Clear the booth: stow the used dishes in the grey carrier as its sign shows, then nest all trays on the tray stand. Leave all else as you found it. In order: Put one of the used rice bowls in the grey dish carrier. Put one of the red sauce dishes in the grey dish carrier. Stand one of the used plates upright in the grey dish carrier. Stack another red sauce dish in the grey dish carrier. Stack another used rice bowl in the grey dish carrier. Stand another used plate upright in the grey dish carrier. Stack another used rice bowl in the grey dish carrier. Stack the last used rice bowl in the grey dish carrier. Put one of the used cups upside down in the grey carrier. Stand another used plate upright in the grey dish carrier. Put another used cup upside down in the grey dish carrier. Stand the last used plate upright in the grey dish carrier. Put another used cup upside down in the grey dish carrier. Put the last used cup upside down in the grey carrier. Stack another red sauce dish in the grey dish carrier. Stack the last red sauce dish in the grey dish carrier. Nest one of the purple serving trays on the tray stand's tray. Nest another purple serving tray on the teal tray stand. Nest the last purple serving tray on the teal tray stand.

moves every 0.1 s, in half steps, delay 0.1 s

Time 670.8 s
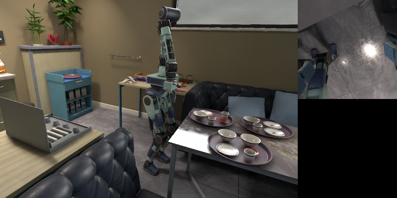C519 R540613559500600500442500418138e529474613

hold
R492496497500504500500
R465484489498518502500
R420460478493542505500
R368432473489570509500e478472544
R321402477485594509500e470464561
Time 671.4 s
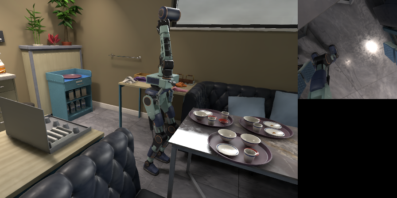C519 R523604555495600496420494441138e526471619

R290380494481610508500e475462574
R273360521475620508500e484460583
R276348553471624507500e494460588
R294346579469620505500e504464585
R322356594470610503500e513472576
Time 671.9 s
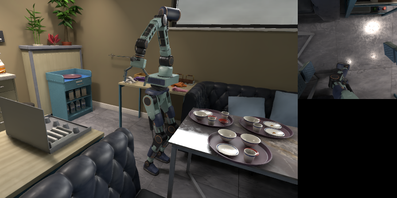C519 R465565564480597486413489549138e522460641

R365378594474590504500e516480562
R404406579480568502500
R445442553488542501500
R476474524496518502500
R496496504500504502500
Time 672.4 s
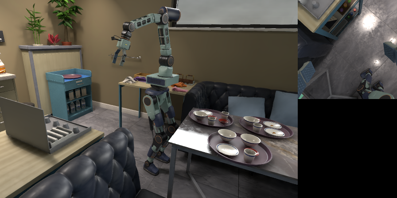C519 R442544583471594483452501588138e525457652

hold
hold
hold
hold
R499496506500506500500
R496492518502516502500
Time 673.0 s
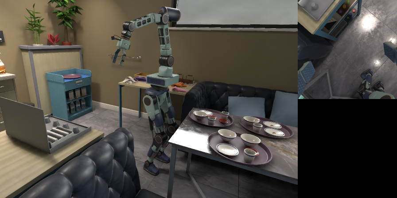C519 R442544583470594484453500588138e526457652

R495486536504530502500
R495482550504544502500
R494480560506554505500
R494480568505560507500
R493482570505564509500
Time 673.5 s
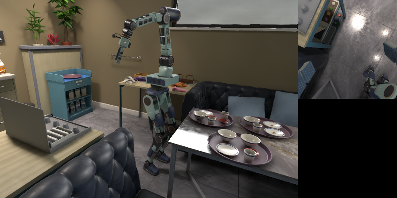C519 R441539595464593500489496599138e529456654

R496486568505562509500
R496486566505562511500
R496488564507564515500
R498492562506562517500
R498496560506560517500
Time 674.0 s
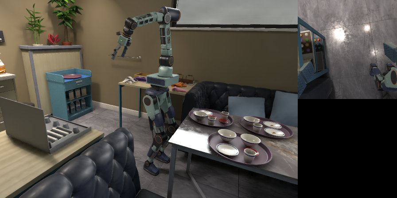C519 R440535613462588527548494588138e530456653

R499498556504554516500
R499500548505548515500
R501502532505534511500
R500502520503520508500
R499502508502508504500
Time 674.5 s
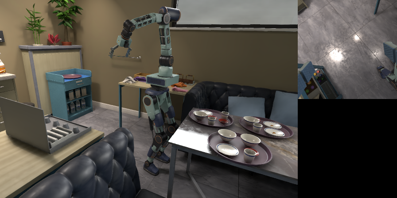C519 R439535626466582546580500559138e528457650

hold
R500500500
hold
hold
R500506500e494506503
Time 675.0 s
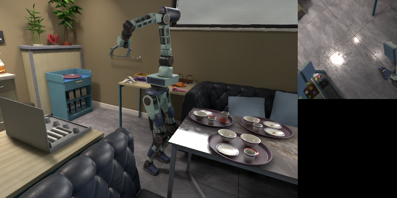C519 R440535627466582547582501558138e528457650

R500520500e494518503
R500532502e496532502
R500542498e498540500
R500550500e498544498
R500550500e498544498
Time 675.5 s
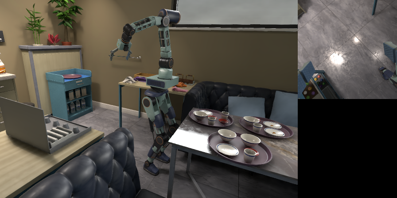C519 R440543627466582547582500558138e527465650

R500548500e498544498
R500542500e500542498
R500540500e500540500
R500540498e498540500
R500536500e500540500
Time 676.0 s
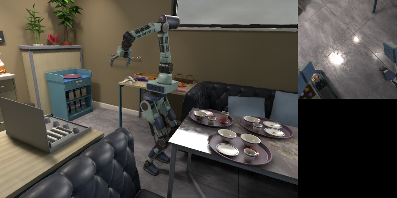C519 R440555627466582547582500558138e527474650

R500540500e500542500
R500542500e500542500
R500540500e500542500
R500538500e500540500
R500538500e500540500
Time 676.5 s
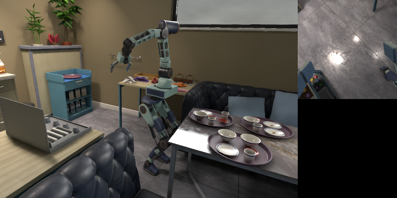C519 R440567627466582547582500558138e527488650

R500532500e500540500
R500520500e500532502
hold
hold
hold
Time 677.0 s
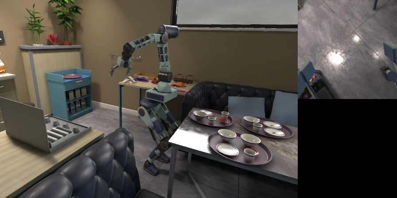C519 R440572627466582547581501558138e527494650

hold
hold
R509502489500496498492
R522504476498488496500
R545506452498476496500
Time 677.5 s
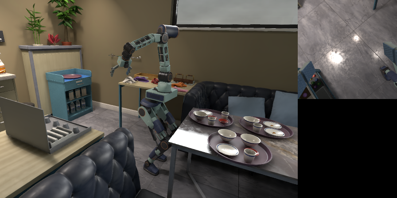C519 R442573624466582545579499561130e528494651

R565510430499466494500
R583514413499458490500
R591518410499454488500
R595520411499452490500
R601522411501450490500
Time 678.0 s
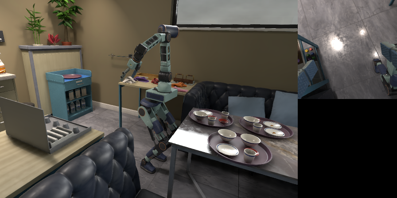C519 R461576604458585531553495585130e534492654

R604522415501450488500
R606522418501450488500
R610524422503450490500
R609524426503452490500
R609526430503454490500
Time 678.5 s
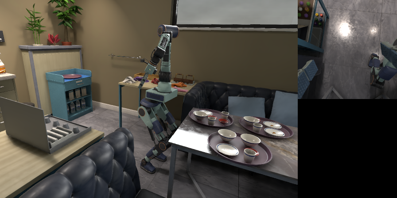C519 R493583579456589511503490599130e540492654

R613526430503454492500
R617524435503454494500
R618524439503454494500e505506472
R620524443503456494500
R620524447503458494500
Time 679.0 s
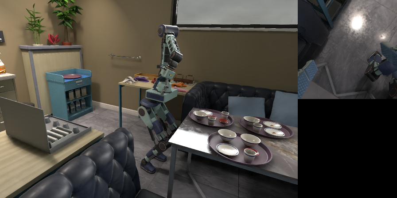C519 R525590562459591495460487591130e542494646

R625524450502458496500
R625522454500460496500
R626522460500460496500
R626522464500460496500
R630522468498462496500e522518458
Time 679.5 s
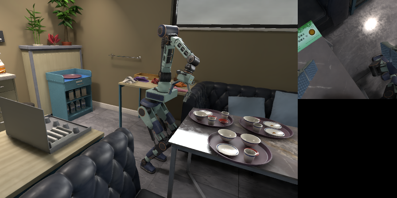C519 R560596549466592482429487569130e548498635

R631522472498462496500e524522458
R630520480498464498500e532522461
R632520484498466498500e538524463
R632520488496466496500e539526468
R633520495496466496500e541526470
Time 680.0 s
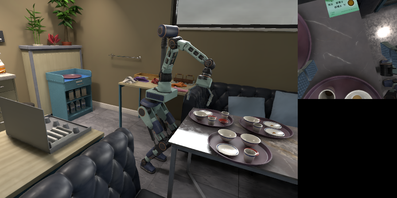C519 R596602544475593471409489541130e558505623

R633520501496466496500e545528472
R632520505496468496500e548530476
R634518511494468495500e552532479
R633518515494468495500
R633518519494468495500
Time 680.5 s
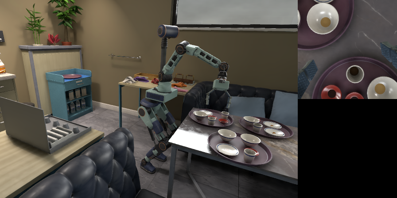C519 R633607545488592463401492512130e572514616

R630518522494470495500
R630516530494470495500
R629518534495470493500
R627518538493472493500e556538501
R628518544493472493500
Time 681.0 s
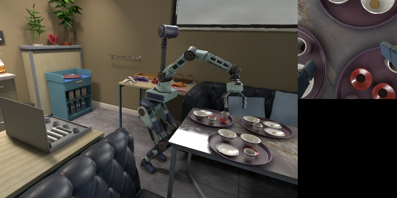C519 R669612553502590457401495484130e589524616

R626518548495472491500
R620516550495474491500
R610516549493474491500
R596516545495478493500
R565510530496486496500
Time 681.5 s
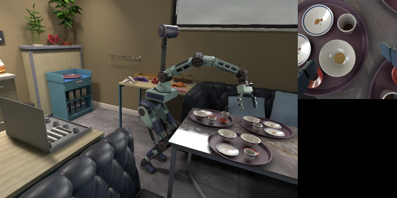C519 R700617567518588455408499462130e605536621

R538506518496490496500e514518501
R517502508e500506498
hold
hold
hold
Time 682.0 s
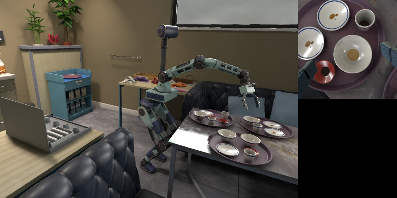C519 R706618569521586454409500457130e607539622

hold
hold
R500510496
R501522494
R501544488
R500558484
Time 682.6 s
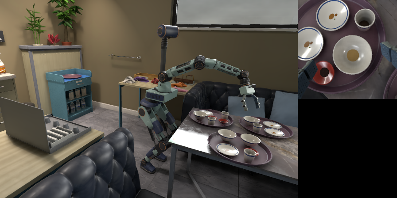C519 R706621568521586455409500458130e608541621

R502562484
R501556488
R501546492
R501538494
R500524498
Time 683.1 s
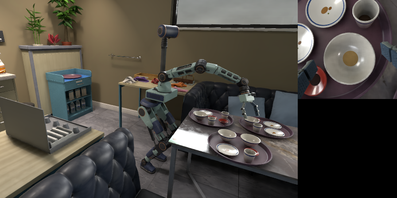C519 R706636565521586454409500458130e611548619

R500516500
hold
R500502500
R500500500502500500470
hold
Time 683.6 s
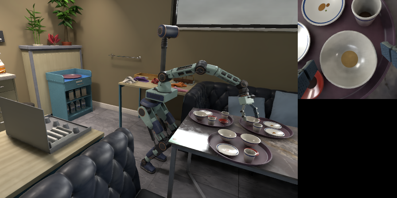C519 R706639565521587455409500457130e611550619

R500500500500500500500
R500500500
hold
hold
hold
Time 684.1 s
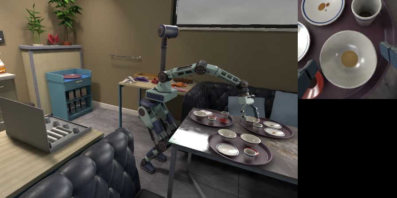C519 R706639565521587455409500457117e611549619

hold
hold
R500500500
hold
hold
R500494500
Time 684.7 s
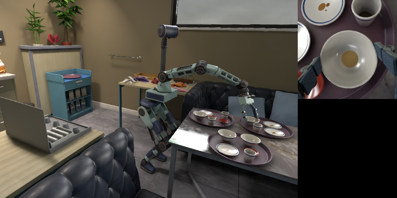C519 R706639565521587455409500457109e611549619

R498486498
R491466491
R480450482500502500500e477472490
R453442465500506500500e462458480
R428444449500510500500e450446477
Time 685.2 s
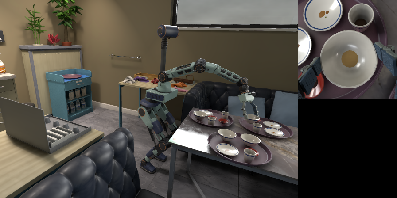C519 R701629560520587454409500459109e606543617

R410450437500512500500e438444474
R400460434502512502500
R392468433502512502500
R390470435502514502500
R385474437500514502500
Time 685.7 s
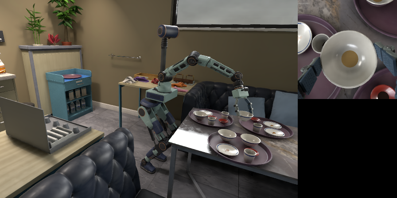C519 R673619543515587453405500470109e588528611

R385474443500514500500e431460489
R385476447500514500500e431464491
R382476449502516502500
R380478452502516502500
R380480456500514502500
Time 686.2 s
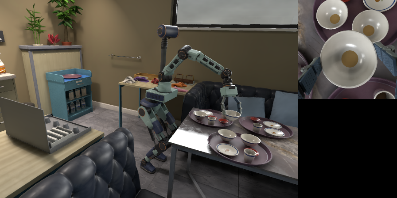C519 R641612529508587452401500483109e569518610

R375480460500514500500
R377480466502516500500e439474510
R372480468502516502500e441476512
R376484472500516502500e446476515
R374484478500516502500
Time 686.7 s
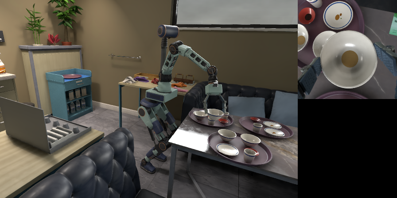C519 R606607519501587451400500497109e553510614

R371484480500516500500
R369484484500516500500
R373486488500516500500
R370486494502518502500
R368486495502518502500e458488524
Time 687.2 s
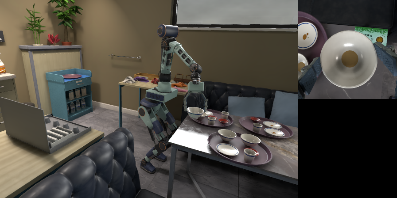C519 R574604516495587452401501511109e542505620

R371488502500518502500e458490524
R367488503500518502500
R372490510500516500500
R372492512500516500500
R370490516500518500500
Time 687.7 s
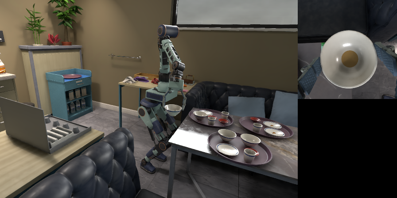C519 R538601517487588453404500527109e531502627

R369492522500518502500
R373494526500518502500
R371494528500518502500e466498523
R372496532500518500500
R374498536500518500500
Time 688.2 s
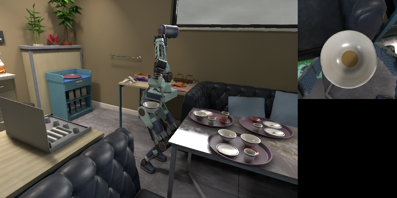C519 R503599524479587456409500542109e523500634

R378498541500518502500
R375498544500518502500
R379500549500518500500
R380502553500518502500e466504521
R382504555500516502500e464504521
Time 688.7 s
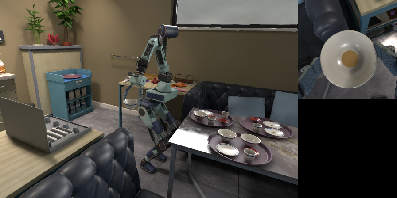C519 R469599537472587460418500557109e516500639

R384506559500516502500e468506519
R388510562498518502500
R389512566498518502500
R391514570500516500500
R393520572500516500500
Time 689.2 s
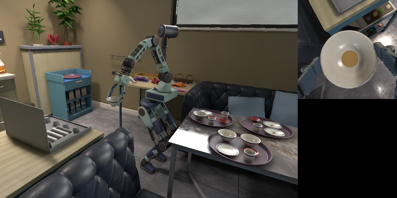C519 R435602556465587464429500570109e504503646

R405526567500516502500
R422528557500512502500
R446522541500508502500
R469516525500506502500e481508508
R489506511e489504505
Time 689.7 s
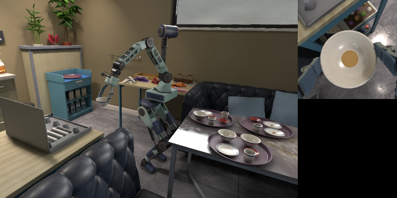C519 R416609570461586468436500577109e496506649

Re498502500
R502500500
hold
R500500500500500498500
R500498500 B500498500
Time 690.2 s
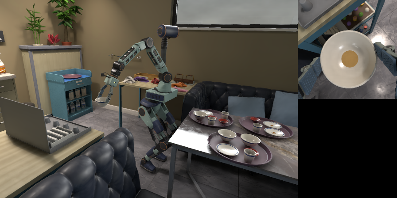C519 R416609570461586468436500577109e496507649

B500495499
B500492499
B500489498
B500486498
B499483497
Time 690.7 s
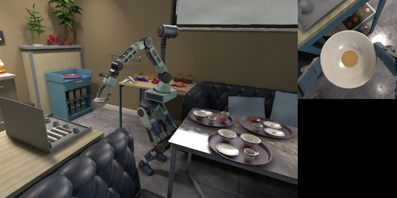C519 R413609567461587468437500578109e493507645

B499480496
B500477496
B500474496
B499472496
B499470495
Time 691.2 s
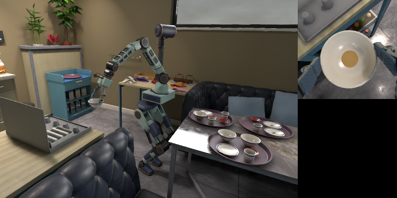C519 R403609558461587469438500579109e485507635

B499468495
B500466494
B500465494
B499463494
B499463494
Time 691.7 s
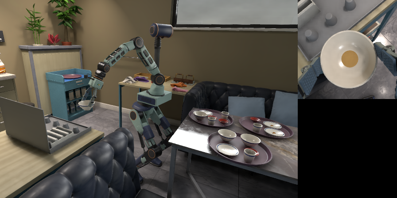C519 R391609547460587470440500580109e475507624

B499461493
B499462494
B499462494
B499462494
B499462493
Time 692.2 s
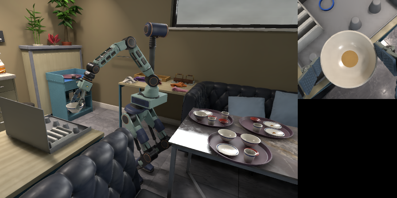C519 R376609534460587471442500581109e462507609

B499462494
B500463494
B500465494
B499467494
B499468495
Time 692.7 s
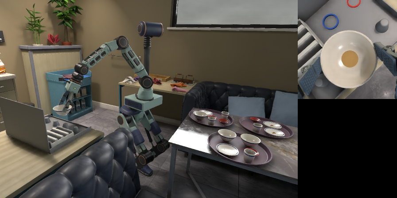C519 R359609520459587472444500583109e446507592

B499470495
B500472495
B500474496
B499477497
B499480497
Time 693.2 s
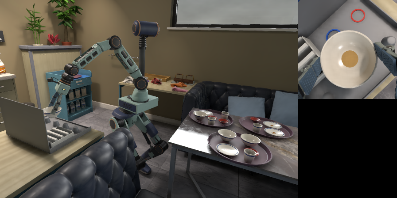C519 R349609512458587473445500583109e437507583

B500483497
B500486497
B500489498
B500492499
B500495499
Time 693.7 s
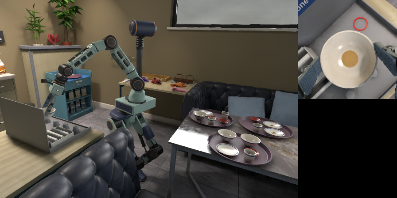C519 R342609507458587473446500584109e430507576

hold
hold
hold
hold
R497502490
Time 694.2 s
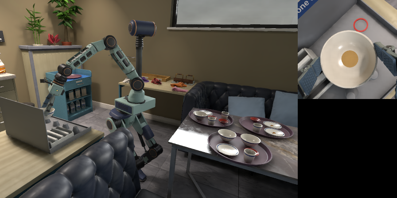C519 R342609507458587473446500584109e430507576

R494506477
R488514461
R481518448500498500500
R479522442
R481528446500498500500
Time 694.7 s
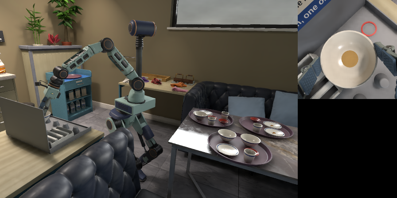C519 R338613496459587473445500584109e424513568

R488536461
R494546479
R499550492
R500546498
R500538500
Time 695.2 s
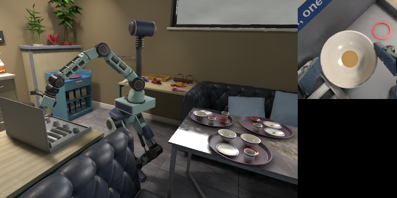C519 R336626490459587473445500583109e420520561

R502528500
R502518502
R500510500
hold
hold
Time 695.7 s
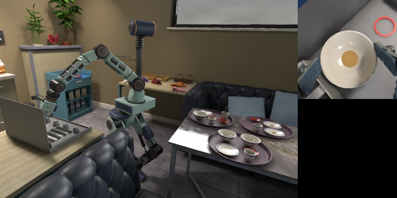C519 R336631490459587473445500583109e418522560

hold
R500500500500500500514
hold
hold
hold
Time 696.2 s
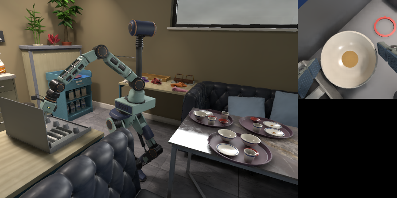C519 R336630490459587473445500583123e418522560

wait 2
R504492502
R509482509
R518462524498498500500
R531444537e526454549
R548436545500498498500
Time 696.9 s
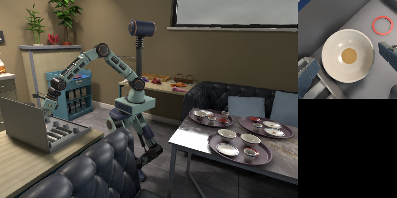C519 R338626492459587472444500583124e421518563

R565442536502496496470
R585458510507494495500
R602476480509492495500
R617492457509488493500
R623498449509488493500
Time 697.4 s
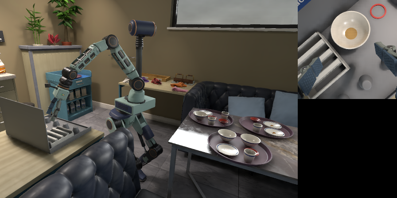C519 R358613497462588473441500580105e435505571

R625500450509488493500e540486482
R625500452509486493500
R626502460509486493500
R630502462509488495500
R628502466511488495500
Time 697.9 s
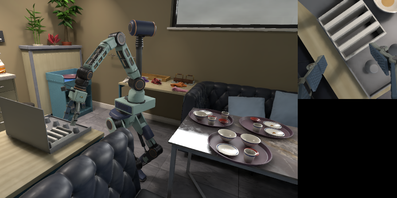C519 R395613483471593476430497572094e450499565

R627504472511486495500e529496487
R631504476509486495500e529496489
R632502480508486497500e531496487
R632502482508486497500e530496485
R634504487508486497500e528500483
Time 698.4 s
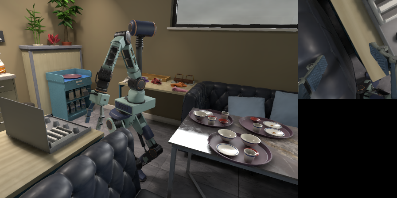C519 R431613475476595481422493562094e459498561

R631504492508486499500
R631504494508486499500
R633504499508486499500
R632506503508488501500
R632506507508488503500
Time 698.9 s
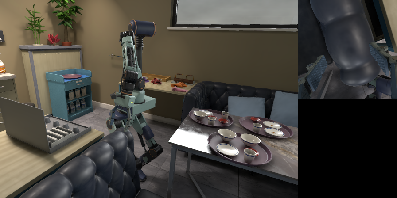C519 R468615474479597486415489551094e468499555

R632504508506486503500e529512467
R633504513504486502500e529512467
R629504516504486502500
R631506520504486504500
R630506524502488504500
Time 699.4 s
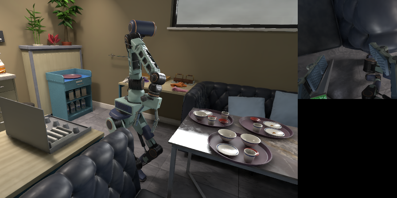C519 R504616477476596488409483539094e479503545

R630506526502488504500
R628504530500486504500e557526469
R627506536498488504500e559526473
R625504540498488504500
R625504542496488504500
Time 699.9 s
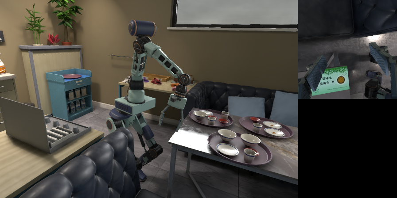C519 R540617485473595485407478528094e496510538

R622506546494488501500
R619506554494488501500e572530499
R619506558494488501500e576534501
R619506561492488499500e579534512
R616504565492488499500e579532520
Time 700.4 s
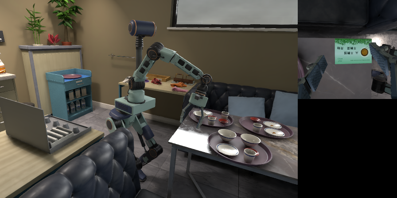C519 R573619499472593477405476519094e518518538

R610504571492488499500e578534527
R608506572490490497500e575534533
R607506578490490495500e574534541
R605506582490488495500e570534547
R600506586491488493500e567536553
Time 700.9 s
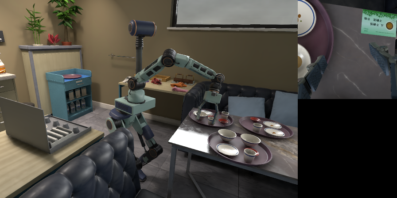C519 R601620517475591467403478512094e536526545

R596506589491488493500e563538556
R593506595491488491500e560538562
R589506597491488489500e554536567
R587506601493488489500e549540573
R583506604493488489500e547544577
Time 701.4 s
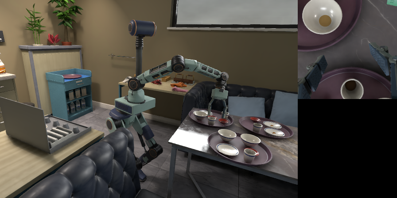C519 R627621542485589457401485503094e553537562

R578508608493488487500e541542578
R574508607493488485500e532542581
R567508603495490485500e527544579
R554508589497490488500
R538504564497492490500
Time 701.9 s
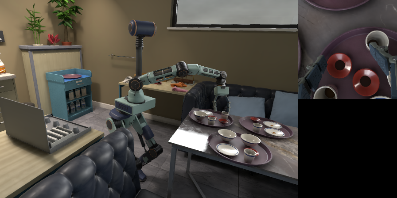C519 R650624573500587451400496493094e565553588

R522502538
R511500515500498496500
hold
hold
hold
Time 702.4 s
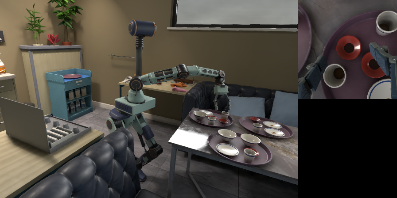C519 R654624580505586450401500490094e566555592

R503510492
R504522482
R505542472
R503556468
R503560472
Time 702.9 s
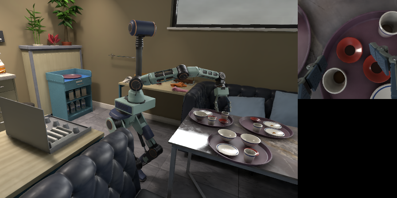C519 R655631576505586450401500490093e567558589

R502552480
R501544488
R503534494
R500524498
R500514500
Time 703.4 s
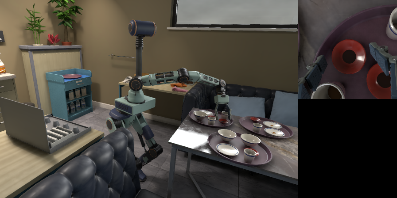C519 R655643572505586450401500490094e568563588

hold
R500502500
R500500500502500500470
hold
hold
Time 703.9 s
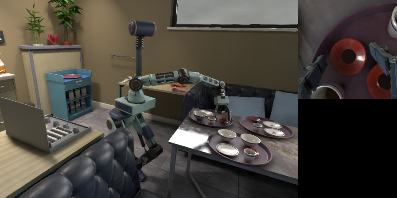C519 R655644572505587451401500490089e568563587

hold
hold
hold
hold
hold
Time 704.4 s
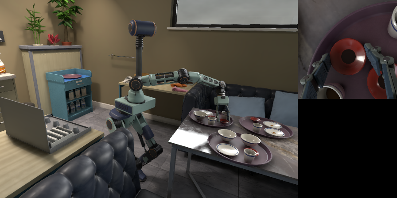C519 R655644572505587451401500490074e568563587

R500494500
R500484500498500502500
R500464498
R499448492500502500500
R488436475500504500500e487460473
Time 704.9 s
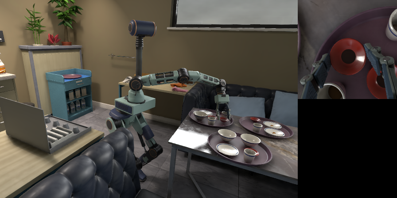C519 R655637571505586450400500490074e567560588

R476438456500506500500
R461452428502508500500
R447466405502510502500
R434480389502512502500
R430486391502514502500
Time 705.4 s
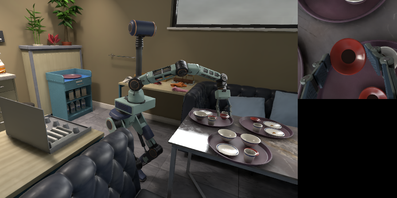C519 R645626553501587450400500497074e561546575

R426486391502516500500e449450427
R424486394502516500500e446454431
R415488396502514502500e444456438
R415488400502514502500e441458448
R413490403502514500500e440460456
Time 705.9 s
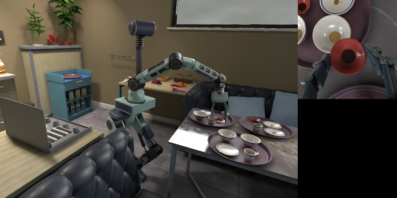C519 R621622521494588452401500512074e543529553

R409488405500516500500e440462460
R404488411500516502500e439466464
R402490412502516502500
R398492414502516500500
R395490420502516500500
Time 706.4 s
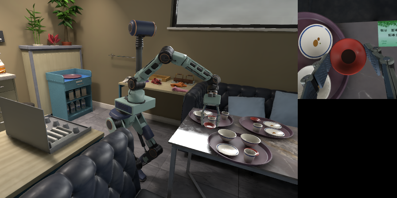C519 R594620497488588455403500526074e526519544

R391490423500516500500e435470482
R390490427500516502500e437474484
R386490429500516502500e439476490
R386490435500516500500
R381492439500518500500
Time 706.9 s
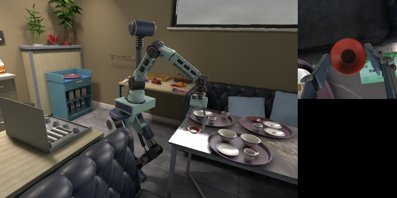C519 R563617477481589457408500540074e508511541

R381492442502518500500
R381492446502518500500e446482501
R376492452500516500500e445484503
R374492456500516500500e447484507
R375492460500518500500e453486508
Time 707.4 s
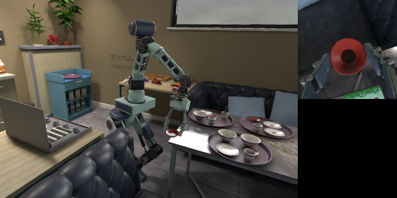C519 R529615463476589462416500554074e493506542

R373492464500518502500e457488508
R370492468500518502500e457490510
R370494474500518500500e459490510
R370494478498518500500e459490510
R367494483498518502500
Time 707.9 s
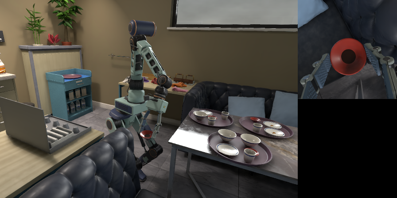C519 R494613455470589466426501568074e481503544

R367494487500518502500
R368494492500516500500
R370494496500516500500
R369496500498518502500
R367496503498518502500e461502506
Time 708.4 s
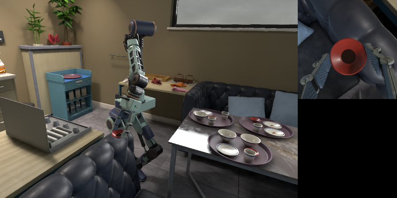C519 R457612454464589471439501579074e471502547

R369496510500516502500e457502508
R368496516500516502500
R368496520500516502500
R369496524498516502500
R371496528498516502500
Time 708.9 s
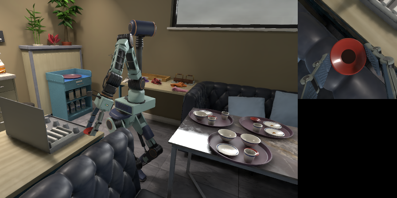C519 R420611458460588477451501587074e461503549

R374498532500516502500e457508508
R374498538500516502500
R373498542500516502500
R375498546498516502500
R377500551500516502500
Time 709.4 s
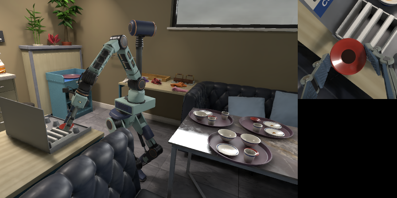C519 R386611470456588483465501594074e449506551

R380500555500514502500e454514514
R380500559500514502500e452514516
R383500563500514502500e454516516
R387500566500514504500e456516516
R387502574500514504500
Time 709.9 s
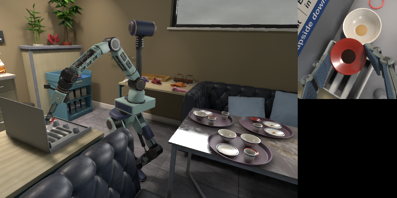C519 R354611486453588489478501598074e436510555

R388502576500514502500
R392504580500514502500
R398506581500514504500
R410506576500512504500e457524526
R421508571500510502500e459524526
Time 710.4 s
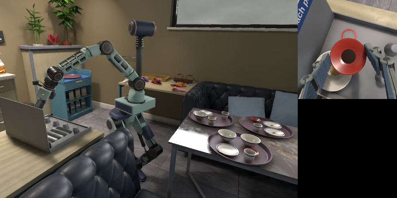C519 R328612506451587494490501599074e426515559

R443506553500506502500
R467504529500504502500
R489502511
hold
hold
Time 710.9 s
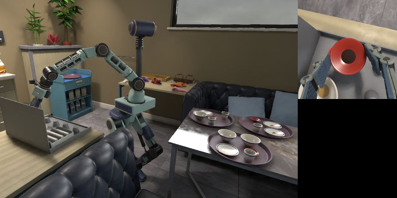C519 R317614516450586497494500600074e420519563

hold
R497504492
R492508481
R483518466
R478524456498500498500
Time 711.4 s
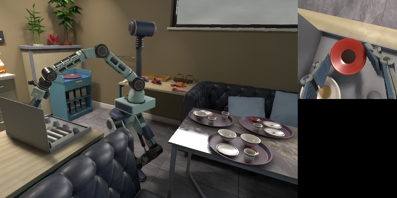C519 R315615512450587497494500600074e418523560

R476532454
R480536458
R489544473
R495548487498500502500
R498546496
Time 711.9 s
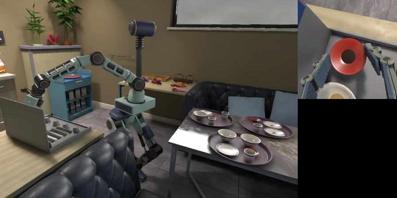C519 R311626503451587496495501600074e412534553

R500542500
R500534500
R500528500e490514501
R500518500
R500510502
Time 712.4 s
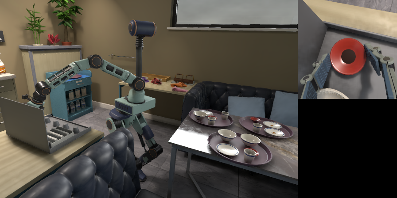C519 R310635503451587496495502600074e410538552

hold
R500502500
hold
hold
R500498500500500500515
hold
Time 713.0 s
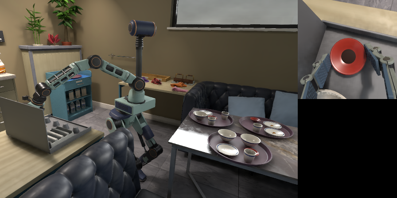C519 R311636503451587496494502600074e410538552

hold
hold
hold
hold
R504492502
R509482507
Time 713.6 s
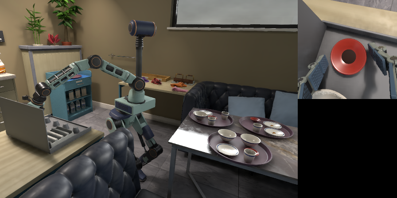C519 R311636503451587496494502600089e410537553

R518462518
R531446529
R551436533502498498500
R568440527502496496540
R585454496502492496540
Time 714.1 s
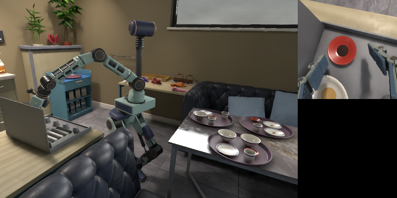C519 R318624508450587496494502600089e417525557

R596470465504490496540
R606484442507488495537e547468486
R611492434509486493500e542476484
R613496436509486495500e542478480
R617498437507486495500e546480480
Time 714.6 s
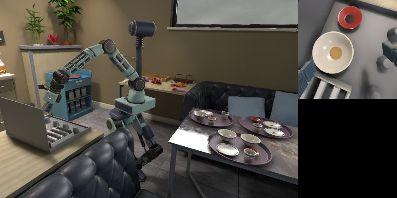C519 R347616497454589494482497598138e434511556

R618498443507486495500e546482484
R622498447507484495500e546482486
R623498453506484497500e545482488
R623498457506486497500e543484490
R622498463508486497500e541488492
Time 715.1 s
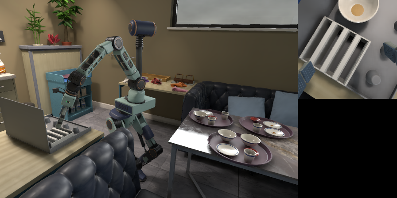C519 R377616484458590494470493595138e445506553

R626498466508484497500
R627500472506484499500
R629500476506484499500
R628500484506484499500
R628500488506482499500e534492499
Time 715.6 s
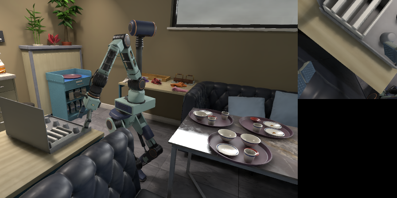C519 R412615475460591493456487589138e457503551

R629502492506482501500e532494497
R627502496506482501500
R628502502506482501500
R628500506506482503500
R632502510506480503500
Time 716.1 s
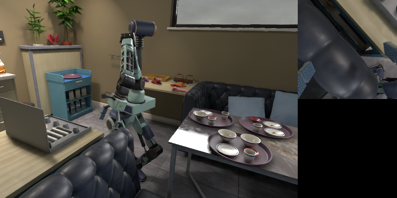C519 R450616473460591491441481578138e471501550

R629502516506480503500
R626502522504482502500e533502493
R628504526504480504500
R624504530503480506500
R623504534501480506500
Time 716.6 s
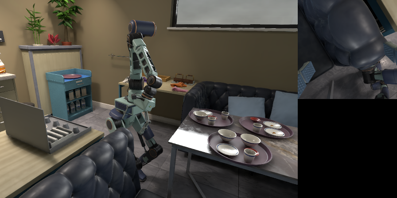C519 R483616478458590488429476566138e479501549

R625504538502480504500
R621504542499480506500e543512488
R620504546499480506500e547514486
R620506550497480506500e553516489
R615506553495480506500e559516492
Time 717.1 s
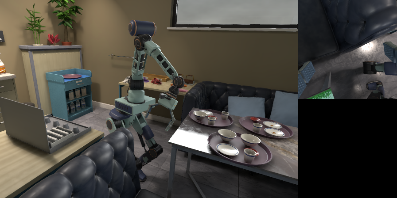C519 R520617490455587478419470550138e496504545

R615506559495480506500e563520496
R613506563493480505500e566522500
R612506567493480505500e570524505
R610506571492480503500e573526509
R604506572490480503500e573526515
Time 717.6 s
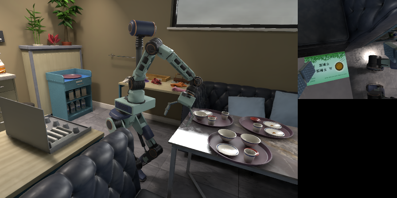C519 R551619507455582465413468536138e515511546

R601506576490480501500e574528523
R601508580490482501500e574530529
R596508585488482499500e573534535
R594508589488482497500e568534541
R590506591488480497500e566534548
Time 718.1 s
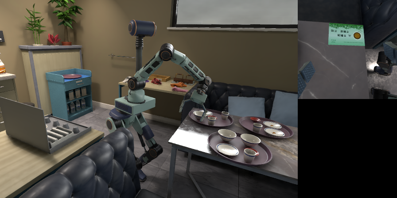C519 R577620526460577450408469525138e532518552

R587508595488482495500e563534556
R583510600489482493500e560534562
R577508602489482493500e554534563
R574508606489482491500e550536569
R572510609491482489500e543538572
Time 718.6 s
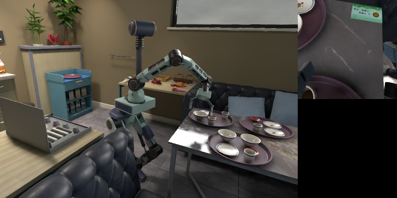C519 R602622556475571435404476511138e552530572

R566510611491482489500e537538576
R561510614491482487500e533538579
R555510616493482487500e526536581
R551510617493484485500e520538582
R547512621495484485500
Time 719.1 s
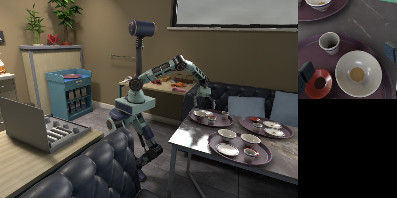C519 R620625587493567426401487497138e561542594

R543512619497482486500
R538514612497482486500
R529514597497486488500
R519512570499490490500
R510506541501494494500
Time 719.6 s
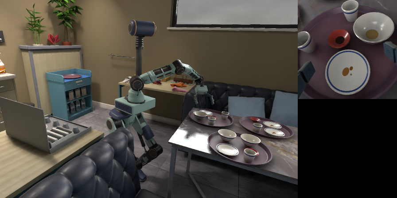C519 R629628614510565424401497484138e562551613

R505502515e500506504
R502502504e500502496
Re501500494
R500500500500498500500
hold
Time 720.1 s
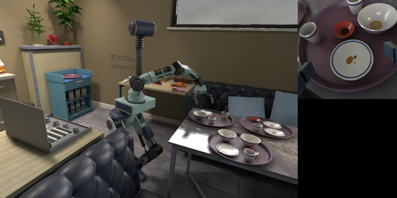C519 R631629620514564425402500482138e562553616

hold
R501508494
R503520486
R506538476
R507550469500502500500
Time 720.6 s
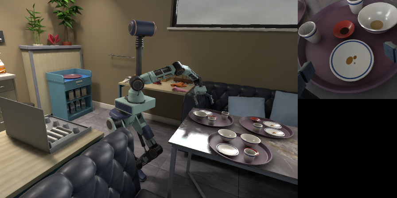C519 R631632618515564425402500481138e562554614

R505552468
R504550474
R504542484
R503534492
R500524496
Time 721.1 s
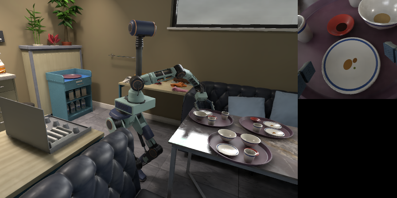C519 R633645611514564425402500482138e565560613

R500514498
R500506500
hold
hold
R500500500500500500474
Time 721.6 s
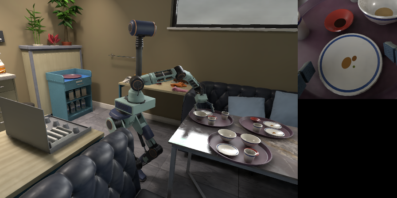C519 R633648611514564425402500482138e565561613

hold
hold
hold
hold
hold
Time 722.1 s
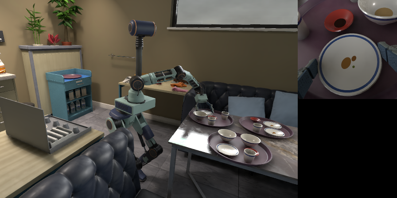C519 R633648611514564425402500482122e565561613

hold
hold
R500494500
R500484500e499490492
R498464498e497478486
R499446492
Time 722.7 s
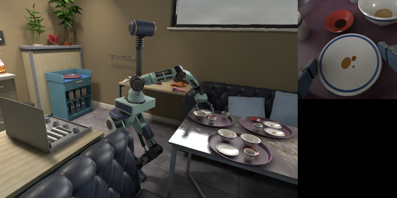C519 R632646611514564425402500482122e565559611

R496432478502502502500
R488430457504504502500
R479440426506508503500
R471454403506514505500e483440420
R464464388508518505500e480446412
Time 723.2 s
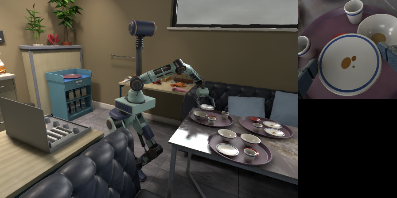C519 R629629598510567426401500486122e561542597

R457470381510522505500e472446411
R451474383512524503500e464446414
R447476384512526499500e458450418
R442476388514528497500e451450421
R438478390514530497500e445452424
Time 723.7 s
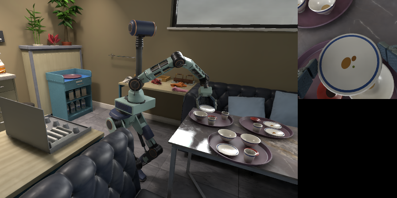C519 R616622567495575434400499507122e550527574

R434478393515532495500e440456432
R430480395515534493500e434456437
R425478398515536489500e429456443
R423480398513538487500e424458451
R421480404513540487500e421462460
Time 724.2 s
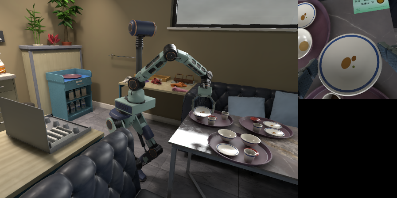C519 R596616538482584449407503538122e531514557

R417480404513542485500e419464468
R413480405512544483500e418464476
R412482409510546481500e419466484
R410482411508548479500e420468492
R406482413506548478500e424472499
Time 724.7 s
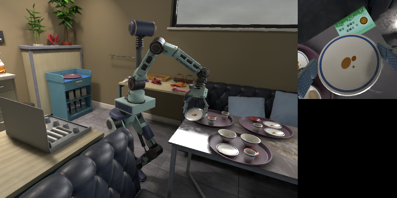C519 R573611512480593468432511573122e508505551

R406484415504548476500
R403484417504550476500
R401484416502552476500
R399486420500550476500
R399488424498550476500e447488513
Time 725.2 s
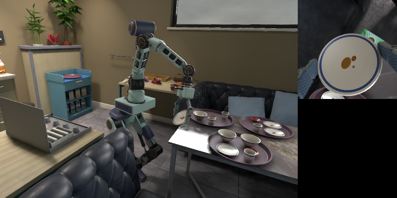C519 R546607489490597479477518596122e491499554

R396488428496550478500e451490511
R392488429494550477500e456492514
R392488433494548479500
R387490437492548479500
R385490439490548479500
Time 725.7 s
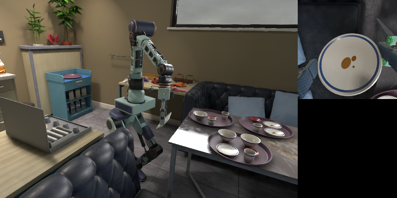C519 R516604470502597477528522594122e479497557

R385492447490546481500
R382492451490546483500
R380492456490544483500e464500503
R379492460489542485500
R375494466489542485500
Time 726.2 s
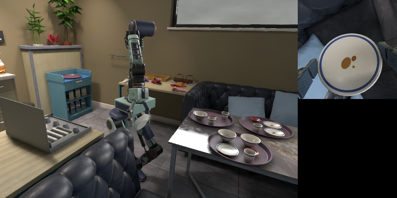C519 R487602457507594467565521573122e472497558

R374496472487542487500
R372496478487542489500
R371498484489540489500
R370498490489540489500
R372498496487538491500e461508506
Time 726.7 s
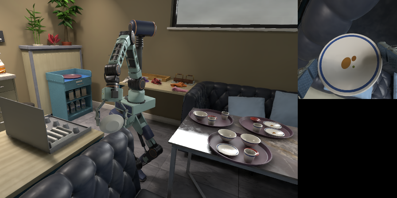C519 R448601450503589454592516536122e461498559

R373498504487538493500
R371498508489538493500
R374498512489536493500
R370502520489536493500
R371502526488536495500
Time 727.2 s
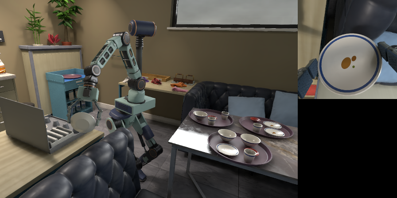C519 R413601452492583445600510500122e451501560

R375502530488536495500e461510512
R378506539488534495500
R379508543488534497500
R392510542490532497500
R408510539492526497500
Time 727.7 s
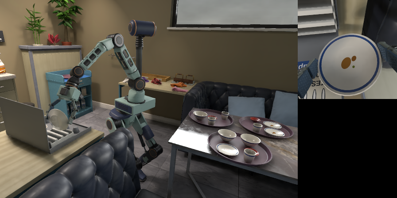C519 R379603462477578442594503467122e441504563

R433510530496518498500
R462506517498512500500
R485502507
hold
R500498500500500500500
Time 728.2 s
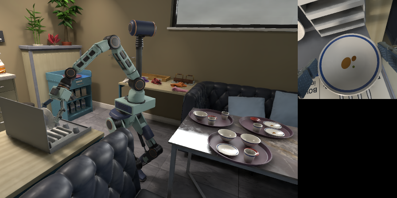C519 R366605468471577443589501455122e438506564

hold
R500500500
R497506494
R491514489
R487528485498502498500
R487536485
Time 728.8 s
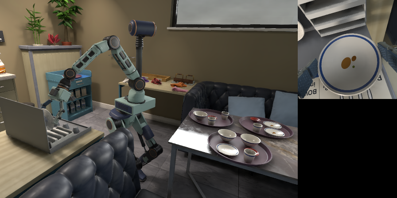C519 R365607466471577443589500455122e435508561

R491542489
R498542496
R502540500
R502536502
R502534502
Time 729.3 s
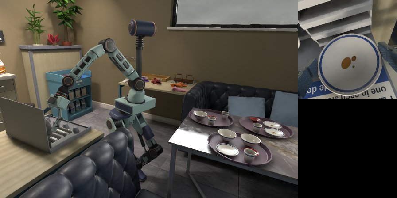C519 R364618464471577442589499454122e429513559

R500530504
R500528502
R502526500
R500520500
R500512500
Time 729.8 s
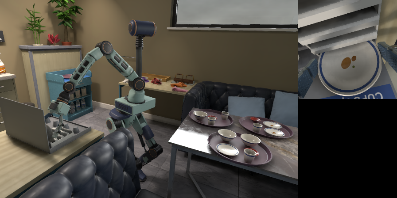C519 R364626465471577443589499454122e424517559

hold
hold
R502500500500500500510
R502500500500500500509
hold
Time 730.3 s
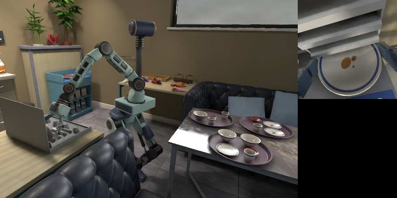C519 R364627465471576442589500455129e424517559

hold
hold
hold
R500492502
R501482506
R507464515
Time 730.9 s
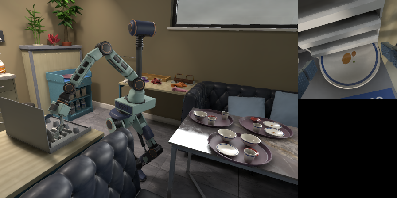C519 R364626465471576442589500454131e424517559

R510446521e530466527
R515422530500500502500
R523412536502498502500
R538414526502492504500
R552428505504484504463
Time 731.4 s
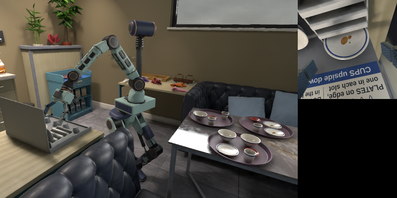C519 R368607472470576442589501455131e435506567

R571452475507474509500
R592478444509464515500
R603498429508458517500e518496482
R609502428508456517500e514500477
R615504433508456517500e517502473
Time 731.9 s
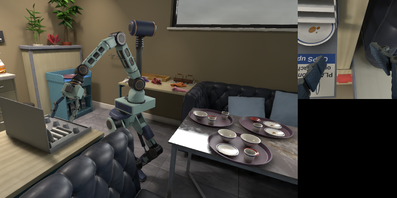C519 R391599461479577440598514485094e446500567

R621506435506454519500
R622506443506454519500
R624508447506454519500
R627508454504454518500
R626508460504456516500
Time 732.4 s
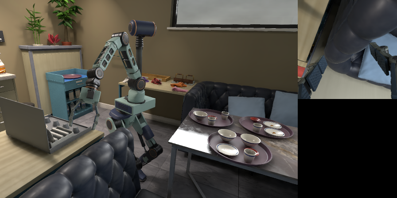C519 R425601444492579439591531528094e453500560

R630506466502456516500e520502480
R631508472502454518500e518502482
R632508480502452518500
R632508484500454518500
R631508492500454518500
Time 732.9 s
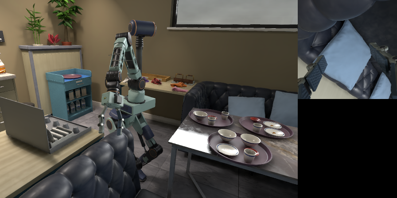C519 R464603436505580440560545566094e461501553

R633510499500454518500
R634508503498454518500
R634508509498454518500
R633508517498454518500e527504487
R630508522496452518500
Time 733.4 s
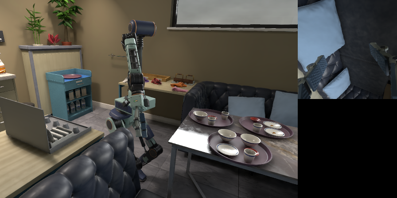C519 R497605437514582444522552582094e469501549

R630510530496452518500
R629510536494454518500
R625510540494454518500
R624510546495452516500
R621510554495452516500e529506493
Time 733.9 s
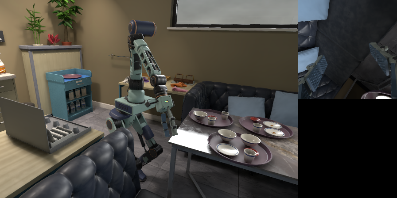C519 R536608447525583450471556578094e481502546

R621510560492452517500e531504493
R618508565493454515500
R612510569493454515500
R611510577491452515500
R607510580491452515500
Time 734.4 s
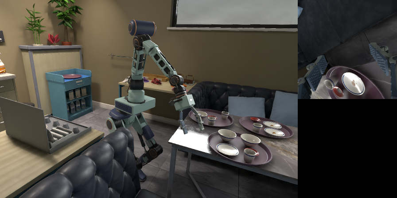C519 R565611463532584456435553554094e489503545

R603512584491452515500
R600512590489452513500e534508501
R595510595489452513500
R589510599489452513500
R585512602487450513500
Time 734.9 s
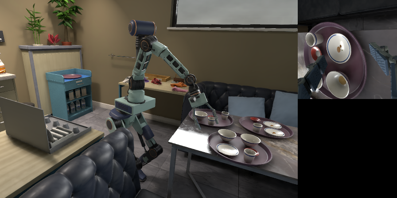C519 R595614490539585464411545508094e503505547

R579512604487452513500
R574510609487452513500e535508507
R571510615487450511500
R561512614487452511500
R559512620485452511500
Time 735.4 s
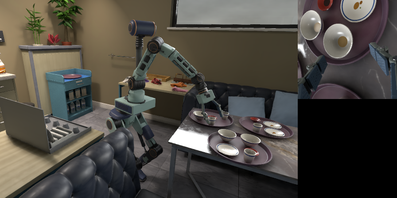C519 R614617517543585471412533466094e511507550

R553512622485452509500e537510518
R546512625485450509500e535512513
R540514626485450509500
R536512628485452509500
R528514629483452508500
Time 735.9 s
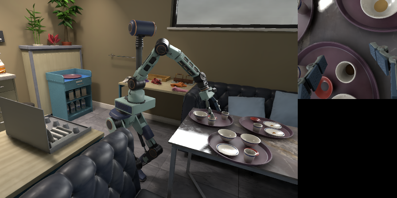C519 R628621555547586480439515422094e524510557

R522514627483452506500
R515514618485456505500e532514521
R510514603487462505500
R505510573491472505500
R504506547496482502500
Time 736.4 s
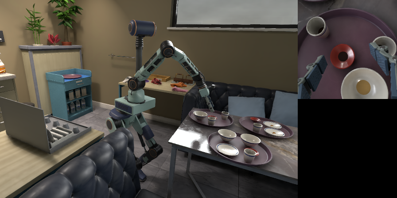C519 R632624584548587486472501404094e533513564

R500502518498492500500
hold
hold
hold
R504510498
R508522499
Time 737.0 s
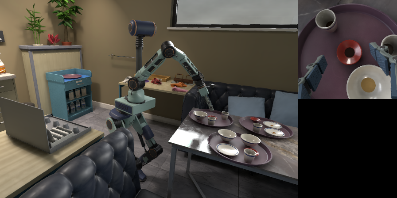C519 R633625586549586487475500403094e534513565

R514540499
R516554498502500500500
R516556496
R512552497
R508542499
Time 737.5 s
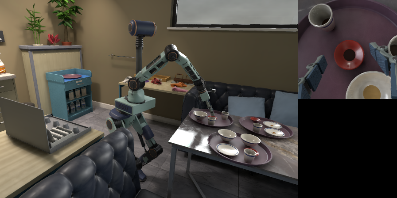C519 R636636586548587488475500403094e541520565

R504534498
R502522500
R502514502e507512495
Re503508494
hold
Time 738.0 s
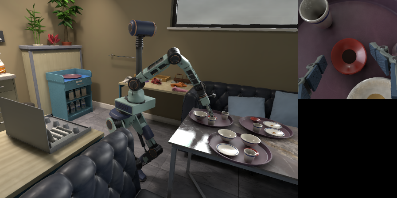C519 R637644586548587488475500403094e545525565

R500498502500500500470
hold
hold
hold
hold
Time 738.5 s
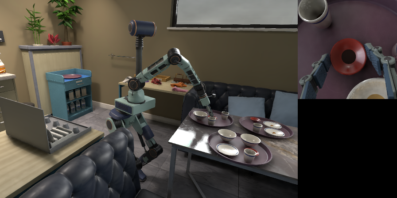C519 R637644586548587488475500403073e545525565

hold
hold
hold
R500494500
R500484500
R498464498
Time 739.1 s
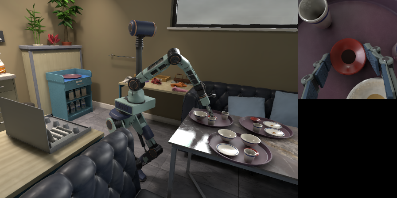C519 R637643586548587488475500403072e544524565

R494444495500502500500
R481428484500504500500
R467422471500506500500
R449428447500510500500
R437436424500516502500e419446486
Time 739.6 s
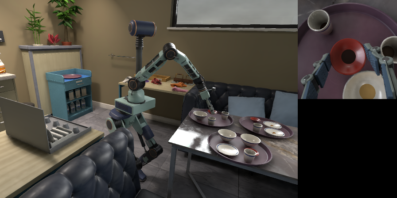C519 R632626581548586486472501404072e530511564

R433444405500520502500e419452484
R436452393500524502500e423460489
R440458388500526502500e430468495
R441462384498526502500e436474500
R439464386498526500500e440476502
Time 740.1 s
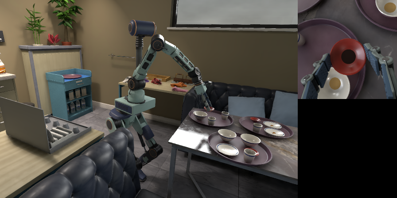C519 R614612554544587477453501412072e510501562

R435466385500528500500
R431470385500530502500
R428472389498530502500
R426474393498530500500
R420474394500530500500
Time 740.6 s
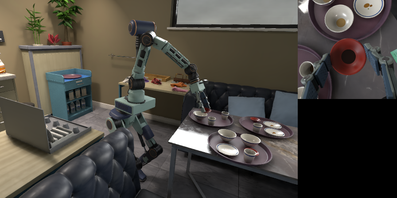C519 R597604526537587467433500426072e498497564

R415478396500530502500e465492509
R413480399498530502500e469494507
R409480403498530500500
R406480409500528500500
R400482412500530502500
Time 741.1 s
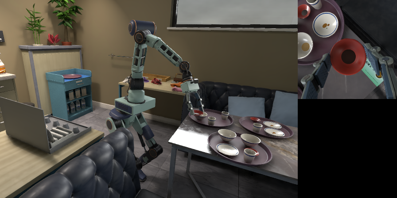C519 R574598498527587458415501447072e489494567

R395486416498530502500
R391486419498530502500
R389486425500530500500
R386490431500530500500
R382490435498530502500
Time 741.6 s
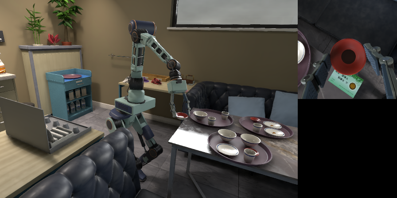C519 R541594474513587452403501475072e483493569

R381490442498530502500e480500496
R378492448500530502500
R372494452500530500500
R373496458500530500500
R371496464500530502500
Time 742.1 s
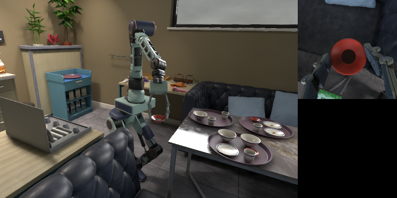C519 R507592459499587451400501503072e478494568

R370498470500530502500
R368500477498530502500
R365498481498528500500
R365500487500528500500
R368502493500528502500
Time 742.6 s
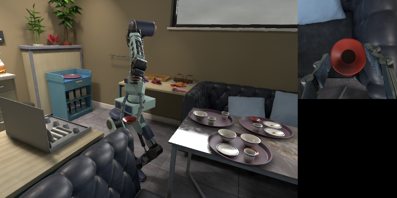C519 R471591452486587453405501530072e473494565

R367504499500528502500e473506491
R367504505500528502500e469506491
R366506511500528500500
R370506516498528500500
R367508524498528502500
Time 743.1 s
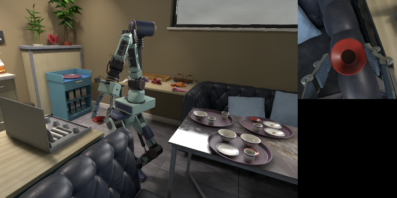C519 R434593454473587459416500554072e465496562

R369508530500526502500
R370510534500526502500
R370512538500526502500
R373514544500526500500e461514492
R373514548500526500500e456514494
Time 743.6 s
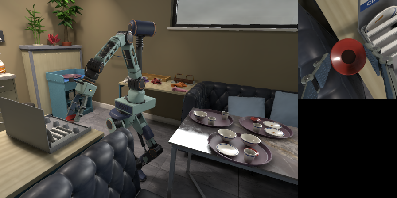C519 R398596463463587466432500573072e456499560

R379516551500524502500e460516494
R380516555500524502500e460516494
R384518559500524502500e460518494
R385520563500524500500e456520496
R387524566500524500500e454524496
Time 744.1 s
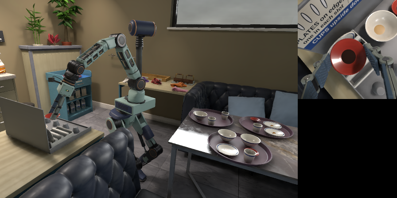C519 R368600477457587474449500586072e447503559

R387524568500522502500e452526497
R387528572500522502500
R391530570500522502500
R391534566500520502500
R392538560500518502500
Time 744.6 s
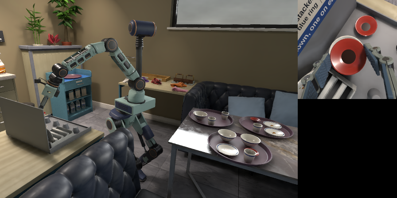C519 R334608498453587485470500596072e429513558

R397540550500516502500
R410538534500512502500
R436530520500508502500
R461520508
R484506500e485514505
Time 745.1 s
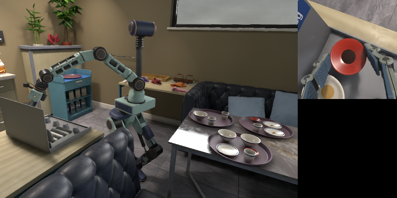C519 R311618509451587491482500598072e416526556

hold
hold
hold
hold
hold
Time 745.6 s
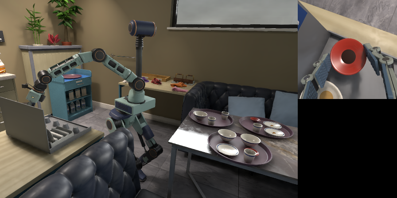C519 R310619509451586491482500598072e415527557

R501508494
R501518488
R502534480500502500500
R502542476
R502542480498500500500
R501536488
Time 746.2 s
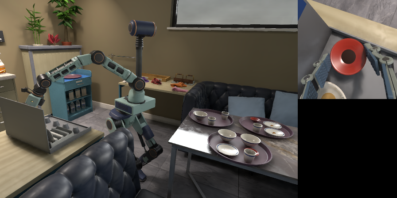C519 R311627504451587491482500598072e414532553

R500530496
R500524498
R500514498
R502510500
hold
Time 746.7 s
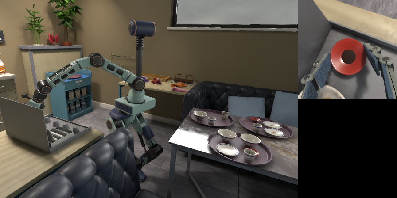C519 R310633503451586490482501598072e413535551

hold
hold
hold
hold
R500502498500500498514
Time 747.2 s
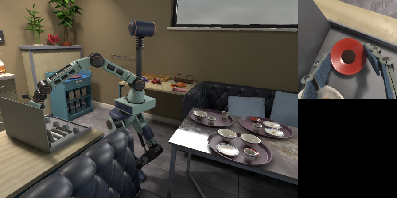C519 R311633503451587491482500598072e413534551

hold
R500502500500500500500
hold
hold
R498498500
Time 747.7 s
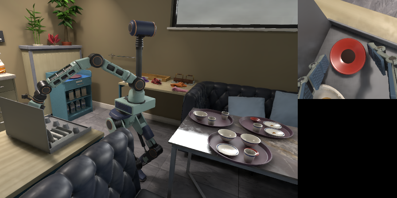C519 R311634503451587491482500598086e413535551

hold
R500500500
hold
R502496502
R504488502
R513472511
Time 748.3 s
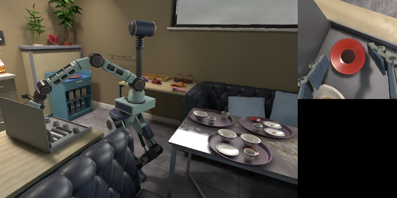C519 R311633503451587491482500598086e413535551

R528452527
R545438536500498500500
R563438534500496498500
R579450512502494496540
R594468479505490494540
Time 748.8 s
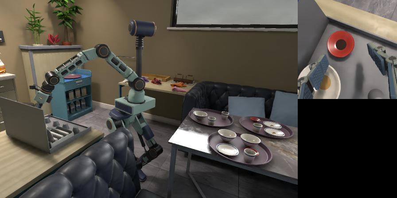C519 R323619510451587489480501598086e422520558

R609484452505486490540e548460501
R616492439507484491536e543470496
R618496437507484491500
R620500437505482490500
R620500443505482490500
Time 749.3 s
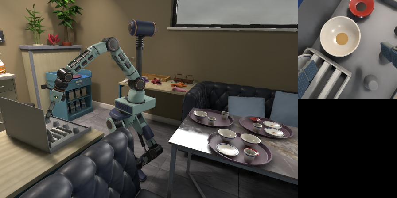C519 R353615496459590487467498594130e436509558

R626498446507482491500
R627498450507482493500
R625500454507482493500
R627500458507480493500e534488499
R628500462507480493500e532488501
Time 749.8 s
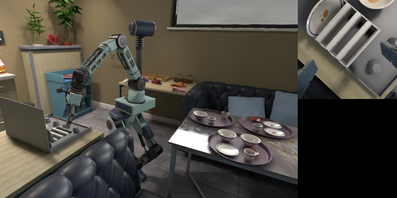C519 R387615482467594486451495587130e449504555

R630498466507480495500e534488499
R632500466507480495500
R629502472507478495500
R633500476507478495500
R632500480507478495500
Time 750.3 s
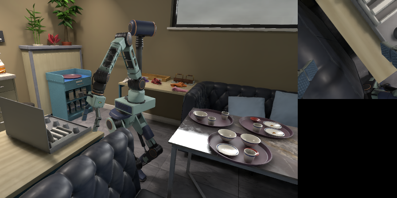C519 R427615472475596487432492573130e461500554

R632500480507478495500
R632502484506478497500
R634502487504478496500e525502490
R631502490504478496500e523504488
R631502494506476499500e526506482
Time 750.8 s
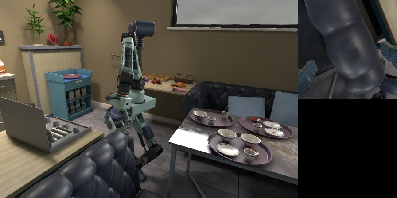C519 R463615468480597487418491557130e470500551

R633502495506476499500
R635502497504478498500
R635502501502478498500
R634500503502478498500
R632500507502478498500
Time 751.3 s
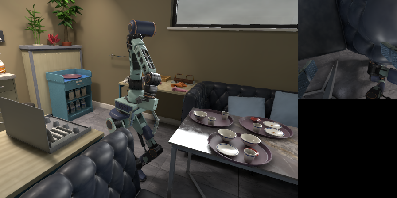C519 R501615467483598487408489538130e480503545

R632504508502478498500
R633504513502480498500e539520470
R633502515500480498500e541522472
R631502516500480498500
R632502523500480498500
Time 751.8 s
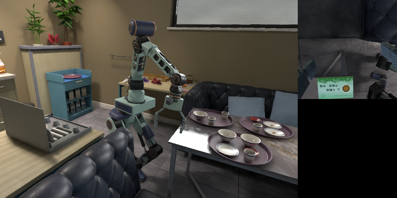C519 R537616471486598485402489519130e492509538

R632504527498480498500
R630504528496480496500
R628502532498480496500
R629502536498482496500e561532492
R629504540496482496500e563534496
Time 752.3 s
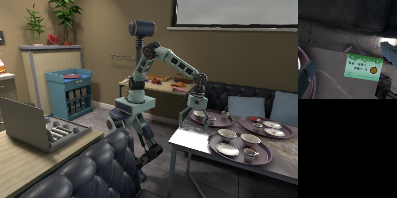C519 R573617479491598482400491501130e510517535

R626504544496482496500e564534502
R624504550497484494500e566534508
R623504554495484493500e567534514
R621504558495482493500e566536520
R619504560497482492500e566538524
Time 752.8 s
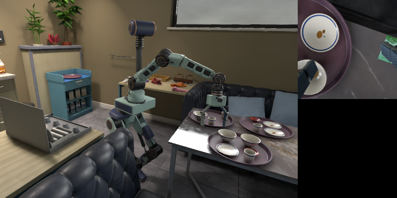C519 R608618493498597477401495485130e529527537

R613506561497484492500e564540528
R601506558497486492500e556536527
R578506548497490494500e542530524
R549504531496494496500
R525502514498496496500
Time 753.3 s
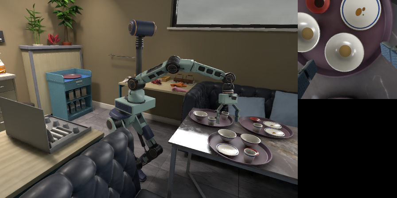C519 R632619506505597475403499474130e544537544

R510500505
hold
R500500500
hold
hold
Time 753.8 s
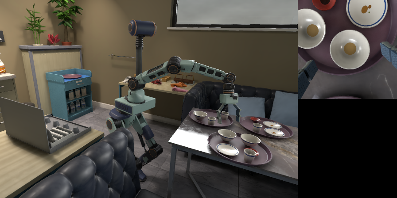C519 R633619507507597475404500473130e544537544

R500510498
R500522496
R499542494
R499556494
R500556496
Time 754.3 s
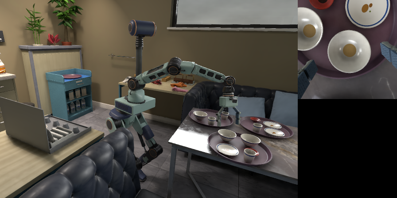C519 R633628506507597475404500473130e545540543

R500552496
R500542498
R500532498
R500522500
R500514500
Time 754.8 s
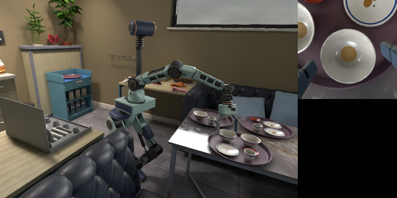C519 R633638505507597475404500473130e546544542

hold
hold
R500500498500500500470
hold
hold
hold
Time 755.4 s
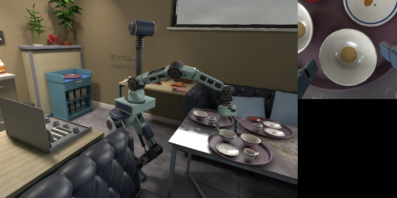C519 R633639505507597475404500473118e547544542

hold
hold
hold
hold
R498494500
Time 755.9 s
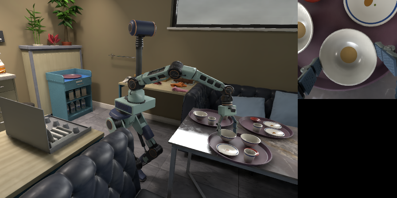C519 R633639505507597475404500473110e547544542

R498486500
R491464493
R479446484
R455436470502502500500e458458480
R430436455502506502500
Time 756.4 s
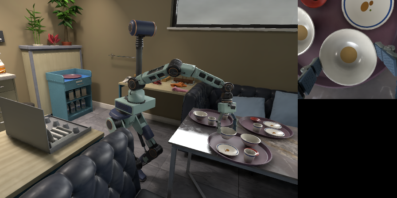C519 R630632503507596475404500473110e544540542

R409442443502508502500
R397450440502508502500
R391458439502508502500
R389462441502508502500e419452484
R387466443502510502500
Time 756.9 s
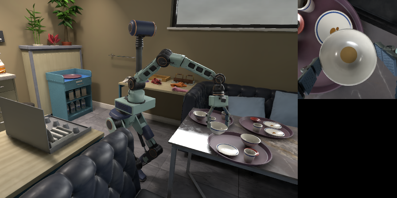C519 R602616487505597476402500480110e519521536

R385468445502510502500
R384468451502510502500
R382470455502510502500
R380474456502510502500e429468511
R377474458502512502500e430472513
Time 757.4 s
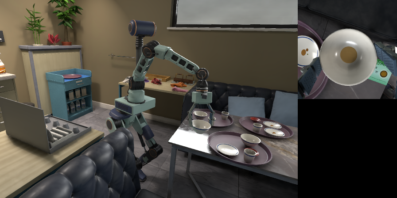C519 R570608473502597477401500489110e498510538

R377474462502512502500e436472520
R375476466500512502500e439474526
R374478470500512500500
R374478472502510500500
R372478474502510502500
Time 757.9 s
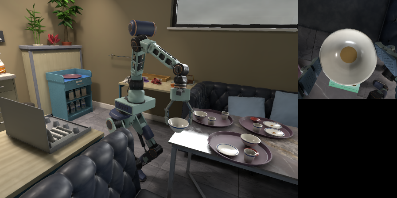C519 R535601464500597477400500500110e482503545

R374480478502512502500
R371482482500514502500
R371484484500512500500
R369486486500512500500
R369486488500512500500e462496517
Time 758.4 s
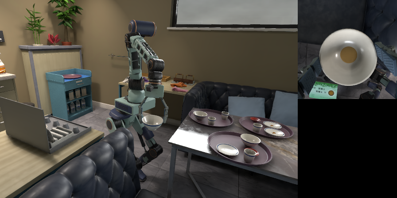C519 R500597459498598478401500511110e472499553

R370488492500512502500e462498515
R370488494500514502500
R370490498500514502500
R369492500500512500500
R365494501500512500500
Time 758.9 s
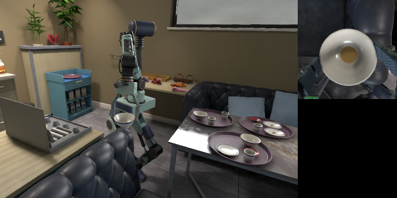C519 R464594457495598479403500523110e462499556

R367496505500512500500
R371498508500512502500
R370498512498512502500e458510502
R368500514498512502500e453512504
R370502518498512502500
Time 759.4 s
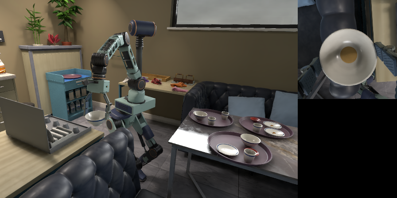C519 R431593459493598479405501532110e454501557

R374504520500510502500
R369504526500510502500
R371508528498512502500
R375508530498512502500
R374510536498510502500e445530505
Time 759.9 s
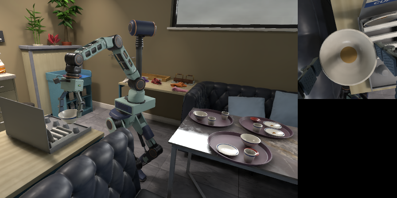C519 R392595467491597479410501543110e438508557

R374514540498510502500e441534508
R377516543498510502500
R379518545500510502500
R379522549500510502500
R383528551498508504500
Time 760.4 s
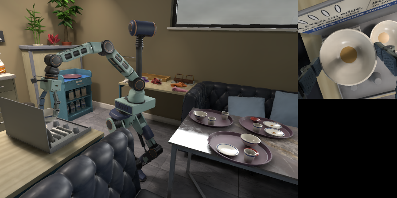C519 R358599479488597479414501551110e423519558

R397532548498508504500
R413534544500508502500
R441530529
R466520517500502502500
R487508507
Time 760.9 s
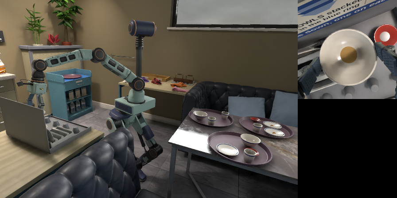C519 R336607489487597479417501555110e413528559

R498500502
hold
hold
R502508500
R504522498
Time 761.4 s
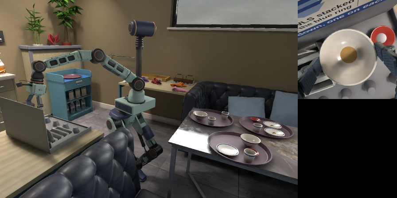C519 R334608490485597479417500556110e413529559

R506540499e493504507
R506552497498502500500
R506552497
R506548499
R504538498
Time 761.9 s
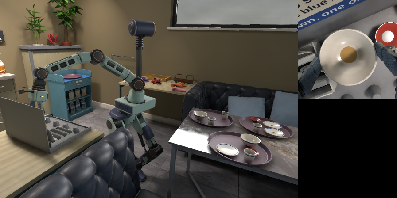C519 R335621489485596478418500557110e411531559

R502530500
R502520500
R500512500
hold
hold
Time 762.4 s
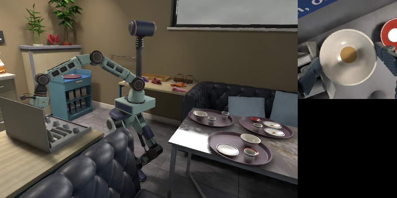C519 R336627489485597478418500557110e410533559

hold
R500500500500500500514
hold
hold
hold
hold
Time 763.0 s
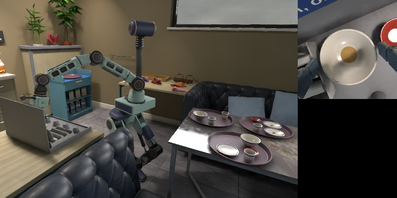C519 R336627489485596478418500557124e410533559

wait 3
R502492502
R505480509
R514458521
R523440534
R539432536498500500500
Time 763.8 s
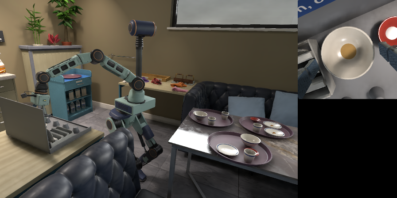C519 R337623492485596478418500557124e412529561

R554434525496500498514
R571444491496500496500
R583460454495502493500e538466502
R596478425493502489500e529480489
R598486419493502487500e526488478
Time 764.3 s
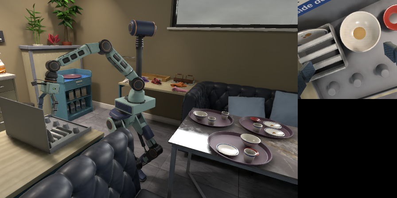C519 R356606490488596474418505558138e425513567

R604492417493502487500e527490474
R610494420493504487500e526490476
R612496422493504485500
R613498426494502483500
R615500433496502484500
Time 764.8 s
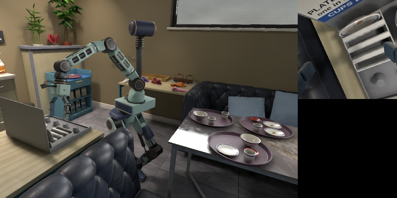C519 R382604470497595468421517559138e431510561

R618500437496504484500
R622502441496504482500
R622504447498504482500
R625504450498504480500e516502477
R627504454500504480500e514504477
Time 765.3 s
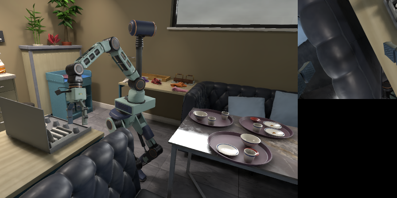C519 R418605451512593465429533562138e439510552

R624506460502506480500e516504475
R630506464502506480500
R630506468504504480500
R631508474504504480500
R631510478506504478500
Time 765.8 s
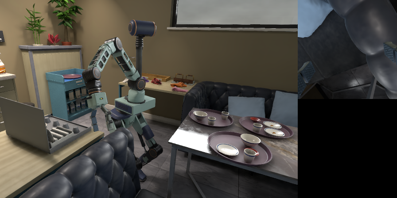C519 R454606441527590466439543566138e446511544

R632508482508504479500
R632508486508506479500
R635510491508506479500e521514470
R633512497510506481500e521518468
R631512500512504481500
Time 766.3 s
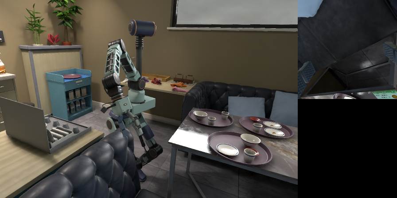C519 R487609437541586471450548572138e451513537

R634512507514504481500
R632514510516506481500
R631514514516506481500
R631514520516504481500
R628514524518504484500
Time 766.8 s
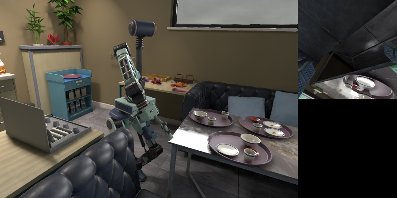C519 R527613439556581481464544582138e463519526

R628516528520504484500
R630518532520506484500
R625518536519506486500e539530470
R623518542521504488500
R624520544521504488500
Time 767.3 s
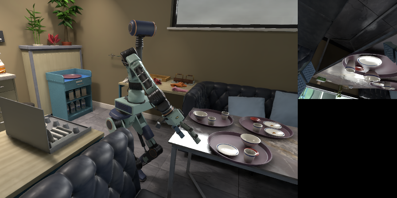C519 R562618448566575493473532591138e476527518

R624522550521504488500
R621524554523504488500
R617526557525504490500
R613528559523504492500
R601530556521504494500
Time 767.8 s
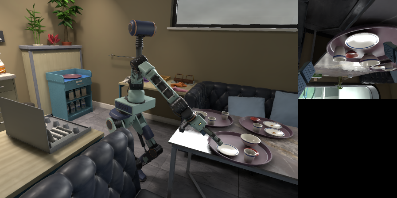C519 R596625462573568507479513597138e493537513

R588532551518504496500
R559524536514504497500
R532514521508502497500e513522493
R511506507e501512494
R504504502e498504498
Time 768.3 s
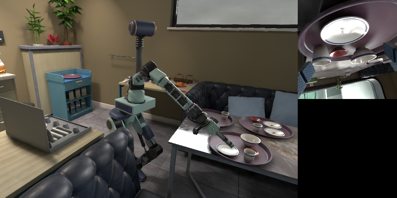C519 R613631472575565514481500598138e501544511

R500498502500500500500e498500500
hold
hold
R506508501
R514520501
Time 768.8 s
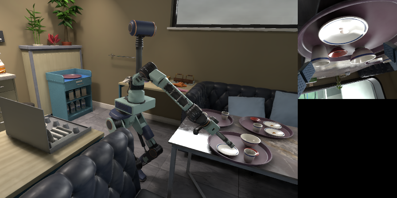C519 R613631472575564514482500598138e502544511

R524536504
R531546507
R529550507
R524548504
R514540501
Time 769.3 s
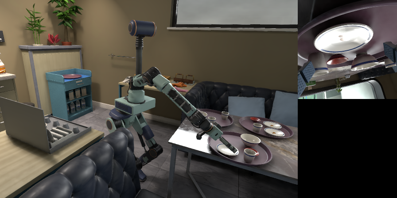C519 R620641473575565514481500598138e507551510

R508532501
R504522500
R502514500
R500506500
hold
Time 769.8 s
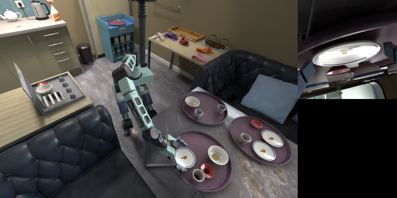C545 R559699334575564484521500598138e469608409

hold
R500500500500500500474
hold
hold
hold
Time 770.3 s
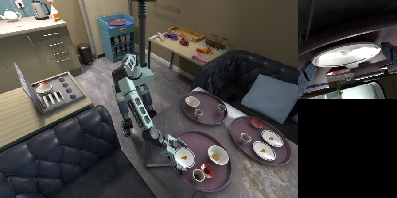C545 R559700334575564484521500598123e469608409

R499500498
hold
hold
hold
R500494500
R497486499
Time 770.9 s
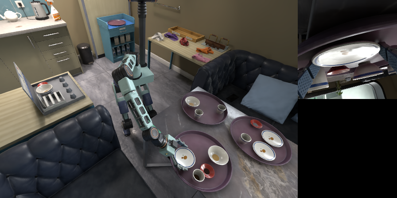C545 R559699334575564484521500598122e469608409

R487464498496500501500
R470448497492500502500
R439436494487498504500
R413436489481496508500
R390440488478496511500
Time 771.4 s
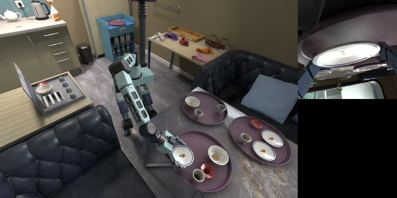C545 R549687332573565479520509598122e460596415

R380448491477496513500e431444542
R372456494476496518500e433448546
R369460497477498520500
R373464502477498520500
R371466504477496520500
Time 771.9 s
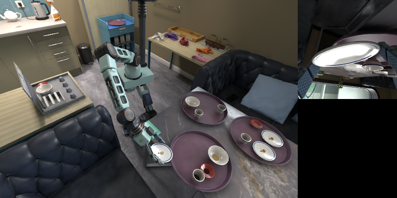C545 R519675331564569467515531594122e446583425

R369468509478496524500
R370468513481498525500
R372470519481498525500
R369472522481496527500
R370472528482496529500
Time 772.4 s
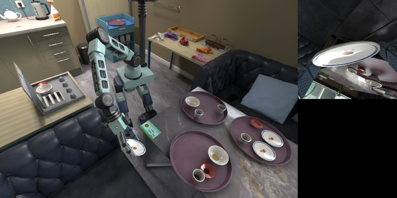C545 R480666335548573452502554584122e433569445

R372472532484498530500
R373476537486498529500e483468566
R374478539487498531500e485472565
R373478544487498533500
R379476548491498532500
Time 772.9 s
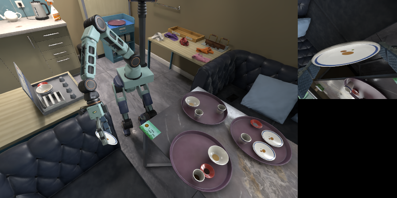C545 R447659344530576443485563576122e429562460

R376478553494498533500
R379480556494498533500
R381482560496498533500
R382484566497498532500
R385484569500498534500
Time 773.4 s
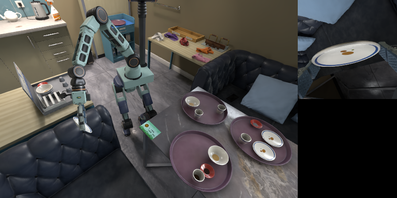C545 R411653361505578437461559571122e430554479

R387486573502500533500
R390488578504500532500
R393488581506500532500e507490544
R399490586507500529500e507492542
R400494588509500529500
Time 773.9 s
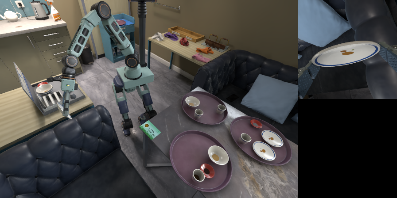C545 R381650383482577440445543571122e432551492

R401494592509500529500
R404496597510500526500
R409500599513500523500
R413504603513502523500
R417508603515502521500
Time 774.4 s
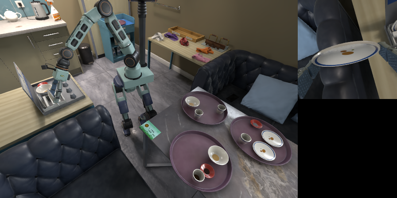C545 R357649407465577446436523574122e433551499

R422514606514502519500
R430522599513502515500
R443526587512502511500
R462522560511502507500
R479514534
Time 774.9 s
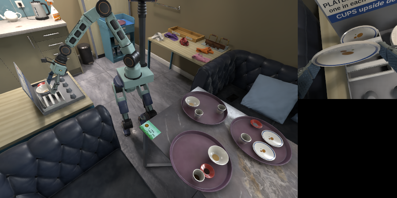C545 R336654436452576457435502576122e430553508

R492506515
hold
hold
hold
R491502492
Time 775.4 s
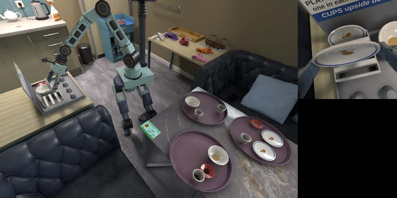C545 R334656439451577458435501576122e429553508

R483506484501500502500
R469512474
R458514467
R459522471
R470530478501500502500
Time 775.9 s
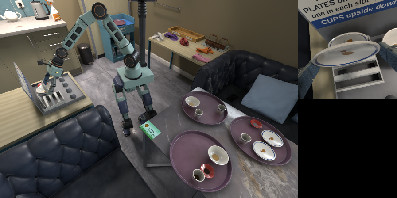C545 R327659433451577458435500576122e421558502

R486536488
R496540495
R501540502
R503538501
R501532502
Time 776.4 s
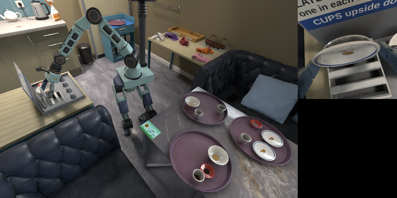C545 R324670430450576459435499576122e415562499

R503530501
R501530502
R501526502
R500520500
R500512500
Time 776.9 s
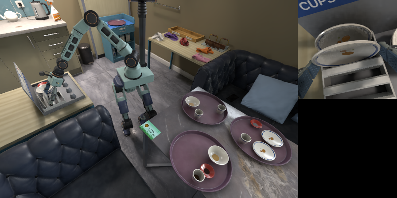C545 R324677431450576459435499576122e412565498

hold
hold
R500500500
hold
R500500500500500500510
R500500500500500500509
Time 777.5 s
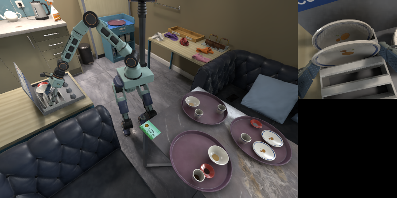C545 R324679431450576459435499576123e411566497

hold
hold
hold
hold
hold
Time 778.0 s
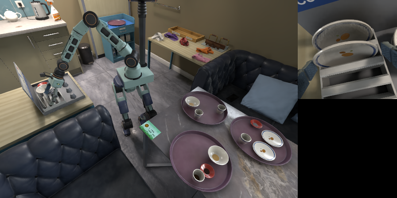C545 R324679431450576459435499576131e411566497

hold
hold
hold
hold
hold
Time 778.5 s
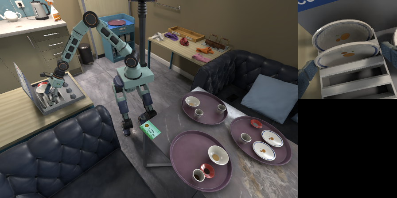C545 R324679431450576459435499576131e411566497

hold
hold
hold
hold
hold
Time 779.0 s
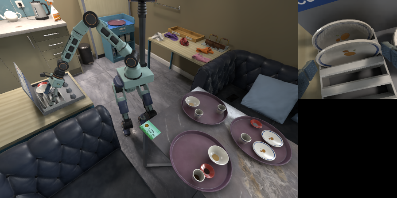C545 R324679431450576459435499576131e411566497

hold
hold
hold
hold
hold
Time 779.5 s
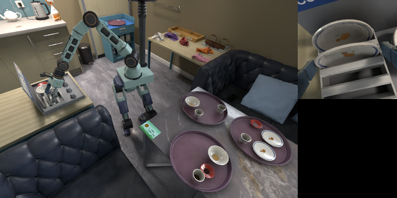C545 R324679431450576459435499576131e411566497

hold
hold
R503492501
R506482505
R511464509497500499500
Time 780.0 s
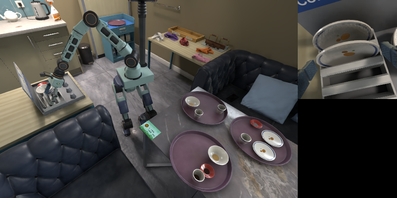C545 R324677431450576459435499576131e413564498

R519448513
R526428521
R534416523
R542414514499498498500
R550426493501496496500e558468524
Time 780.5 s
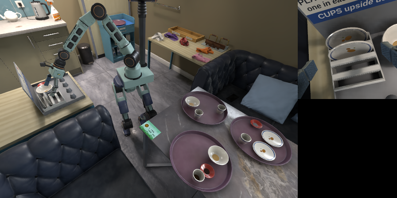C545 R333657436451576458435501576131e427555506

R560452458500496492500e541476498
R569476426498494488500e527484473
R575492405500492485500e516490457
R578500402500494485500e510492453
R587504402500494485500e509494453
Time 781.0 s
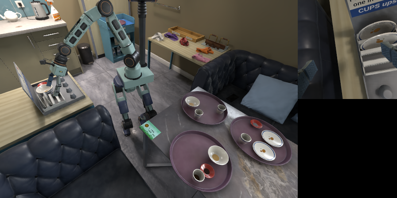C545 R349650419460580455432507573131e434550502

R590504407502494485500e510496457
R594504412502494485500e510498459
R597506415502494485500e511498461
R603506420502494487500e511498461
R605506427502496487500
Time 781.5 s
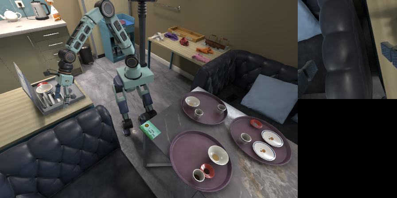C545 R378651392475586455430516569131e438549487

R611506432504496486500
R614506435504496486500
R614506442504496486500
R616506449506496486500
R620508454507496487500
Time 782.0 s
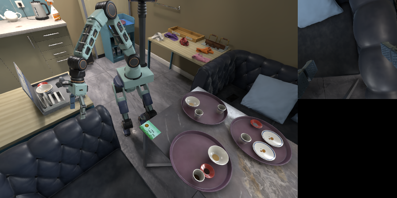C545 R406653376486590458430521568131e443548479

R624508459507496489500e513504469
R623506466507496489500
R627506471507498489500
R627508477508498491500
R629508483510498491500
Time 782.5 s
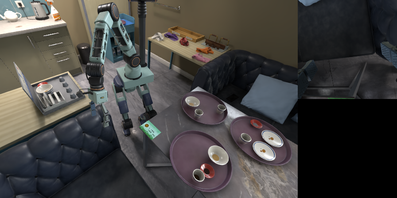C545 R444655365496594465431523568131e450549468

R627508490510498491500
R629508498510498493500e520506469
R629508504509498495500e522508470
R626508509509500495500
R629508516509500495500
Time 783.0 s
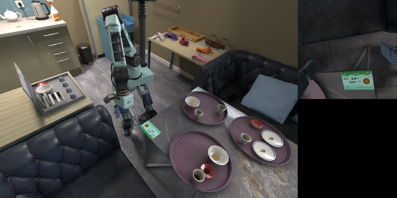C545 R476657364502596473431520570131e455551461

R626508521510498497500
R628510527510498499500
R623510533510500499500e539512469
R621510540509500501500e540512473
R621510544507500502500e547512475
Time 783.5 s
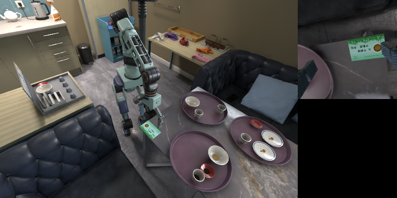C545 R514660373502599483432513572131e469554451

R619508551507500502500e552512480
R614508557508500504500e555512483
R614510563506500505500e560514483
R611512568504502505500e561516487
R604510572502502506500
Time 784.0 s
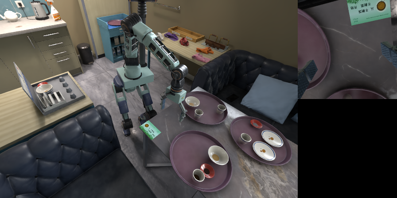C545 R543662387497599488432507573131e481557447

R601510575502500508500
R599512582502500508500
R594512586500500506500
R591510591498500507500e568518510
R586510595496500508500e569522514
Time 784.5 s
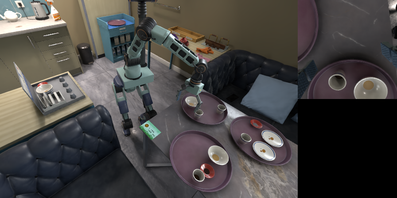C545 R572665411489599489432500573131e504563448

R581514598494500508500e572522522
R576514602494500506500e572522530
R568512596494498506500e565522532
R555512583493498504500
R538510561495500504500
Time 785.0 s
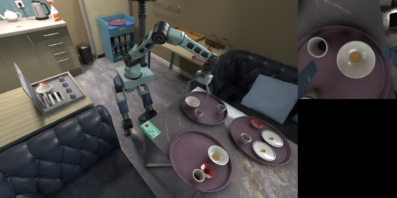C545 R592669437482597483432500573131e523569456

R520506536
R509502514
hold
R500500500
hold
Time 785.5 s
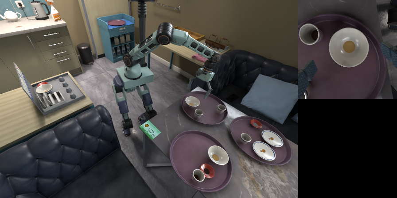C545 R595670442481597482432500573131e526570458

R500502500
R499510498
R497522497
R494540494
R491554492
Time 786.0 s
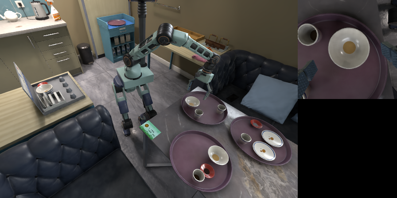C545 R594675441481597482432500573131e527571457

R491558492
R492552494
R497542497e508518485
R497532499
R499524498
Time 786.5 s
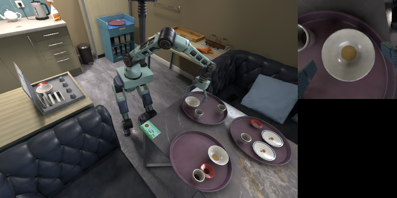C545 R593688440481597482432500573131e530576454

R500514500
hold
hold
R500500500500500500469
hold
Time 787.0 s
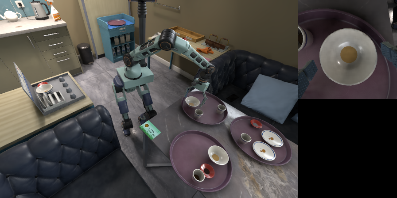C545 R592690440481597482432500573131e530577453

hold
hold
hold
hold
hold
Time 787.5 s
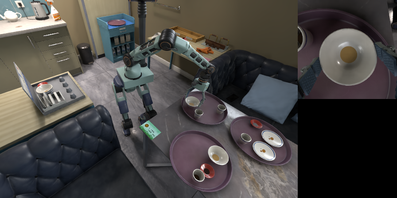C545 R592690440481597482432500573110e530577453

hold
R500494500
R499484498
R494464494
R483444486502500499500
R461428470
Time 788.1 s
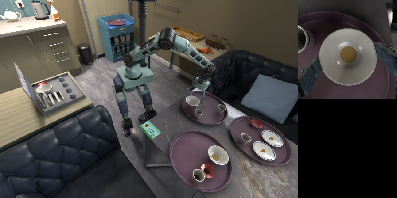C545 R592685439481597482432500573110e527573454

R439422452504502501500
R421430441504504501500e420452491
R409438436504506501500e415454495
R402446434504506501500e416454505
R398450435504506499500e420456512
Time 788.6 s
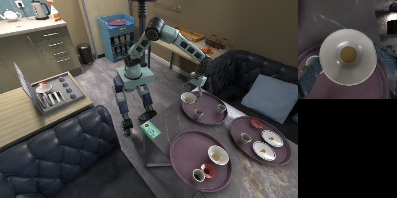C545 R572666425482597486434498575110e505559454

R391454438504506499500e422460520
R388456443502506499500e427466527
R387460445502506499500
R386462450504506501500
R383464453504506499500
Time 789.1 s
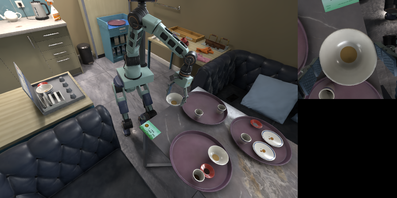C545 R545655410484598490438498578110e488551460

R382466457502506499500
R377468461500506500500
R377470463502506499500
R377472467501506497500
R373472470499506498500
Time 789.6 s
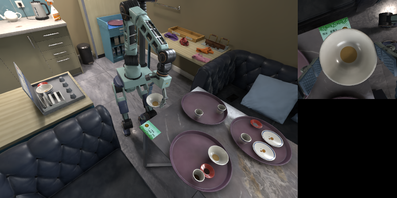C545 R508645398486599494442497582110e475544474

R373476475500506500500
R374478479500506500500
R373480481499506498500
R372482485498506501500
R369486489498508501500
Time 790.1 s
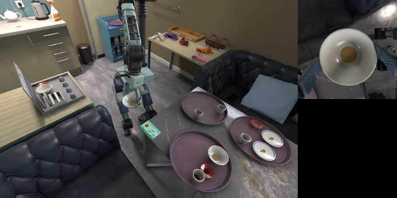C545 R473639392489599494447499585110e471543480

R368486493498508501500
R369488497498506501500
R368492501496506501500
R368494506497506503500
R369494509499506503500e465504490
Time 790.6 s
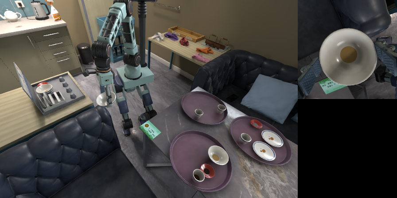C545 R436636391489599492452502588110e465544479

R370496513499506503500e461506489
R370500520497506503500
R372500525497504503500
R374502531497504503500
R373504535497506503500
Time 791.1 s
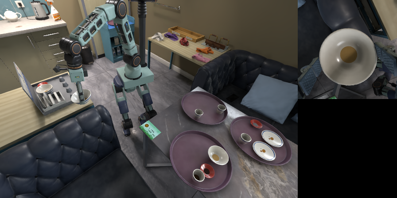C545 R404635396488599491456503590110e456545476

R376504539499506504500
R376508545499506504500
R379510548499504504500
R381510554499504504500
R384510557497506505500e445522505
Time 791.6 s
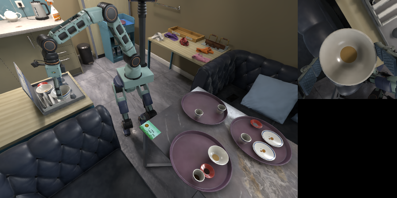C545 R366638409485598490460503592110e441551472

R386512563497506505500e442524510
R387514569499504504500e444526509
R390518572500504506500e444528509
R392520576500504506500e443530512
R399520578500504506500e442534514
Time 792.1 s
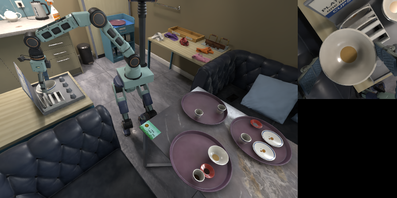C545 R335642428481598490464502593110e424559475

R402524581501504504500e441538518
R405530584501504504500
R411534584500504506500
R420540579502504506500
R433542569501504504500
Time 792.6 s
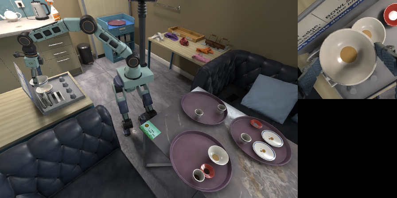C545 R312649448478597491467501594110e411568480

R456534547
R477520526
R492506509
R498502501501500502500
hold
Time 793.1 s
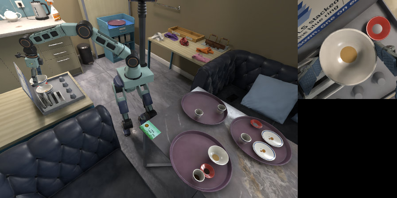C545 R301657460476597492469500595110e403576483

R502498499
R502502499
R502508499
R501518497
R501536496500502500500
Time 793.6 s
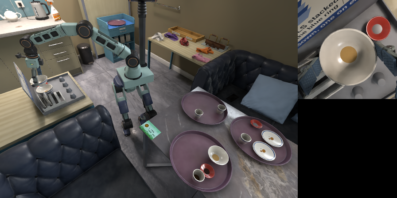C545 R301658460475597492469500595110e403576483

R503550495
R503550495
R503544497
R501536497
R502528499
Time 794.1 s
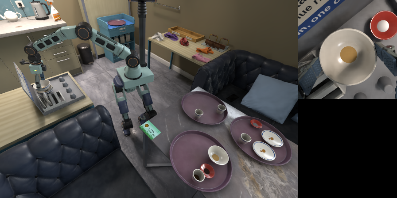C545 R302671459475597492469500595110e401579482

R500516500
R500510500
hold
hold
hold
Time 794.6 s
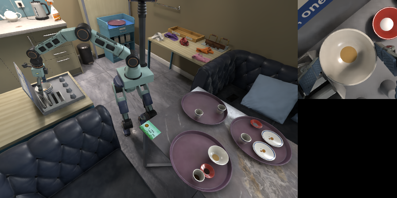C545 R302675459475597492469500595110e401579482

R500498500500500500514
hold
hold
hold
hold
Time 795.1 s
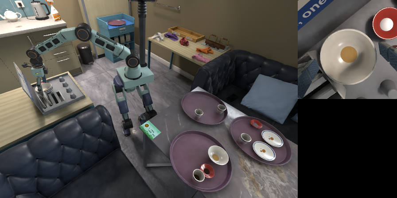C545 R302674459475597492469500595124e401579482

hold
R503492501
R508482504
R521460514
R536442522499500498500
R553436517499496498500
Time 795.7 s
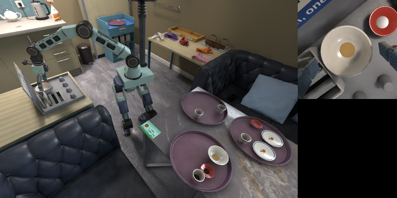C545 R306666461476597492470500595124e406573484

R565442501500492500506
R568458462500490500500e553452502
R568476422501486497500e542468487
R570494396501480497500
R572500388502478499500
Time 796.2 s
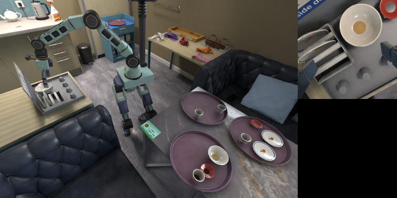C545 R324657448477597489458500591130e419560482

R575502391502480499500
R579502390500478500500
R580502393500478500500
R583502397500478500500
R587504397500478500500
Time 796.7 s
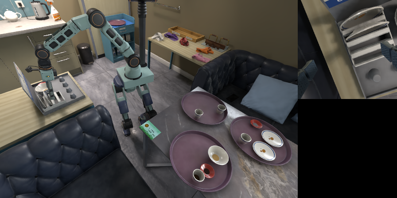C545 R343657421478597486442499582130e427557475

R589502401498478501500e525492480
R592504404498478501500e524494482
R595504408498478501500
R597504409498476501500
R600504412497476503500
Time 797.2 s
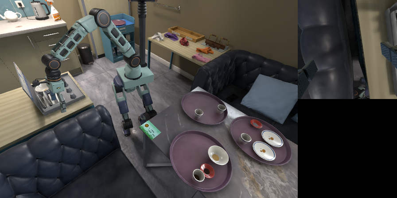C545 R369658394480596481427498568130e435555468

R604504415497478503500
R606504417496478501500
R606506423496476501500
R610506424496476501500
R612504428496478501500
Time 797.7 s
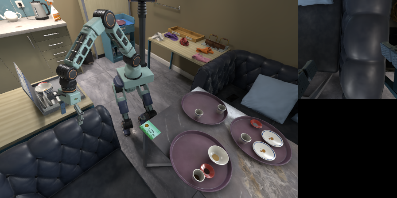C545 R400660369483595474412498548130e445555459

R614504429496478501500e520504477
R618506434494476502500
R617506438494476502500
R622506441494478500500
R619504444494478500500
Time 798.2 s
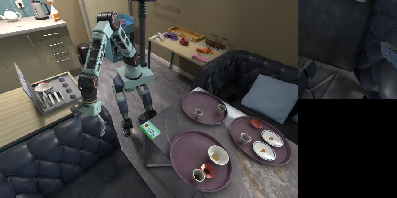C545 R433661351488594467404498529130e452556452

R621506450494478500500
R626506453494478500500
R627504456494478500500
R630506460494478500500
R630506466492480500500
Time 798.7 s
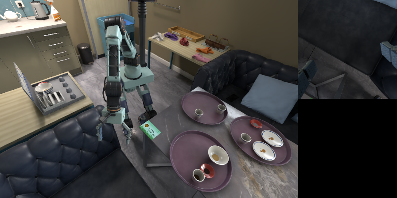C545 R467663338495592460400498508130e462559444

R627506471492480500500
R630504474493478498500e535516477
R631506476493480498500e535518477
R631506482491480499500
R634506486491480499500
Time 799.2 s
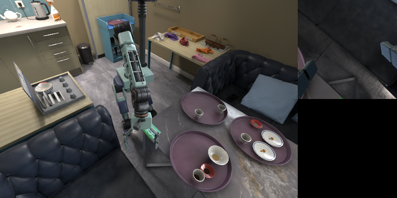C545 R503665330503589454401498489130e474564437

R633504490492480496500
R632506492492480496500
R634506498491482497500
R633506503491482497500
R634506506492480496500
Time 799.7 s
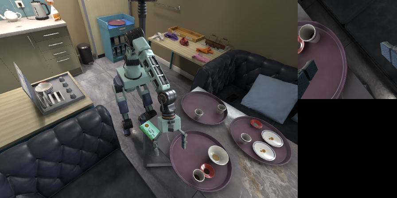C545 R540666329514585449404498471130e489570433

R631506511492482496500
R635506517492482494500e552528492
R632506520492482494500e551530495
R629508523492482494500e554530500
R628508527490482495500e555530502
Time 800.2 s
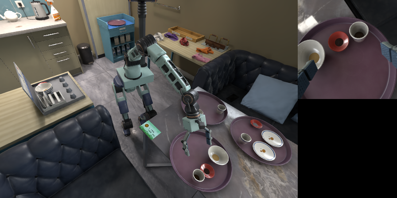C545 R576668333526581447410499456130e504578431

R618508528492484494500e552530505
R602508525494486494500e547528504
R572504517494490495500e533520504
R542502512497494497500
R516500505
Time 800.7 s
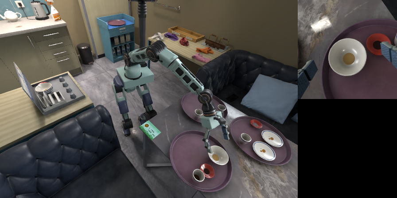C545 R600670339534577446416500446130e515585432

R505500503
R500500500
hold
R499502498
R503510497
R506522492
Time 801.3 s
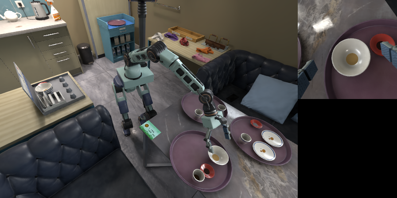C545 R601671339535577446416500446130e516586432

R510538484
R512552479
R512558479
R510552484
R507542489
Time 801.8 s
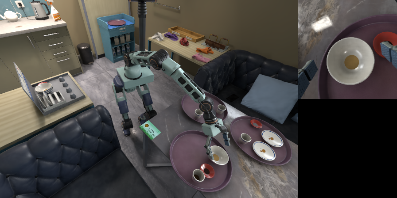C545 R604684334535577446416500446130e520597428

R505534494
R501524497
R500514500
R500506500
hold
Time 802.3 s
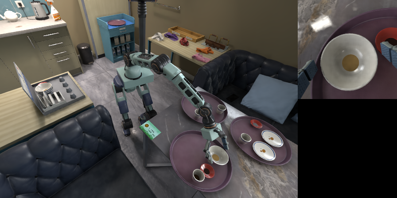C545 R605689333535577446416500446130e522601427

hold
R500498500500500500470
hold
hold
hold
hold
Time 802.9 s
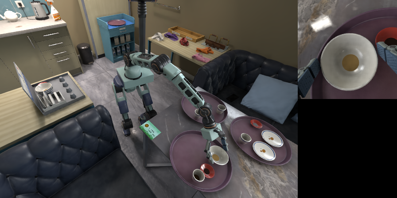C545 R605689333535577446416500446110e522601427

hold
hold
hold
R500494500
R497486499
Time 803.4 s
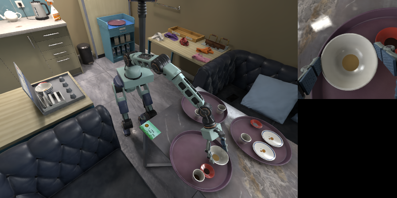C545 R605689333535577446416500446109e522601427

R488466495
R473448494500502500500
R445438490500508500500
R416436484500512500500
R390444482500514500500
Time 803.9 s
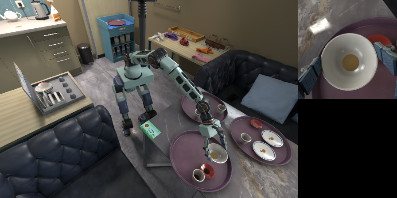C545 R593676331532576444413500450109e514588429

R376454480501516502500
R374462485503518501500e437442513
R370466486503518501500
R369468490500518500500
R370470494500518500500
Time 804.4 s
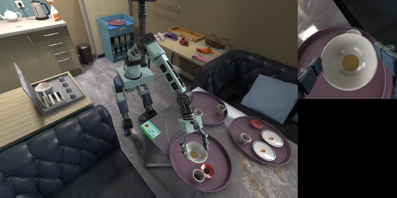C545 R561666327524576440407500463109e501574432

R372470498501518502500
R368472501501520502500
R368472506501520502500
R366474508500520500500
R368474512500522500500
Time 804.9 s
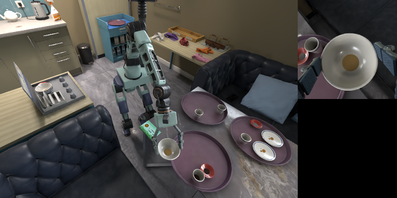C545 R522658328512576436402500482109e485560443

R369476516503522501500
R372476519503522501500
R371478521501522502500
R370478528500522500500
R374478531500522500500
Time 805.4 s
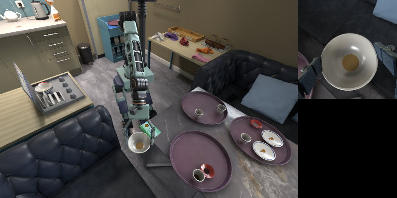C545 R486651334499576436400501503109e475552454

R374478533501524502500
R373480537501524502500e472482538
R373480542500524500500
R373482544500526500500
R378482546501526502500
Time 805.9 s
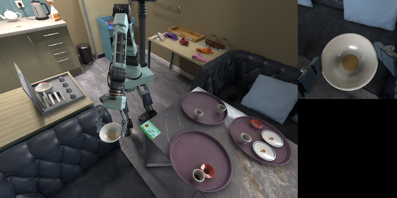C545 R454646344486576437403501523109e468548463

R376482551501526502500
R379484555502526499500
R377486557500526500500
R381488560501526502500
R380488565501528502500
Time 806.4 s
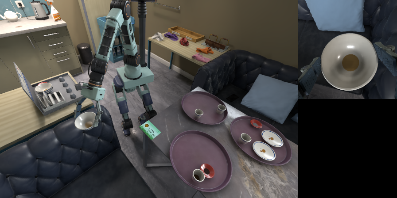C545 R418642361470576443412500548109e464545473

R382486566500528500500
R385490567500526500500
R386492571500528500500
R388492572500528500500
R390492576501528502500
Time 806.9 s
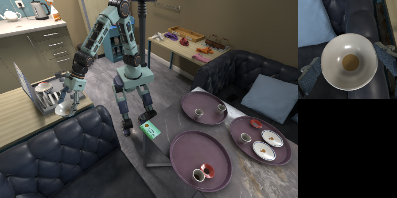C545 R389640378457577452426501567109e462544477

R390494578501528502500
R391496582500526500500
R394500583502526499500
R395502587503526501500e471506501
R400502588501526502500e469506501
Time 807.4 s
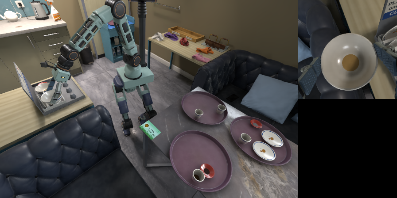C545 R357639403446577466447500585109e455545478

R401504592498526501500e468508499
R403506593500526500500e466510498
R406508596501526502500e462512499
R408508600501526502500e460512498
R413512598500524500500
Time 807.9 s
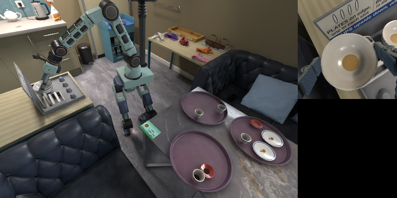C545 R333641427440577478466500594109e446547478

R414516602500524500500
R419522603501522502500
R423526602501522502500
R433530594501520502500
R446534582501516502500
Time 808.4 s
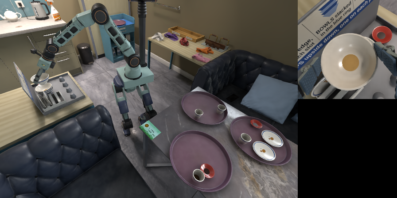C545 R309648457436577493489500599109e430554479

R463528556501510502500
R480520531500506500500
R493508511
hold
R502498499
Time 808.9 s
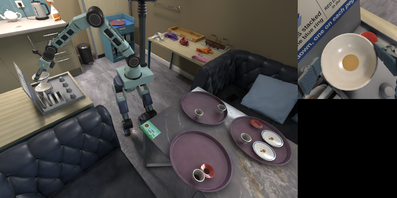C545 R304653466436577496494500600109e425557480

hold
hold
hold
R497504490500502500500
R493514479
R491532471
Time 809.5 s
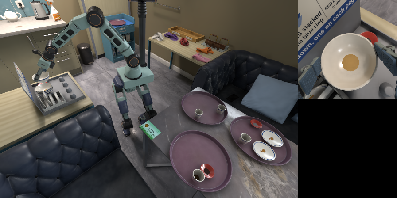C545 R303653464436577497495500600109e424558478

R491546471
R493554479500500500500
R497552490
R501544496
R502534499
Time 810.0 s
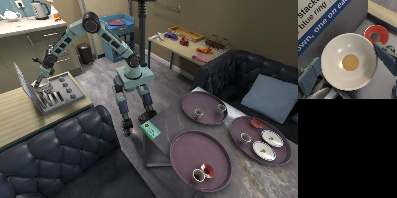C545 R301666459436577497495500600109e418564472

R500522500
R500512500
R500506500
hold
hold
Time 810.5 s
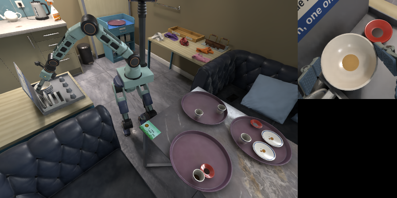C545 R301671459436577497495500600109e417566471

hold
R501500502500500500514
hold
hold
hold
hold
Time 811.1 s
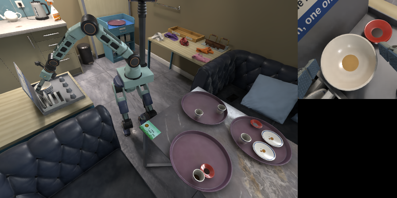C545 R301671459436577497495500600124e417565471

hold
R504492501
R511482503
R528462510
R543448518499498498500
R557438516500494500500
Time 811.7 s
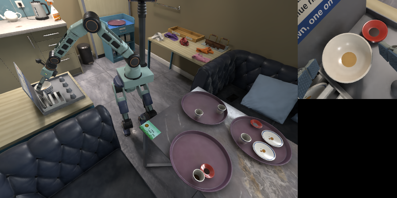C545 R307664461436577496495500600124e424559474

R566438504503490501460
R565448465506478505460
R553462427511468507460
R547478395513460508460
R547486383514458510460
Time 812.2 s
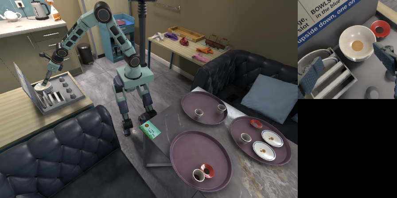C545 R323651448434574486472493596093e439550478

R552492379514456510500
R557494380514456510500
R562496382512454513500
R567498385512454513500
R572500389512456513500
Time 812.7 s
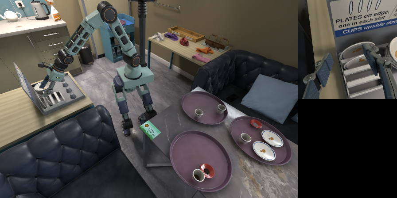C545 R337650419435570470440477577067e445549473

R577500392513456515500
R583500397513456515500
R588500399513456515500
R590500405512456517500
R595504410510456518500
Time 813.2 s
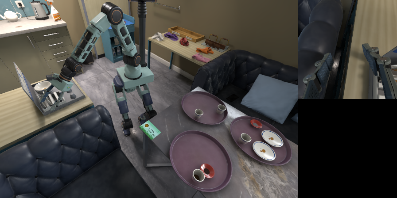C545 R361649387443565451418457538067e455549465

R599504415510458518500
R604504415510458518500
R607504421510456520500
R606504429508458520500e548506479
R611504434507458521500
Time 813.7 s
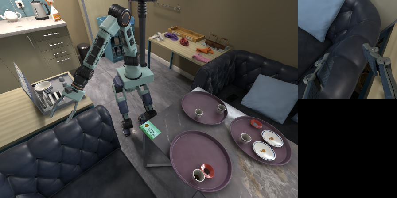C545 R390650365454561436420440499067e467550459

R616504437507458521500
R620506442507458523500
R619506446505458524500
R621506452503458524500
R625506457503458524500
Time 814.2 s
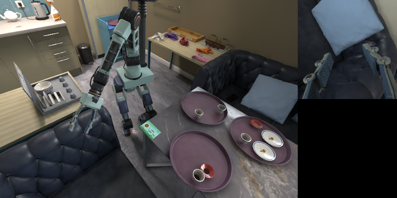C545 R422652349469557424442425467067e481552455

R627506465503460524500
R625508471501460525500
R630508474501458525500
R630508480499460525500
R630508487498460526500
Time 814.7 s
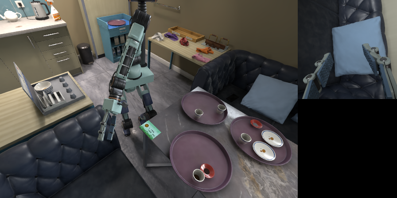C545 R458654340487553416479416450067e496555455

R630508493498460526500
R631508497495460525500
R631510503495460525500e562520516
R629510510494462527500e563520520
R631510516493462525500e560520523
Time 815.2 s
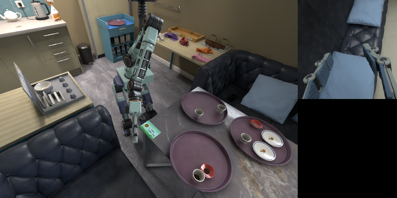C545 R494656340506549413520414453067e512560459

R628510521491462526500e556520526
R627512525489462526500e555522529
R627512532489462524500e554524533
R626512536489462524500e554526538
R622510542487462525500e552526540
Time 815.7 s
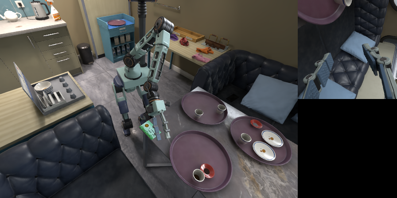C545 R529659347525545414554420474067e528566468

R622512548484462524500
R619514553484464524500
R619514559484462524500
R614512563484464522500
R611514566481464521500
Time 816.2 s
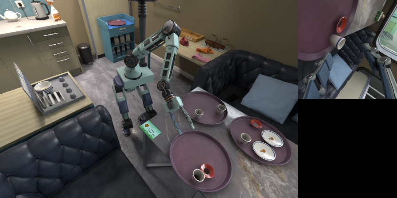C545 R562662362544541420575434508067e541574482

R609516573479464521500
R603516577479464521500
R601514582479464519500
R600516584478464517500
R594518588476466518500
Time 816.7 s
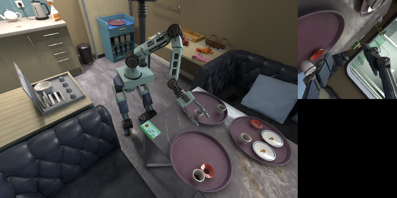C545 R591667384562537431577455545067e550584500

R592518593476466516500
R585518599476466516500
R582522600473466515500
R576524602473466513500
R574526605474466512500
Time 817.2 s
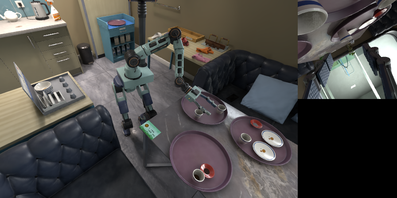C545 R613672408576533443564478573067e553595516

R564526597476470512500
R552528586478474511500
R536520562485482507500
R521512535492490502500
R509506514496494501500
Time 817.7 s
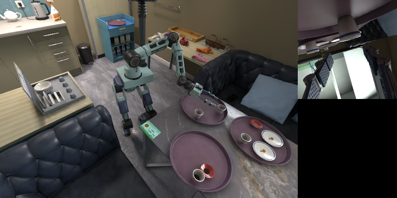C545 R628678430584530456547499588067e552609534

hold
hold
hold
hold
R504510499
R511522496
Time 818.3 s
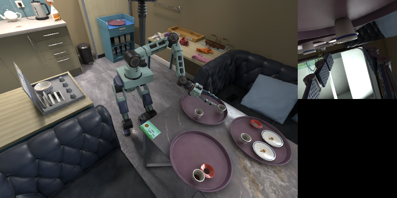C545 R628678431585530457545500589067e552609534

R520536492
R528546489
R529548487503502501500
R527544487
R526530488500500500500
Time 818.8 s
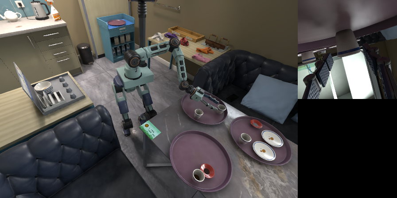C545 R635689428585531457546499589067e556620529

R524522488
R522518491
R522516489
R516514491
R509508495
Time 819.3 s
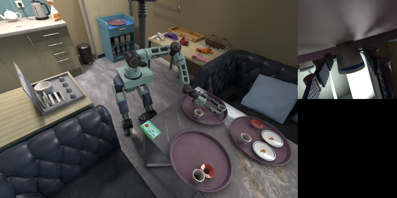C545 R641696425585531457546500589067e558625525

R504502499
hold
R500500500500500500472
hold
hold
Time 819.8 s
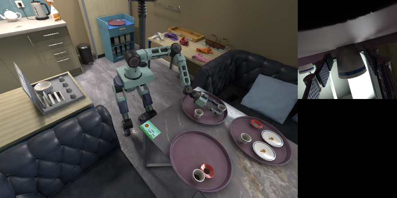C545 R642696425585531457546500589060e559626525

hold
hold
hold
hold
hold
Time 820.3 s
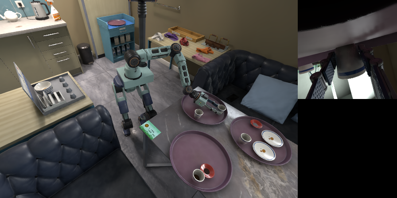C545 R642696425585531457546500589049e559626525

R500494500
R499486498
R496466487502502499500
R487450473504504499500
R469444449508510498500
R454442426513514494500
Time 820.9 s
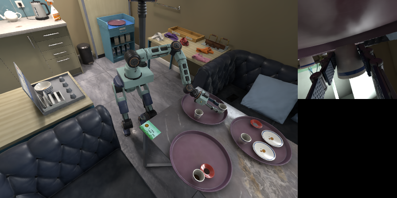C545 R640688420584531455548498588049e558617522

R440450408515518493500
R431458398517520493500
R424464396518522490500
R418470400518524490500
R416472405518524490500
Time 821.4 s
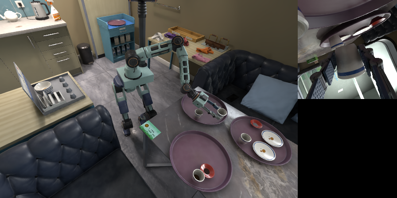C545 R621676394577533445562481576049e558603504

R410472405518524490500
R407476410518524490500
R402478413515524489500
R399478418515524487500
R396478421517524486500
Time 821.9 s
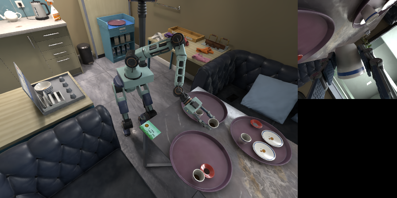C545 R595669369567535435574462555049e553592485

R391478425517524486500
R388478428515526487500
R385480433515526487500
R383482440515526487500
R380482445514526485500
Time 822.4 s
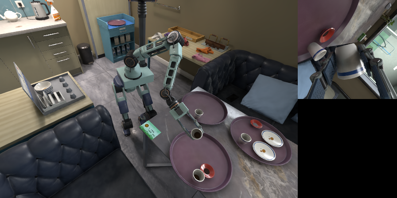C545 R567664351556538427578447533049e545584471

R381482449514524483500
R377484455514526483500e455478451
R374484460514526483500e455480457
R372484466512526484500
R372484471511526482500
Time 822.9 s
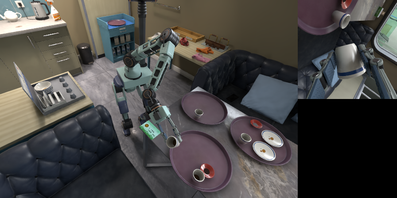C545 R530659337543540419572431504049e530575455

R369484476511528482500
R369486482511528482500
R371486488511526482500e447482470
R366486494511528480500e447484472
R370488499509528481500
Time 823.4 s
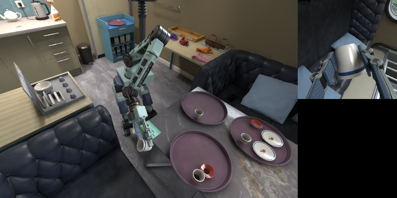C545 R497655333530542415558421482049e517570447

R366488506509528481500
R369488511508528479500
R367488518506528479500
R369490524506528479500e448490487
R370490528506530479500e448492489
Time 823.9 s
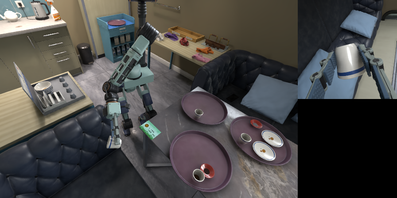C545 R457652336515544412531413462049e498565441

R374490533506530479500e446488494
R373490542506530477500e444488494
R376492547504528478500e444492496
R378492553502530479500e445492498
R380492558501530477500e448492501
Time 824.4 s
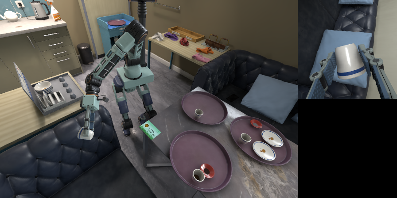C545 R422650347500547411501411453049e483562440

R384492563501530477500e448492501
R385492569501530477500e447492506
R391492574499530477500e450494507
R395494579499532477500
R398496584499532477500
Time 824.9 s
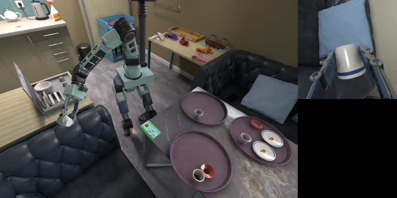C545 R391648367485548413468415458049e468560441

R402496589497530478500
R406496594497530478500e450500509
R411498597495532476500e453500510
R416498601495532476500e452500515
R420498607495532476500e453500519
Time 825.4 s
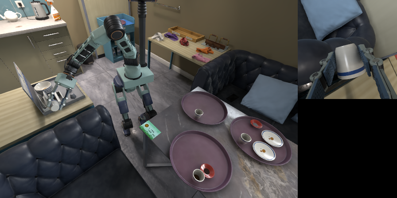C545 R365647393471550418439424476049e454560445

R425498609493532477500e454500521
R433500613492534480500e454500521
R438502618491534478500e455502523
R443502620491534478500e453502525
R448504623491534478500e453504529
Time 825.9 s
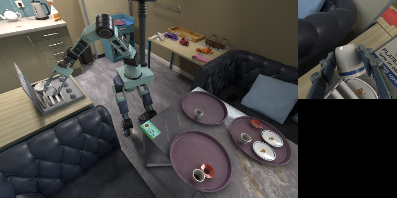C545 R348647421459551424422437500049e444560450

R455504625489532478500e453504531
R462504627489534478500e454506533
R467504630487534479500e454506535
R477508629485534479500e455508537
R482510631485534479500e456508539
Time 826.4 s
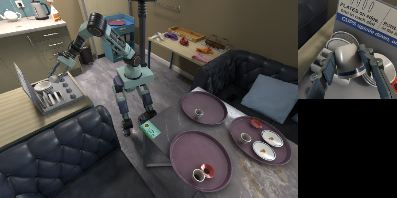C545 R336648459446552434416459536049e428562461

R489510631486534481500e456510541
R495514633483536480500
R503518631483536480500
R511522629482536483500
R516526625483534484500
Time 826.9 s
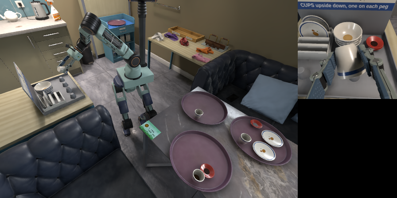C545 R335652496436553445428482567049e417565474

R519530616483532486500e455526550
R517534595486526488500
R514530565491518490500
R510520539496510495500
R505508515499506498500
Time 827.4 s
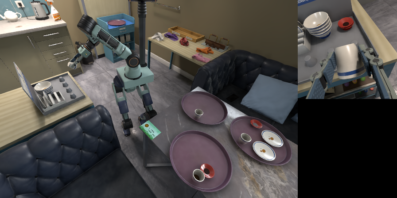C545 R340660521430554454445499583049e407570485

R501502502
hold
hold
R488502495494498508500
R472508486486498517500
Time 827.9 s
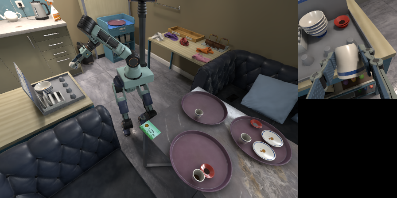C545 R340661522429554455446500584049e407570485

R452518473478500532500
R436522461470500545500
R426526458466500552500
R427528460466500552500e443600574
R431530461467502550500e458598586
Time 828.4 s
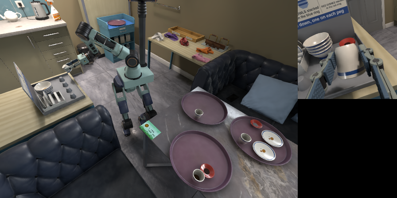C545 R324667513417512445445500583050e392591501

R440530468469502543500e469596583
R460534479481502527500e482578562
R479540488492500513500e491556547
R492540494e497540539
R497538497500500500500e496534522
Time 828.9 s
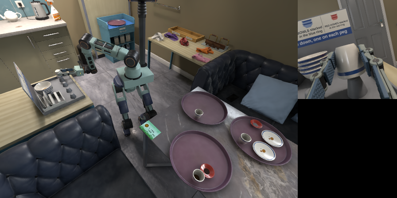C545 R312677507418478447445500584049e387611517

R499534498e496528508
R499530498
R501522502
R501514502
R500508500
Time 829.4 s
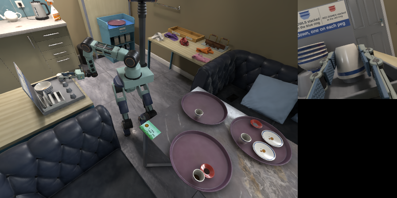C545 R312684507418478447445501584049e386617519

hold
hold
R500500500500500500516
hold
hold
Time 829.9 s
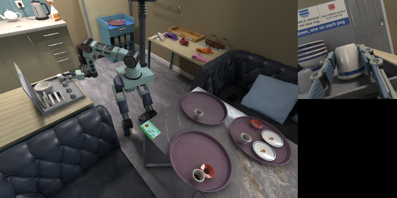C545 R312685506418479447445501584053e386617519

hold
hold
hold
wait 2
R506498505
R513496508
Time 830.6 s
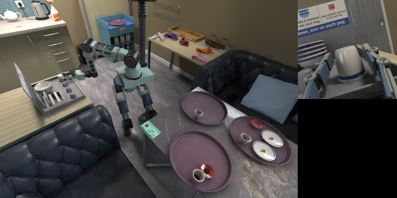C545 R312685507418479447445501584066e387617519

R527490519e511484530
R539480525501500502500e519474547
R546456527e528450550
R545434517501500502540e531430532
R536420493502500499540
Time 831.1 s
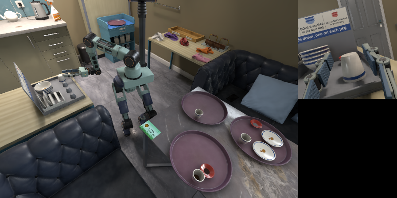C545 R323676513418478448446500584069e392606528

R521418460503498497540
R509434420505496496540
R499452389506494494540
R498466371510492493532
R502474365513492494500
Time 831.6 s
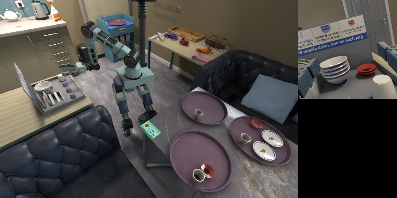C545 R325660490418486444444498583134e398584513

R508482365513490496500
R512484362513488496500e524456436
R518486362515486495500e530458440
R524488367515486495500e532460440
R529488365516486497500e533464439
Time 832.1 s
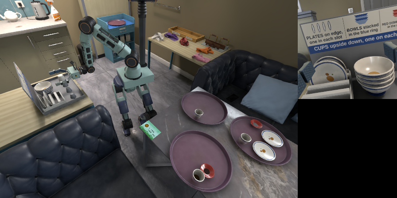C545 R328656456424496435436491576138e403574498

R534490368516486499500
R540492372515484500500
R546492371514484498500
R551494375515484500500
R558496377515482500500
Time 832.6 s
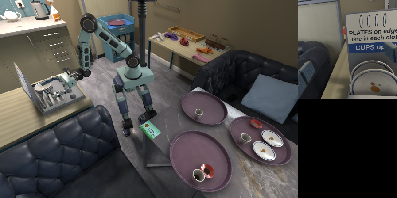C545 R338653420433507426426481565138e413566482

R563496380515482500500e535482464
R568496382515484502500e535484466
R573496385513484502500
R578498388513482500500
R582498395513482500500
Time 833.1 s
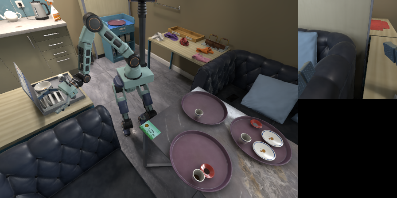C545 R359652384447518417416472547138e424561468

R587498397513482500500
R594500399513480500500
R596500405511482501500e530496474
R602502410511482501500
R605502415511480501500
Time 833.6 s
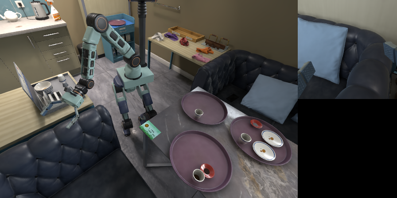C545 R384652356462527412410468529138e434559460

R611502419511480501500
R613502425511482501500
R618502430511480501500
R620504433511480501500
R621504439511482501500
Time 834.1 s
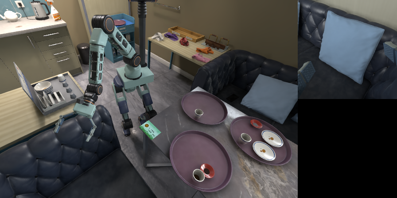C545 R416653335478536409407465508138e444559452

R623504445511482501500
R629504451508480500500e529504478
R627506458508480500500
R629506462510480499500
R634506467510480499500
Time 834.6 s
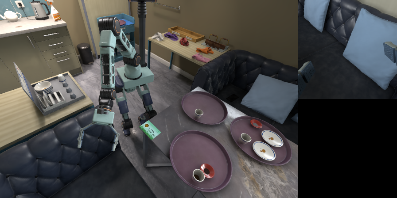C545 R451654322495545411407465488138e455560445

R632506474508480500500
R634508479508480500500
R635508483508480500500
R635506489510480499500
R637508495510480497500
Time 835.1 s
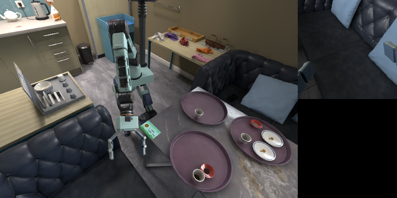C545 R484656316509551415410467470138e465561441

R639508501508478498500
R636508506508478500500
R635508510510480499500
R638510518510480497500
R637510522508480498500
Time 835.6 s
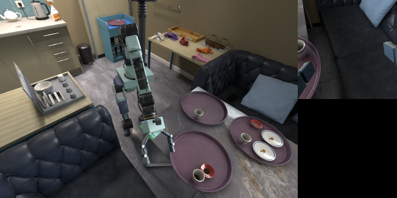C545 R523659317526558423418472451138e479564437

R632510526508480498500
R635510531510478499500
R631510537510478499500
R631512543508480498500
R628512548508480498500
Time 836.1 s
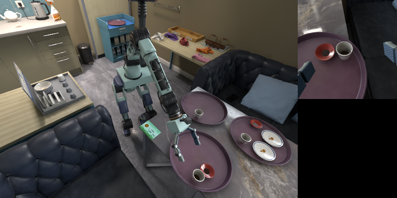C545 R563662326542564436430478432138e495570435

R627512551510478497500
R624512556510478497500
R619514559510480497500
R621514565510480497500
R619514568510478497500
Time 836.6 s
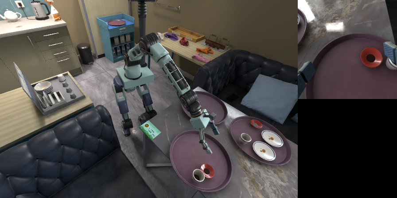C545 R597665342555568452444487418138e507577434

R615516573508478498500e547530502
R610516577507480496500
R612520583509480495500
R604524579510480497500
R593526578510480499500
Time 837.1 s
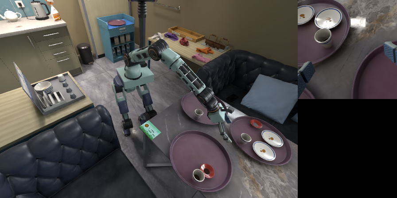C545 R625670361563570467459494409138e517584434

R578524570508484498500
R556518552506490498500
R532512528504494499500
R512504511
R503502503
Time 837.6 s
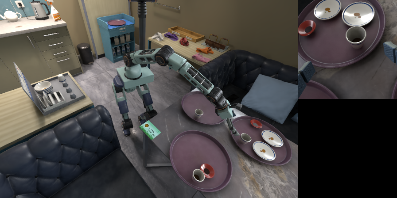C545 R641675375567571478469500405138e527593436

hold
hold
hold
B502503500
B505508500
B509513501
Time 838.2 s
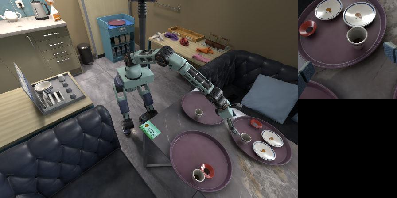C545 R642675375567571479470500405138e527593435

B512518501
B515523501
B518527501
B520530501
B522533501
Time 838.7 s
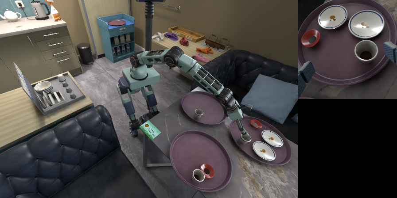C545 R659675373567571479470500405138e544593433

B523535502
B523536502
B523536502
B524536501
B523534501
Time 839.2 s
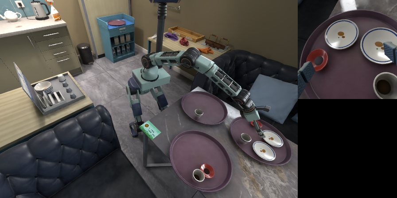C545 R683675371567571479470500404138e568593431

B521531501
B519529502
B517526501
B514522501
B511517501
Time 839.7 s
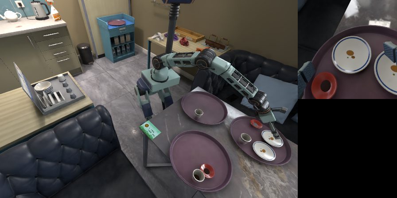C545 R701675370567571480471500404138e584593429

B508511501
B504506500
hold
hold
hold
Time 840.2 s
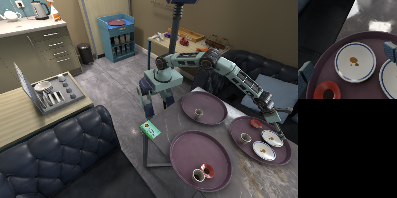C545 R706675370567571480471500404138e590593428

hold
hold
R503512497
R507526496
R514550491
R519566488
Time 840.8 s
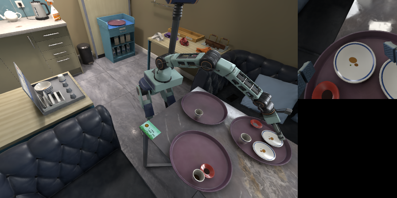C545 R707679369567571480471500404138e592598427

R521574485
R517566488
R510556493
R507544496
R504528499
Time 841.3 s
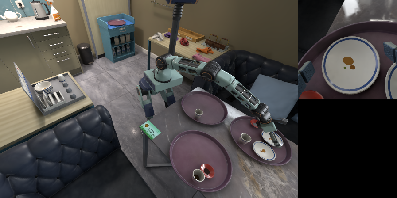C545 R711697366567571480471500404138e597614425

R502516499
R500506500
hold
hold
R500500500500500500474
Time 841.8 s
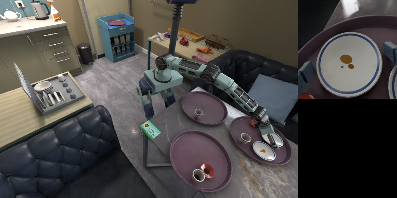C545 R712700366567571480471500404138e597615425

hold
hold
hold
hold
hold
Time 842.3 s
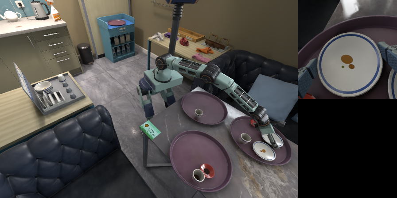C545 R712699366568571480471500404121e597615425

hold
hold
R500498500
R499488498500502500500
R487470493502504499500
R470450484504506501500
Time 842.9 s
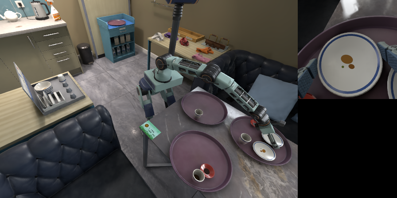C545 R711697365567571479470500405121e596612425

R441446472509512503500
R415450464514518504500
R394458456518524503500
R383464453520526502500
R377470455518528503500
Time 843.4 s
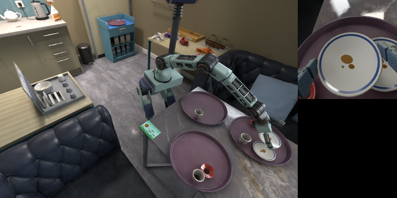C545 R687684355562575476453512413121e582593422

R376472457518530505500
R375474461520530502500
R374476464520532502500
R370478467517534501500
R374478472517534501500
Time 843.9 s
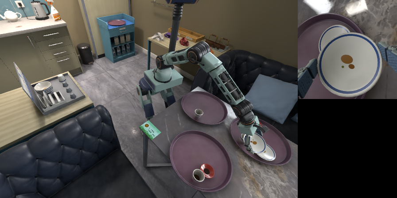C545 R652677345553580472429524434121e565578423

R370478473516536499500
R369478476516538499500
R371478482516538499500
R372478485516540497500
R368480487515542495500
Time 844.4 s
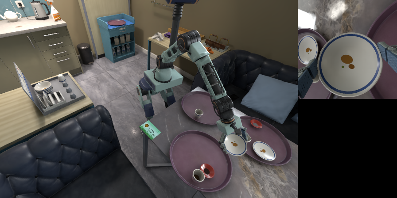C545 R617671340544583466412534468121e551566429

R367480491515542495500
R368480493515542495500
R369480497515544493500
R370480501515546493500
R367482504513548494500
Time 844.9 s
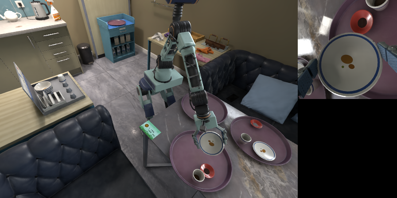C545 R580666339535585461410542511121e541557438

R368482508512550492500
R369482509512550490500
R369482511512550490500
R368482514509552489500
R369484518509554489500
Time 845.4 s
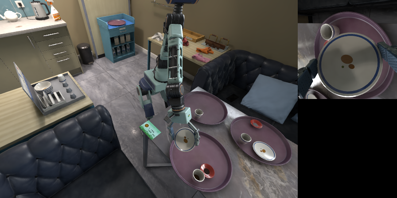C545 R544661342524587456431547555121e534552446

R370482520508554487500
R371484521507554487500
R371484523506556486500
R372486525505556484500
R372486527503556484500
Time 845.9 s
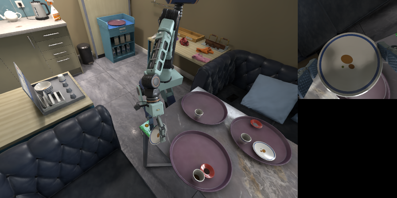C545 R508656348512587452476549584121e529550452

R373486529502556485500
R372486532502556485500
R370488534499556484500
R370490534498558482500
R373490537497556482500
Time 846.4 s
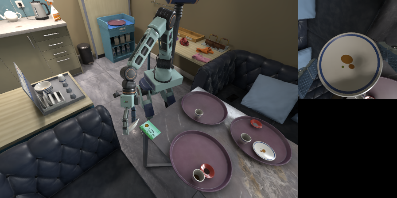C545 R473653357500586449531548582121e523550452

R374490539497554482500
R373490544495554483500
R376492545493552483500
R378494546493550483500
R377494549491550484500
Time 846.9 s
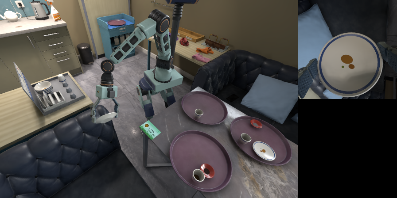C545 R439650370488584448574543552121e514554449

R378494553491550486500
R379494556490548487500
R382496560490546487500
R381498562488546487500
R386498563486546488500
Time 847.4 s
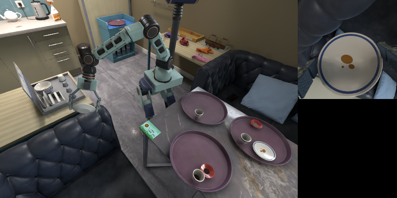C545 R406650386477582447594533510121e500560447

R387500567486544488500
R386500571486542490500
R388502572486542490500
R390502578484542490500
R395504579485540492500
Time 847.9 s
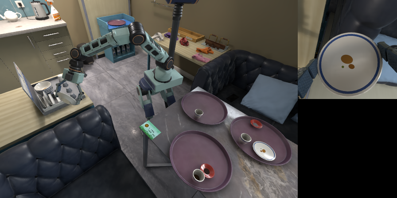C545 R375650406465578448592520467121e483570449

R396504583484538495500
R396506585484538495500
R401510585484536495500
R405512586484536497500
R414516581485534498500e453548529
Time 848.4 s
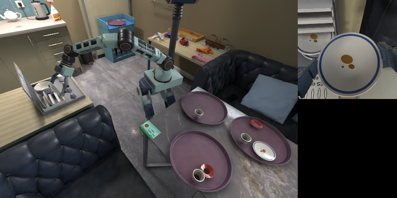C545 R347653429453574451576506436121e466582457

R426518573487528498500
R449518551491520499500
R472510530496512501500
R488502510499506503500
hold
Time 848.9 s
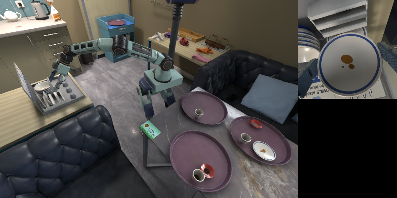C545 R335656441446571454565500424121e459591463

R500500500
hold
R500500500
R494504494
R488510487
R481522481
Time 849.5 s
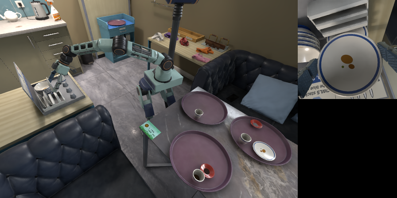C545 R334658440446571455565500424121e458593463

R479530481498498501500
R486538488
R494542495
R501540497
R503538501
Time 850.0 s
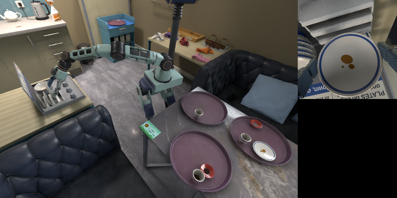C545 R331668437446570453565500424121e455601463

R503534501
R503532501
R501528502
R501526502
R500518500
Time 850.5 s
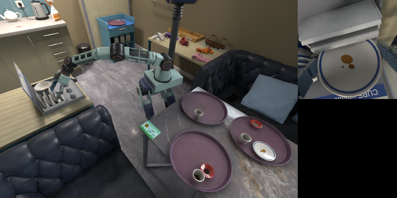C545 R331677437446570453565500424121e453604463

R502512499
hold
hold
hold
R498500501500500500510
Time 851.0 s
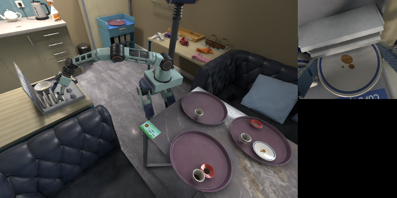C545 R331678437446570453565500424121e453604463

R498500501500500500509
hold
hold
hold
hold
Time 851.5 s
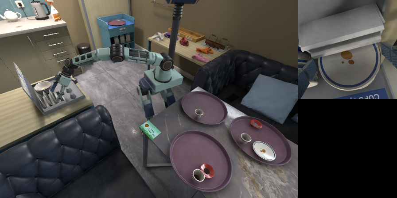C545 R331678437446570453565500424130e453604464

hold
R503494501
R508482504
R515462508
R521444514502500499500
R532426522e532436490
R541414525e541426491
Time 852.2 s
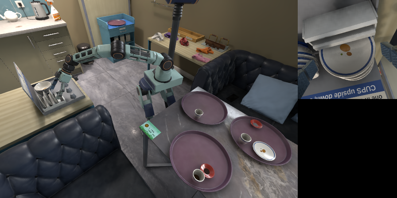C545 R334671439446571454565500424130e456597463

R552418511499498498500
R561434487497494497460
R572458450497488497460
R580482421496484495460
R585500404496482493460
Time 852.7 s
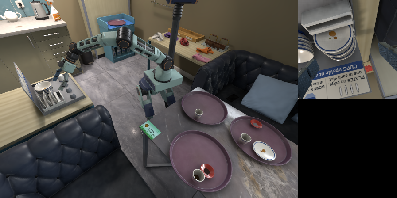C545 R351651436450570449569498428112e471575459

R591506401496480493465
R596508403496478493500
R599508406496476493500
R600508410498476494500
R604508415499476496500
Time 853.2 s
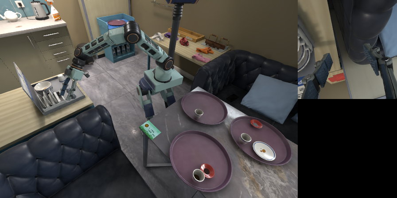C545 R377653409464570438582491443070e483567454

R609508418499476496500e543478483
R608508422501476496500
R611510426501474497500
R615510431501472497500
R618508434499470498500
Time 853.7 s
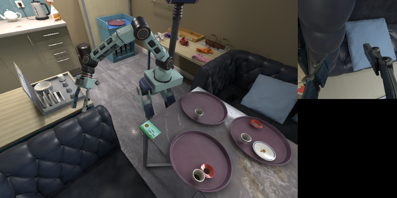C545 R407655387481571432592490463070e495560451

R618508436500470500500
R618510440502470499500
R623510443502470499500
R622510449501470502500
R626510453501468502500
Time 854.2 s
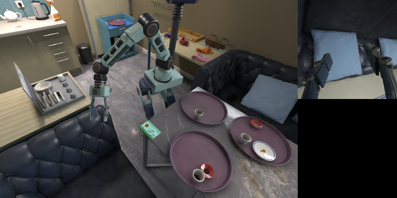C545 R436658372498571430599490486070e503557450

R625510457501466502500
R629510458501466502500
R629510462499466503500
R629512464499466503500
R626510469499466503500
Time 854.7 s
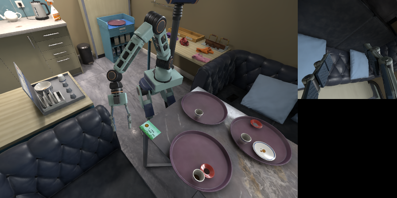C545 R475661359519572433598493521070e513554449

R630508472497466503500
R631510476496466501500
R631512478496464499500
R630512480493464498500
R631510484492466496500
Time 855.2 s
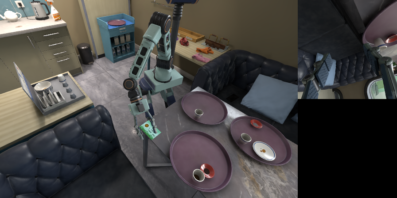C545 R511664351539570440586497551070e519554446

R635510489494466494500
R634510492493468492500
R632512494493468490500
R631510497492470488500
R632510499491470486500
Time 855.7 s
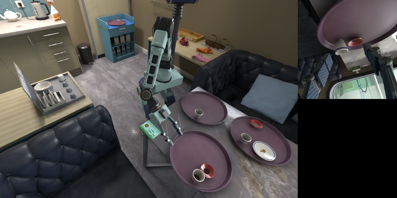C545 R548667348560563451565496575070e524558438

R631510503491472484500
R634512506492474481500
R633512511493474483500
R630510514493476483500
R629510518493476483500
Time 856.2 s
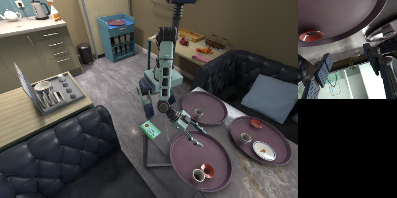C545 R585670350580549465543494590070e528567427

R630512520493478485500
R631514524493478485500
R628514529494480487500
R623514531493482490500
R615514531493484492500
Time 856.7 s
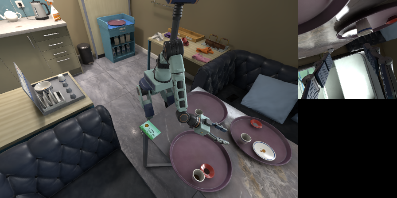C545 R621674356591536481522496597070e538578416

R599514530493486492500
R570512522494490495500
R540508513497494497500
R516502505
hold
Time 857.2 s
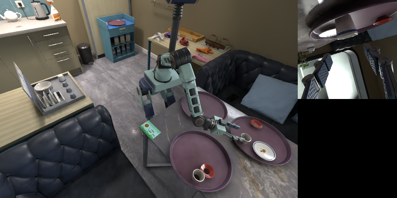C545 R641677362595531489512499599070e544584412

hold
hold
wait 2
R506508500
R513520500
R523536501
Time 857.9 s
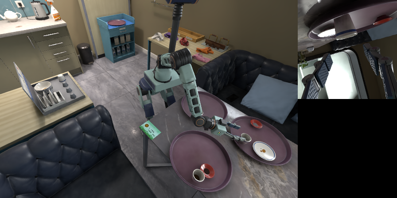C545 R642678362595531488512499599070e545586411

R530546501498500501500
R534546500
R531540499
R529530499
R527522498
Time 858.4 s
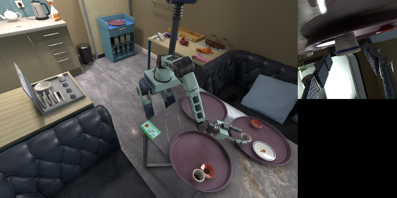C545 R650689362594531489512500599070e550596407

R526518496
R522518497
R516512497
R512508498
hold
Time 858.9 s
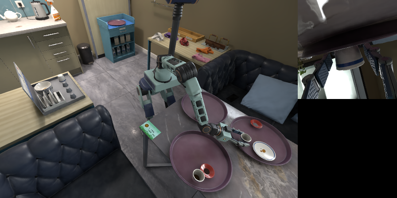C545 R656693361594531488512500599070e554601406

hold
R498498501500500500472
hold
R500500500
hold
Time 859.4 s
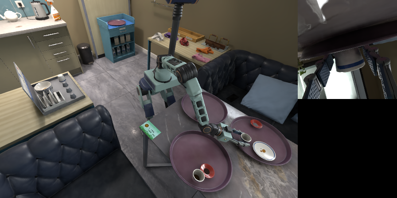C545 R656694361594531488512500599060e554601406

hold
hold
hold
hold
R500494500
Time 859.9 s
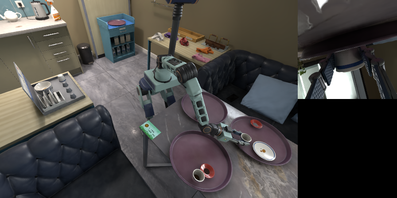C545 R656694361594531488512500599052e554601406

R499486498
R490466495498500501500
R476448489494502502500
R447438477489506504500
R421438468485508505500
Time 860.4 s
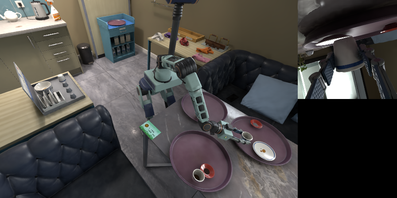C545 R650683358593532484515505599052e550591409

R398446461481508506500
R384456458477510507500
R379462460475512508500
R377466463476512510500
R375468468476512512500e463458535
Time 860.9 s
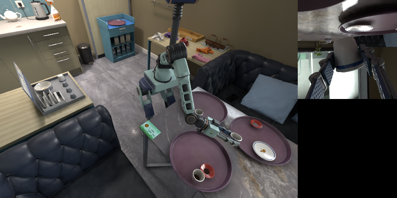C545 R619671348588534468524527593052e536576418

R374472472474512512500
R371472477475512514500
R370474480478512515500
R369474484476512518500
R369476489476514518500
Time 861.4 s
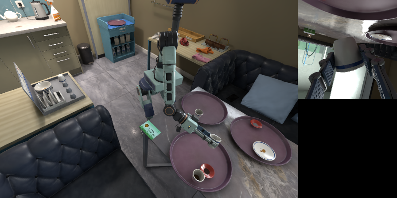C545 R586664343580536451528549583052e528567426

R370478492476514518500
R369478497479512519500
R368480501480512523500
R370480507480512523500
R369480511481514525500
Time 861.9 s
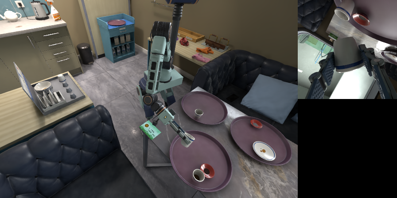C545 R546657342563538433525572565052e519559438

R369482516483514526500
R368484520483514526500
R371486523485512526500
R370484528486512529500
R368484533487514531500
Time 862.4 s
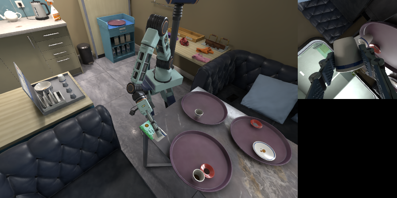C545 R510652349544541420511586550052e514555447

R371488538489514531500
R373488542491514530500
R374488546493512531500
R375490549493512531500
R377490555495512531500
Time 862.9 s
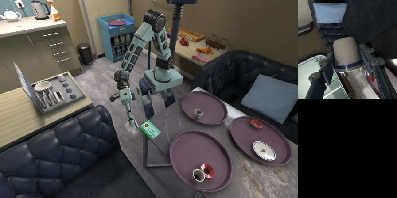C545 R475649361521544413490590542052e509553454

R380490558497514532500
R381492562499514532500
R382494566499512532500
R385496569501510531500
R389496574504512532500
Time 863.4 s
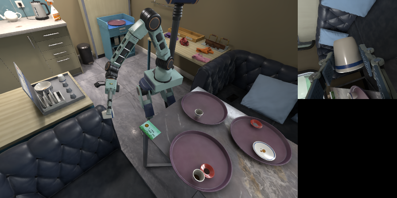C545 R443647379498546411468584544052e504553458

R390496578506512532500
R393498581507512529500
R395500587509512529500
R400500588509512529500
R403502591510512526500
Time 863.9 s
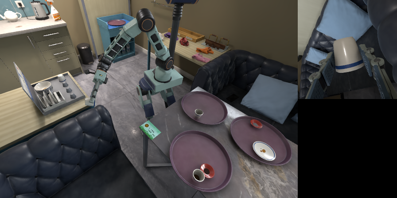C545 R414647403476548416451569554052e497555461

R403504597512510526500
R409502599512510526500
R413504603514510525500
R418506605515510522500
R419508609515510522500
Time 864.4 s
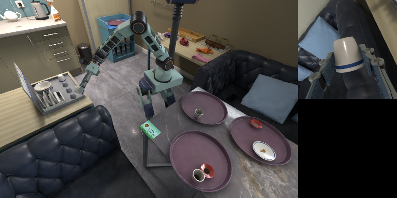C545 R389648431457551425443549566052e487560464

R423508610515510522500
R428510611517510520500
R429510616517510520500
R436512616516508518500
R441516619518508517500
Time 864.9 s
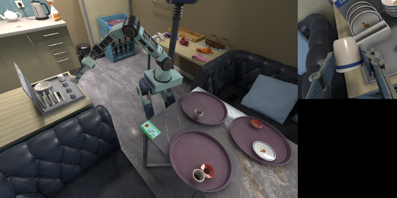C545 R369651462443552437441527576052e475567471

R446518622519508515500
R450522620519508515500
R452526622517508514500
R460532613516508512500
R469532596514506510500
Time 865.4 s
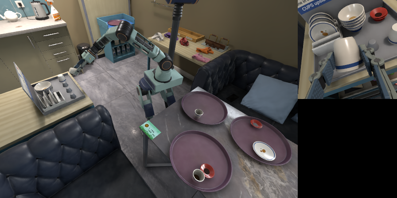C545 R356658495433554450444506582052e464578481

R478526565511506507500
R489518539508504504500
R497508516
R499502504
R499500498
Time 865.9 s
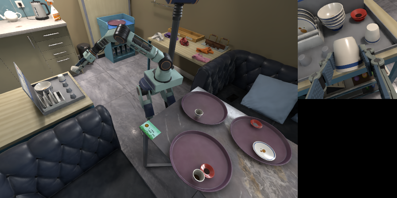C545 R353662505429554455446499584052e460582485

hold
hold
hold
R490504495495500506500
R479508486492500513500
R460516473484500524500
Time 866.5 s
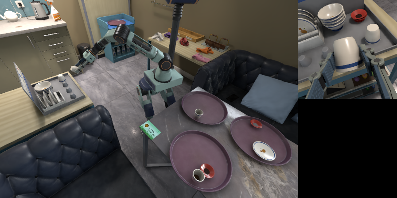C545 R352663504428551453446499584052e459584486

R444522463478500532500
R436528463476500537500
R436526461475502539500
R436526461473502540500
R440526462474502537500
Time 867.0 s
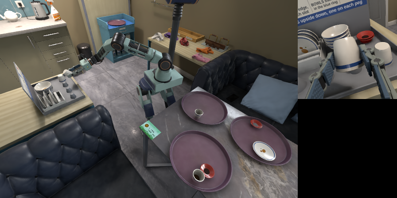C545 R336669494417516446445500584052e449605493

R451532471480502531500
R464534480486502521500
R479536488493500511500
R492538494497500505500
R497536497
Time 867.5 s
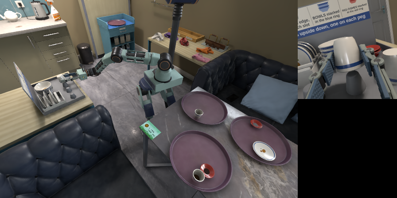C545 R326678488417491446445500584052e445629498

R499532498
R499530498
R500526500
R500518500
R500512500
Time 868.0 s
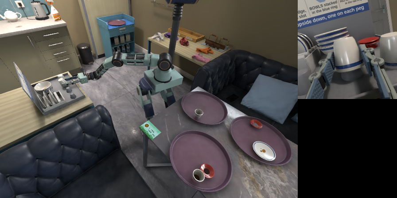C545 R325686488417491446445499584052e446636499

R500506500
hold
hold
R500504500500500500516
hold
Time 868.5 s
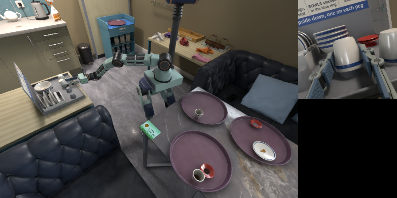C545 R325687488416492446446500584053e446636499

hold
hold
R502504499
hold
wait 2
R507502502
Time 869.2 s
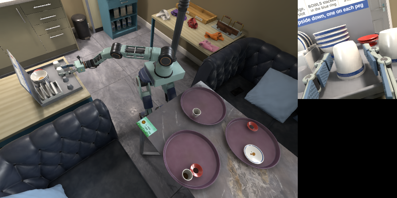C555 R333723478414492450450500586069e454672483

R515502507501502502500
R530496517
R543486523
R548460525
R547438519
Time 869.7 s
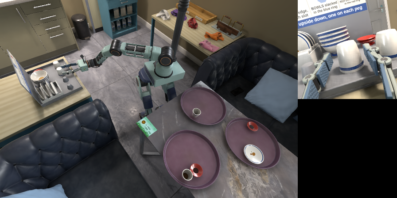C555 R342719482413492451451500587069e454662483

R543426495497494499500e508416482
R536424463495488493540
R527438422493484488540
R524456393492480484540
R524470374491476482540
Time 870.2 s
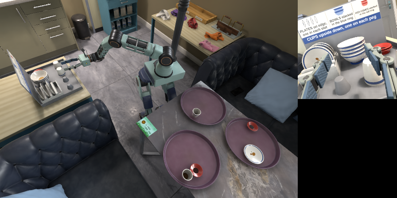C555 R351703469418496443443508582086e457640474

R527478373492476479540
R534486372494476479539
R540486372494476479500
R543488375496476478500
R549488378498474477500
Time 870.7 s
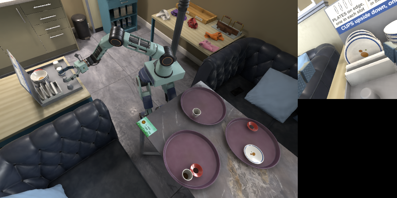C555 R361698434433507426430526567138e462628460

R556492379498474477500
R561492382500476477500
R567492386502478478500
R570492389502476478500
R576494393504476477500
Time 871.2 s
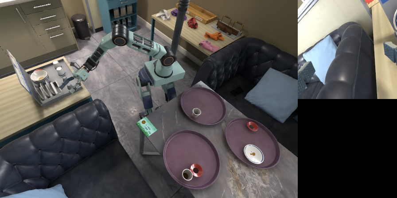C555 R376696404451519415425540552138e468620450

R580494394507476478500
R586494398507478478500
R590496403509478478500
R595496410511478479500
R598496413512478481500
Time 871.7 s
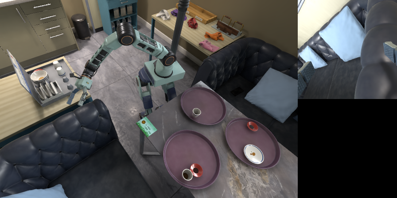C555 R401695374478534409426555539138e480610438

R602496418515478482500
R605498421515478482500
R611498425517478483500
R613498431520480484500
R616498434520480486500
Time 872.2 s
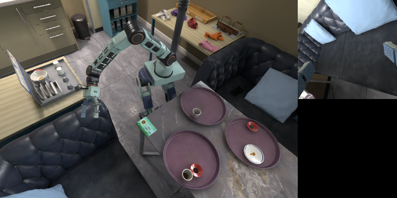C555 R430694352502549413429562533138e494602430

R618500439521480488500
R617502446524482491500
R622500449525482493500
R623500452525482497500
R622502455525482499500
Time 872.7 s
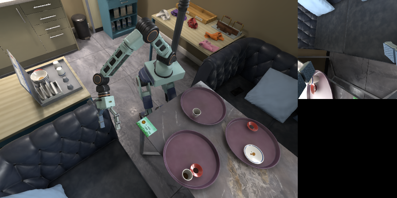C555 R464695337520567428428559535138e510595425

R623502459524482502500
R624504461525484505500
R624506461525484510500
R626506460522484513500
R625508462518486515500
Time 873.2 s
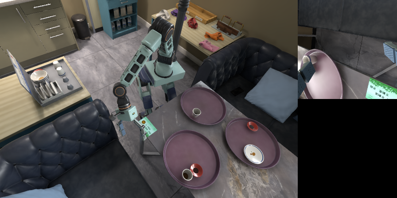C555 R498696325524583449419546536138e527592420

R625506462515486518500
R624508461512486521500
R624510461510488520500e580512481
R622512461505488519500
R625512462501486521500
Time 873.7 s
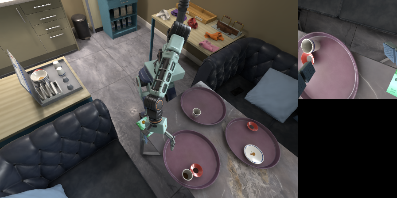C555 R529698315514591460409528530138e544593417

R624512465497486520500
R626512466494488519500
R625512469494488517500
R629512474491486516500
R628512478490486514500
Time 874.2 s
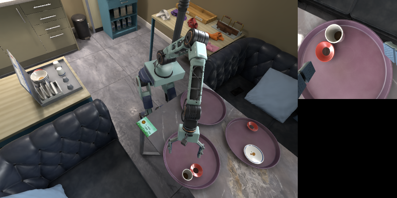C555 R567702305501591458402509516138e570601414

R627512481490486512500
R629516486486486509500
R629514493486484507500
R632514498488484507500
R630514501487484505500e570536523
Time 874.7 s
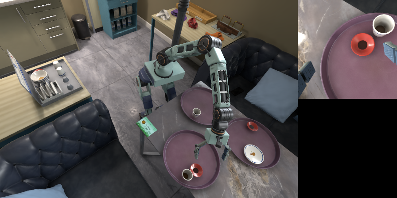C555 R602705301499586448400500502138e589609417

R631516509486484503500
R631516513485484501500
R627518519487484500500
R626518524487484499500
R626518530489482498500
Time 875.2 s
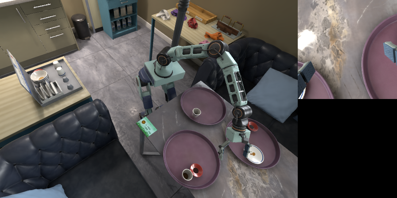C555 R639710306506579439401498487138e606620425

R623520533489482498500
R623522540490482495500
R618526544492482495500
R606526544492484496500
R592528541492486496500
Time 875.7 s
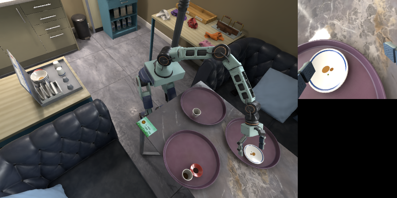C555 R671716316519573434404498471138e617631432

R566522529494490496500
R536514517
R515506507500496500500
hold
hold
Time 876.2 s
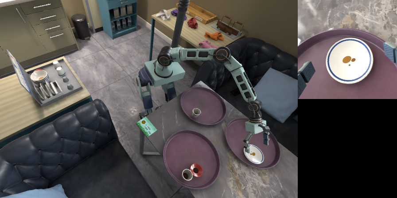C555 R681720321523571433406499466138e621635435

hold
R502510495501500497500
R505524490
R509540484
R512550481499500498500
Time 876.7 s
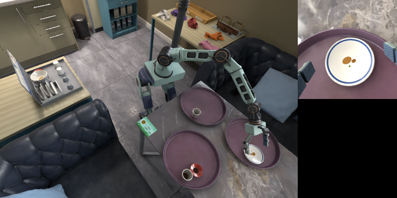C555 R682725319524571434406500466138e621639432

R509550484
R505540492
R503526497
R501516497
hold
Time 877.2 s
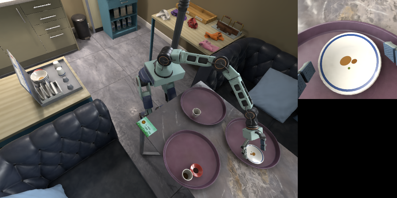C555 R684734316524571434406501466138e622648429

hold
R498502501500500500474
hold
hold
hold
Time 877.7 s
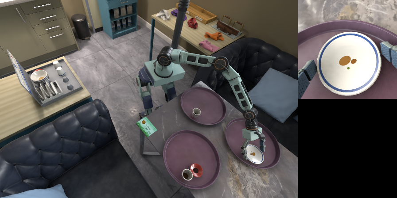C555 R684735316524571434406501466124e622648429

R500500500
hold
hold
hold
R500494500
R499486498
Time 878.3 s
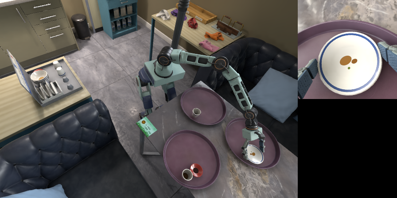C555 R684735316524571434406501466122e622647429

R490470495502502499500
R471458491504508499500
R440450488507516495500
R412454481512524491500
R390464479515530490500
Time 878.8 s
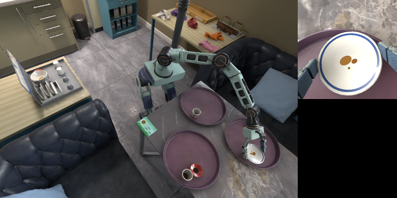C555 R674725314521572434403504474122e618636428

R377474479515534490500
R372476483515536488500
R369476487515536488500e462450490
R371480490514536486500e462454490
R372482494514536486500
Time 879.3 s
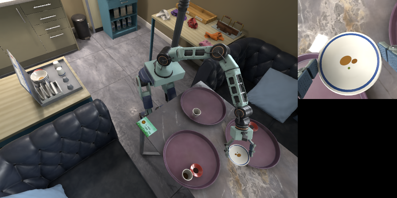C555 R644718310511579440401517504122e609623426

R371480497513538484500
R372480500513538484500
R372480505512538485500
R371480507511538483500
R370480512511540483500
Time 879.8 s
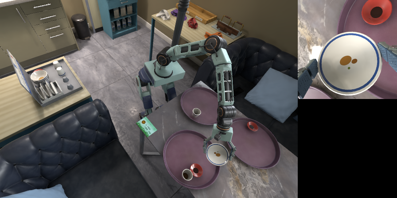C555 R605713310503585447415530544122e592608422

R371482516510540481500
R375482519508540482500
R373482519508542482500
R374482523506542483500
R376482527506542481500
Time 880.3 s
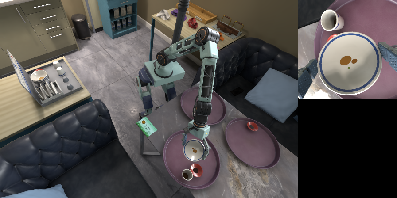C555 R570708315500589454445538574122e577598422

R374480529504544482500
R373480532504544482500
R375482536502546482500
R375482538502546482500e465486504
R375482538500548483500
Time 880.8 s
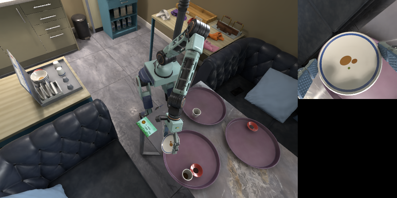C555 R535703324498590457488543590122e564592423

R378482539500548483500
R379484541498546484500
R377484543496548484500
R377482543497548486500
R380482544497548486500
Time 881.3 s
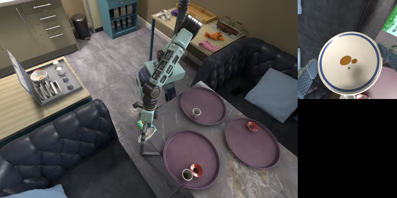C555 R501698335493590457535543583122e553589424

R378484545495548487500
R379486547493546488500
R379486549493546488500
R379486549491546488500
R378486551492546490500
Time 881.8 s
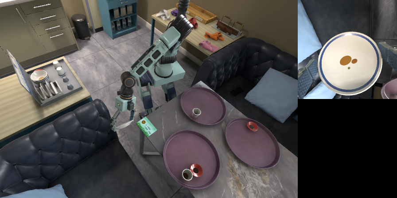C555 R472694347487589457570539560122e545590422

R381488553492546490500e459518477
R382490554490544491500e455520476
R382490556488542492500
R381490559488542492500
R385490559488540492500
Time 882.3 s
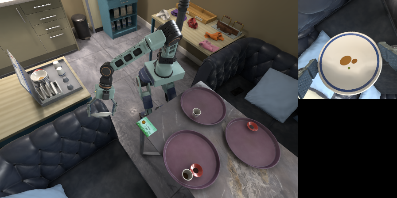C555 R439691362478587456591534522122e532595416

R389492562486540492500
R386492568487540494500
R391494568487536494500
R392494570485536495500
R391494574483536495500e428532507
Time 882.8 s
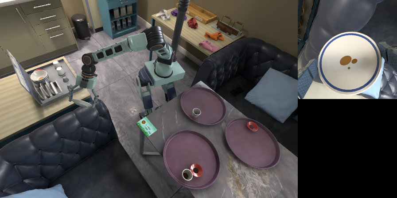C555 R408689380469584456595527483122e513601415

R392496578483536495500
R395498579483534495500
R398496582484532497500
R403498583483532500500
R402500587483532500500
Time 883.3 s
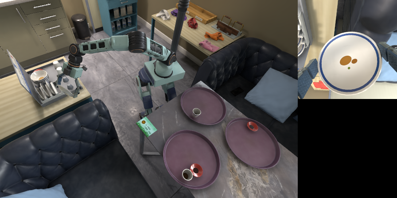C555 R376688404458579456584515448122e488612422

R404502591482532498500e431542543
R409504593482530498500e434544546
R417508588484528502500e443540549
R430510577484524502500e453536547
R451508552490518502500
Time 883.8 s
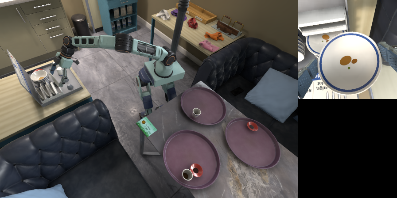C555 R352690428447573456566503425122e471624435

R471504530494510502500
R489500510
R497500503500502500500
hold
hold
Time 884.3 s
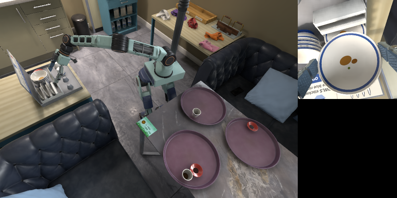C555 R347691435444571457561500421122e468626438

R497508497
R491518493498502501500
R486532490
R484542491
R490548495
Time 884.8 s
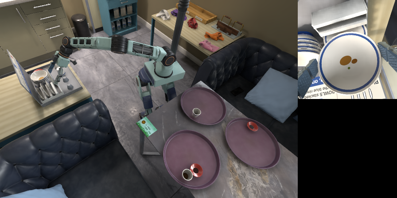C555 R344697433444571457560500420122e466631438

R497544499
R502540499
R503536501
R503534501
R503532501
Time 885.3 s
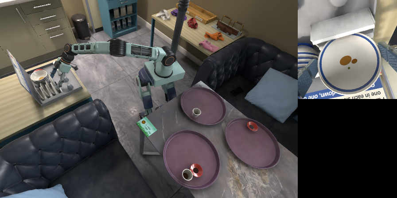C555 R343708433443570457560500420122e464635438

R501530502
R501526502e495518493
R500518500e500512494
R499512498
hold
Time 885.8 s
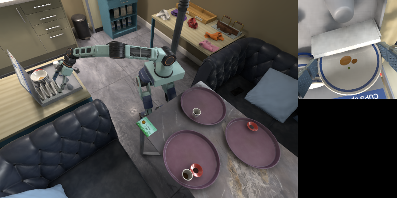C555 R344715433443570457560501420122e463638438

hold
R500502500500500500510
R498500501498500501509
R500498500
hold
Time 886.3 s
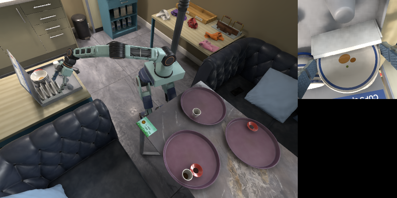C555 R343715433443570457560501420131e463638438

hold
hold
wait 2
R503492501
R506482504
R516464509502500499500
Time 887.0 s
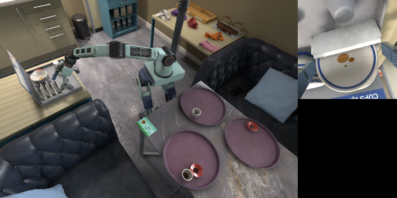C555 R344713433443570457560501420131e464636438

R525446516501500497500
R535424521501500497500
R543414525502498499500e538436492
R550422503506490500500
R555440471513478501460
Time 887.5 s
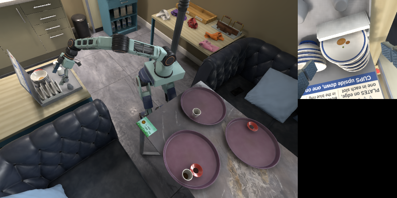C555 R353695438443571458561502421131e473621436

R559466434522466502460
R561486405529456504460
R565502388533448507460e543490448
R570508389534444506460e544494445
R574508389534442506473e545492449
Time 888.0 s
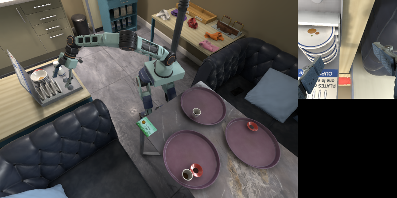C555 R368689419454578457583519447098e483614427

R577506397533442509500e547490455
R582510404531440510500e551492458
R582510410531440510500
R580510417531442510500
R582508423531442510500
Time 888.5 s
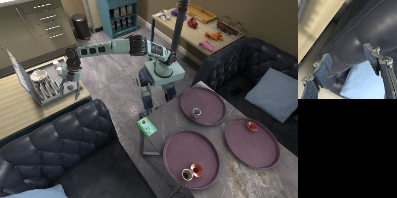C555 R391692389471588463592536514071e499611413

R581508430531442510500
R580510434531440510500
R580510439531440510500e552502468
R579510443529440510500e555504469
R575510449529442510500
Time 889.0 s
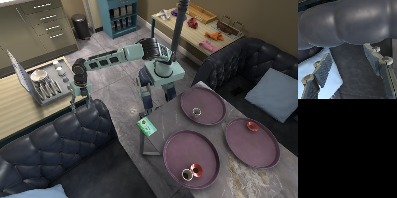C555 R411694371478595476568532566071e511610406

R573510450531442510500
R572510452531440510500
R573510454530440512500
R569508457530440512500
R568508458532442512500
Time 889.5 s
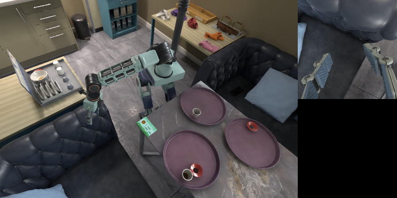C555 R433697357476597493512510599071e529611399

R566510459532442512500
R566510459532442512500
R564510459534442511500
R564510459534442511500e558520483
R566510459533442513500
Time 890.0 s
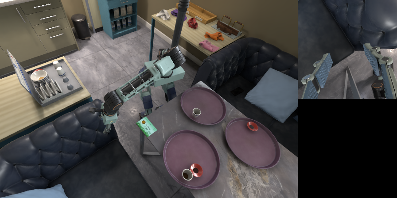C555 R451699345465593507458477588071e544615394

R564508459533444515500
R564510459535444515500
R566510459535444515500
R566510459535444515500
R568510458535446515500
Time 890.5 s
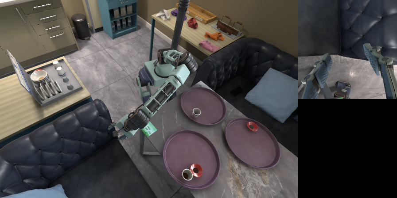C555 R467701335449585513428449548071e557620392

R569510457536446517500
R572508458536446517500
R576508457537448518500
R578510456537448520500
R583510454537446520500
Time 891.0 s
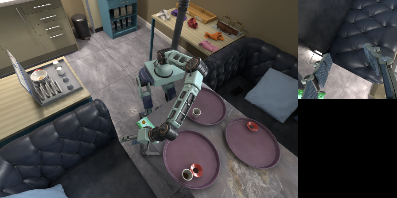C555 R487704323430571509428431488071e572627393

R586510455537446520500e562536513
R590510456536448523500
R595510456537448525500
R600510459538450527500
R605512461536450527500
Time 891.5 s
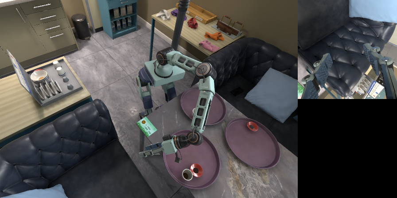C555 R514707310415552490468436430071e591639397

R610512464534450528500
R615510466535450530500
R623512469533452532500
R624512473531452533500
R628512478531452533500
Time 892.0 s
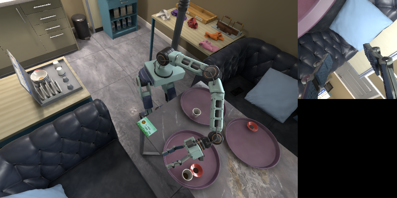C555 R546710300413535464522463410071e606648406

R629512484529456532500
R620514490524460531500
R604512493519464529500e537532537
R573510496514476520500e525526527
R542506497506486511500
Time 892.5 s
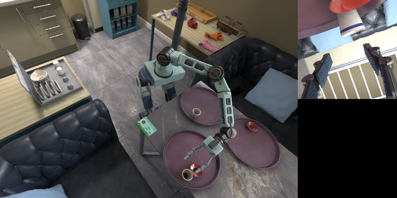C555 R575713297422523441559495420071e614655414

R518502498
R506498500500498500500
hold
hold
R492510495
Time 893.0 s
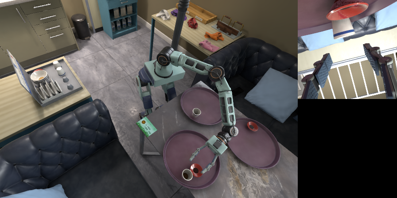C555 R581713296425521437564500423071e616657416

R485524488
R476542481
R470552477
R469546473
R469536475
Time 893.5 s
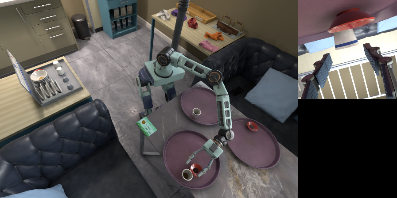C555 R576723292425521437564500423071e612665410

R473526478
R475520479
R481514484
R490508489
hold
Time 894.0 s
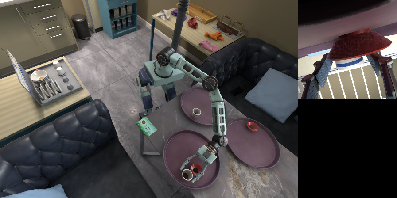C555 R569729286425521437564500423071e608670405

R500500500
R500500500500500500472
R500500500
hold
hold
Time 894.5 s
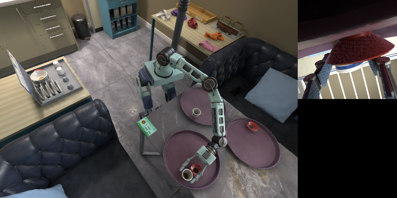C555 R569729286425521437564500423056e608670405

hold
hold
hold
hold
R500494500
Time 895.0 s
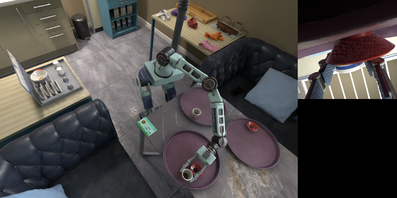C555 R569729286425521437564500423054e608670405

R500484500
R494466500
R482452502500504500500
R454442508500512496500
R422444514503518490500
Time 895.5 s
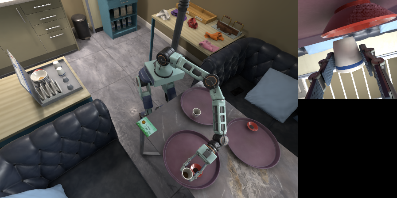C555 R564719287423522440561499421054e609662406

R394454520503524486500
R380464527502528482500
R375472536501530480500
R375474542502530478500
R378478550502532476500
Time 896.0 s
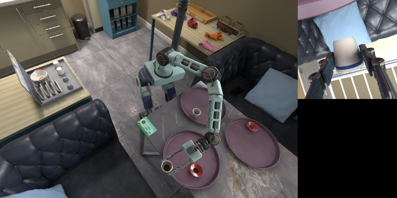C555 R536710294416535459542493409054e601646402

R378478556501532474500
R384480562500532472500e435428492
R389480569499532468500e431426498
R391478574496532465500
R396478581493534464500
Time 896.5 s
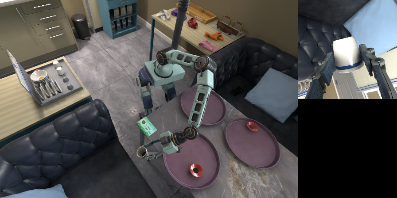C555 R500704313422561485506484401054e579621399

R402480585491534463500
R406482592487534460500
R411480599484534457500
R418480601481536456500
R421480604478538457500
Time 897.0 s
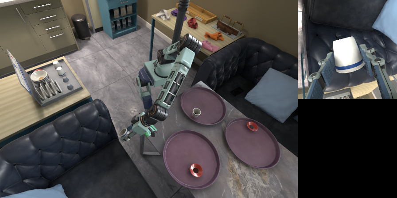C555 R477699337445583496471477407054e557603406

R424480605474538458500
R424478605468540461500
R422478601465542464500
R415480598463542469500
R407482594462544473500e445484559
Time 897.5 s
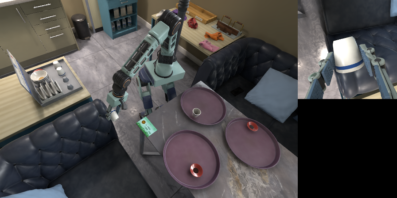C555 R456694365476596484431471434054e532588428

R398484587462544478500
R395486579464544483500
R391490579468542488500
R391494579469540490500
R392496583469540492500
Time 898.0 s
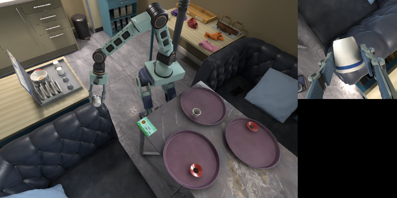C555 R425690390480588458406470483054e514587441

R397498585471538496500
R401500590471538498500
R405502595473538497500
R412502601473536497500
R419504605474536499500
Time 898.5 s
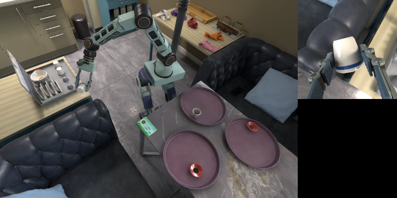C555 R398690416466576445406475524054e498592449

R425506613474536499500
R433508614476534498500
R439510618477536500500
R445512623477536500500
R456518623478534499500
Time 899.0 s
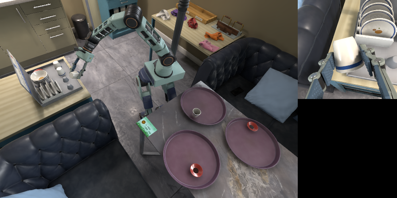C555 R382692445449564442418484555054e487597459

R461522625478534499500
R468526616480532499500
R477528600484526497500
R485522569489518498500
R493514539493512498500
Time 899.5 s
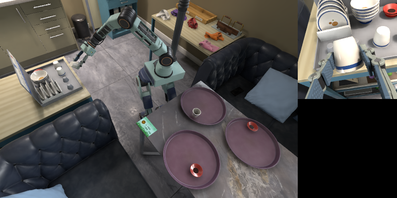C555 R373699477435555448437499577054e476607473

R498508518
R500502504500502500500
hold
hold
R490504491496500506500
R476508481490500514500
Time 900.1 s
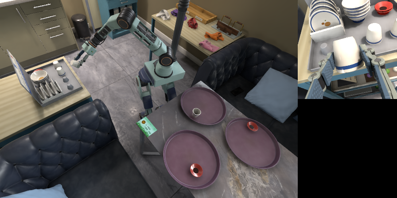C555 R373700479433554449439500579054e476608474

R458518467481500524500
R443522455474498533500
R434526448470500539500
R432526448468502542500
R438528453472502538500
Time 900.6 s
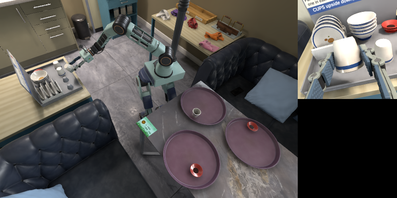C555 R358706468423522440438500579054e462629481

R447532460478500532500
R464538473484502521500
R482540485491502510500
R493540492
R497538497
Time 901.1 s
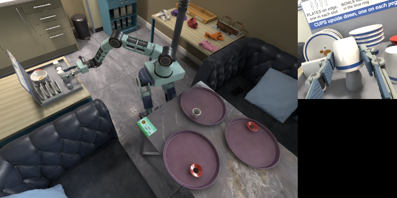C555 R348716460421496439439499579054e455651483

R499532498
R500530500
R500522500
R500514500
R500504500
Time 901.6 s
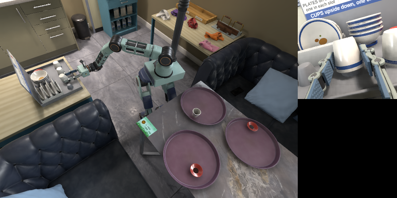C555 R348724460421496439439499579054e455658483

hold
hold
R500504500502500499516
hold
hold
hold
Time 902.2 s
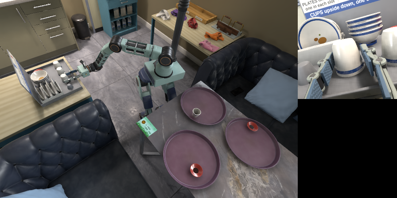C555 R347724460421496439439499579062e455658483

hold
hold
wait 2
R507500502
R514498508
R527494520499500503500
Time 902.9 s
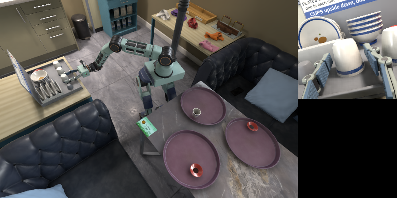C555 R348724460421497439439499579070e455656484

R536482529
R544462533
R546440526498498501500
R546424502497494497500
R546420474493488492500
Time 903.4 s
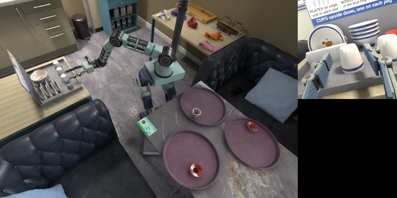C555 R359714467421496439439500579070e459641486

R549430435486480486500
R551450407483472483500
R556462386482468479500
R561472383482468475500
R566478384484466474500
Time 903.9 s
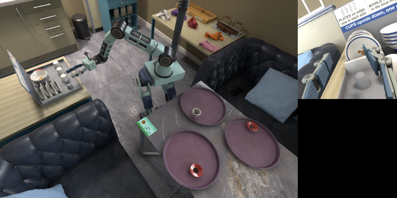C555 R372700449433498426427518566070e463628480

R570482384483466472500
R576486389484466469500
R580486394489466470500
R585486396490464467500
R587490400492466467500
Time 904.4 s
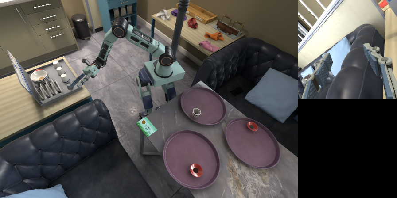C555 R394695415461501408420550534070e467619469

R591492405494466466500
R596492409496464465500
R600492414498464465500
R605494416501464463500
R606494423503464463500
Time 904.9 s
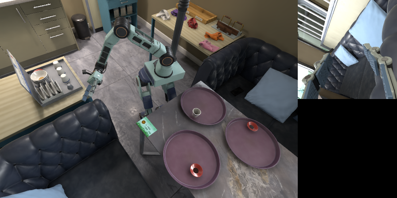C555 R420693389494505400435576508070e471614459

R610496427505464462500
R615498432509462460500
R618498437513462461500
R620498445516462462500
R622500450518462463500
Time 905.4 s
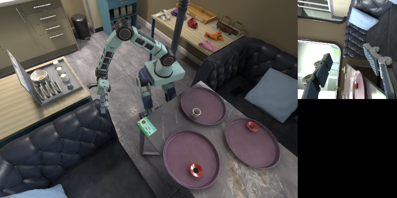C555 R451692370530508405467594498070e476611448

R626502455522462462500
R628504461525462465500
R629504469528462466500
R629504474532462467500
R630506482536460470500
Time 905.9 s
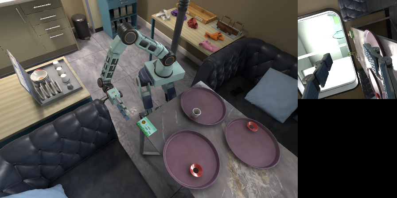C555 R486693359564512424499599515070e482610435

R632508487539460473500
R631510496542460476500
R631512503546460479500
R631514509547460483500
R631516513550460486500
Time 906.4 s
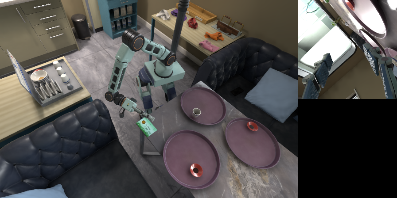C555 R522695357590516460509584554070e492611420

R627520521552460491500
R626522528554458495500
R622524536553460500500
R620528541553460506500
R613532546551460511500
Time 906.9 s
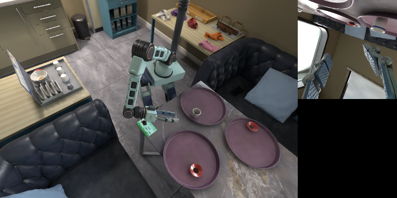C555 R557701364598519506485546587070e507615404

R607538548550462515500
R595544548545466518500
R577546542536472517500
R552536530524482513500
R528524517512490508500
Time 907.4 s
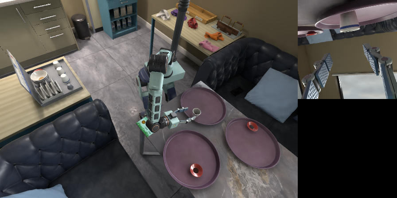C555 R583713376587521546453504588070e525624391

R511510507503496503500
hold
R500500500500500500500
hold
R500502500
R506510504
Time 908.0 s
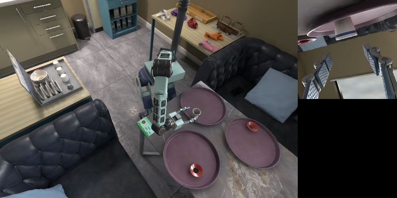C555 R586715378584522549450500586070e526625390

R512520510
R524536519
R532548524502500499500
R533544526
R530534523
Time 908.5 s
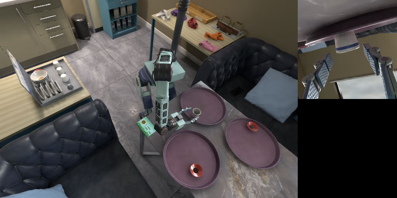C555 R592724383585520549450499586070e528631387

R528524517
R527520516
R521514511
R514508508
hold
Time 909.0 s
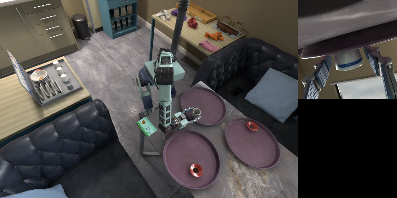C555 R599729386585521549450499586070e531634385

hold
R500500500500500500473
hold
hold
hold
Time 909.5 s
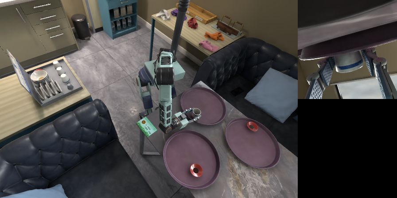C555 R599729386585521549450499586053e531634385

hold
hold
hold
hold
R499494498
R497484499497502499500
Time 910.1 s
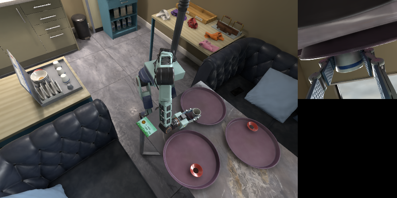C555 R599729386585521549450499586053e531633385

R492466495495504498500
R479448489490506497500
R454436479481514494500
R428432471469522492500
R405438463460528491500
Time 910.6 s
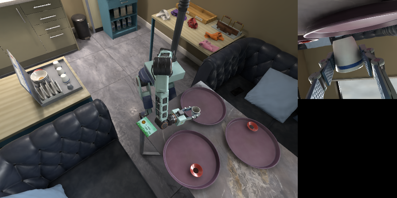C555 R591717383589524539458512590053e526623391

R394448460455530493500
R384456462451532495500
R381462467451532499500
R379466472451532505500
R378468475450532510500
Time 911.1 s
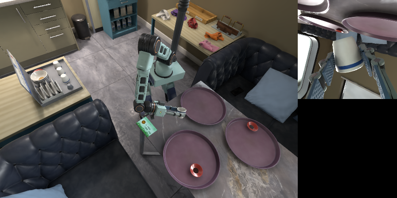C555 R557703373595531493488557581053e507604415

R376472482452530515500
R374476487454530519500
R371478492455530523500
R370480499458530526500
R372480505462528531500
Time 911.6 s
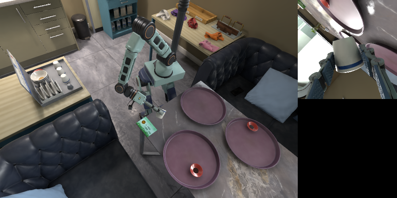C555 R525697370582536456493583555053e502597430

R371482509466528534500
R371486516469528537500
R372488522472526538500
R374490529478524538500
R374490534480524539500
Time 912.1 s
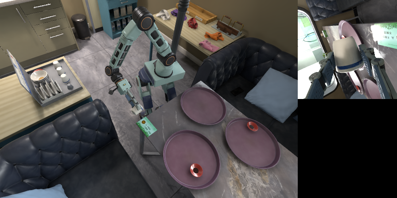C555 R490692375553542426474591533053e500592444

R379492541485524540500
R379494547487524541500
R379496553491522540500
R382496556496520540500
R387498563497520539500
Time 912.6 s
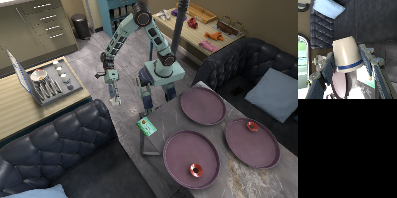C555 R453690390516547413445577531053e499590454

R389500569499520539500
R393502574503518537500
R395504579507518536500e487504528
R399504584509518535500
R403504589511518534500
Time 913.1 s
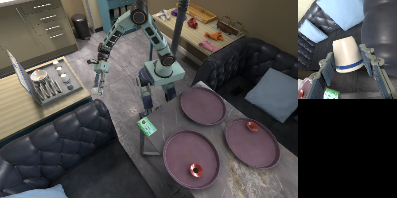C555 R423691411484550415428553545053e494592461

R408506592512518532500
R412508597513516529500
R416512601515516529500
R420514606517516528500
R426516606518516525500
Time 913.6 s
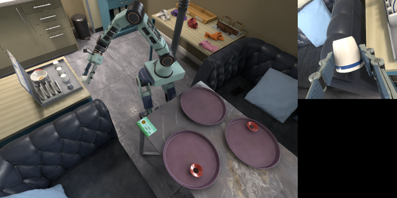C555 R400694439458552426424525561053e488596466

R433520606519514523500
R441526599518512521500
R450528589517512517500
R468522559510508511500
R483514534507506506500
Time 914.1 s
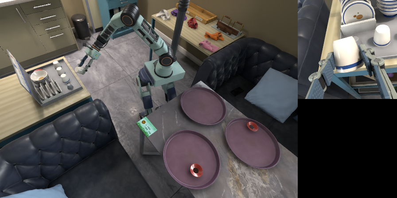C555 R385700463442554439429502570053e481602472

R493506515
hold
hold
R499500498
R499502496
R492504490494500507500
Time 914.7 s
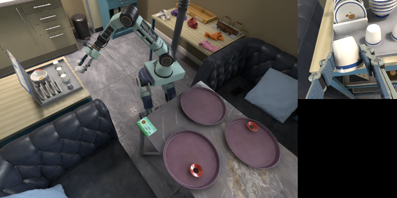C555 R384701465440554441430500571053e480603472

R480506480488500513500
R462514461478500521500
R449520444470498528500
R442522441466500534500
R440522441466502536500e438598527
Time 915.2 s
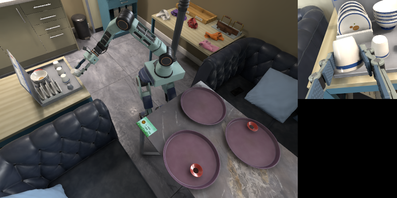C555 R375705455433531432429501570053e469617476

R446524445469502533500
R452528452472500527500
R469534469481500518500
R485542482490502508500
R495540491
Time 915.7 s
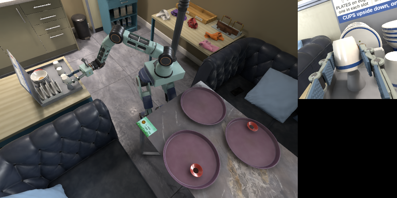C555 R363712444430499429429500570053e458639480

R497536497
R499532498
R500530500
R500522500
R500514500
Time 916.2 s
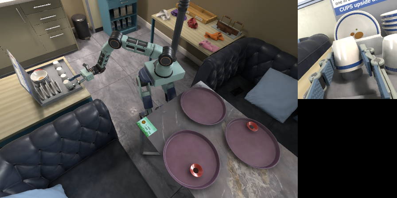C555 R362722443429497429429500571053e455649480

R500506500
hold
hold
hold
R500500500500500500516
hold
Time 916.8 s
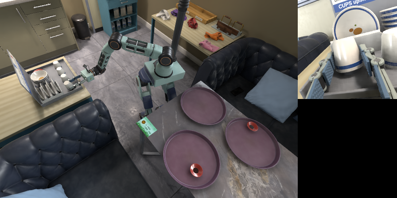C555 R362723443429498429429500571053e455650480

hold
hold
hold
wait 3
R506498504
R512496510
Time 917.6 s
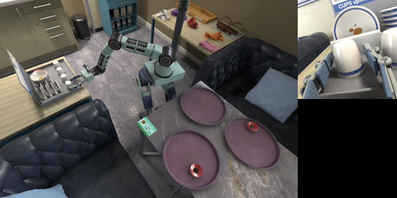C555 R362723443429497429429500571069e455649480

R524490523501500502500
R531482533
R537460537
R542442532499498498500
R545430507498492494500
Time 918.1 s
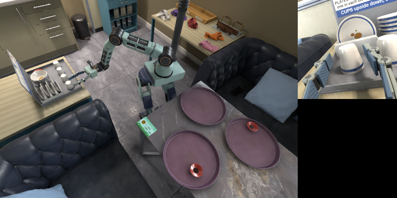C555 R371715451429498430430500571069e459639483

R547428476495486491525
R550444434493480486500
R556464405490474480500
R563478387489470476500e515462467
R568486385491470476500e515468467
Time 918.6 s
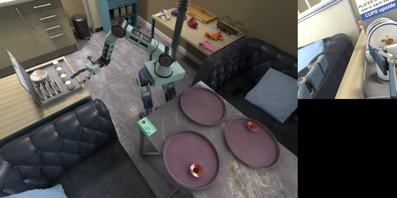C555 R386702433443502418419517556094e465623477

R575490387494468472500e516470462
R579490390496468472500e515472460
R585490396496468472500e518472461
R589494401498468473500e518476461
R594494403500468472500e520474461
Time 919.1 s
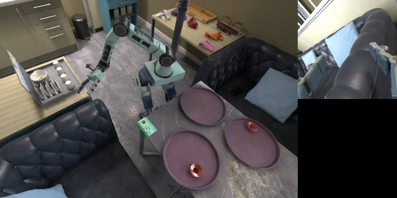C555 R406700406468509406414539533094e469616468

R597494411504468471500
R605494416506468470500
R607494420508468469500
R611494425510468471500
R614496432513468472500
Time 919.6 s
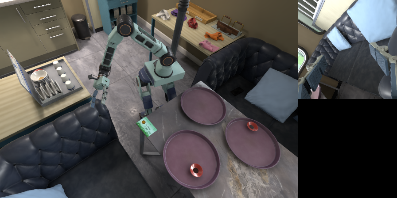C555 R434698382500518402422562511094e475609457

R620496439515466471500
R620498445517466472500
R625496452521466475500
R629496457523466476500
R630496465528466479500
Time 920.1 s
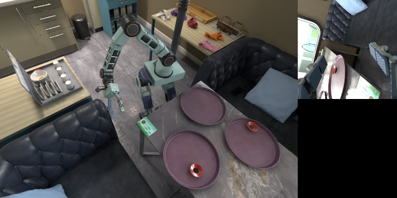C555 R471697365539530413441581501094e486602444

R630498471531466480500
R632498477534464483500
R632500483536464489500
R634500489538464494500
R632500494540464498500
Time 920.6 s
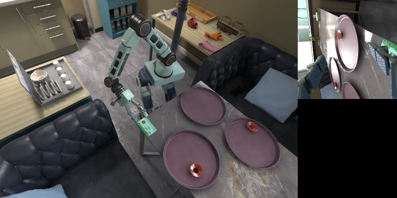C555 R507697358568547444450586512094e501595434

R632502498544464505500
R630502501543466514500
R631502503542466521500
R633504502540466528500
R628506500536470534500
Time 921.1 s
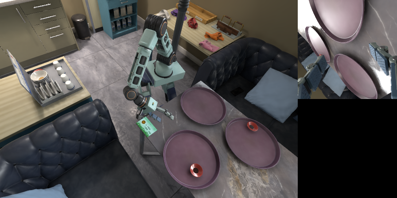C555 R544698358570571492432569525094e521591426

R629504497530472540500
R632506494520474544500
R631508490513478546500
R627510487506484545500
R631508486499486543500
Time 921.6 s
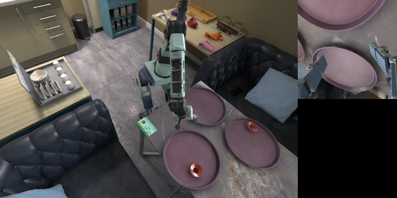C555 R579700356534592520406531517094e545593418

R631510486491488540500
R630510488483490534500
R631510490479492529500
R629510493477494525500
R629510497475494520500
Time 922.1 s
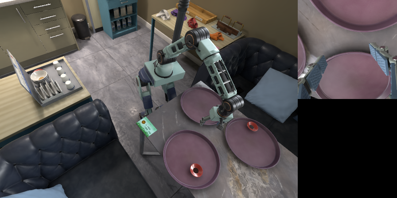C555 R615702352500600508400499506094e572600416

R633510502474496516500
R629510508473496512500
R633512513471496509500
R630512518472496504500
R627514521472496500500
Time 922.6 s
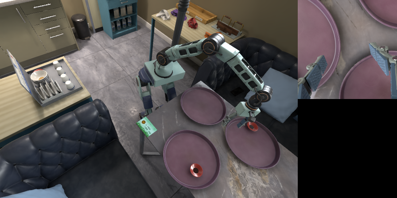C555 R648705354488598485401489504094e592609421

R626514528471496498500
R626514535473496495500
R628516540476494492500
R622520542477494489500
R610522543479496489500
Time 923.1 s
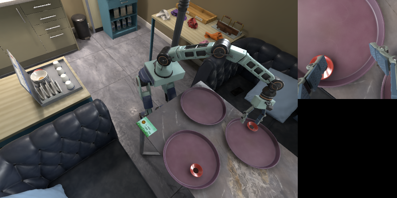C555 R686709364493591460400493502094e616626434

R594520540481496490500
R566516529486496492500
R538510516493498494500
R517504505499498496500
R504502500499498498500
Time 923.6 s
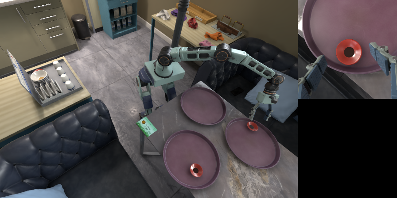C555 R702713371499587450400499500094e623636441

hold
hold
R499510496
R499520492
R499538485
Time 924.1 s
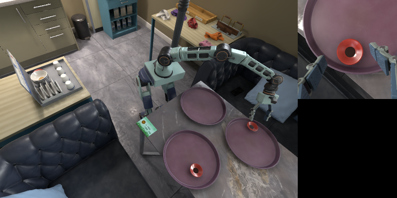C555 R702715370500587450400500500094e623636440

R499550481
R498552484
R500546487499500498500
R499538492
R500530494
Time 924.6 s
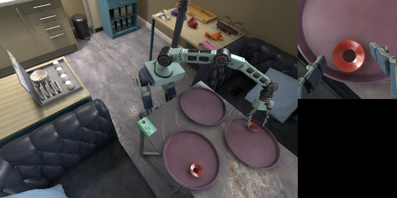C555 R701728366500587450400500500094e625643438

R499520498
R500512500
R500506500
hold
R500500500
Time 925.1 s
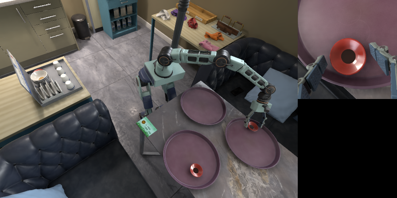C555 R701731366500587450400500500094e625645438

R500500500500500500470
hold
hold
hold
hold
hold
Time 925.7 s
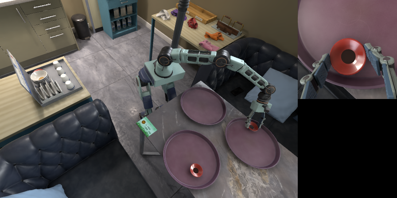C555 R701731366500587450400500500074e625645438

hold
hold
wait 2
R500494500
R499486498500502500500
R488472492
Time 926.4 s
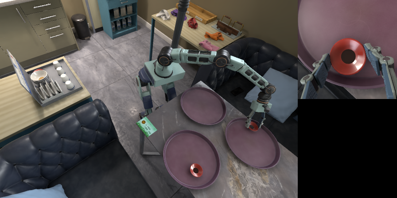C555 R701729366500587450400500500073e625644438

R473462480500504500500
R446462464502508499500e473444480
R421472448503512501500
R400480437501514502500
R390484434501516502500
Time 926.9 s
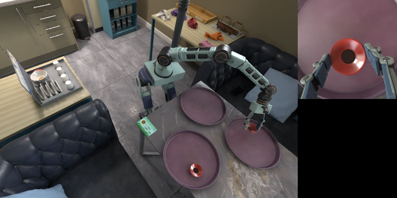C555 R684721355496587451400500508073e617630433

R383486437500516500500
R382488439500516500500
R379490444501518502500
R378490447503518501500
R378488451501516502500
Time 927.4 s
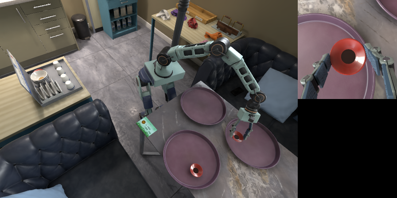C555 R651718338488587452403500524073e605616428

R376488454501518502500
R374490459500518500500
R374490464500518500500
R374488470501518502500
R368488472501520502500e451472484
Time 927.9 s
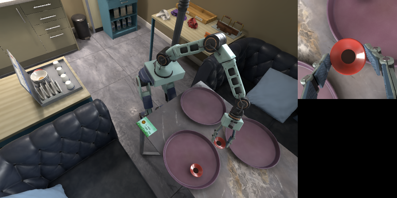C555 R616715328481587455408500540073e593607424

R369488476500520500500
R369488480500520500500
R369488487501520502500
R366488490501520502500
R368488494500520500500
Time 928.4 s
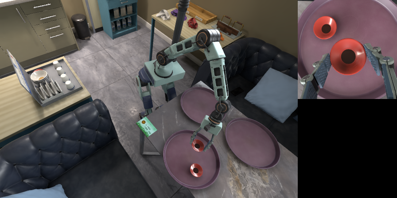C555 R580712323473587460417500556073e580600421

R365488499500520500500
R367488502501520502500
R370488505501520502500
R367490511501522502500
R368488517500522500500
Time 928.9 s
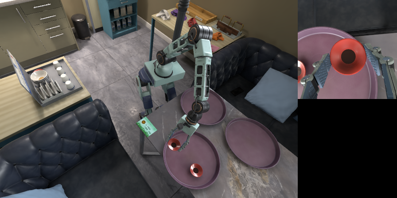C555 R543709325465587466430500571073e568596420

R371488520500520500500
R370488524500522500500
R372488528500522500500
R373488532501522502500
R371490537501522502500
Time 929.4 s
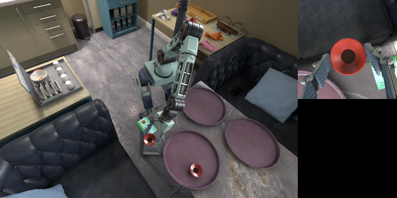C555 R507706332459588474446500584073e556593419

R374490540501520502500
R374488545500522500500e448494502
R377488548500522500500
R378488551501520502500
R382488554499520503500
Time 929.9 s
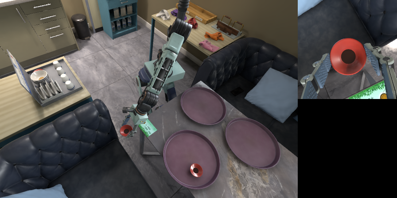C555 R473703345455588483463499593073e543592419

R382490561498522501500
R385490564500522500500
R386490568501522502500
R386490572501520502500
R389490575501520502500
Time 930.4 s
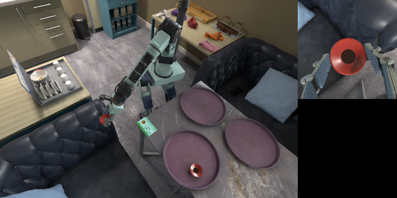C555 R441700364452587492483500598073e530592420

R392490578501520502500
R398490581501520502500
R399490584499520503500
R401490590499520503500
R404490591500520500500
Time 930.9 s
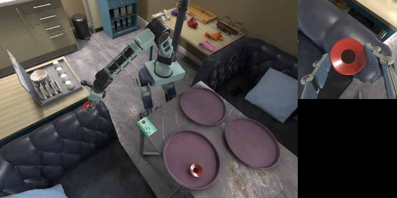C555 R413698387451587501502500600073e516595422

R407490594500518500500
R410492597501518502500
R416492601501518502500
R419492603501518502500e445514529
R418492607499518503500
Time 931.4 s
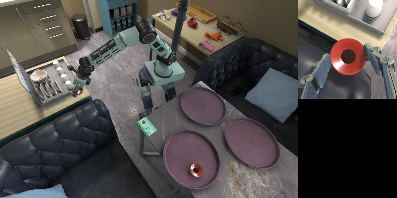C555 R389695414452587510519500598073e501599428

R424492611501518502500
R430492611501516502500
R431492613501516502500
R436494615501516502500
R439494618501516502500
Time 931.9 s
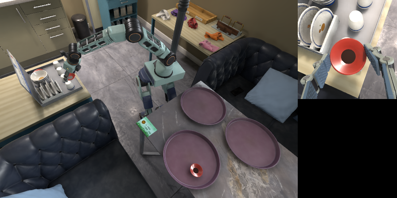C555 R370694446454587517535500594073e486605438

R444494619501516502500
R448496619501516502500
R454498613501514502500
R463498601501512502500
R475498571501510502500
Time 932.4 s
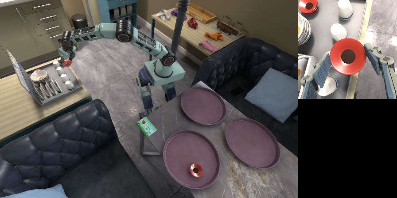C555 R358693474456587523546500589073e475612448

R485498540501506502500
R493498515
hold
R501500502
hold
hold
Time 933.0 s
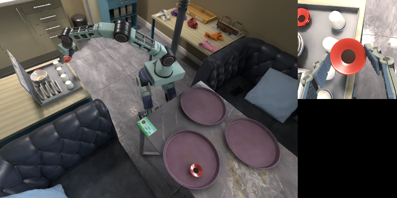C555 R355693482456586525550500587073e471615452

B499497500
B497493500
B495488500
B494483500
B492478499
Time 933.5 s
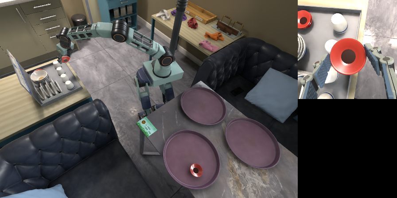C555 R350693482456586525549500587073e466615452

B491474499
B489471499
B488468500
B488466500
B488465499
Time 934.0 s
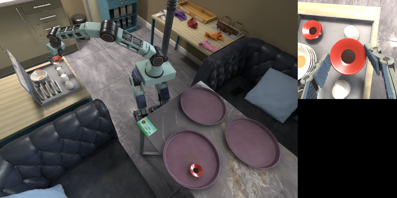C555 R332693481456586525550500587073e448615451

B487464499
B486464499
B486464499
B487465499
B488467500
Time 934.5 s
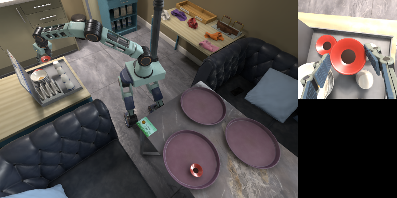C555 R311693481456586525550500587073e427615450

B490470500
B491473499
B492477499
B493481500
B494486500
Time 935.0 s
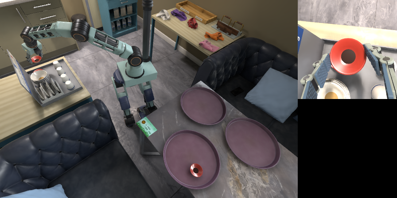C555 R296693480457586525550500586073e412616449

B496490500
hold
hold
hold
hold
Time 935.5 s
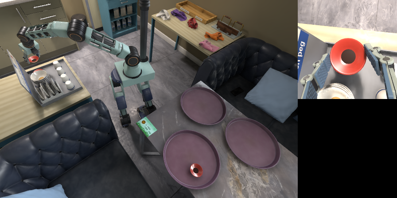C555 R294693480456586525550500586073e410615449

hold
R499510496
R497522492
R494540485
R494554479
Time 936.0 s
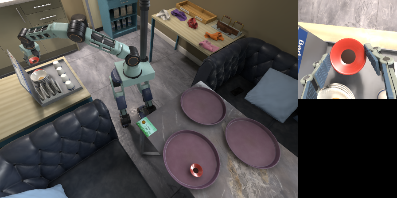C555 R293697478457586525550500586073e409618448

R493564475
R493564475498498501500
R493554481
R496544489
R497534492
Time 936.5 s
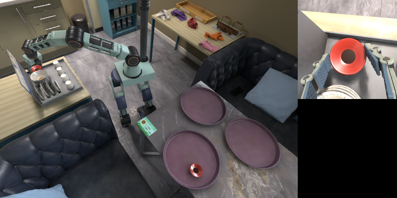C555 R291712473456587525550500587073e405624445

R500526496
R500518500
R500510500
R500504500
hold
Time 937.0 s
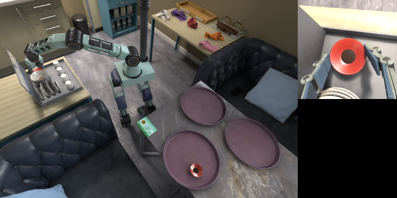C555 R291718472456586524549501587073e404627444

hold
R500500500500500500514
hold
hold
hold
hold
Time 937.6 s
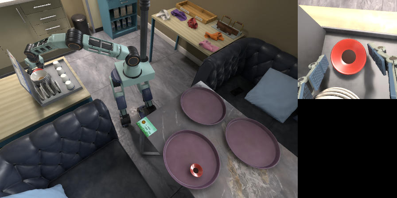C555 R291718472456586524549501587087e404627444

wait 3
R504492500
R509480501
R524460506
R542444510
R558430506
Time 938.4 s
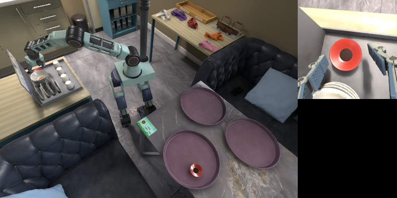C555 R296710474456586524549501587088e409618444

R565424497500498500506
R563426468500492500500
R560432437501488497500
R557444411501484497500
R557454394501480497500
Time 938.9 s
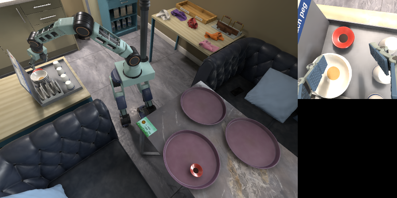C555 R313691462453586520542501591093e428599441

R561462388501480497500
R564468391499480498500
R569472391500478500500
R571474393500478500500
R573476392499478498500
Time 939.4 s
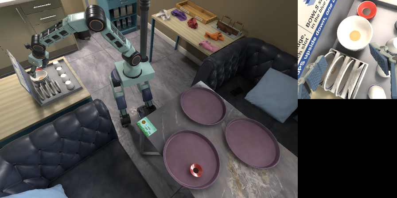C555 R331682432450586511522501597093e447589436

R575478398499476498500
R580482400499476498500
R584484403499476498500
R585484402501474497500
R586486404502474499500
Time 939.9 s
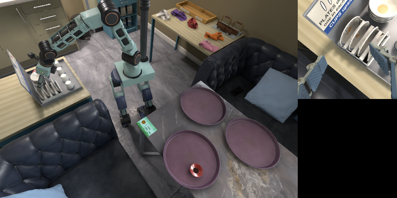C555 R353677404449586499499500600093e462583439

R587488408500474500500
R594490408499474498500
R595492411499472498500
R596492413499472498500
R597494417499472498500
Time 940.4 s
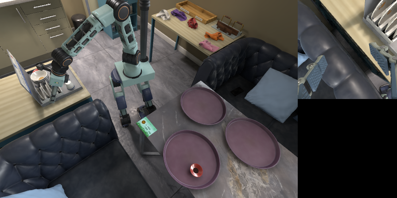C555 R378674379451586487474500597094e472580444

R601496416499470498500
R602498418500470500500
R602500419500470500500
R604502423499470498500
R605504425499472498500
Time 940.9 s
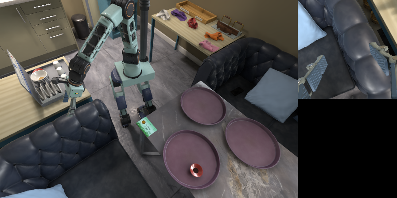C555 R406673356457586474448500586093e477580445

R607504426499472498500
R610506427500470500500
R608508430500470500500
R609510432499472498500e505506479
R614512434499472498500
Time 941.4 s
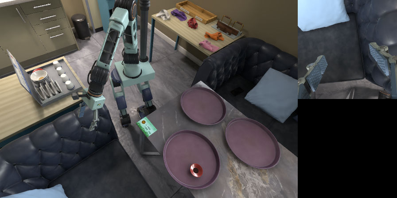C555 R433675338464586465429499570093e480580442

R612512439499472498500
R616514440499472498500
R615516441500474500500
R616518444500474500500
R617518448499474498500
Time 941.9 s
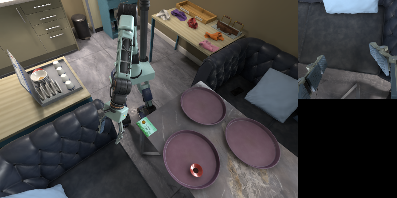C555 R468680320475587457412499548093e485584431

R619518454497474499500
R620520456497476499500
R623520457499476498500
R622522461500476500500
R622524466500478500500
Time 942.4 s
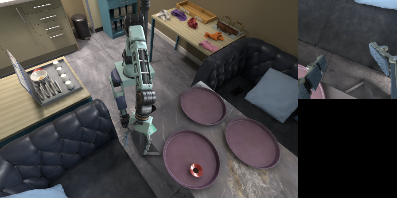C555 R497684308485587453404500529093e491588422

R625524469499478498500
R624526471499478498500
R623526476497478499500
R625528479497480499500
R624530484499480498500
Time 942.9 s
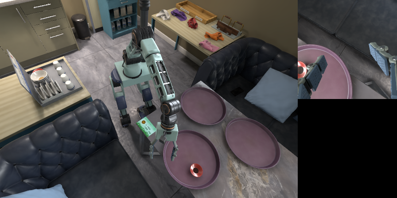C555 R535692300496587450400500507093e504600409

R625534486500480500500
R622536489498482501500
R624540495497482499500e546554470
R618544497499482498500e545558471
R606548497499484498500
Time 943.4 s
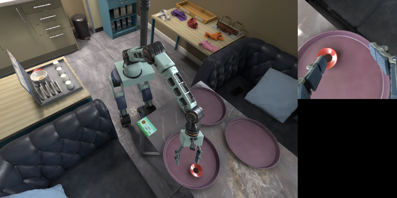C555 R569703297504587451401499490093e518615400

R590548501499488498500
R558538502499492498500
R532524501497494499500
R515510499
R504502500
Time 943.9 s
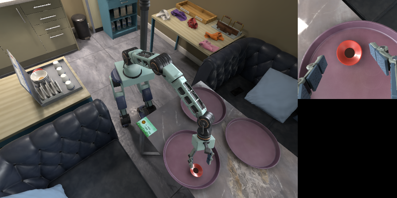C555 R584712297508587451402499483093e526625398

hold
hold
R499508496
R500522494
R501540487502500499500
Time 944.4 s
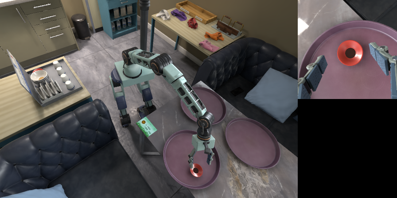C555 R584714297508586450402500483093e526626397

R502554482
R501558485
R500550489
R500540494
R500532496
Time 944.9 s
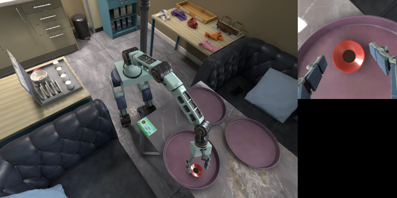C555 R584726293509587451401500483093e528635393

R502522499
R500512500
R500506500
hold
hold
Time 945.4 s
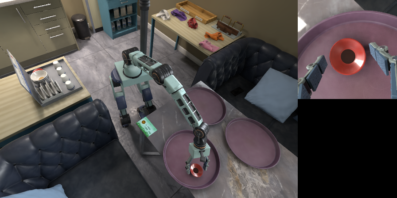C555 R584731293509587451402500483094e529638393

R500500500500500500470
hold
hold
hold
hold
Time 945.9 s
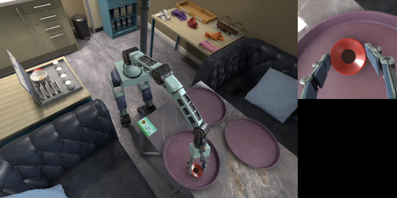C555 R584731293509587451402500483075e529638393

hold
hold
hold
R500494500
R497484499
R487464499
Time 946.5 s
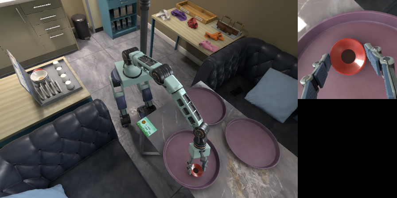C555 R584730293509587451402500483074e528637393

R472448500500502500500
R445436501500506500500
R418432503500512500500
R393438505500514500500
R384448509500516500500
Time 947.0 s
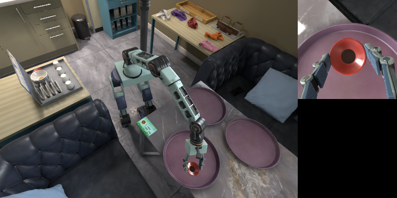C555 R572717293507586450401500487074e522624396

R376456512503518501500e441434524
R376460516503518501500e441442526
R375464519501520502500e448444532
R372466522501520502500e451448535
R375468525503520501500
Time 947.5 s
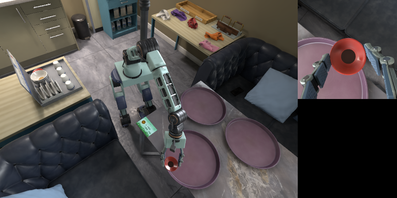C555 R538704297499586449400501504074e506605404

R374470529503522501500
R374470534500522500500
R378472534500522500500
R378472539501522502500
R379474543503522501500
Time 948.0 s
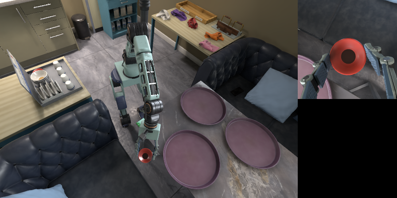C555 R504696306489586451403501523074e494593415

R376474546503524501500
R377476548501524502500
R380478551501526502500
R383478554500526500500
R382478556502526499500
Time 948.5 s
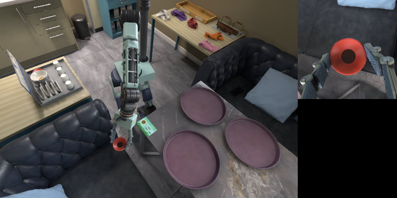C555 R468688320477586455411501546074e484584430

R382478561503528501500
R384480562501528502500
R387482563501528502500
R388484565500528500500
R388486565500530500500
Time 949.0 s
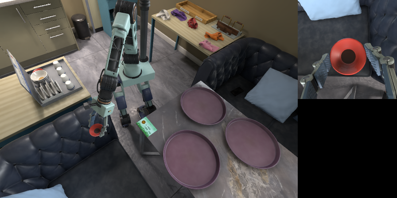C555 R436683338467587463426501568074e479581440

R386486568501530502500
R388488571503530501500
R388490573501532502500
R388492573501532502500
R389494575500530500500
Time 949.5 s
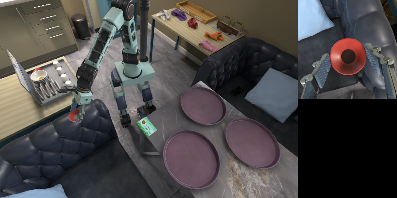C555 R405680357458587474449501586074e475580443

R392496576500530500500
R394496577501530502500
R394498577501530502500
R394502582501530502500
R394504582501528502500e461510482
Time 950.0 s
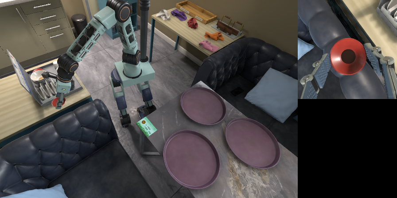C555 R379679377453587486472501596074e470581441

R398504582501528502500
R402506585500528500500
R402508587500526500500
R402510592501524502500
R404512593501524502500
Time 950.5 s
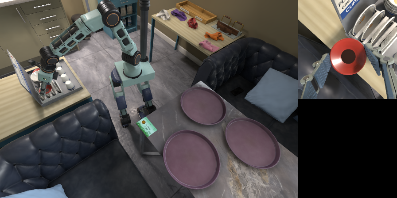C555 R351681400451587499498500600074e458585436

R409512593501524502500
R410514597501524502500
R413516598501524502500
R417518599501522502500
R420522602501522502500
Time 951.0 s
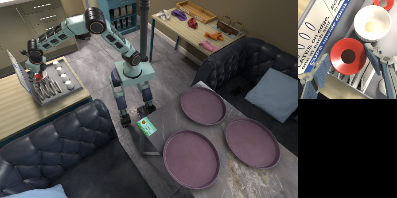C555 R323685430452587512523500597074e437595434

R422524606501520502500
R426526606501520502500
R431532607501520502500
R434538603501518502500
R443542594501516502500
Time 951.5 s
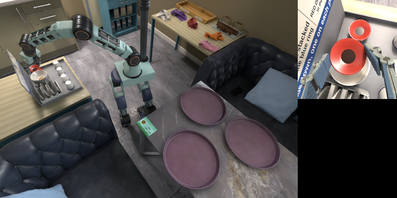C555 R303693459455587521541499591074e417609440

R453544581499514503500
R470534556501508502500
R483522530501504502500
R493508511
R499502503
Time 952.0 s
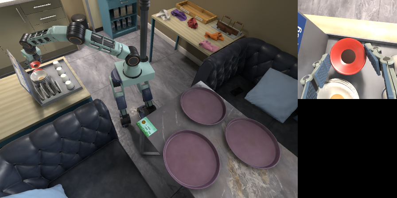C555 R294702475457587525549500587074e409618445

hold
hold
hold
hold
R496510495
R492524490
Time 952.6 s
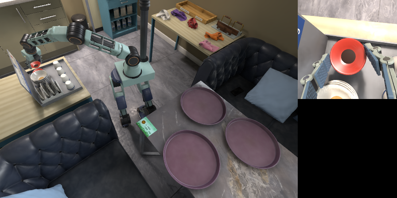C555 R294703475457587525549500587074e408619445

R489540487
R490548485498502501500
R492546490
R496534495
R499522498
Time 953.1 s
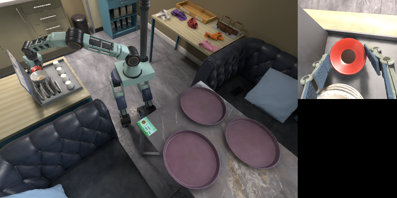C555 R291714472457587525550501587074e405625444

R502514499
hold
hold
hold
R500500500500500500515
hold
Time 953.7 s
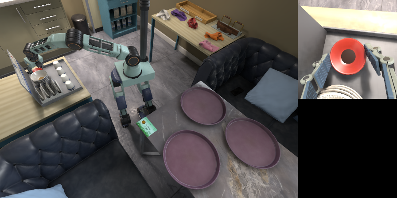C555 R292716472457587524550501587074e404626444

hold
hold
hold
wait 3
R503492501
R509480501
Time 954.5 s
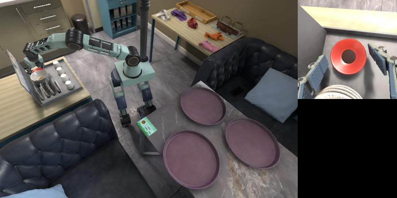C555 R292715472457587524550501587089e405625444

R524460506501498502500e525456505
R543444512
R562428511
R572424499501498497500
R577428472500494494500
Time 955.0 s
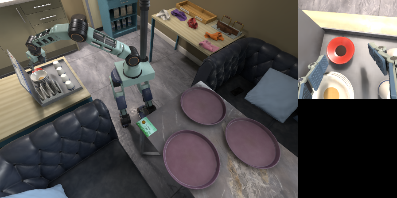C555 R304699473455586524549501587089e417608444

R577436442498492494500
R577444420497490492500
R581450408497490492500
R583456407497488492500
R587460406497488491500
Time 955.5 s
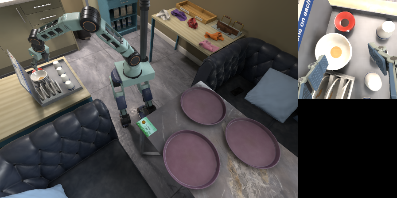C555 R324685455457588518541501591089e434595441

R589464412498488490500
R591468413498486490500
R596470413498486490500
R595476416498486490500
R591486424498486490500
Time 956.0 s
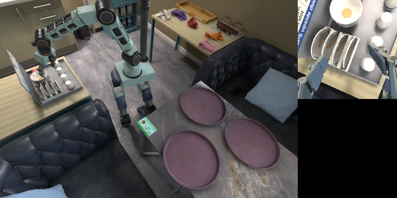C555 R351676429462592510528501596089e458583443

R582496433499488492500
R559502453500490494500
R533506473500494494500
R515504488
hold
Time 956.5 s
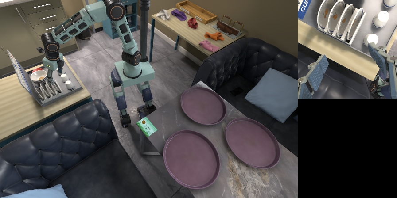C555 R365676418466594507520500598089e465581446

R500500500
hold
hold
hold
R508500488500496500460
R520500473500492500460
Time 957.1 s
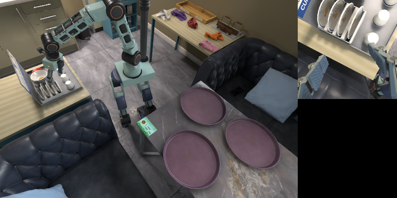C555 R365676418467594507520500598089e465581446

R540502447499484498460
R558504425501478497460
R576508410501472497460
R589510405500468496500
R594510408500466494500
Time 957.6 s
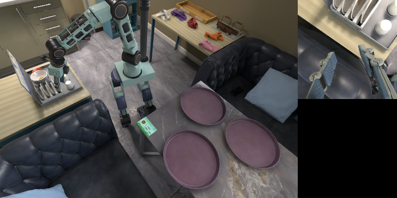C555 R380677399467594501500499600037e470580447

R598512408500466496500
R604512412500466496500
R605512421502466495500
R609512426502464493500
R615514430502464493500
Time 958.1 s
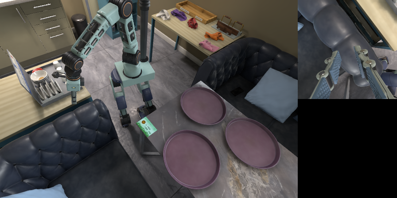C555 R408680375472596493468498595032e475580446

R616514438500466496500
R620514443500464496500
R623514446502464495500
R625514452502464495500
R626514460502464495500
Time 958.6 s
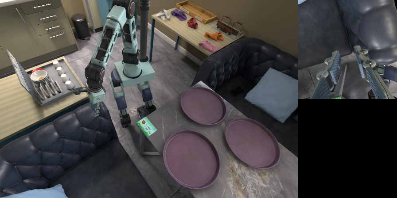C555 R441684358479597487438498579032e479580444

R628514465502464495500
R630516471503464497500
R630516477503464497500e510504481
R632514483505464496500
R631516490505466496500
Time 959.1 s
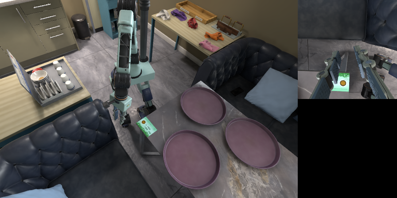C555 R476688350487598484415497553032e483581439

R635516497503464497500
R633514502503464497500
R631516509505466496500
R631516515505466496500
R632514522503466497500
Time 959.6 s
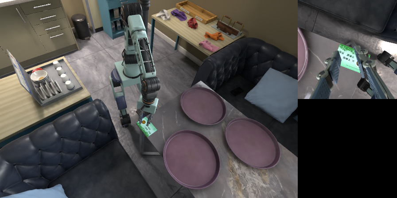C555 R513692350494599486403497522032e490584433

R629514527503466497500
R628516534504468499500
R627516538504468499500
R626516547504468499500
R624514552504468499500
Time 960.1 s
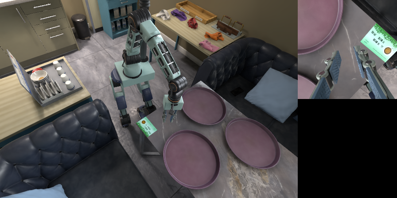C555 R549697359499599488400498491032e500588427

R621514557504468499500e540522481
R615514562504470499500e542524480
R612514567504470499500
R612514572504470500500
R608516578504470500500
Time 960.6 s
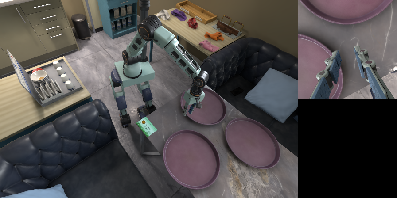C555 R581701376501600492407498462032e514595423

R605516583504472499500
R598512585502472499500
R596512592503472501500
R593514596503472501500
R588516600504474500500
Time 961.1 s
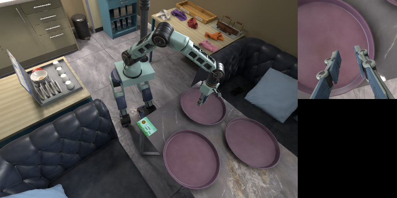C555 R609704399501600496421498439032e531603425

R583516604504474499500
R580514607502474499500
R575514611503474501500
R568516609503476501500
R560514604503478501500e551546534
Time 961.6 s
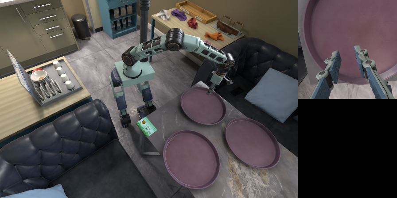C555 R631709428500600499439499421032e549615434

R549512593502480499500
R535510566502486499500
R521506539502492499500
R510502515
R501502504
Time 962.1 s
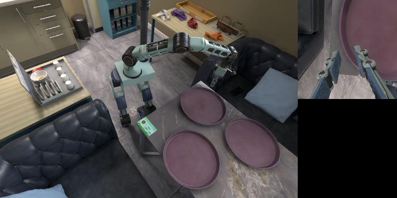C555 R642711447499600500450500413032e556623441

hold
hold
R502514499
R503530501
R501554502
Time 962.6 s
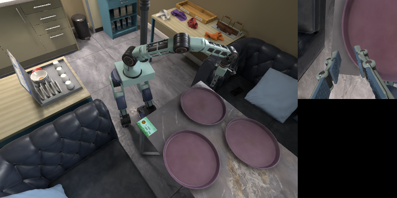C555 R642713447500600500450500413032e557624440

R501568504
R501568502
R503552501
R500540500499498498500
R500534500
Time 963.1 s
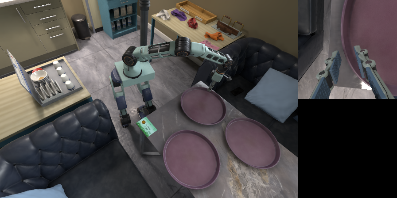C555 R642729447500600500450500413032e560630440

R500524500500500500500
R501516502
hold
R500506500
R500506500500500500468
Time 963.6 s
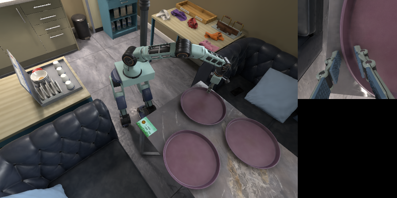C555 R642733447500600500450500413032e561631440

hold
hold
hold
hold
hold
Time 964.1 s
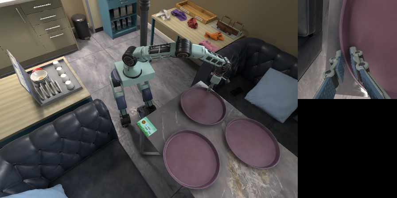C555 R642734447500600499450499413014e561631441

R500504500
hold
hold
R499498498
R499488498506496498500
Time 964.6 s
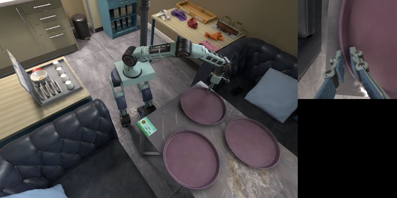C555 R642734447499600498450498414013e561631441

R499466496508496497500
R497442492
R495422487
R493408486
R490400478506498498500
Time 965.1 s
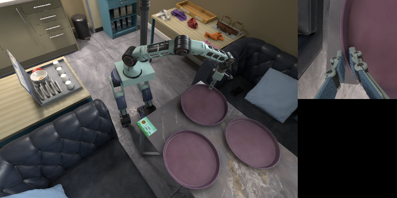C555 R641717445499600499450499413009e556623440

R485398471
R482398464507498495500e459456470
R478402459512498493500
R476406451519498489500
R472410448525498487500
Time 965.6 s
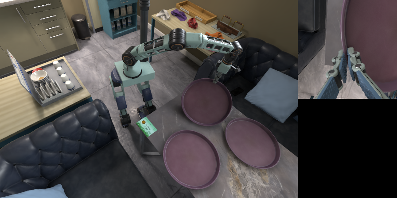C555 R635690435504600507451508413004e545611433

R472410447528498483500
R472410447528498483500
R467408452521498488500
R464410460513496495500
R448422462504492499500
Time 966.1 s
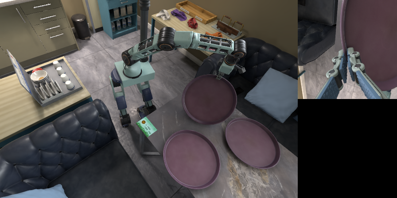C555 R627668423516594529455533417004e532605422

R430438460498488501500
R412452458496484501500
R405464456496482501500
R402472460497480503500e435472496
R399478463497480503500
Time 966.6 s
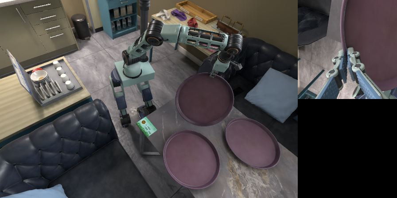C555 R603653410512594532469534411004e513595420

R405484469499480503500
R416488476499482503500
R440494482499486503500
R464498490499492503500
R486500497
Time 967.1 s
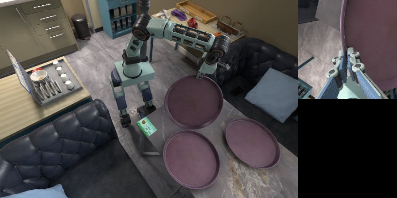C555 R584651405508593535482536408004e501591421

hold
hold
R500498500496500500500
hold
R500496500496500501500
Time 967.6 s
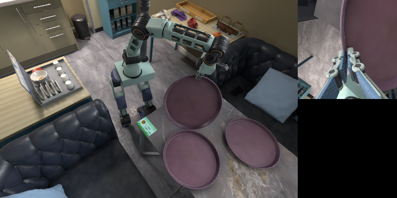C555 R583651405507594534482535408004e501590422

hold
hold
hold
B496502503
B490505507
B483508513
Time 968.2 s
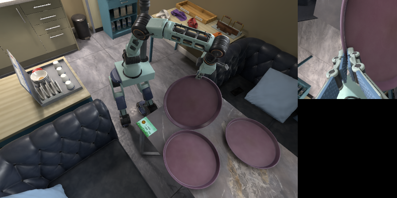C555 R584651406507594534482535408004e502590424

R501496502496500500500 B476511518
B469514523
B463517528
B456520532
B451522536
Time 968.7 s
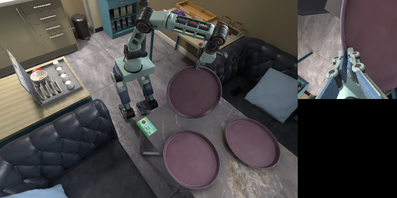C555 R589651433504594534490534407004e506590446

B447523539
B444524542
B440526545
B437527547
B435527548
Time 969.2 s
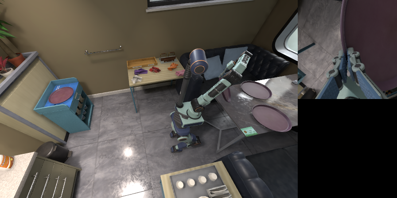C551 R676706501469594514586534463004e637645426

B435527548
B436527548
B437527547
B438527546
B440526544
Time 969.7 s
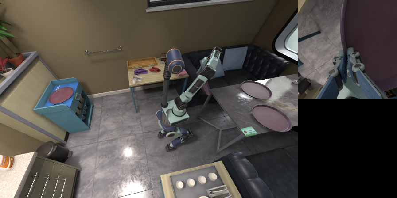C551 R620706522467594508592534479004e596645441

B443525542
B448523539
B453521535
B458518531
B464516527
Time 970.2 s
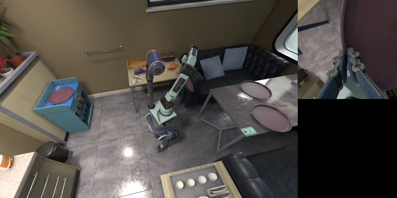C551 R572706531466594503594534493004e562645447

B470514523
B477511518
R501498499 B484507512
B491504507
B496502503
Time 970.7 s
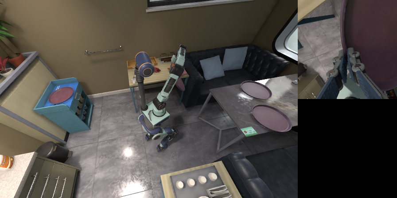C551 R549706532466594501594534500004e548645448

B495503503
B489505506
B482508510
B475512514
B469515518
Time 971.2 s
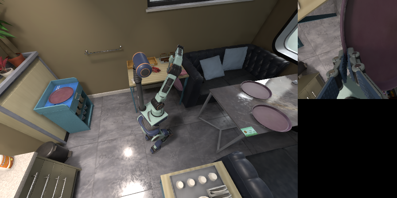C551 R540706532466594500594534502004e539645448

B463517521
B457519524
B452521527
B448523530
B445525532
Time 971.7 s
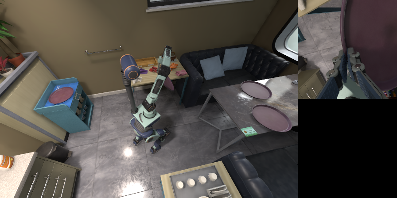C551 R505706530466594497593534510004e510645446

B442526533
B439527535
B436528536
B435528537
B435528538
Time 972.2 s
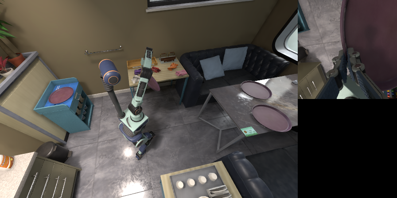C551 R455706522467594492591534523004e470645438

B435529538
B437528536
B438527535
B439527535
B443525533
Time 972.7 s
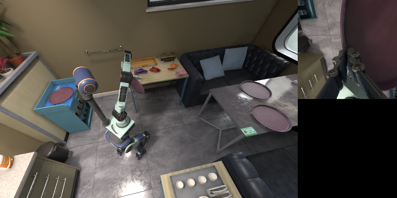C551 R403706505468594488587534535004e430645425

B447524530
B451522528
B455520525
B461518523
B466516520
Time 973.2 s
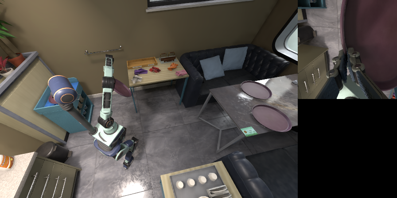C551 R367706489470594484583534544004e406645414

B472513516
B479510512
B485507509
B492504505
hold
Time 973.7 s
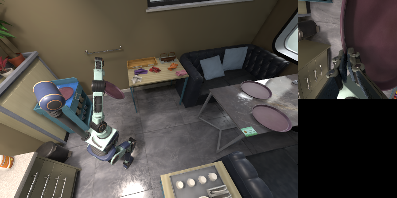C551 R347706478471594483580534549004e390645405

B504501503
B510503507
B515505512
B520507517
B526509521
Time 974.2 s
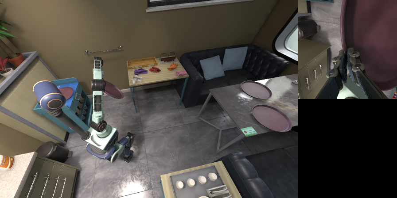C551 R344706482471594482579534551004e389645412

B531511525
B536512529
B540514532
B545516536
B548517539
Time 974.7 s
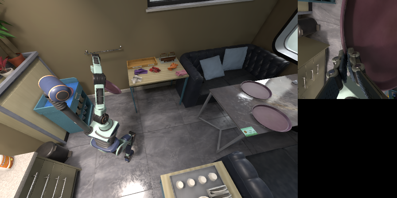C551 R332706499473594479573534559004e384645436

B551518542
B556520546
B559521548
B562522550
B563523551
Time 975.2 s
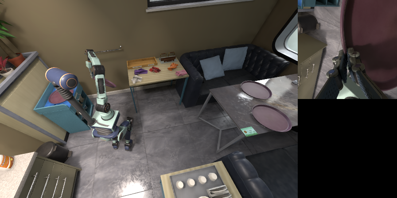C551 R309706523477594475562534571004e371645470

B566524553
B568525555
B567525555
B568526556
B568525555
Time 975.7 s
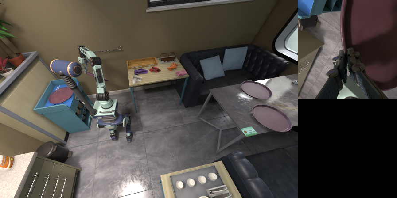C551 R277706546483594470546534582004e347645507

B568525555
B567525555
B566525554
B565524552
B562522550
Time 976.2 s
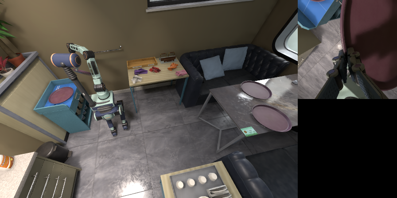C551 R239706562490594468528534590004e317645539

B559521549
B558521547
B554520544
B551518541
B546516537
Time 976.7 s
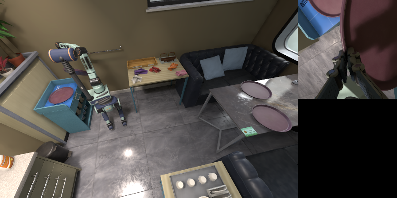C551 R208706569495594466513534593004e292645556

B542514534
B539513531
B534512527
B529510523
B523508519
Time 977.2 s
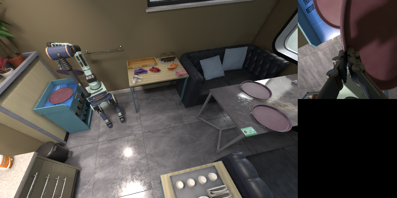C551 R182706571500594466500534594004e265645570

B518506515
B513504511
B507502506
hold
hold
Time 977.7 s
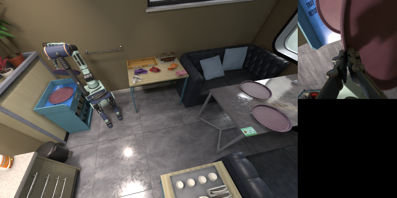C551 R174706571501594466496534594004e259645573

hold
hold
R495494490503498500500
R489492476504494501500
R477496454504486501500
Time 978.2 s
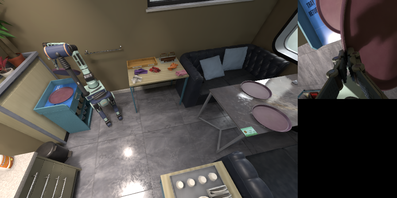C551 R174706570501594466496534594004e259646573

R465500435504482501500
R456512418504478501500
R455522411506476503500
R456530409506476503500
R456536409506478503500
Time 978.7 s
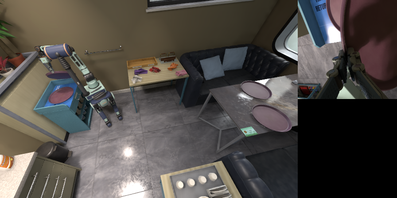C551 R163709549507595470477531592004e244650568

R458542411504480504500
R461546413504480504500
R465552420503482503500
R470560427504486504500
R483568440507490504500
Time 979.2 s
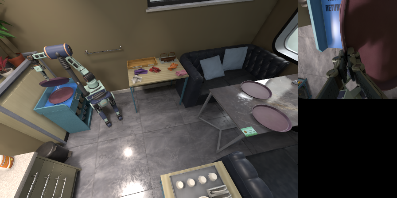C551 R152723525512596474459528587004e229658561

R496570449510492507500
R511570456516496509500e502492486
R523566455522500512500e512482476
R528564450527500515500e517472456
R529562445529500516500e514472442
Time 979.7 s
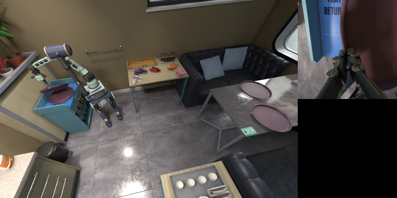C551 R154744511506599488454514587004e229657554

R530560448530500517500e509480437
R527554454527500515500e505488439
R519536465520500511500e501494452
R511520483513500507500e502496472
R504508496509500505500e502498486
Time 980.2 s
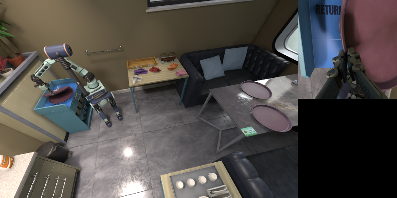C551 R160758499494599509453489588004e229654541

Re504496493
hold
hold
R500496500
R501498499504500504500
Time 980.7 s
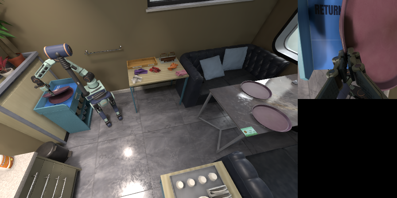C551 R160759499493599511454487588004e229654541

R505510494510500507500
R510526487517500511500
R513552477526498513500
R518570473533498517500
R515580478533500517500
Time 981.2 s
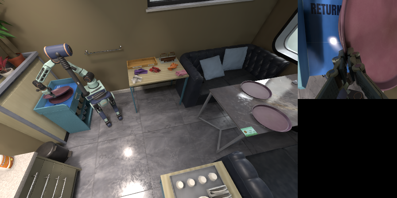C551 R162768495486596523454473585004e228655534

R507578490530500517500
R495572511524500515500
R485556527519500512500
R483540536509500505500
R484524532497500497500
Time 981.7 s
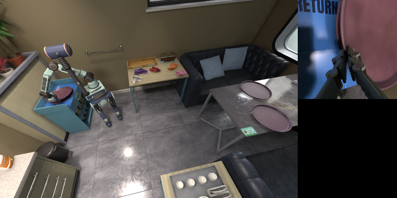C551 R161788498476588542459452577005e220666517

R491512522481500488500
R496506510470500483500
R497504506463500481500
R500510500457500476500
R500512500457500476500
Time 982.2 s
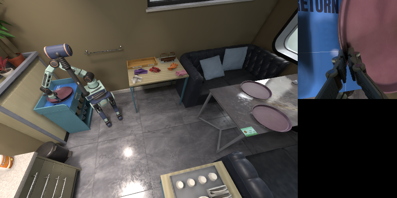C551 R160790501490598517453480586007e217666536

R499516499461500480500
R500522497474500487500
R501524496
R504520496
R503514497
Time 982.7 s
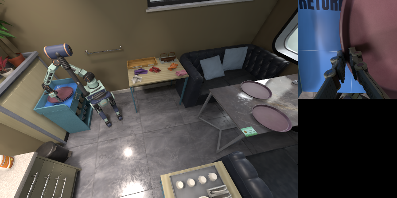C551 R160795501498600501453498588011e214672546

hold
hold
R501504499496500499515
R500500500499500501519
R500498500501500501500
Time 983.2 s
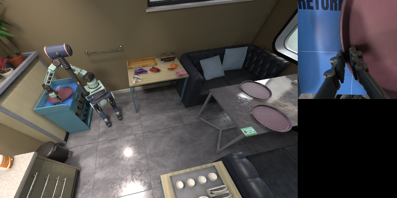C551 R160796501497600501453498588021e214671545

hold
R500498500
hold
R500504500
R500508500
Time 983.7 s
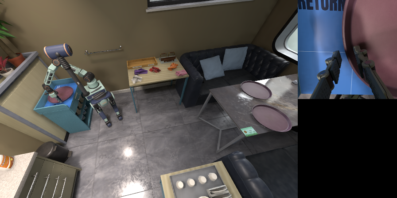C551 R159796501497600501453497588030e214671545

R500512500
R500510500
R499506499
hold
hold
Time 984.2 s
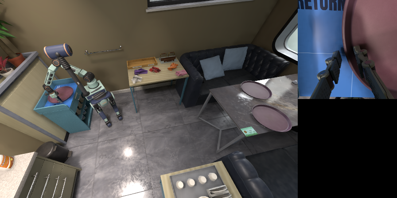C551 R159798501497600501453497588030e213672545

hold
R501492501
R501482501
R500464500499500499500
R501448499499502499500
R504430501499508501500e532464516
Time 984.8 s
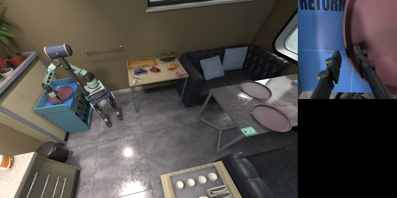C551 R159790501497600500453498588030e216668546

R506416503496518504503
R509404505495532509500
R514394505493546513500
R517392505489554514500
R516392507486558515500
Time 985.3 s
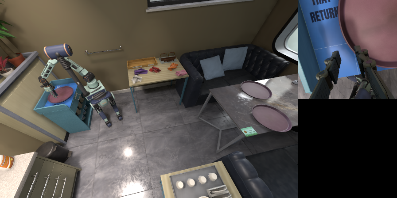C551 R162763502486599497486501599033e235650547

R514394508485558516500
R516398507483560515500
R516402507479560513500
R516406507479556513500
R514416505481552512500
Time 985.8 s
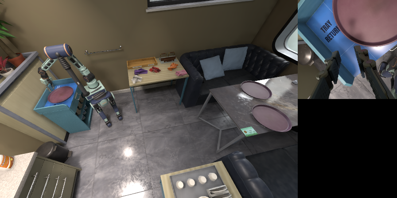C551 R167735504469595493539520590033e264636540

R511428505479546511500
R507452504485532508500
R504474504492518503500
R501492501497508500500
hold
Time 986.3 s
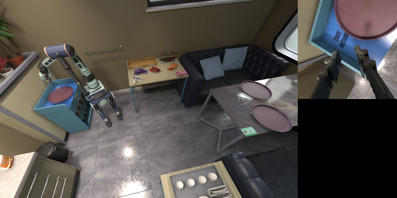C551 R169724505461591491560533573033e277633535

hold
hold
B496501503
B490502510
B483504517
B477506523
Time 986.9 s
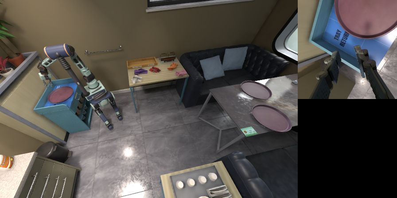C551 R170724502461592490559533574033e278633533

B471507530
B464508537
B458509542
B453510547
B448511552
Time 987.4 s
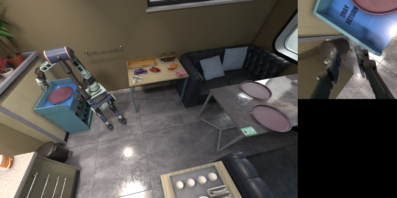C551 R184724467463592485548533582033e288633510

B444512557
B440512562
B437512564
B433513567
B431513569
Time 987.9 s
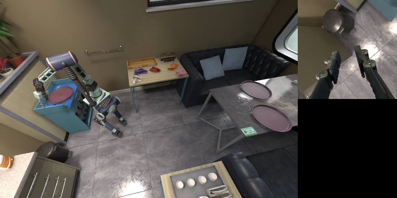C551 R217724415467592477528533590033e309633480

B431513570
B431513571
B430514571
B430514571
B432513569
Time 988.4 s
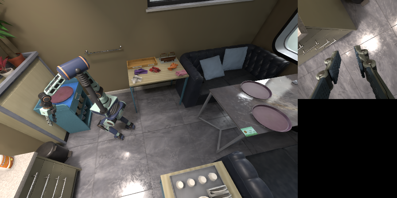C551 R271724365474592469503532595033e342633453

B434512567
B436512565
B440512561
B443512557
B447511553
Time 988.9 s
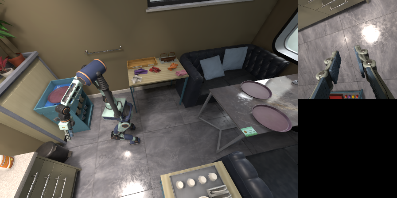C551 R330724334482592464479532592033e376633436

B453510548
B459509543
B464508537
B469507531
B476506525
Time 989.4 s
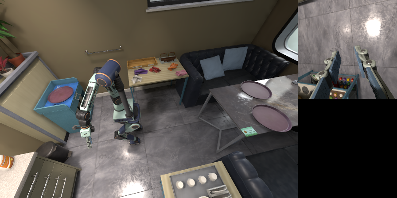C551 R373724322488592461464532588033e400633431

B483505518
B490503510
B495501504
B496501503
B493504505
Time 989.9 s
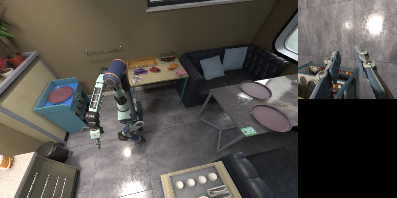C551 R386724319490591461460533586033e406633430

B487507509
B481509513
B476511516
B471514520
B466517523
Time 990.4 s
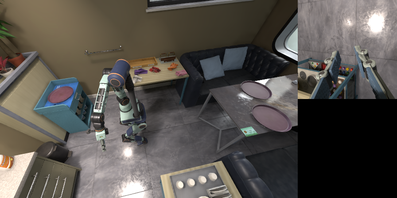C551 R402724315493591460456533584033e419633426

B461519526
B457520529
B453521532
B449523535
B446525537
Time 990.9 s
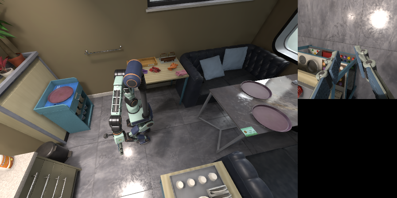C551 R441724309497592460447533578033e446633421

B443526539
B440527541
B438528542
B436529544
B435529544
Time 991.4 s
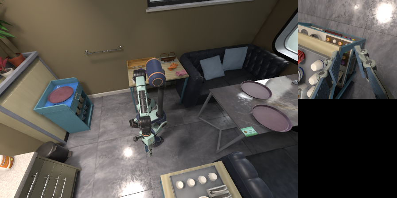C551 R496724307503592460436533569033e485633419

B433530545
B433530545
B433530545
B435530544
B436529544
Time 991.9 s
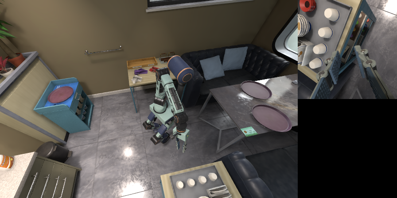C551 R551724314509592461426532559033e519633422

B437528543
B438528542
B441527540
B444526539
B447524536
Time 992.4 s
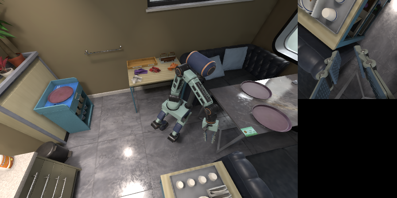C551 R612724333516592463417532544033e565633434

B450523534
B454522532
B458520529
B462517525
B467515522
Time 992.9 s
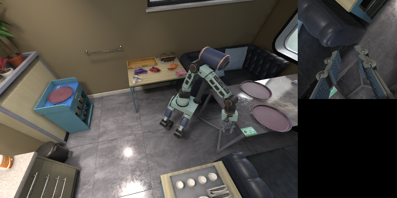C551 R652724351520592465412532534033e591633446

B472513519
B478511516
B483509512
B488506508
B494503504
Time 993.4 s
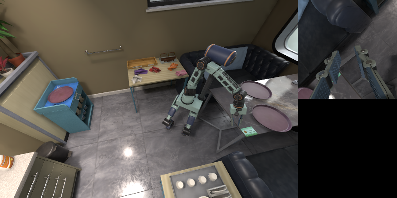C551 R671724363522592466410532528033e603633452

B499502504
B502504510
B505509521
B507515534
B508521546
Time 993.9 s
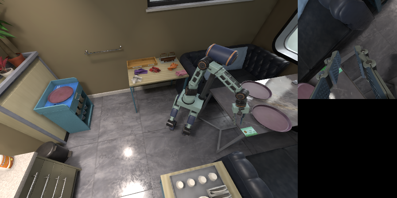C551 R678723364524591468409533524033e607633449

B509525555
B511528563
B512530569
B513533574
B513534575
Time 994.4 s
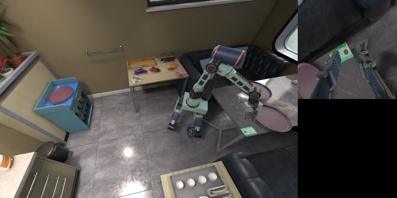C551 R710724373531591474406533502033e622633438

B513533575
B513532573
B512532571
B511529565
B510525558
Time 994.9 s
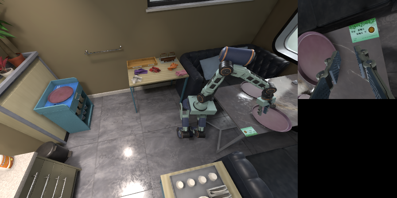C551 R742724389536592483408532478033e638633432

B509520547
B507516537
B505512526
B503506514
hold
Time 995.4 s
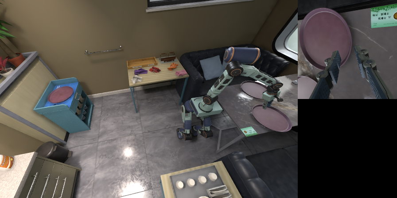C551 R761724406539592489413532463033e652633429

hold
hold
hold
R508508497500500503500
R518520492502500507500
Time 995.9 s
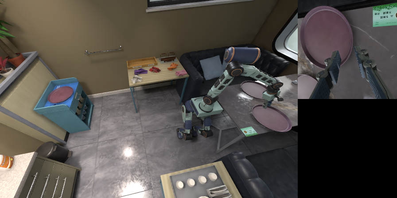C551 R761724406539592489413532463033e653634428

R535544486503498514500
R546564480505498521500
R557580474506498525500
R561590473506498525500
R560594474505498524500
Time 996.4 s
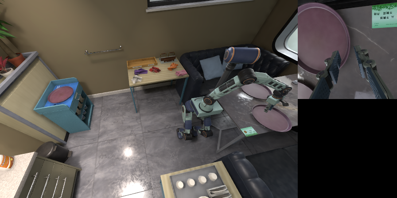C551 R771737402524597493410520462033e672641410

R557596474506498522500
R550590476506498520500
R542580479503498517500
R528556488502498510500
R515534492502500504500
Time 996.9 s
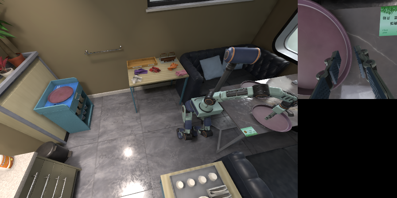C551 R786762395502600499408502461033e701665397

R504512496
R501502499500500500500
hold
hold
R499512504
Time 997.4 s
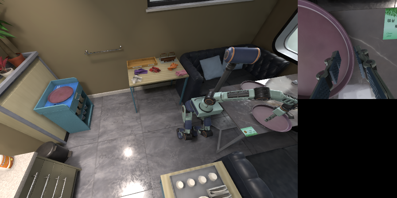C551 R788766394500600500408500461033e704669397

R496530507
R490554510
R486568512
R489566512
R495552506
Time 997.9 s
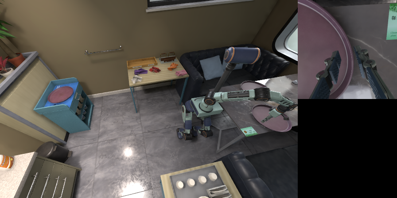C551 R785779396500600500408500461033e706672396

R499540501e507516490
R499534501
R500526500
R500516500
R500506500
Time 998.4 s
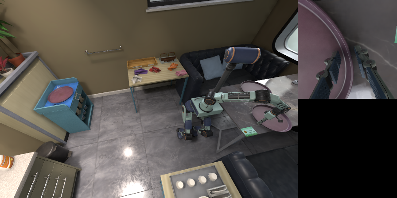C551 R785789397500600500408500461033e709676395

hold
hold
R500502500500500500467
hold
R499502499
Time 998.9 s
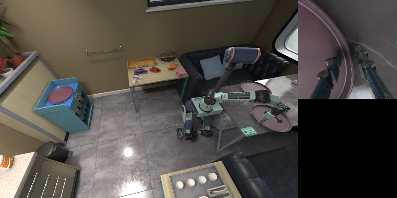C551 R785789397500600500408500461027e708676395

hold
hold
hold
hold
hold
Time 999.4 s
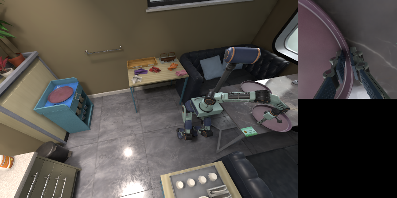C551 R785789396502600501408502460013e708675394

R499494499
R494486497
R486468495497502506500
R476450488
R467432480497498506500
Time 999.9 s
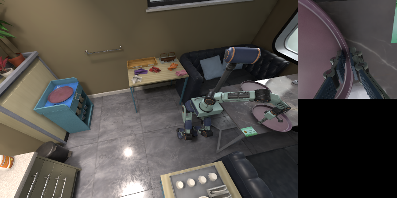C551 R783784396502600500408502461012e706672394

R459422470497492506500
R455416463497486506500
R453414453497480506500
R453414448499478507500
R450414445497476509500e450472492
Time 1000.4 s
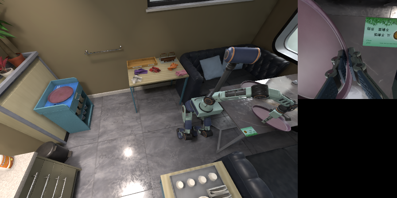C551 R771759384501600500415501448006e689657393

R449416446493476510500e458474498
R449418446488476513500e469476509
R448420451482476519500
R446418455478476523500
R449410463478476520500
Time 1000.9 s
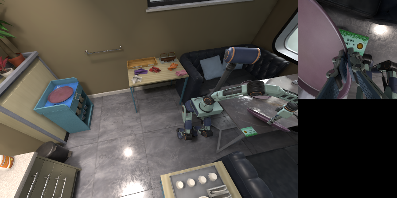C551 R756736370488599488431483430004e680650395

R454408467481480518500
R457406473486488512500
R455406474492496506500
R445416468496506502500
R434430460499512499500
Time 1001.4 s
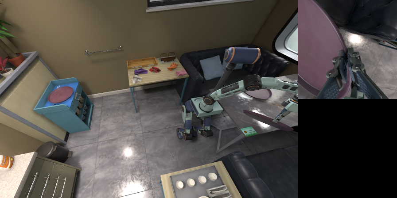C551 R744714363478594474441466426004e675645402

R428448454499514499500
R431464460500514500500
R451480473500512500500
R473490485
R488496492501502499500
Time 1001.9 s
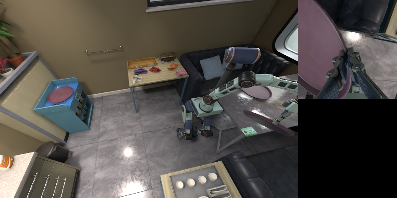C551 R727704353475594476433465434004e664640406

R497498497503502497500
hold
hold
hold
B500499499
R500498500503500497500 B499496498
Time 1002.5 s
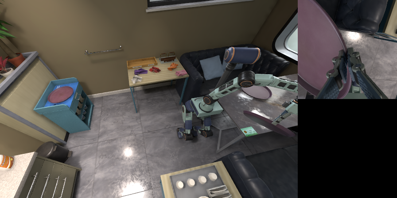C551 R726704353475594476433466435004e663640406

B499493497
R499496501 B498491496
B498489495
B498486494
B497484492
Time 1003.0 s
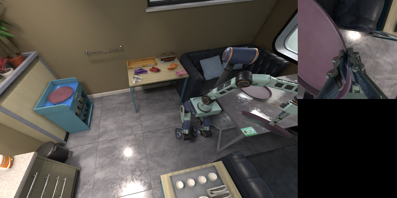C551 R719704352475594477431466436004e657640406

B496482491
B496479490
B496477490
B496475489
B495473487
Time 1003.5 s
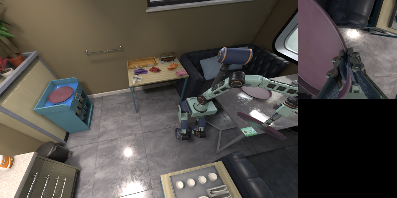C551 R706704349474594478429466438004e647640405

B494471486
B494469486
B494468485
B494467484
B493465483
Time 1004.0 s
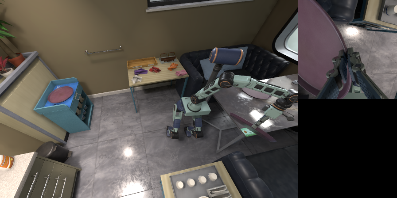C551 R681704346473594480426466443004e625640406

B493464483
B493464483
B493463483
B493461482
B493461481
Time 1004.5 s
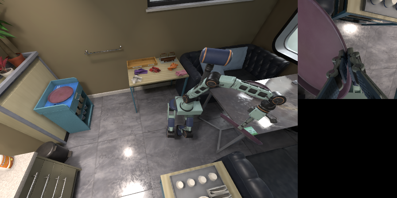C551 R654704345472594482422466448004e602640408

B492461481
B492461482
B492460482
B493460482
B493461481
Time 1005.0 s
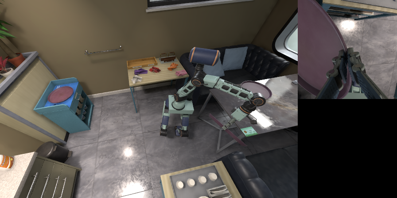C551 R625704345470594484418466453004e577640412

B493462482
B492462482
B493463483
B493464483
B493465483
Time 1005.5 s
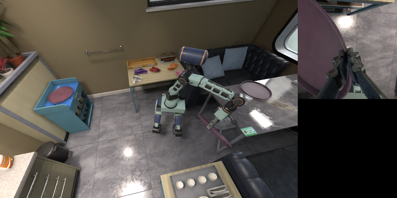C551 R597704347469594486415466459004e554640417

B493467484
B494468485
B495469486
B495471486
B495473487
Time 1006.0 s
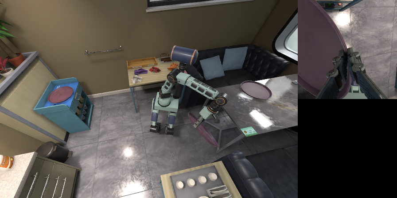C551 R576704350469594487413466463004e539640422

B495475488
B496477490
B496479491
B496482491
B497484492
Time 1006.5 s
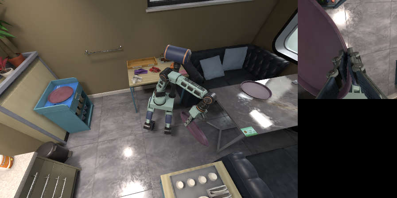C551 R558704353468594489412466467004e522640427

B498486493
B498488495
B498491496
B499494497
B499496498
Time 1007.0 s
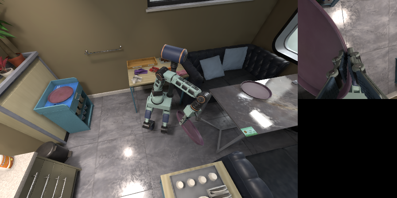C551 R551704355468594489411466469004e516640430

hold
B503498496
B508495491
B514490484
B519486478
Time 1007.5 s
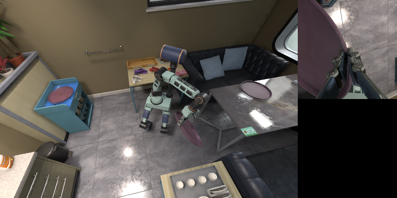C551 R544704352467594490410466472004e512640427

B524482472
B528479467
B532476462
B535472457
B539469452
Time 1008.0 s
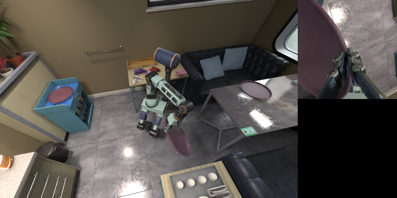C551 R512704337467594494407466484004e490640416

B543467448
B545465445
B548462442
B549460439
B551459437
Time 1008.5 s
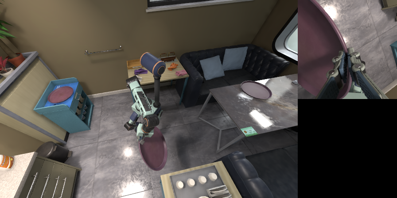C551 R456704322466594502406466504004e451640404

B551459437
B552459437
B551459437
B550460438
B550461439
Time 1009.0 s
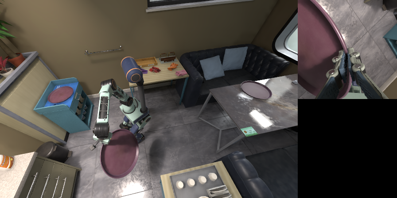C551 R392704320468594510410466526004e407640401

B548462441
B546464444
B543466447
B540469451
B536472456
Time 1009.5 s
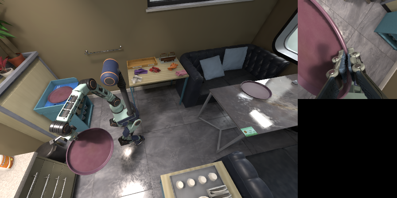C551 R341704329470594516416466543004e374640405

B533474460
B529478465
B525482471
B520486477
B515489482
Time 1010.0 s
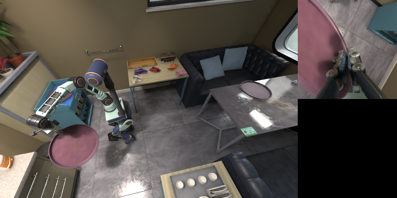C551 R306704342473594520423466554004e348640413

B509493488
B504497495
B502498499
B502497500
B503493499
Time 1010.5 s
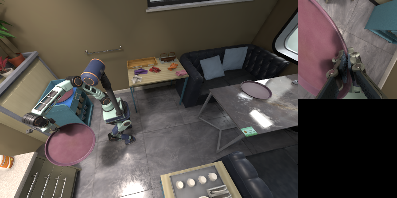C551 R299704345473594521425466556004e341640416

B505490497
B508486496
B509484495
B510481495
B512478494
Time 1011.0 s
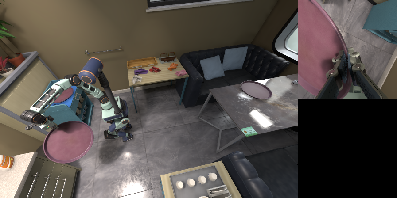C551 R291704353473594521426466557004e335640422

B513475493
B514473492
B515471492
B517469492
B518467491
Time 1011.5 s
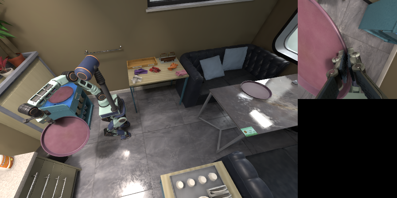C551 R278704365474594522427466559004e325640432

B518466491
B519464490
B520463490
B520462490
B520461490
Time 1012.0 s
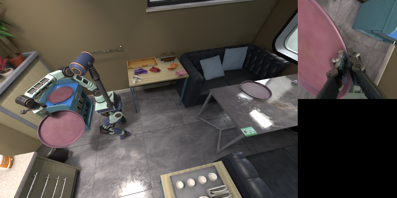C551 R259704384475594523429466562004e309640449

B520461489
B520461489
B521461489
B521462490
B520462490
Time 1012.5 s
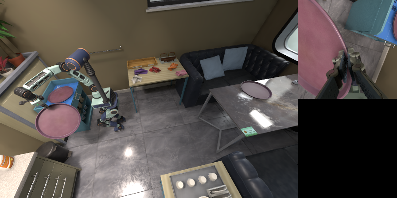C551 R237704408476594524432466565004e288640473

B519463490
B519464490
B518465490
B517467491
B517468491
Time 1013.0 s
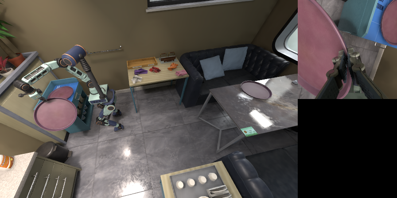C551 R221704429477594525435466568004e274640491

B516471492
B514473493
B513475493
B512478494
B510481495
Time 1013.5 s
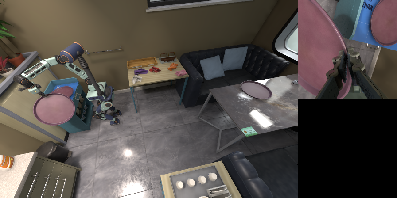C551 R208704444477594525436466569004e263640506

B509484496
B507486496
B506489497
B504493498
B502496499
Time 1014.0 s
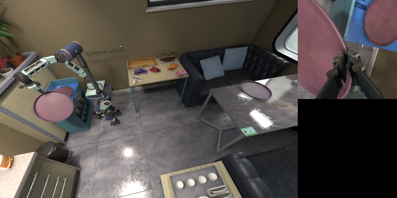C551 R203704452478594525437466570004e258640512

hold
hold
hold
hold
R496490507499502499500
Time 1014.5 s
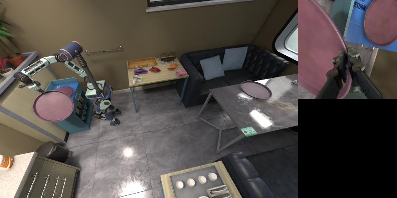C551 R203704452478594526437466570004e258640513

R489480517497506497500
R476466538497512497500
R463460556496518499500
R451464575496524499500
R445472588499528499500
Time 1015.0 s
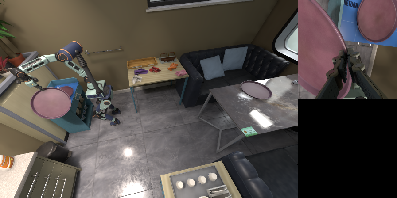C551 R195696464482595527447468579004e258639517

R442482594499530499500
R441492595497530500500
R441500595496530499500
R442508594497530497500
R442514594499530499500
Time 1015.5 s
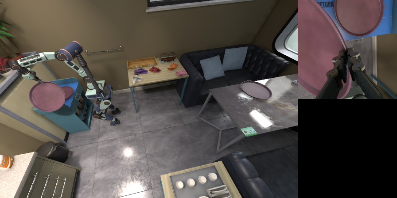C551 R179695491492595529472470591004e254639522

R443518595497528500500
R446522595497526500500
R449524595497526500500
R449528592497526500500
R449532595496526502500
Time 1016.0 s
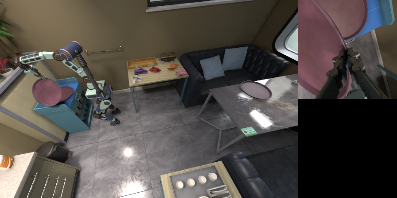C551 R164702517500595530496470595004e246642528

R452536595497524500500
R455538595497522500500
R457542592496522502500e463522534
R459546593496522502500e463524536
R464552587497518500500e464526535
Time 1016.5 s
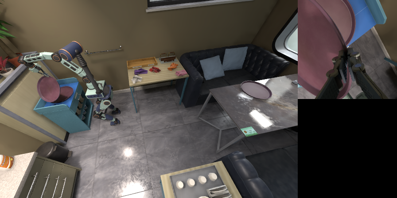C551 R151714544506596527518472594004e234649535

R468560580497516500500e470528532
R478570570496514502500e478522532
R488574557492510503500e490514531
R499574548485504505500e504504537
R508570546478500506500e514496546
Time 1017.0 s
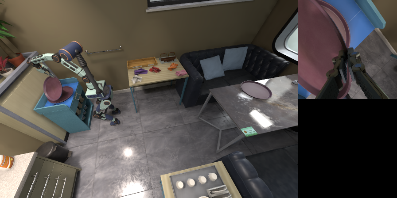C551 R146734562508597522529477593004e228654544

R517570555471500508500e522494559
R520570560466500510500e525498567
R519570562462500511500e524508577
R519574562461500513500e518520586
R517582555459500511500e514534593
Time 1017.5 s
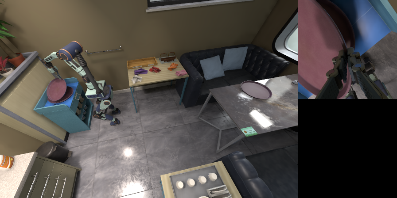C551 R151755578499600492529508595004e233656563

R516584548459500511500
R511584532461502513500
R506584520464502512500
R500576497469500509500
R494566478475500506500
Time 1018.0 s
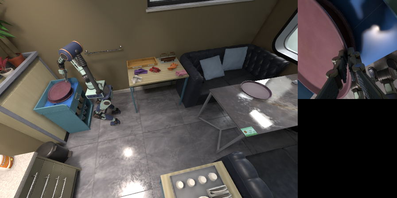C551 R154778585489592461527540587005e233671585

R490548466487500505500
R490532464500500500500
R492518471517500494500
R497512480531500491500
R500510489542498487500
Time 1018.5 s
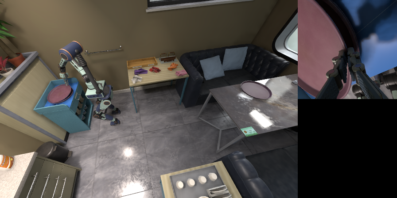C551 R151787579490593465528536589004e229673583

R500512494548498484500
R498514496546498486500
R500516500539500487500
R501520501527500492500
R500522503515500495500
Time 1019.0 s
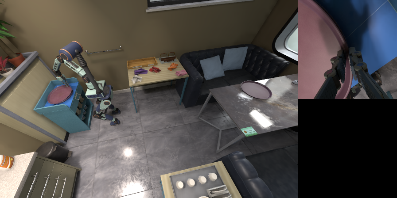C551 R151790577500600498530502595010e220668563

R503516503
R503510503
R503506503
hold
hold
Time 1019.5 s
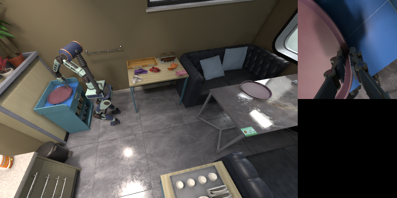C551 R151793577501600500530500595011e218670561

R501504501503500500515
R500500500500500500519
hold
hold
hold
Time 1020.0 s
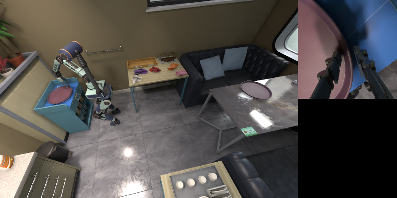C551 R151793577501600500530500595030e218670561

hold
R500504500
R500506500
R500508500
R500508500
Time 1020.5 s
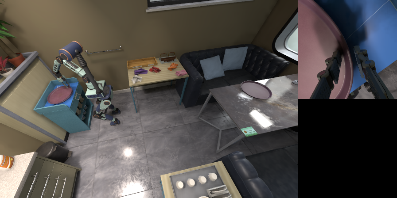C551 R151794577501600500530500595030e218670561

hold
hold
hold
R502496504
R502484504
R501464501
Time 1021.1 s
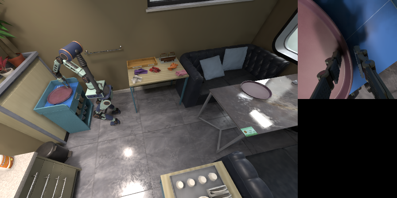C551 R151794578501600500530500595030e218670561

R501446499500498500500
R506430497500488500500
R508418494500476500503
R515410487500460500500
R521410481500448500500
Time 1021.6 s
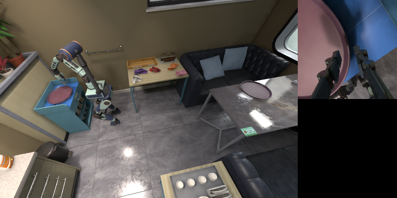C551 R152779577501600500521500598030e225662559

R525412479500440500500
R526414478499436499500
R528416479500434497500e550466500
R528416479501434499500
R529420478500436500500
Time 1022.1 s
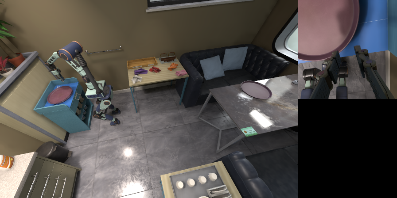C551 R160752571500600501459499591033e242648557

R530420476499434499500
R531422479499434499500
R531428479499436499500
R529436481500440497500
R526446484501448499500
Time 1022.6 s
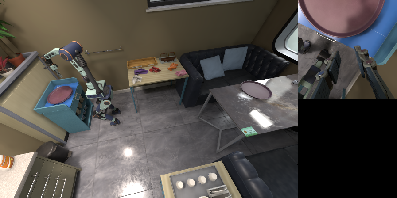C551 R168731565500600500414500551033e254641553

R519464488500462500500
R511480494499478499500
R503492497
hold
R500502500500500500500
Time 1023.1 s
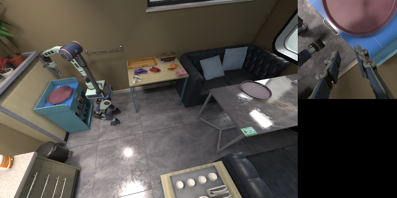C551 R172723562500600500404500528033e258639551

hold
hold
B500501503
B501504509
B501507515
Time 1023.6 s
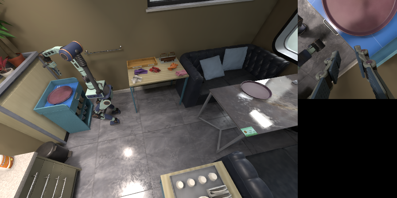C551 R171724562500600500404500528033e258639550

B502509521
B502511528
B502513533
B503516539
B503518544
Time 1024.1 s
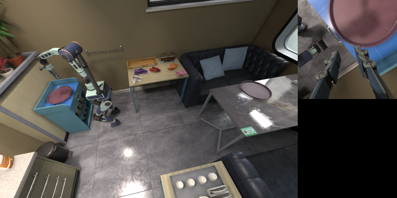C551 R169724543500600500402500518033e256639539

B503520550
B503522554
B504524559
B504526564
B504528568
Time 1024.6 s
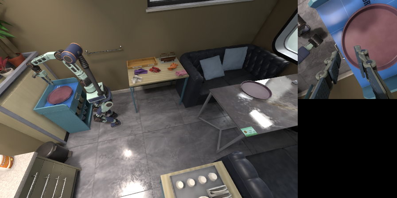C551 R170724510500600500400500500033e255639523

B504530571
B505531574
B505531578
B504532580
B504534582
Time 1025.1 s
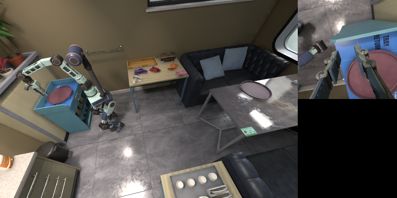C551 R184724455500600500405500469033e263639491

B504534581
B505534584
B505534585
B505535585
B504535584
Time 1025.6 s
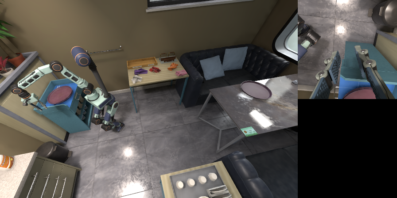C551 R216724406500600500419500441033e279639465

B504534582
B504533582
B505533580
B505532577
B504531575
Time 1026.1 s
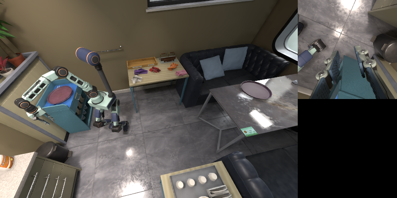C551 R260724370500600500441500419033e303639445

B504529571
B504527567
B504525563
B504524560
B503523555
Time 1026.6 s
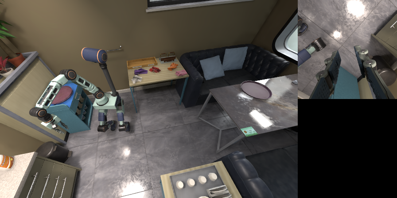C551 R305724351500600500464500407033e325639436

B503521550
B503518545
B503516539
B503514534
B502511528
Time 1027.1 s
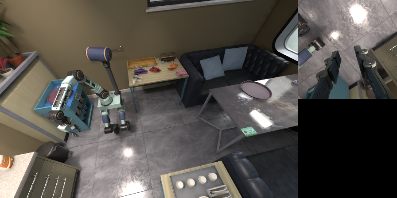C551 R337724346500600500481500402033e341639433

B502508522
B501506515
B501504509
hold
B503502504
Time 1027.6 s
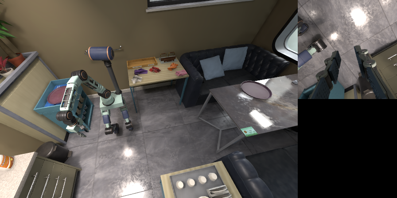C551 R349724345500600500488500401033e346639432

B508504509
B513507516
B518510522
B523513528
B528515535
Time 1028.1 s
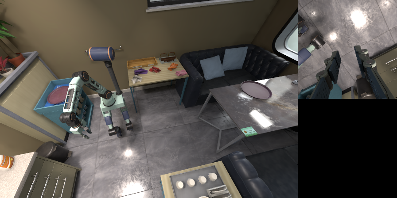C551 R360724340500600500493500400033e355639425

B533518540
B537521545
B541524550
B544525555
B547527559
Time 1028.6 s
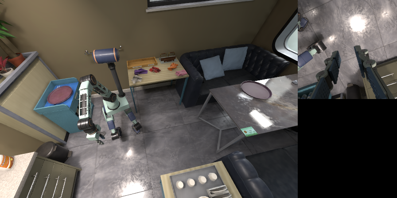C551 R400724327500600500510500401033e381639410

B550529563
B553532566
B556534570
B558534572
R499498501 B560536575
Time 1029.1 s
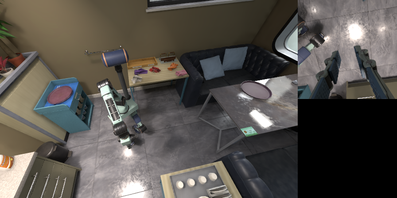C551 R453724321500600500532500405033e413639398

B561536576
B562538578
B562538578
B563538579
B563538579
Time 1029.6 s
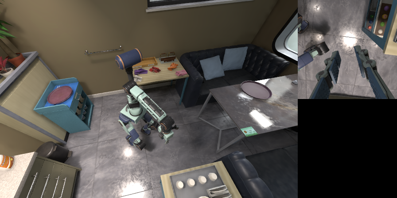C551 R530724333500600500560500420033e472639394

B562537578
B560536575
B559536574
B558535572
B555533569
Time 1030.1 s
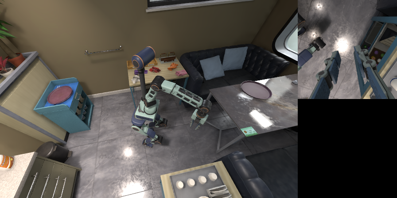C551 R587724361500600500579500439033e511639403

B552531565
B549529561
B546526558
B543524554
B539522548
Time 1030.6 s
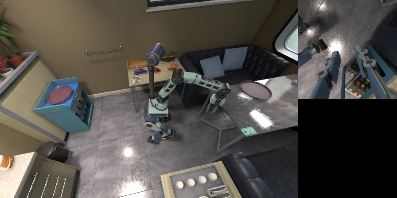C551 R635724403500600500593500462033e553639425

B535520543
B531517538
B526514532
B522512526
B516509520
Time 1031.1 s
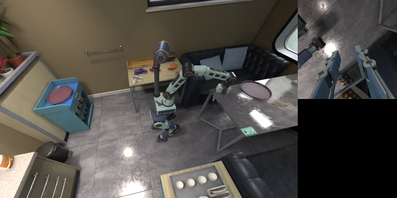C551 R657724432500600500597500476033e571639440

B511506514
B506503508
B504500503
B507498504
B515495509
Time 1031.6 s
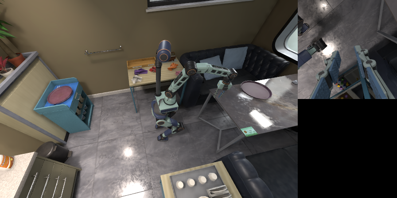C551 R662723440500600500598500480033e576639444

B524493515
B533490520
B541488525
B547487529
B552486532
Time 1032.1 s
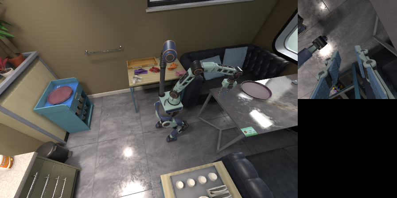C551 R680723447500600500599500487033e596639446

B557484535
B561483537
B565483540
B567482541
B567482541
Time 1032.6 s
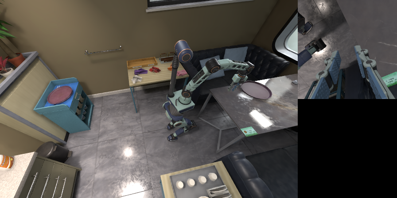C551 R711723464500600500600500500033e625639451

B566482540
B563483539
B561483538
B558484536
B553486533
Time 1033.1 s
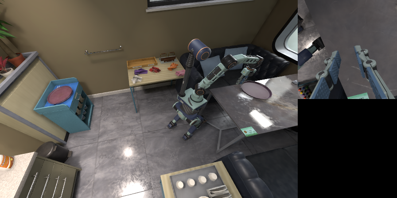C551 R745724490500600500599500515033e662639464

B547487529
B540489524
B532491520
B524493516
B516495510
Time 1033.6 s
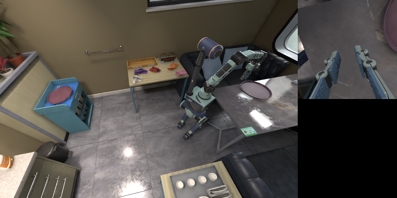C551 R765724510500600500597500525033e686639476

B508497504
hold
hold
hold
hold
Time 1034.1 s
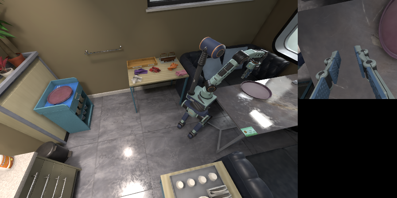C551 R769723514500600500596500527033e690639478

R510508501
R524520501
R548542501500502500500
R568562501
R581578499500502500500
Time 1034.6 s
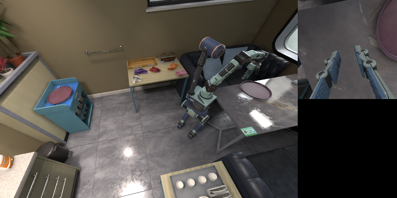C551 R774728514500600500596500526033e696642478

R585588497
R585594497501502499500
R583596496
R575588496500502497500
R562578495500502497500
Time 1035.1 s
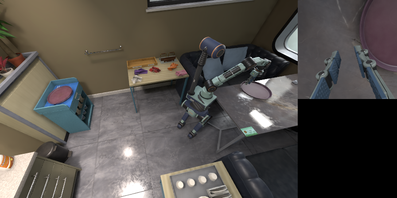C551 R799755513499600500597501525033e724662480

R545556496
R527534498
R511512500
hold
hold
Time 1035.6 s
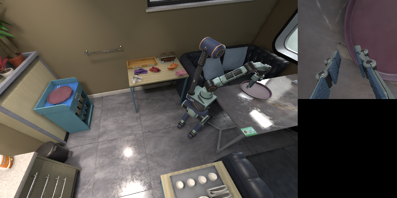C551 R807766512500600500597500524033e729670481

R500500500
R500504500
R500514500
R500530500500502500500
R500554500
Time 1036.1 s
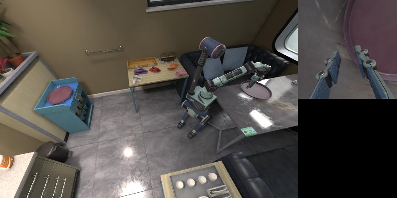C551 R807768512500600500597500524033e730671481

R500572497
R500568497
R500554500
R500542500
R500536500
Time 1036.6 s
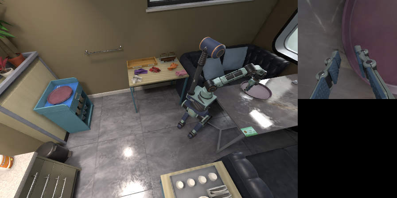C551 R807784512500600500597500523033e734677482

R500524500
R500516500
hold
hold
R500502500500500500467
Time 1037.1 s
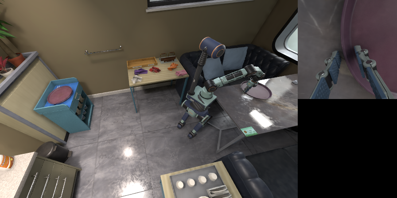C551 R807789512500600500597500523033e735678482

hold
hold
R499502499
hold
hold
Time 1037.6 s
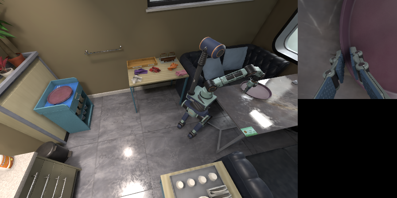C551 R808789512501600500597499523013e735678481

hold
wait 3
R497502500
hold
hold
R496496499
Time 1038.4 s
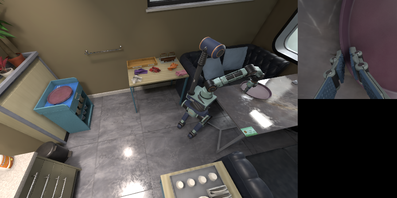C551 R808789512503600501597497522012e734677481

R493488499499496507500
R484468496497496509500
R476450494497496509500
R466434487497494509500
R458422480499492507500
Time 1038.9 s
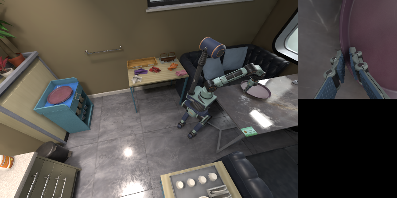C551 R805782511501600500597499524011e732673480

R452416469497486506500e455444469
R449416460497480506500e449444466
R448416456497478506500e444446469
R446418455499478507500e443452476
R446418455496476510500e447460483
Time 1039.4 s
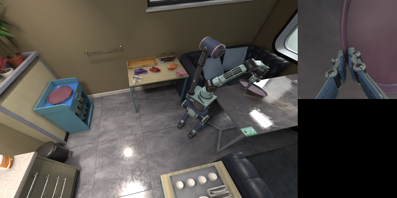C551 R790757501499600500592500540005e713653471

R445418456492476514500
R441420461485476522500
R439418462481474526500
R445416471482476525500
R451412476484480523500
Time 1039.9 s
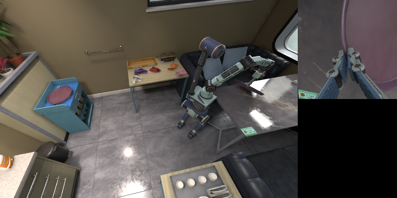C551 R774735490484598489578520560003e704647471

R466412493488488513500
R479416508492500503500
R492432531496514496500
R503446549501526493500
R508464568504536490500
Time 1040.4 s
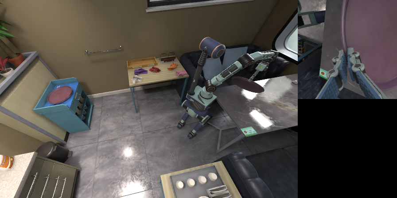C551 R767716491475594479574533559003e702645475

R505476573507540487500
R501480575507542490500
R497480577507542490500
R492482575507542493500
R485482574507542496500
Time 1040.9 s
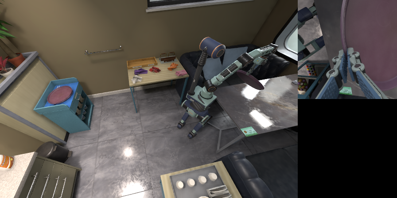C551 R768709511477597490593525527003e704646481

R480484571506544497500
R474486572506544500500
R470484570506542500500
R468486566504542501500
R462488563503542506500
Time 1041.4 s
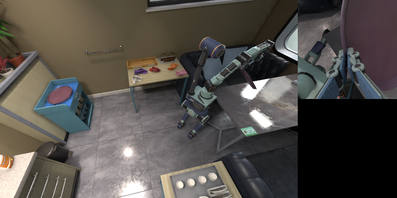C551 R761705533475597505595526484003e702645486

R458490559503540508500
R459492552502536507500
R462494544500532506500
R471498531500522503500
R484498517500512503500
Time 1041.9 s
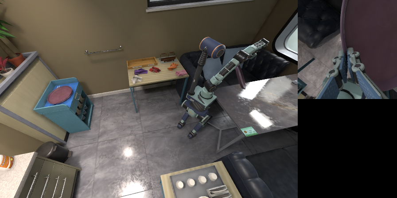C551 R750703547469594515581534453003e697643488

R495498506500506500500
hold
R499496499498500496500
hold
hold
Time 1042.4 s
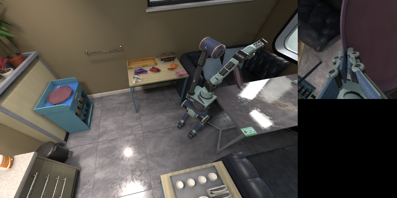C551 R749703549470594517579535450003e697643488

R501498499497500497500 B497501500
B493503500
B489506501
B485508502
B480510502
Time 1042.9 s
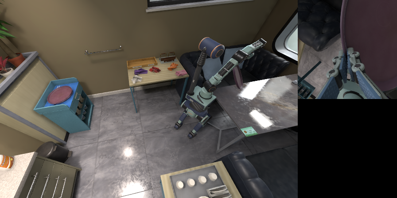C551 R746703548470594517579535450003e694643488

B476512502
B472515503
B467517503
B464518503
B460520504
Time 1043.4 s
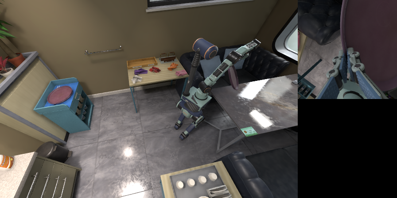C551 R728703545469594516580535451003e674643484

B457522504
B453524504
B450525505
B447526505
B445527505
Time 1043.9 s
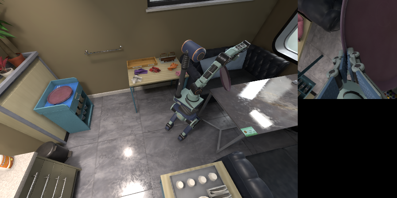C551 R699703540469594516581535452003e645643478

B442529505
B441530506
B439531506
B438531506
B435532506
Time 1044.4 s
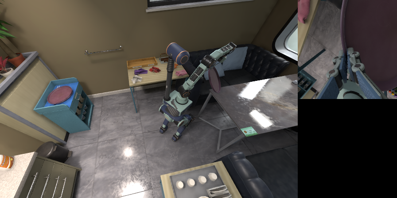C551 R662703534469594515582534454003e609643470

B435533506
R500498500 B435533506
B434533506
B434533506
B434533506
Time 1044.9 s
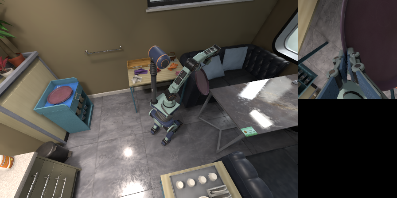C551 R625703526469594514583535455003e577643462

B434533506
B436532506
B437532506
B438531506
B441529505
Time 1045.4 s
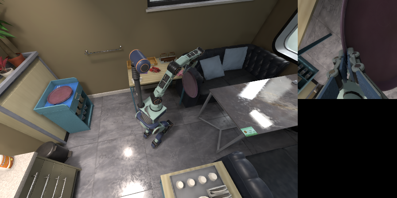C551 R581703515468594514584535458003e531643449

B442529505
B444528505
B447527505
B451525505
B454523505
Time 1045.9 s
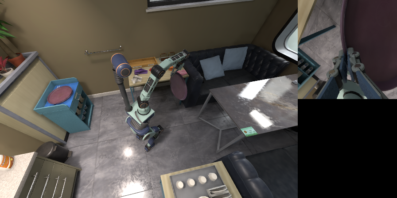C551 R546703506468594513585534459003e499643440

B457522504
B460520503
B464518503
B468516503
B472514503
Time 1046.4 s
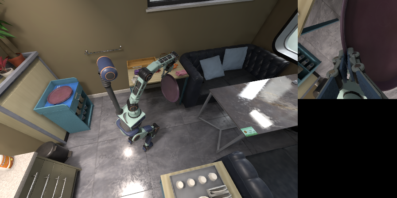C551 R522703499468594513585534460003e476643432

B476512503
B480510502
B485508501
B490506501
B494503501
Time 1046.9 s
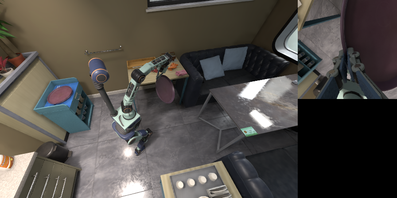C551 R509703496468594512585534461003e466643429

hold
B498502506
B495506515
B491511525
B487514534
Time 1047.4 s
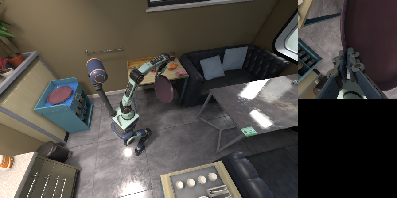C551 R506704497467594512586535463003e463643430

B484517543
B481520551
B479523558
B476525563
B474527569
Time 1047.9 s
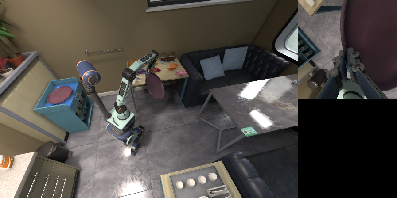C551 R471703511466594505592535480003e440643437

B472528573
B471530577
B471530578
B470530580
B469531581
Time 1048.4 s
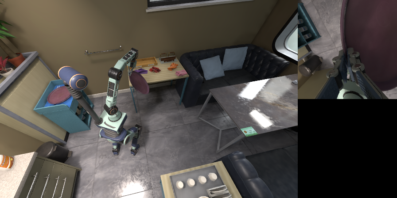C551 R417704519466594495594534507003e408643439

B470530579
B472529576
B473528573
B474527569
B477525563
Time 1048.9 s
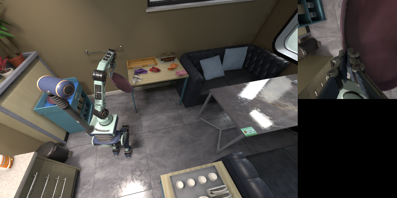C551 R362703510469594485587534534003e377643432

B479522557
B482519550
B485516542
B488513533
B491510525
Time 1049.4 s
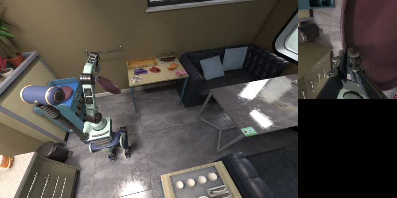C551 R328703496472594480579534551003e360643423

B495506515
hold
B503499503
B508497506
B514495511
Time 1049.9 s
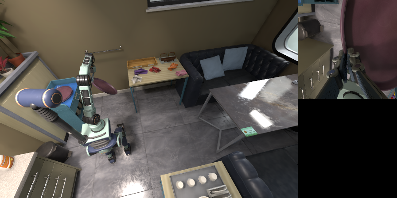C551 R322703493473594478577534554003e357643423

B520493515
B525490519
B530488524
B535487528
B541485532
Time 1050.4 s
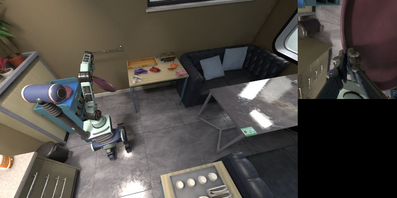C551 R314703505475594477573534559003e354643439

B545483535
B549482538
B553481541
B556480543
B560478547
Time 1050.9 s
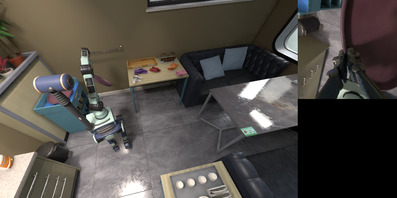C551 R299703524478594474565534568003e348643461

B562477549
B566477551
B566477551
B567476551
B568476553
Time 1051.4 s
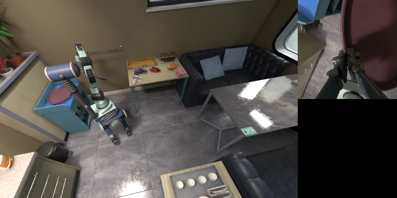C551 R269703550484594469549534580003e328643502

B569476554
B569476553
B568476552
B566476551
B565477550
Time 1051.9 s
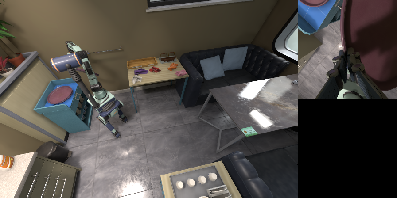C551 R235703569490594467532534588003e302643534

B562478548
B560479546
B557479544
B552481541
B549482539
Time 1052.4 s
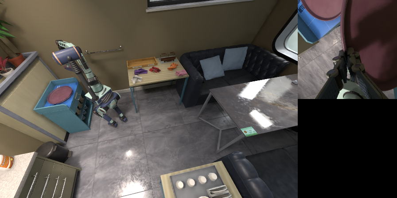C551 R203703580496594466516534593003e276643557

B544484535
B541485532
B536486528
B530488523
B524490519
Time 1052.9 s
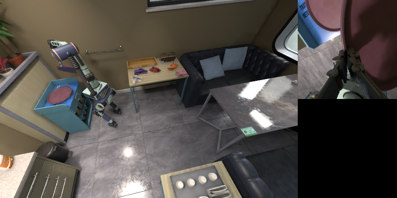C551 R179704584501594465504534594003e256643569

B519493515
B514495511
B508497506
hold
hold
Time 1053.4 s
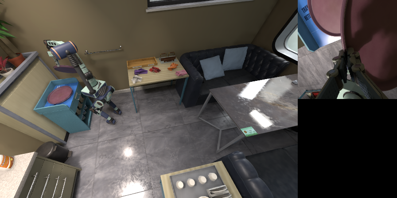C551 R171704585502594466500534594003e250643572

hold
hold
R495494490503498500500
R492492476503494500500
R483492451504488501500
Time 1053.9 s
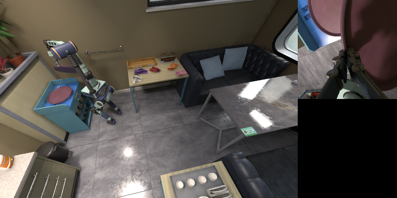C551 R171703583503594466500534594003e249643572

R474496429506484503500
R468504409506480503500
R464514401506478503500
R463522399503478503500
R464526401503478503500
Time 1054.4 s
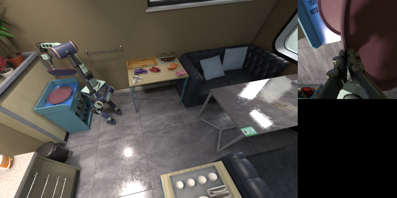C551 R164704564506595469485531594003e245643567

R465530403504480504500
R466536402504480504500
R467540406503482503500
R469544408503482503500
R473550414504484504500
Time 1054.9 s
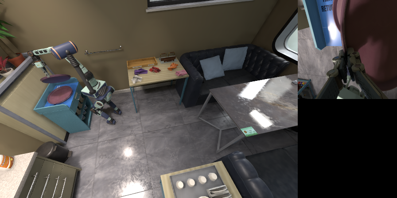C551 R154714537511596473466529589003e234647561

R481556424504488507500
R492566438507492507500
R503570450511496505500
R516570454519498509500
R524568451524500515500
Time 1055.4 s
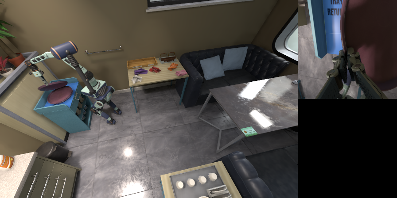C551 R150732517510597479456524586003e227651555

R531564447530500517500
R532566442533500517500
R531572444535500519500
R529576445536500520500
R525580453536498520500
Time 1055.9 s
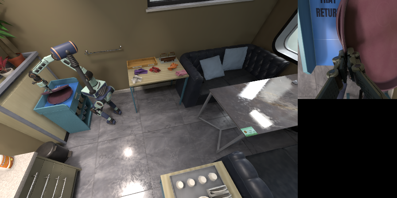C551 R157752503496600506455493589003e230648540

R520584461535498519500e475532424
R513584477532500516500e471540429
R505582494530500515500e474544429
R495568514524500512500e479538444
R487556526517500511500e481532465
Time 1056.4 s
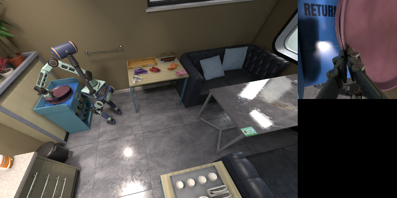C551 R161777494480591537458458580003e222659517

R483538533504500504500e484516496
R485524530493500496500e487504523
R492512523481502488500e486494550
R496510516468502481500e484492573
R498510511458504477500
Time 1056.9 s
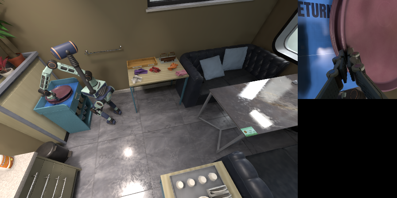C551 R158786500483593531456464582004e218661525

R497512509455504477500
R499516504460502479500
R499518501465502481500
R500520500478502488500
R501522499489502495500
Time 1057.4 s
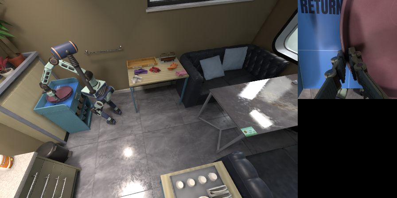C551 R157789502499600501453499588010e212664543

R503518497
R506514497
hold
hold
hold
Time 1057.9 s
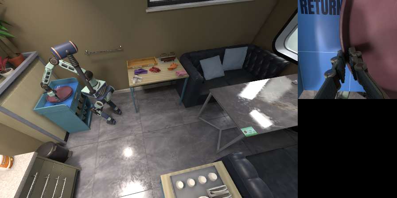C551 R157791502498600500453500588010e211664543

R503506497497502497516
R499500499500500500520
hold
hold
hold
hold
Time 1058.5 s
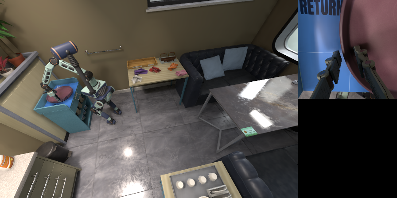C551 R157791502498600500453499588030e212664543

R500504500
R500510500
R500512500
R501512499
R501510499
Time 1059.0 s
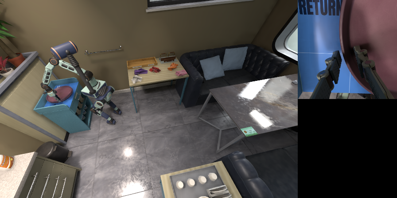C551 R157793502498600500453499588030e211665542

hold
R503506497
hold
R503504497
R501496499
R501484499500500500500
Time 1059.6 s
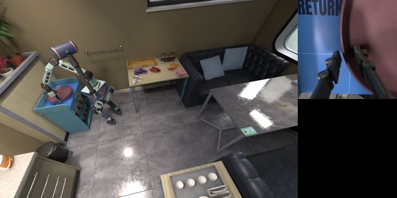C551 R157793502498600500453499588030e211665542

R499464501
R499448501
R499436510
R499426521503500500540
R497420541507500501540
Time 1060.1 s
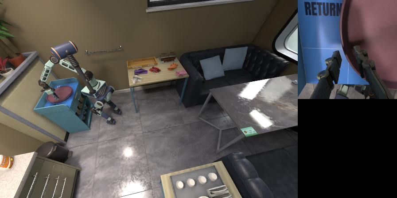C551 R157778504498600501453498588030e218658545

R493416560510500501540
R491412571508500500540
R491408577507502498540
R492408575504502498540
R492406572503502500540
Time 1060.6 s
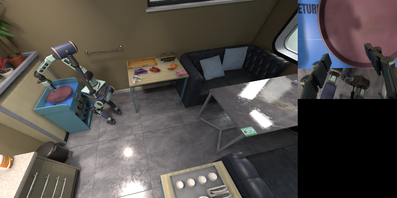C551 R155753523497600507454492588089e230648550

R495404569499502499540
R493404565496500499534e535484527
R493410560494500497500
R495420553493498499500
R498446534493498499500
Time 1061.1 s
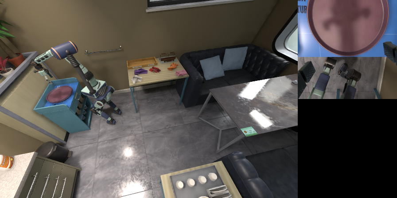C551 R153730539498600503454496589138e239644556

R501468520
R497486509499500499500
hold
hold
hold
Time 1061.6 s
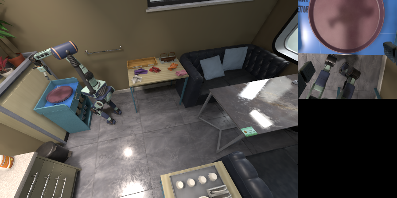C551 R153723543498600500453499588138e241643558

R494512495
R487528490500502500500
R475556482500506500500
R467584474500510500500
R462606467500512500500
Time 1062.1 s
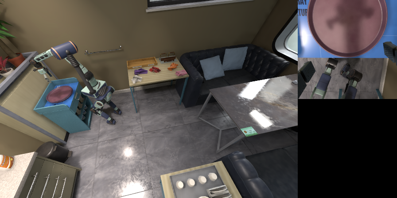C551 R148735539499600500457499590138e233647558

R465614464500512500500
R472618463500512500500
R478624462500514500500
R482624464499514501500
R488622466499512501500
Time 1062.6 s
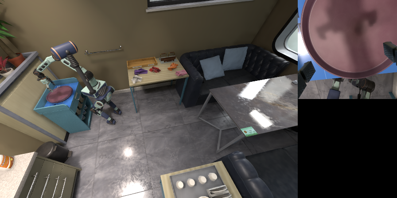C551 R141765530500600501468499595138e219658555

R495618468499510501500e450552489
R498606473500508500500
R499584480499506501500
R500562489
R501540496
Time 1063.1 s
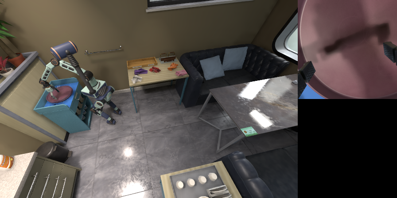C551 R140794523500600500476500597138e205673551

R500530500
R499522501500502500500
R499518501
R499516499
R499516501
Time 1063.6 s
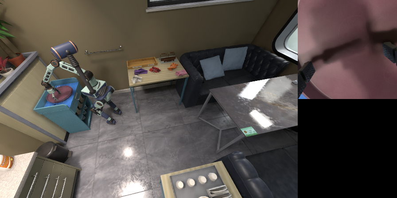C551 R140800523500600499476501597138e203676550

hold
hold
R500498500
R499484501
R500460503
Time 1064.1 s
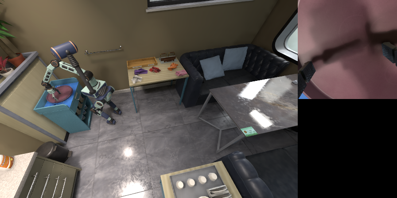C551 R140799523500600500476500597137e204675550

R500436506501498501500
R502414518504496501500
R502400530507494501500
R507386539508490500500
R510382545508488500500
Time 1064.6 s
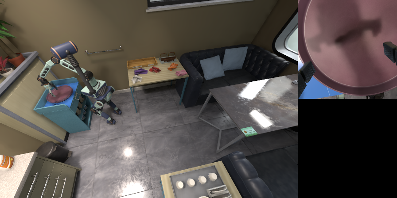C551 R141775529499600504471496596138e214662552

R513376548506488500500
R520374546504488498500
R527374539500488497500e561456519
R532376530496488499500e561460519
R535386524493488499500
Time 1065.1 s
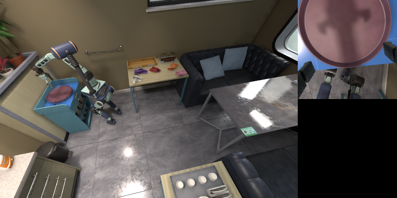C551 R147740540497600505460494592138e232648556

R536402517493488499500
R527432512494490497500
R517460505497494497500
R507486501
hold
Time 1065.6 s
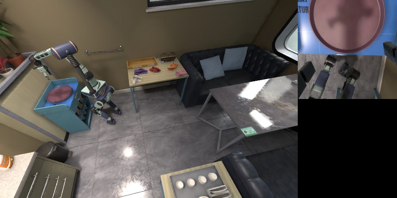C551 R153723543498600500453499588138e241643557

hold
hold
hold
hold
hold
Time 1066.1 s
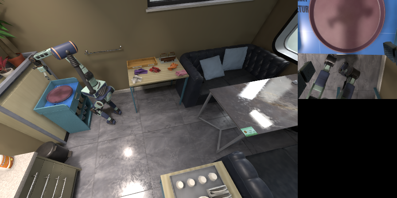C551 R153724543498600501454499589138e241643557

hold
hold
hold
hold
hold
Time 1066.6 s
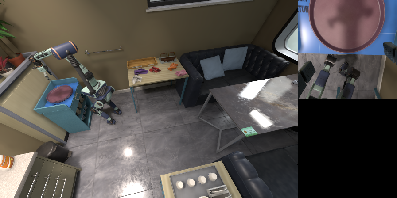C551 R153724543498600501454499589138e241643557

done
